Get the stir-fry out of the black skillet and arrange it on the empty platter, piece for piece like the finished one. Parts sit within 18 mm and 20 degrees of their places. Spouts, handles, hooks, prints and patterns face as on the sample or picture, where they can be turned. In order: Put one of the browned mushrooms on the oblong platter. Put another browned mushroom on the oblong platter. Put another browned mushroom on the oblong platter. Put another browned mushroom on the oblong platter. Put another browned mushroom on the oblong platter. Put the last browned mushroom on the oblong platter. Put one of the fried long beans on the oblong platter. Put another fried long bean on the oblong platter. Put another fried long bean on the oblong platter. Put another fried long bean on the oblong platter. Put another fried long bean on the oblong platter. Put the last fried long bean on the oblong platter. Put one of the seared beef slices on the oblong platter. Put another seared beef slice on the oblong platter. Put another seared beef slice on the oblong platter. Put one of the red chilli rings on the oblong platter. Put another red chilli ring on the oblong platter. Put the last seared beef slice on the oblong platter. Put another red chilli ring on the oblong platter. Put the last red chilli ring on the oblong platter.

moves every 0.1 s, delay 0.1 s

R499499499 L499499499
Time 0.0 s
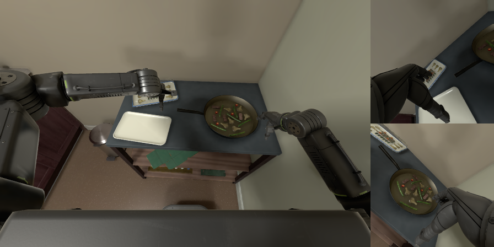C556 R583629332500600500500500600080t513490603i518589604m503590605r489590602l476588586e609602240 L475616360500600500500500400080t513510603i518411604m503410605r489410602l476412586e407555303

R499502499 L499502499
R499509499e500509501 L499509499e501510500
R500518499e500518501 L500518498e501519500
R500526499e499526500 L500526498e501526500
R500529499e499528500 L500529499e501528500
R499528499e499528500 L499529499e501528500
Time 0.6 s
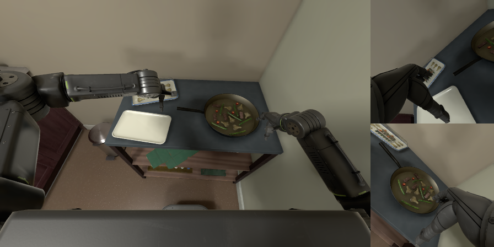C556 R583630332500600500500500600080t513490603i518589604m503590605r489590602l476588586e609602240 L475617360500600500500500400080t513510603i518411604m503410605r489410602l476412586e408555303

R499527498e499527500 L499527499e501528500
R499523498e500525501 L499523499e500525500
R499516499e502522503 L499516499e500520500
hold
hold
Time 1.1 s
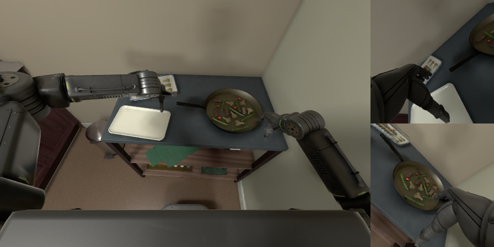C556 R583630332500600500500500600080t513490603i518589604m503590605r489590602l476588586e609602240 L475617360500600500500500400080t513510603i518411604m503410605r489410602l476412586e408555303

hold
hold
hold
L500500498500500499500
L501500497500500497500e498508498
L501500496501500495500e493516494
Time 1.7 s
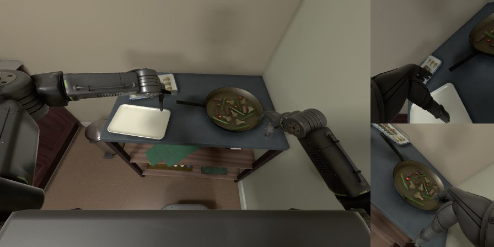C556 R583629332500600500500500600080t513490603i518589604m503590605r489590602l476588586e610602241 L475616360500600500500500400080t513510603i518411604m503410605r489410602l476412586e407555303

L500499495502500492500e487522489
L496497496504498489500e483528484
L489494496505497486500e479535477
L479492498507495486500e474539469
L465489500509492487500e471540461
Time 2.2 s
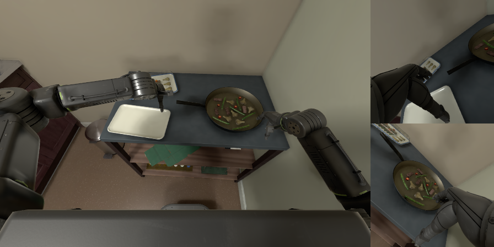C556 R583629332500600500500500600080t513490603i518589604m503590605r489590602l476588586e609602240 L475615358513599503502503400080t513510603i518411604m503410605r489410602l476412586e402565298

L450485501512489490500e469536454
L434481500515487494500e467531446
R500499498 L421477498517485499500e467524441
L412473493519484504500e468513439
L409467489520485510500e470504439
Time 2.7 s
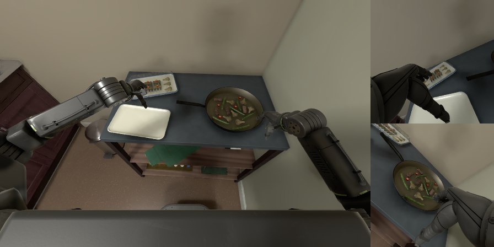C556 R583629332500600500500500600080t513490603i518589604m503590605r489590602l476588586e610602240 L453608360524594524518520404080t513510603i518411604m503410605r489410602l476412586e388579278

L412460484520486516500e473494443
L420453481519488520500e477486449
L434448480518491522500e481479457
L449446481516494524500e484475465
L464448483515496523500e488474474
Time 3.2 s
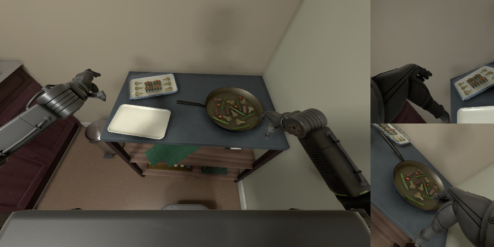C556 R583629333500600500500500600080t513490603i518589604m503590605r489590602l476588586e610602241 L416590355497585553528551419080t513510603i518411604m503410605r489410602l476412586e377576253

L477453486513498521500e491475481
L488460489511500518500e493480486
L495468491508501514500e496483492
L499478494505501510500e497488496
L500487496
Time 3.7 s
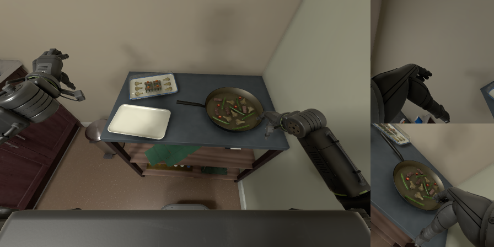C556 R583629333500600500500500600080t513490603i518589604m503590605r489590602l476588586e610602241 L405571350473569567511571431080t513510603i518411604m503410605r489410602l476412586e372565245

hold
hold
hold
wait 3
L500499497
hold
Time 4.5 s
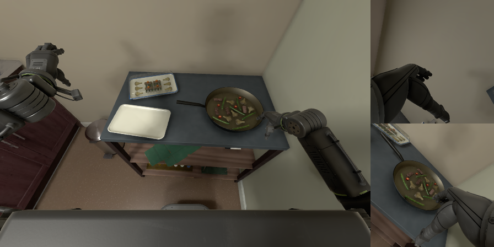C556 R583629333500600500500500600080t513490603i518589604m503590605r489590602l476588586e610602241 L405567349470567568508573432080t513510603i518411604m503410605r489410602l476412586e372563244

hold
hold
hold
B503503503
B511510512
B522520523
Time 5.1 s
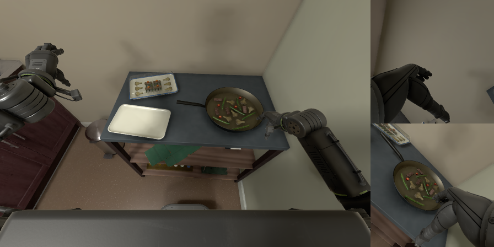C556 R583629333500600500500500600080t513490603i518589604m503590605r489590602l476588586e609602241 L405567349470567568508573432080t513510603i518411604m503410605r489410602l476412586e371564244

L495503503500500500500 B531529532
B538536539
B541540544
B542541545
B539538543
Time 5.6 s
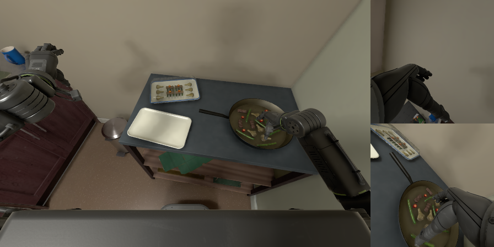C556 R583629333500600500500500600080t513490603i518589604m503590605r489590602l476588586e609602241 L404568349470567568508573432080t513510603i518411604m503410605r489410602l476412586e372564243

B534533537
B527526529
B518516519
B507506508
hold
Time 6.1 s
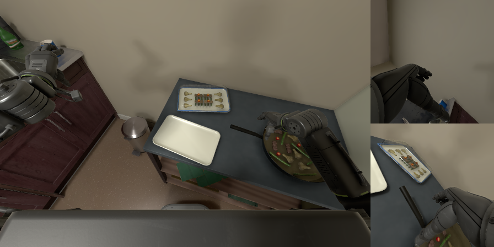C556 R584628332500600499500501600080t513490603i518589604m503590605r489590602l476588586e612601239 L406568348470567568508573432080t513510603i518411604m503410605r489410602l476412586e374564242

hold
hold
hold
hold
hold
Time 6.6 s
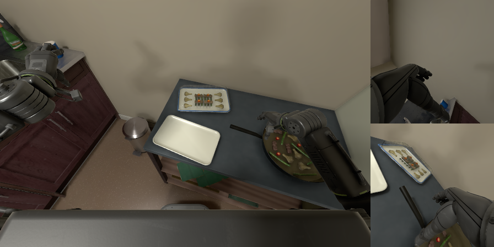C556 R583629333500600500500500600080t513490603i518589604m503590605r489590602l476588586e609602242 L405567349470566568507573432080t513510603i518411604m503410605r489410602l476412586e371564245

hold
L502498497
hold
hold
hold
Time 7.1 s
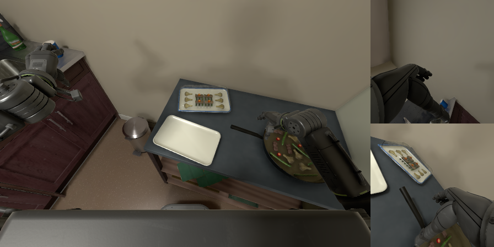C556 R583629333500600500500500600080t513490603i518589604m503590605r489590602l476588586e610602241 L405567349470566568507573432080t513510603i518411604m503410605r489410602l476412586e372564244

hold
Rm500499500
Ri498500500m500487500r500493501l500499501
Ri497500500m500460488r500468497l501483506
Ri496500500m501453471r501447476l505456499
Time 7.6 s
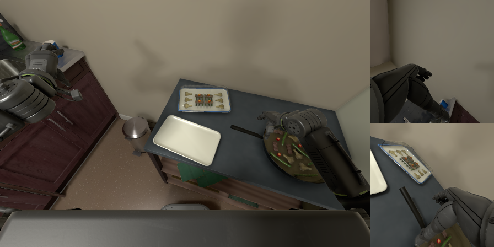C556 R583629333500600500500500600080t513490603i517589604m503587605r489589602l476588586e610602241 L405567349470566568507573432080t513510603i518411604m503410605r489410602l476412586e372564244

Ri497500500m502463460r502453458l506447476
Ri498500500m502483468r502475461l504463460
Rr500495476
Rr500499493l500500484
Rm500500498r500500495l501501495
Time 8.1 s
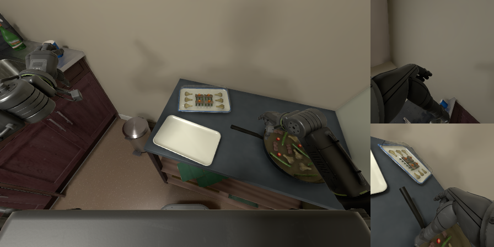C556 R583629333500600500500500600060t513489603i513589604m505537564r491534561l482532556e610602241 L405567349470567568507573432080t513510603i518411604m503410605r489410602l476412586e372564244

R500497499r501500498
R500492499e506493503
R504485499r500500499l500500499e513484504
R510478500e520474504
R523476502r500500499e528461502
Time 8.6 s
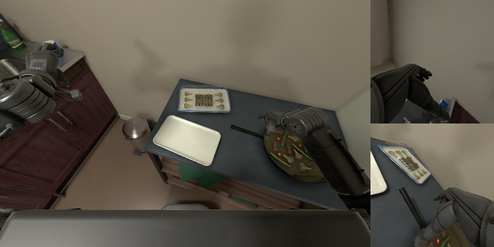C556 R584626333500600500500500600061t513489603i513589604m505537562r492534557l482533550e612599241 L405567349470567568508573432080t513510603i518411604m503410605r489410602l476412586e372564244

R539477504e532448498
R549481506e528451494
R551484506
R543488505
R532491504
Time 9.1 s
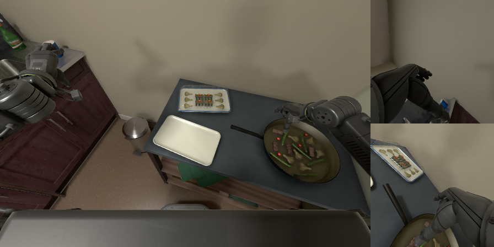C556 R599618335500600500500500600061t513489603i513589604m505537562r492534556l482533550e623581240 L405567349470566568507573432080t513510603i518411604m503410605r489410602l476412586e372564244

R519495502
R509497500
R503499499
hold
hold
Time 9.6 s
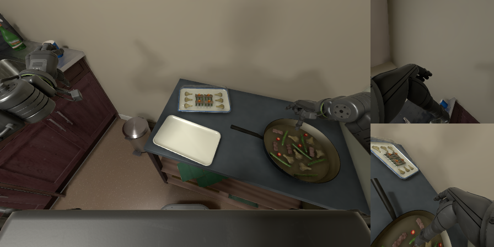C556 R608616336500600500500500600061t513489603i513589604m505537562r492534556l482533550e624578240 L405567349470566568507573432080t513510603i518411604m503410605r489410602l476412586e372564244

hold
hold
hold
R500499498
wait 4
R499500499
R497501501
R494503503499501500500
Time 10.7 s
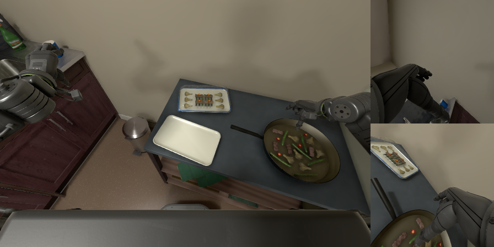C556 R608616336500600500500500600061t513489603i513589604m505537562r492534556l482533550e624578240 L405567349470566568507573432080t513510603i518411604m503410605r489410602l476412586e372564244

R491505505498501500500
R489507507497501500500e500497515
R488509509496502499500e500495519
R488510511496502498500e500493522
R490510511496503497500e500492523
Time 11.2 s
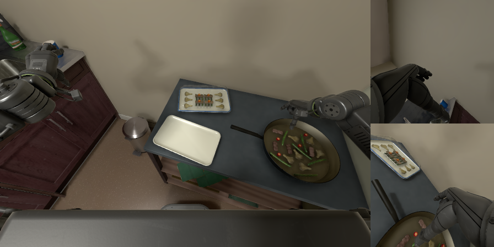C556 R604618339500600496502504600061t513489603i513589604m505537562r492534556l482533550e624578245 L405567349470566568507573432080t513510603i518411604m503410605r489410602l476412586e372564244

R493510511495504496500e500489524
R497509510495506494500e500487524
R502508509496507493500e500484523
R509507507496509491500e501481520
R517505505497510490500e501479518
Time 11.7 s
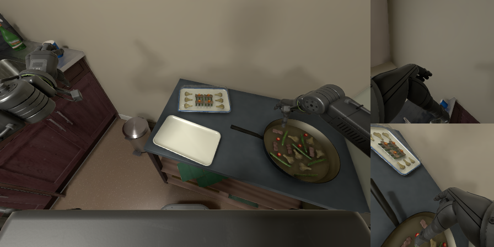C556 R602623343507599488509511599061t513489603i513589604m505537562r492534556l482533550e624573255 L405567349470566568507573432080t513510603i518411604m503410605r489410602l476412586e372564244

R524503503498511488500e501480515
R530500500498512488500e501479513
R534498498499513487500e502477509
R537496496500514488500e502478506
R539495493501514488500e502480503
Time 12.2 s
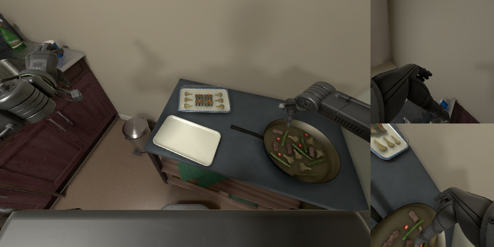C556 R613624345521596482528511595061t513489603i513589604m505537562r492534556l482533550e625564261 L405567349470566568507573432080t513510603i518411604m503410605r489410602l476412586e372564244

R539495491501513489500e502483501
R537494490501512490500e502485500
R533494490501510491500e502488498
R528494491501509493500e501491500
R521496493501507494500e501492499
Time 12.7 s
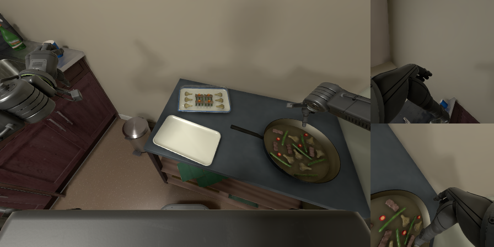C556 R629622342532592479547504588061t513489603i513589604m505537562r492534556l482533550e626556261 L405567349470566568507573432080t513510603i518411604m503410605r489410602l476412586e372564244

R514497494501505496500e500496501
R508498496e500497501
hold
hold
R500499499
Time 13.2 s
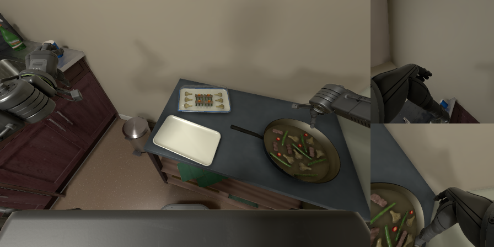C556 R636621340535591478553500585061t513489603i513589604m505537562r492534556l482533550e626554260 L405567349470566568507573432080t513510603i518411604m503410605r489410602l476412586e372564244

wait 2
R501503499t500505501i500495501
R502508499t500510501i500490501
R502518499t500511501i500489501
R501528499t500513500i500488500
R500540499t500512500i500487500
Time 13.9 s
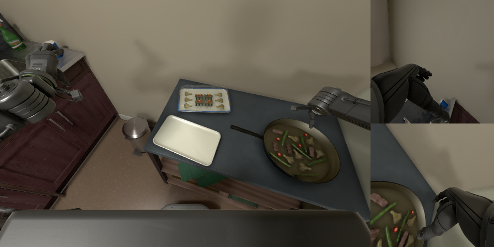C556 R637625340535591477553500585045t513499605i513578605m505537562r492534556l482533550e626555261 L405567349470566568507573432080t513510603i518411604m503410605r489410602l476412586e372564244

R500549499500499500500t500512500i500487500
R500552499t500513500i500487500
R500549499t500511500i500488500
R500542499501499500500t500509500i500495500
R499534499t500507500i500495500
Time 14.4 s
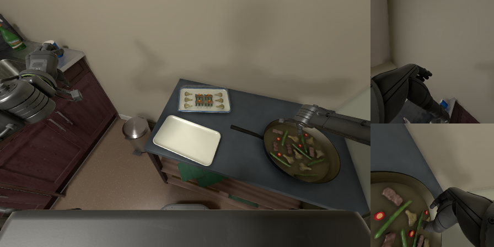C556 R637646340536591477553501585018t513517605i513559605m505537562r492534556l482533550e622561268 L405567349470567568507573432080t513510603i518411604m503410605r489410602l476412586e372564244

R499524498t500503499i500494499r500500499e493509511
R499515499t501516495i502480494m500500498r500500498l500500498
R500507499t500501500i500499500m500499500r500500499l500499500
Rt501513497i502490497m500500499r500500499l500500499
Rt499494502i498510503m500500501r500500501l500500501
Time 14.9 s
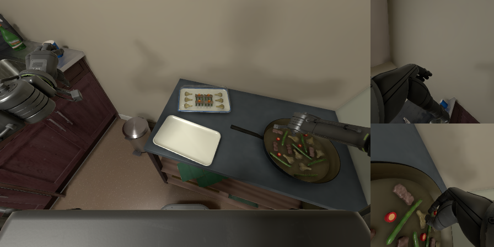C556 R637655340536591478552500585001t513528603i514548603m505536562r492534555l482533549e620565272 L405567349470566568507573432080t513510603i518411604m503410605r489410602l476412586e372564244

Ri499507502
hold
hold
Re501508495
Re501515491
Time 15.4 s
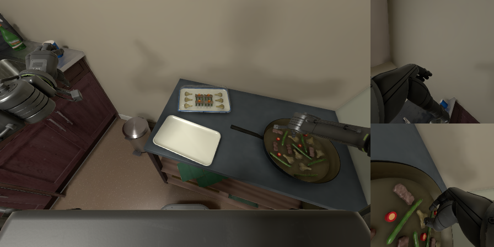C556 R637655340536591478552500585010t512524604i513555606m505537562r492533556l482533550e620565272 L405567349470566568507573432080t513510603i518411604m503410605r489410602l476412586e372564244

Re501519488
R500499499e500520487
Re499522487
Re498522487
Re497523487
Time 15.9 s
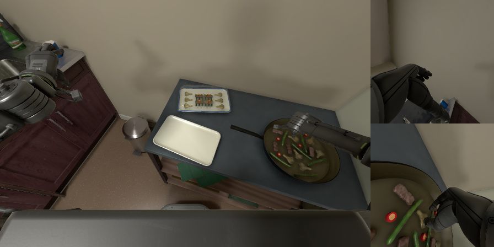C556 R637655340536591478552500585010t512523604i513555606m505537562r492533556l482533550e620573267 L405567349470566568507573432080t513510603i518411604m503410605r489410602l476412586e372564244

Re496524487
Re494526487
Re492527487
Re489529487
Re486531488
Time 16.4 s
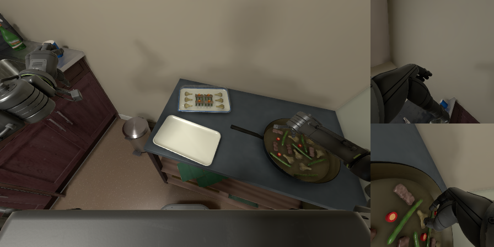C556 R637655340536591478552500586010t512523604i513555606m505537562r492533556l482533550e618583261 L405567349470566568507573432080t513510603i518411604m503410605r489410602l476412586e372564244

Re483534488
R500499499500500499500e479536490
Re474537492
R501499499e470537494
Re465537497
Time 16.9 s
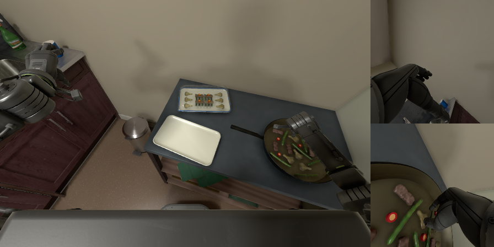C556 R636654340536591478551500586010t512523604i513555606m505537562r492533556l482533550e611597256 L405567349470566568507573432080t513510603i518411604m503410605r489410602l476412586e372564244

Re468531499
R500500498
hold
hold
hold
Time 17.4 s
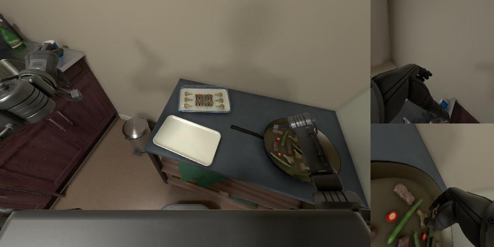C556 R637654340536591478552500586010t512523604i513555606m505537562r492533556l482533550e600608255 L405567349470566568508573432080t513510603i518411604m503410605r489410602l476412586e372564244

hold
R500501499
R500504499500499500500
R500506499500498500500
R500506499
R500506499
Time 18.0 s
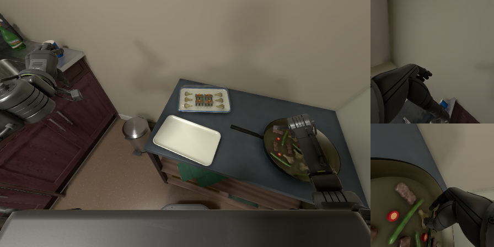C556 R637656340537590478551500586010t512523604i513555606m505537562r492533556l482533550e600608255 L405567349470566568507573432080t513510603i518411604m503410605r489410602l476412586e372564244

R500507499
R500507499
R500506499
R500506499
R500506499
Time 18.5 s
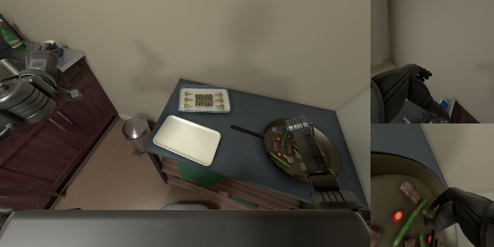C556 R637659340537591479550500586010t512523604i513555606m505537562r492533556l482533550e599609255 L405567349470567568507573432080t513510603i518411604m503410605r489410602l476412586e372564244

R500507499
R500506499
R500506499
R500507499
R500499499
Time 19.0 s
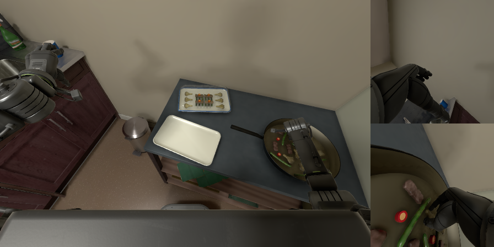C556 R637661340537590479550500587010t512523604i513555605m505537562r492533556l482533550e599610255 L405567349470566568508573432080t513510603i518411604m503410605r489410602l476412586e372564244

Ri500501500
hold
hold
hold
hold
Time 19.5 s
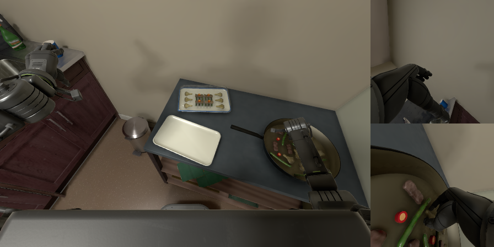C556 R637661340537590479550500586010t512523604i513555605m505537562r492533556l482533550e598609255 L405567349470567568507573432080t513510603i518411604m503410605r489410602l476412586e372564244

Rt500503500i500497500
R501500499t500504500i500495500
hold
Rt500504500i500495500
Rt501504500i501495500
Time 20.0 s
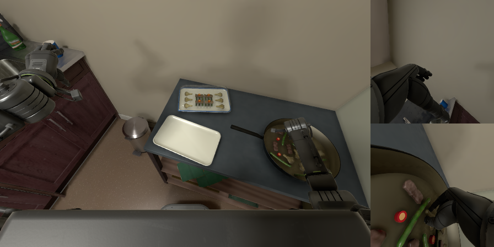C556 R637661340537591479550500586005t512527604i513552606m505537562r492533556l482533550e598609255 L405567349470567568507573432080t513510603i518411604m503410605r489410602l476412586e372564244

Ri501494500
Rt500504500i501494500
Rt500502500i501496499
Rt500502499i501496498m500500499r500500498l500500499
Rm500500498l500500498
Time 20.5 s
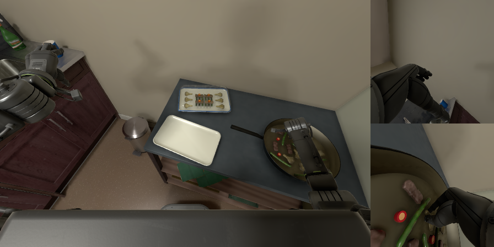C556 R637661340537590479550500586001t513529605i513548606m505537562r492533556l482533550e599609255 L405567349470567568508573432080t513510603i518411604m503410605r489410602l476412586e372564244

hold
Ri500497499m500500498r500501498
hold
hold
R500494499
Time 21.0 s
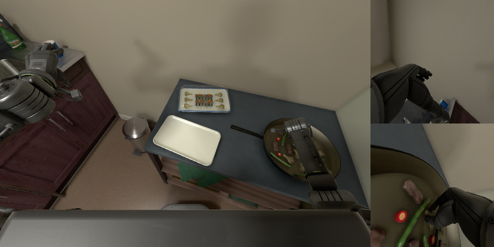C556 R637661340537590479550500586001t512529604i513548605m505537560r492534553l482533548e599609255 L405567349470566568508573432080t513510603i518411604m503410605r489410602l476412586e372564244

R500486499
R500473499
R500463499500499500500
R497453499500495500500
R493447498500490500500
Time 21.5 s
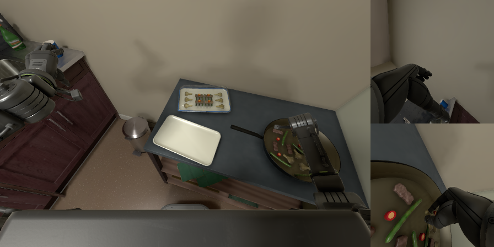C556 R637652340537591479550500587001t512528604i513548605m505537560r492534552l482533548e601608254 L405567349470566568507573432080t513510603i518411604m503410605r489410602l476412586e372564244

R484454498500484500500
R475465497500480500500
R466480497500478501500
R460491497500477501500
R457498497500476501500
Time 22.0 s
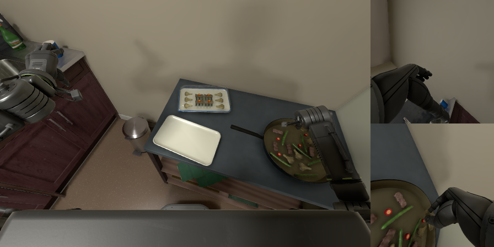C556 R628636340541590489526500597001t512528604i513548605m505537560r492534552l482533548e607603248 L405567349470566568507573432080t513510603i518411604m503410605r489410602l476412586e372564244

R457500496500476500500
R457500496500476500500
R457500496500476501500
R457501497500476501500
R458501497500475501500
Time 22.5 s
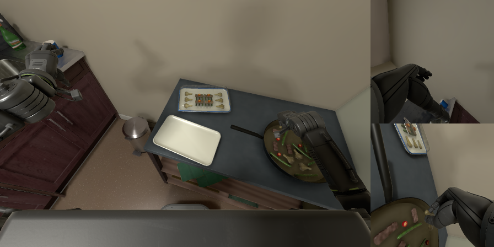C556 R609635339543590504490500600001t512528604i513548605m505537560r492534552l482533548e609602242 L405567349470566568507573432080t513510603i518411604m503410605r489410602l476412586e372564244

R458501497500475500500
R458500497500476501500
R457500496500476501500
R457500496500476501500
R457500497500476501500
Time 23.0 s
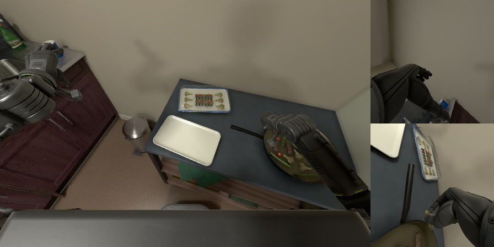C556 R590636339538590519455500589001t512528604i513548605m505537560r492534552l482533548e612600241 L405567349470566568507573432080t513510603i518411604m503410605r489410602l476412586e372564244

R458500497500476501500
R458500497500476501500t501503499i500498499
R459500497500475500500
R459500498500475501500
R458500498500476501500
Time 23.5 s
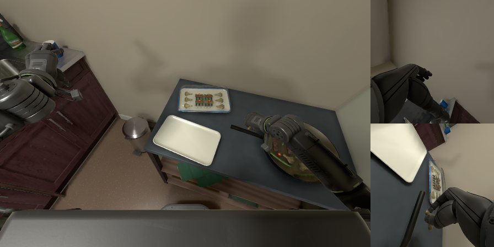C556 R572636338529591531426501568001t513529604i513548605m505537560r492534552l482533548e613598244 L405567349470566568508573432080t513510603i518411604m503410605r489410602l476412586e372564244

R458500497500476501500
R458499497501476501500
R458499498501476501500
R458499498500476501500
R458500498500476501500
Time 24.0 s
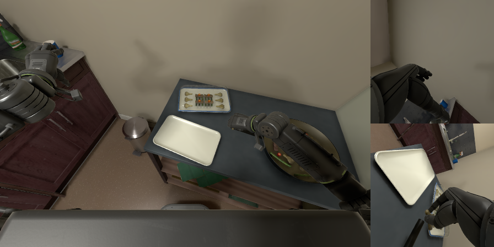C556 R553636337516590539407500537001t513529604i513549605m505537560r492534552l482533548e611598252 L405567349470566568508573432080t513510603i518411604m503410605r489410602l476412586e372564244

R459500498500476500500
R459499498500476500500
R459499498500476500500
R459499498500476501500
R459500497500476501500
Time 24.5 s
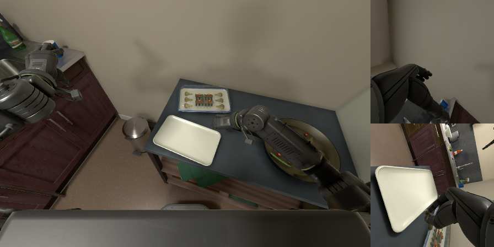C556 R534636337501591542400501502001t513529604i513549605m505537560r492534552l482533548e605601263 L405567349470567568508573432080t513510603i518411604m503410605r489410602l476412586e372564244

R459499497500476501500
R459499498500476500500
R460499498500476500500
R460499498500476500500
R459499498500476501500
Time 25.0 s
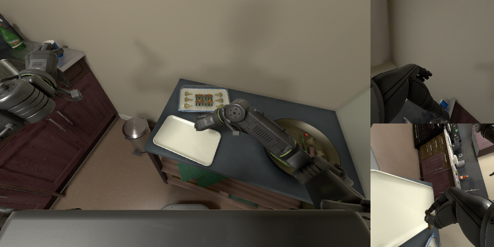C556 R516636336486591540406501466001t513529604i513549605m505537560r492534552l482533548e595603275 L405567349470567568508573432080t513510603i518411604m503410605r489410602l476412586e372564244

R459499499500476501500e470493533
R459499499500476500500e472485536
R460499499500477500500e472479538
R460498498500477500500e469477537
R460499498500477500500e465476535
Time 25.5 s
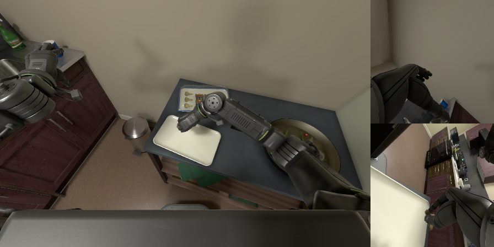C556 R497636336473591532424500434001t513529604i513549605m505537560r492534552l482533548e582600289 L405567349470567568508573432080t513510603i518411604m503410605r489410602l476412586e372564244

R461502498500476500500e460477532
R463508499500477501500e456478528
R471521499500478501500e456483521
R479534500500481500500e457490512
R489541500501487500500e464500504
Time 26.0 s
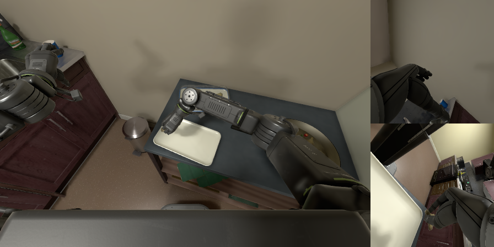C556 R481641335463591520452499412001t513529604i513549605m505537560r492534552l482533548e565590302 L405567348470567568508573432080t513510603i518411604m503410605r489410602l476412586e372564244

R495542499501494500500e472508497
R499537499
R501531498
R501523498
R501516498
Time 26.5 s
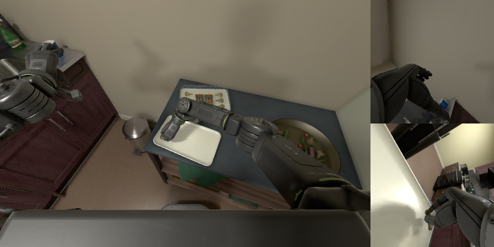C556 R478657335461591517459500409001t513529604i513549605m505537560r492534552l482533548e553592302 L405567348470567568508573432080t513510603i518411604m503410605r489410602l476412586e372564244

R501508499
hold
R501500499
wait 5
R502498499
hold
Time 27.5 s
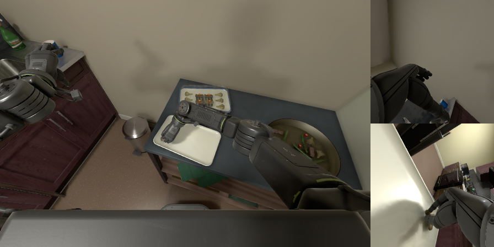C556 R478661335462591517459500409001t513529604i513549605m505537560r492534552l482533548e551594301 L405567348470567568508573432080t513510603i518411604m503410605r489410602l476412586e372564244

hold
hold
R501500499
R501502499
R501504499
R501505499
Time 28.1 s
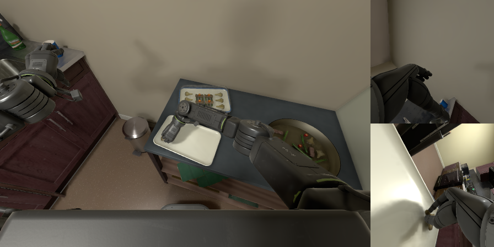C556 R479661335462591517459500409001t513529604i513549605m505537560r492534552l482533548e551594301 L405567348470567568508573432080t513510603i518411604m503410605r489410602l476412586e372564244

R501505499
R501505498
R501506499
R501506499
R501499499
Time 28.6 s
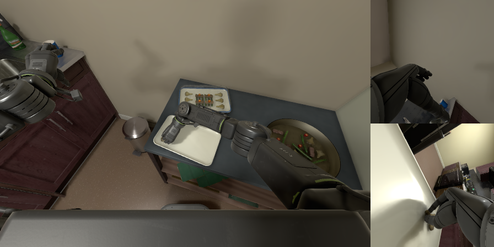C556 R478663335461591517459500409001t513529604i513548605m505537560r492534552l482533548e549595300 L405567348470566568508573432080t513510603i518411604m503410605r489410602l476412586e372564244

hold
hold
hold
hold
hold
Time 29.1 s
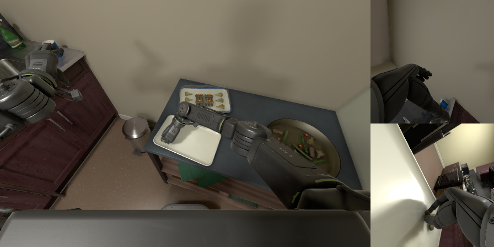C556 R478663335462591517459500409001t513529604i513548605m505537560r492534552l482533548e549595300 L405567348470567568508573432080t513510603i518411604m503410605r489410602l476412586e372564243

Rt500502500i500499500
Rt499500500i500499500
Rt500499500i500501500
Rt500498500i500502500
Rt501498500i500503500
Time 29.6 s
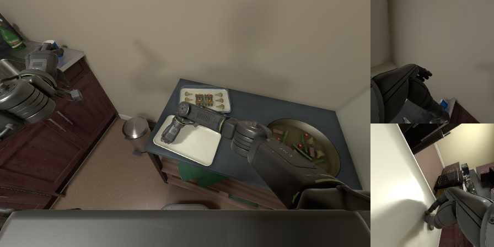C556 R478663335462591517459500409002t512528604i513549605m505537560r492534552l482533548e549595300 L405567348470567568508573432080t513510603i518411604m503410605r489410602l476412586e372564244

hold
hold
Rt500501500i499502500
R502496499t500501500
R502490499
R503480499500502500500t500499500i500502500m500500501r500500501l500500501
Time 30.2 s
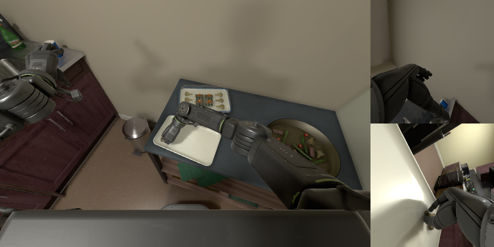C556 R479662335462591517459500409005t513527604i513552605m505537560r492534552l482533548e549595300 L405567348470567568508573432080t513510603i518411604m503410605r489410602l476412586e372564244

R506470498499505499500m500500502r500500502
R512466497499510498500
R518468496498516497500l501500501
R523473495497520497500m500500501r500500501
R526479495497523497500e543491497
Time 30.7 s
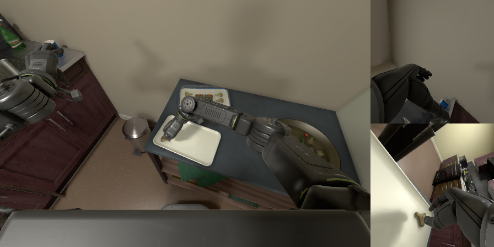C556 R483650335467592521446501416006t513526604i513553605m505537561r492534554l482533549e561592301 L405567348470567568508573432080t513510603i518411604m503410605r489410602l476412586e372564244

R528484495496523497500r500499501l500500501
R529487495496524497500
R530489495496524497500
R531491496496524497500
R532493496495523498500
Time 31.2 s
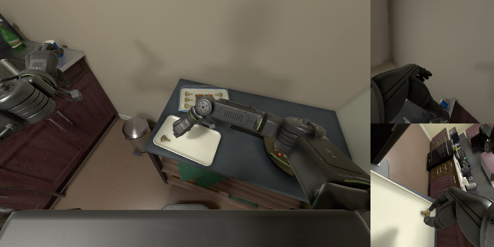C556 R495644333481595526420500440006t513526604i513553605m505537562r492534555l482533550e580589298 L405567348470567568508573432080t513510603i518411604m503410605r489410602l476412586e372564244

R533495496495523498500
R533496495495523498500
R532497495495523498500
R532498496495524499500
R532498496495524499500
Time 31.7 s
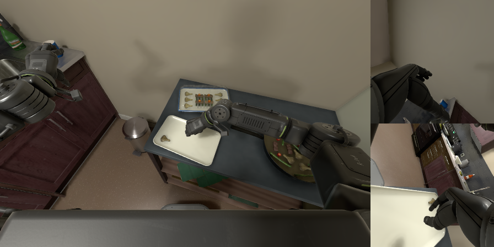C556 R510642332493597524404500471006t513526604i513553605m505537562r492534555l482533550e594586292 L405567349470567568508573432080t513510603i518411604m503410605r489410602l476412586e372564244

R533499496495524499500
R533499496495523499500e524491482
R533500496495523500500e523491481
R533499496495523500500
R533499496495524501500
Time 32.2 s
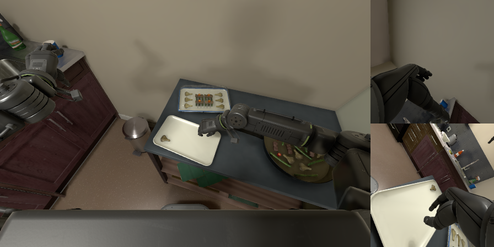C556 R524642331501599517400500507006t513526604i513553605m505537562r492534555l482533550e605583283 L405567349470567568507573432080t513510603i518411604m503410605r489410602l476412586e372564244

R533499496495524501500
R533500496495524502500
R533500496495523502500
R533500496495523502500
R533499496495523502500
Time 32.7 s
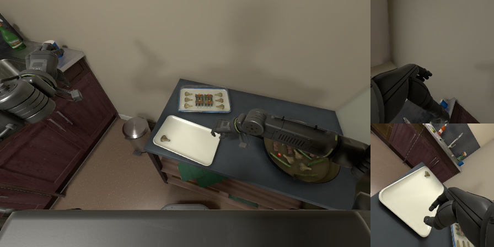C556 R538642329504600508409500542006t513526604i513553605m505537562r492534555l482533550e614580273 L405567349470567568508573432080t513510603i518411604m503410605r489410602l476412586e372564244

R533499497496524502500
R533499497496524503500
R533500496496524503500
R534500496497523504500
R533500495497523504500
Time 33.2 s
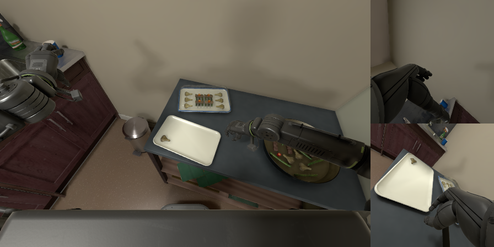C556 R553642328501600501430500572006t513526604i513553605m505537562r492534555l482533550e620576264 L405567349470566568507573432080t513510603i518411604m503410605r489410602l476412586e372564244

R533500496497523504500
R533500496497524504500
R534500496498524504500
R534499495498524504500
R534499495498523504500
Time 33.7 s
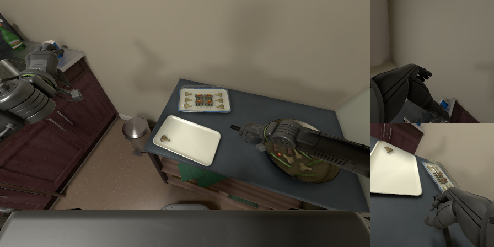C556 R567642326494600497460500592006t513526604i513553605m505537562r492534555l482533550e625570255 L405567349470567568507573432080t513510603i518411604m503410605r489410602l476412586e372564244

R533499495499523505500
R533500495499524505500
R533500495500524505500
R534500496500524505500
R534500495500524505500
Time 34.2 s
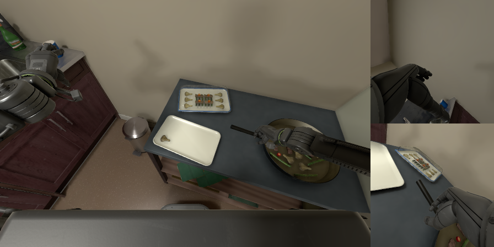C556 R582642325486599499495500600006t513526604i513553605m505537562r492534555l482533550e628563248 L405567349470566568507573432080t513510603i518411604m503410605r489410602l476412586e372564244

R534499495500524505500
R533499495501523505500
R533500495501523504500
R533500495502524504500
R532500494502524505500
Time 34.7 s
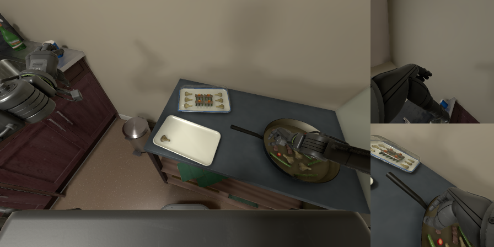C556 R596642323479598506530500595006t513526604i513553605m505537562r492534555l482533550e629557244 L405567349470566568507573432080t513510603i518411604m503410605r489410602l476412586e372564244

R533500494502524505500
R533501494502524504500
R533502494503524504500
R532503495503524504500
R532504495504524503500
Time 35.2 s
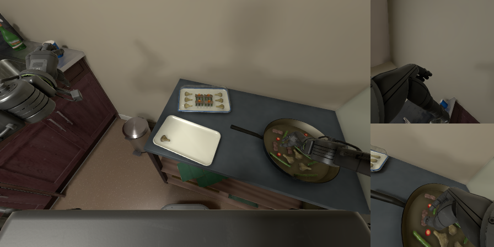C556 R610643321477596518562501578006t513526604i513553605m505537562r492534555l482533550e629553242 L405567349470566568507573432080t513510603i518411604m503410605r489410602l476412586e372564244

R532505495504524503500
R532506494504523503500
R531508494504523503500
R530510494504524502500
R528513495505524502500
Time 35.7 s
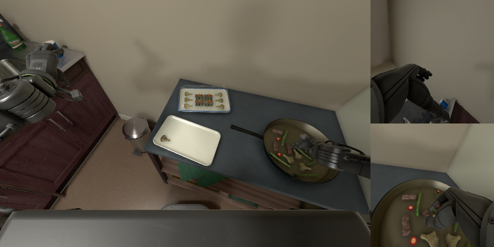C556 R625645320480593531585501552006t513526604i513553605m505537562r492534555l482533550e629553242 L405567349470566568507573432080t513510603i518411604m503410605r489410602l476412586e372564244

R525518495504522501500
R522523496504518501500
R515524496502512500500
R508521497501507500500
R503514498
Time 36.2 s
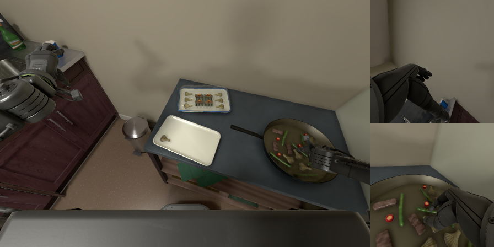C556 R635654319488591540596500527006t513526604i513553605m505537562r492534555l482533550e629560244 L405567349470567568507573432080t513510603i518411604m503410605r489410602l476412586e372564244

R501507499
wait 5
R499500499
hold
hold
hold
Rt500501500i500499500
R500501500t500502500i500498500m500500499r500500499l500500499
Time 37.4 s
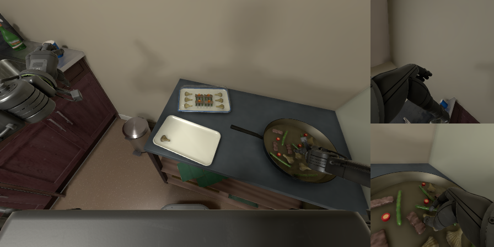C556 R635657319489591540597500525006t513526604i513553605m505537562r492534555l482533550e628563245 L405567349470566568507573432080t513510603i518411604m503410605r489410602l476412586e372564244

R500503501t499500500i500499500m500500501r499500500l501500500
R501505501t500502500i500498500m500500499r500500499l500500499
R501505500t500499500i499500500m500500501r500500501l500500501
R500506500
R500506499t500499500i500501500
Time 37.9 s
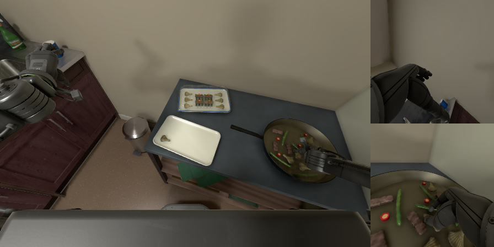C556 R635659319489591540597500525004t513527604i513552605m505537562r492533555l482533550e628565245 L405567349470566568507573432080t513510603i518411604m503410605r489410602l476412586e372564244

R500506499
R500505499
R500505499
R499505499l500500499
R499504499
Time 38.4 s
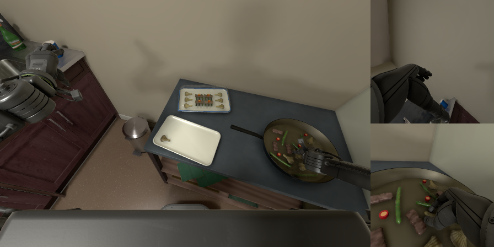C556 R636662319489591541597500525005t513526604i513552605m505537563r492533556l482533551e627567246 L405567349470566568507573432080t513510603i518411604m503410605r489410602l476412586e372564244

R500499499
R500499500
Rt499499501
hold
hold
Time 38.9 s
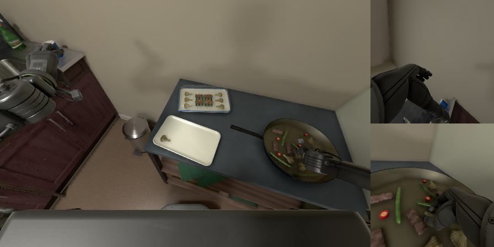C556 R635661319489591540597500525005t513526604i513552605m505537563r492533556l482533550e627567246 L405567349470566568507573432080t513510603i518411604m503410605r489410602l476412586e372564244

Rt499500500
Rt499506500i500496500
hold
Rt500506500i501495500
Ri500498500
Rt500504498i501497499m500500499r500500499
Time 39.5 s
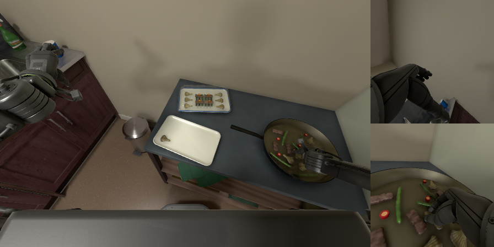C556 R635661319489591540597500525001t513530605i513550606m505537563r492533556l482533550e627567246 L405567349470566568507573432080t513510603i518411604m503410605r489410602l476412586e372564244

Rm500500498r500500498l500500499
Rm500500497l500500498
Ri500497499r500500498
hold
hold
R500494499
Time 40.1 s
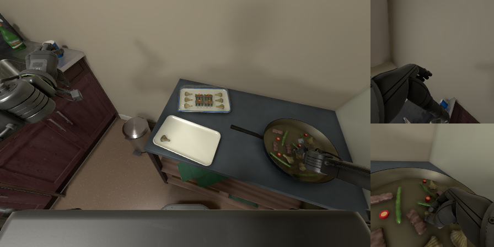C556 R635661319489591540597500525000t513530604i513550605m506537560r492533553l482533548e627567246 L405567349470566568507573432080t513510603i518411604m503410605r489410602l476412586e372564244

R499487499
R496476499500499500500
R490467499500498500500
R475464499500494500500
R459465499500490500500
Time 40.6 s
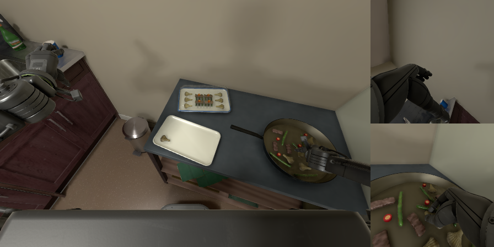C556 R634655319489591540597500526000t513530604i513550605m506537560r492533553l482533548e628562244 L405567349470566568507573432080t513510603i518411604m503410605r489410602l476412586e372564244

R446472499501487500500
R439479500501486500500
R435486500500485500500
R433492500500485501500
R432496500500485501500
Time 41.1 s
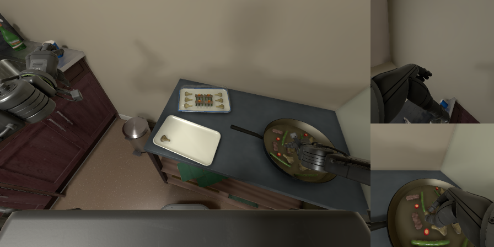C556 R612643319483591538591500542000t513530604i513550605m506537560r492533553l482533548e629557243 L405567349470566568507573432080t513510603i518411604m503410605r489410602l476412586e372564244

R432498500500485501500
R432499500500485500500
R433499500500485500500
R433499500501486501500
R433499500501486501500e484539519
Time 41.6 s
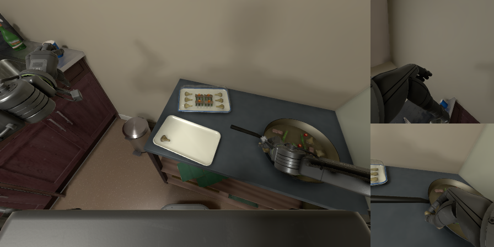C556 R582642320475591533579500562000t513530604i513550605m506537560r492533553l482533548e626569247 L405567349470566568507573432080t513510603i518411604m503410605r489410602l476412586e372564244

R433500499500486501500e480540521
R432500499500485500500e476540523
R432501499500485500500e472541523
R433502500500485500500e468540524
R433506500500485501500e465539524
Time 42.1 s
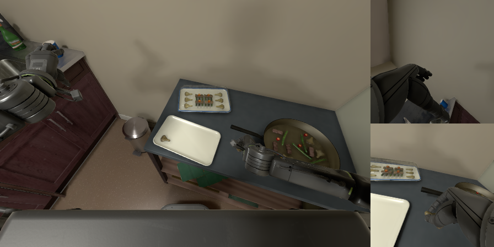C556 R552643320468591527564500577000t513530604i513550605m506537560r492533553l482533548e617587256 L405567349470566568507573432080t513510603i518411604m503410605r489410602l476412586e372564244

R435510500500486501500e463536523
R440516500500486501500e463532519
R447522499500488501500e465527515
R459528499500490500500
R472532499500494500500
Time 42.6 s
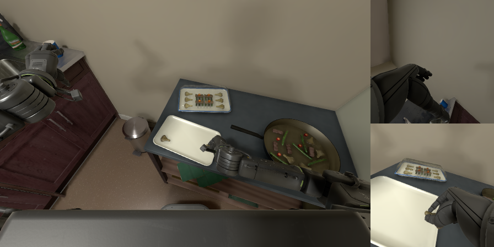C556 R525648320463591519546500589000t513530604i513550605m506537560r492533553l482533548e602603265 L405567349470567568508573432080t513510603i518411604m503410605r489410602l476412586e372564244

R485531499
R494528498
R499521498
R501515499
hold
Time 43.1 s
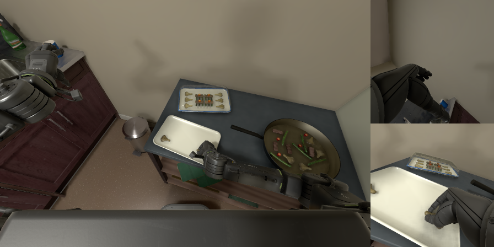C556 R517661320462591517541500591000t513530604i513550605m506537560r492533553l482533548e594609265 L405567349470567568508573432080t513510603i518411604m503410605r489410602l476412586e372564244

R501503499
hold
R501500499
hold
hold
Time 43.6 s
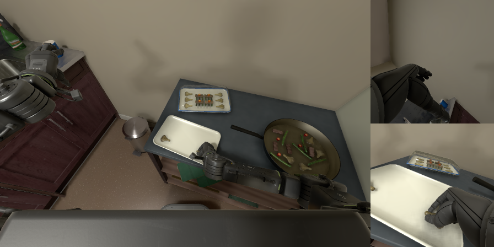C556 R517663320462591517542500591000t513530604i513550605m506537560r492533553l482533548e594609265 L405567349470567568508573432080t513510603i518411604m503410605r489410602l476412586e372564244

hold
hold
R502500499
hold
hold
hold
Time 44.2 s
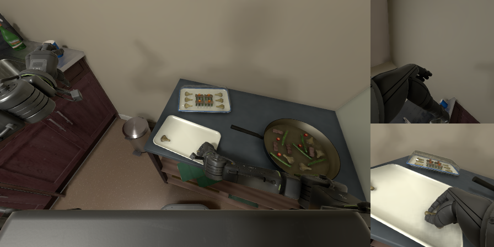C556 R517663319462591517542500591000t513530604i513550605m506537560r492533553l482533548e594609265 L405567349470567568508573432080t513510603i518411604m503410605r489410602l476412586e372564244

Rt500502499i500498499r500501499
Rt500501500i500499500r500500499
Rt500499500i500501500r500499500
Rt500499500r500499501
Rt500498500i500502500
Rt500497500i500503500
Rt500494500i499505500
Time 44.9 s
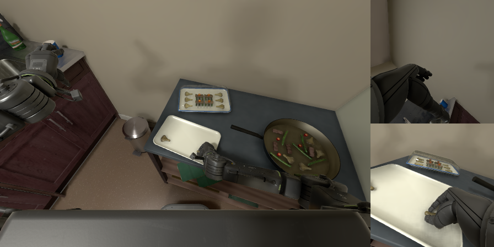C556 R517663319462591517542500591002t513529604i513551605m506537560r492533553l482533548e594609265 L405567349470567568508573432080t513510603i518411604m503410605r489410602l476412586e372564244

Rt500493500m500500501r500501501l500500501
Rt500493500m500500502
Rt500497500i500501500
R501498500t500500501r500500501l501500501
R501494500t500501500m500500501l501500501
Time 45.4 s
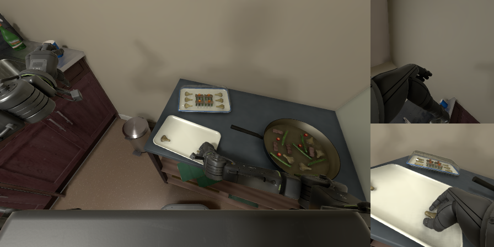C556 R517663319462591517542500591012t513521604i512555605m506537561r492534554l482533549e594609265 L405567349470567568508573432080t513510603i518411604m503410605r489410602l476412586e372564244

R501487499e504495505
R504477499l500500501e508491506
R509468498e513488505
R523462498500502499500e522482500
R538462497499504498500e531475495
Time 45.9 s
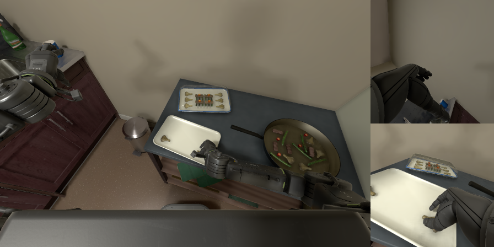C556 R518656320462591517542500591011t513523604i513556605m506537562r492534555l482533550e597607266 L405567349470567568508573432080t513510603i518411604m503410605r489410602l476412586e372564244

R552469496499506498500e539467489
R561477495499506497500
R565484495499506497500
R566490495498507497500
R567494495498507497500
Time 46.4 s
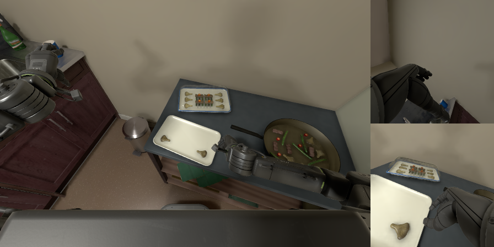C556 R540643318466592519548500588011t513523604i513556605m506537562r492534555l482533550e613593261 L405567349470566568507573432080t513510603i518411604m503410605r489410602l476412586e372564244

R567497495498507497500
R567499495499506497500
R567499495499506497500
R568499495498507497500
R568499495498507497500
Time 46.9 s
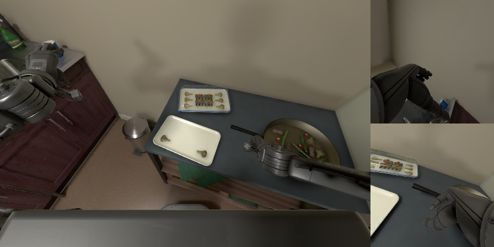C556 R569642317472594519557500582011t513523604i513556605m506537562r492534555l482533550e626572249 L405567349470566568507573432080t513510603i518411604m503410605r489410602l476412586e372564244

R567501495498507497500
R567503495498506497500
R567506495498506498500
R566510495498507498500
R560515495498507497500
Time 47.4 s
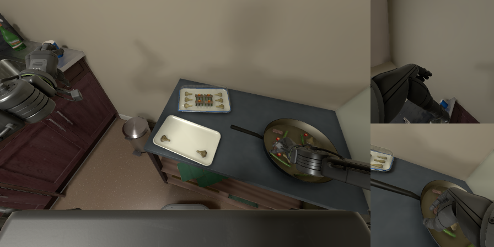C556 R599643315477596519564500576011t513523604i513556605m506537562r492534555l482533550e629554242 L405567349470566568507573432080t513510603i518411604m503410605r489410602l476412586e372564244

R552520496498506497500
R538524496
R525526497
R513523498500502499500
R505518499
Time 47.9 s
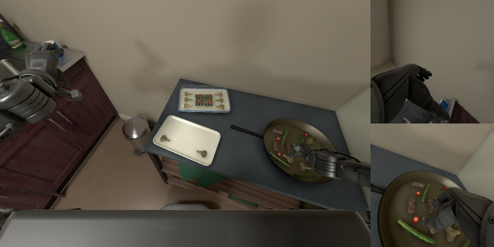C556 R620652314481596518570501572011t513523604i513556605m506537562r492534555l482533550e629554242 L405567349470567568507573432080t513510603i518411604m503410605r489410602l476412586e372564244

R501510499
hold
hold
hold
hold
hold
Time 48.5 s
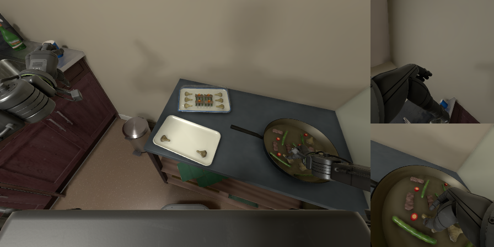C556 R621657314482597518571500571011t513523604i513556605m506537562r492534555l482533550e629558243 L405567349470566568507573432080t513510603i518411604m503410605r489410602l476412586e372564244

R499499499
hold
R499499499
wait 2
R499501499
R499503499
R500505499
R500505499
R500505499
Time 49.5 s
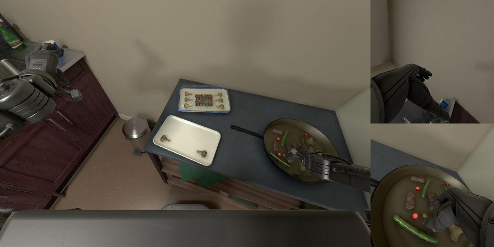C556 R621658314482597518571500571011t513523604i513556605m506537562r492534555l482533550e629559243 L405567349470566568507573432080t513510603i518411604m503410605r489410602l476412586e372564244

R500505499
R500506499
R500506499
R500506499
R499505499
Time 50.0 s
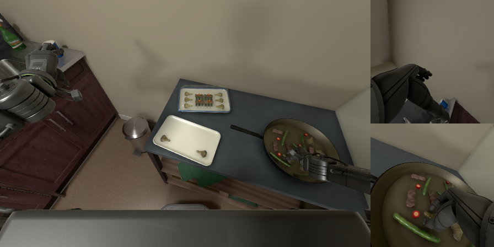C556 R621661313482597518571500571011t513523604i513556605m506537562r492534555l482533550e628561243 L405567349470566568507573432080t513510603i518411604m503410605r489410602l476412586e372564244

R500499499
hold
hold
hold
Rt500501500
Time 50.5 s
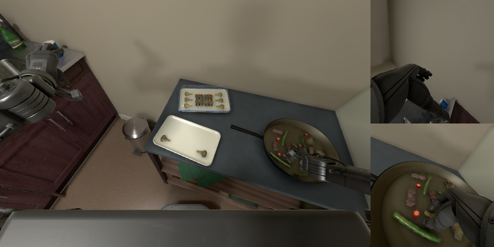C556 R621661314482597518571500571011t513523604i513556605m506537562r492534555l482533550e628562243 L405567349470567568507573432080t513510603i518411604m503410605r489410602l476412586e372564244

hold
Rt500500501
Rt500504500i500495500
Rt500505500
R499500500t500506500i501495500
Rt500505500i501495500
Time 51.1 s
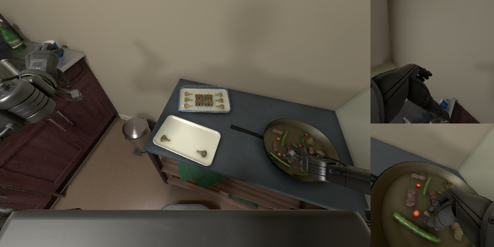C556 R621661313482597518571500571005t513526605i513552605m506537562r492534555l482533550e628562243 L405567349470566568507573432080t513510603i518411604m503410605r489410602l476412586e372564244

Rt500505500i501495500
R500500499t500505500i500495500
Rt500503499i500497499
Rt500504498i500497498m500500499r500500499l500500499
Rm500500498r500501498l500500498
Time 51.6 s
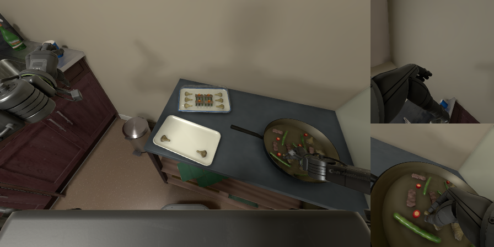C556 R621661314482597518571500571001t513529605i513549606m506537562r492534555l482533550e629562244 L405567349470566568507573432080t513510603i518411604m503410605r489410602l476412586e372564244

Rm500500497
Rt500503499l500501498
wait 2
R500494499
R499487499
R496475501500499500500
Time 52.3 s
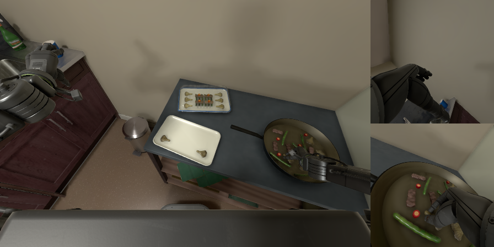C556 R621660313482597518571500571001t513530604i513549605m506537559r492534553l482534547e628561243 L405567349470566568507573432080t513510603i518411604m503410605r489410602l476412586e372564244

R489466503500498500500
R474462507500497500500
R459465511500495500500
R446472516500493500500
R439480518500493500500
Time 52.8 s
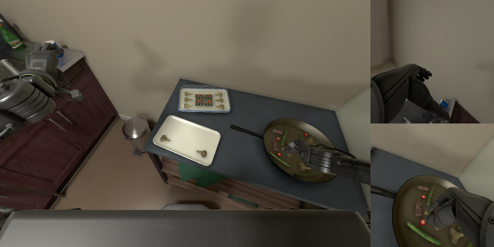C556 R611647317481597517568500573001t513530604i513549605m506537559r492534553l482534547e629554242 L405567349470566568507573432080t513510603i518411604m503410605r489410602l476412586e372564244

R435487519500493500500
R434492520500493501500
R434496520500493501500
R434498520500492501500
R434498520501492500500
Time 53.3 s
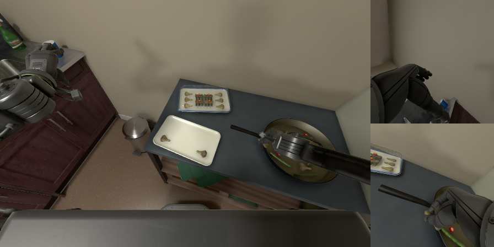C556 R583642325479597515560500580001t513530604i513549605m506537559r492534553l482534547e627567248 L405567349470566568507573432080t513510603i518411604m503410605r489410602l476412586e372564244

R433499520501492500500e473546534
R433500520501493500500e468544537
R433502520500493501500e464541538
R434506520500493500500e459539537
R436510519500493500500e456535535
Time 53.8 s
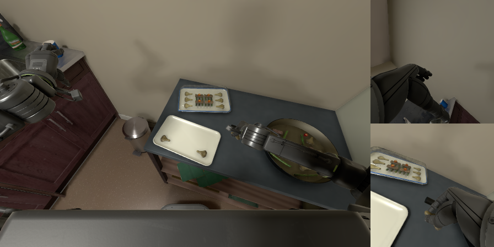C556 R554643335478597513550500586001t513530604i513549605m506537559r492534553l482534547e615588263 L405567349470567568508573432080t513510603i518411604m503410605r489410602l476412586e372564244

R440515517501493500500e455531530
R446521516501494501500e457526524
R458528512500495501500e464522516
R471532508e471518509
R485532503500498500500e481514502
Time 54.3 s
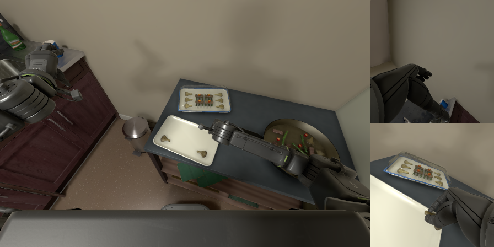C556 R530651342477597510542501591001t513530604i513549605m506537559r492534553l482534547e597601275 L405567349470567568508573432080t513510603i518411604m503410605r489410602l476412586e372564244

R494529500e488510498
R500522499e493506497
R501516499e496504498
R501509499
hold
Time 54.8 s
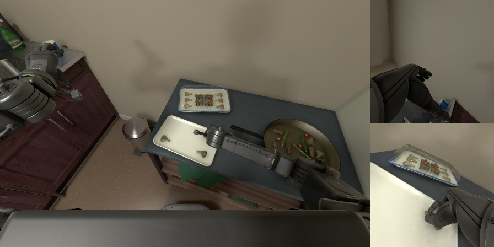C556 R527662343477597510541500591001t513530604i513549605m506537559r492534553l482534547e591606275 L405567349470567568508573432080t513510603i518411604m503410605r489410602l476412586e372564244

R501500499
hold
hold
hold
hold
R502500499
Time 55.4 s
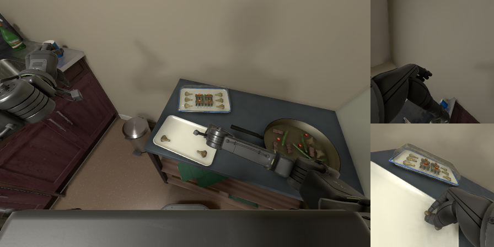C556 R527663343477597510541500591001t513530604i513549605m506537559r492534553l482534547e590606275 L405567349470567568508573432080t513510603i518411604m503410605r489410602l476412586e372564244

hold
hold
R501499499
hold
hold
Rt500501500i500498500
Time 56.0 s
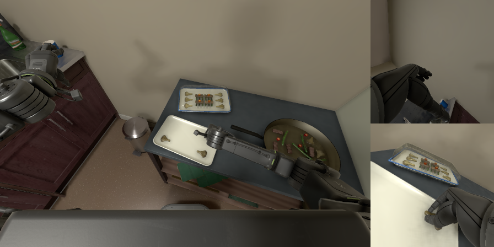C556 R527663343477597510541500591001t513530604i513549605m506537559r492534553l482534547e591606275 L405567349470567568508573432080t513510603i518411604m503410605r489410602l476412586e372564244

Rt499500500i500499500
Rt500499500i500501500
Rt500498500i500502500
Rt501498500i500503500
Rt500497500i499503500
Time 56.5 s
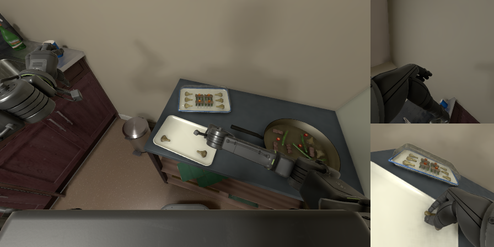C556 R527663343477597510541500591003t512528604i513550605m506537559r492534553l482534547e591606275 L405567349470567568508573432080t513510603i518411604m503410605r489410602l476412586e372564244

Ri499503500m500500501r500500501l500500501
Rt500498500m500500502
Ri500502500r500500502
Rt500499500l500500501
R501496499m500500501l501499502
R501491499r500499501
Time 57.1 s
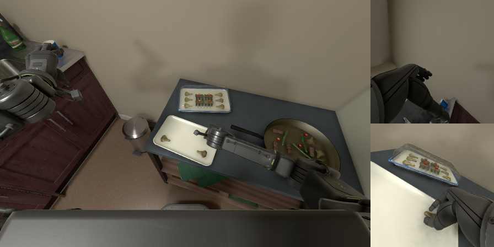C556 R527663343477597510541500591008t512525604i513554605m506537561r492534555l482534549e591606275 L405567349470567568508573432080t513510603i518411604m503410605r489410602l476412586e372564244

R501481499
R501470499
R501464499501501500500
R502463499500503500500e507490507
R503464500500504501500e508484512
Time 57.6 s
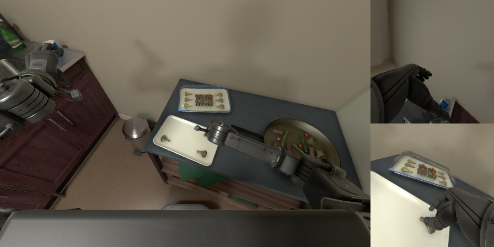C556 R528652342477597511542500591008t512524604i513554605m506537562r492534556l483533550e593604276 L405567349470566568508573432080t513510603i518411604m503410605r489410602l476412586e372564244

R502464499500504501500e514459531
R514466498501508501500e522430544
R533469497501515501500e527412542
R553478497500521501500e529422522
R564488496500524502500e528446500
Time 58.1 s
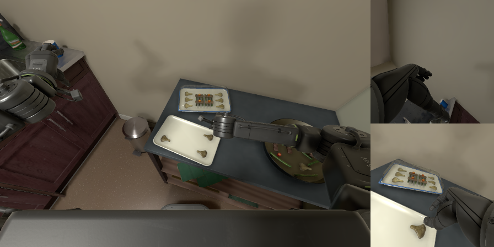C556 R534638342477596516553499585008t512524604i513554605m506537562r492534556l483533550e600584288 L405567349470567568508573432080t513510603i518411604m503410605r489410602l476412586e372564244

R567495495500525502500e528468485
R567499494501524501500e526477480
R567500495501524501500e524483477
R566500496501524501500e523486475
R565500496501524501500e521489474
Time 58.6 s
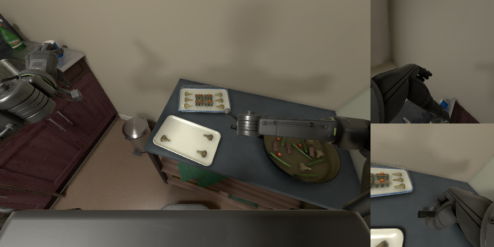C556 R562636341481595524580500560008t512524604i513554605m506537562r492534556l483533550e612567284 L405567349470566568507573432080t513510603i518411604m503410605r489410602l476412586e372564244

R565500495502524501500
R565500495502523500500
R565500495502523500500
R564499495502523500500
R564499495502524500500
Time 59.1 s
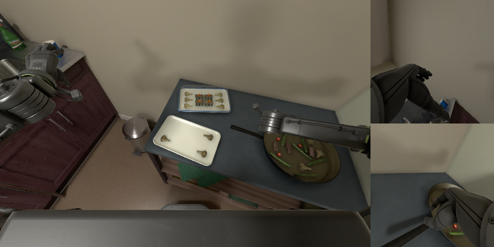C556 R591636340490594532596501529008t512524604i513554605m506537562r492534556l483533550e620563272 L405567349470566568507573432080t513510603i518411604m503410605r489410602l476412586e372564244

R564499496502524500500e508492485
R564500496502524499500
R564499496503523499500
R564500496503523499500
R564499495502523499500
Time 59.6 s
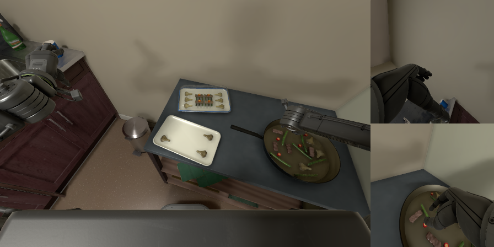C556 R619636339502593537600500493008t512524604i513554605m506537562r492534556l483533550e624561265 L405567349470567568507573432080t513510603i518411604m503410605r489410602l476412586e372564244

R564499495502524499500
R563499496502524499500
R563500496502523499500
R561504497502523498500e493503516
R559510497502523498500e489507523
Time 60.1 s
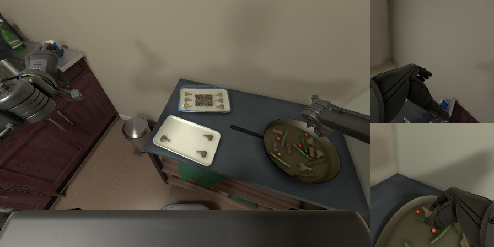C556 R648636337516592536591501459008t512524604i513554605m506537562r492534556l483533550e624561264 L405567349470566568507573432080t513510603i518411604m503410605r489410602l476412586e372564244

R547522498502521498500e484517528
R531536498502517498500e480530529
R515543498501511499500e478532526
R505542498
R500532499500502499500
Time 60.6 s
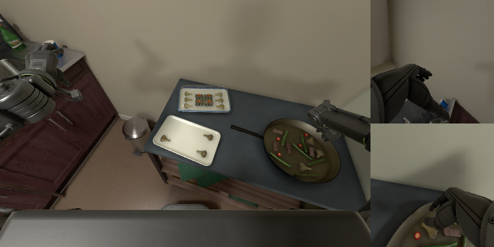C556 R664649336526591533577500437008t512524604i513554605m506537562r492534556l483533550e617569274 L405567349470567568507573432080t513510603i518411604m503410605r489410602l476412586e372564244

R498523499
R498513499
hold
hold
R499500499
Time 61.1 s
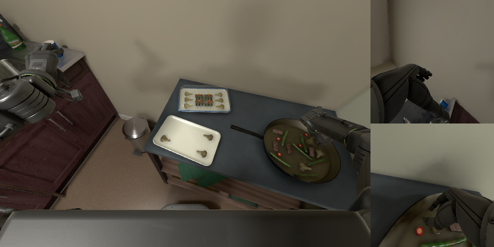C556 R664657336527591532577500436008t512524604i513554605m506537562r492534556l483533550e612576279 L405567349470566568507573432080t513510603i518411604m503410605r489410602l476412586e372564244

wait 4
R499499499
hold
R499499499
hold
hold
R499500499
R499502499
R500504499
R500505499
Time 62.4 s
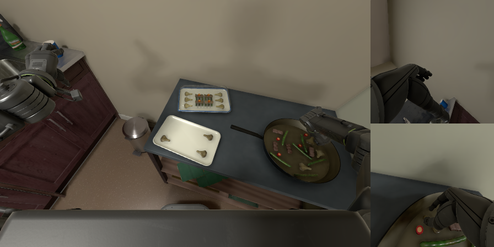C556 R664657336527591532577500436008t512524604i513554605m506537562r492534556l483533550e612576279 L405567349470566568507573432080t513510603i518411604m503410605r489410602l476412586e372564244

R500505499
R499505499
R500505498
R500505498
R499506499
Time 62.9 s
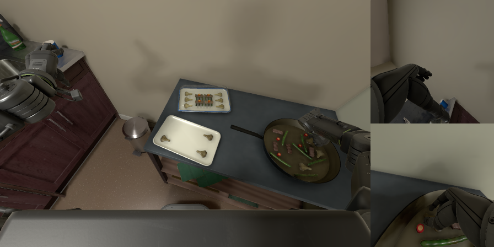C556 R664660336527591532577500436008t512524604i513554605m506537562r492534556l483533550e610578280 L405567349470566568507573432080t513510603i518411604m503410605r489410602l476412586e372564244

R499506499
R499505499
R500499499
hold
hold
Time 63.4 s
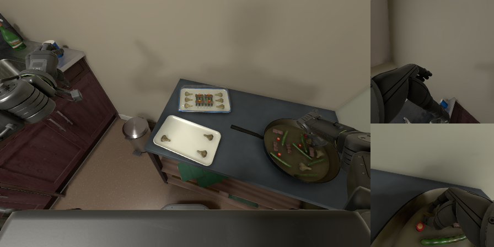C556 R664661337527591532577500436007t514525604i513554605m506537562r492534556l483533550e610580281 L405567349470566568508573432080t513510603i518411604m503410605r489410602l476412586e372564244

Rt499499500
hold
Rt499499500
Rt499504500i500495500
Rt500504500
Rt500505500i500495500
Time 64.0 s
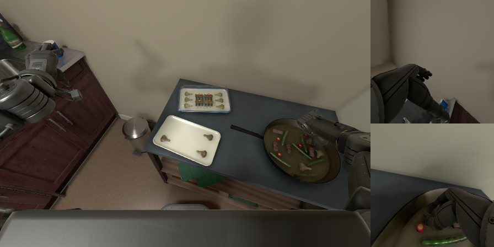C556 R664661336527591532577500436008t513525604i513554605m506537562r492534556l483533550e610579280 L405567349470566568507573432080t513510603i518411604m503410605r489410602l476412586e372564244

Rt500505500i501495500
Rt500504500i501495500
Rt500501499i500498499
Rt500503499i500497499m500500499r500500498l500500499
Rm500500498l500500498
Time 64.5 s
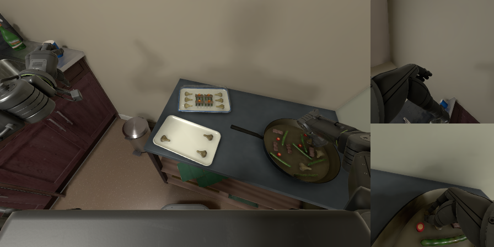C556 R664661336527591532577500436001t513529605i513548606m506537562r492534556l483533550e610579280 L405567349470566568507573432080t513510603i518411604m503410605r489410602l476412586e372564244

Rt500505499i501496499
Rt500504499r499501498
hold
hold
R500493499
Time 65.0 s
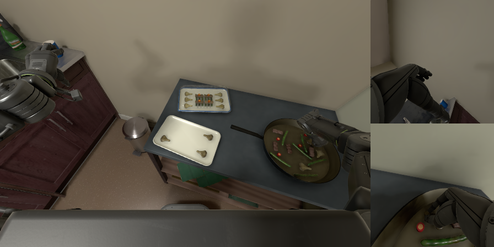C556 R664661336527591532577500436001t513529604i514548606m506537560r492534553l482533548e610579280 L405567349470566568507573432080t513510603i518411604m503410605r489410602l476412586e372564244

R499486499
R495474499500498500500
R488466498500495500500
R473462498500489500500
R458465496500483500500
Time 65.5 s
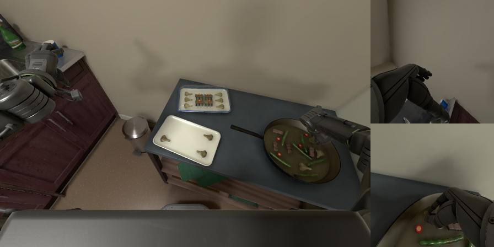C556 R662654336526591533578500438001t513529604i514548606m506537560r491534553l482533548e615573276 L405567349470566568507573432080t513510603i518411604m503410605r489410602l476412586e372564244

R446472496500478500500
R439480496500476501500
R436487496500475501500e509489484
R434492496500475501500e506491489
R433496496500475501500
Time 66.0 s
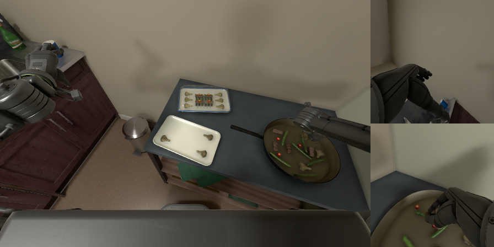C556 R640643336516591539593499464001t513529604i514548606m506537560r491534553l482533548e623564264 L405567349470566568507573432080t513510603i518411604m503410605r489410602l476412586e372564244

R434499496500475501500
R434500496500475501500
R434500497500475501500t501504499i500496499m500500499l500501499
R433500497500475500500
R434500497500476500500e494506513
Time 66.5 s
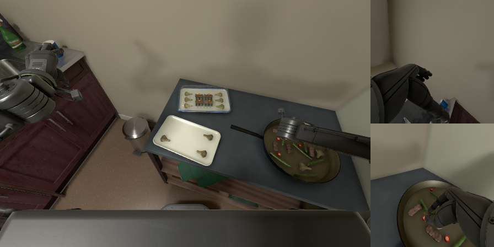C556 R611642334500591542600500501001t513529604i514548606m506537560r491534553l482533548e624564263 L405567349470566568507573432080t513510603i518411604m503410605r489410602l476412586e372564244

R434500497500476501500e492506516
R435499497500476501500e491507517
R435500496500475501500e490508518
R435500496500475501500
R435500497500475501500
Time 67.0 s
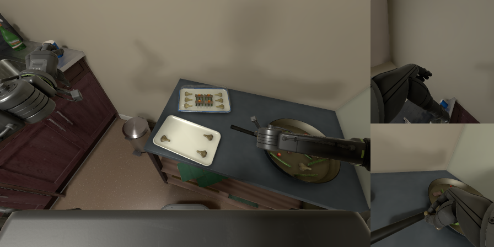C556 R582642333485591539593500536001t513529604i513548606m506537559r491534553l482534547e620567270 L405567349470567568507573432080t513510603i518411604m503410605r489410602l476412586e372564244

R435500497500476500500
R435501497500476500500e480512526
R435502497500476501500e477511528
R435505497500475501500e475511528
R437508497500476501500e472513527
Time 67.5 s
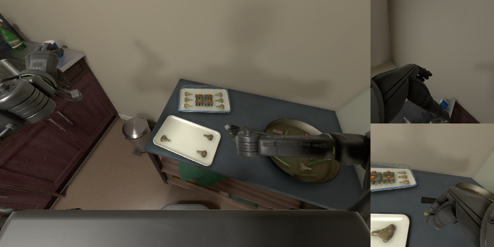C556 R553642332472591531574500568001t513529604i513548606m506537559r491534553l482534547e612573281 L405567349470566568508573432080t513510603i518411604m503410605r489410602l476412586e372564244

R439514498500476501500e470515525
R445520498500478501500e470516522
R456528498500482500500e472519516
R469533498500488500500e476520510
R482533498501493501500e482518504
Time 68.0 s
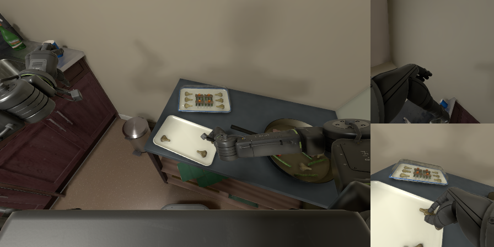C556 R527649331463591519547500588001t513529604i513548606m506537559r491534553l482534547e600579291 L405567349470567568508573432080t513510603i518411604m503410605r489410602l476412586e372564244

R493530498
R499523498
R501516499500500500500
hold
R501503500
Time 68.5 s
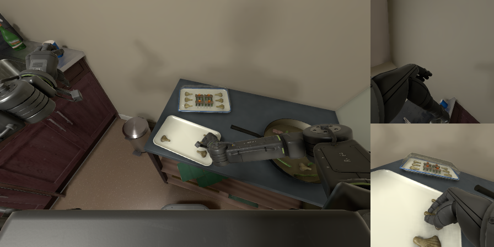C556 R522662331461591517541500591001t513529604i513548606m506537559r491534553l482534547e594586291 L405567349470566568508573432080t513510603i518411604m503410605r489410602l476412586e372564244

hold
hold
hold
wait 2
R502499499
hold
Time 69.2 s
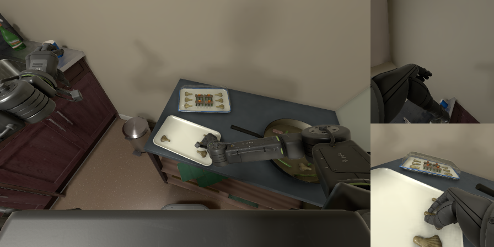C556 R522663331461591517541500591001t513529604i513548606m506537559r491534553l482534547e594587291 L405567349470567568508573432080t513510603i518411604m503410605r489410602l476412586e372564244

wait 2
Rt501503499i501497499
Rt500501500i500499500
Rt500499500i500501500
Rt500499500i500501500
Rt500498500i500502500
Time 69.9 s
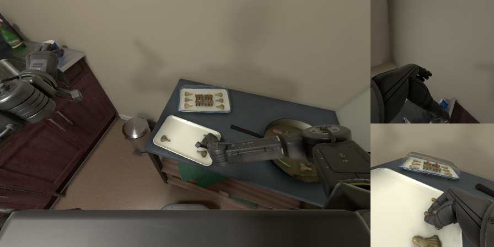C556 R522663331461591517541500591002t513528605i513549606m506537559r491534553l482534547e594586291 L405567349470567568508573432080t513510603i518411604m503410605r489410602l476412586e372564244

Rt500497500i499503500
Rt500496500i499504500
Rt500498500i499504500m500500501r500500501l500500501
Rm500500502r500500502
Rl500499502
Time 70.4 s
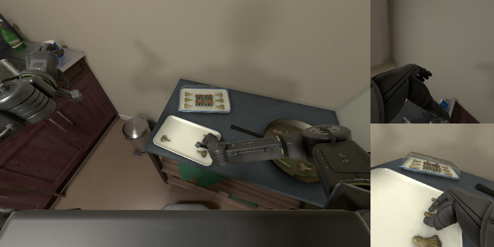C556 R522663331461591517541500591008t513524605i513553606m506537559r491534553l482534548e594586291 L405567349470567568508573432080t513510603i518411604m503410605r489410602l476412586e372564244

R501499499i500500499l500500501
R501494499m499500501r500500501
R501487499l501500501
R504476498m500500501
R509467497500500499500r500499501e514480501
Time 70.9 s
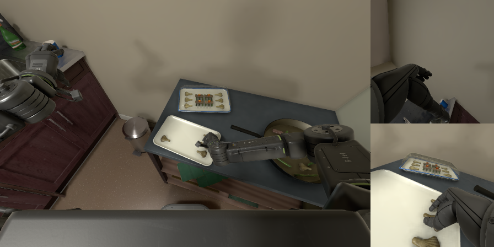C556 R522660331461591517541500591008t513525605i513553605m505537562r491534555l482533550e595586291 L405567349470567568508573432080t513510603i518411604m503410605r489410602l476412586e372564244

R523463493499499497500e525472495
R537463490498499496500e534466487
R550469486497498495500
R558476484497498494500
R563485482497498493500
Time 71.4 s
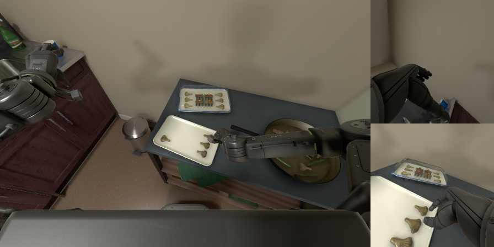C556 R536645327466593515540500592008t513525605i513554605m506537562r491533556l482533550e607574287 L405567349470567568508573432080t513510603i518411604m503410605r489410602l476412586e372564244

R565490482497498493500e539472452
R565494482497498493500e535472449
R565497482497498494500
R565499482497498494500
R565500482497498493500
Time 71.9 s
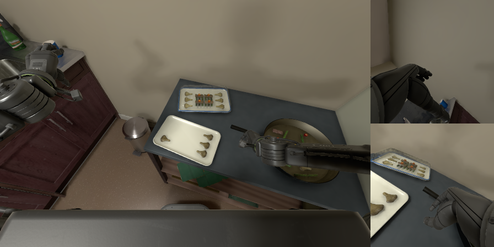C556 R564642320475596510537500593008t513525605i513554605m506537562r491533556l482533550e623562266 L405567349470566568507573432080t513510603i518411604m503410605r489410602l476412586e372564244

R565499482498498493500
R565499482498498493500
R565499482498498493500
R565500483498498493500
R565501483497498493500
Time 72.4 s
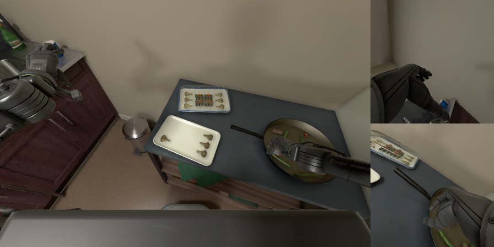C556 R593642313485599505534500594008t513525605i513554605m506537562r491533556l482533550e629555242 L405567349470566568507573432080t513510603i518411604m503410605r489410602l476412586e372564244

R564503482497498493500e497492468
R564506482498498493500e498494474
R563509482498498493500
R558515483498498493500
R550520486498498494500
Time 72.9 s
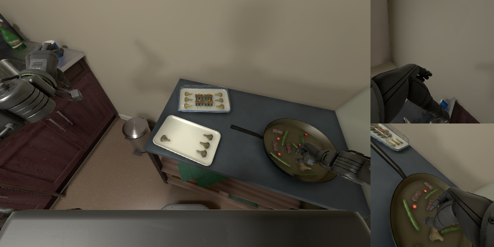C556 R621644305494600501530501595008t513525605i513554605m506537562r491533556l482533550e629551228 L405567349470567568507573432080t513510603i518411604m503410605r489410602l476412586e372564244

R537525489499499495500
R525526493
R513523496500500498500
R505517497
R500509499
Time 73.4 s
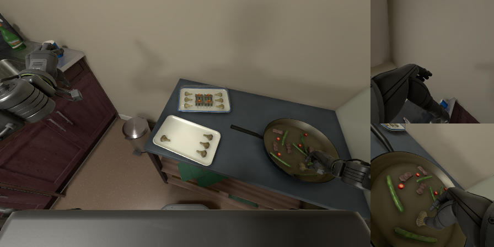C556 R635655302499600500529500596008t513525605i513554605m506537562r491533556l482533550e629553231 L405567349470567568507573432080t513510603i518411604m503410605r489410602l476412586e372564244

hold
hold
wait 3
R499500499
R498500498
hold
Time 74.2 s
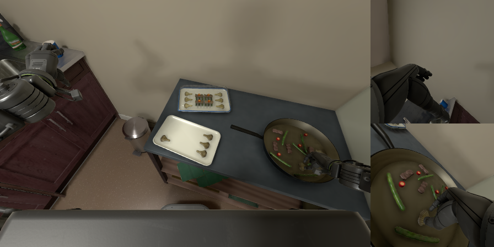C556 R635657302500600500529500596008t513525605i513554605m506537562r491533556l482533550e629555233 L405567349470567568507573432080t513510603i518411604m503410605r489410602l476412586e372564244

hold
hold
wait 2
Rt500494500i500506500
Rt500489500i500512500
R500500499t500486500i500515500
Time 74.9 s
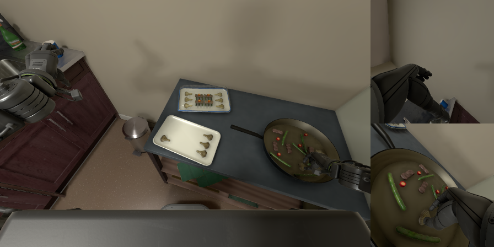C556 R634657302500600500529500596011t513522605i513556605m506537562r491533556l482533550e629555233 L405567349470566568507573432080t513510603i518411604m503410605r489410602l476412586e372564244

hold
hold
hold
hold
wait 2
Re501497504
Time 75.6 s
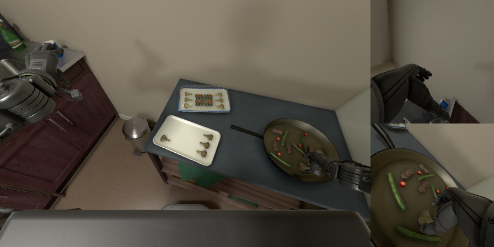C556 R635657302500600500529500596030t513510605i513569605m506537562r491533556l482533550e629555233 L405567349470566568507573432080t513510603i518411604m503410605r489410602l476412586e372564244

R499500499
R499501499
hold
R500501499
hold
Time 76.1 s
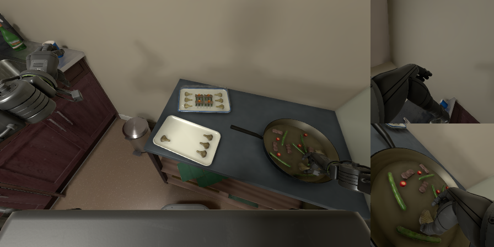C556 R634658302500600500529500596030t513510605i513569605m506537562r491533556l482533550e629555234 L405568349470567568507573432080t513510603i518411604m503410605r489410602l476412586e372564244

R500501499
R500502499
R500503499
R500504499
R499505499
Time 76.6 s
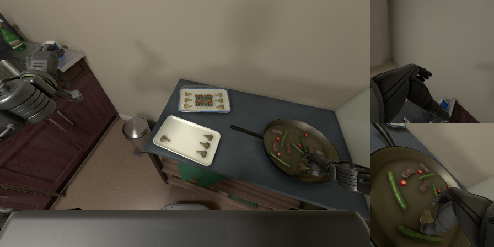C556 R635659302500600500529500596030t513510605i513569605m506537562r491533556l482533550e629555235 L405568349470567568507573432080t513510603i518411604m503410605r489410602l476412586e372564244

R499506499
R500506499
R500506499
R500505499
R500504499
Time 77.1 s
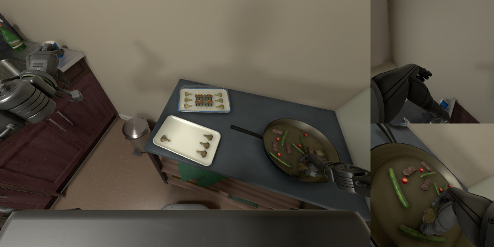C556 R634662302500600500529500596030t513510605i513569605m506537562r491533556l482533550e629556238 L405567349470566568507573432080t513510603i518411604m503410605r489410602l476412586e372564244

R500499499
hold
R500499499
hold
hold
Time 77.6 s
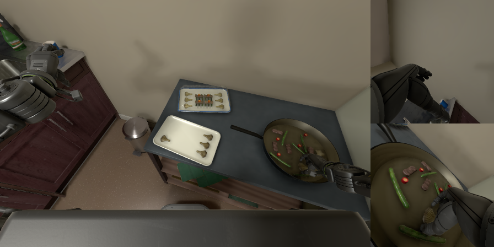C556 R634662302500600500529500596031t513510605i513569605m506537562r491533556l482533550e629556238 L405568349470567568507573432080t513510603i518411604m503410605r489410602l476412586e372564244

hold
Rt500504500i500497501
Rt500507500i500495501
Ri500495500
Rt500505500i500495500
Rt500504500i500494500
Rt500502499i500496499r500500499
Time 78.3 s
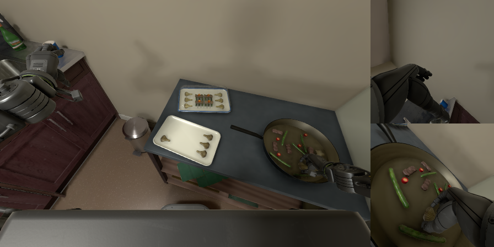C556 R635662302500600500529500596023t513515605i513565606m506537562r491533556l482533550e629556238 L405568349470566568507573432080t513510603i518411604m503410605r489410602l476412586e372564244

Rm500500499r500500498l500500499
Rm500500498l500500498
Rt500503500i500498500r500500498
Rm500500498r500501498
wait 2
R500494499
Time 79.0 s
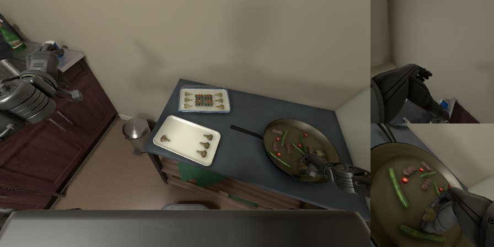C556 R635662302500600500529500596022t513515605i512564605m506537560r491534553l482533548e629556238 L405568349470566568507573432080t513510603i518411604m503410605r489410602l476412586e372564244

R499487499
R496476500
R489468502
R476463507500500500500
R461464512500501500500
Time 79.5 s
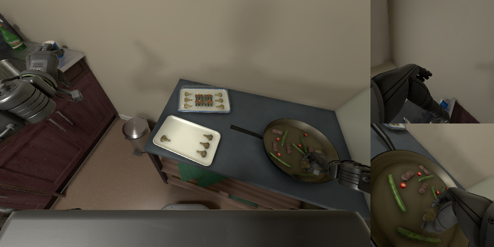C556 R633655302500600500530500596022t513515605i512564605m506537559r491534553l482533548e629553232 L405567349470566568507573432080t513510603i518411604m503410605r489410602l476412586e372564244

R448471516
R441479518500501500500
R437487519500501500500
R436492519
R436496519500501501500
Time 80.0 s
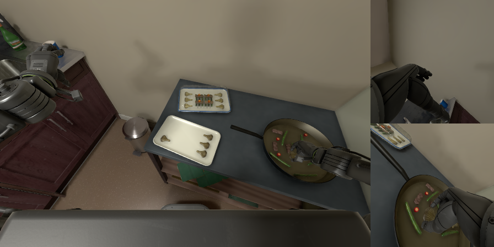C556 R612643309500600500531500595022t513515605i512564605m506537559r491534553l482533548e629552234 L405568349470566568507573432080t513510603i518411604m503410605r489410602l476412586e372564244

R436498519500502501500
R436499519
R435499519
R435499519500501500500
R435499519e474518565
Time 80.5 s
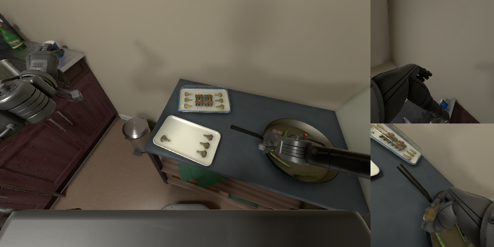C556 R584643318500600499533501594022t513515605i512564605m506537559r491534553l482533548e627559255 L405568349470566568507573432080t513510603i518411604m503410605r489410602l476412586e372564244

R435499519500502500500e468516566
R436499520e462516563
R436499519e457517558
R435500519500501501500e450508559
R435499518500502501500e440492563
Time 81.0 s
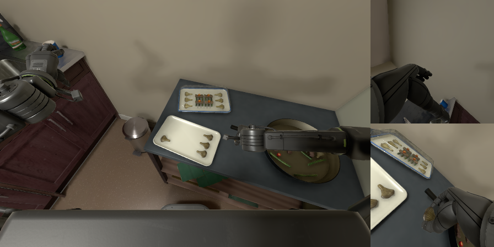C556 R556643327500600499535501594022t513515605i512564605m506537559r491534553l482533548e613567282 L405568349470567568508573432080t513510603i518411604m503410605r489410602l476412586e372564244

R436498519e433481561
R437498519501501500500e429479553
R437498520501501500500e431486541
R437499519501502500500e432494531
R436499519500502500500e433500523
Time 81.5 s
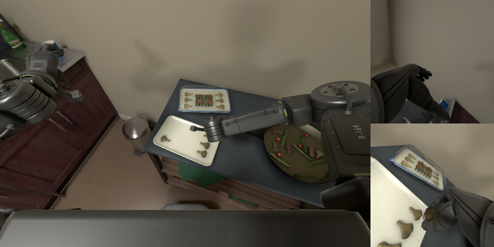C556 R528643335500600500537500593022t513515605i512564605m506537559r491534553l482533548e586562306 L405568348470567568508573432080t513510603i518411604m503410605r489410602l476412586e372564243

R436500519e434504516
R436502519500501500500e437509509
R437506518e438514503
R439510518501501501500e438519498
R443516517501501501500e443527491
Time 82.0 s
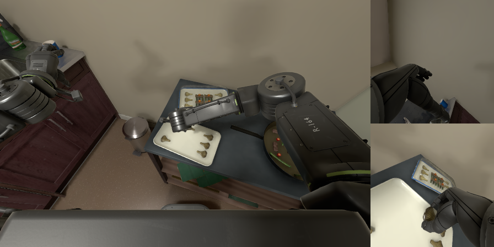C556 R500644344501600499540500592022t513515605i512564605m506537559r491534553l482533548e557565313 L405568348470567568508573432080t513510603i518411604m503410605r489410602l476412586e372564243

R450521515501501501500e449538484
R462528511e459544479
R475532507t499502500i501497500l500500499e468544476
R488533503e479538478
R497530500e487530481
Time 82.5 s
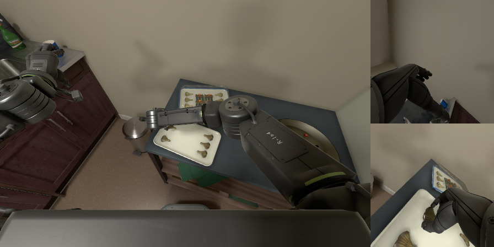C556 R479653351500600499541501591022t513515605i512564605m506537559r491534553l482533548e536579306 L405568348470567568508573432080t513510603i518411604m503410605r489410602l476412586e373564244

R502523499e492522487
R503516499e495516490
R503509499
R502504499
hold
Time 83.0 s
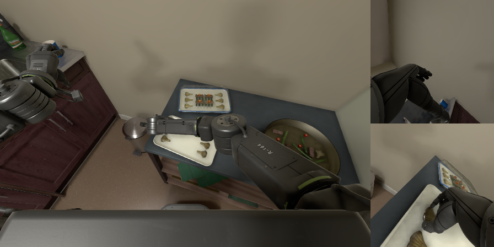C556 R477663351500600500541500591023t512515605i513564606m506537559r491534552l482533547e532589301 L405568348470567568508573432080t513510603i518411604m503410605r489410602l476412586e373564244

Rt501503499
R501499499500501500500
hold
hold
Rt500502500i500499500
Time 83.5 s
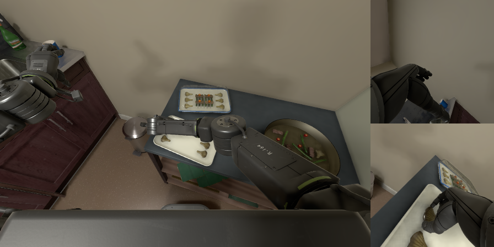C556 R478663351500600500541500591022t512515604i513564606m506537559r491534552l482533547e532589300 L405568348470567568508573432080t513510603i518411604m503410605r489410602l476412586e373564244

Rt500501500
Rt500499500i500501500
Rt500499500i500501500
Rt500498500i500502500
Rt500498500
hold
R501494499m500500501r500500501l500500501
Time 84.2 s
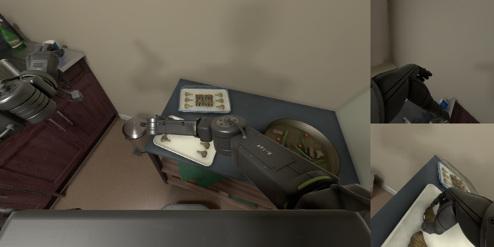C556 R478663351500600500542500591026t512513604i513566606m506537559r491534552l482533547e532589300 L405568348470567568508573432080t513510603i518411604m503410605r489410602l476412586e373564244

R502486499m500500502r500500502
R504475498
R509466498500503501500m500500502r500500502l500500501e515471519
R523462495501508502500l501500501e520449528
R539462492501514501500l501500501e525434529
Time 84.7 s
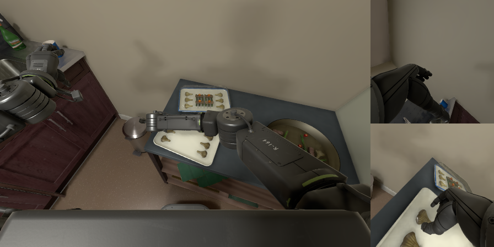C556 R479654351499600500543500590026t512513604i513566606m506537562r492534555l482533549e536585304 L405568348470566568508573432080t513510603i518411604m503410605r489410602l476412586e373564244

R555469488500518501500l501500501e530437524
R563477486500520501500l500500501e532445517
R567485485500521501500e537457510
R569490485500521501500e537467506
R569494485501521501500e539474502
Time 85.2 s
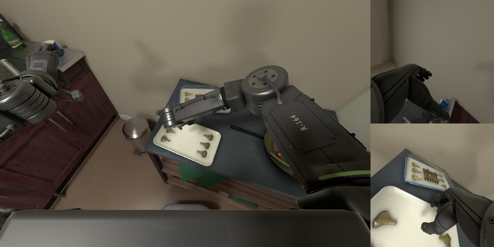C556 R502644346496600503565500576026t512513604i513566606m506537562r492534555l482533550e549560314 L405568348470566568508573432080t513510603i518411604m503410605r489410602l476412586e372564244

R568497485501520501500e540480499
R568498485501520501500e538480497
R568499485501521501500e533477495
R568500484502521501500e534479493
R568500485502521501500e539485490
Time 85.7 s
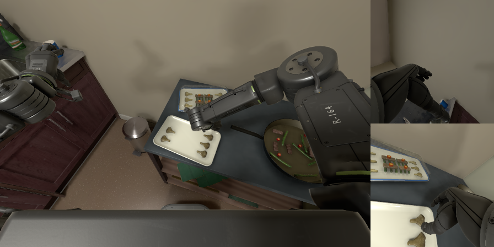C556 R531642340495600507585500553026t512513604i513566606m506537562r492534555l482533550e566549313 L405567348470567568508573432080t513510603i518411604m503410605r489410602l476412586e372564244

R568500485502521501500e544492487
R568500485502520500500
R567500484502520500500
R567500484502520500500
R566500484502520500500
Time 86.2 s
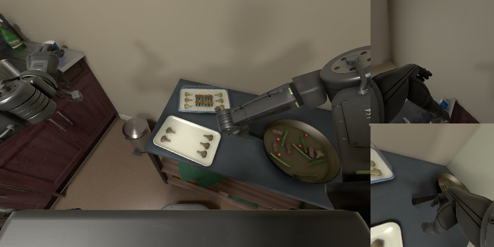C556 R560643334497599511597501525026t512513604i513566606m506537562r492534555l482533550e585546307 L405568348470566568507573432080t513510603i518411604m503410605r489410602l476412586e372564243

R566500485503520500500
R566500485503520500500
R566500485503520499500
R566500485503520499500e541510460
R566500485502520499500e540514456
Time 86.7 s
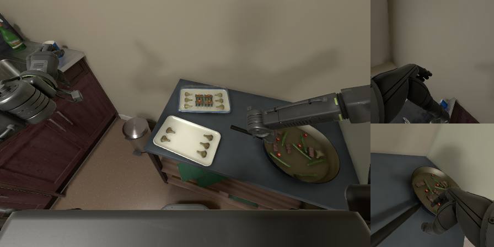C556 R589643328500599516600500495026t512513604i513566606m506537562r492534555l482533550e605546294 L405568349470566568507573432080t513510603i518411604m503410605r489410602l476412586e372564244

R566500484502520499500e537515454
R566499484503520499500e530512458
R565500485503520499500e524512460 Le500500500
R565500485503520498500
R565501485502520498500
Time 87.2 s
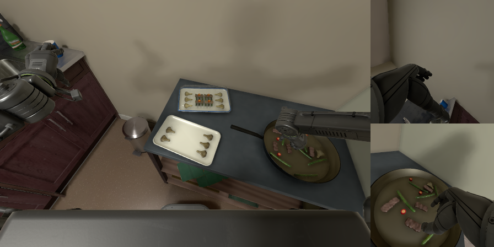C556 R617642322506598518594501465026t512513604i513566606m506537562r492534555l482533550e620551275 L405567349470566568507573432080t513510603i518411604m503410605r489410602l476412586e372564244

R565503485503520498500e509509478
R564506485503520498500
R563509485502520498500
R558515487502518498500
R550520489502516498500
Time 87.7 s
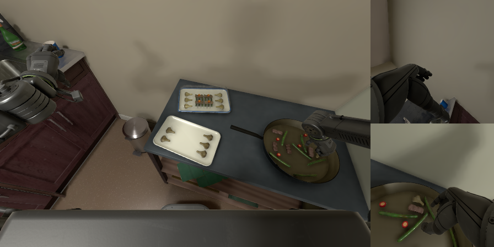C556 R646646316514597518579500439026t512513604i513566606m506537562r492534555l482533550e624555265 L405568349470566568507573432080t513510603i518411604m503410605r489410602l476412586e372564244

R537524492502512498500e493518513
R524525495501508498500e492521513
R512523497e492519512
R504518499e494516507
R500510499e496508505
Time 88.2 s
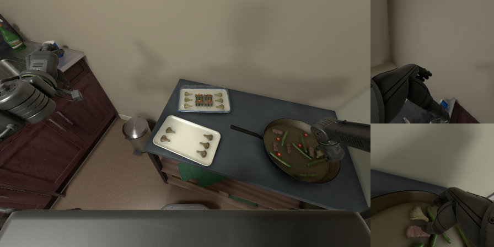C556 R660656313518597517569500428026t512513604i513566606m506537562r492534555l482533550e622562269 L405567349470567568507573432080t513510603i518411604m503410605r489410602l476412586e372564244

Re498504503
R499501499
hold
hold
Rt500503500i499497499
R500501499t500508500i499491499
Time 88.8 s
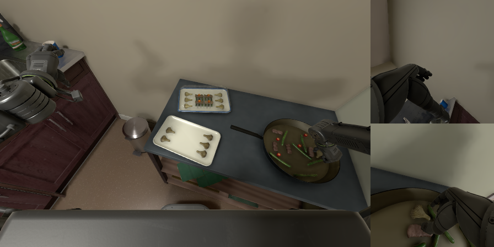C556 R660658313519597517569500428026t512513604i513566606m506537562r492534555l482533550e621564270 L405568349470566568507573432080t513510603i518411604m503410605r489410602l476412586e372564244

R500503499t500512500i500488500
R500505499t500511500i500489500
R500505499t501502500i501498500
R499505499t501502499i501497499m500500499r500500499l500500499
R499505499t500502500i500498500m499500500r500499500l501500500
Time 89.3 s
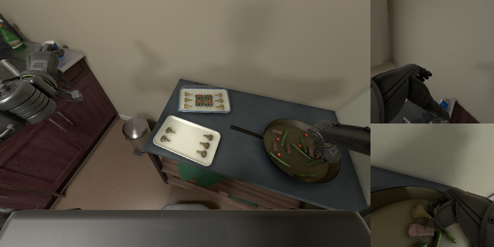C556 R660660313519597517569500428010t513523604i513555605m506537562r492534555l482533550e620565271 L405568349470566568507573432080t513510603i518411604m503410605r489410602l476412586e372564244

R499506499t500501500i500497500
R500506499m500500499r500500499l500500499
R500505499t500500501i500499500m500500501r500500501l500500501
R500505499t500502500i500498500m500499500r500501500l499500500
R500499499m500500499r500500499l500500499
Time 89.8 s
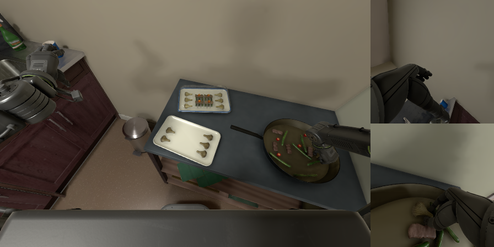C556 R660662313519597518569500428007t513525604i513552605m505537562r492534555l482533550e619567272 L405568349470566568507573432080t513510603i518411604m503410605r489410602l476412586e372564244

Rt499502499i500498499m500500498
Rt499502499i500498499m500500498r500500498
Rt500502500l501500499
Ri500499500m500500499
Rt500501500r500500499
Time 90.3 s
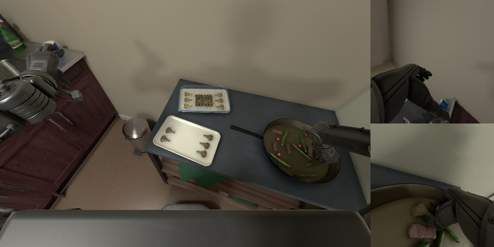C556 R660662313519597517569500428003t513527604i513549604m505537560r492534553l482533548e619567272 L405568349470566568507573432080t513510603i518411604m503410605r489410602l476412586e372564244

hold
hold
hold
hold
hold
hold
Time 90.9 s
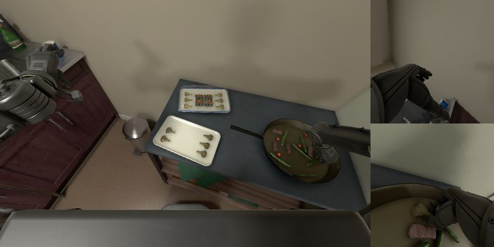C556 R660662313519597517569500428002t513528604i513549604m505537559r492534553l482533548e619567272 L405568349470566568507573432080t513510603i518411604m503410605r489410602l476412586e372564244

hold
Rt500502500i500498500m500500499l500501499
Rr500501499
Rm500500498
Rt500503499i500497499l500500499
Rr500500499
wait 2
R499493499
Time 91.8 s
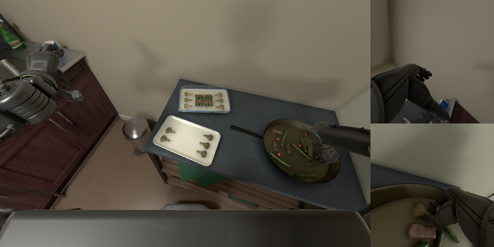C556 R660662313519597517569500428001t513528604i513548605m505537557r492535551l482534546e619567272 L405568349470566568507573432080t513510603i518411604m503410605r489410602l476412586e372564244

R499485499
R500473499
R499462499
R496449500500497500500t500503499
R489443502500493500500
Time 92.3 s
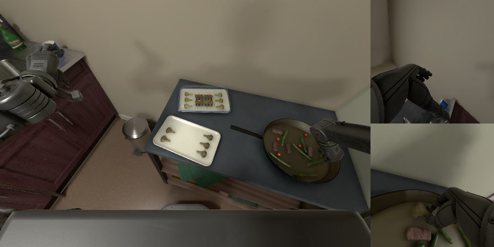C556 R660654313519597517569500428001t513528604i513548605m505537557r492535551l482534546e622562268 L405568349470566568507573432080t513510603i518411604m503410605r489410602l476412586e372564244

R472453507500487500500
R454469511500483500500e506484488
R440484516500480500500e500484504
R434493517500479500500e496484516 Le500500500
R432498517500479500500e493486524
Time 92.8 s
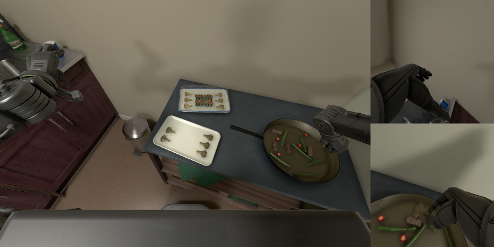C556 R646637318515597521582500442001t513529604i513548605m505537557r492535551l482534546e626554260 L405568349470566568507573432080t513510603i518411604m503410605r489410602l476412586e372564244

R432500517500479501500e489487529 Le500500501
R432500517500478501500e486488533
R432499517500478501500e483489536
R432499516500479501500e479491539
R432500517500479501500e476493540
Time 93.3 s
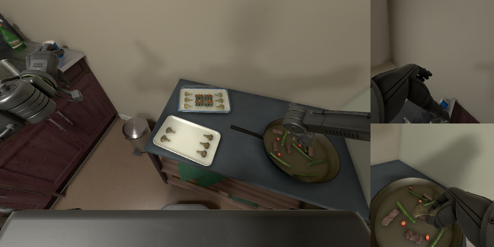C556 R616636326508597525596500471001t513529604i513548605m505537557r492535551l482534546e622548272 L405567349470567568508573432080t513510603i518411604m503410605r489410602l476412586e372564244

R432500517500479501500e472495541
R432500517500478501500e470496540
R433499517500478500500e467497539
R433500517500479500500e464499538
R433500517500479501500e462502535
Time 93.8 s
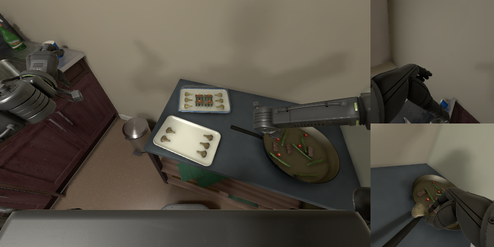C556 R587636333500597526600500503001t513529604i513548605m505537557r492535551l482534546e610546289 L405568349470566568507573432080t513510603i518411604m503410605r489410602l476412586e372564244

R433499517500479501500e461502532
R433499517500478501500e461502529
R433499517500478501500e459502527
R433499517500479501500e456503525
R434500517500479501500e456503522
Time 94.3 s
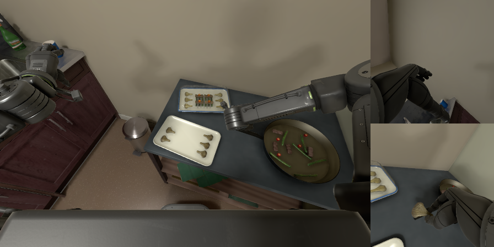C556 R557636341491597524594500535001t513529604i513548605m505537557r492535551l482534546e592547303 L405568348470566568508573432080t513510603i518411604m503410605r489410602l476412586e372564243

R434499517500479501500e456503519
R434499518500479500500e457505516
R434499518501479500500e456506514
R434499518501478501500t501503500e456506511
R434499518501478501500e462511508 Le500499501
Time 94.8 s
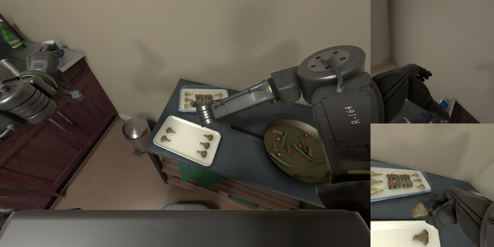C556 R527637349485597519578500562001t513529604i513548605m505537557r492535551l482534546e573548312 L405568348470567568508573432080t513510603i518411604m503410605r489410602l476412586e372564243

R435500518500479501500e466518505
R435502518500479501500
R439507517501479501500e467527501
R452523513501481501500e475539497
R469539509501484501500e487553492
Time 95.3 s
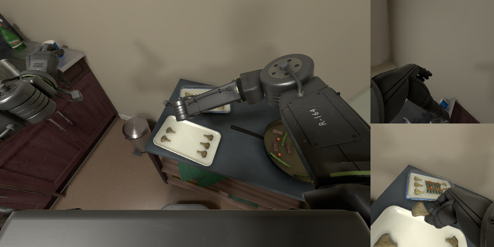C556 R498637357479597513555501584001t513529604i513548605m505537557r492535551l482534546e556555314 L405568348470567568508573432080t513510603i518411604m503410605r489410602l476412586e372564243

R486548505501490501500e492555489
R496548502501495501500
R501542500
R503534499
R503525499
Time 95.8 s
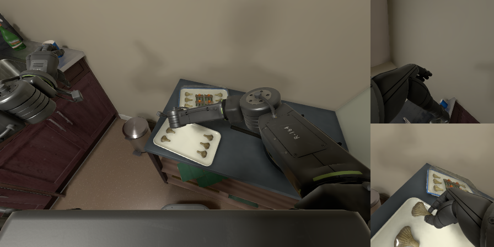C556 R489655360476597510541501591001t513529604i513548605m505537557r492535551l482534546e551575310 L405568348470567568508573432080t513510603i518411604m503410605r489410602l476412586e372564243

R503517499
R502509499
hold
hold
hold
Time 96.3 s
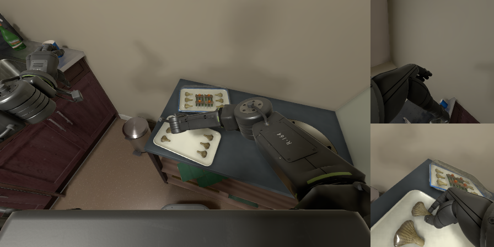C556 R489663360476597510541500591001t513529604i513548605m505537557r492535551l482534546e549580308 L405568348470567568508573432080t513510603i518411604m503410605r489410602l476412586e372564243

hold
hold
R502499500
R503499500
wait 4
Rt500501500i500499500
Rt500499500i500501500
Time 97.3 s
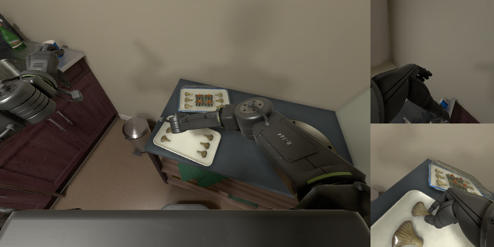C556 R490663360476597510541500591001t513529604i513548605m505537557r492535551l482534546e549580308 L405568348470567568508573432080t513510603i518411604m503410605r489410602l476412586e372564243

Rt500498500i500502500
Rt500498500i500502500
hold
R501498499t500498500i500502500m500500502r500500501l500500501
R501495499r500499502
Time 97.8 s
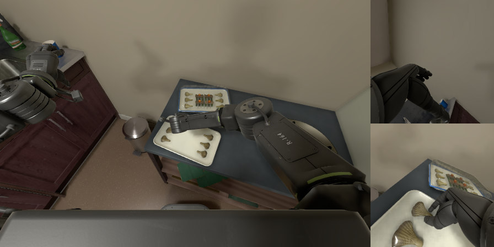C556 R490663360476597510541500591004t513527604i513550605m505537557r492535551l482534546e549580308 L405568348470567568508573432080t513510603i518411604m503410605r489410602l476412586e372564243

R501490499i499502500r500499503l500500502
R502481498i499502501m500500502e504486506
R504473497m500500502r500500502
R514467495l500500501
R524464492m500500502r500500501l500500501
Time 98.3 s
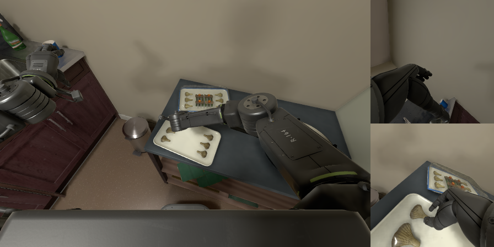C556 R490658360476597511541500591007t513525604i513553606m505537560r492534554l482534548e552576310 L405568348470567568508573432080t513510603i518411604m503410605r489410602l476412586e372564243

R538466488r500500501
R545471486l501499501e548474500
R546479485e544478497
R541485487
R531491490
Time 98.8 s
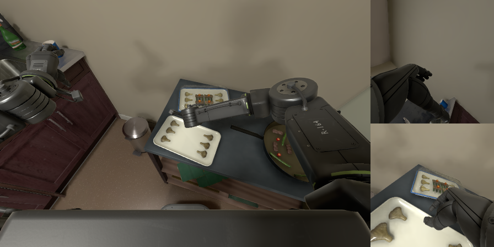C556 R505644355476596511541500591007t513525604i513553606m505537562r492534555l482533550e569565311 L405568348470566568507573432080t513510603i518411604m503410605r489410602l476412586e372564243

R522494493
R512497495
hold
hold
hold
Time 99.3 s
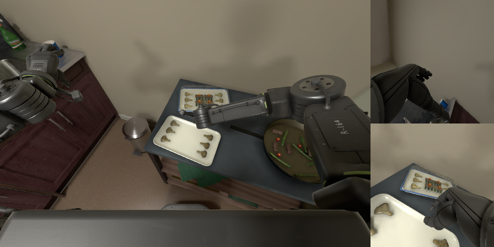C556 R513642353476596511541500591007t513525604i513553606m505537562r492534555l482533550e578563309 L405568348470567568508573432080t513510603i518411604m503410605r489410602l476412586e372564243

Ri500501500
Rt500496501i500505501
Rt499486502i499517502
Rt500473501i500528500
Rt500469498i500529497
Rt501476497i501520496
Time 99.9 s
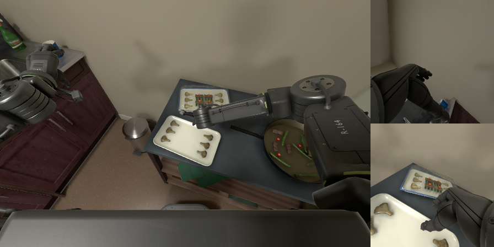C556 R513642352476597510541500591035t512507607i512575607m505537562r492534555l482533550e578563309 L405568348470567568508573432080t513510603i518411604m503410605r489410602l476412586e372564243

Rt500487497
hold
hold
R507499498t500503501i500497501
R514499495t500508501i500492499
R526500492500499499500t500511497i500488493e520495493
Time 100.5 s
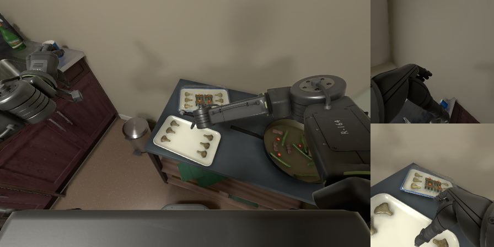C556 R514642352476597510541500591059t513490603i513587604m505537562r492534555l482533550e578563309 L405568348470567568508573432080t513510603i518411604m503410605r489410602l476412586e372564243

R536500489499498498500t500511493i500488489e528493489
R548500485498496496500t500511487i500490487e537488484
R557499482498494494500t500511488i500490492
R562499480497492493500t501512492i501490496e549491470
R564499480497491492500t501511497i501490500e547490467
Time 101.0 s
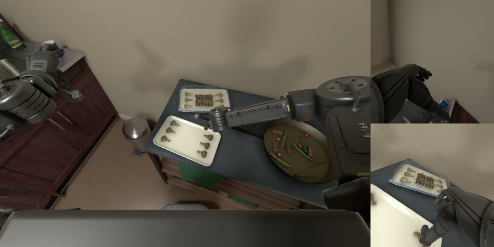C556 R530642347480598508537500593032t513507594i513568592m505537562r492534555l482533550e592559303 L405568348470567568508573432080t513510603i518411604m503410605r489410602l476412586e372564243

R565500479497491491500t501511499i501489500e543485466
R565500479497491491500t501510500i501495500
R565499479497491491500i501495500
R565499479497491491500t499496500i500498499m500500499
R565499479498491490500t499495500i500498500m499500500e533489455
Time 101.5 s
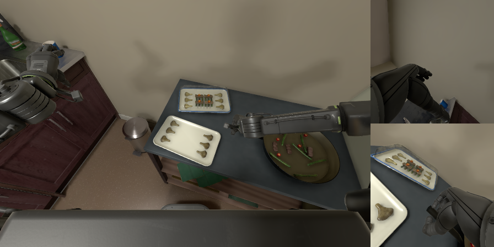C556 R558642339492600502524500597011t514523591i515556592m505537562r492534555l482533550e611554287 L405568349470566568507573432080t513510603i518411604m503410605r489410602l476412586e372564244

R565500479498491490500t500500499m500500501e529491454
R564500479499491490500t501503500m500500501e526494451
R564500479499491491500t501504500e523498448
R564500479499491491500t500501500i500499500e521504444
R565500479499491490500t500502499i501497499m500500498r500500498l500500499
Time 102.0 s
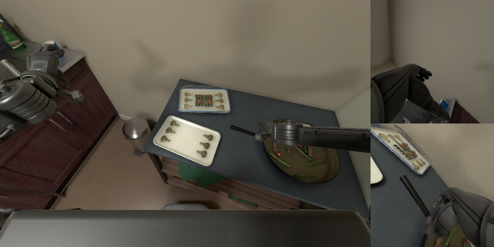C556 R587642330506600500510500599010t514522590i515554592m505537563r492534555l482533550e624551265 L405568349470566568507573432080t513510603i518411604m503410605r489410602l476412586e372564244

R564500479500491490500t500500499i500499500m500500499r499500500l500500501
R564500479500491490500t500502499i500498499m500500499r500500499l500500499
R564500478500491490500t500501501i499502501m500500501r500500501l500500501
R565500478500490490500t500501501i500502500
R565502478501490490500
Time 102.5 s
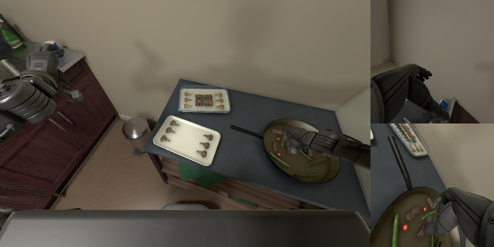C556 R616642322520598501497500600008t515524590i515553591m505537561r492533555l482533549e629556240 L405568349470567568507573432080t513510603i518411604m503410605r489410602l476412586e372564244

R565504479501491490500
R564508479502491490500
R561512480502491490500
R546512484501493492500
R529510489501495494500
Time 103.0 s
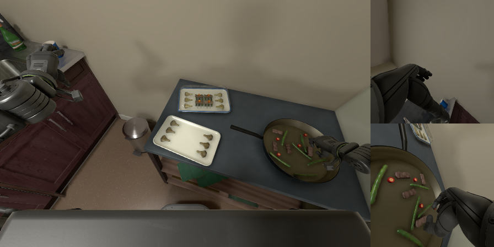C556 R644645313532594506483500598008t514524591i515555591m505537562r492534555l482533550e629556231 L405568349470566568507573432080t513510603i518411604m503410605r489410602l476412586e372564244

R517509493500497496500
R513508495501498497500
R512508495501498498500
R510509495500497498500
R511510495500498498500
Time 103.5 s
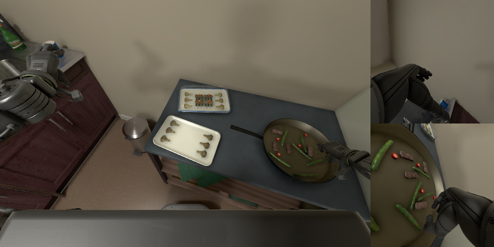C556 R654650310538592509477500597008t514524591i515555591m505537562r492534555l482533550e629556233 L405568349470566568507573432080t513510603i518411604m503410605r489410602l476412586e372564244

R512516495500498497500e500499523
R511523496e499499535
R510524497501499497500
R508521498
R503511499
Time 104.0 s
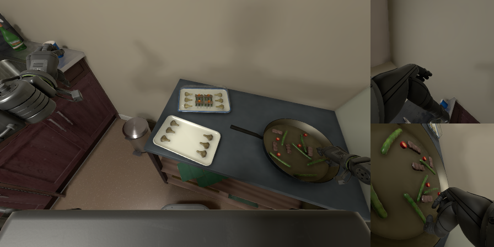C556 R658657308539591510473500596008t514524591i515555591m505537562r492534555l482533550e629556244 L405568349470566568507573432080t513510603i518411604m503410605r489410602l476412586e372564244

hold
hold
hold
hold
hold
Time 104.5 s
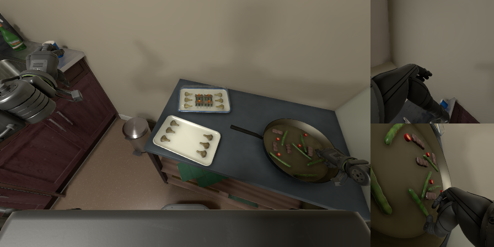C556 R659660308541591511474500596008t514524591i515555591m505537562r492534555l482533550e628557248 L405567349470566568507573432080t513510603i518411604m503410605r489410602l476412586e372564244

hold
R499499499
R498500499
hold
hold
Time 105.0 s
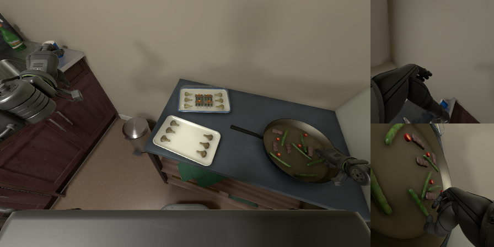C556 R659660308541591511474500596008t514524591i515555591m505537562r492534555l482533550e628557247 L405568349470566568507573432080t513510603i518411604m503410605r489410602l476412586e372564244

R499499499
hold
hold
R498499499499500504500
R498498499498500509500
R500498500497500514500
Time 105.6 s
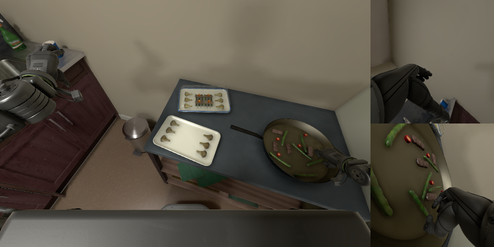C556 R658660308538592510474500596008t514524591i515555591m505537562r492534555l482533550e628557247 L405568349470566568507573432080t513510603i518411604m503410605r489410602l476412586e372564244

R501498500495501518500
R502499499494501521500
R501500498493501522500
R501501498494500520500
R500501498495500516500e494516518
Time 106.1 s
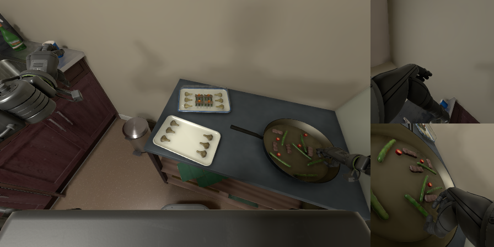C556 R658660308511599503474500597008t514524591i515555591m505537562r492534555l482533550e627559253 L405568349470566568507573432080t513510603i518411604m503410605r489410602l476412586e372564244

R499501499497500510500
hold
hold
hold
hold
hold
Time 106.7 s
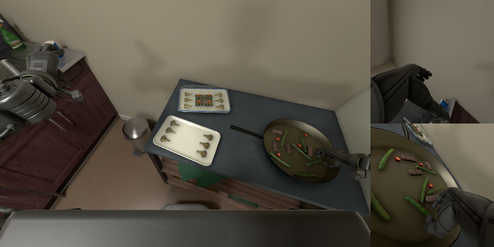C556 R658661308500600500474500597008t514524591i515555591m505537562r492534555l482533550e626563258 L405568349470566568507573432080t513510603i518411604m503410605r489410602l476412586e372564244

Re501502495
Re502505490
R500499498
Re502506488
hold
Re501506488
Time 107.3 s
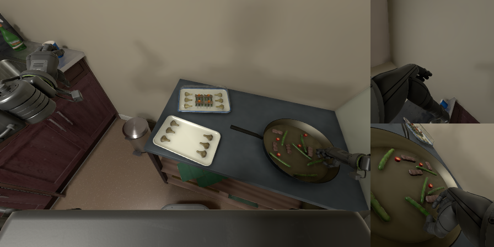C556 R658661308500600500474500597008t514524591i515555591m505537562r492534555l482533550e626565255 L405568349470566568507573432080t513510603i518411604m503410605r489410602l476412586e372564244

hold
Re500506489
hold
Re500507490
Re500508491
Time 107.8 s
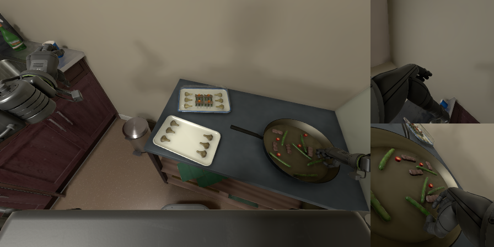C556 R658661308500600499474501597008t514524591i515555591m505537562r492534555l482533550e626567250 L405568349470566568507573432080t513510603i518411604m503410605r489410602l476412586e372564244

Re499509490
Re499508491
Re499509491
Re498510490
Re498510491
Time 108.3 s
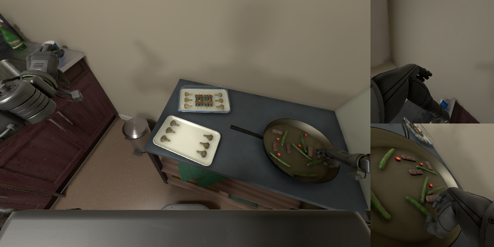C556 R658661308500600499474500597008t514524591i515555591m505537562r492534555l482533550e626570246 L405568349470566568507573432080t513510603i518411604m503410605r489410602l476412586e372564244

Re497512491
Re496514490
Re496515490
Re496514491
hold
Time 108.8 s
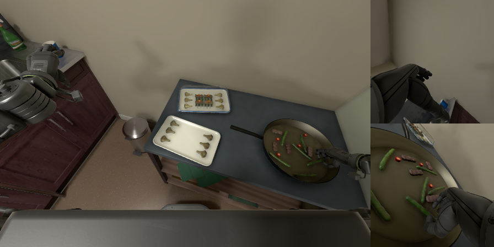C556 R658661308500600500474500597008t514524591i515555591m505537562r492534555l482533550e625576242 L405568349470566568507573432080t513510603i518411604m503410605r489410602l476412586e372564244

hold
hold
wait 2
R500501499
R500503499500501500500
R499505499
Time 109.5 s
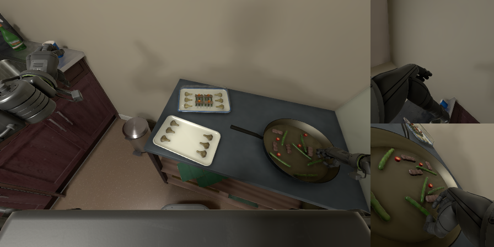C556 R658661308500600500474500597008t514524591i515555591m505537562r492534555l482533550e624578241 L405568349470566568507573432080t513510603i518411604m503410605r489410602l476412586e372564244

R499505499500501500500
R499505499
R499505499
R499505499
R500505499
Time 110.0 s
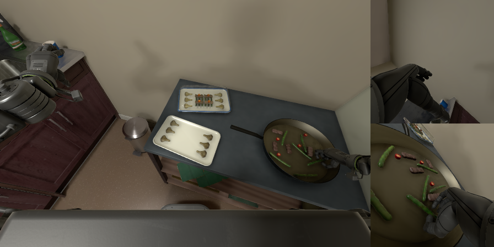C556 R658664308500600500475500597008t514524591i515555591m505537562r492534555l482533550e623580241 L405568349470566568507573432080t513510603i518411604m503410605r489410602l476412586e372564244

R500504499
hold
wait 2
Rt500502500i500498500
Rt500505500i500495500
hold
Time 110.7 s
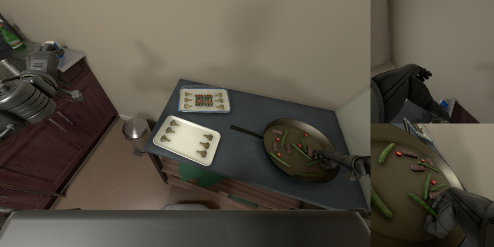C556 R658665308500600500475500597008t515525591i515554591m505537562r492534555l482533550e622582242 L405568349470566568507573432080t513510603i518411604m503410605r489410602l476412586e372564244

Ri500495500
Ri501495500
Ri501495500
R499499499t500498499i500499499
Rt500499499m500500499r500500499l500500499
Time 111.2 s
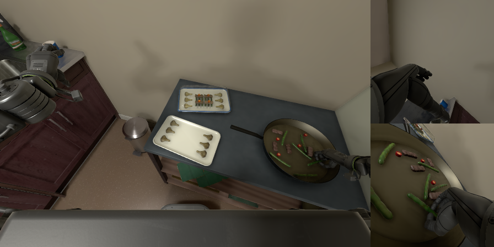C556 R658665308500600500475500597001t514529591i516548592m505537562r492534555l482533550e622582242 L405568349470566568507573432080t513510603i518411604m503410605r489410602l476412586e372564244

Rt500502499i500498499m500500498r500501498
Rl500500498
Rm500500498
Rr500500499
Rl500501499
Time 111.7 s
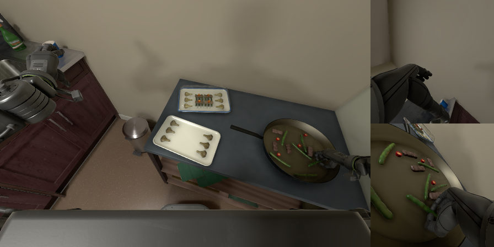C556 R658665308500600500475500597001t514528590i515547592m505537560r492534554l482533548e622582242 L405568349470566568507573432080t513510603i518411604m503410605r489410602l476412586e372564244

hold
hold
Re497506498
Re494512495
Re492517494
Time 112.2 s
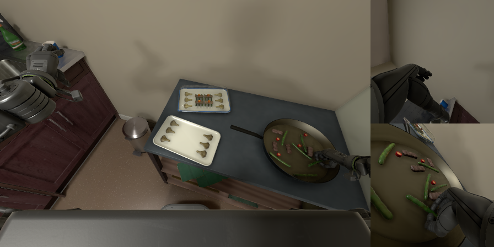C556 R658665308500600500475500597001t514528591i515547592m505537560r492534553l482534547e622582242 L405568349470566568507573432080t513510603i518411604m503410605r489410602l476412586e372564244

Re490520495
R500499499e488521496
Re487522498
Re486522501
R500497499e487519501
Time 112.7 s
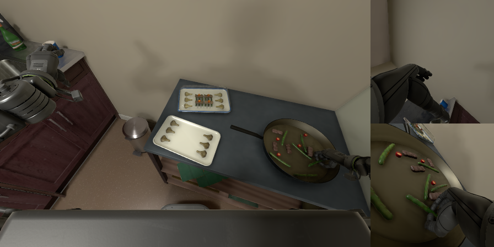C556 R658665308499600500475500597001t514528591i515547592m505537560r492534553l482534547e618590240 L405568349470566568507573432080t513510603i518411604m503410605r489410602l476412586e372564244

R500492499e492509497
R498483499
R494473500
R485465502500497500500
R469463506500494500500
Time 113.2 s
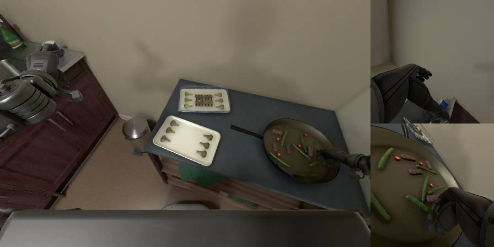C556 R657660308500600500475500597001t514528591i515547592m505537560r492534553l482534547e616594237 L405568349470566568507573432080t513510603i518411604m503410605r489410602l476412586e372564244

R453466509500490500500e503491473
R441474511500489500500
R435482512500488501500
R432489513501488501500
R431493513501488502500
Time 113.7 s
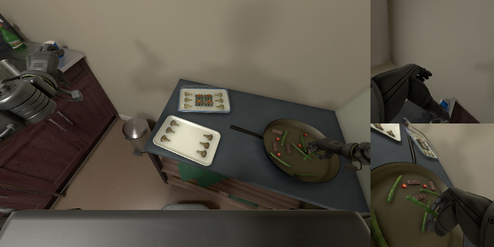C556 R638647312501600499463501593001t514528591i515547592m505537560r492534553l482534547e618590227 L405568349470567568507573432080t513510603i518411604m503410605r489410602l476412586e372564244

R431496513500488501500
R431498513500488501500
R431500513500488501500
R431500514501487502500e495512516
R431500514501487501500e493514519
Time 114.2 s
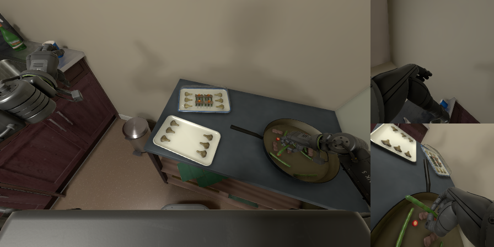C556 R609646318501600499447501585001t514528591i515547592m505537560r492534553l482534547e617591227 L405568349470567568507573432080t513510603i518411604m503410605r489410602l476412586e372564244

R431499513500488501500e490517523
R431499513500488501500e488518526
R431499514500488501500
R431500514500488501500
R431500514500488501500
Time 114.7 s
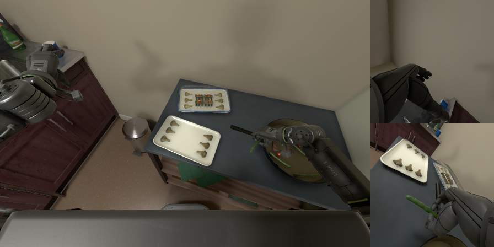C556 R579646324501600499433501574001t514528591i515547592m505537560r492534553l482534547e613598237 L405568349470566568507573432080t513510603i518411604m503410605r489410602l476412586e372564244

R431499514501487501500
R432499514501487501500
R432500513501488501500
R432503513500488501500
R432506513500488500500
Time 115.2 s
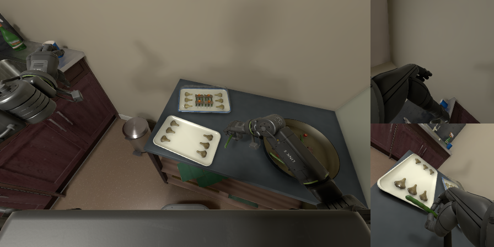C556 R550646331500600500420500561001t514528591i515547592m505537560r492534553l482534547e601608252 L405568349470567568508573432080t513510603i518411604m503410605r489410602l476412586e372564244

R435511513500488500500
R440516512501489500500
R448522510501490501500
R461529507501493501500
R474532503500496501500
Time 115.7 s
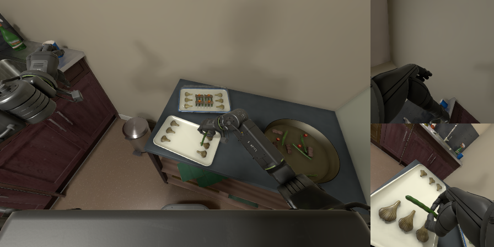C556 R522652336501600499411501546001t514528591i515547592m505537560r492534553l482534547e583615266 L405568349470567568508573432080t513510603i518411604m503410605r489410602l476412586e372564244

R488532501
R496527500501499500500
R500520499
R501513499
R501507499
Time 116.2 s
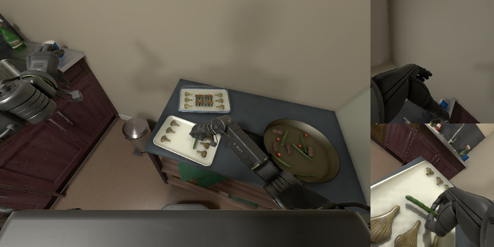C556 R515664338500600500409500542001t514528591i515547592m505537560r492534553l482534547e576617267 L405568349470567568508573432080t513510603i518411604m503410605r489410602l476412586e372564244

hold
hold
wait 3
R502499499
R503499499
hold
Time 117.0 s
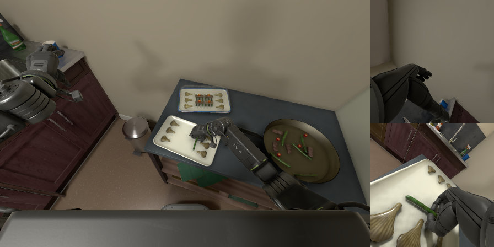C556 R515666338500600500409500542001t514528591i515547592m505537560r492534553l482534547e576618267 L405568349470567568508573432080t513510603i518411604m503410605r489410602l476412586e372564244

hold
hold
Rt501501500
Rt500501500i500499500
Rt500499500i500501500
hold
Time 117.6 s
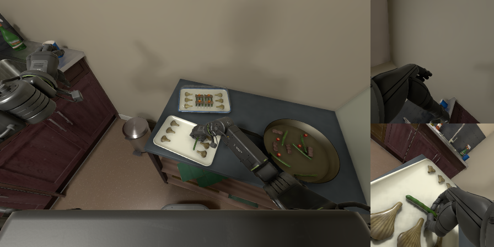C556 R516666338500600500409500542001t515528591i515547592m505537560r492534553l482534547e576618267 L405568349470567568508573432080t513510603i518411604m503410605r489410602l476412586e372564244

Rt500498500i500502500
hold
hold
R501496499t500501500i499502500m500500501r500500501l500500501
R501491499m500500502r500500502
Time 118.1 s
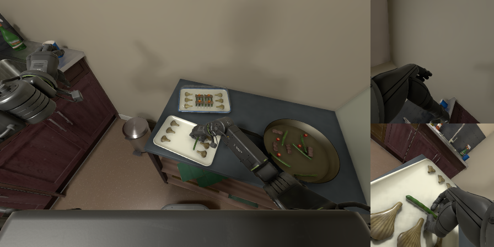C556 R516666338500600500409500542004t514526591i515549592m505537560r492534553l482534547e576618267 L405568349470567568508573432080t513510603i518411604m503410605r489410602l476412586e372564244

R501482499l500499502
R502472499i500501500m500500502
R507461499
R513453500l501500501
R521455500
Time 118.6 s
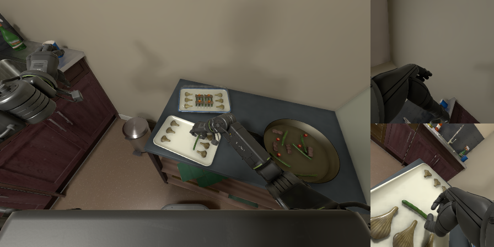C556 R516658338500600500409500542004t514527591i515551592m505537562r492534555l482533549e578616267 L405568349470567568508573432080t513510603i518411604m503410605r489410602l476412586e372564244

R526462499e527485506
R526473499e528483506
R521483499e524484505
R513492499e514490503
hold
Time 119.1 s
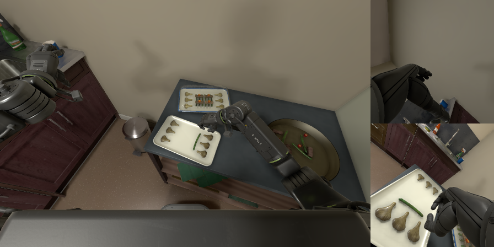C556 R526642338500600500409500542004t514527591i515551592m505537562r492534555l482533550e588610269 L405568349470566568508573432080t513510603i518411604m503410605r489410602l476412586e372564244

hold
R501499499
hold
Rt500499500i500502500
R505500499t500496500i499504500
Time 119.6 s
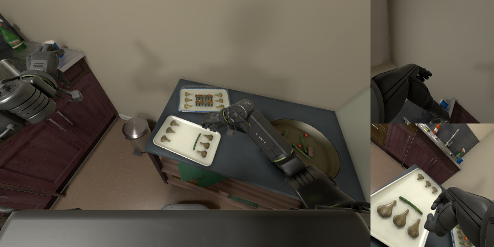C556 R527642338500600500409500542004t514527591i515551592m505537562r492534555l482533550e590609270 L405568349470567568508573432080t513510603i518411604m503410605r489410602l476412586e372564244

R511500500
R522500500
R534500500500501500500
R547500500502502499500
R558499500503502499500
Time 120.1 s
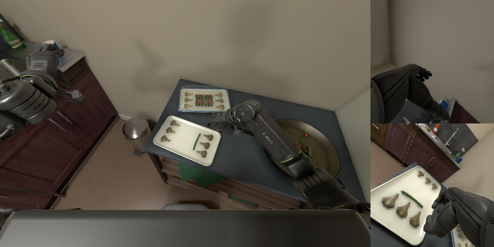C556 R535642338500600500410500543009t514524591i514555592m505537562r492534555l482533550e594608268 L405568349470567568508573432080t513510603i518411604m503410605r489410602l476412586e372564244

R564500499504503498500
R567500499504503498500
R568500499505504497500
R569499500505504497500
R569499500505504497500
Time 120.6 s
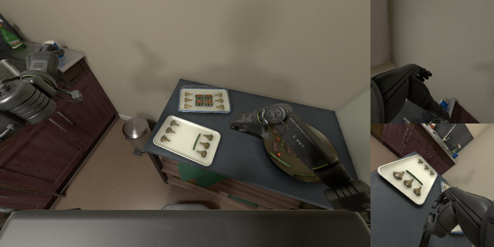C556 R563642339503600507412499547010t514523591i514555592m505537562r492534555l482533550e607601258 L405568349470566568507573432080t513510603i518411604m503410605r489410602l476412586e372564244

R568499500504504497500
R568500500504504497500
R568500500504504497500
R568502500505503496500
R568504500505503496500
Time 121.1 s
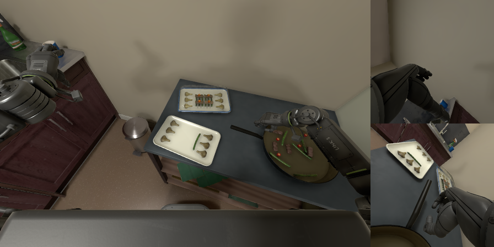C556 R593642339507599513415499552010t514523591i514555592m505537562r492534555l482533550e615593251 L405568349470566568507573432080t513510603i518411604m503410605r489410602l476412586e372564244

R567509499505504496500
R565513499504504497500
R559521499504504497500
R551527500504503497500
R536532500503503497500
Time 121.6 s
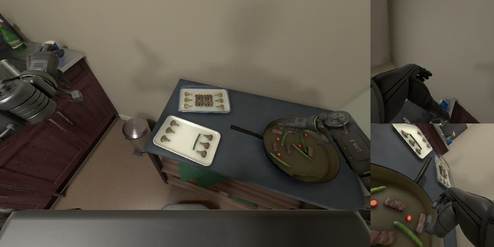C556 R622648340512597519417499556010t514523591i514555592m505537562r492534555l482533550e617590251 L405568349470566568507573432080t513510603i518411604m503410605r489410602l476412586e372564244

R523532499
R510528499
R503521499
R500512499
R499505499500500499500
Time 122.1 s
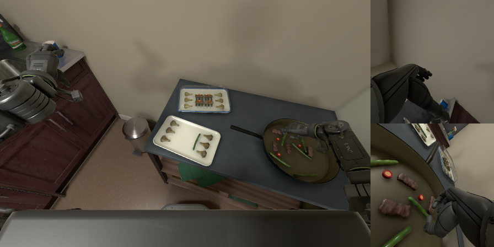C556 R630660340514597521419499558010t514523591i514555592m505537562r492534555l482533550e612595257 L405568349470566568507573432080t513510603i518411604m503410605r489410602l476412586e372564244

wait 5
R499499499
hold
hold
hold
R499499500e502496500
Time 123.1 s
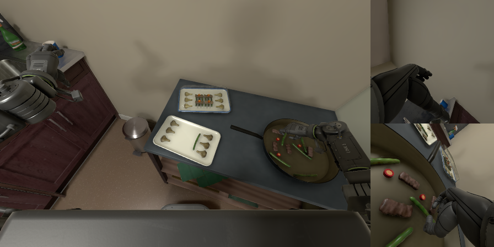C556 R630660340515597521419500558010t514523591i514555592m505537562r492534555l482533550e612595257 L405568349470566568507573432080t513510603i518411604m503410605r489410602l476412586e372564244

Re509487501
Re513480502
Re514476503
Re512476505
Re510477506
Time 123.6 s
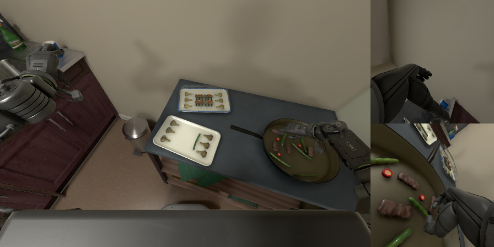C556 R630660340515597521418500558010t514523591i514555592m505537562r492534555l482533550e616589258 L405568349470566568507573432080t513510603i518411604m503410605r489410602l476412586e372564244

Re508479508
Re506481508
Re505481509
R500500498e504482510
Re503484510
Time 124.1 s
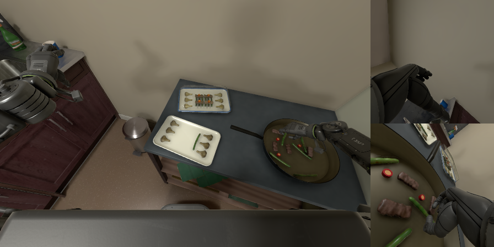C556 R630660340515597521419500558010t514523591i514555592m505537562r492534555l482533550e619580261 L405568349470566568507573432080t513510603i518411604m503410605r489410602l476412586e372564244

Re502485510
Re501486511
Re500486511
Re499487512
Re498487512
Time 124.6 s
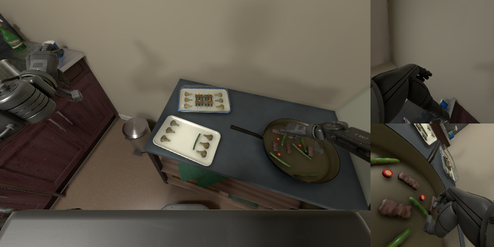C556 R630660340515597521419500558010t514523591i514555592m505537562r492534555l482533550e620573265 L405567349470566568507573432080t513510603i518411604m503410605r489410602l476412586e372564244

Re497486513
hold
hold
hold
hold
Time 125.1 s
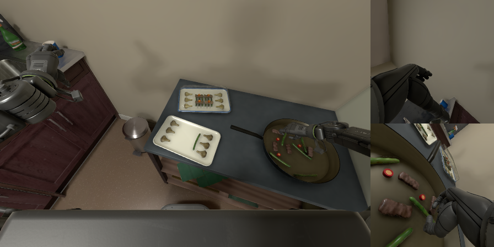C556 R630660340515597521419500558010t514523591i514555592m505537562r492534555l482533550e620569269 L405568349470566568507573432080t513510603i518411604m503410605r489410602l476412586e372564244

hold
R500501499
R499503499
R499505499
R499505499
R500505498
R500505498
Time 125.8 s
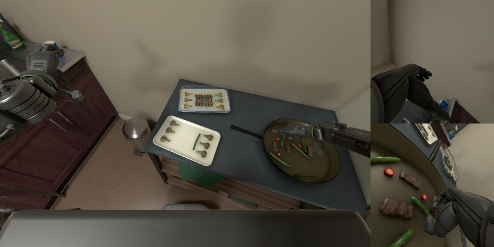C556 R630662340515597521419500558010t514523591i514555592m505537562r492534555l482533550e619570270 L405568349470566568507573432080t513510603i518411604m503410605r489410602l476412586e372564244

R500505499
R499506499
hold
hold
hold
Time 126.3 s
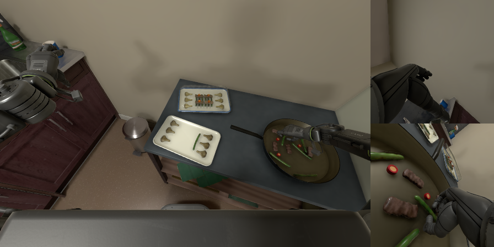C556 R629665340515597520418500558010t514523591i514555592m505537562r492534555l482533550e618572271 L405568349470566568507573432080t513510603i518411604m503410605r489410602l476412586e372564244

Rt500502500i500498500
Rt500505500i501494500
hold
Ri501494500
Ri500494500
Rt500501500i500494500
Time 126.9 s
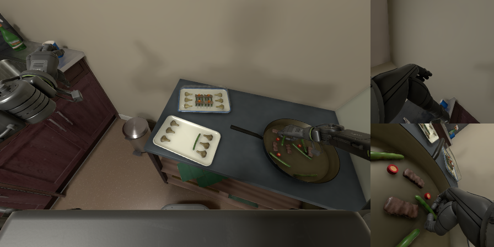C556 R629665340515597521419500558002t514528591i515550592m505537562r492534555l482533550e618572271 L405568349470566568507573432080t513510603i518411604m503410605r489410602l476412586e372564244

Rt500497499i500498499
Rt500499499m500500499l500500499
Rm500500498r500500499
Rt500503499i500497499r500500498l500500498
Rm500500498
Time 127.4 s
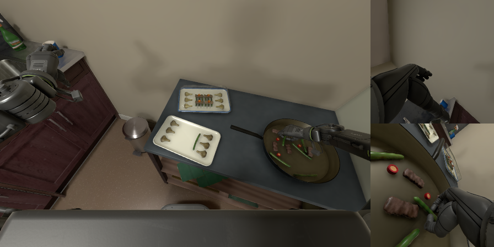C556 R630665340515597521419500558002t514526590i516546592m506537562r492534555l482533549e618572271 L405568349470566568507573432080t513510603i518411604m503410605r489410602l476412586e372564244

hold
hold
R500494500500500499500
R500487500e504486500
R500475499499500499500e509477495
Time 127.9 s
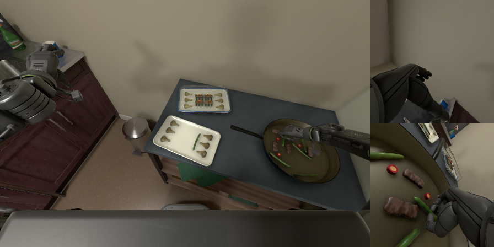C556 R630664340515597520418500558001t514527590i516545592m506537560r492534553l482533548e618572271 L405568349470566568507573432080t513510603i518411604m503410605r489410602l476412586e372564244

R499464499499500499500e512470490
R496452499499500498500
R490446498499500498500e516467476
R474453498499499499500e513475475
R457466498499498499500e509484479
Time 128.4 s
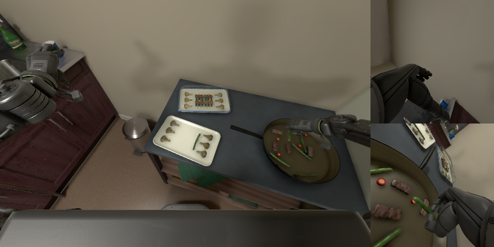C556 R628649340518597519419503558001t514527590i516545592m506537560r492534553l482533548e624559265 L405568349470566568507573432080t513510603i518411604m503410605r489410602l476412586e372564244

R443480499499498499500e504491488
R436491499499498498500e501496497
R432496498499498499500e499498504
R432498498499497499500e496501512
R431498497499497499500e495501515
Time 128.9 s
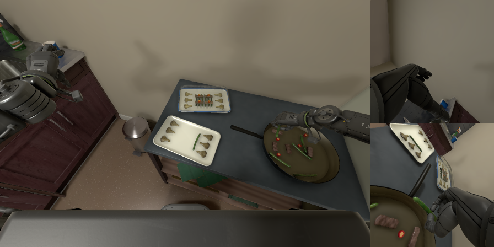C556 R605640340520596518417507556001t514527590i516545592m506537560r492534553l482533548e626554260 L405568349470566568507573432080t513510603i518411604m503410605r489410602l476412586e372564244

R432499497499498499500e492501522
R432499497499498499500e490506524
R433499498499498499500
R437499498500498499500e487515525
R442500498500498499500e487530518
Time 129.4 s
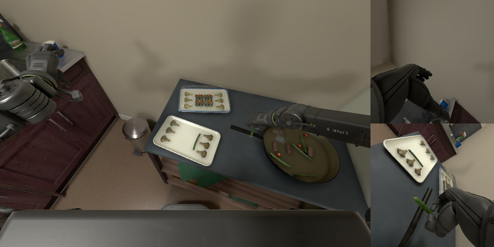C556 R576640339521596517415510552001t514527590i516545592m506537560r492534553l482533548e623556269 L405568349470566568507573432080t513510603i518411604m503410605r489410602l476412586e372564244

R443500498500498499500e486550509
R442500497499498499500e480565505
R440499497500498499500e471571505
R438499498500499499500e462570507
R436499498500499499500e454565510
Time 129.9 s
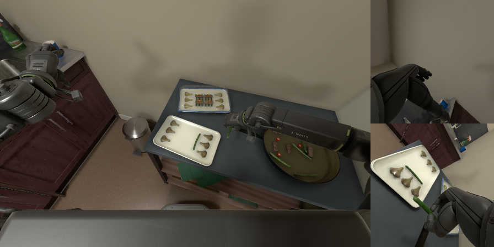C556 R549640338523596516413512548001t514527590i516545592m506537560r492534553l482533548e615576274 L405568349470567568507573432080t513510603i518411604m503410605r489410602l476412586e372564244

R435499498500499499500e447557514
R435501498500498499500e443548515
R436507498500498498500e442540515
R444517497499498498500e446532510
R460532497e457528500
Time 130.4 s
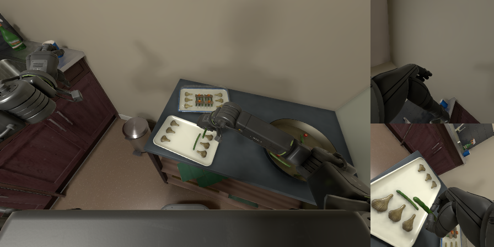C556 R521641338525596516413515546001t514527590i516545592m506537560r492534553l482533548e593600280 L405568349470567568508573432080t513510603i518411604m503410605r489410602l476412586e372564244

R476543498500499499500
R489546498500499499500
R497542498500499498500
R501535499
R501527499500500498500e489509492
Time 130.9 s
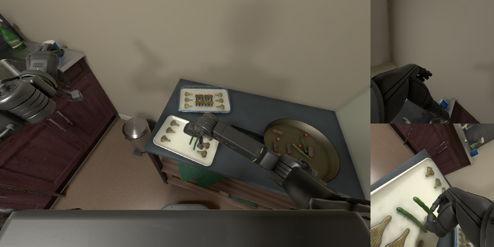C556 R510657337527595515412518545001t514527590i516545592m506537560r492534553l482533548e579610278 L405568349470567568508573432080t513510603i518411604m503410605r489410602l476412586e372564244

R501520499e489509492
R501513499500501499500e490508493
R501506499
hold
R501500499
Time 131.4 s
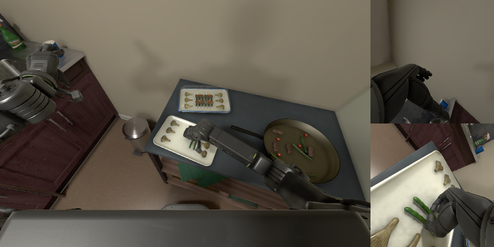C556 R510666337529595514413520545001t514527590i516545592m506537560r492534553l482533548e576613275 L405568349470567568508573432080t513510603i518411604m503410605r489410602l476412586e372564244

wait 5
R502499499
hold
hold
hold
Rt500501500i500499499
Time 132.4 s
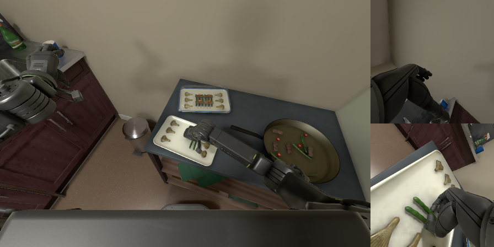C556 R510666337529595514413520545001t514527590i516545592m506537560r492534553l482533548e576613275 L405568349470567568508573432080t513510603i518411604m503410605r489410602l476412586e372564244

Rt500501500i500499500
Rt500499500i500501500
Rt500498500i500502500
hold
Ri499503500
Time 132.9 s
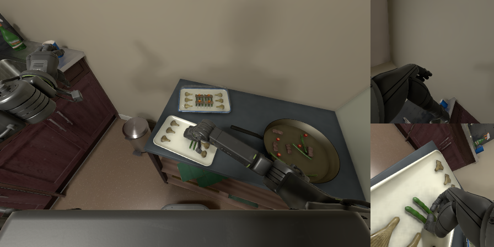C556 R510666337529595514413520545003t514526590i516546592m506537560r492534553l482533548e576613275 L405568349470567568508573432080t513510603i518411604m503410605r489410602l476412586e372564244

R501498499t500501500i499504500m500500502r500500501l500500501
R501492499t500503500r500500502
R502483499500500501500
R506472498501500502500m500500501l500500501
R515464495500503503500
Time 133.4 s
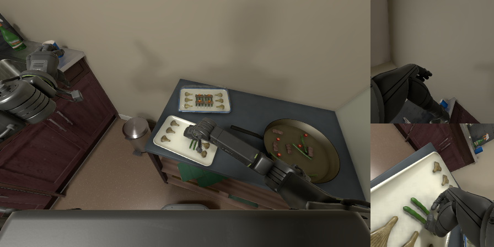C556 R510663337529595514413519545003t514528590i515551592m506537561r492534555l482533549e576613275 L405568349470567568508573432080t513510603i518411604m503410605r489410602l476412586e372564244

R529462489499508503500
R544465485498513503500
R556473481498515504500e537498466
R562480479498517504500e534502455
R566488477498517504500e530502448
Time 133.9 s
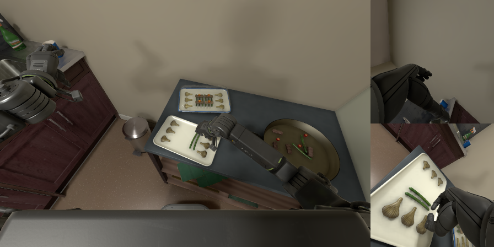C556 R526648332525596509420515558002t514528590i515551592m506537562r492534555l482533550e589611269 L405568349470567568508573432080t513510603i518411604m503410605r489410602l476412586e372564244

R567493476498517503500e528499446
R568497476498517503500e526495445
R568499477499517503500e524491446
R568500477499517504500e523487447
R568500477499517504500e521484448
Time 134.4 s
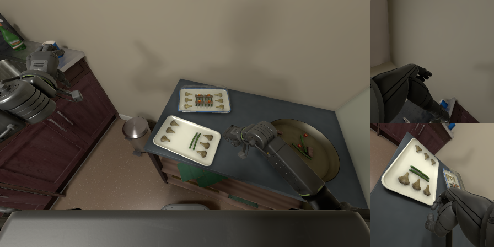C556 R554646322520598501436512576002t514528590i515551592m506537562r492534555l482533550e601610246 L405568349470567568507573432080t513510603i518411604m503410605r489410602l476412586e372564244

R567500476499518503500e511488448
R567500476500518503500e501493449
R568500476500518503500e492497452
R568501476500517503500e493495457
R568501475500517503500e496491463
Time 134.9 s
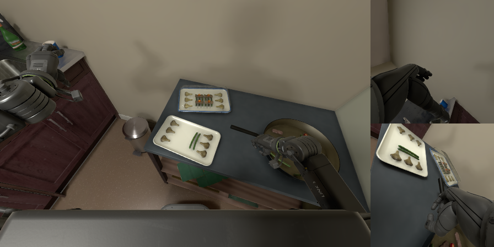C556 R583645313513599497457509590002t514528590i515551592m506537562r492534555l482533550e605605224 L405568349470566568507573432080t513510603i518411604m503410605r489410602l476412586e372564244

R568502475500518503500e498489468
R569502475501518503500e498489472
R568504475501518504500e497491477
R568508475501518504500e497493482
R565512476501517503500
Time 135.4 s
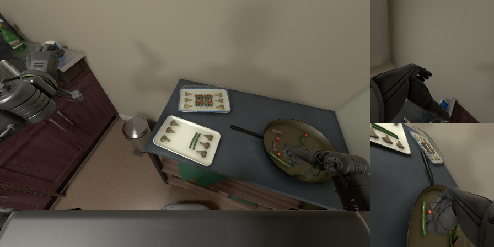C556 R611646303505600495480506598002t514528590i515551592m506537562r492534555l482533550e603601210 L405568349470566568507573432080t513510603i518411604m503410605r489410602l476412586e372564244

R560518478502516503500
R551523481502514502500
R537527485502511501500
R524528489502507500500
R512524493502504500500
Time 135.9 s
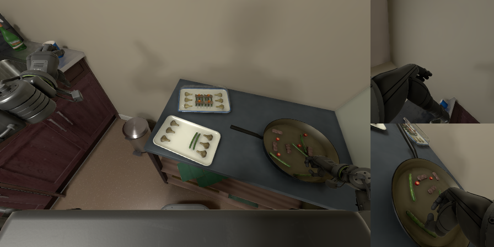C556 R633655295500600498501502600002t514528590i515551592m506537562r492534555l482533550e602601208 L405568349470566568507573432080t513510603i518411604m503410605r489410602l476412586e372564244

R505517496502502500500
R501509499
R500504499
hold
hold
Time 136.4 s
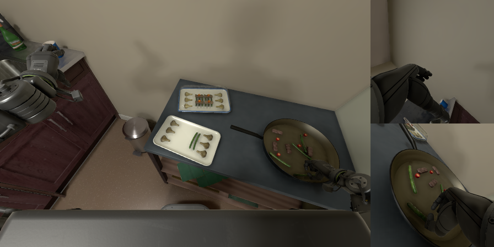C556 R635661294500600500503500600002t514528590i515551592m506537562r492534555l482533550e600604209 L405568349470566568507573432080t513510603i518411604m503410605r489410602l476412586e372564244

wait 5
R499501499
R499503500
R500504500
R500505499
R500505499
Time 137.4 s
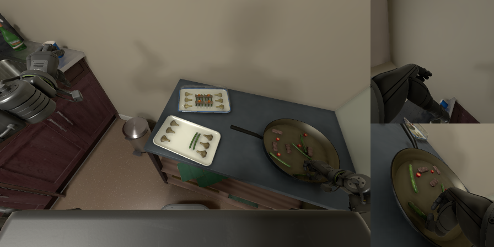C556 R635662294500600499503501600002t514528590i515551592m506537562r492534555l482533550e599604209 L405568349470566568507573432080t513510603i518411604m503410605r489410602l476412586e372564244

R500506499
R500505499
hold
R500499499
R500499500t501499501
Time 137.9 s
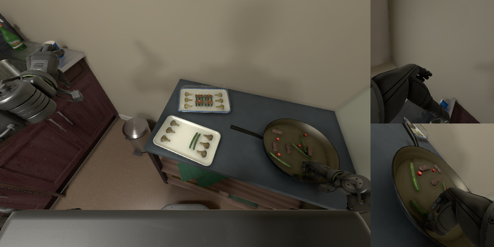C556 R635664294500600500503500600002t514529590i515551592m506537562r492534555l482533550e599605210 L405568349470566568508573432080t513510603i518411604m503410605r489410602l476412586e372564244

hold
Rt501499501
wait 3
Rt500500501
R500500500
R500501503
R501501506
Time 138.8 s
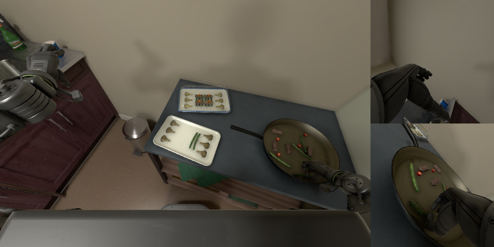C556 R635663294500600499503501600002t515528591i515551592m506537562r492534555l482533550e599605209 L405568349470566568507573432080t513510603i518411604m503410605r489410602l476412586e372564244

R501501508
R501501508
R501501509
R501500509
R501499509
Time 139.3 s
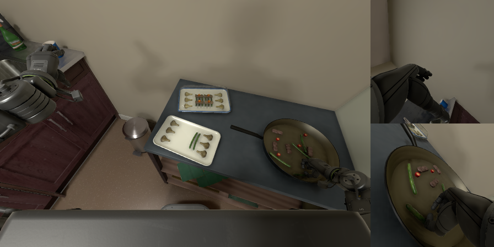C556 R635664298500600499503501600003t515528591i515551592m506537562r492534555l482533550e600605212 L405568349470567568507573432080t513510603i518411604m503410605r489410602l476412586e372564244

R500498508t500500499
R500497505
R500495501
R500493499
R500492499
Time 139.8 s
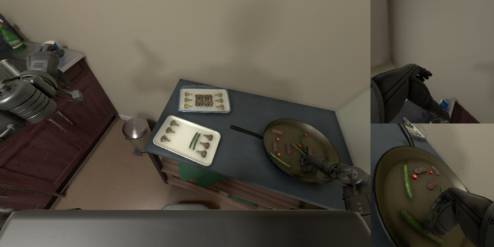C556 R635663301500600499503501600002t515528590i515551592m506537562r492534555l482533550e601605215 L405568349470566568507573432080t513510603i518411604m503410605r489410602l476412586e372564244

hold
hold
hold
R500499498t500499500
R500499495t500495500i500505499
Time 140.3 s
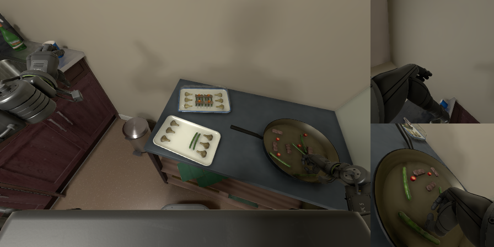C556 R635661301500600500503500600003t515528590i515551592m506537562r492534555l482533550e601605214 L405568349470566568507573432080t513510603i518411604m503410605r489410602l476412586e372564244

R500499491
R500499489
R500499489
hold
hold
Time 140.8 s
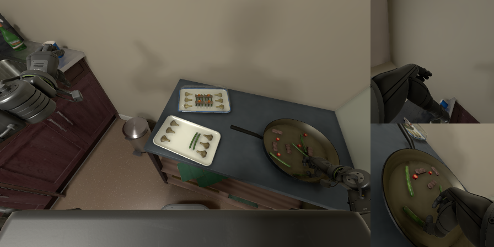C556 R635661297500600500503500600010t515524590i515556591m506537562r492534555l482533550e600605212 L405568349470566568507573432080t513510603i518411604m503410605r489410602l476412586e372564244

hold
R500500499
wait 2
R499500497
R499500496
hold
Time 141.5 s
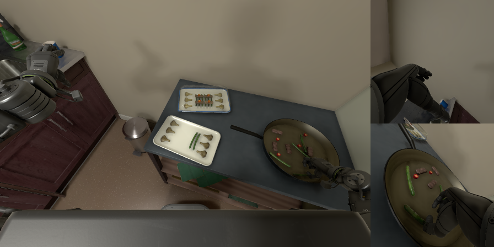C556 R635661297500600500503500600010t515523590i515556591m506537562r492534555l482533550e600604211 L405568349470566568507573432080t513510603i518411604m503410605r489410602l476412586e372564244

R500500498
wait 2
R500501499
R500503499
R500505499
R500505499
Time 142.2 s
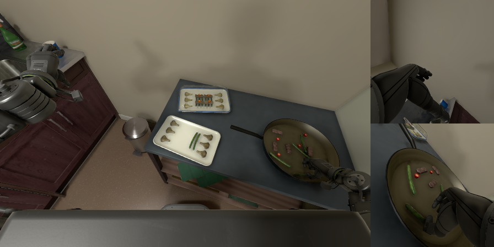C556 R635662296500600500503501600010t515523590i515556591m506537562r492534555l482533550e600605211 L405568349470566568507573432080t513510603i518411604m503410605r489410602l476412586e372564244

R500505499
R500505499
R500505499
R500499499
hold
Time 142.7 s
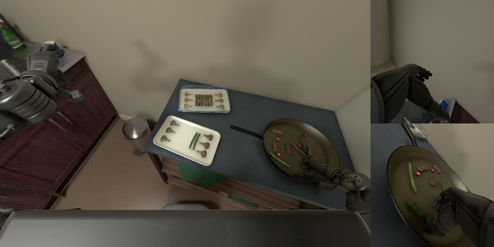C556 R635664296500600500503500600010t515524590i515556591m506537562r492534555l482533550e600605211 L405568349470566568507573432080t513510603i518411604m503410605r489410602l476412586e372564244

R500499500t500499501
hold
hold
hold
R500500503
R500500506
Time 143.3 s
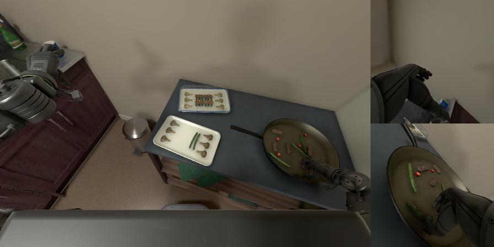C556 R635663296500600499503501600010t515523590i515556591m506537562r492534555l482533550e599605211 L405568349470566568507573432080t513510603i518411604m503410605r489410602l476412586e372564244

R500501509
R501500510t499500500
R501500510
R501499509
R500497506
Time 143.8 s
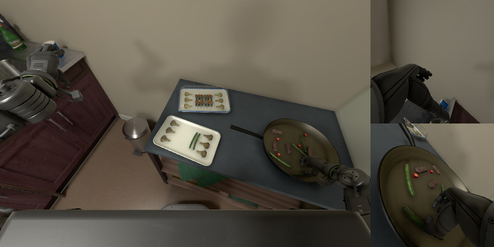C556 R635664300500600499503501600010t514523590i515556591m506537562r492534555l482533550e600606214 L405568349470566568507573432080t513510603i518411604m503410605r489410602l476412586e372564244

R500495502t501500500
R500493500
R500492499
hold
hold
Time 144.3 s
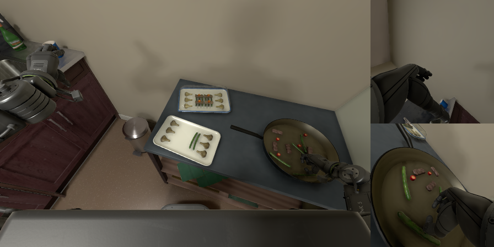C556 R636662302500600500503500600010t515523590i515556591m506537562r492534555l482533550e601605215 L405568349470566568507573432080t513510603i518411604m503410605r489410602l476412586e372564244

hold
R500499499
hold
R500498499
R500495499
R499492497
R498494489
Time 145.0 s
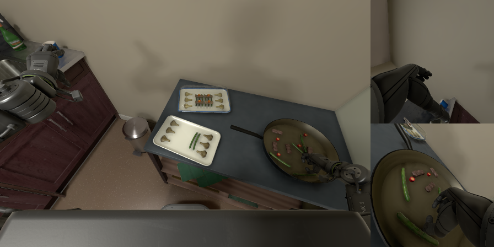C556 R636660301500600499503501600010t515523590i515556591m506537562r492534555l482533550e601605215 L405568349470566568507573432080t513510603i518411604m503410605r489410602l476412586e372564244

R498498481
R498504483500501500500
R499507489
hold
hold
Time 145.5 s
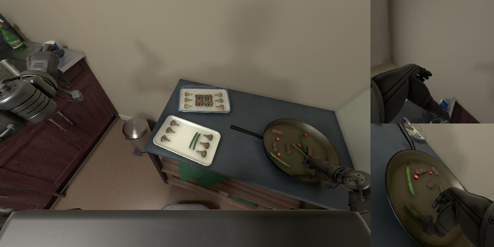C556 R635661296500600500504500600010t515523590i515556591m506537562r492534555l482533550e600605211 L405568349470566568507573432080t513510603i518411604m503410605r489410602l476412586e372564244

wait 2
R500500499
hold
R500502499
R500504499
R500505499
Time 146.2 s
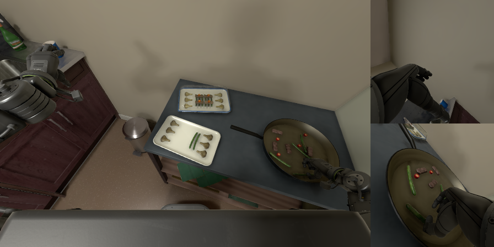C556 R635661296500600499504501600010t515523590i515556591m506537562r492534555l482533550e599605210 L405568349470566568507573432080t513510603i518411604m503410605r489410602l476412586e372564244

R500506500
R500506500
R500505500
R500503499
R500499499
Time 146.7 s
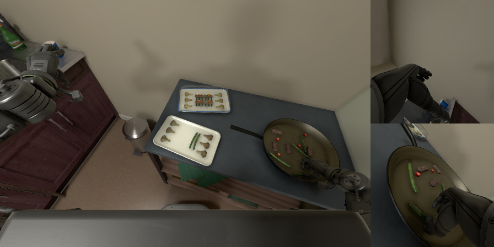C556 R635664296500600499504501600010t515523590i515556591m506537562r492534555l482533550e599606211 L405568349470566568507573432080t513510603i518411604m503410605r489410602l476412586e372564244

Rt500500501
hold
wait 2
Rt499500501
R500500501
R500500505
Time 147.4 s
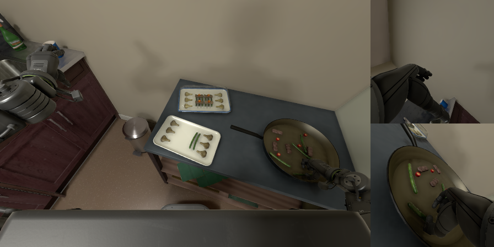C556 R635663296500600499504501600010t514523591i515556591m506537562r492534555l482533550e599606211 L405568349470566568507573432080t513510603i518411604m503410605r489410602l476412586e372564244

R501501508
R501501510t500499500
R501501510
R501500510
R500498507
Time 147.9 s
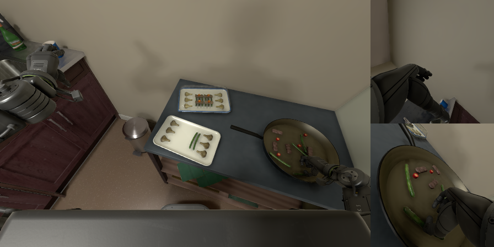C556 R635664300500600499504501600010t514523591i515556591m506537562r492534555l482533550e600606214 L405568349470566568507573432080t513510603i518411604m503410605r489410602l476412586e372564244

R500496504t501500500
R500493501
R500492500
R500493499
hold
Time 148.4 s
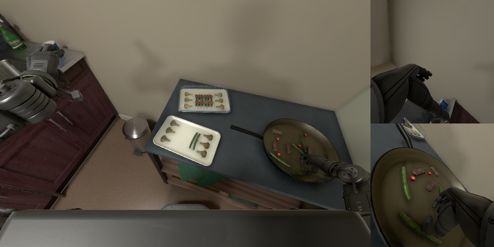C556 R635662302500600499504501600011t515523591i515556591m506537562r492534555l482533550e601606215 L405568349470566568507573432080t513510603i518411604m503410605r489410602l476412586e372564244

R500498499
hold
hold
R500495499
R500491497
R499493489
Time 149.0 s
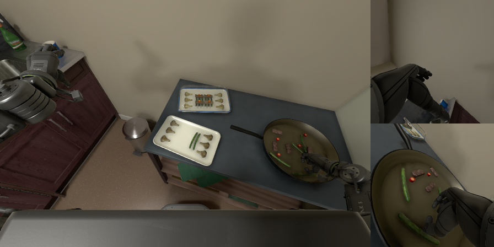C556 R635660302500600499504501600011t515523591i515556591m506537562r492534555l482533550e601606215 L405568349470566568507573432080t513510603i518411604m503410605r489410602l476412586e372564244

R499498482500499500500
R499504483
R500507490
R500506496
hold
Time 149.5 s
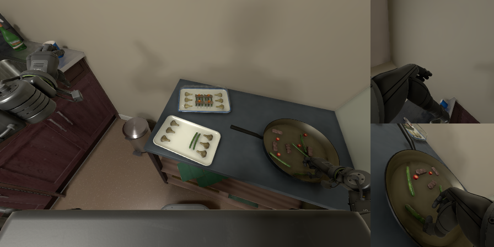C556 R635661297500600499503501600011t515523591i515556591m506537562r492534555l482533550e600605211 L405568349470566568507573432080t513510603i518411604m503410605r489410602l476412586e372564244

hold
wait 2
R500501499
R500503499
R500505499
R500505500
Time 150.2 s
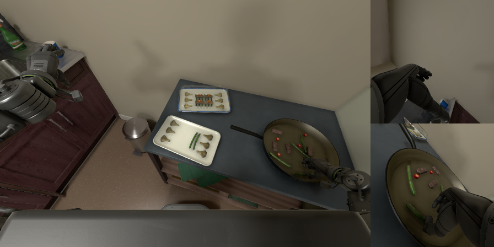C556 R635662297500600499503501600011t515523591i515556591m506537562r492534555l482533550e599605211 L405568349470566568507573432080t513510603i518411604m503410605r489410602l476412586e372564244

R500505500
R499505499
R499505499
R500500499
hold
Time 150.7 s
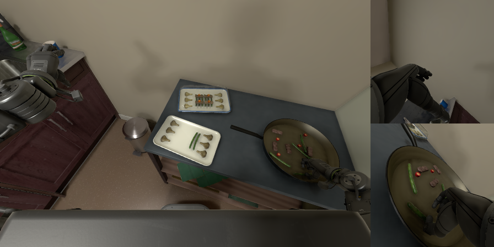C556 R635664297500600499503501600010t514523590i515556591m506537562r492534555l482533550e599606212 L405568349470566568507573432080t513510603i518411604m503410605r489410602l476412586e372564244

hold
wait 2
Rt499501500
hold
R500500501
R500500505
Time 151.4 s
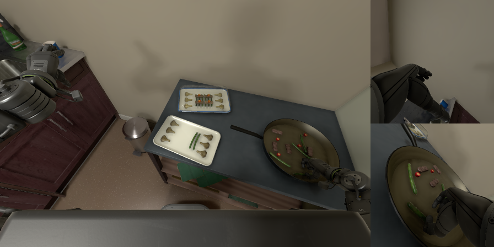C556 R635663297500600499503501600010t514523590i515556591m506537562r492534555l482533550e599606212 L405568349470566568507573432080t513510603i518411604m503410605r489410602l476412586e372564244

R500500508
R500500509
R501500510t501499500
R501499510
R501498507
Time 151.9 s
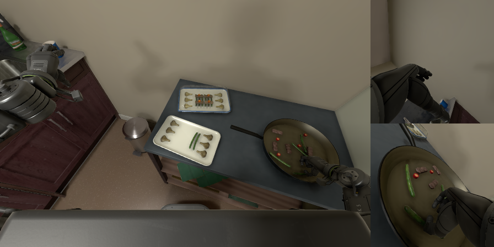C556 R635664300500600499503501600010t514524590i515556591m506537562r492534555l482533550e600606214 L405568349470566568507573432080t513510603i518411604m503410605r489410602l476412586e372564244

R500496504
R500494501
R500492499
R500493499
hold
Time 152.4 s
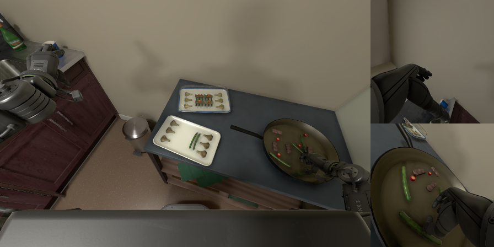C556 R635662302500600499503501600010t515523590i515556591m506537562r492534555l482533550e601606216 L405568349470566568507573432080t513510603i518411604m503410605r489410602l476412586e372564244

hold
R500499499
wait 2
R500499497
R499499495
R499500491
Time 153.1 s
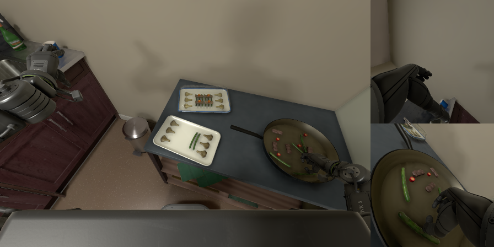C556 R635661302500600499503501600010t515523590i515556591m506537562r492534555l482533550e601606215 L405568349470566568507573432080t513510603i518411604m503410605r489410602l476412586e372564244

R499500488
R499500487
R499500490
R500500493
hold
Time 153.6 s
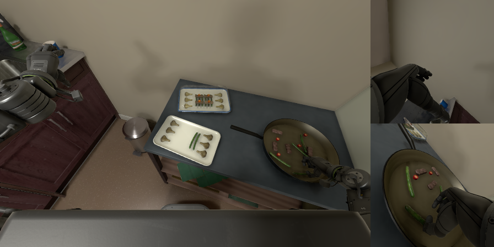C556 R635661298500600499503501600010t515523590i515556591m506537562r492534555l482533550e599606212 L405568349470566568507573432080t513510603i518411604m503410605r489410602l476412586e372564244

hold
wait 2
R500502500
R500504500
R500506499
R500506499
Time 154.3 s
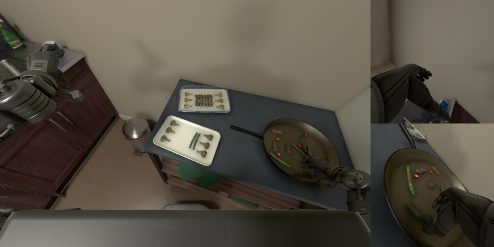C556 R635662297500600499503501600010t515523590i515556591m506537562r492534555l482533550e599606212 L405568349470566568507573432080t513510603i518411604m503410605r489410602l476412586e372564244

R499506499
R499505499
hold
R500499499t500500501
hold
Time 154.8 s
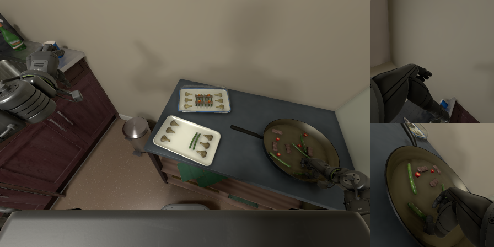C556 R635664297500600499503501600010t514523590i515556591m506537562r492534555l482533550e599606212 L405568349470566568507573432080t513510603i518411604m503410605r489410602l476412586e372564244

hold
hold
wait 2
R500500502
R500501505
R500501507
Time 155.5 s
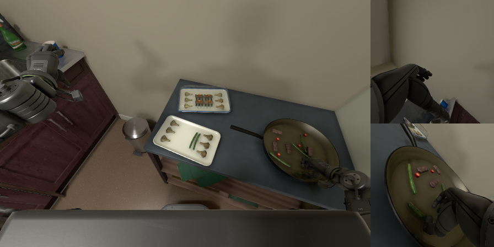C556 R635663297500600499503501600010t515523591i515556591m506537562r492534555l482533550e599606212 L405568349470566568507573432080t513510603i518411604m503410605r489410602l476412586e372564244

R501501508
R501500508
R501499508
R500497505
R500495502
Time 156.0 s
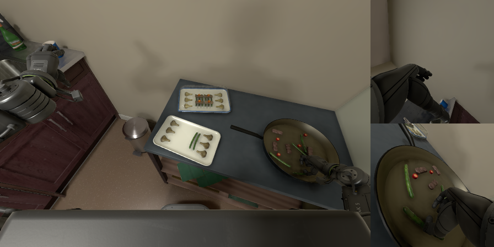C556 R635664301500600499503501600010t515523591i515556591m506537562r492534555l482533550e600607215 L405568349470567568507573432080t513510603i518411604m503410605r489410602l476412586e372564244

R500493500
R500492499
R500494499
R500496499
hold
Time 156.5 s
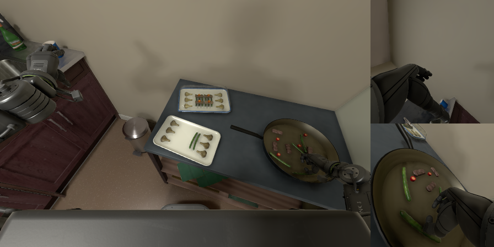C556 R635661302500600499503501600010t515523591i515556591m506537562r492534555l482533550e600606215 L405568349470566568507573432080t513510603i518411604m503410605r489410602l476412586e372564244

hold
hold
R500500495
R500500490500499500500
R499500488
R499500488
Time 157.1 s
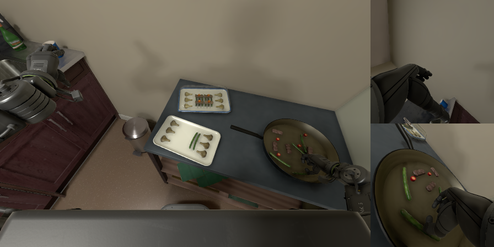C556 R635661300500600499503501600010t515523591i515556591m506537562r492534555l482533550e600606214 L405568349470567568507573432080t513510603i518411604m503410605r489410602l476412586e372564244

R499500492
hold
hold
hold
hold
R500502499
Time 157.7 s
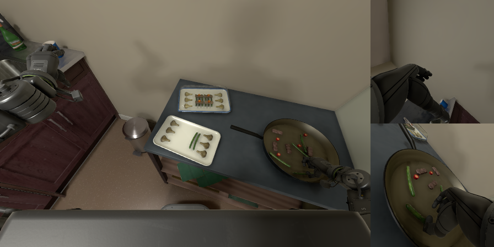C556 R635661297500600499502501600010t515523591i515556591m506537562r492534555l482533550e599606212 L405568349470566568507573432080t513510603i518411604m503410605r489410602l476412586e372564244

R500504499
R500505499
R500506499
R500506500
R500506500
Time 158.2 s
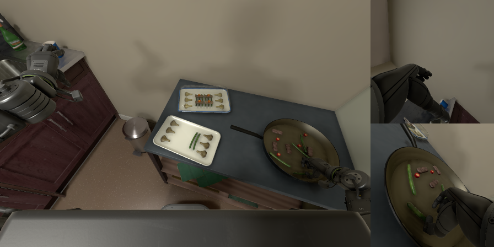C556 R635663297500600499502501600010t515523591i515556591m506537562r492534555l482533550e599606212 L405568349470566568507573432080t513510603i518411604m503410605r489410602l476412586e372564244

R500499499
R500499499
hold
hold
hold
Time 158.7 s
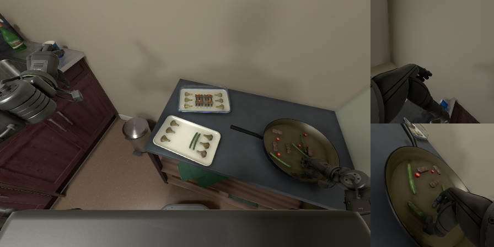C556 R635663297500600499502501600010t514523591i515556591m506537562r492534555l482533550e599606213 L405568349470567568507573432080t513510603i518411604m503410605r489410602l476412586e372564244

hold
R500500502
R500500505
R500500508
R500500508
R501500508
R501499507
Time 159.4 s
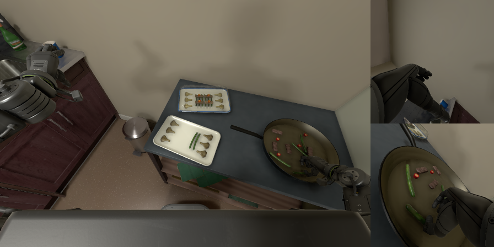C556 R635663300500600499502501600010t515523591i515556591m506537562r492534555l482533550e599607215 L405568349470566568507573432080t513510603i518411604m503410605r489410602l476412586e372564244

R500497505
R500495502
R500493500
R500492499
R500494499
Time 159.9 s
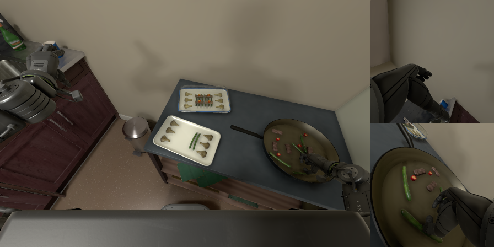C556 R635662302500600499502501600010t515523591i515556591m506537562r492534555l482533550e600607216 L405568349470566568507573432080t513510603i518411604m503410605r489410602l476412586e372564244

hold
hold
hold
R500499494
R500499490
R500500488
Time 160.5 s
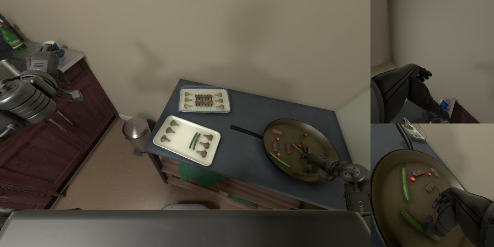C556 R635661302500600499502501600010t515523591i515556591m506537562r492534555l482533550e600606215 L405568349470566568507573432080t513510603i518411604m503410605r489410602l476412586e372564244

R499501489
hold
R500500496
hold
hold
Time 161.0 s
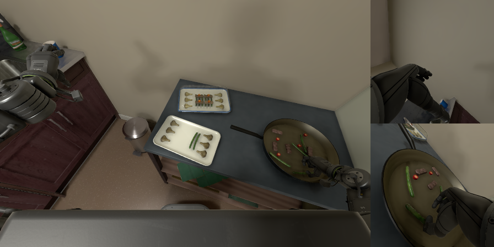C556 R635661298500600499502501600010t515523591i515556591m506537562r492534555l482533550e599606213 L405568349470566568507573432080t513510603i518411604m503410605r489410602l476412586e372564244

hold
R500500499
R500502499
R500504499
R499505500
R500505500
R500506499
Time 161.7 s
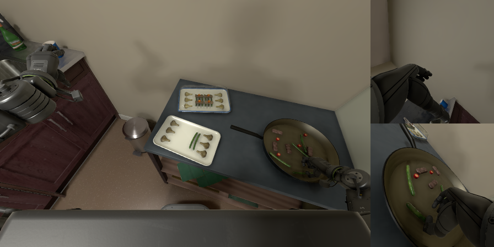C556 R635662298500600499502501600010t515523591i515556591m506537562r492534555l482533550e599606213 L405568349470566568507573432080t513510603i518411604m503410605r489410602l476412586e372564244

R500506499
hold
R500499499
hold
hold
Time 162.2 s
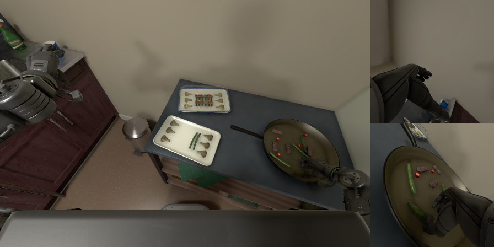C556 R636664298500600499502501600010t514524590i515556591m506537562r492534555l482533550e599607214 L405568349470566568508573432080t513510603i518411604m503410605r489410602l476412586e372564244

hold
hold
hold
R500500503
R500500506
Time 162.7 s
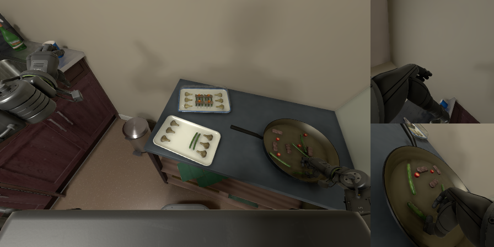C556 R635663298500600499502501600010t515523591i515556591m506537562r492534555l482533550e599606213 L405568349470566568507573432080t513510603i518411604m503410605r489410602l476412586e372564244

R500500509
R500500509
R500498506
R501495503
R500493500
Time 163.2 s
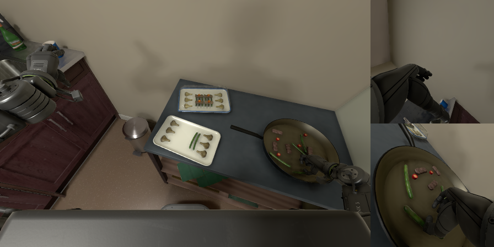C556 R635663301500600499502501600010t515523591i515556591m506537562r492534555l482533550e600607216 L405568349470567568507573432080t513510603i518411604m503410605r489410602l476412586e372564244

R500492499
R500494499
hold
hold
R500499499
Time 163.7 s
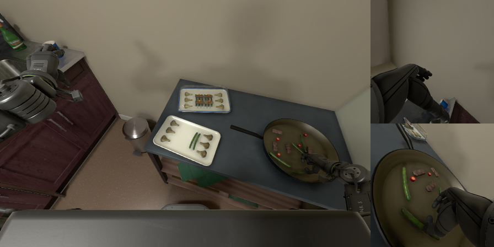C556 R635661301500600499502501600010t515523591i515556591m506537562r492534555l482533550e600606216 L405568349470566568507573432080t513510603i518411604m503410605r489410602l476412586e372564244

hold
Rt500501500i500499501
R500495499t500502499i500499500
R500491497t500501500
R500492488t500501499i500499499
R499497479t500500501i500499500
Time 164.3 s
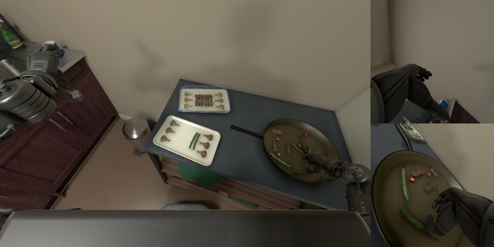C556 R636659301500600499502501600008t515524590i515555591m506537562r492534555l482533550e600606215 L405568349470566568507573432080t513510603i518411604m503410605r489410602l476412586e372564244

R499504480t500500499
R499507488i500499500m500500499r500500499l500500499
R500506495t499500500i500500501m500500501r500500501l500500501
Rt500500501
Rt500500501r500500501l500500501
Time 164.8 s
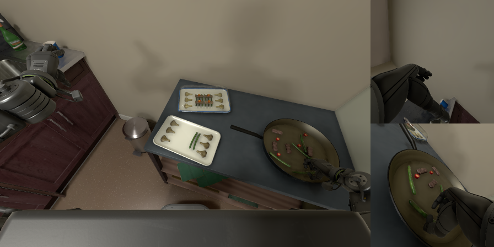C556 R635661295500600499502501600008t514524590i515554592m506537562r492534555l482533550e599606211 L405568349470566568507573432080t513510603i518411604m503410605r489410602l476412586e372564244

hold
R500500499
hold
R500502500
R500504500
R500505500
R500506499
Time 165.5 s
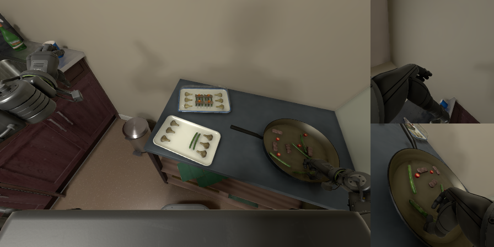C556 R635661296500600499502501600008t514524591i515554592m506537563r492534556l482533550e598606211 L405568349470566568507573432080t513510603i518411604m503410605r489410602l476412586e372564244

R500506499
R500506499
R500506499
R500506499
hold
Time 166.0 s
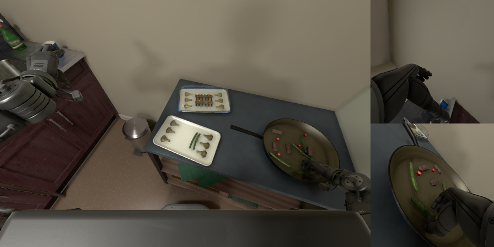C556 R635664295500600499502501600008t514524591i515554592m506537563r492534556l482533550e598607212 L405568349470566568507573432080t513510603i518411604m503410605r489410602l476412586e372564244

hold
hold
hold
Rt500505500i500494500
hold
hold
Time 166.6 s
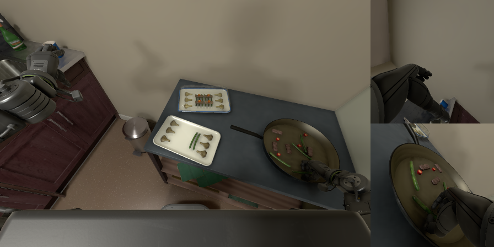C556 R635665295500600499502501600005t514526591i515552592m506537563r492534556l482533550e598607212 L405568349470566568507573432080t513510603i518411604m503410605r489410602l476412586e372564244

Ri501494500
Ri501494499
Rt500498499i500498499m500500499r500500499l501500499
Ri500500498m500500498r500500498
Rl500500498
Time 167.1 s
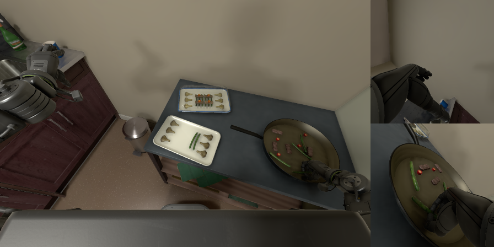C556 R635665295500600499502501600002t514527591i515547592m506537562r492534555l482533550e598607212 L405568349470566568507573432080t513510603i518411604m503410605r489410602l476412586e372564244

Rt501503499i501497499m500500498r500500498
hold
Rt500503500
Rm500500499
R500496499
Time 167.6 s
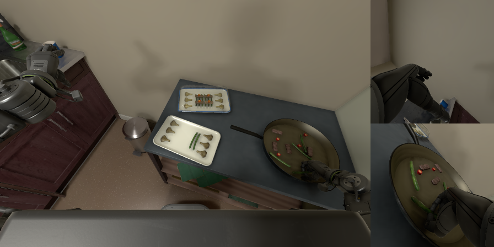C556 R635665295500600499502501600001t515527591i516546592m506537560r492534553l482533548e598607212 L405568349470566568507573432080t513510603i518411604m503410605r489410602l476412586e372564244

R500491499
R497481500499499500500
R493470502498498500500
R482464506498495500500
R466463512498490500500
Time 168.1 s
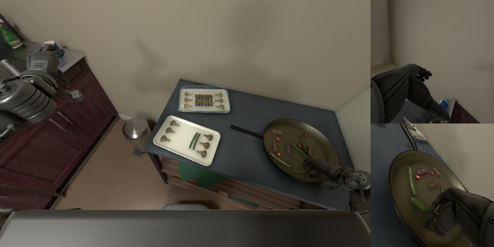C556 R634658296500600498501502600001t514528591i516546592m506537559r492534553l482533548e599605211 L405568349470566568507573432080t513510603i518411604m503410605r489410602l476412586e372564244

R451469516498486500500
R441476520498484500500e507496505
R436484521498483500500
R434490522498483500500
R433495522498483501500
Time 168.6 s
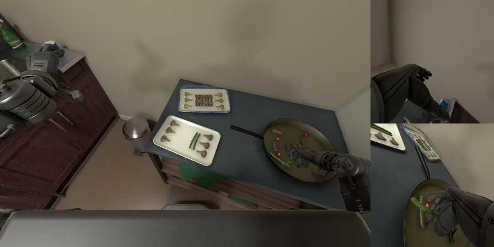C556 R612647304502600495480506598001t514528591i516546592m506537559r492534553l482533548e602603211 L405568349470566568507573432080t513510603i518411604m503410605r489410602l476412586e372564244

R433498522498483501500
R432499522498483500500e502509531
R432499522498483500500
R432499522498482500500
R433500522499482500500
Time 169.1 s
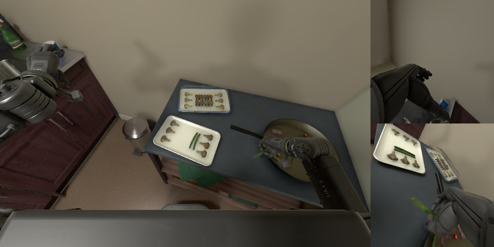C556 R582646313505600492456510589001t514528591i516546592m506537559r492534553l482533548e602607222 L405568349470566568507573432080t513510603i518411604m503410605r489410602l476412586e372564244

R432500522499482500500e488515546
R432499522499483500500e491509550
R432499522498483500500e488507553
R433499522499483499500e486504556
R432500522499483499500e482501558
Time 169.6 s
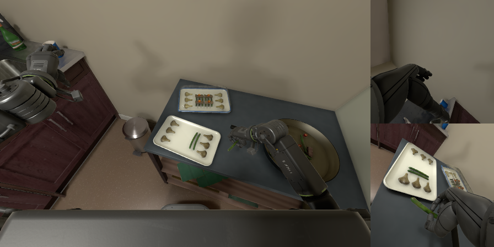C556 R553646323508599490435513575001t514528591i516546592m506537559r492534553l482533548e598612243 L405568349470567568508573432080t513510603i518411604m503410605r489410602l476412586e372564244

R433501522499483499500e478498558
R433503522499482500500e474496558
R434507521499482499500e466497554
R436512520499483499500
R440517519499484499500
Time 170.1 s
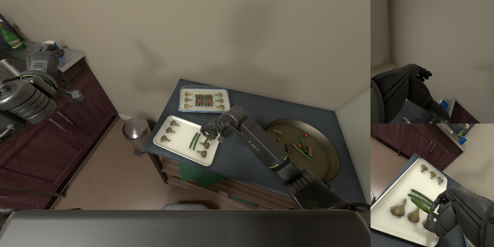C556 R525648333513599491418516555001t514528591i516546592m506537559r492534553l482533548e588612267 L405568349470567568508573432080t513510603i518411604m503410605r489410602l476412586e372564244

R449523516500486499500
R461530512500490499500
R475533507500494499500
R487532503500497499500
R495526501500498499500
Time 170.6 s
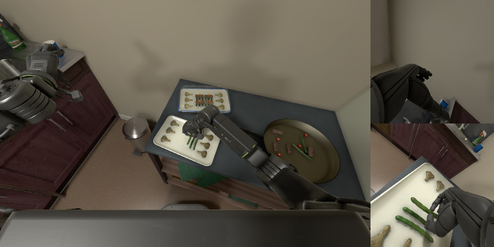C556 R507659338517598491411519541001t514528591i516546592m506537559r492534553l482533548e571613279 L405568348470567568508573432080t513510603i518411604m503410605r489410602l476412586e372564244

R499520500500499498500
R500512499
hold
hold
R501500499
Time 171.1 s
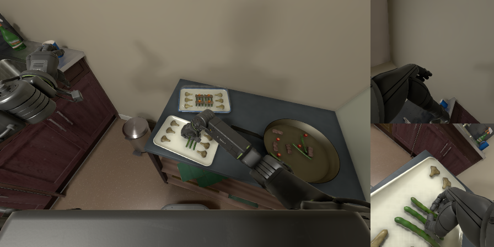C556 R506666339519598491411521540001t514528591i516546592m506537559r492534553l482533548e567614279 L405568349470567568508573432080t513510603i518411604m503410605r489410602l476412586e372564244

hold
hold
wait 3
R502499499
hold
hold
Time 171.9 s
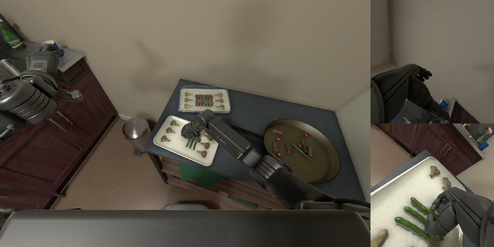C556 R506666339519598491411521540001t514528591i516546592m506537559r492534553l482533548e567614279 L405568349470567568508573432080t513510603i518411604m503410605r489410602l476412586e372564244

hold
Rt501502499
Rt500501500i500499500
Rt500499500i500501500
Rt500498500i500502500
Rt500498500i500502500
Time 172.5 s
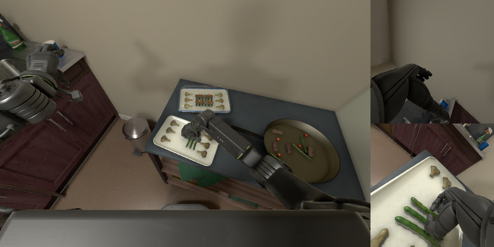C556 R506666339519598491411521540002t514527591i516547592m506537559r492534553l482533548e567614279 L405568349470567568508573432080t513510603i518411604m503410605r489410602l476412586e372564244

Rt500498500i500502500
Rt500500499i499503500m500500501r500500501l500500501
R501495499501500501500t500502500m500500502r500500502
R501489499501500503500
R501480499502500504500t500502500
R502471499502500504500m500500501l501500501
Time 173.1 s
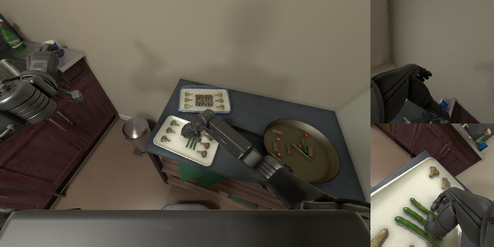C556 R506665339518598492411519540004t514527591i515550592m506537561r492534555l482533549e568614279 L405568349470567568508573432080t513510603i518411604m503410605r489410602l476412586e372564244

R503460498502500504500
R505451498501500504500e519488509
R509444497501500504500e526481514
R512441497502500504500e534472519
R518442494502500504500e542464519
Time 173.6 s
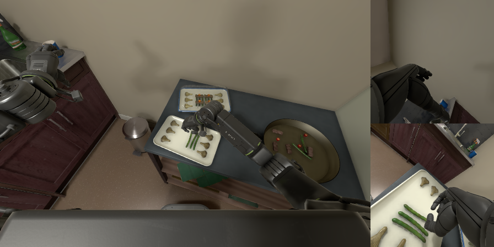C556 R507648339512599495410513541003t514528591i515551592m506537562r492534555l482533550e575610280 L405568349470566568508573432080t513510603i518411604m503410605r489410602l476412586e372564244

R524444492501500504500e546459516
R532448489501500504500e547461506
R539454488500500504500e548462497
R541464487501500504500e545468488
R539475488501500504500
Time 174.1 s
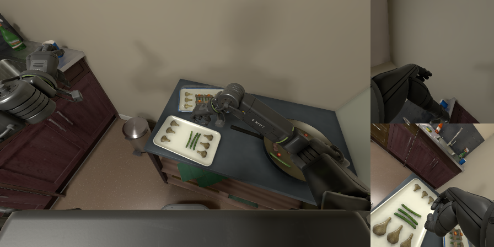C556 R517624335506600498409506541003t514528591i515551592m506537562r492534555l483533550e595595284 L405568349470567568508573432080t513510603i518411604m503410605r489410602l476412586e372564243

R531485490501500504500
R522491493501500504500
R513496496
R506498498
hold
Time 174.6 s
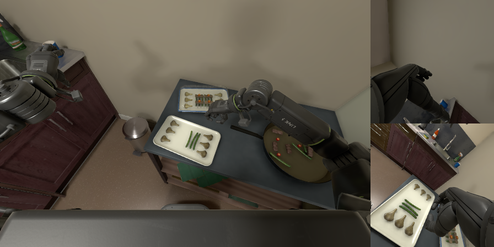C556 R529617332500600500409500541003t514528591i515551592m506537562r492534555l483533550e607588278 L405568349470566568507573432080t513510603i518411604m503410605r489410602l476412586e372564244

hold
hold
hold
R499499498500500502500
R495496495500499507500
R491492492500498514500
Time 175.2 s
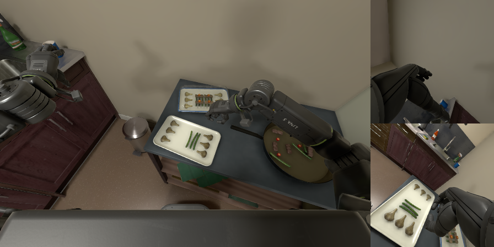C556 R529617332499600500409499541003t514528591i515551592m506537562r492534555l483533550e607588277 L405568349470566568508573432080t513510603i518411604m503410605r489410602l476412586e372564244

R486486490500497523500
R485479490501499531500
R487469492503502538500
R496459498506509544500
R510450507508517547500
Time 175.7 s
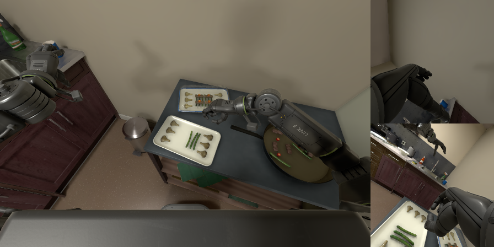C556 R522608328459591502416462540003t514528591i515551592m506537562r492534555l483533550e610591269 L405568349470567568508573432080t513510603i518411604m503410605r489410602l476412586e372564244

R529446517508527547500e512509451
R552448527507537544500e513503449
R575458534504547538500e513497447
R597474535499555530500
R612495529492560521500e513485449
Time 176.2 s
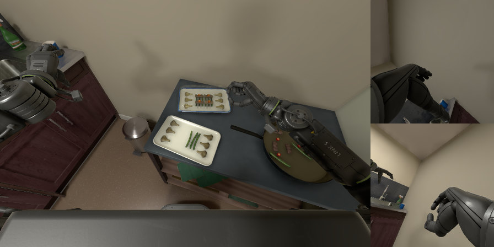C556 R540585340423549542481421558003t514528591i515551592m506537562r492534555l483533550e616593249 L405568349470566568507573432080t513510603i518411604m503410605r489410602l476412586e372564244

R619516517483561512500e513480453
R618536501473558504500e512475459
R609551483464553498500e511471465
R593558466458545494500e510469472
R575558451454537492500e509469479
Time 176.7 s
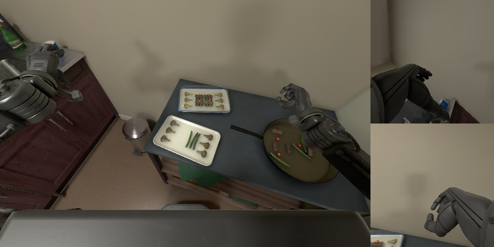C556 R590596344470562572547443568003t514528591i515551592m506537562r492534555l483533550e621584229 L405568349470566568507573432080t513510603i518411604m503410605r489410602l476412586e372564244

R556554442452528491500
R539546438453520492500
R525536439457513494500e507474495
R515526445463508496500e506477497
R508517456471505497500e505482500
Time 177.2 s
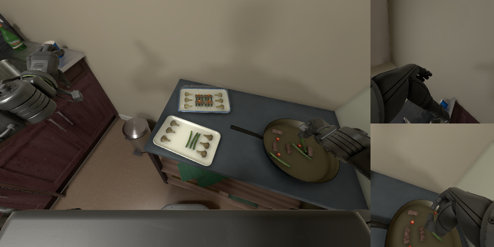C556 R612618319497597523568485572003t514528591i515551592m506537562r492534555l483533550e625572221 L405568349470567568507573432080t513510603i518411604m503410605r489410602l476412586e372564244

R504510469480503498500e503489501
R502505482488501499500
hold
hold
hold
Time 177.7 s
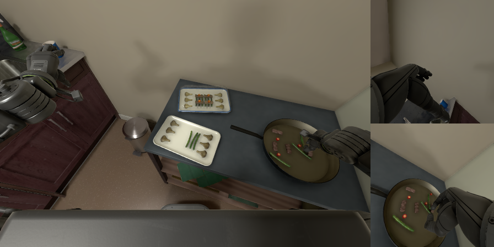C556 R614622308500600500570500572003t514528591i515551592m506537562r492534555l483533550e626567221 L405568349470566568507573432080t513510603i518411604m503410605r489410602l476412586e372564244

hold
hold
R499499499
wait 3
R499504499t500497500i499503500
R499511499i499504500e499505502
R500522500e498511502
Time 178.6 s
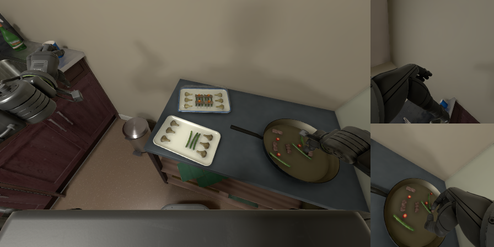C556 R613623308500600500570500572005t514527591i515552592m506537562r492534555l483533550e626567221 L405568349470566568507573432080t513510603i518411604m503410605r489410602l476412586e372564244

R500533500e496518502
R500546500e497516507
R499555499e498514512
R500558499e498515514
R500556498e494522511
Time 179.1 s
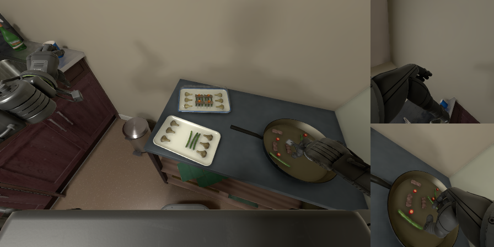C556 R613641308500600499570500572008t514525591i514555592m506537562r492534555l483533550e625573224 L405568349470566568507573432080t513510603i518411604m503410605r489410602l476412586e372564244

R500548498e491526505
R499539498e489527502
R499527499e491521500
R499518499e493515500
R499509499e496508500
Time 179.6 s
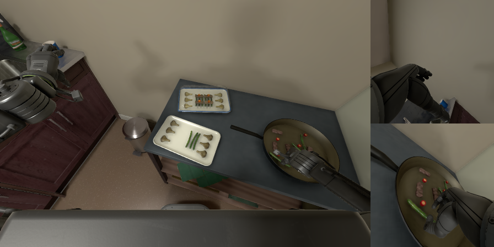C556 R613659308500600499570500572008t514525591i514555592m506537562r492534555l483533550e621583226 L405568349470566568507573432080t513510603i518411604m503410605r489410602l476412586e372564244

Re498503500
R500501499
hold
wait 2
R500501499
R500503498
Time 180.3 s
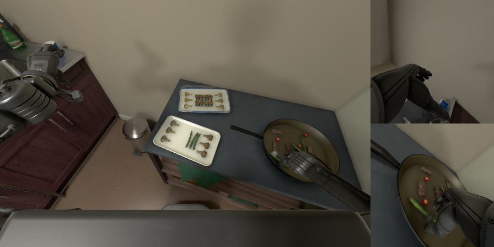C556 R613661308500600500570500572008t514525591i514555592m506537562r492534555l483533550e620585226 L405568349470567568507573432080t513510603i518411604m503410605r489410602l476412586e372564244

R500505498
R500506498
R500506498
R500505499
R500505499
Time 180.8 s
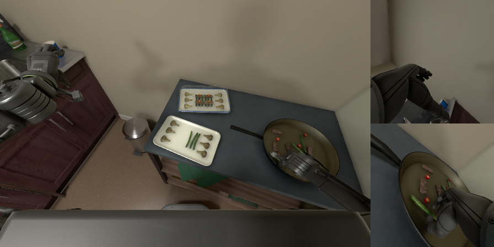C556 R613664308500600500570500572008t514525591i514555592m506537562r492534555l483533550e619586226 L405568349470567568507573432080t513510603i518411604m503410605r489410602l476412586e372564244

R500505499
R500504499
hold
R500500499
hold
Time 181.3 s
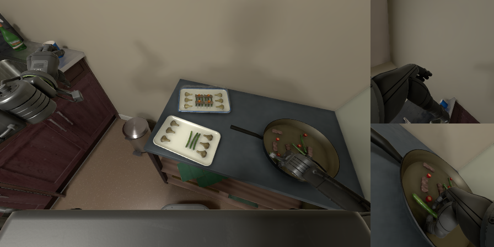C556 R613665308500600500570500572008t514525591i514555592m506537562r492534555l483533550e619588226 L405568349470567568507573432080t513510603i518411604m503410605r489410602l476412586e372564244

hold
Rt500505500i501494500
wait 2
Ri500494500
Ri500494500
Rt500497499i500498498l500500499
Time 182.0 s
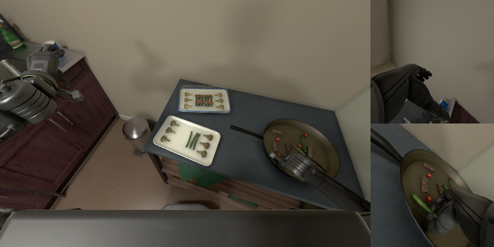C556 R613665308500600500570500572001t514529591i515548593m506537562r492534555l483533550e619588226 L405568349470566568507573432080t513510603i518411604m503410605r489410602l476412586e372564244

Rm500500499r500500499
Rm500500498r500500498l500500498
Rt500503499i500497500
hold
hold
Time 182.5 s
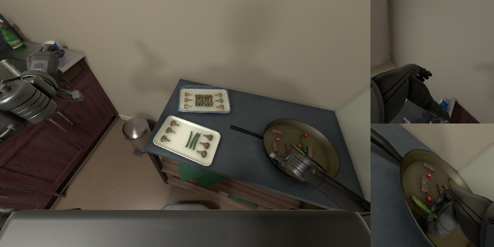C556 R613665308500600500570500572002t514527590i516546591m506537560r492534553l482533548e619588226 L405568349470567568507573432080t513510603i518411604m503410605r489410602l476412586e372564244

hold
R500494499499501501500t501502500
R500487499498500502500
R497476500498498502500i501498498
R491468502498496502500e515472508
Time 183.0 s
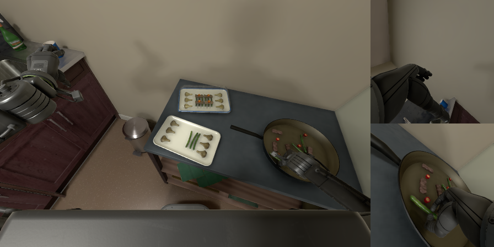C556 R613663308498600498570502572001t514527591i515546592m506537560r492534553l482533548e619587226 L405568349470566568507573432080t513510603i518411604m503410605r489410602l476412586e372564244

R480466506498490502500
R469468509498483502500
R461474511498478501500
R456480512499477501500
R454486513499477501500
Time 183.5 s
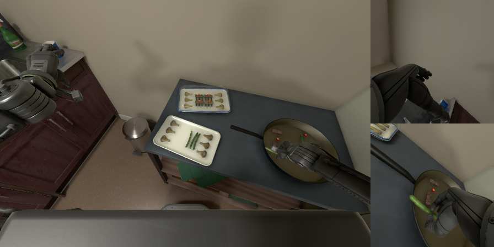C556 R602650311497600495553506584001t515527591i516546591m506537560r492534553l482533548e625576231 L405568349470567568507573432080t513510603i518411604m503410605r489410602l476412586e372564244

R453490514499477501500
R452493515499476501500
R451496515499476501500
R451498515499476501500
R451499515499476501500
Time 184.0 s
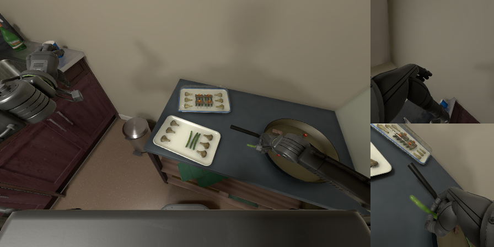C556 R581646318499600492521508598001t515527591i516546591m506537560r492534553l482533548e622583238 L405568349470567568507573432080t513510603i518411604m503410605r489410602l476412586e372564244

R450499514499476501500
R450499514500476501500
R451499514500477501500
R451499515499477501500
R451499514499477500500
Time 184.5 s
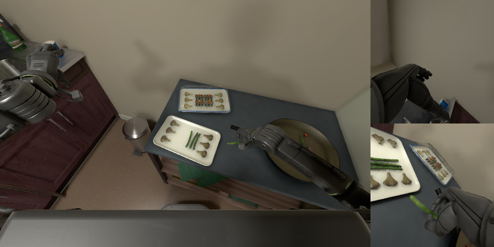C556 R560646324502600491485509598001t515527591i516546591m506537560r492534553l482533548e614595247 L405568349470567568508573432080t513510603i518411604m503410605r489410602l476412586e372564244

R451499514499476500500
R451499514500476500500
R452499514499477500500
R452500514499477500500
R452501514499477500500
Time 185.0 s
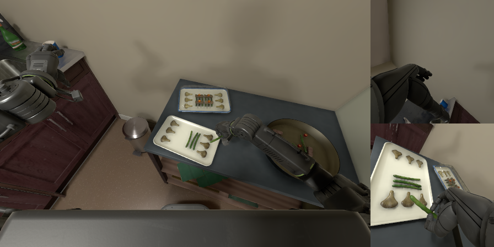C556 R539646331506599490452512587001t515527591i516546591m506537560r492534553l482533548e603603261 L405568349470567568508573432080t513510603i518411604m503410605r489410602l476412586e372564244

R452502514500476500500
R452504513500477500500
R453506513500477500500
R453509513500477500500
R455514513500477500500
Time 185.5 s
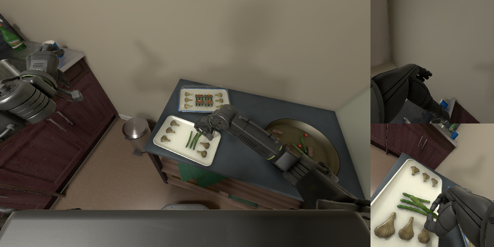C556 R518648337510599492425513565001t515527591i516546591m506537560r492534553l482533548e589606276 L405568349470567568508573432080t513510603i518411604m503410605r489410602l476412586e372564244

R458519512499478500500
R466526509499483499500
R475530507499488498500
R487531503499494497500
R495527501499497497500t500503499i499499500
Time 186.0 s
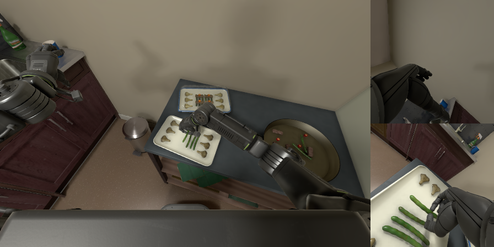C556 R502658342514599493410516542001t515527591i516546591m506537560r492534553l482533548e573606286 L405568348470567568508573432080t513510603i518411604m503410605r489410602l476412586e372564243

R499521499499499497500
R500514499499500497500
R500508499
R501503499
hold
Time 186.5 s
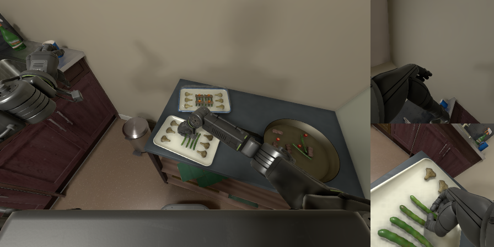C556 R501666342518598491411520540001t515528591i515546592m506537560r492534553l482533548e567607287 L405568348470567568508573432080t513510603i518411604m503410605r489410602l476412586e372564244

hold
hold
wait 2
R502499499
hold
hold
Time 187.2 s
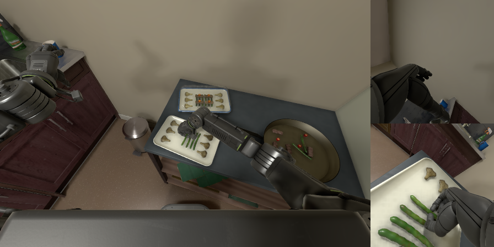C556 R502666342519598491411521540001t515528591i515546592m506537560r492534553l482533548e567607287 L405568348470567568508573432080t513510603i518411604m503410605r489410602l476412586e372564244

hold
Rt500501499i500498499
Rt500501500i500499500
Rt500499500i500501500
Rt500499500i500502500
Rt500498500i500503500
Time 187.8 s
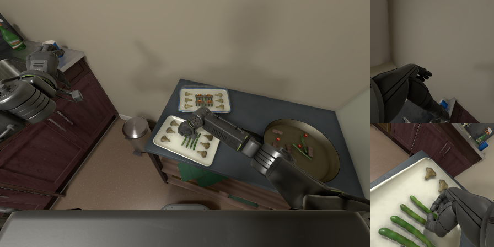C556 R502666342519598491411521540001t514528591i515546592m506537560r492534553l482533548e567607287 L405568348470567568508573432080t513510603i518411604m503410605r489410602l476412586e372564244

Rt500498500
Rt501500500i499503500m500500501r500500501l500500501
Rt500501500m500500502r500500502
R501499499t500502500
R501494499501500501500l500500501
R501486499502500503500l500500501
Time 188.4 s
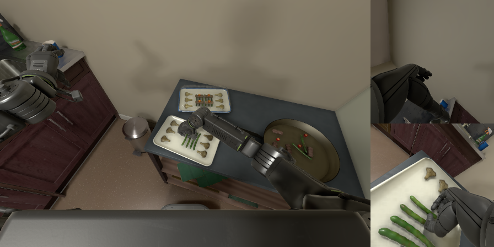C556 R502666342519598491411520540003t515527591i515551592m506536561r492534555l482533549e567607287 L405568348470567568508573432080t513510603i518411604m503410605r489410602l476412586e372564244

R502473499502500504500
R503463498502501505500
R508454499502507505500
R514452498501513505500
R525461498500518504500
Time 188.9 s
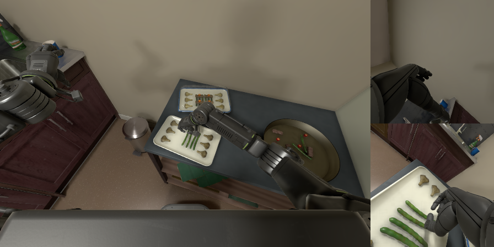C556 R502654342513599494411514543003t515528591i515551592m506536562r492534555l482533550e573606286 L405568348470567568508573432080t513510603i518411604m503410605r489410602l476412586e372564244

R535473497499522503500
R542486497499524502500
R545494496499524502500
R546498496499524502500e530498478
R546500496499524502500
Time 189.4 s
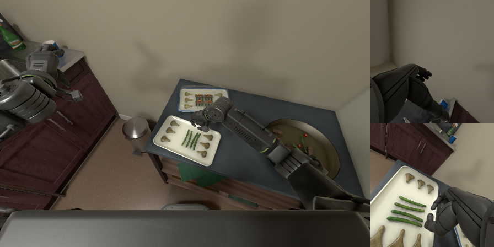C556 R516643341506599491428511569003t515528591i515551592m506536562r492534555l482533550e586606280 L405568349470567568508573432080t513510603i518411604m503410605r489410602l476412586e372564244

R546500496499524502500
R546500496499524502500
R546499496499524502500
R546500496499524502500
R546500496499524501500
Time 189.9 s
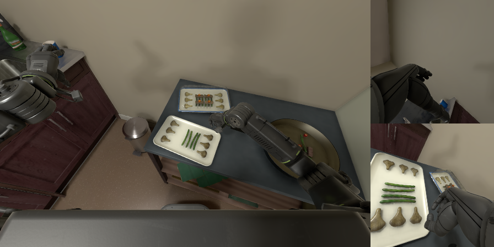C556 R536643340498599488457510590003t515528591i515551592m506536562r492534555l482533550e598604269 L405568349470567568508573432080t513510603i518411604m503410605r489410602l476412586e372564244

R546500495500524501500
R546500495500524502500
R546499495500524502500
R546499496500524502500
R546500495500524502500
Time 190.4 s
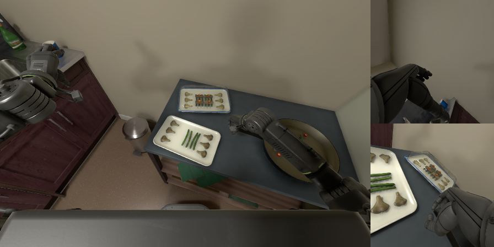C556 R555643338491599490492510599003t515528591i515551592m506536562r492534555l482533550e606602259 L405568349470567568507573432080t513510603i518411604m503410605r489410602l476412586e372564244

R545500495501524501500
R545500495501524501500
R545500495501524501500
R545500495501524502500
R545500495501524502500e510491486
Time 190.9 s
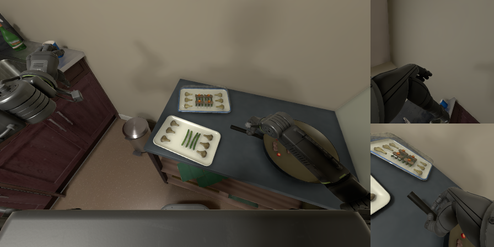C556 R575643337485599495528509596003t515528591i515551592m506536562r492534555l482533550e612598250 L405568349470567568507573432080t513510603i518411604m503410605r489410602l476412586e372564244

R545499495501524501500
R545499495501524501500
R545499495501524501500
R545500495502524501500
R545500495502524501500
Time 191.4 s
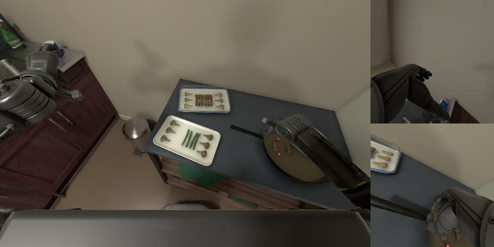C556 R594643336481598503560509579003t515528591i515551592m506536562r492534555l482533550e615594244 L405568349470567568507573432080t513510603i518411604m503410605r489410602l476412586e372564244

R544500495502524500500
R544500495502524500500
R544500495502524500500
R544500495502524500500e499500500
R544500494502524500500
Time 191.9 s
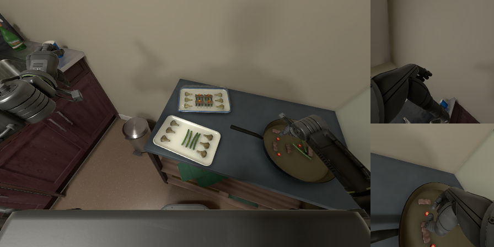C556 R614643334483598513584508553003t515528591i515551592m506536562r492534555l482533550e615595241 L405568349470567568507573432080t513510603i518411604m503410605r489410602l476412586e372564244

R544499495502524500500
R544500495502525500500e500500506
R543500495502525500500e504494509
R543503495502524499500e503495511
R542508495502524499500e498501513
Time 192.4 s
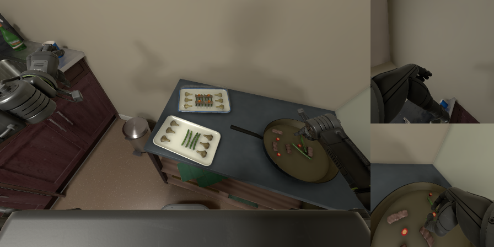C556 R634644333488597521598508519003t515528591i515551592m506536562r492534555l482533550e616594243 L405568349470567568507573432080t513510603i518411604m503410605r489410602l476412586e372564244

R537518496502524499500e491510516
R530527496502523498500e486515519
R519533497501517496500
R510534498500511495500
R503529499500506494500
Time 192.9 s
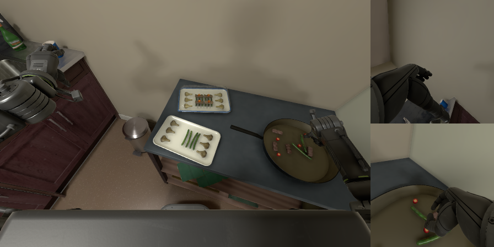C556 R649652331498597526599506485003t515528591i515551592m506537562r492534555l482533550e612597249 L405568349470566568507573432080t513510603i518411604m503410605r489410602l476412586e372564244

R500521500500503495500
R499511499500501496500
hold
hold
hold
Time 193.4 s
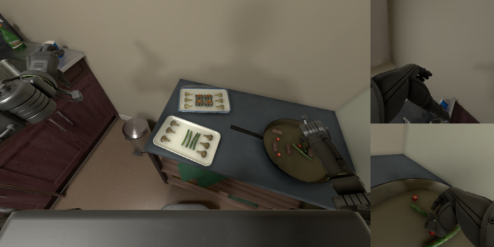C556 R651661331505597526598500480003t515528591i515551592m506537562r492534555l482533550e608601252 L405568349470566568507573432080t513510603i518411604m503410605r489410602l476412586e372564244

hold
hold
R499500500
hold
R499499499
R499499499
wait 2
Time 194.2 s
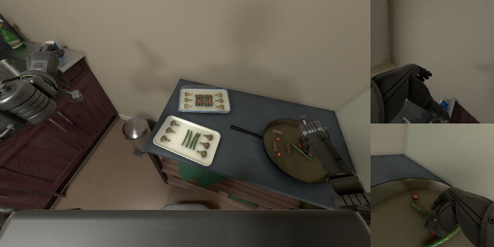C556 R650661331505597526598500480003t515528591i515551592m506536562r492534555l482533550e608602252 L405568349470566568507573432080t513510603i518411604m503410605r489410602l476412586e372564244

R500500499t500495500i500505499
R500502499
R500504499
R500506499m499500501
R500506499
R500505499
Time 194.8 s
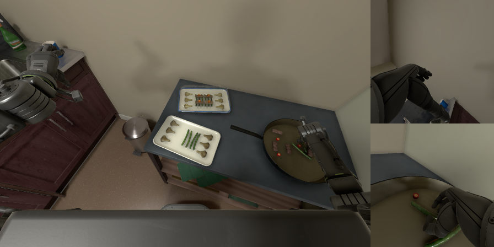C556 R650663331505597526598500480010t515523591i515556591m505536562r492534555l482533550e607602253 L405568349470566568507573432080t513510603i518411604m503410605r489410602l476412586e372564244

R500505499
R500505499
R500505499
hold
hold
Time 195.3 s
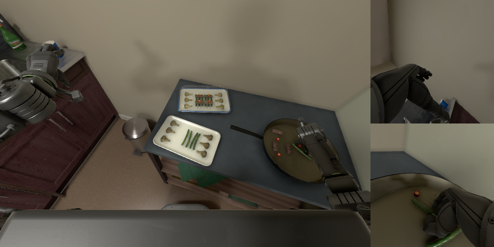C556 R650665331505597526598500480010t515523591i515556591m505536563r492534555l482533550e606603253 L405568349470566568507573432080t513510603i518411604m503410605r489410602l476412586e372564244

hold
R499499499
hold
Rt500505500i500495500
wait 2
Ri500495500
Ri501495500
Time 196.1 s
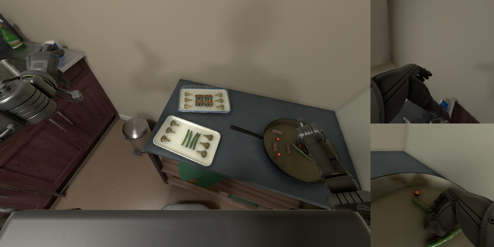C556 R650665331505597526598500480004t515528591i515552592m505536563r492534555l482533550e606603253 L405568349470566568507573432080t513510603i518411604m503410605r489410602l476412586e372564244

Rt500501500i501495500
Rt500502500i501495500
Rt500499500i500499500
Rt500500499i500499499m500500499r500500499l500500499
Rm500500498
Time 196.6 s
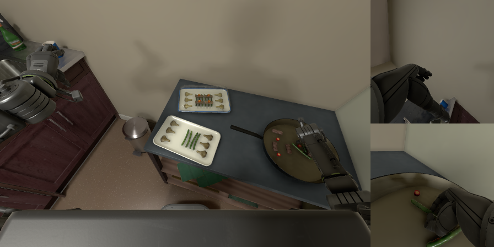C556 R650665331505597526598500480001t515528591i516547592m505536563r492534555l482533550e606603253 L405568349470566568507573432080t513510603i518411604m503410605r489410602l476412586e372564244

Rt500503499i500498499r500500498l500500498
Rm500500498
hold
hold
R500494499500500501500
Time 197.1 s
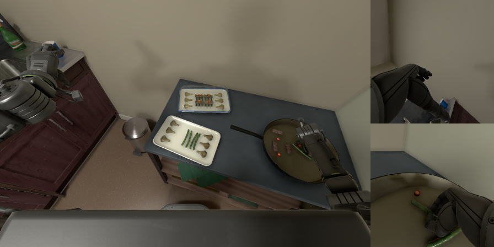C556 R650665331505597526598500480000t514529590i516547592m505536560r492534553l482533548e606603253 L405568349470566568507573432080t513510603i518411604m503410605r489410602l476412586e372564244

R501486499500499503500
R501473499500499504500
R500463499501498504500
R493455499501493504500e519481485
R485453500501486504500
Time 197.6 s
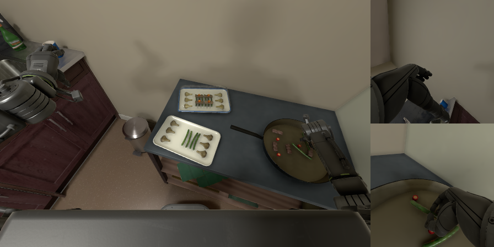C556 R650657331501597526598504481000t514529591i516547592m505536560r492534553l482533548e609600251 L405568349470566568507573432080t513510603i518411604m503410605r489410602l476412586e372564244

R473463501500481503500
R464477502500478502500
R457489502500476501500
R455495503500475501500
R454499503500475501500e505495490
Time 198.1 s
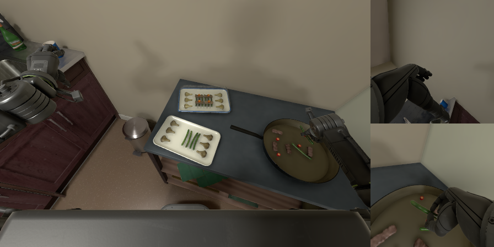C556 R638644332491596525600507507000t514529591i516547592m505536560r492534553l482533548e616594243 L405568349470566568507573432080t513510603i518411604m503410605r489410602l476412586e372564244

R454500503500475501500e504495493
R454500503500475501500e504495495
R454500503500475501500
R454500503500476501500
R454500503500476501500
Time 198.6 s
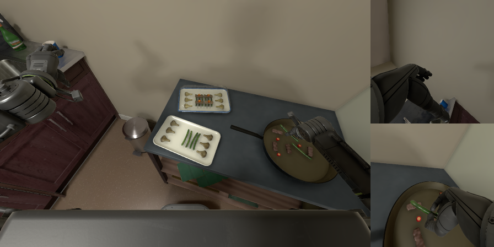C556 R618643334482596520590508543000t514529591i516547592m505536560r492534553l482533548e617592240 L405568349470566568507573432080t513510603i518411604m503410605r489410602l476412586e372564244

R454499503500476501500
R454500503500475501500
R455500503500475501500
R455500504500475501500
R455499503499476501500
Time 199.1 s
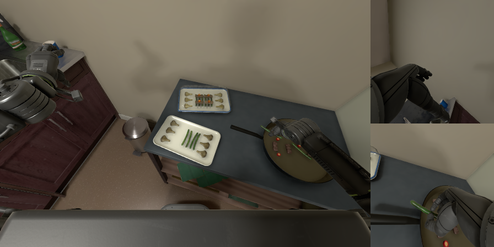C556 R598643335476596512569508572000t514529591i516547592m505536560r492534553l482533548e617592241 L405568349470566568507573432080t513510603i518411604m503410605r489410602l476412586e372564244

R454499504499476501500
R454499503500476501500
R454499503500476501500
R454499503500476501500
R454499504500476501500
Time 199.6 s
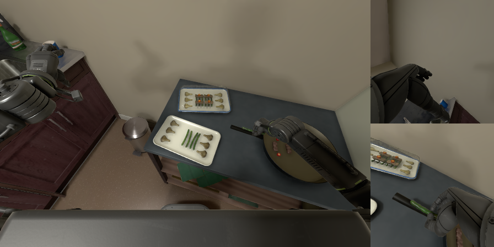C556 R578643337473596501538509592000t514529591i516547592m505536560r492534553l482533548e615595246 L405568349470567568507573432080t513510603i518411604m503410605r489410602l476412586e372564244

R454500504500475501500
R455500503499475501500
R455499503499476500500
R454499503500476500500
R454499503500476500500
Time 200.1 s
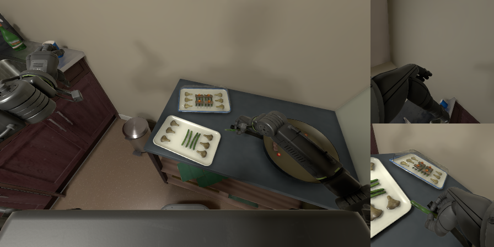C556 R558644338474596490502511599000t514529591i516547592m505536560r492534553l482533548e610599255 L405568349470567568508573432080t513510603i518411604m503410605r489410602l476412586e372564244

R454499503500476501500
R454499503499476501500
R454499503499476501500
R454499503500476500500
R454499503500476500500
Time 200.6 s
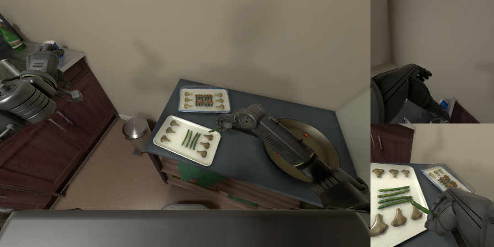C556 R538644340480596481466512593000t514529591i516547592m505536560r492534553l482533548e601603267 L405568349470567568508573432080t513510603i518411604m503410605r489410602l476412586e372564244

R454499503500476500500
R454499503500476500500
R454499503500476500500
R454499503500476500500
R455502503500476500500
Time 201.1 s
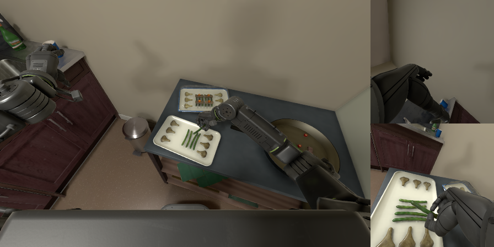C556 R517644341489596474435512575000t514529591i516547592m505536560r492534553l482533548e588604280 L405568349470567568508573432080t513510603i518411604m503410605r489410602l476412586e372564244

R456508502500476500500
R461518502500476500500
R467527501500478500500
R477535501499483499500
R486539500499489498500
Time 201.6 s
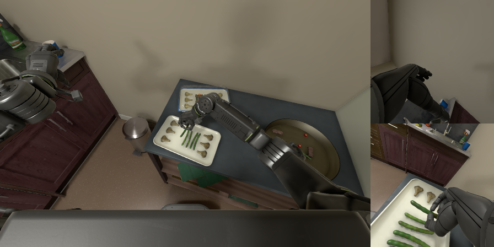C556 R499649342499596471412513546000t514529591i516547592m505536560r492534553l482533548e571603290 L405568348470567568508573432080t513510603i518411604m503410605r489410602l476412586e372564244

R494536500499494497500
R498531499499497496500
R500523499
R500515499499500497500
R501508499
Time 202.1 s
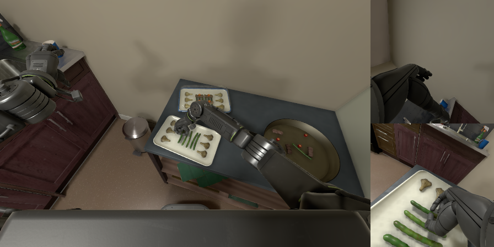C556 R496664343506595469409518536000t514529591i516547592m505536560r492534553l482533548e559604292 L405568348470567568508573432080t513510603i518411604m503410605r489410602l476412586e372564244

R501503499500500498500
hold
hold
hold
Rt500501500
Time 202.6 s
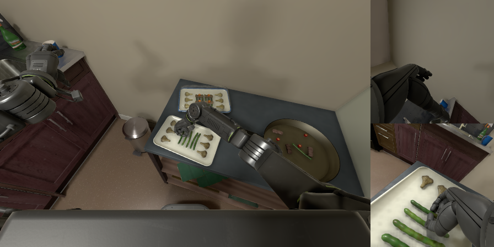C556 R496666343509594468409521536000t514529591i516547592m505536560r492534553l482533548e558604293 L405568348470567568508573432080t513510603i518411604m503410605r489410602l476412586e372564244

Rt500499500i500499500
Ri500501500
Rt500498500i500502500
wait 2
R501496499501500502500t500501500i499503500m500500501r500500501l500500501
R501490499502501504500m500500502
R504480498502502505500r500500502
R508469497503504505500l500500501
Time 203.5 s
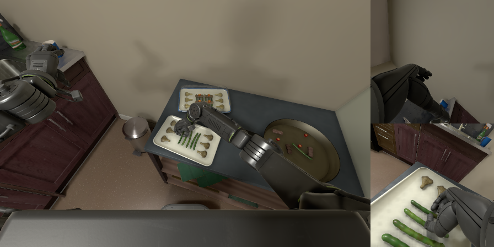C556 R496665343507595469409519536003t514527591i515550592m505536561r492534554l482533548e559604292 L405568348470567568508573432080t513510603i518411604m503410605r489410602l476412586e372564243

R519463496503509504500m500500501e538499492
R532462493503516503500e549498486
R544468491503521501500
R553475490502523500500
R558482489502524499500
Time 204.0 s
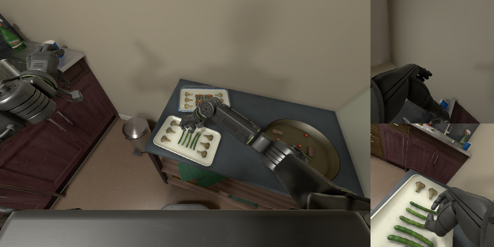C556 R505652341497596474415512552003t514528591i515551592m505536562r492534555l482533549e576604287 L405568348470566568508573432080t513510603i518411604m503410605r489410602l476412586e372564243

R560488489502524498500l501500501
R560493489502524498500
R560496489501524498500
R560498489501524498500
R561499488501524497500
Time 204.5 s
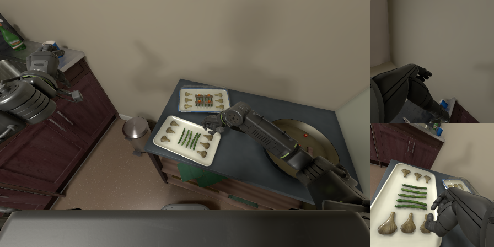C556 R530646337491597479440511579003t514528591i515551592m505536562r492534555l483533550e598602272 L405568349470567568508573432080t513510603i518411604m503410605r489410602l476412586e372564244

R561499488502524497500
R560499489502523497500
R560499489501523497500
R560500489501524497500
R559500489501524497500
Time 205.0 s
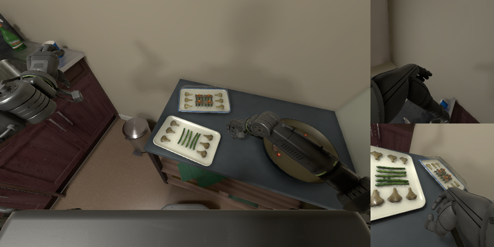C556 R556646333488598486473511596003t514528591i515551592m505536562r492534555l483533550e612595257 L405568349470566568507573432080t513510603i518411604m503410605r489410602l476412586e372564244

R559500489500524497500
R559499489500524496500
R559499489500524496500
R559500489500524496500
R559500489500524497500
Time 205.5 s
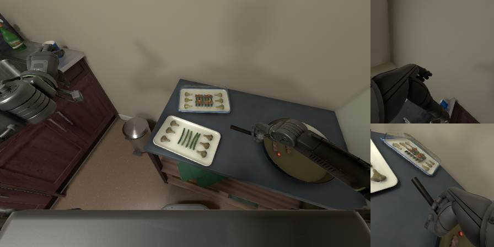C556 R582646329488599491509511599003t514528591i515551592m505536562r492534555l483533550e622583246 L405568349470566568507573432080t513510603i518411604m503410605r489410602l476412586e372564244

R559500489500524497500
R559500489499524497500
R559500490499524496500e508474498
R559501490499524496500
R559504489498523496500
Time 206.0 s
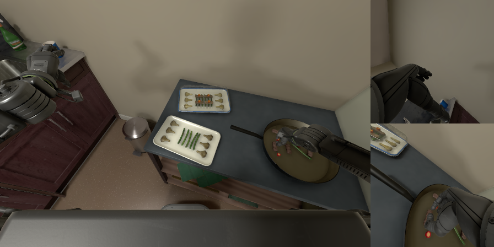C556 R608646325489599494545510589003t514528591i515551592m505536562r492534555l483533550e627571241 L405568349470566568507573432080t513510603i518411604m503410605r489410602l476412586e372564244

R558506489498523497500
R557511490498524497500
R554516490499524497500
R545522491500520496500
R533527492501515494500
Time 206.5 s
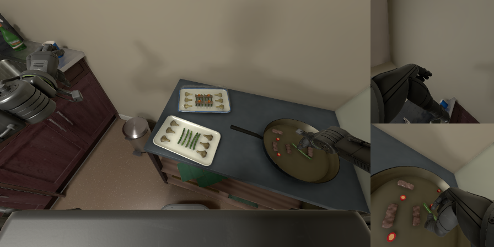C556 R633650321491600495573510567003t514528591i515551592m505536562r492534555l483533550e627568241 L405568349470566568507573432080t513510603i518411604m503410605r489410602l476412586e372564244

R519527494502509494500
R508523496503504494500
R501515498503501495500
R499508499502500496500
hold
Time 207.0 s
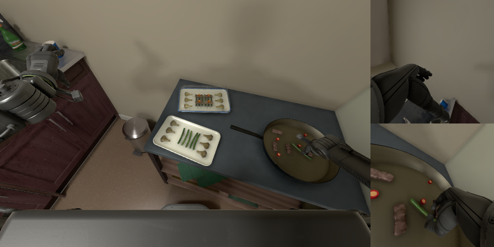C556 R643660319498600499583502556003t514528591i515551592m505536562r492534555l483533550e624579239 L405568349470567568507573432080t513510603i518411604m503410605r489410602l476412586e372564244

hold
hold
Rt500497500i500503500
R500501499t500495500i500505500
R500504499
R499505499
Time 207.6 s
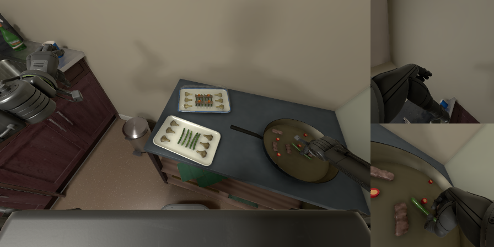C556 R642661319500600500583500556006t514526591i515553592m505536562r492534555l483533550e623581239 L405568349470566568507573432080t513510603i518411604m503410605r489410602l476412586e372564244

R499506499
R500506499
R500506499
R500505499
R499505499
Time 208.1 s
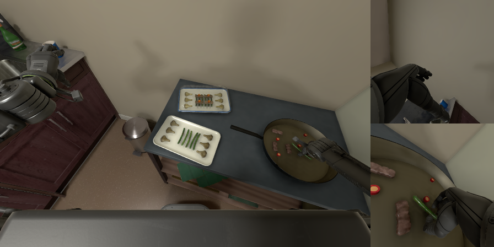C556 R642664319500600500582500557010t514523591i515556592m505536562r492534555l483533550e622583239 L405568349470566568507573432080t513510603i518411604m503410605r489410602l476412586e372564244

hold
hold
hold
hold
Rt500505500i500495500
hold
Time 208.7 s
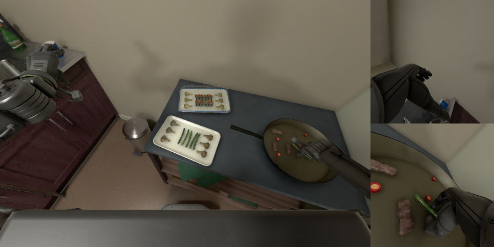C556 R642665319500600500583500557010t514523591i515556592m505536562r492534555l483533550e621584239 L405568349470566568507573432080t513510603i518411604m503410605r489410602l476412586e372564244

Ri500495500
Ri500495500
Ri501495500
Rt500501500i501495500
Rt500503500i501494500
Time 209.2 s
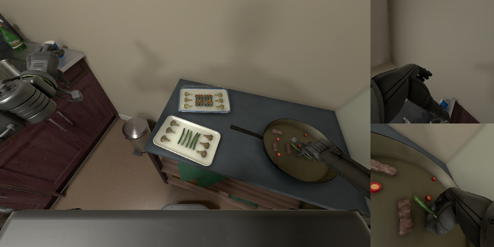C556 R642665319500600500583500557001t514528591i515548592m505536562r492534555l483533550e621584239 L405568349470566568507573432080t513510603i518411604m503410605r489410602l476412586e372564244

Rt500500499i500498499
Rm500500499r499500499l500500499
R500500499m500500498r499500498l500500498
Rt500503499i500498499
Rm500500498
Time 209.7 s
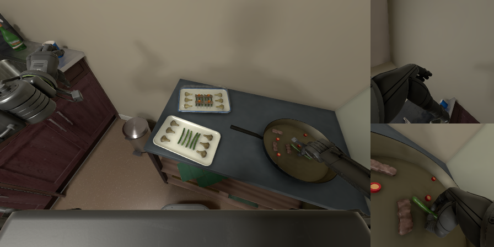C556 R642665319500600500583500556001t514527590i516547592m505536561r491534554l482533549e621584239 L405568349470566568507573432080t513510603i518411604m503410605r489410602l476412586e372564244

hold
hold
R500494499t501502499
R500487499
R499475499
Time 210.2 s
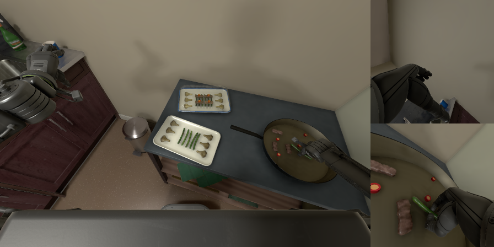C556 R642664319500600500583500557001t514528590i515547592m505536560r491534553l482533548e622584239 L405568349470566568507573432080t513510603i518411604m503410605r489410602l476412586e372564244

R497465500500499500500
R487458502500494500500
R473458504500487500500
R458468506500482501500
R448481508500478501500
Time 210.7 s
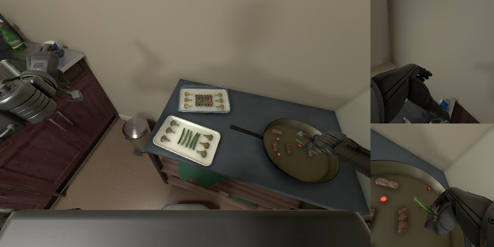C556 R637649320501600500577499564001t515528590i515547592m505536560r491534553l482533548e627570239 L405568349470566568507573432080t513510603i518411604m503410605r489410602l476412586e372564244

R442491509500477501500
R441496509500476500500
R440499509500477501500
R440500509500476501500
R440500510500477501500
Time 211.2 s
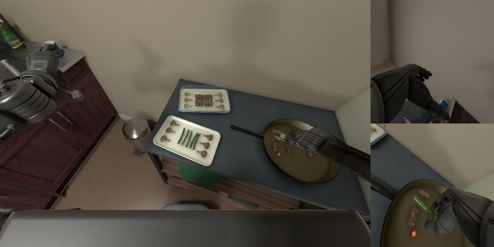C556 R612646324500600500551500586001t515528590i515547592m505536560r491534553l482533548e627570240 L405568349470566568507573432080t513510603i518411604m503410605r489410602l476412586e372564244

R440500510500476500500
R440499510500476501500
R441499509500476501500
R441499509501477501500e486525517
R441500510501477501500
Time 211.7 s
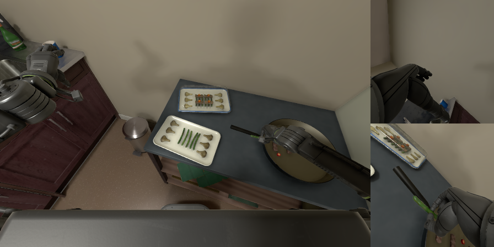C556 R586646329500600499518501598001t515528590i515547592m505536560r491534553l482533548e622583243 L405568349470567568507573432080t513510603i518411604m503410605r489410602l476412586e372564244

R441499510501477500500
R441499509500477500500
R441499509500477501500
R441499509500476501500
R441499510500476501500
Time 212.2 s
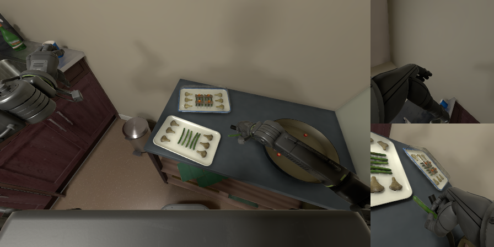C556 R560646333501600500483500599001t515528590i515547592m505536560r491534553l482533548e614594252 L405568349470567568508573432080t513510603i518411604m503410605r489410602l476412586e372564244

R441499509500477501500
R441500509500477501500
R441499509500477500500
R442499509500477500500
R442499509501477501500
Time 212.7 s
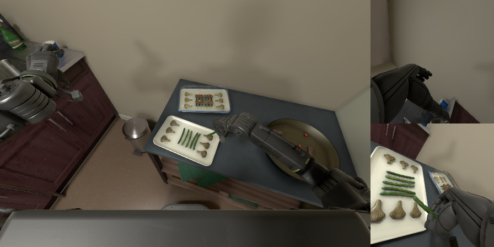C556 R534646338501600499450501587001t515528590i515547592m505536560r491534553l482533548e602602265 L405568349470567568508573432080t513510603i518411604m503410605r489410602l476412586e372564244

R442499509501477501500
R442500509500477501500
R442502510500477500500
R443506510500477501500
R447513509500478501500
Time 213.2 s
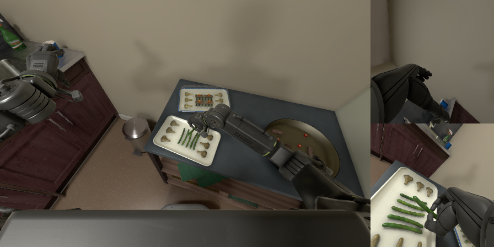C556 R509647342501600500423501564001t515528590i515547592m505536560r491534553l482533548e587605280 L405568349470567568508573432080t513510603i518411604m503410605r489410602l476412586e372564244

R452521507500479501500
R464528505501484500500
R477533503501490500500
R489533501501495501500
R496529499
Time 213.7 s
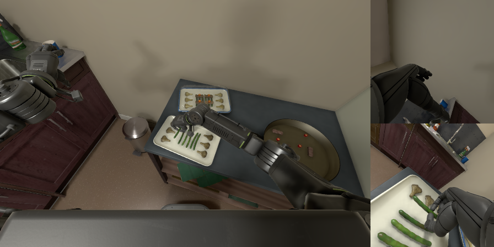C556 R492658345501600500409501542001t515528590i515547592m505536560r491534553l482533548e570605288 L405568348470567568508573432080t513510603i518411604m503410605r489410602l476412586e373564243

R500521498
R502515499
R502508499
R501503499
hold
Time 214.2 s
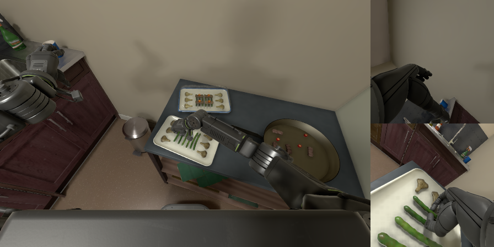C556 R491665345500600500409500541001t515528590i515547592m505536560r491534553l482533548e566607287 L405568348470567568508573432080t513510603i518411604m503410605r489410602l476412586e372564244

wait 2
Rt500501500
Rt500500501i500499500
Rt500499500i500501500
Rt500498500i500502500
hold
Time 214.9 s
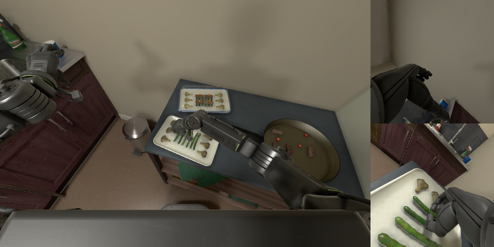C556 R491665345500600500409500541001t515527591i515547592m505536560r491534553l482533548e566607287 L405568349470567568508573432080t513510603i518411604m503410605r489410602l476412586e372564244

hold
R501497499
R501492499i499501500
R502483499i499502500
R505472499t500502500m500500502r500500501l500500501
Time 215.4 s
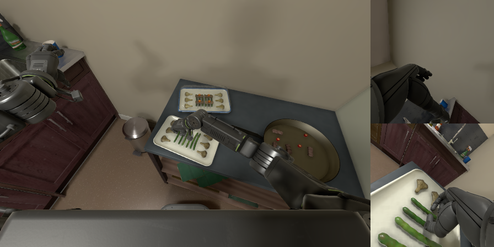C556 R491664345500600500409500542004t515526591i515549592m505536560r491534553l482533548e566607287 L405568349470567568508573432080t513510603i518411604m503410605r489410602l476412586e372564244

R515465497501499499500r500500502e522489505
R530463495502499499500i500501500
R545467492502498499500m500500501l500500501
R556474491503498499500m500500501
R562482489503498499500
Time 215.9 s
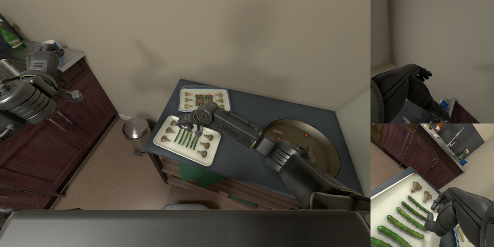C556 R502650344501600503408500540003t515528591i515551592m505536562r491534555l482533550e578603287 L405568348470567568508573432080t513510603i518411604m503410605r489410602l476412586e372564244

R565488489503498498500
R566493489503497498500
R566496489503497498500
R566499489503498498500
R566499489503498498500
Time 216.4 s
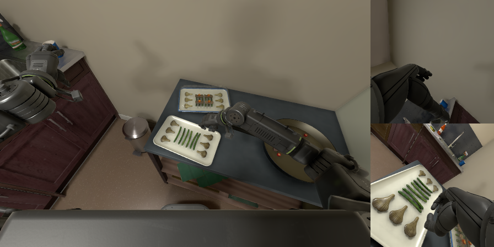C556 R529646340503600508407500537003t515528591i515551592m505536562r491534555l482533550e599597277 L405568349470567568508573432080t513510603i518411604m503410605r489410602l476412586e372564244

R566500489503498499500
R566500489503498499500
R566500489503498499500
R565500489504498498500
R565500489504498498500
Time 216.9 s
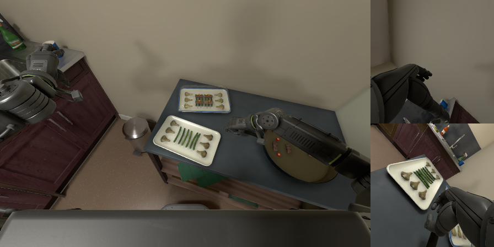C556 R558646336504599513406500534003t515528591i515551592m505536562r491534555l482533550e615586264 L405568349470566568507573432080t513510603i518411604m503410605r489410602l476412586e372564244

R565499490504498498500
R566500490503498498500
R565502489503497498500
R565505489504497499500
R564508489504498499500
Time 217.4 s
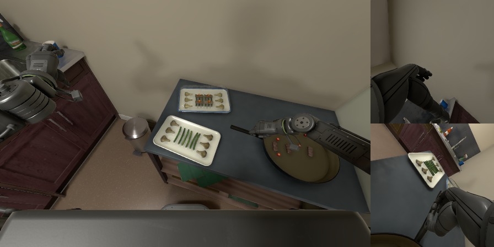C556 R587646332506598519405500531003t515528591i515551592m505536562r491534555l482533550e624575253 L405568349470566568507573432080t513510603i518411604m503410605r489410602l476412586e372564244

R560513490504498499500
R554519491503498498500e500501498
R542523492503498498500e497509501
R529526495
R516525496
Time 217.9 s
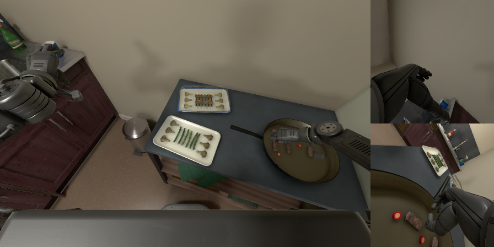C556 R610654328507597524404499528003t515528591i515551592m505536562r491534555l482533550e625574250 L405568349470566568507573432080t513510603i518411604m503410605r489410602l476412586e372564244

R508520497
R503513498
R500506499
hold
hold
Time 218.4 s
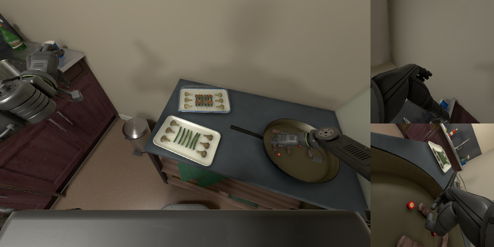C556 R613661328507597525404500528003t515528591i515551592m505536562r491534555l482533550e622580251 L405568349470566568507573432080t513510603i518411604m503410605r489410602l476412586e372564244

hold
Rt499495500i499505500
R500500499t499489500i499510499
R500501499
hold
R500501499
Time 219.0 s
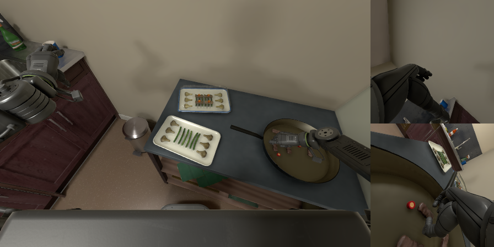C556 R613661328507597525404500528017t514519591i514560591m505536562r491534555l482533550e622580251 L405568349470566568507573432080t513510603i518411604m503410605r489410602l476412586e372564244

R500501499
hold
R499501499
R499502499
R499504499
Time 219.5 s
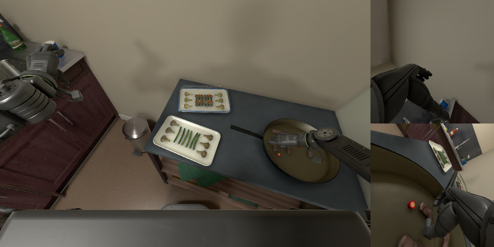C556 R613662328507597525404500528018t514517591i514561591m505536562r491534555l482533550e622581251 L405568349470566568507573432080t513510603i518411604m503410605r489410602l476412586e372564244

R500505499
R500505499
R500505499
R500505499
R500506499
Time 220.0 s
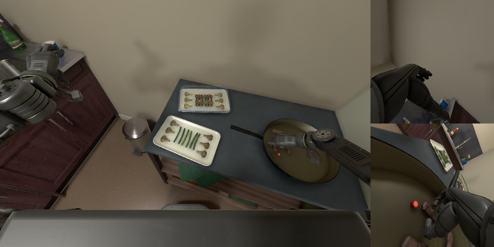C556 R613664328507597525404500528018t514517591i514561591m505536562r491534555l482533550e621582252 L405568349470566568507573432080t513510603i518411604m503410605r489410602l476412586e372564244

R500506499
R500504499
R500499499
hold
Ri499501501
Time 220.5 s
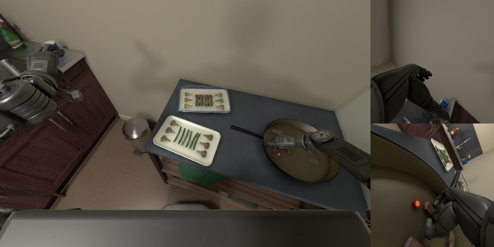C556 R613665328507597525404500528018t514517590i514561591m505536562r491534555l482533550e621584252 L405568349470566568508573432080t513510603i518411604m503410605r489410602l476412586e372564244

Ri499501501
hold
Ri499501501
Rt500505500i500496501
Rt501505500i501495500
hold
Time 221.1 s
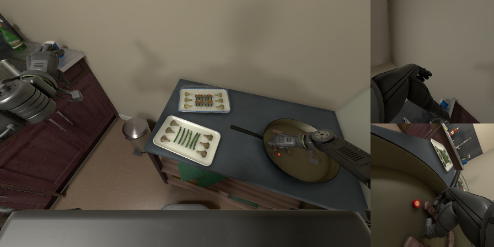C556 R613665328507597525404500528016t514519591i514560592m505536562r491534555l482533550e621583252 L405568349470566568507573432080t513510603i518411604m503410605r489410602l476412586e372564244

Rt501503500i501495500
Ri500495500
hold
Rt499498500i500499500
Rt499499499m500500499r500500499l501500499
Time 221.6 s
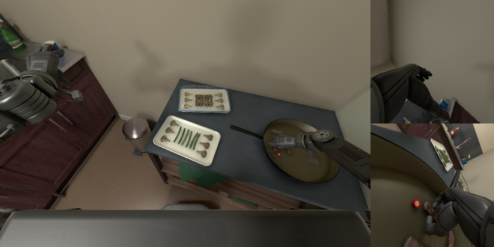C556 R613665328507597525404500528010t515522591i515554592m505536562r491534555l482533550e621583252 L405568349470566568507573432080t513510603i518411604m503410605r489410602l476412586e372564244

Rt500501499i500499499
Ri500498500m500500498r500500498
Rl500500499
hold
hold
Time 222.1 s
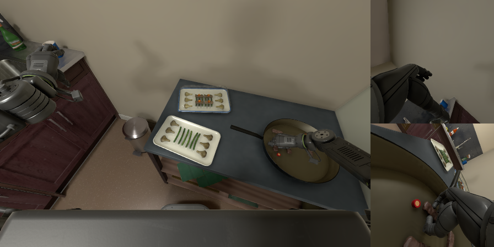C556 R613665328507597525404500528010t515522590i515554592m505536560r491534554l482533549e621583252 L405568349470566568507573432080t513510603i518411604m503410605r489410602l476412586e372564244

R500495499
R499488499
R496477500500499500500
R491468500500496500500
R478464500500491500500
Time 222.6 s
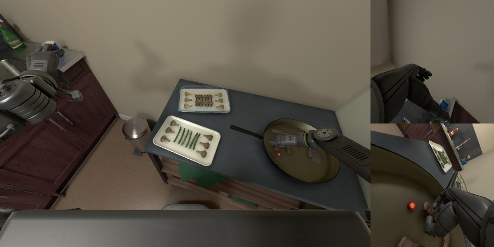C556 R612660328507597525404500527010t515522590i515554592m505536560r491534553l482533548e622581251 L405568349470566568507573432080t513510603i518411604m503410605r489410602l476412586e372564244

R464465500500484500500
R452472500500480500500
R446480500500478501500
R443486500500477501500
R441491501500477501500
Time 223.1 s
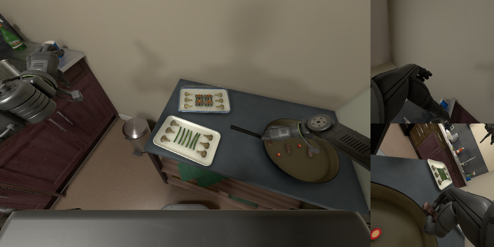C556 R595648328501597526400501502010t515522590i515554592m505536560r491534553l482533548e624575251 L405568349470567568507573432080t513510603i518411604m503410605r489410602l476412586e372564244

R440494501500477500500e487517523
R440497501500477500500
R440498501500477500500
R440499501500477501500
R440499501500477501500
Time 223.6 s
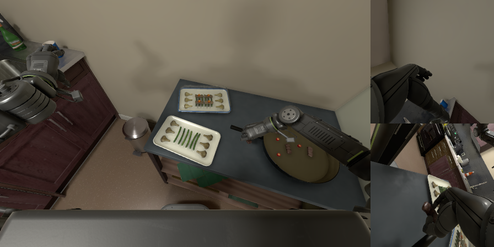C556 R568646329492597524405501468010t515522590i515554592m505536560r491534553l482533548e618583261 L405568349470566568507573432080t513510603i518411604m503410605r489410602l476412586e372564244

R440499501500477501500e473516536
R440499501500477500500e473507541
R440499501500477500500e472498545
R440500501500477500500e468493547
R440502501500477500500e463490548
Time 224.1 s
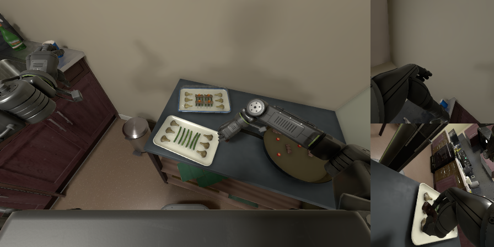C556 R542646330484597520422500437010t515522590i515554592m505536560r491534553l482533548e607588276 L405568349470567568508573432080t513510603i518411604m503410605r489410602l476412586e372564244

R441505501500477500500e458489548
R442507501500477500500e452491544
R445511501500478500500e448493539
R449516501500480501500e445496533
R460523500500485501500e451500523
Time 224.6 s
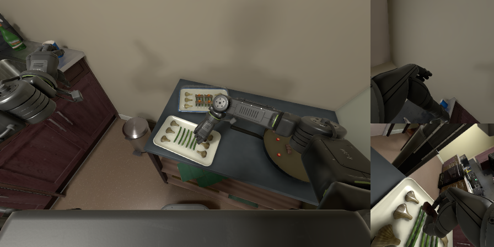C556 R516650330478597513449500414010t515522590i515554592m505536560r491534553l482533548e588585296 L405568348470567568508573432080t513510603i518411604m503410605r489410602l476412586e372564243

R471527500501491500500e459506513
R484527499501496500500e471510505
R493525499
R499520499
R501514499
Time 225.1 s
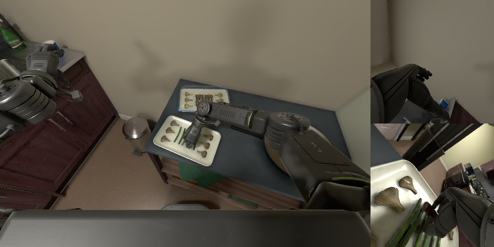C556 R506661330477597510459500409010t515522590i515554592m505536560r491534553l482533548e572587302 L405568348470567568508573432080t513510603i518411604m503410605r489410602l476412586e372564243

hold
hold
hold
hold
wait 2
R502500499
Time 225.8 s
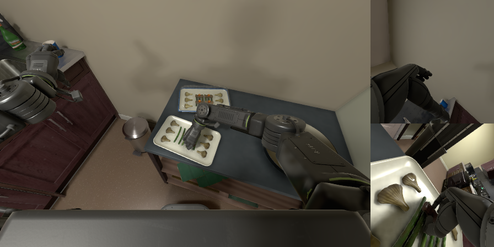C556 R506664331477597511458500409010t515522590i515554592m505536560r491534553l482533548e570589302 L405568348470567568508573432080t513510603i518411604m503410605r489410602l476412586e372564243

hold
hold
hold
R501499499t499500500
Rt499500500i500499500
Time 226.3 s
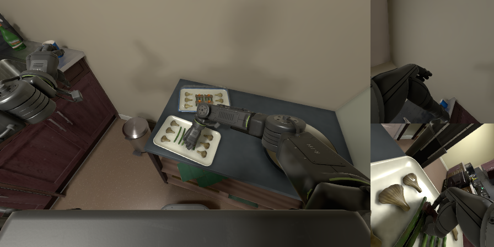C556 R506664331477597511458500409010t515522590i515554592m505536560r491534553l482533548e570589302 L405568348470567568508573432080t513510603i518411604m503410605r489410602l476412586e372564243

Rt500499500i500501500
Rt500499500i500502500
Rt501498500i500503500
Rt500497500i500503500
Rt500495500i499506500m500500501r500500501
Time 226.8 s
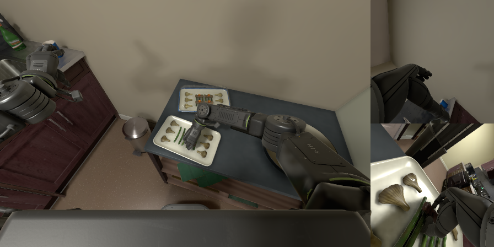C556 R506664331477597511458500409013t514521590i515556592m505536560r491534553l482533548e570589302 L405568348470567568508573432080t513510603i518411604m503410605r489410602l476412586e372564243

Rt499497500l500500501
Ri499504499m500500502r500500502
Ri500501499
R501498499
R501493499
R502486499l501500501
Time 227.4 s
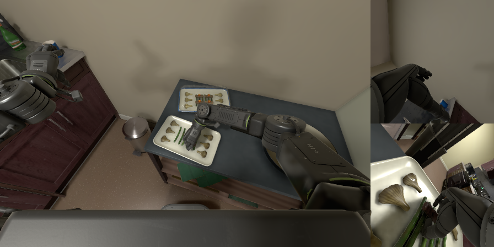C556 R506664331477597511458500409019t514517590i514561591m505536562r491534555l482533549e571589302 L405568348470567568508573432080t513510603i518411604m503410605r489410602l476412586e372564243

R506476498500501500500
R514468498500503500500
R530465497500509500500e542480494
R546468496500515500500e555479485
R559475495500519501500e561481476
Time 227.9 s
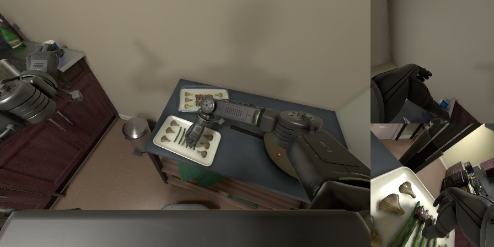C556 R511654330477597512455501411019t514517590i514561591m505536562r491534556l482533550e580584301 L405568348470567568508573432080t513510603i518411604m503410605r489410602l476412586e373564243

R566483494499520501500e559484468
R569489495499520501500e554486464
R569494495499521500500e548486462
R569497495500521500500
R569498495500521500500
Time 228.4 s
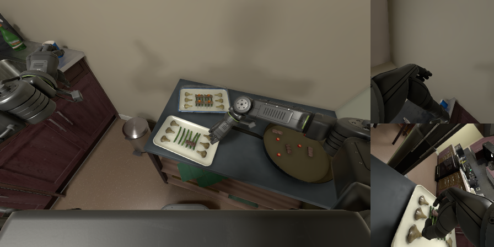C556 R538646329481597518430500428019t514517590i514561591m505536562r491534556l482533550e605576288 L405568349470566568507573432080t513510603i518411604m503410605r489410602l476412586e372564244

R570499494500520500500
R570500494500520499500
R570500495500521499500
R569500495500521500500e520484468
R569500495500521500500
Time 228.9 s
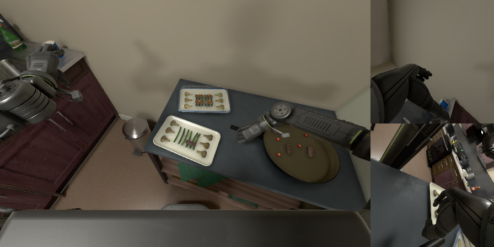C556 R569646327488597523411500454019t514517590i514561591m505536562r491534556l482533550e619571270 L405568349470566568507573432080t513510603i518411604m503410605r489410602l476412586e372564244

R569500495500521500500
R569501495500521500500
R569502496500521499500
R569505496500521499500
R567509495500520499500
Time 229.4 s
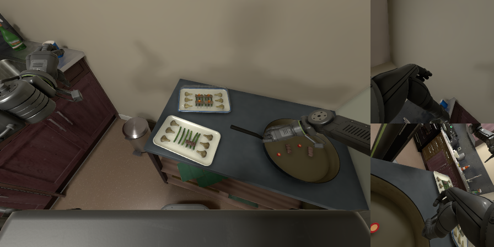C556 R599646326495597526401499484019t514517590i514561591m505536562r491534556l482533550e625565258 L405567349470566568507573432080t513510603i518411604m503410605r489410602l476412586e372564244

R562515495500519499500
R555520496500518500500
R541525497500514499500
R527527498500509499500
R513525498500505499500
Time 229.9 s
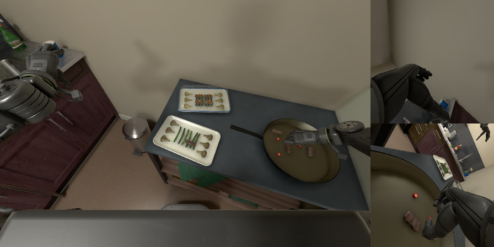C556 R625653324502597525401499512019t514517590i514561591m505536562r491534556l482533550e624569257 L405567349470566568507573432080t513510603i518411604m503410605r489410602l476412586e372564244

R505519499
R501511499
hold
hold
hold
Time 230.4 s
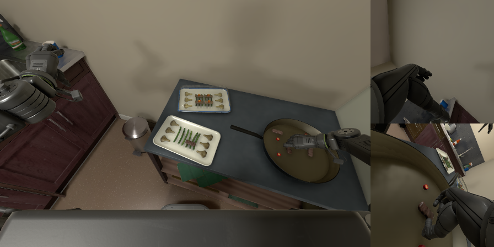C556 R629661324504597525401500517019t514517590i514561591m505536562r491534556l482533550e622574260 L405567349470566568507573432080t513510603i518411604m503410605r489410602l476412586e372564244

hold
hold
R498499499
R498499500
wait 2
R499499499
hold
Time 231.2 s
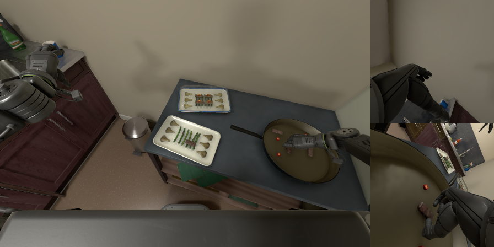C556 R629661324504597525401500516019t514517590i514561591m505536562r491534556l482533550e622574260 L405567349470566568507573432080t513510603i518411604m503410605r489410602l476412586e372564244

hold
R499500499
R499503499
R500505499
R500505499
R500505499
R499505499e496509500
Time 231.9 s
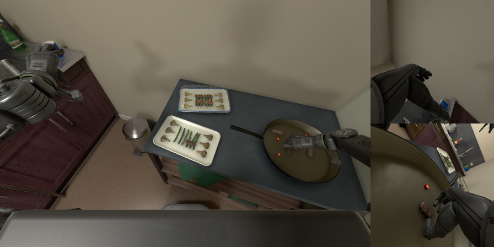C556 R629662324504597525401500516019t514517590i514561591m505536562r491534556l482533550e621575261 L405567349470566568507573432080t513510603i518411604m503410605r489410602l476412586e372564244

R499506499
R500506499
R500505499
R500505499
R500504499
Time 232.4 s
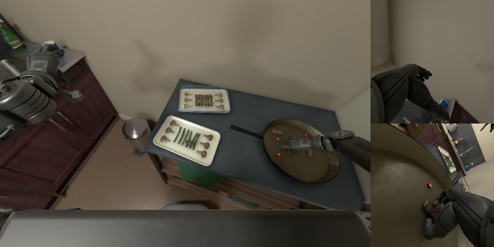C556 R629665324504597525401500516019t514517590i514561591m505536562r491534556l482533550e620579261 L405568349470566568507573432080t513510603i518411604m503410605r489410602l476412586e372564244

R500499499
Ri500500501
hold
Ri500501501
hold
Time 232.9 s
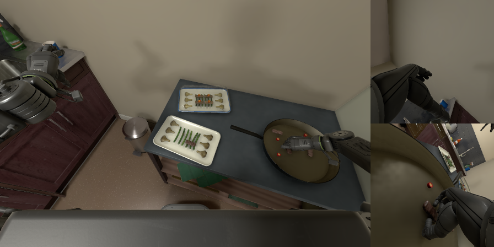C556 R629665324504597525401500516019t513517590i514561591m505536562r491534556l482533550e620579262 L405568349470567568507573432080t513510603i518411604m503410605r489410602l476412586e372564244

hold
Rt501504500i500497501
Rt501505500i500495500
hold
Ri500495500
Rt500502500i500495500
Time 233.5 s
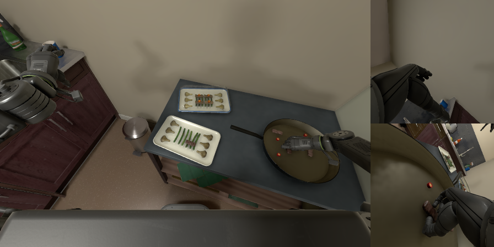C556 R629665324504597525401500516013t514521590i514558591m505536562r491534556l482533550e620579262 L405568349470566568507573432080t513510603i518411604m503410605r489410602l476412586e372564244

hold
Rt500502500i500495500
Rt500499500i500499500r500500499l500500499
Rm500500499
Ri500501499r500500498l500500498
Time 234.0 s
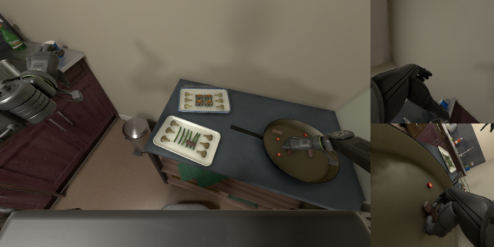C556 R629665324504597525401500516010t514522591i515554592m505536562r491534555l482533550e620579262 L405568349470566568507573432080t513510603i518411604m503410605r489410602l476412586e372564244

Rt500502499i500498499m500500498
Ri500498500
hold
hold
R500494499
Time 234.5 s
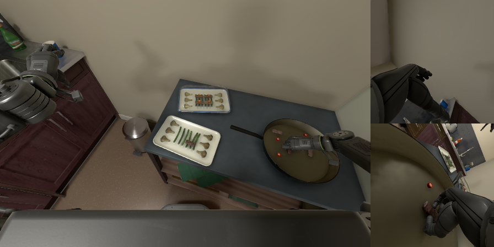C556 R629665324504597525401500516009t514523590i515554591m505536560r492534554l482533548e620579262 L405568349470566568507573432080t513510603i518411604m503410605r489410602l476412586e372564244

R499486499
R495475500500499500500
R488466500500497500500
R472462501500492500500
R456464503500486500500
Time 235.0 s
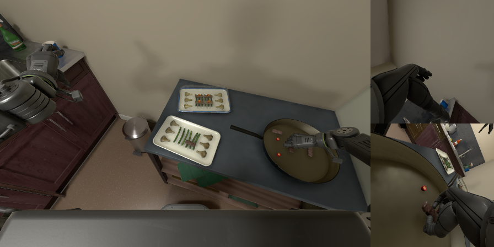C556 R627658325504597525401500515009t514523590i515554592m505536560r492533554l482533548e623574258 L405568349470566568507573432080t513510603i518411604m503410605r489410602l476412586e372564244

R443472505501483501500
R436480505500481501500
R432487506500481501500
R431492506500481501500e494505516
R430495506500481501500e491509521
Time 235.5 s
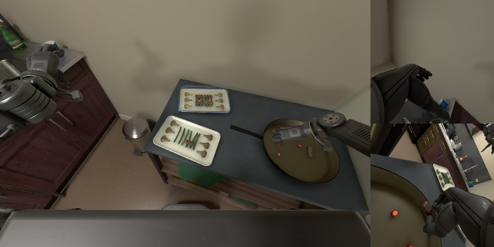C556 R604647327498597525400501491009t514523590i515554592m505536560r492533554l482533548e625568256 L405568349470567568507573432080t513510603i518411604m503410605r489410602l476412586e372564244

R431497505500481500500e488513526
R430499505500481500500e485516529
R431499506500481501500e482516532
R431499506500481501500
R431499506500481501500
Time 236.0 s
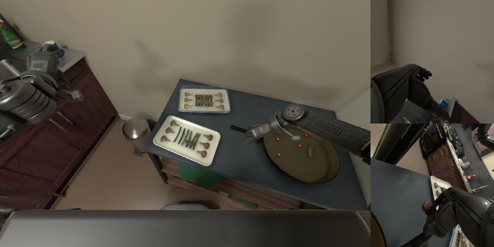C556 R573646330491597524407500463009t514523590i515554592m505536560r492533554l482533548e620573267 L405568349470567568508573432080t513510603i518411604m503410605r489410602l476412586e372564244

R431499505501481500500
R431499506501481500500
R431499506500481500500e460514541
R431499506500481500500e455512541
R431500505500481500500e450511540
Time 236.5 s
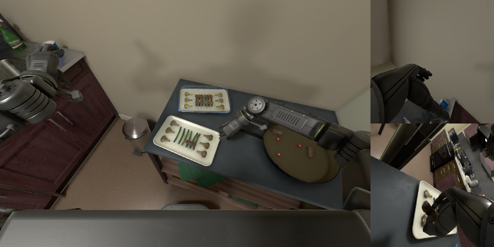C556 R543646333484597520421500438009t514523590i515554592m505536560r492533554l482533548e607580283 L405568349470566568508573432080t513510603i518411604m503410605r489410602l476412586e372564244

R431501505500481501500e445511537
R431503506500481501500e440509535
R432506505500481501500e435503534
R435510505501482500500e431497531
R441515505501484500500e430496524
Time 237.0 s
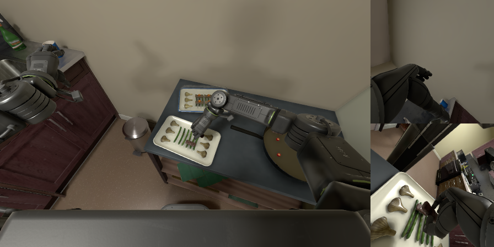C556 R512648335479597514443499418009t514523590i515554592m505536560r492533554l482533548e582584300 L405568348470567568508573432080t513510603i518411604m503410605r489410602l476412586e372564243

R453521504501487500500
R465527502501491500500
R480528500
R491527499
R499522499
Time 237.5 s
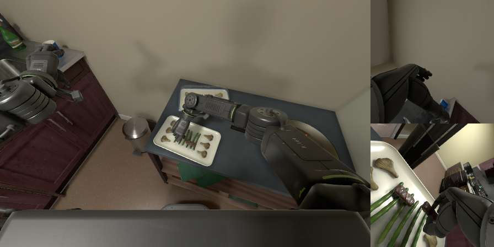C556 R492657337477597510459499409009t514523590i515554592m505536560r492533554l482533548e556586305 L405568348470567568508573432080t513510603i518411604m503410605r489410602l476412586e373564243

R501516499
R501508499
hold
hold
hold
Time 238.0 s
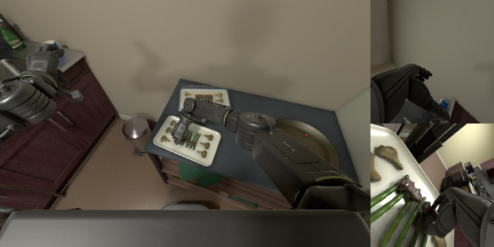C556 R492664337477597510459500409009t514523590i515554592m505536560r492533554l482533548e551589304 L405568348470567568508573432080t513510603i518411604m503410605r489410602l476412586e372564243

hold
hold
R502499498
R503499498
hold
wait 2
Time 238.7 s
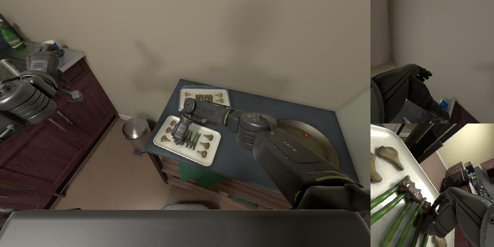C556 R492664337477597511459500409009t514523590i515554592m505536560r492533554l482533548e552589304 L405568348470567568508573432080t513510603i518411604m503410605r489410602l476412586e372564243

hold
Ri500499499
Ri500499500
Rt500499500i500501500
Rt500498500i500502500
Rt500497501i500503500
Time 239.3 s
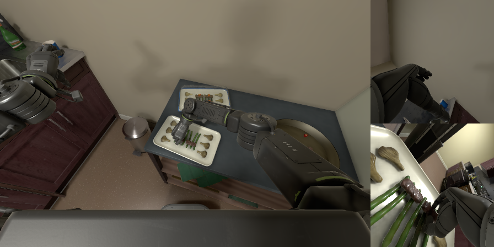C556 R492664337477597511459500409010t514522590i514555592m505536560r492533554l482533548e552589304 L405568348470567568508573432080t513510603i518411604m503410605r489410602l476412586e372564243

Rt500496500i500503500
Ri499505500m500500501r500500501l500500501
Rt500499500
Ri500502499m500500502
Rr500500501l500500501
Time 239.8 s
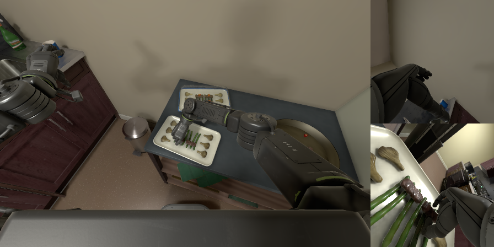C556 R492664337477597511459500409017t514519591i514560592m505536561r492533554l482533549e552589304 L405568348470567568508573432080t513510603i518411604m503410605r489410602l476412586e372564243

R501496499
R501491499
R503482499500502500500
R508472498500505500500e526487507
R514468497500510499500e538484505
R519472496499516499500e544486501
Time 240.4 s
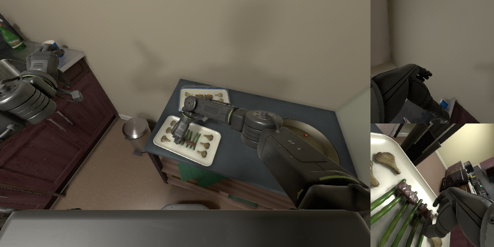C556 R493659337477597511456500410016t514519591i514560591m505536562r492533555l482533550e557587305 L405568348470567568508573432080t513510603i518411604m503410605r489410602l476412586e373564243

R523479496498520499500e544490497
R525484495498523499500
R526487496498523499500
R527490496498523498500
R528492496497523499500
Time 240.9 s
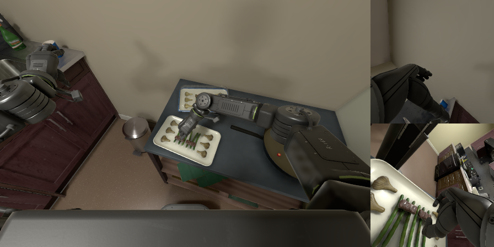C556 R502649336484597516432500426016t514519591i514560591m505536562r492533555l482533550e577582303 L405568348470567568508573432080t513510603i518411604m503410605r489410602l476412586e372564243

R528494495498524499500
R528495495498524499500
R528496496498523499500e531490485
R529496496497523499500e529489485
R529497496497523499500e528489484
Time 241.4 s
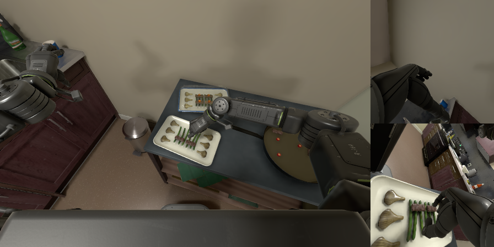C556 R514647335492598517411500455016t514519591i514560591m505536562r492533555l482533550e592579297 L405568349470566568508573432080t513510603i518411604m503410605r489410602l476412586e372564244

R528498496497523499500e526491483
R528498496497523500500e525491482
R528498496497524500500
R529499496498524500500
R529499496498524500500
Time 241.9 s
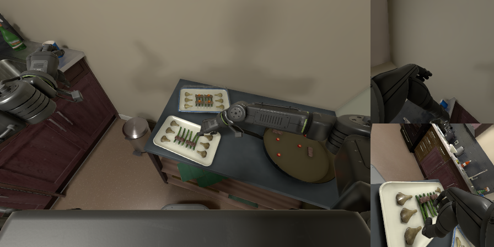C556 R527646333498599514401500489016t514519591i514560591m505536562r492533555l482533550e604574289 L405568349470566568507573432080t513510603i518411604m503410605r489410602l476412586e372564243

R529499496498523500500
R528500496497523500500
R528500496497523501500
R528500496497523501500
R529499496498524501500
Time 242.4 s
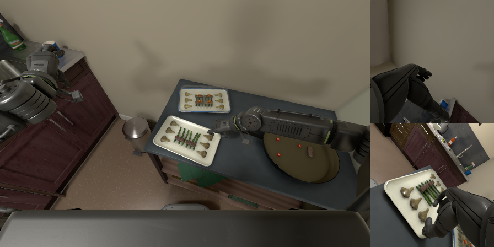C556 R539646332503599510403500525016t514519591i514560591m505536562r492533555l482533550e613571281 L405568349470567568508573432080t513510603i518411604m503410605r489410602l476412586e372564244

R529499497498524501500
R528499497498524501500
R528500496498523501500
R528500496498523502500
R529500496498524502500
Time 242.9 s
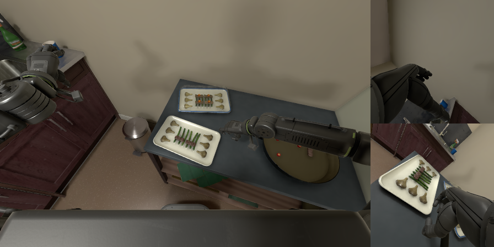C556 R552646331504600506418500557016t514519591i514560591m505536562r492533555l482533550e619570271 L405568349470566568507573432080t513510603i518411604m503410605r489410602l476412586e372564244

R529499496498524502500
R529500496498524502500
R529500496498523502500
R529500496499523502500
R529499497499524502500
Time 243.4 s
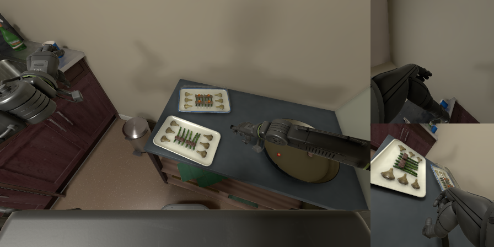C556 R564646329502600501443500582016t514519591i514560591m505536562r492533555l482533550e623569262 L405568349470566568507573432080t513510603i518411604m503410605r489410602l476412586e372564244

R529499496499524502500
R529499496499524502500
R529500496500523502500
R529500496500523502500
R528500496500524502500
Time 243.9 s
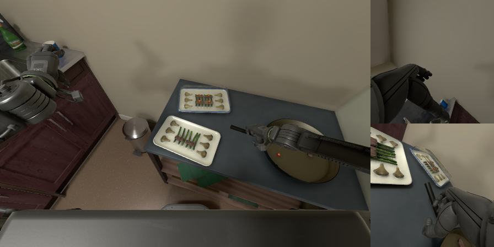C556 R577646328499600500476500597016t514519591i514560591m505536562r492533555l482533550e626566255 L405568349470566568507573432080t513510603i518411604m503410605r489410602l476412586e372564244

R529499496500524503500
R529499496500524503500
R529499496500523502500
R528500496500523502500
R528500496501524502500
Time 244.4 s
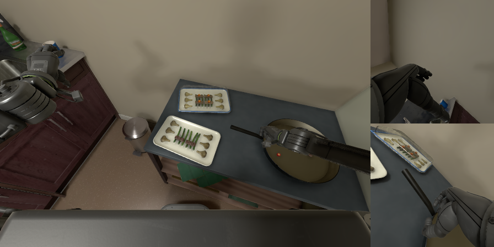C556 R589646327494600501512500599016t514519591i514560591m505536562r492533555l482533550e627564251 L405568349470566568507573432080t513510603i518411604m503410605r489410602l476412586e372564244

R529499496501524502500
R529499495501524502500
R528500495501523502500
R528500495501523502500
R528500495502523502500
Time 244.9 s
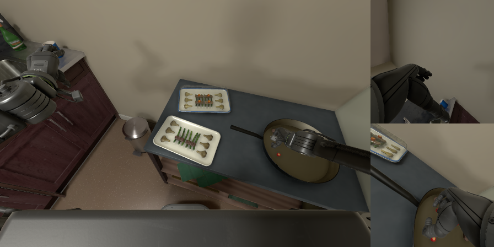C556 R602646325492600504546500589016t514519591i514560591m505536562r492533555l482533550e628561248 L405568349470566568507573432080t513510603i518411604m503410605r489410602l476412586e372564244

R529499496502524502500
R528499496502524501500
R528499495502524501500
R528500495502523501500
R528500495502523501500
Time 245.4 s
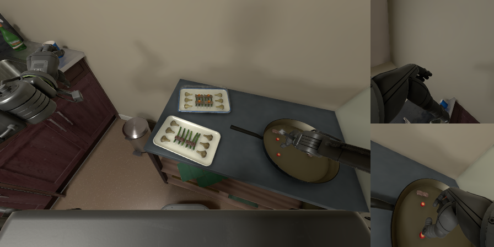C556 R614646324491599510574500567016t514519591i514560591m505536562r492533555l482533550e628560247 L405568349470566568507573432080t513510603i518411604m503410605r489410602l476412586e372564244

R528500496502523501500
R528501495502524501500
R528501495502524501500
R527502495502524501500
R527502496503523501500
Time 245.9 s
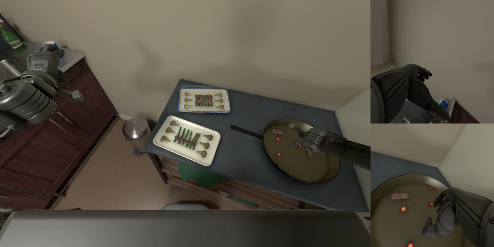C556 R627647322494599516593500537016t514519591i514560591m505536562r492533555l482533550e628561248 L405568349470566568507573432080t513510603i518411604m503410605r489410602l476412586e372564244

R527503496503523500500
R527504496503523500500e498505509
R527505495502524499500
R527506496502524499500
R527507496502524499500
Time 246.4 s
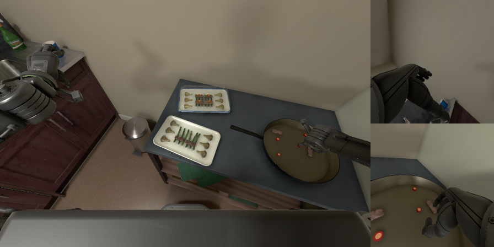C556 R639648321499598521600501502016t514519591i514560591m505536562r492533555l482533550e627563250 L405568349470566568507573432080t513510603i518411604m503410605r489410602l476412586e372564244

R525509496503524499500
R524512496503523499500
R521517496502521499500
R519522497502518499500
R513523497501513499500
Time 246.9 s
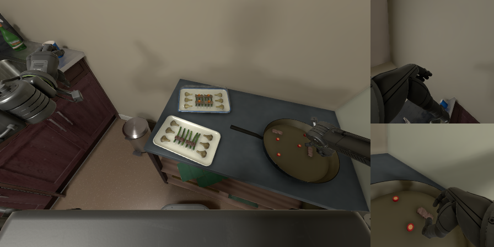C556 R650653320508597523594500467016t514519591i514560591m505536562r492533555l482533550e625568255 L405568349470566568507573432080t513510603i518411604m503410605r489410602l476412586e372564244

R507520498
R503514498
hold
hold
hold
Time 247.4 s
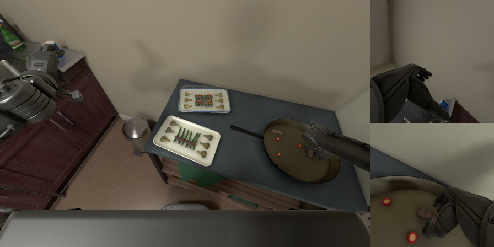C556 R654661319511597523590500456016t514519591i514560591m505536562r492533555l482533550e622574259 L405568349470566568507573432080t513510603i518411604m503410605r489410602l476412586e372564244

hold
hold
R499499500
R498499500
hold
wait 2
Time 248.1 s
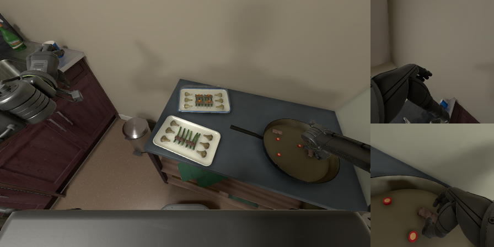C556 R654661320511597523590500457016t514519591i514560591m505536562r492533555l482533550e622575259 L405568349470566568507573432080t513510603i518411604m503410605r489410602l476412586e372564244

R499500499
R499502499
R500504499500499500500
R500505499
R500505499500499500500
R500505500
R500505500
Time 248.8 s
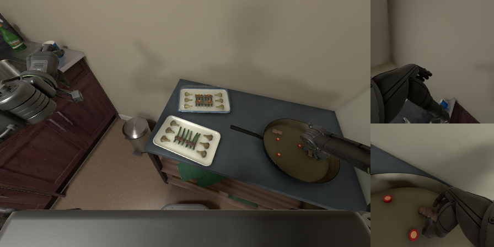C556 R654663320511597523590500457016t514519591i514560591m505536562r492533555l482533550e622576259 L405568349470566568507573432080t513510603i518411604m503410605r489410602l476412586e372564244

R500505499
R500506499
R500506499
R499505499
R500499499
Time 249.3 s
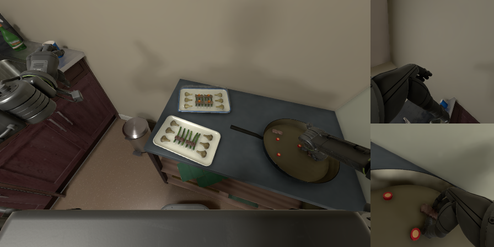C556 R654666320511597523591500458016t514519590i514560591m505536562r492533555l482533550e621577260 L405568349470566568507573432080t513510603i518411604m503410605r489410602l476412586e372564244

Ri499500501
hold
R500499499t499499500
hold
hold
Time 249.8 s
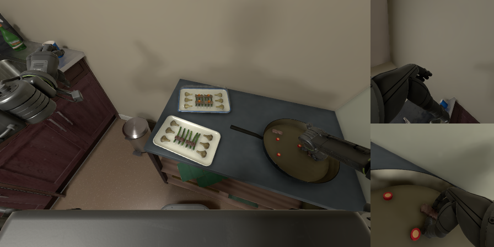C556 R654666320511597523591500458016t514519590i514560592m505536562r492533555l482533550e621577260 L405568349470566568507573432080t513510603i518411604m503410605r489410602l476412586e372564244

Rt500503500i500497500
Rt501505500i501495500
Ri501495500
Ri501495500
Rt500502500i500495500
Rt500498499i500499499
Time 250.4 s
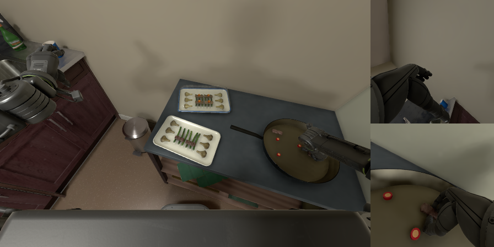C556 R654666320511597523591500458010t514523591i515555592m505536562r492533555l482533550e621577260 L405568349470566568507573432080t513510603i518411604m503410605r489410602l476412586e372564244

Rm500500499r500500499l501500499
hold
Rt500501500i500498500m500500498r500501498
hold
hold
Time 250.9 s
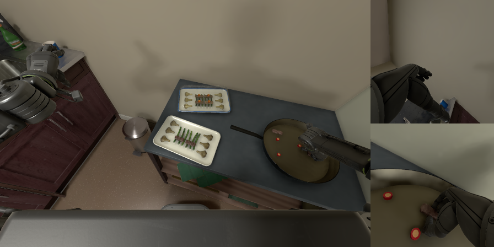C556 R654666320511597523591500458011t514521590i515554591m505536561r492534554l482533549e621577260 L405568349470566568507573432080t513510603i518411604m503410605r489410602l476412586e372564244

Rt500501500
R500498499l500501499
R500493499
R499486499
R499475499
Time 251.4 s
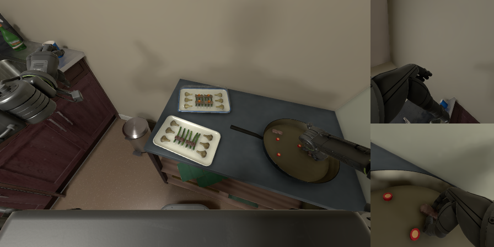C556 R654664320511597523591500458010t514522590i515554592m505536560r492534553l482534548e621577260 L405568349470566568507573432080t513510603i518411604m503410605r489410602l476412586e372564244

R498464500501499500500
R491453501501496500500
R480449503500491500500
R463461506500487500500
R448476509500483500500
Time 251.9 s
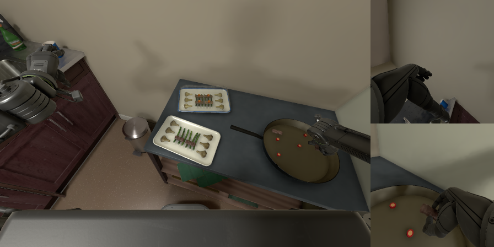C556 R649647321510597524593500464010t514522590i515554592m505536560r492534553l482534548e625568255 L405568349470566568507573432080t513510603i518411604m503410605r489410602l476412586e372564244

R437490511500482501500
R433497512500481501500
R432500512500481501500e495504517
R432500512500480500500e494495527
R432500512500480500500e491488537
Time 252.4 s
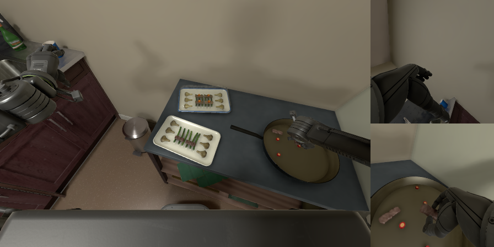C556 R622644326503597526600500490010t514522590i515554592m505536560r492534553l482534548e626567255 L405568349470566568507573432080t513510603i518411604m503410605r489410602l476412586e372564244

R433499512500481500500e488485542
R434499512500481501500e484483546
R435498512500481500500e480486547
R435499511500481500500e476488547
R434499511499481500500e471491547
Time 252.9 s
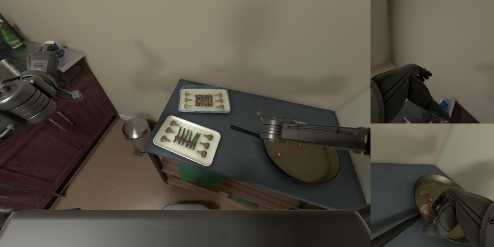C556 R592643332495596526598500519010t514522590i515554592m505536560r492534553l482534548e620561273 L405568349470567568508573432080t513510603i518411604m503410605r489410602l476412586e372564244

R434499511499481501500e468492545
R434499512500481501500e464496543
R433500512500481500500e464499539
R433500512500480500500e462504535
R433499512500480500500e461503532
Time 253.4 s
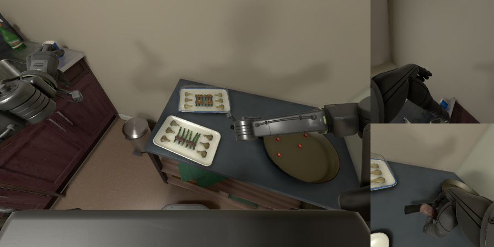C556 R563643337489597523588499547010t514522590i515554592m505536560r492534553l482534548e606558292 L405568349470567568508573432080t513510603i518411604m503410605r489410602l476412586e372564244

R434499512500481501500e459504529
R434499511500481501500e458505526
R434499511500481501500e458505523
R433499511500481501500e456505521
R433500512500481501500e454504519
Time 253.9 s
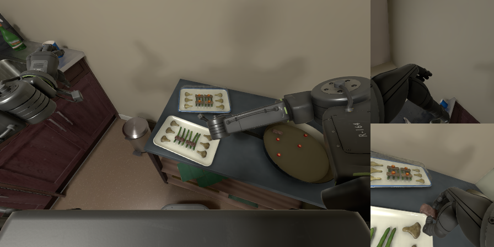C556 R534644342482597518571500570010t514522590i515554592m505536560r492534553l482534548e588560305 L405568348470567568508573432080t513510603i518411604m503410605r489410602l476412586e372564244

R434501512500481501500e454504516
R435503512500481501500
R442512511501482501500
R451522509501483500500
R467532506501488500500e476534496
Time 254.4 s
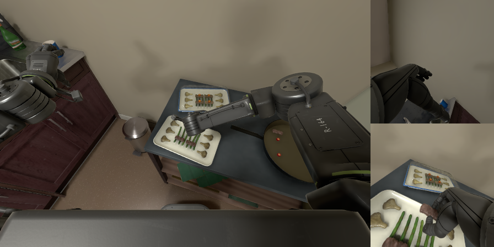C556 R505646348478597512549500587010t514522590i515554592m505536560r492534553l482534548e569563312 L405568348470567568508573432080t513510603i518411604m503410605r489410602l476412586e372564243

R481537503500493501500e486540491
R493536501e493538489
R500531500e495531490
R502523499
R502516499501500500500
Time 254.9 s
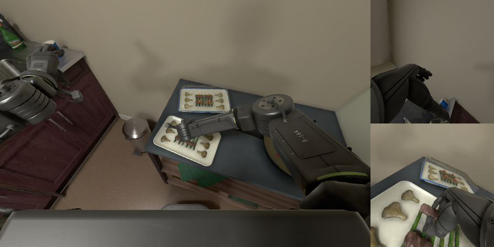C556 R498661349476597510541501591010t514522590i515554592m505536560r492534553l482534548e561577309 L405568348470567568508573432080t513510603i518411604m503410605r489410602l476412586e372564243

R501509499
hold
hold
hold
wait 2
R502499498
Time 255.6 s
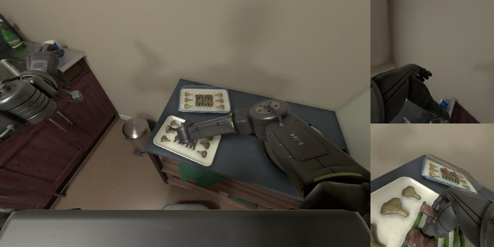C556 R498664349477597511541500591010t514522590i515554592m505536560r492534553l482534548e560581308 L405568348470567568508573432080t513510603i518411604m503410605r489410602l476412586e372564244

R503499498
hold
hold
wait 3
Ri500499500
Rt500499500i500501500
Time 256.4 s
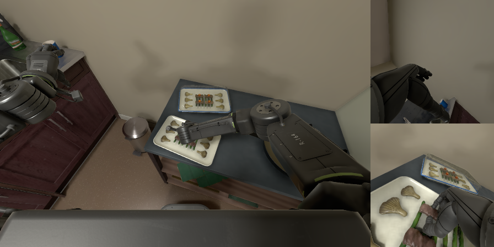C556 R498664349477597511541500591010t514522590i515554592m505536560r492534553l482534548e561581308 L405568348470567568508573432080t513510603i518411604m503410605r489410602l476412586e372564243

Rt500498500i500502500
Rt500497500i500503500
hold
Rt500499500i500503500m500500501r500500501l500500501
Rt500501500m500500502
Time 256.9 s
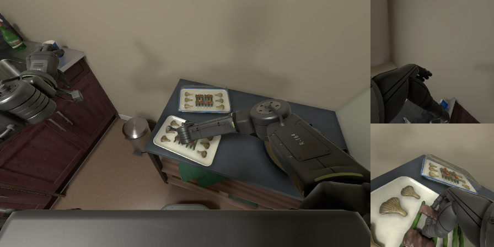C556 R498664349477597511541500591014t514519590i515556592m505536560r492534553l482534548e561581308 L405568348470567568508573432080t513510603i518411604m503410605r489410602l476412586e372564244

R501497499r500500502
R501491499l500500501
R504481498
R508471497500501500500e512480506
R520466494499502499500r500499500l500499501
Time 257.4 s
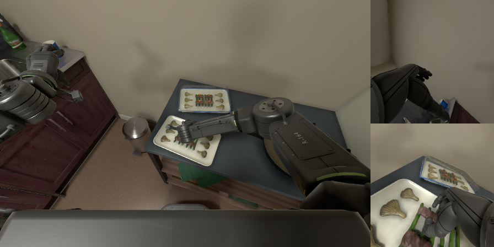C556 R499660349477597511541500591014t514520590i515558592m505536562r492534555l482534549e562579308 L405568348470567568508573432080t513510603i518411604m503410605r489410602l476412586e372564243

R535466490499503498500
R550471485498504497500
R560478482498505496500e549479491
R565485480498506496500e550482486
R567491480498506496500e549483482
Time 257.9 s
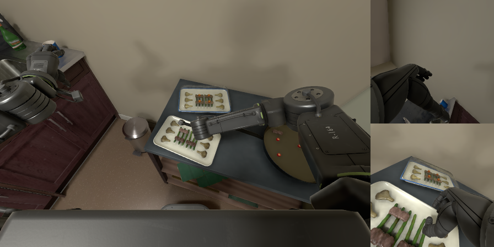C556 R517648344481598510546500589014t514520590i515558592m505536562r492533555l482533550e578569308 L405568348470566568507573432080t513510603i518411604m503410605r489410602l476412586e372564243

R567495480498506496500e548486478
R567498480497506496500e548486474
R567499479497506496500e546489470
R567500480497506496500e544489467
R567500480498506496500e543489463
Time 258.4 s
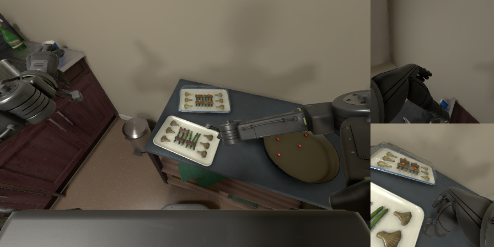C556 R545646335487599508554500584014t514520590i515558592m505536562r492533555l482533550e599563298 L405568349470566568508573432080t513510603i518411604m503410605r489410602l476412586e372564243

R567500480498506496500e541488460
R567500479497506496500e539493454
R566500480497506497500e537497448
R566501480497506496500e534500444
R566502480497506496500e528500445
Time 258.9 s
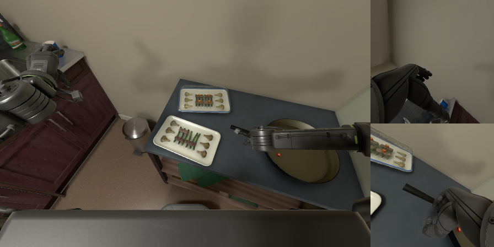C556 R575646327492600505561501579014t514520590i515558592m505536562r492533555l482533550e617559279 L405568349470566568507573432080t513510603i518411604m503410605r489410602l476412586e372564244

R566504480497506496500e522500448
R566507480498506496500e517496454
R563512481498506497500
R557518483498505497500
R546524486498504497500
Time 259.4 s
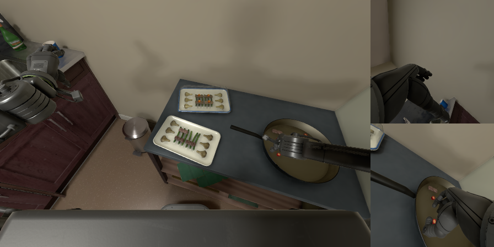C556 R603650319497600502568500574014t514520590i515558592m505536562r492533555l482533550e627559257 L405568349470566568507573432080t513510603i518411604m503410605r489410602l476412586e372564244

R532527490498503498500
R519526493
R508521496500501499500
R503513498
R500506499
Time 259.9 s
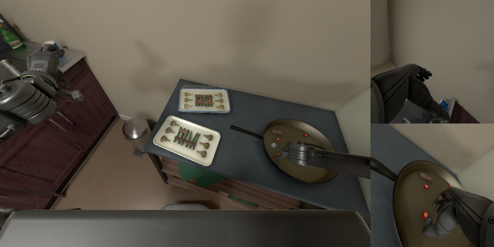C556 R614660316500600500570500571014t514520590i515558592m505536562r492533555l482533550e627560256 L405568349470567568507573432080t513510603i518411604m503410605r489410602l476412586e372564244

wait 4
R499500499
hold
R499500499
R499499500
hold
hold
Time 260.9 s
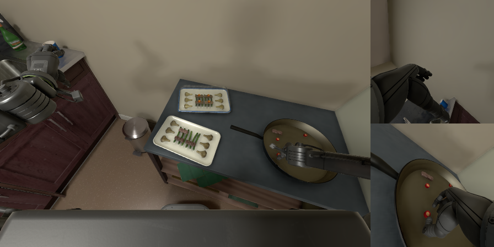C556 R614661316500600500570500571014t514520590i515558592m505536562r492533555l482533550e626561257 L405568349470566568507573432080t513510603i518411604m503410605r489410602l476412586e372564244

Re501503495
Re501508491
Re501510488
Re501510487
Re500511489
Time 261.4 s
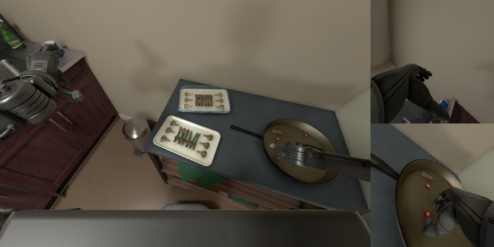C556 R614661316500600500570500571014t514520590i515558592m505536562r492533555l482533550e626563255 L405568349470566568507573432080t513510603i518411604m503410605r489410602l476412586e372564244

R500500499e500510489
Re500510489
Re499512489
Re499512488
Re499511488
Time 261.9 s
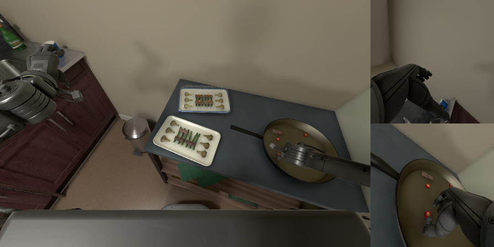C556 R614661316500600500570500571014t514520590i515558592m505536562r492533555l482533550e627568250 L405568349470567568507573432080t513510603i518411604m503410605r489410602l476412586e372564244

Re498513487
Re497515485
Re496518483
Re494521481
Re492525478
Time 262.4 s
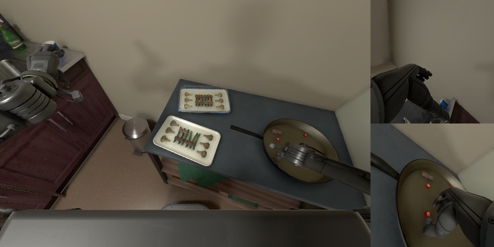C556 R614661316500600500570500571014t514520590i515558592m505536562r492533555l482533550e626574244 L405568349470567568507573432080t513510603i518411604m503410605r489410602l476412586e372564244

Re488531475
Re483537472
Re476543470
Re469547471
Re462549474
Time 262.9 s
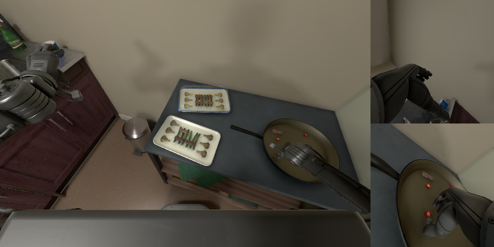C556 R614661316500600500570500571014t514520590i515558592m505536562r492533555l482533550e620587233 L405568349470567568507573432080t513510603i518411604m503410605r489410602l476412586e372564244

Re468538482
hold
hold
hold
hold
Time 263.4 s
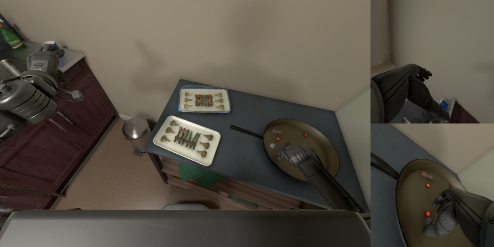C556 R614661316500600500570500571014t514520590i515558592m505536562r492533555l482533550e609601226 L405568349470567568507573432080t513510603i518411604m503410605r489410602l476412586e372564244

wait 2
R500502499
R500504499
R500505499
R500506499
R500506499
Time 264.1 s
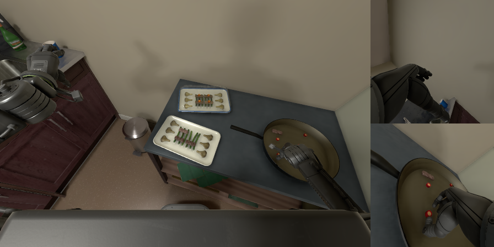C556 R614663316500600500570500571014t514520590i515558592m505536562r492533555l482533550e609601226 L405568349470567568507573432080t513510603i518411604m503410605r489410602l476412586e372564244

R500506499
R500506499
R500506499
R500505499
R500505499
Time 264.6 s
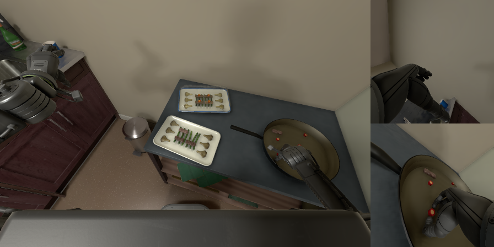C556 R614666316500600500570500571014t514520590i515558592m505536562r492533555l482533550e608603226 L405568349470567568507573432080t513510603i518411604m503410605r489410602l476412586e372564244

R500499499i499500500
hold
hold
hold
Ri500501500
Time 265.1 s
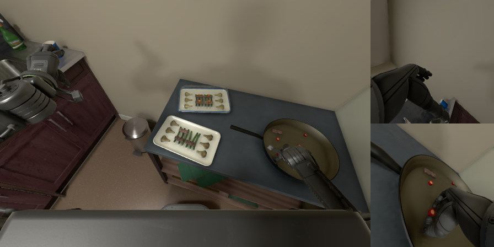C556 R614666316500600500570500571014t514520590i514558591m505536562r492533555l482533550e608603226 L405568349470567568507573432080t513510603i518411604m503410605r489410602l476412586e372564244

hold
Rt500503500i500497500
Rt500505500i500495500
hold
Ri500495500
Ri500495500
Rt500501500i500495500
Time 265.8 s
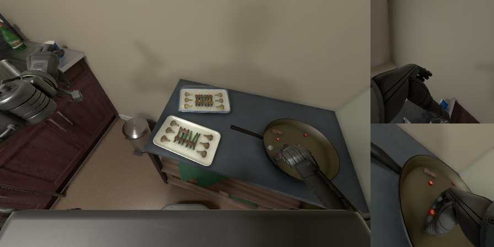C556 R614666316500600500570500571007t514525590i515554592m505536562r492533555l482533550e608603226 L405568349470566568507573432080t513510603i518411604m503410605r489410602l476412586e372564244

Rt500502500i500495500
Rt500499499i500499499
Rm500500499l501500499
Rr500501499l501500498
Rt500502500i500498500
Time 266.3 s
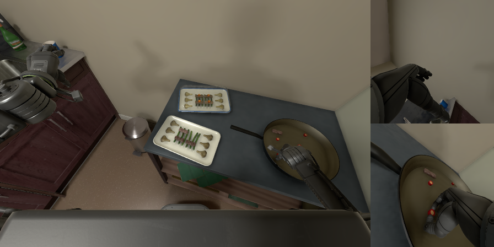C556 R614665316500600500570500571006t514524590i515550592m505536562r492533555l482533550e608603226 L405568349470567568507573432080t513510603i518411604m503410605r489410602l476412586e372564244

Rm500500499r500501498
Rr500500499
hold
R500499499
R500494499
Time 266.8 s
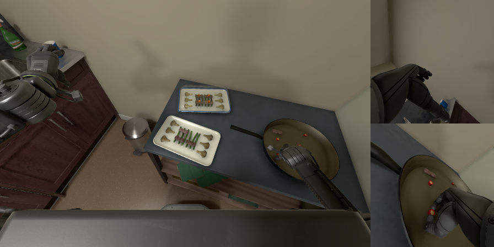C556 R614665316500600500570500571005t514525590i515550592m505536560r492534553l482533548e608603226 L405568349470566568507573432080t513510603i518411604m503410605r489410602l476412586e372564244

R499486499
R495475500500499500500
R488467501500496500500
R473463504500491500500
R458465507500485500500
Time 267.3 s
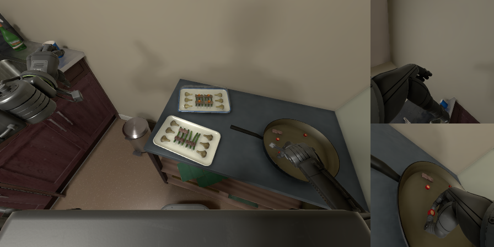C556 R612658316500600500569500572005t514525590i515550592m505536560r492534553l482533548e610600225 L405568349470566568507573432080t513510603i518411604m503410605r489410602l476412586e372564244

R445472509500481500500e505496513
R438480510500479500500
R435488510499479501500
R433493511500479501500
R432496512500479501500
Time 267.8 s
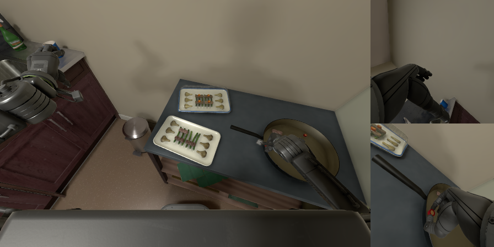C556 R590647320501600500548500588005t514525590i515550592m505536560r492534553l482533548e611600231 L405568349470566568507573432080t513510603i518411604m503410605r489410602l476412586e372564244

R432498512500478501500
R431499512500478501500
R432499511500478501500
R432499512500478501500
R432500512500478501500
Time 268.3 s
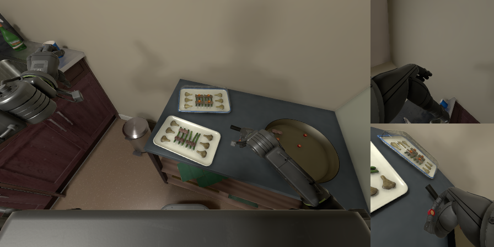C556 R560646325501600500518500598005t514525590i515550592m505536560r492534553l482533548e602609242 L405568349470567568508573432080t513510603i518411604m503410605r489410602l476412586e372564244

R431500512501479501500e469515534
R431500511501479501500
R431500512501478501500
R432501512500478501500
R432503512500478500500
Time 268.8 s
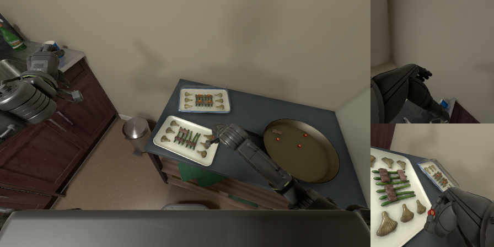C556 R531646331500600500487500599005t514525590i515550592m505536560r492534553l482533548e588616256 L405568349470567568508573432080t513510603i518411604m503410605r489410602l476412586e372564244

R433505511500479501500
R436509510500480501500
R442513510501482501500
R452519508501486501500
R464523506501491501500
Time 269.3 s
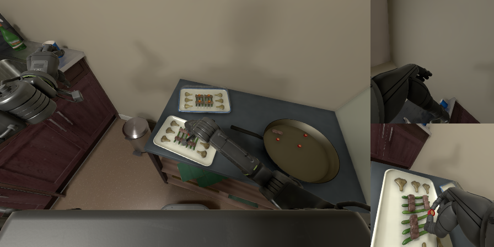C556 R503650336501600499457501590005t514525590i515550592m505536560r492534553l482533548e572618269 L405568349470567568508573432080t513510603i518411604m503410605r489410602l476412586e372564244

R478526503500495501500
R490525501
R497521500
R500514499
R500508499
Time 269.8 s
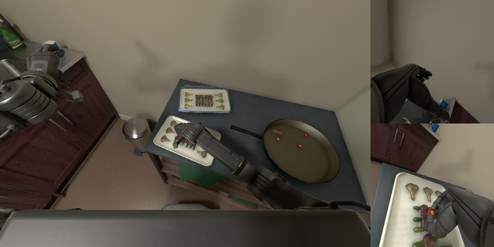C556 R493660338500600499450501586005t514525590i515550592m505536560r492534553l482533548e564619271 L405568349470567568508573432080t513510603i518411604m503410605r489410602l476412586e372564244

hold
hold
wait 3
R502499499
hold
R502499498
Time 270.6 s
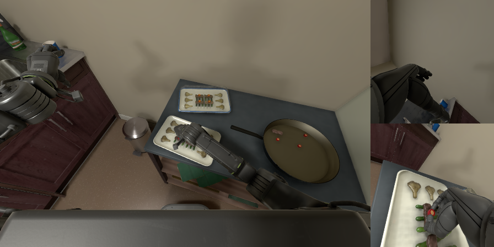C556 R493662338500600500450500586005t514525590i515550592m505536560r492534553l482533548e564619270 L405568349470567568508573432080t513510603i518411604m503410605r489410602l476412586e372564244

hold
hold
hold
Rt501500500
Rt501500500i500499500
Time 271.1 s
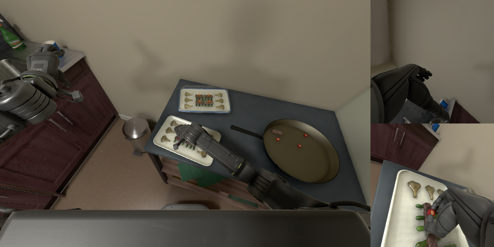C556 R493662337500600500450500586005t514525590i515550592m505536560r492534553l482533548e564619270 L405568349470567568508573432080t513510603i518411604m503410605r489410602l476412586e372564244

Rt500499500i500501500
Rt499498500i500502500
Rt499498500i500503500
Rt499497500i499503500
Rt500495500i499507499m500500501r500500501l500500501
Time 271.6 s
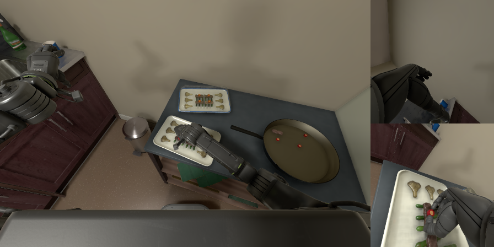C556 R493662337500600500450500586008t514523590i515552592m505536560r492534553l482533548e564619270 L405568349470567568508573432080t513510603i518411604m503410605r489410602l476412586e372564244

Rt500497500
Rt500499500m500500502r500500502
Rl500500501
R501498500
R501493499
R501486499
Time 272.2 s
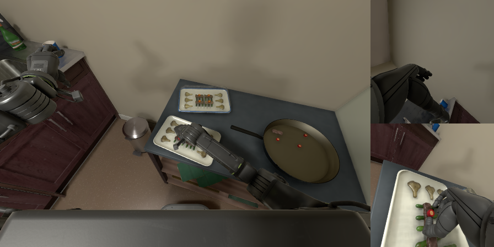C556 R493662337500600500450500586014t514520590i514559591m505536562r492534555l482533550e564619270 L405568349470567568508573432080t513510603i518411604m503410605r489410602l476412586e372564244

R501476499
R504466499
R515459500e515492510
R528459500
R545471499
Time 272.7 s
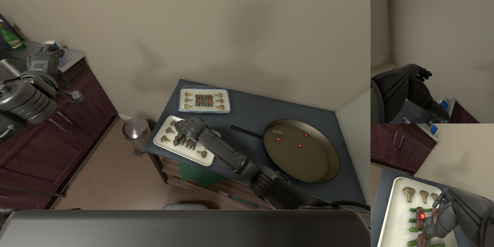C556 R495651338500600500450500587014t514520590i514559591m505536562r492534555l482533550e566618272 L405568349470567568508573432080t513510603i518411604m503410605r489410602l476412586e373564244

R558485499
R565495498
R567498499
R567499499
R567500499
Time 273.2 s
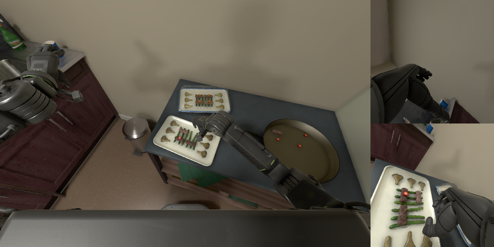C556 R518644337499600500450500586014t514520590i514559591m505536562r492534555l482533550e585613268 L405568349470566568507573432080t513510603i518411604m503410605r489410602l476412586e372564244

R567500499
R568500499
R567499499
R567499499
R567499499
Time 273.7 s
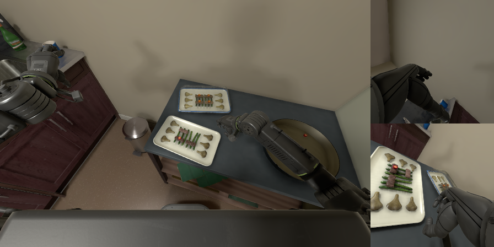C556 R547644337500600500450500586014t514520590i514559591m505536562r492534556l482533550e605602259 L405568349470566568507573432080t513510603i518411604m503410605r489410602l476412586e372564244

R567499499
R567499499
R567500499
R567499499
R566499499
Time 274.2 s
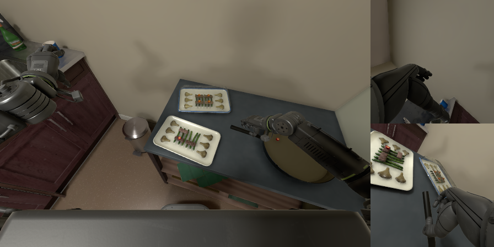C556 R576644337499600500450500586014t514520590i514559591m505536562r492534556l482533550e619588251 L405568349470566568507573432080t513510603i518411604m503410605r489410602l476412586e372564244

R566499499
R566500499
R566504499
R562510499
R551522499
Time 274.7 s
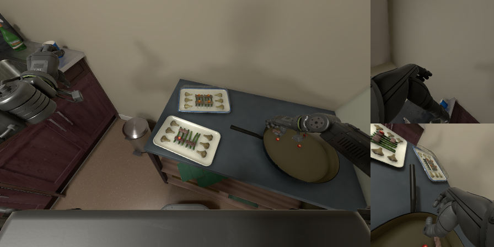C556 R605644338499600500450500586014t514520590i514559591m505536562r492534556l482533550e623579248 L405568349470566568507573432080t513510603i518411604m503410605r489410602l476412586e372564244

R537532499
R521537498
R510534498
R502526498
R500518499
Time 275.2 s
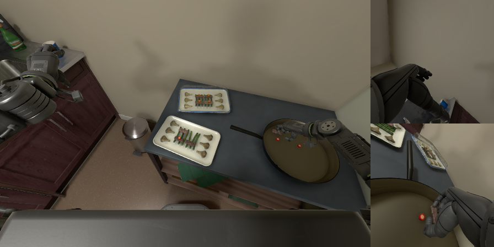C556 R621657337499600500450500586014t514520590i514559591m505536562r492534556l482533550e618587251 L405568349470567568507573432080t513510603i518411604m503410605r489410602l476412586e372564244

hold
R499504499
hold
hold
hold
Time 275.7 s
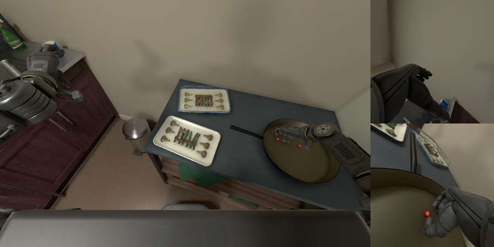C556 R621661337500600500450500586014t514520590i514559591m505536562r492534556l482533550e616590252 L405568349470566568507573432080t513510603i518411604m503410605r489410602l476412586e372564244

hold
hold
R499499499
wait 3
R500501499
R499503499
R499504499
R499505499
R500505499
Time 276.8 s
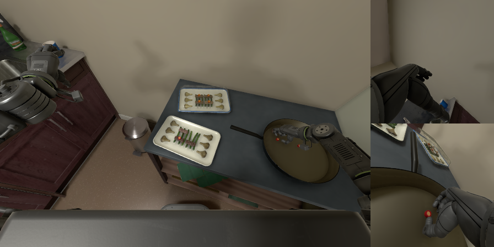C556 R621662337500600500450500586014t514520590i514559591m505536562r492534556l482533550e616591253 L405568349470566568507573432080t513510603i518411604m503410605r489410602l476412586e372564244

R500506499
R500506499
R499506499
R499505499
R500505499
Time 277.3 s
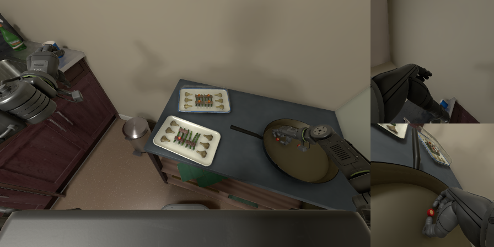C556 R620665337500600500450500586014t514520590i514559591m505536562r492534556l482533550e615593253 L405568349470566568507573432080t513510603i518411604m503410605r489410602l476412586e372564244

R500504499
R500499499i500500501
hold
Rt501500500
hold
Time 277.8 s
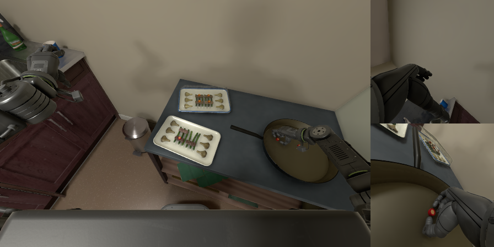C556 R621666337500600500450500586014t514520590i514558591m505536562r492534556l482533550e615593254 L405568349470566568508573432080t513510603i518411604m503410605r489410602l476412586e372564244

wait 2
Rt500502500i500498501
Rt500505500i500495500
hold
Ri501495500
Rt500502500i500495500
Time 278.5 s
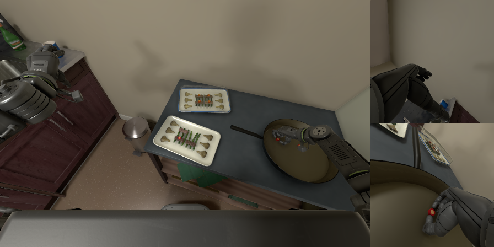C556 R621666337500600500450500586009t514524590i515555591m505536562r492534556l482533550e615593254 L405568349470566568507573432080t513510603i518411604m503410605r489410602l476412586e372564244

Ri500495500
Rt500502500i500495500
Rt500499500i500500499r500500499
Rm500500499l500500499
Rt500499499m500500498r500500498
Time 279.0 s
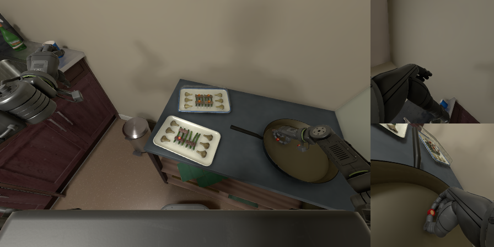C556 R621666337500600500450500586006t514525591i515550591m505536562r492534555l482533550e615593254 L405568349470566568507573432080t513510603i518411604m503410605r489410602l476412586e372564244

Rt500502499i500498500
Rl500501499
Rt500501500
hold
R500499499
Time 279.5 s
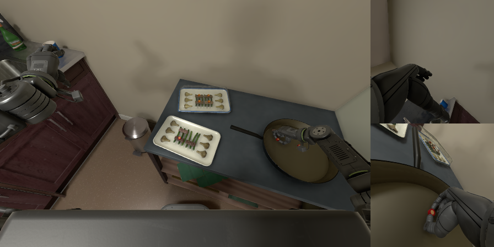C556 R621666337500600500450500586005t514525590i515550591m505536560r492534554l482533548e614593254 L405568349470566568507573432080t513510603i518411604m503410605r489410602l476412586e372564244

R500495499
R500488499t500501500
R500477499
R500465499
R497453499
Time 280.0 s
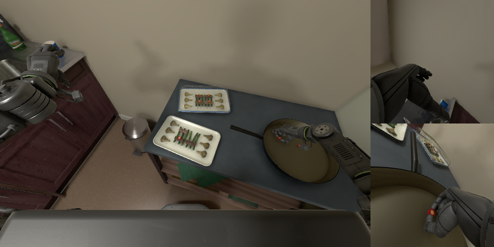C556 R620661337500600500450500586005t514525591i515550592m505536560r492534554l482533548e616591252 L405568349470566568507573432080t513510603i518411604m503410605r489410602l476412586e372564244

R493445500
R477451501
R460462503
R445478504
R437489505
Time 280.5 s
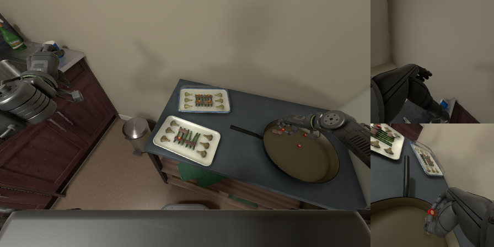C556 R612642338500600500450501587005t514525591i515550592m505536560r492534554l482533548e623579248 L405568349470566568507573432080t513510603i518411604m503410605r489410602l476412586e372564244

R434496506
R433498506
R432499506
R432499506
R433499506
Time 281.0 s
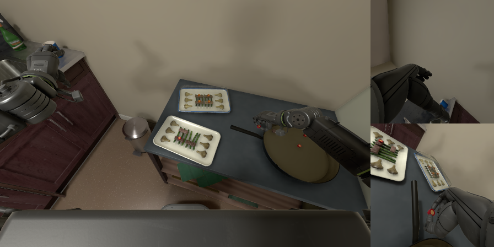C556 R583640341500600499450501586005t514525591i515550592m505536560r492534554l482533548e620584252 L405568349470566568507573432080t513510603i518411604m503410605r489410602l476412586e372564244

R433499506
R433499506
R433499505
R433499505
R433499505
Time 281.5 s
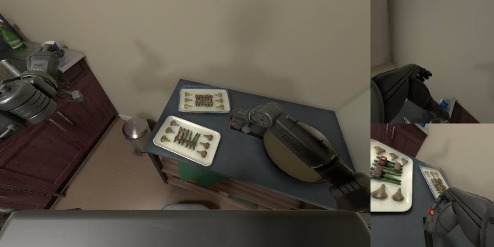C556 R554640344500600499450501587005t514525591i515550592m505536560r492534554l482533548e609597261 L405568349470567568508573432080t513510603i518411604m503410605r489410602l476412586e372564244

R433499506
R433499506
R433499506
R433499505
R434499505
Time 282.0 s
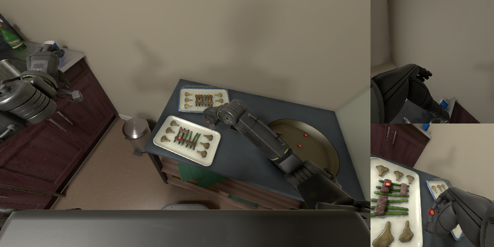C556 R524640347500600499450501587005t514525591i515550592m505536560r492534554l482533548e590608273 L405568349470567568508573432080t513510603i518411604m503410605r489410602l476412586e372564244

R435501505
R446514504
R459528503
R476539501
R489541499
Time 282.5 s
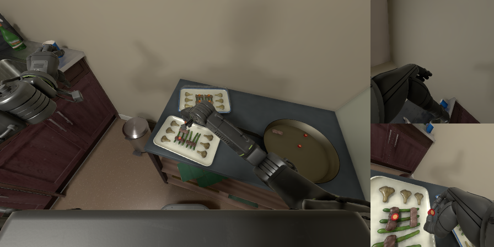C556 R500646349500600499450501586005t514525591i515550592m505536560r492534554l482533548e570612281 L405568348470567568508573432080t513510603i518411604m503410605r489410602l476412586e373564244

R498538499501500500500
R501531498
R502523499
R502516499
R501509499
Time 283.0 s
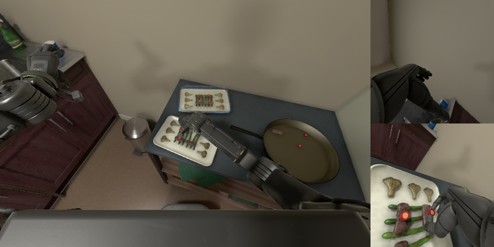C556 R498660349500600500450500586005t514525591i515550592m505536560r492534554l482533548e565615278 L405568349470567568508573432080t513510603i518411604m503410605r489410602l476412586e372564244

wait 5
R502499499
hold
hold
R502500500
hold
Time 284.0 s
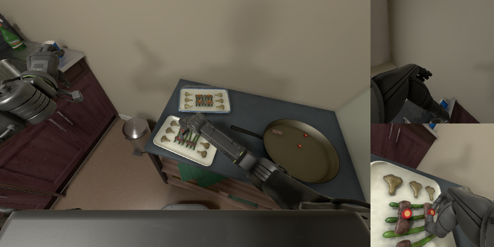C556 R498662349500600500450500586005t514525591i515550592m505536560r492534554l482533548e565615277 L405568349470567568508573432080t513510603i518411604m503410605r489410602l476412586e372564244

hold
R501499499
hold
Rt500501500i500499500
Rt500499500i500501500
Rt500498500i500502500
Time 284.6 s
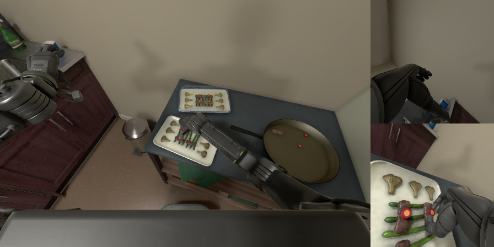C556 R498662350500600500450500586005t514525591i515550592m505536560r492534554l482533548e565615277 L405568349470567568508573432080t513510603i518411604m503410605r489410602l476412586e372564244

Rt500497500i500503500
Rt500497500i500503500
Rt499492501i499509500m500500501r500500501l500500501
Rt499495500
Rm500500502r500500502
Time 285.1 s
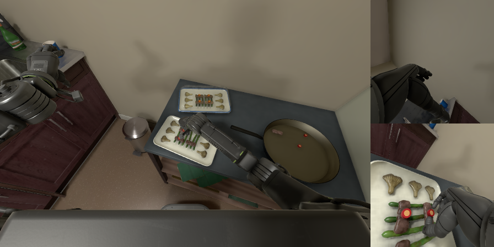C556 R498662349500600500450500586015t514519591i515557592m505536561r492534554l482533549e565615277 L405568349470567568508573432080t513510603i518411604m503410605r489410602l476412586e372564244

hold
R501497499l501499501
R501491499
R501481499
R501469499
R508461499500501501500e512492508
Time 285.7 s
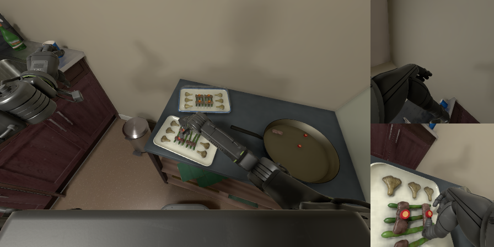C556 R498659349500600500450500586018t513517591i514561592m505536562r492534556l482533550e565615278 L405568349470567568508573432080t513510603i518411604m503410605r489410602l476412586e372564244

R523458499499504501500
R540465499499508502500
R556478498498511503500
R566490498498513504500
R570497498498514504500
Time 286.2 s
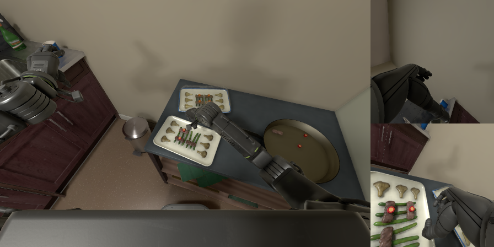C556 R510644349498600499457500590019t513517591i514561592m505536562r492534556l482533550e576612277 L405568349470567568508573432080t513510603i518411604m503410605r489410602l476412586e373564244

R571499498498514504500
R571500498499514503500
R571500498499514503500
R571500498499514503500
R571500498499514504500
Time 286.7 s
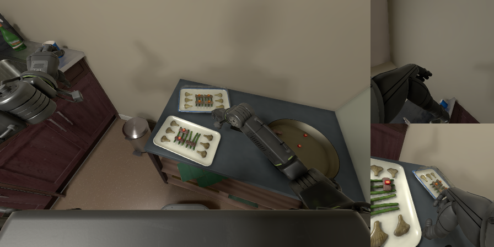C556 R540644349491600498477500597019t513517591i514561592m505536562r492534556l482533550e593609266 L405568349470567568508573432080t513510603i518411604m503410605r489410602l476412586e372564244

R571500498499514504500
R571499498500514504500e531480479
R571499498500514503500
R571499498500514503500
R570500498500514504500
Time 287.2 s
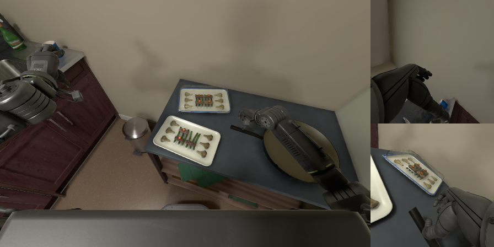C556 R570644349485599500498500600019t513517591i514561592m505536562r492534556l482533550e607601256 L405568349470567568507573432080t513510603i518411604m503410605r489410602l476412586e372564244

R570500498501515504500
R570500498501515503500
R571501497501514503500
R570503497501514503500
R565510498501514503500
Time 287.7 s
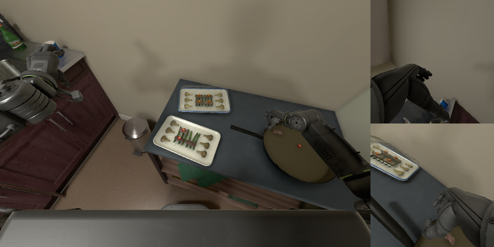C556 R601644348479598504519500598019t513517591i514561592m505536562r492534556l482533550e615593249 L405568349470566568507573432080t513510603i518411604m503410605r489410602l476412586e372564244

R554523498501513503500
R539534498501511502500
R522538498
R510534498500503500500
R502526499
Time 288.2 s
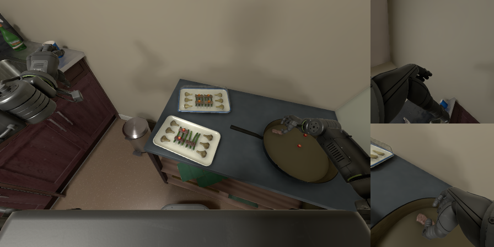C556 R623654348476597509536500593019t513517591i514561592m505536562r492534556l482533550e614594250 L405568349470566568507573432080t513510603i518411604m503410605r489410602l476412586e372564244

R500517499
hold
R499503499
hold
hold
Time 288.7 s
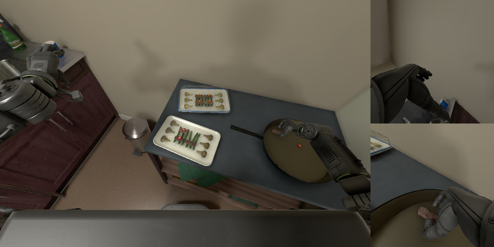C556 R624661348476597509537500593019t513517591i514561592m505536562r492534556l482533550e612597252 L405568349470566568507573432080t513510603i518411604m503410605r489410602l476412586e372564244

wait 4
R499499499
hold
hold
hold
R500501499
R500503499
R499504499
R499505499
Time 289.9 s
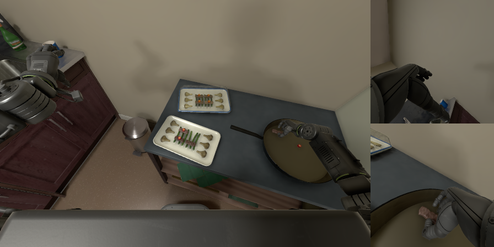C556 R623662348476597509537500593019t513517591i514561592m505536562r492534556l482533550e611598252 L405568349470566568507573432080t513510603i518411604m503410605r489410602l476412586e372564244

R499505499
R500506499
R500506499
R500506499
R500505499
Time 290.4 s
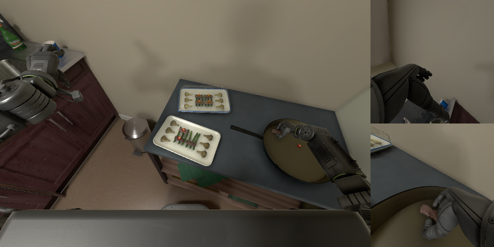C556 R623665348476597509537500593019t513517591i514561592m505536562r492534556l482533550e610599253 L405568349470566568507573432080t513510603i518411604m503410605r489410602l476412586e372564244

R500505499
R500505499
R500499499
Ri499501500
hold
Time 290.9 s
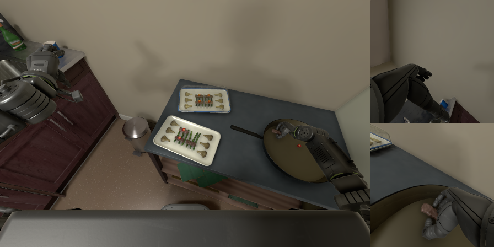C556 R624666348476597509537500593018t513517590i514561591m505536562r492534556l482533550e610600254 L405568349470566568508573432080t513510603i518411604m503410605r489410602l476412586e372564244

hold
hold
hold
Rt501505500i501496500
hold
Ri501495500
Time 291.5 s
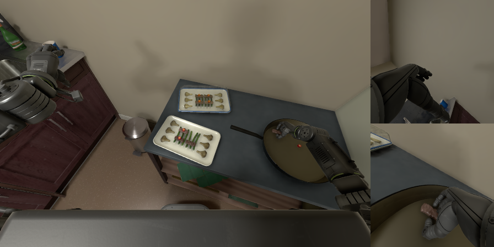C556 R623666348476597509537500593018t514518591i514561591m505536562r492534556l482533550e610599253 L405568349470566568507573432080t513510603i518411604m503410605r489410602l476412586e372564244

Ri500495500
Rt500501500i500495500
Rt500501500i500495500
Ri500499500
Rt500499500m500501499r500500499l500500499
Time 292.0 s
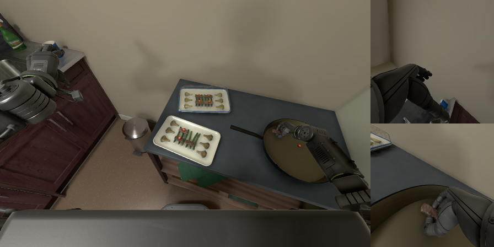C556 R623666348476597509537500593010t514522591i515554592m505536562r492534556l482533550e610599253 L405568349470566568507573432080t513510603i518411604m503410605r489410602l476412586e372564244

hold
Rt500501499i500498499m500500498r500500498
Rl500501499
Rm500500499
Rt500501500i500498500
hold
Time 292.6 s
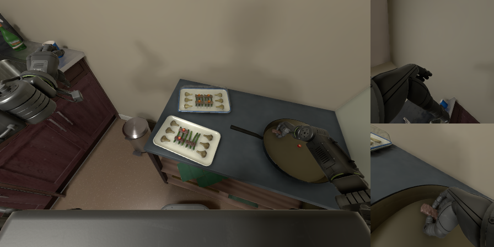C556 R623666348476597509537500593010t514522590i515554591m505536560r492534554l482533549e610599253 L405568349470566568507573432080t513510603i518411604m503410605r489410602l476412586e372564244

R500497499
R500492499
R500483499
R499472499
R498460499
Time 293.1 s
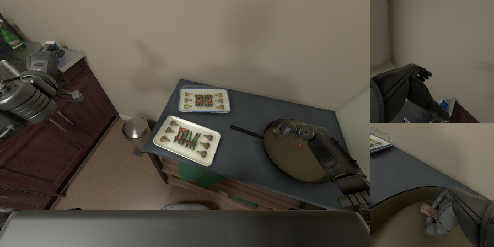C556 R623663348476597509537500593010t514522591i515554592m505537560r492534554l482533548e611598252 L405568349470566568507573432080t513510603i518411604m503410605r489410602l476412586e372564244

R496449499
R487446498
R469455498
R452469497
R440484496500501501500
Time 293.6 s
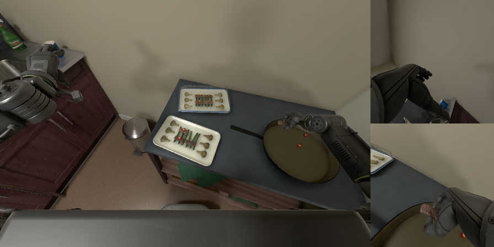C556 R619644348476597509537500593010t514522591i515554592m505537560r492534554l482533548e617591248 L405568349470566568507573432080t513510603i518411604m503410605r489410602l476412586e372564244

R434493496
R432498496
R431499496
R432499496500501500500
R432499496
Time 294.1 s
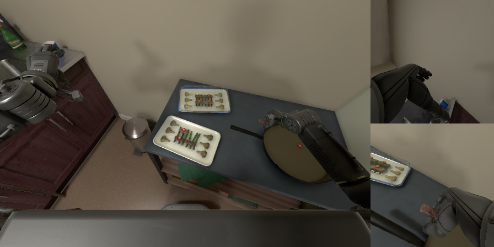C556 R591640347476597509538500593010t514522591i515554592m505537560r492534554l482533548e612598247 L405568349470567568508573432080t513510603i518411604m503410605r489410602l476412586e372564244

R432499496
R432499496
R432499496500501501500
R432499496
R432499496
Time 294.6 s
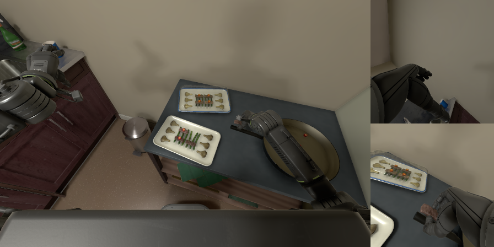C556 R561640345477597510539500592010t514522591i515554592m505537560r492534554l482533548e599610253 L405568349470567568508573432080t513510603i518411604m503410605r489410602l476412586e372564244

R435499496e466513523
R439497497501500501500e496486542
R447497497e523455564
R454500496e527432580
R455505495499501500500e508424586
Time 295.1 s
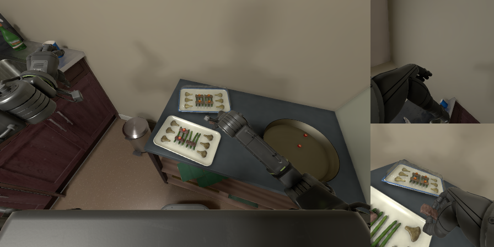C556 R532639344476596511539499592010t514522591i515554592m505537560r492534554l482533548e591610268 L405568349470566568508573432080t513510603i518411604m503410605r489410602l476412586e372564244

R455511496498502500500e484432577
R464524497e472462551
R474537498e471493523
R486544498e478512505
R494543498500500500500e484517497
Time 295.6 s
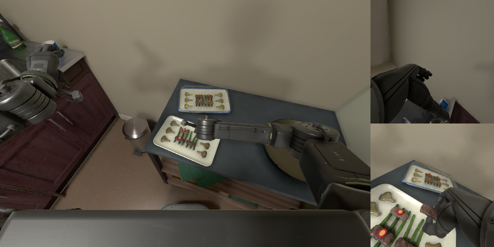C556 R514647343476597511541500591010t514523591i515554592m505537560r492534554l482533548e586589295 L405568348470567568508573432080t513510603i518411604m503410605r489410602l476412586e373564243

R500537498e489515495
R501530498
R501521499
R500514499
R501507499
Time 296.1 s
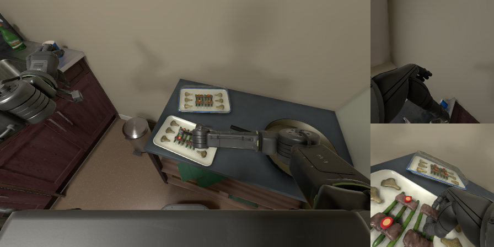C556 R512662343476597511541500591010t514523591i515554592m505537560r492534554l482533548e581595293 L405568349470567568508573432080t513510603i518411604m503410605r489410602l476412586e372564244

hold
hold
hold
hold
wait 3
R502500499
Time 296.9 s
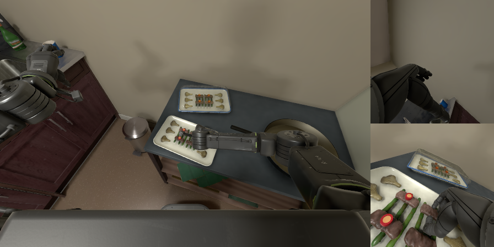C556 R512664343476597511541500591010t514523591i515554592m505537560r492534554l482533548e580596293 L405568349470567568508573432080t513510603i518411604m503410605r489410602l476412586e372564244

hold
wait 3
Ri500499500
Rt500499500i500501500
Rt500498500i500502500
Rt500497500i500502500
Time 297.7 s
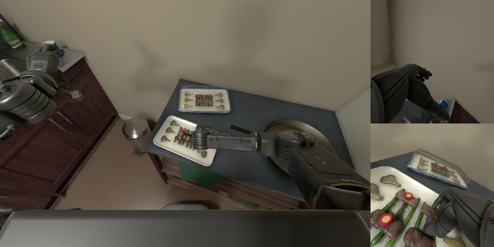C556 R512664343476597511541500591010t514522591i514554592m505537560r492534554l482533548e581596293 L405568349470567568508573432080t513510603i518411604m503410605r489410602l476412586e372564244

Ri500502500
R501498499t500499500i500503500m500500501r500500501
R501493499t500501500l500500501
R501485499m500500502
R501473499r500500501
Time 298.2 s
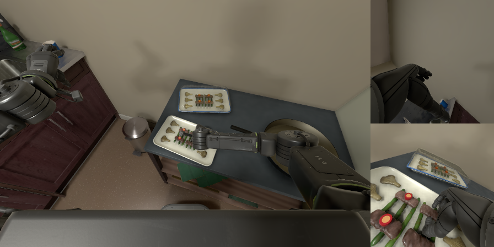C556 R512663343477597511541500591015t514520591i514558592m505537561r492534554l482534549e581596293 L405568349470567568508573432080t513510603i518411604m503410605r489410602l476412586e372564244

R501462499500501500500e509484507
R505450499500503500500l500499501e512474512
R513446499500506500500i500499499e513451523
R531457499500510500500e521441521
R550472499499514500500e529445510
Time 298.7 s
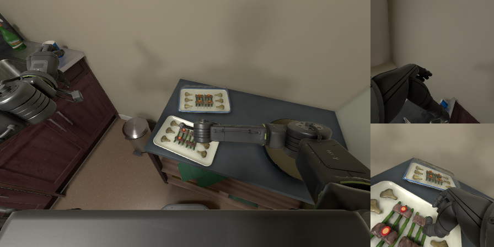C556 R514647343477597512544500590014t514521591i515558592m505537562r492534555l482533550e585587297 L405568349470566568508573432080t513510603i518411604m503410605r489410602l476412586e372564244

R564487499499517500500e533456498
R569495499499518500500e533461492
R571498499500519500500e532469486
R571499499500519500500e533477480
R570500498499518499500
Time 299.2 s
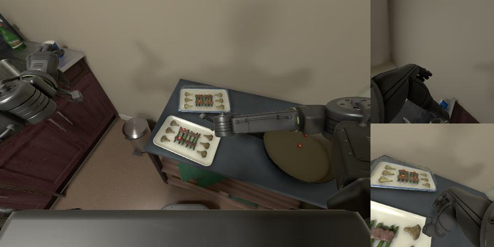C556 R538640343479596517564500577013t514521591i514558591m505537562r492534555l482533550e598567297 L405568349470566568507573432080t513510603i518411604m503410605r489410602l476412586e372564244

R570500498499518499500
R569500498500518500500
R569500499500518500500e526492471
R569500499500518500500e523491472
R568500499500518499500e520491474
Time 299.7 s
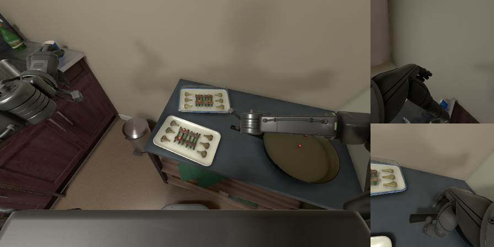C556 R569640343485596521582501557013t514521591i514558591m505537562r492534555l482533550e613562284 L405568349470566568507573432080t513510603i518411604m503410605r489410602l476412586e372564244

R568500499500518499500e517494475
R568499499500518499500e515495476
R569499499500518499500e513495478
R568499498500518500500e510499481
R568499499500518500500e508499484
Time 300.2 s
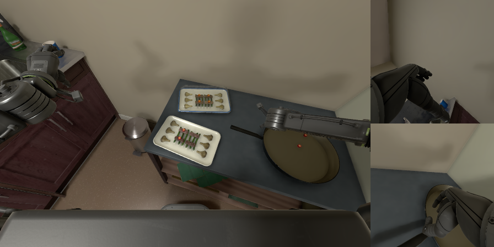C556 R599640343491597524594501533013t514521591i514558591m505537562r492534555l482533550e620559273 L405568349470566568507573432080t513510603i518411604m503410605r489410602l476412586e372564244

R568499499500518500500e506499487
R568500499500518499500e504498491
R568499499500518499500e501500498
R568499499500518499500
R567500498500518499500
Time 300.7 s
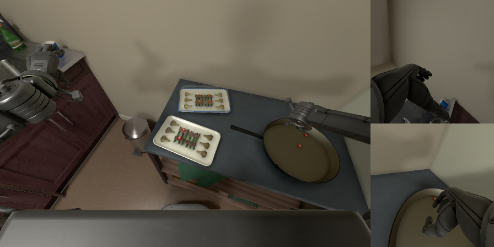C556 R629640343498597525600501506013t514521591i514558591m505537562r492534555l482533550e623559268 L405568349470567568507573432080t513510603i518411604m503410605r489410602l476412586e372564244

R565506498501518499500
R559514499501517499500
R543529499500515499500
R526541500500512499500
R511544500
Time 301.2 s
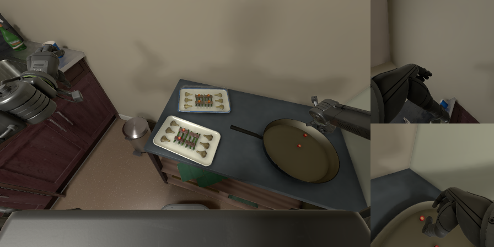C556 R656645343504597525598501480013t514521591i514558591m505537562r492534555l482533550e620563273 L405568349470566568507573432080t513510603i518411604m503410605r489410602l476412586e372564244

R503539499e479526521
R499529498
R498519499
R498510499
hold
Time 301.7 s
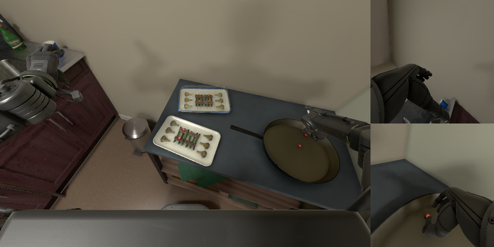C556 R659660343506597525597500474013t514521591i514558591m505537562r492534555l482533550e612573280 L405568348470566568507573432080t513510603i518411604m503410605r489410602l476412586e372564243

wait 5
R499499499
hold
hold
hold
R499499499
Re501510495
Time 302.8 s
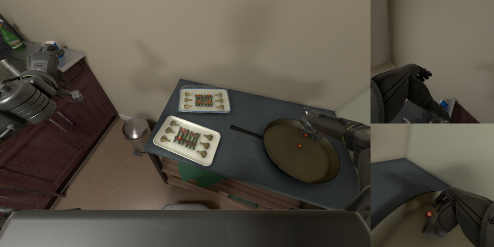C556 R659661343507597525597500475013t514521591i514558591m505537562r492534555l482533550e611574281 L405568349470566568507573432080t513510603i518411604m503410605r489410602l476412586e372564244

Re501514491
Re501517489
Re500516490
Re498517490
Re497518491
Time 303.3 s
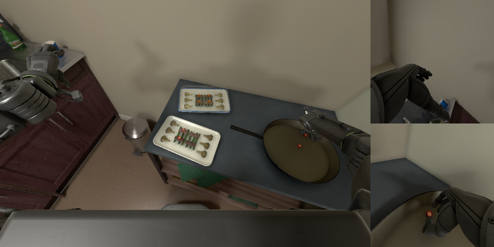C556 R659661343506597525597500475013t514521591i514558591m505537562r492534555l482533550e612579277 L405568349470566568507573432080t513510603i518411604m503410605r489410602l476412586e372564244

Re496518492
R500499499e494518493
Re493519494
Re491519494
Re490520495
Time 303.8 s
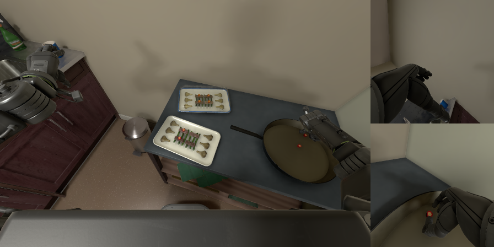C556 R659661343506597525597500475013t514521591i514558591m505537562r492534555l482533550e610587273 L405568349470566568507573432080t513510603i518411604m503410605r489410602l476412586e372564244

Re488520497
Re487519498
Re485519500
Re483519501
Re484516502
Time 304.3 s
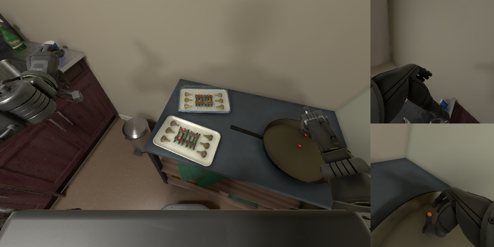C556 R659661343506597525597500475013t514521591i514558591m505537562r492534555l482533550e605595271 L405568349470566568507573432080t513510603i518411604m503410605r489410602l476412586e372564244

hold
hold
hold
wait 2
R500501499
R500503499
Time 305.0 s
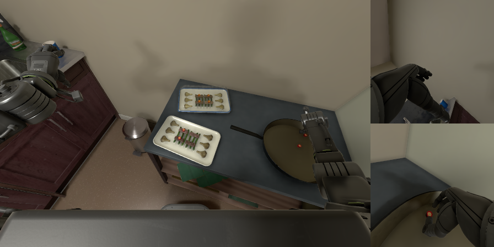C556 R659661343506597525597500475013t514521591i514558591m505537562r492534555l482533550e601599272 L405568349470566568507573432080t513510603i518411604m503410605r489410602l476412586e372564244

R500505499
R500505499
R500505499
R499505499
R499506499
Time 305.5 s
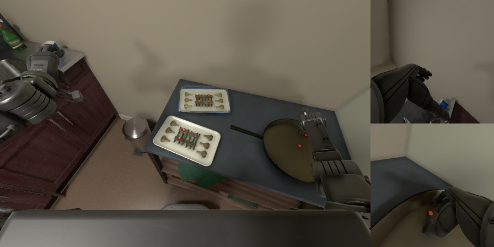C556 R659663343506597525597500475013t514521591i514558591m505537562r492534555l482533550e601599273 L405568349470566568507573432080t513510603i518411604m503410605r489410602l476412586e372564244

R499506499
R500505499
R500505499
hold
R500499499
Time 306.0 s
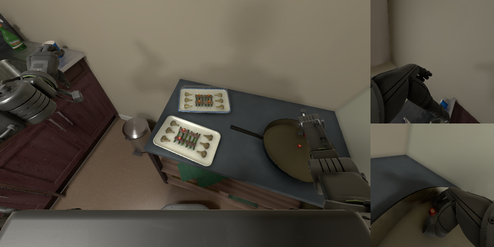C556 R659666343506597525597500475013t514521590i514558591m505537562r492534555l482533550e600599275 L405568349470566568507573432080t513510603i518411604m503410605r489410602l476412586e372564244

hold
hold
Rt499499501
hold
hold
Rt500503500i500497500
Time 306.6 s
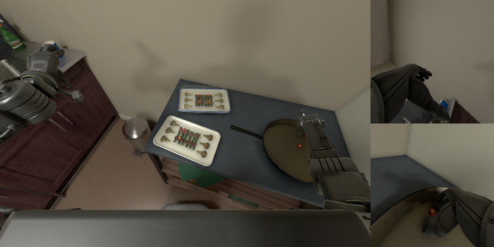C556 R659666343506597525597500475013t514521591i515558591m505537562r492534555l482533550e600599274 L405568349470566568507573432080t513510603i518411604m503410605r489410602l476412586e372564244

Rt500505500i500496501
Ri500496501
Ri500495500
Rt500502500i501495500
Ri501495500
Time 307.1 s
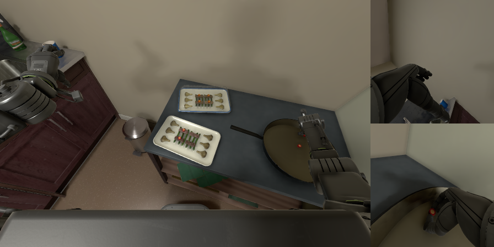C556 R659666343507597525597500475006t514526591i515552592m505537562r492534555l482533550e600599274 L405568349470566568507573432080t513510603i518411604m503410605r489410602l476412586e372564244

Rt500498500i500499500
Ri500500499m500500499r500500499l500500499
hold
Rt500501499i500498499m500500498l500501498
Rr500500499
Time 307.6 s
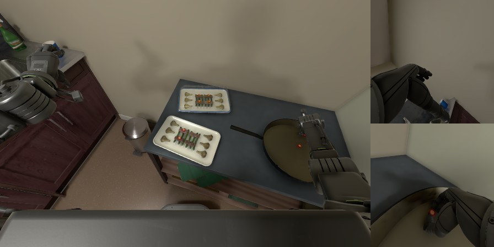C556 R659666343507597525597500475006t514524590i515551591m505537561r492534554l482533549e600599274 L405568349470566568507573432080t513510603i518411604m503410605r489410602l476412586e372564244

hold
Rt500501500
hold
R500497499
R500492499
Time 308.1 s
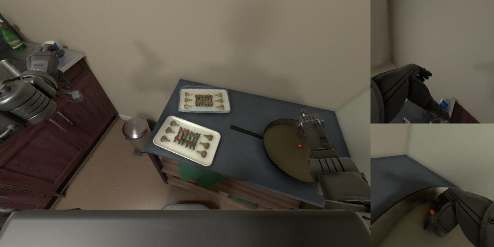C556 R659666343507597525597500475005t514525590i515550591m506537560r492534554l482533548e600599274 L405568349470566568507573432080t513510603i518411604m503410605r489410602l476412586e372564244

R500484499
R500473498
R497462498500499500500
R491452498500494500500
R480452497500488500500
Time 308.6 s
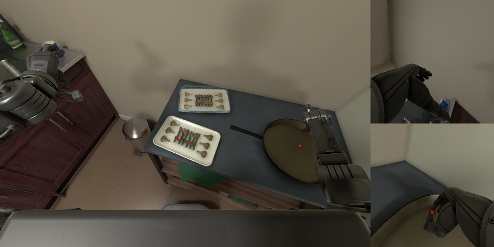C556 R658656343507597525597500475005t514525590i515550591m506537560r492534554l482533548e603599270 L405568349470566568507573432080t513510603i518411604m503410605r489410602l476412586e372564244

R464463496500483500500
R451478495500479501500e512502464
R443490494500477501500e509503466
R440497494500476501500
R440499494500476501500
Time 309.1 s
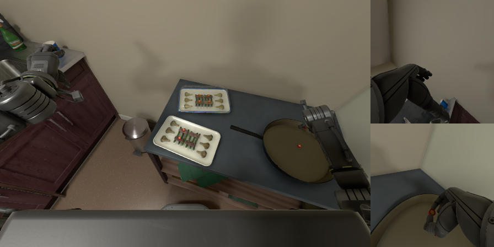C556 R641644342500597526600499502005t514525590i515550591m506537560r492534554l482533548e609600255 L405568349470566568507573432080t513510603i518411604m503410605r489410602l476412586e372564244

R439500495500476501500
R439500495500476501500
R439500495500475501500e502501486
R439500494500475501500e502500489
R439500494500476501500e501500492
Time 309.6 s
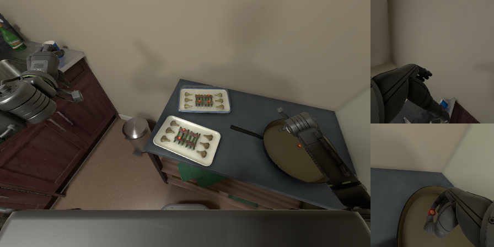C556 R614643340491597524593499538005t514525590i515550591m506537560r492534554l482533548e610601245 L405568349470567568508573432080t513510603i518411604m503410605r489410602l476412586e372564244

R439501494500476501500
R440500495500476501500
R440500495500476501500
R439500495500476501500
R439500495500476501500
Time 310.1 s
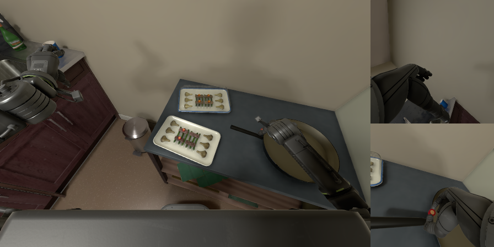C556 R588643338483597519574500567005t514525590i515550591m506537560r492534554l482533548e609602243 L405568349470566568507573432080t513510603i518411604m503410605r489410602l476412586e372564244

R439500495500476501500e493506509
R440500495500476501500
R439500495500475501500
R439499495500475501500
R439499495500476501500
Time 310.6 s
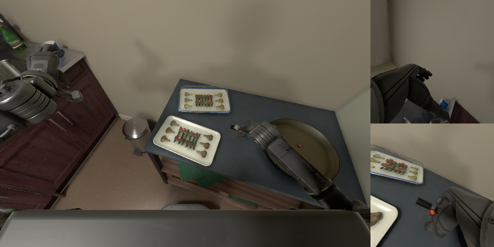C556 R561644335477597511545500589005t514525590i515550591m506537560r492534554l482533548e606605247 L405568349470567568508573432080t513510603i518411604m503410605r489410602l476412586e372564244

R439499496500476501500
R439499496501476501500
R440500496501476501500e481509523
R440500495500476501500e479508524
R440500495500476501500e477507526
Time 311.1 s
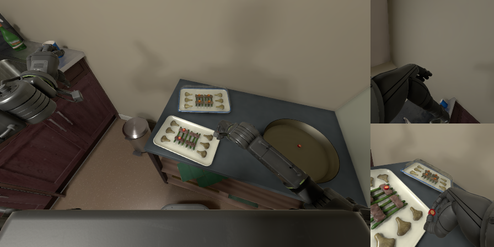C556 R535643333475597503511500599005t514525590i515550591m506537560r492534554l482533548e598610254 L405568349470567568508573432080t513510603i518411604m503410605r489410602l476412586e372564244

R440502495500476501500
R443510496500477500500
R451519496500480500500
R464528497500486501500
R478533498
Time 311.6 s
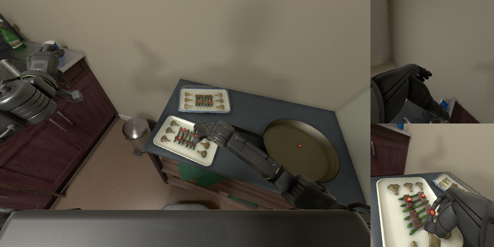C556 R511648331475597494478501598005t514525590i515550591m506537560r492534554l482533548e587614264 L405568349470567568508573432080t513510603i518411604m503410605r489410602l476412586e372564244

R491533498501497501500
R498529499
R500522498
R500514499500500500500
R501507499
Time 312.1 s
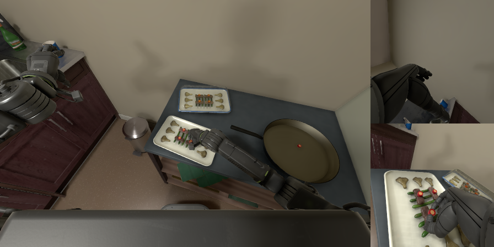C556 R506660331475597493474500596005t514525590i515550591m506537560r492534554l482533548e582617263 L405568349470567568508573432080t513510603i518411604m503410605r489410602l476412586e372564244

hold
hold
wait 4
R502500500
hold
hold
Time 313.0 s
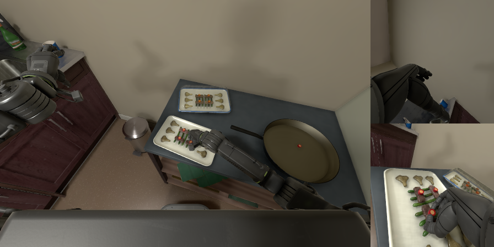C556 R507662331475597493474500596005t514525590i515550591m506537560r492534554l482533548e582617263 L405568349470567568508573432080t513510603i518411604m503410605r489410602l476412586e372564244

R501499499
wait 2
Ri500499500
Rt500499500i500501500
hold
Rt500498500i500502500
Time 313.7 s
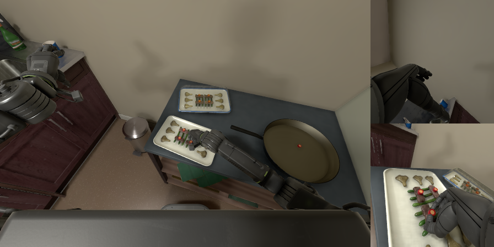C556 R507662331475597493474500596005t514525590i515550592m506537560r492534554l482533548e582617263 L405568349470567568508573432080t513510603i518411604m503410605r489410602l476412586e372564244

Rt500497500i500503500
Rt499496500i499505500
Rt500497500i499506500m500500501r500500501l500500501
Rm500500502
hold
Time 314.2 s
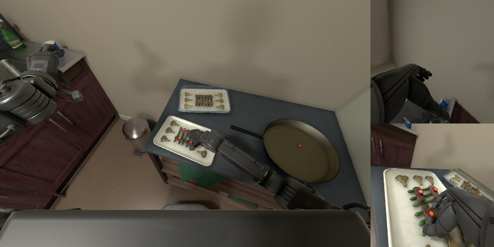C556 R507662331475597493474500596012t514521590i514556592m505537560r492534554l482533548e582617263 L405568349470567568508573432080t513510603i518411604m503410605r489410602l476412586e372564244

Rr500500501l501499501
R501495499
R501489499
R506479499
R513471499
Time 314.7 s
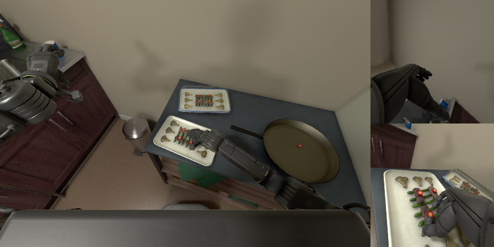C556 R507659331475597493474500597014t514520590i514558592m505537562r492534555l482533550e582617263 L405568349470567568508573432080t513510603i518411604m503410605r489410602l476412586e372564244

R529468498501500499500
R546471498501500498500e540478497
R560478497501500497500
R567485497501500496500
R569491497500500496500
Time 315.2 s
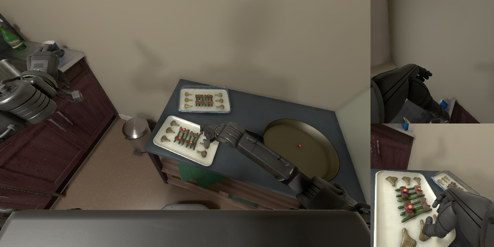C556 R524648331478597494474500597014t514520590i514558592m505537562r492534555l482533550e595610262 L405568349470566568508573432080t513510603i518411604m503410605r489410602l476412586e372564244

R570494498500500496500
R570497498501500496500
R570498497501500496500
R570499497501500496500
R570499497501500496500
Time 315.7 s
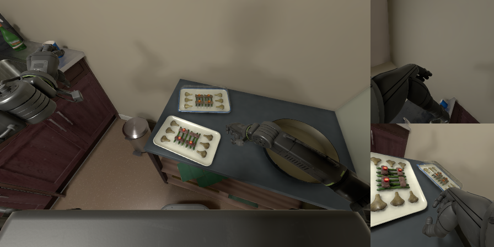C556 R554646330483598495474500597014t514520590i514558592m505537562r492534555l482533550e614593253 L405568349470566568507573432080t513510603i518411604m503410605r489410602l476412586e372564244

R571500498501500496500
R570500497501500496500
R570499497501500496500
R570499497501500496500
R570499497501500496500
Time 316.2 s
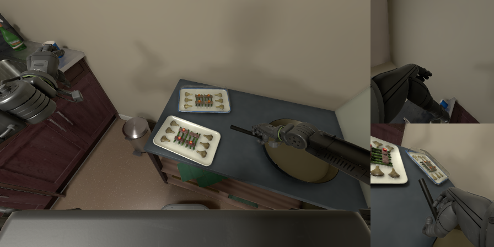C556 R585646329489599497474500596014t514520590i514558592m505537562r492534555l482533550e625574247 L405568349470566568507573432080t513510603i518411604m503410605r489410602l476412586e372564244

R571499498501500496500
R570500498501500496500
R570501498501500496500
R570504497501500496500
R569508497501500496500
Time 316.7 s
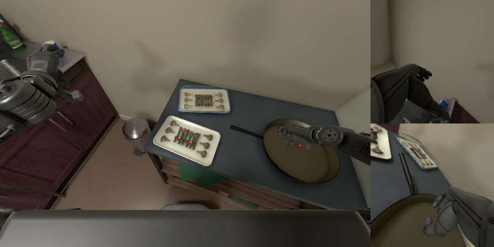C556 R616646329494600498474500596014t514520590i514558592m505537562r492534555l482533550e628563245 L405568349470566568507573432080t513510603i518411604m503410605r489410602l476412586e372564244

R564513497502500496500
R559519497502500496500
R546525497
R532528498
R516527498500500498500
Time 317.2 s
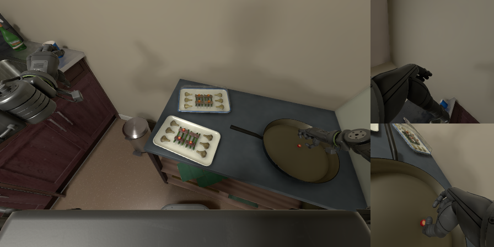C556 R642654328498600500474500596014t514520590i514558592m505537562r492534555l482533550e625573246 L405568349470566568507573432080t513510603i518411604m503410605r489410602l476412586e372564244

R506522499
R500514499
hold
hold
hold
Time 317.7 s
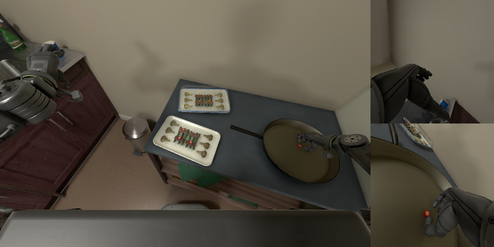C556 R645661328500600500474500596014t514520590i514558592m505537562r492534555l482533550e622582250 L405568349470566568507573432080t513510603i518411604m503410605r489410602l476412586e372564244

hold
hold
hold
R498499500
hold
R499499499
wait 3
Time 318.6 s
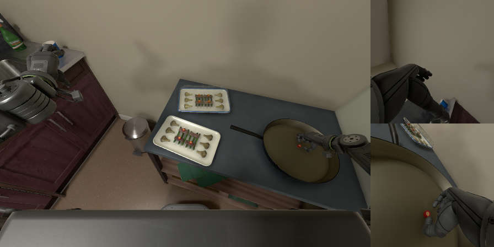C556 R645661328500600500474500596014t514520590i514558592m505537562r492534555l482533550e622582250 L405568349470566568507573432080t513510603i518411604m503410605r489410602l476412586e372564244

R499500499
R499502499
R499504499
R500505499
R500506499
R500506499
R499506499
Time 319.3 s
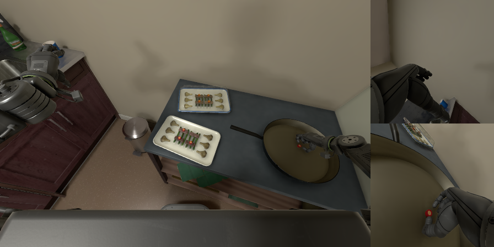C556 R645663328500600500474500596014t514520590i514558592m505537562r492534555l482533550e621583250 L405568349470566568507573432080t513510603i518411604m503410605r489410602l476412586e372564244

R499505499
R499505499
R500505499
R500504499
R500499499
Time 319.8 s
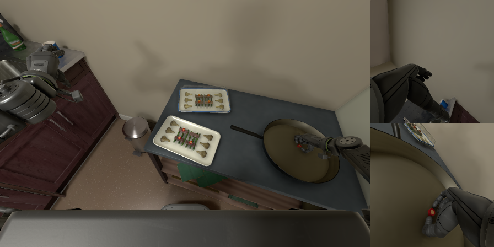C556 R644666328500600500474500596014t514520590i514558591m505537562r492534555l482533550e619586251 L405568349470566568507573432080t513510603i518411604m503410605r489410602l476412586e372564244

Ri500501501
hold
hold
hold
hold
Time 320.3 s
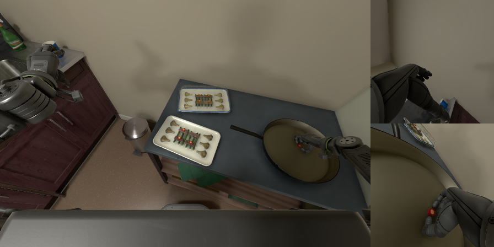C556 R645666328500600500474500596014t514520590i514558591m505537562r492534555l482533550e619585251 L405568349470566568507573432080t513510603i518411604m503410605r489410602l476412586e372564244

Rt500504500i500497500
Rt500505500i500495500
hold
Ri500495500
Ri500495500
Rt500501500
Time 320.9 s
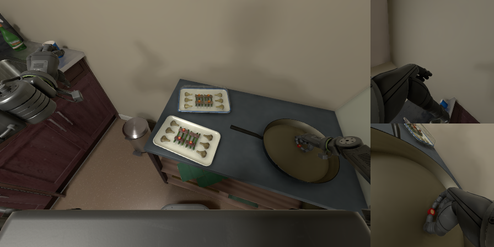C556 R645666328500600500474500596007t514525590i515553591m506537562r492534555l482533550e619585251 L405568349470566568507573432080t513510603i518411604m503410605r489410602l476412586e372564244

Rt500502500i500495500
Rt500499500i500499500
Rm500500499r500500499l500500499
Ri500501499
Rt500502499i500499499m500500498r500500498
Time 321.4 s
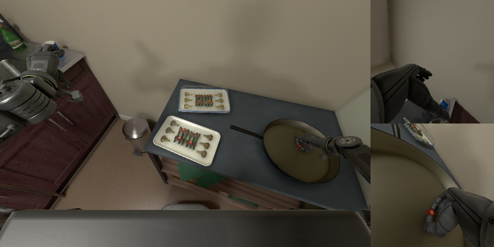C556 R645666328500600500474500596006t514524590i515550592m506537562r492534555l482533549e620585251 L405568349470566568507573432080t513510603i518411604m503410605r489410602l476412586e372564244

Rl500501499
Ri500498500
hold
R499497498t500501500
R500492498
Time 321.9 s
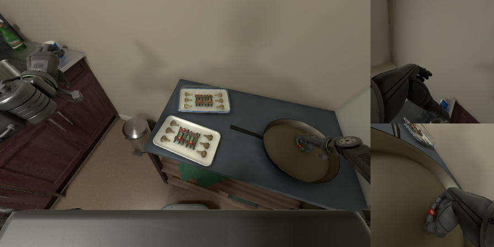C556 R645666328500600500474500596005t514525590i515550592m506537560r492534553l482533548e619585251 L405568349470566568507573432080t513510603i518411604m503410605r489410602l476412586e372564244

R500484499
R500473499
R497462499
R490452500
R478451501500498501500
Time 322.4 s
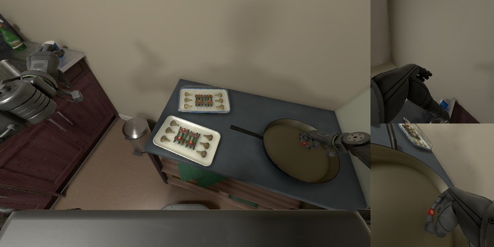C556 R644656328501600500474500596005t514525590i515550592m506537560r492534553l482533548e623579248 L405568349470566568507573432080t513510603i518411604m503410605r489410602l476412586e372564244

R460463504500497501500
R445478505500496501500
R435490506500496501500
R432496507500496501500
R431498507500496501500
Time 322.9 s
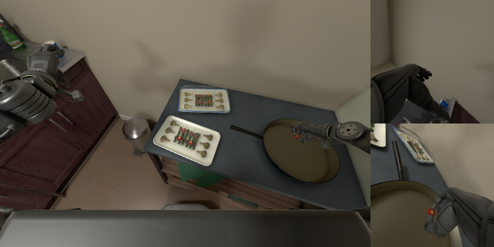C556 R625644330501600499469501595005t514525590i515550592m506537560r492534553l482533548e628563245 L405568349470566568507573432080t513510603i518411604m503410605r489410602l476412586e372564244

R431499507500496501500
R432499507500496501500
R432499507501496501500
R433499507501497500500
R433499507501497500500
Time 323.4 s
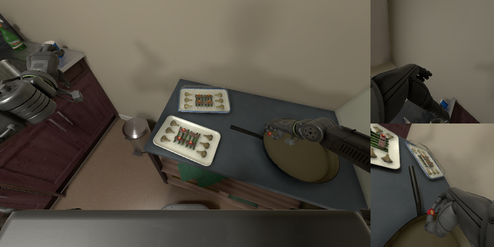C556 R595644333500600499464501593005t514525590i515550592m506537560r492534553l482533548e626569247 L405568349470566568507573432080t513510603i518411604m503410605r489410602l476412586e372564244

R433498508500497500500
R432499508500496501500
R432499507500496501500
R433499507501496501500
R433499507501496500500e469535527
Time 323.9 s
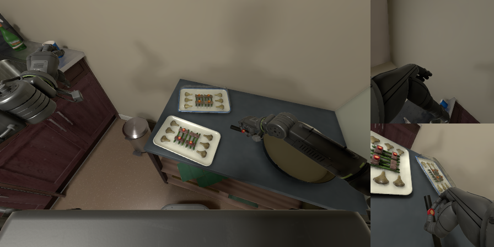C556 R565643337500600499459500591005t514525590i515550592m506537560r492534553l482533548e618586254 L405568349470567568508573432080t513510603i518411604m503410605r489410602l476412586e372564244

R433499507501496500500
R433499507500496500500
R433499506500496500500
R433499506500496500500
R435502506501496500500
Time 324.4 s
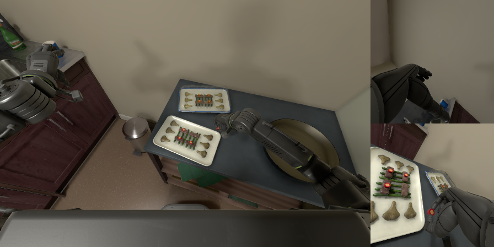C556 R536643340500600499454501589005t514525590i515550592m506537560r492534553l482533548e603601266 L405568349470567568508573432080t513510603i518411604m503410605r489410602l476412586e372564244

R440510506501496501500
R450519505
R465529503500498500500
R480533501
R492533499
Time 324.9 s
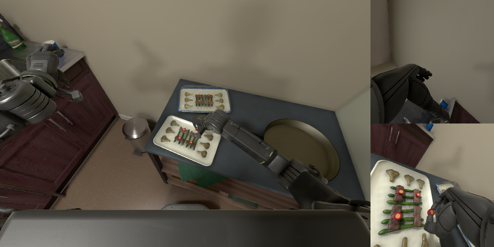C556 R514651343500600499450501586005t514525590i515550592m506537560r492534553l482533548e585610275 L405568349470567568508573432080t513510603i518411604m503410605r489410602l476412586e372564244

R498528498
R501520498
R502513499
R501507500
hold
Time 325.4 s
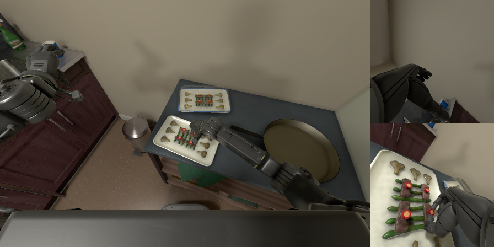C556 R512661343500600500450500586005t514525590i515550592m506537560r492534553l482533548e581613273 L405568349470567568508573432080t513510603i518411604m503410605r489410602l476412586e372564244

R501500499
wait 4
R502500499
hold
hold
hold
Rt500501500
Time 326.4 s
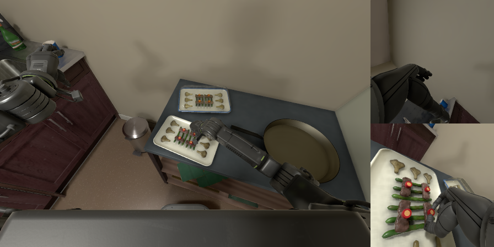C556 R513661343500600500450500586005t514525590i515550592m506537560r492534553l482533548e581613273 L405568349470567568508573432080t513510603i518411604m503410605r489410602l476412586e372564244

Rt500501500i500499500
Rt500499500i500501500
Rt500498500i500502500
Rt500497500i500503500
Rt500497500i500503500
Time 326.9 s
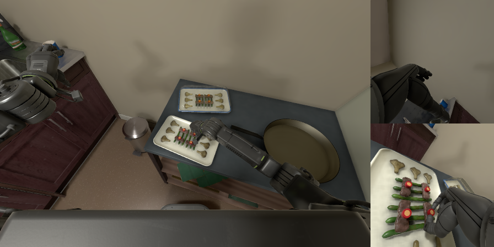C556 R513661343500600500450500586007t514524591i515551592m506537560r492534553l482533548e581613273 L405568349470567568508573432080t513510603i518411604m503410605r489410602l476412586e372564244

Rt499494500i499508500m500500501r500500501l500500501
Rt500497500m500500502
Rr500500502
hold
R501498499l500499501
R501493499
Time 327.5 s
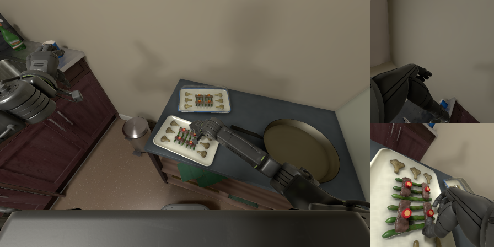C556 R513661343500600500450500586016t514519591i514560592m506537562r492534555l482533549e581613273 L405568349470567568508573432080t513510603i518411604m503410605r489410602l476412586e372564244

R501486499
R502475499
R504464499500498500500
R510454500500491500500e520481513
R517449500500485500500e529473515
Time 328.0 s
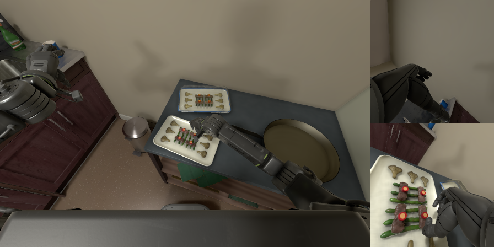C556 R513654343500600500449500586016t514519591i514560592m506537562r492534555l482533550e582611274 L405568349470567568508573432080t513510603i518411604m503410605r489410602l476412586e372564244

R529449501500480500500
R536454500500479501500
R539463500500481501500
R536473501499485501500
R528483501499490500500
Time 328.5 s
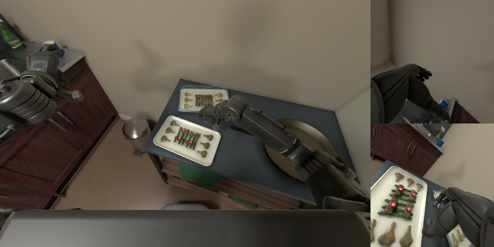C556 R524634343500600500429500570016t514519591i514560592m506537562r492534555l482533550e597599278 L405568349470566568507573432080t513510603i518411604m503410605r489410602l476412586e372564243

R519490500
R510495499500498500500
hold
R502499499
hold
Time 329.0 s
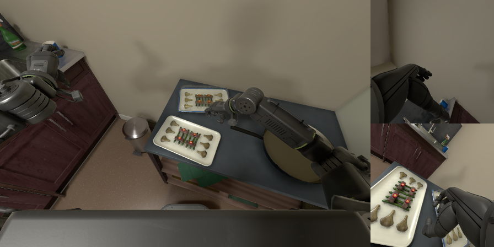C556 R532629344500600500423500563016t514519591i514560592m506537562r492534555l482533550e602594277 L405568349470567568508573432080t513510603i518411604m503410605r489410602l476412586e372564244

hold
hold
hold
hold
hold
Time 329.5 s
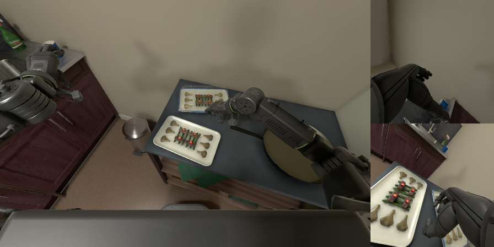C556 R532629344500600500423500563016t514519591i514560592m506537562r492534555l482533550e603594277 L405568349470567568508573432080t513510603i518411604m503410605r489410602l476412586e372564244

hold
hold
hold
hold
hold
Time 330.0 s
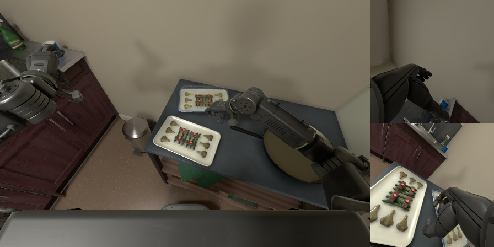C556 R532629344500600500423500563016t514519591i514560592m506537562r492534555l482533550e603594277 L405568349470567568508573432080t513510603i518411604m503410605r489410602l476412586e372564244

done
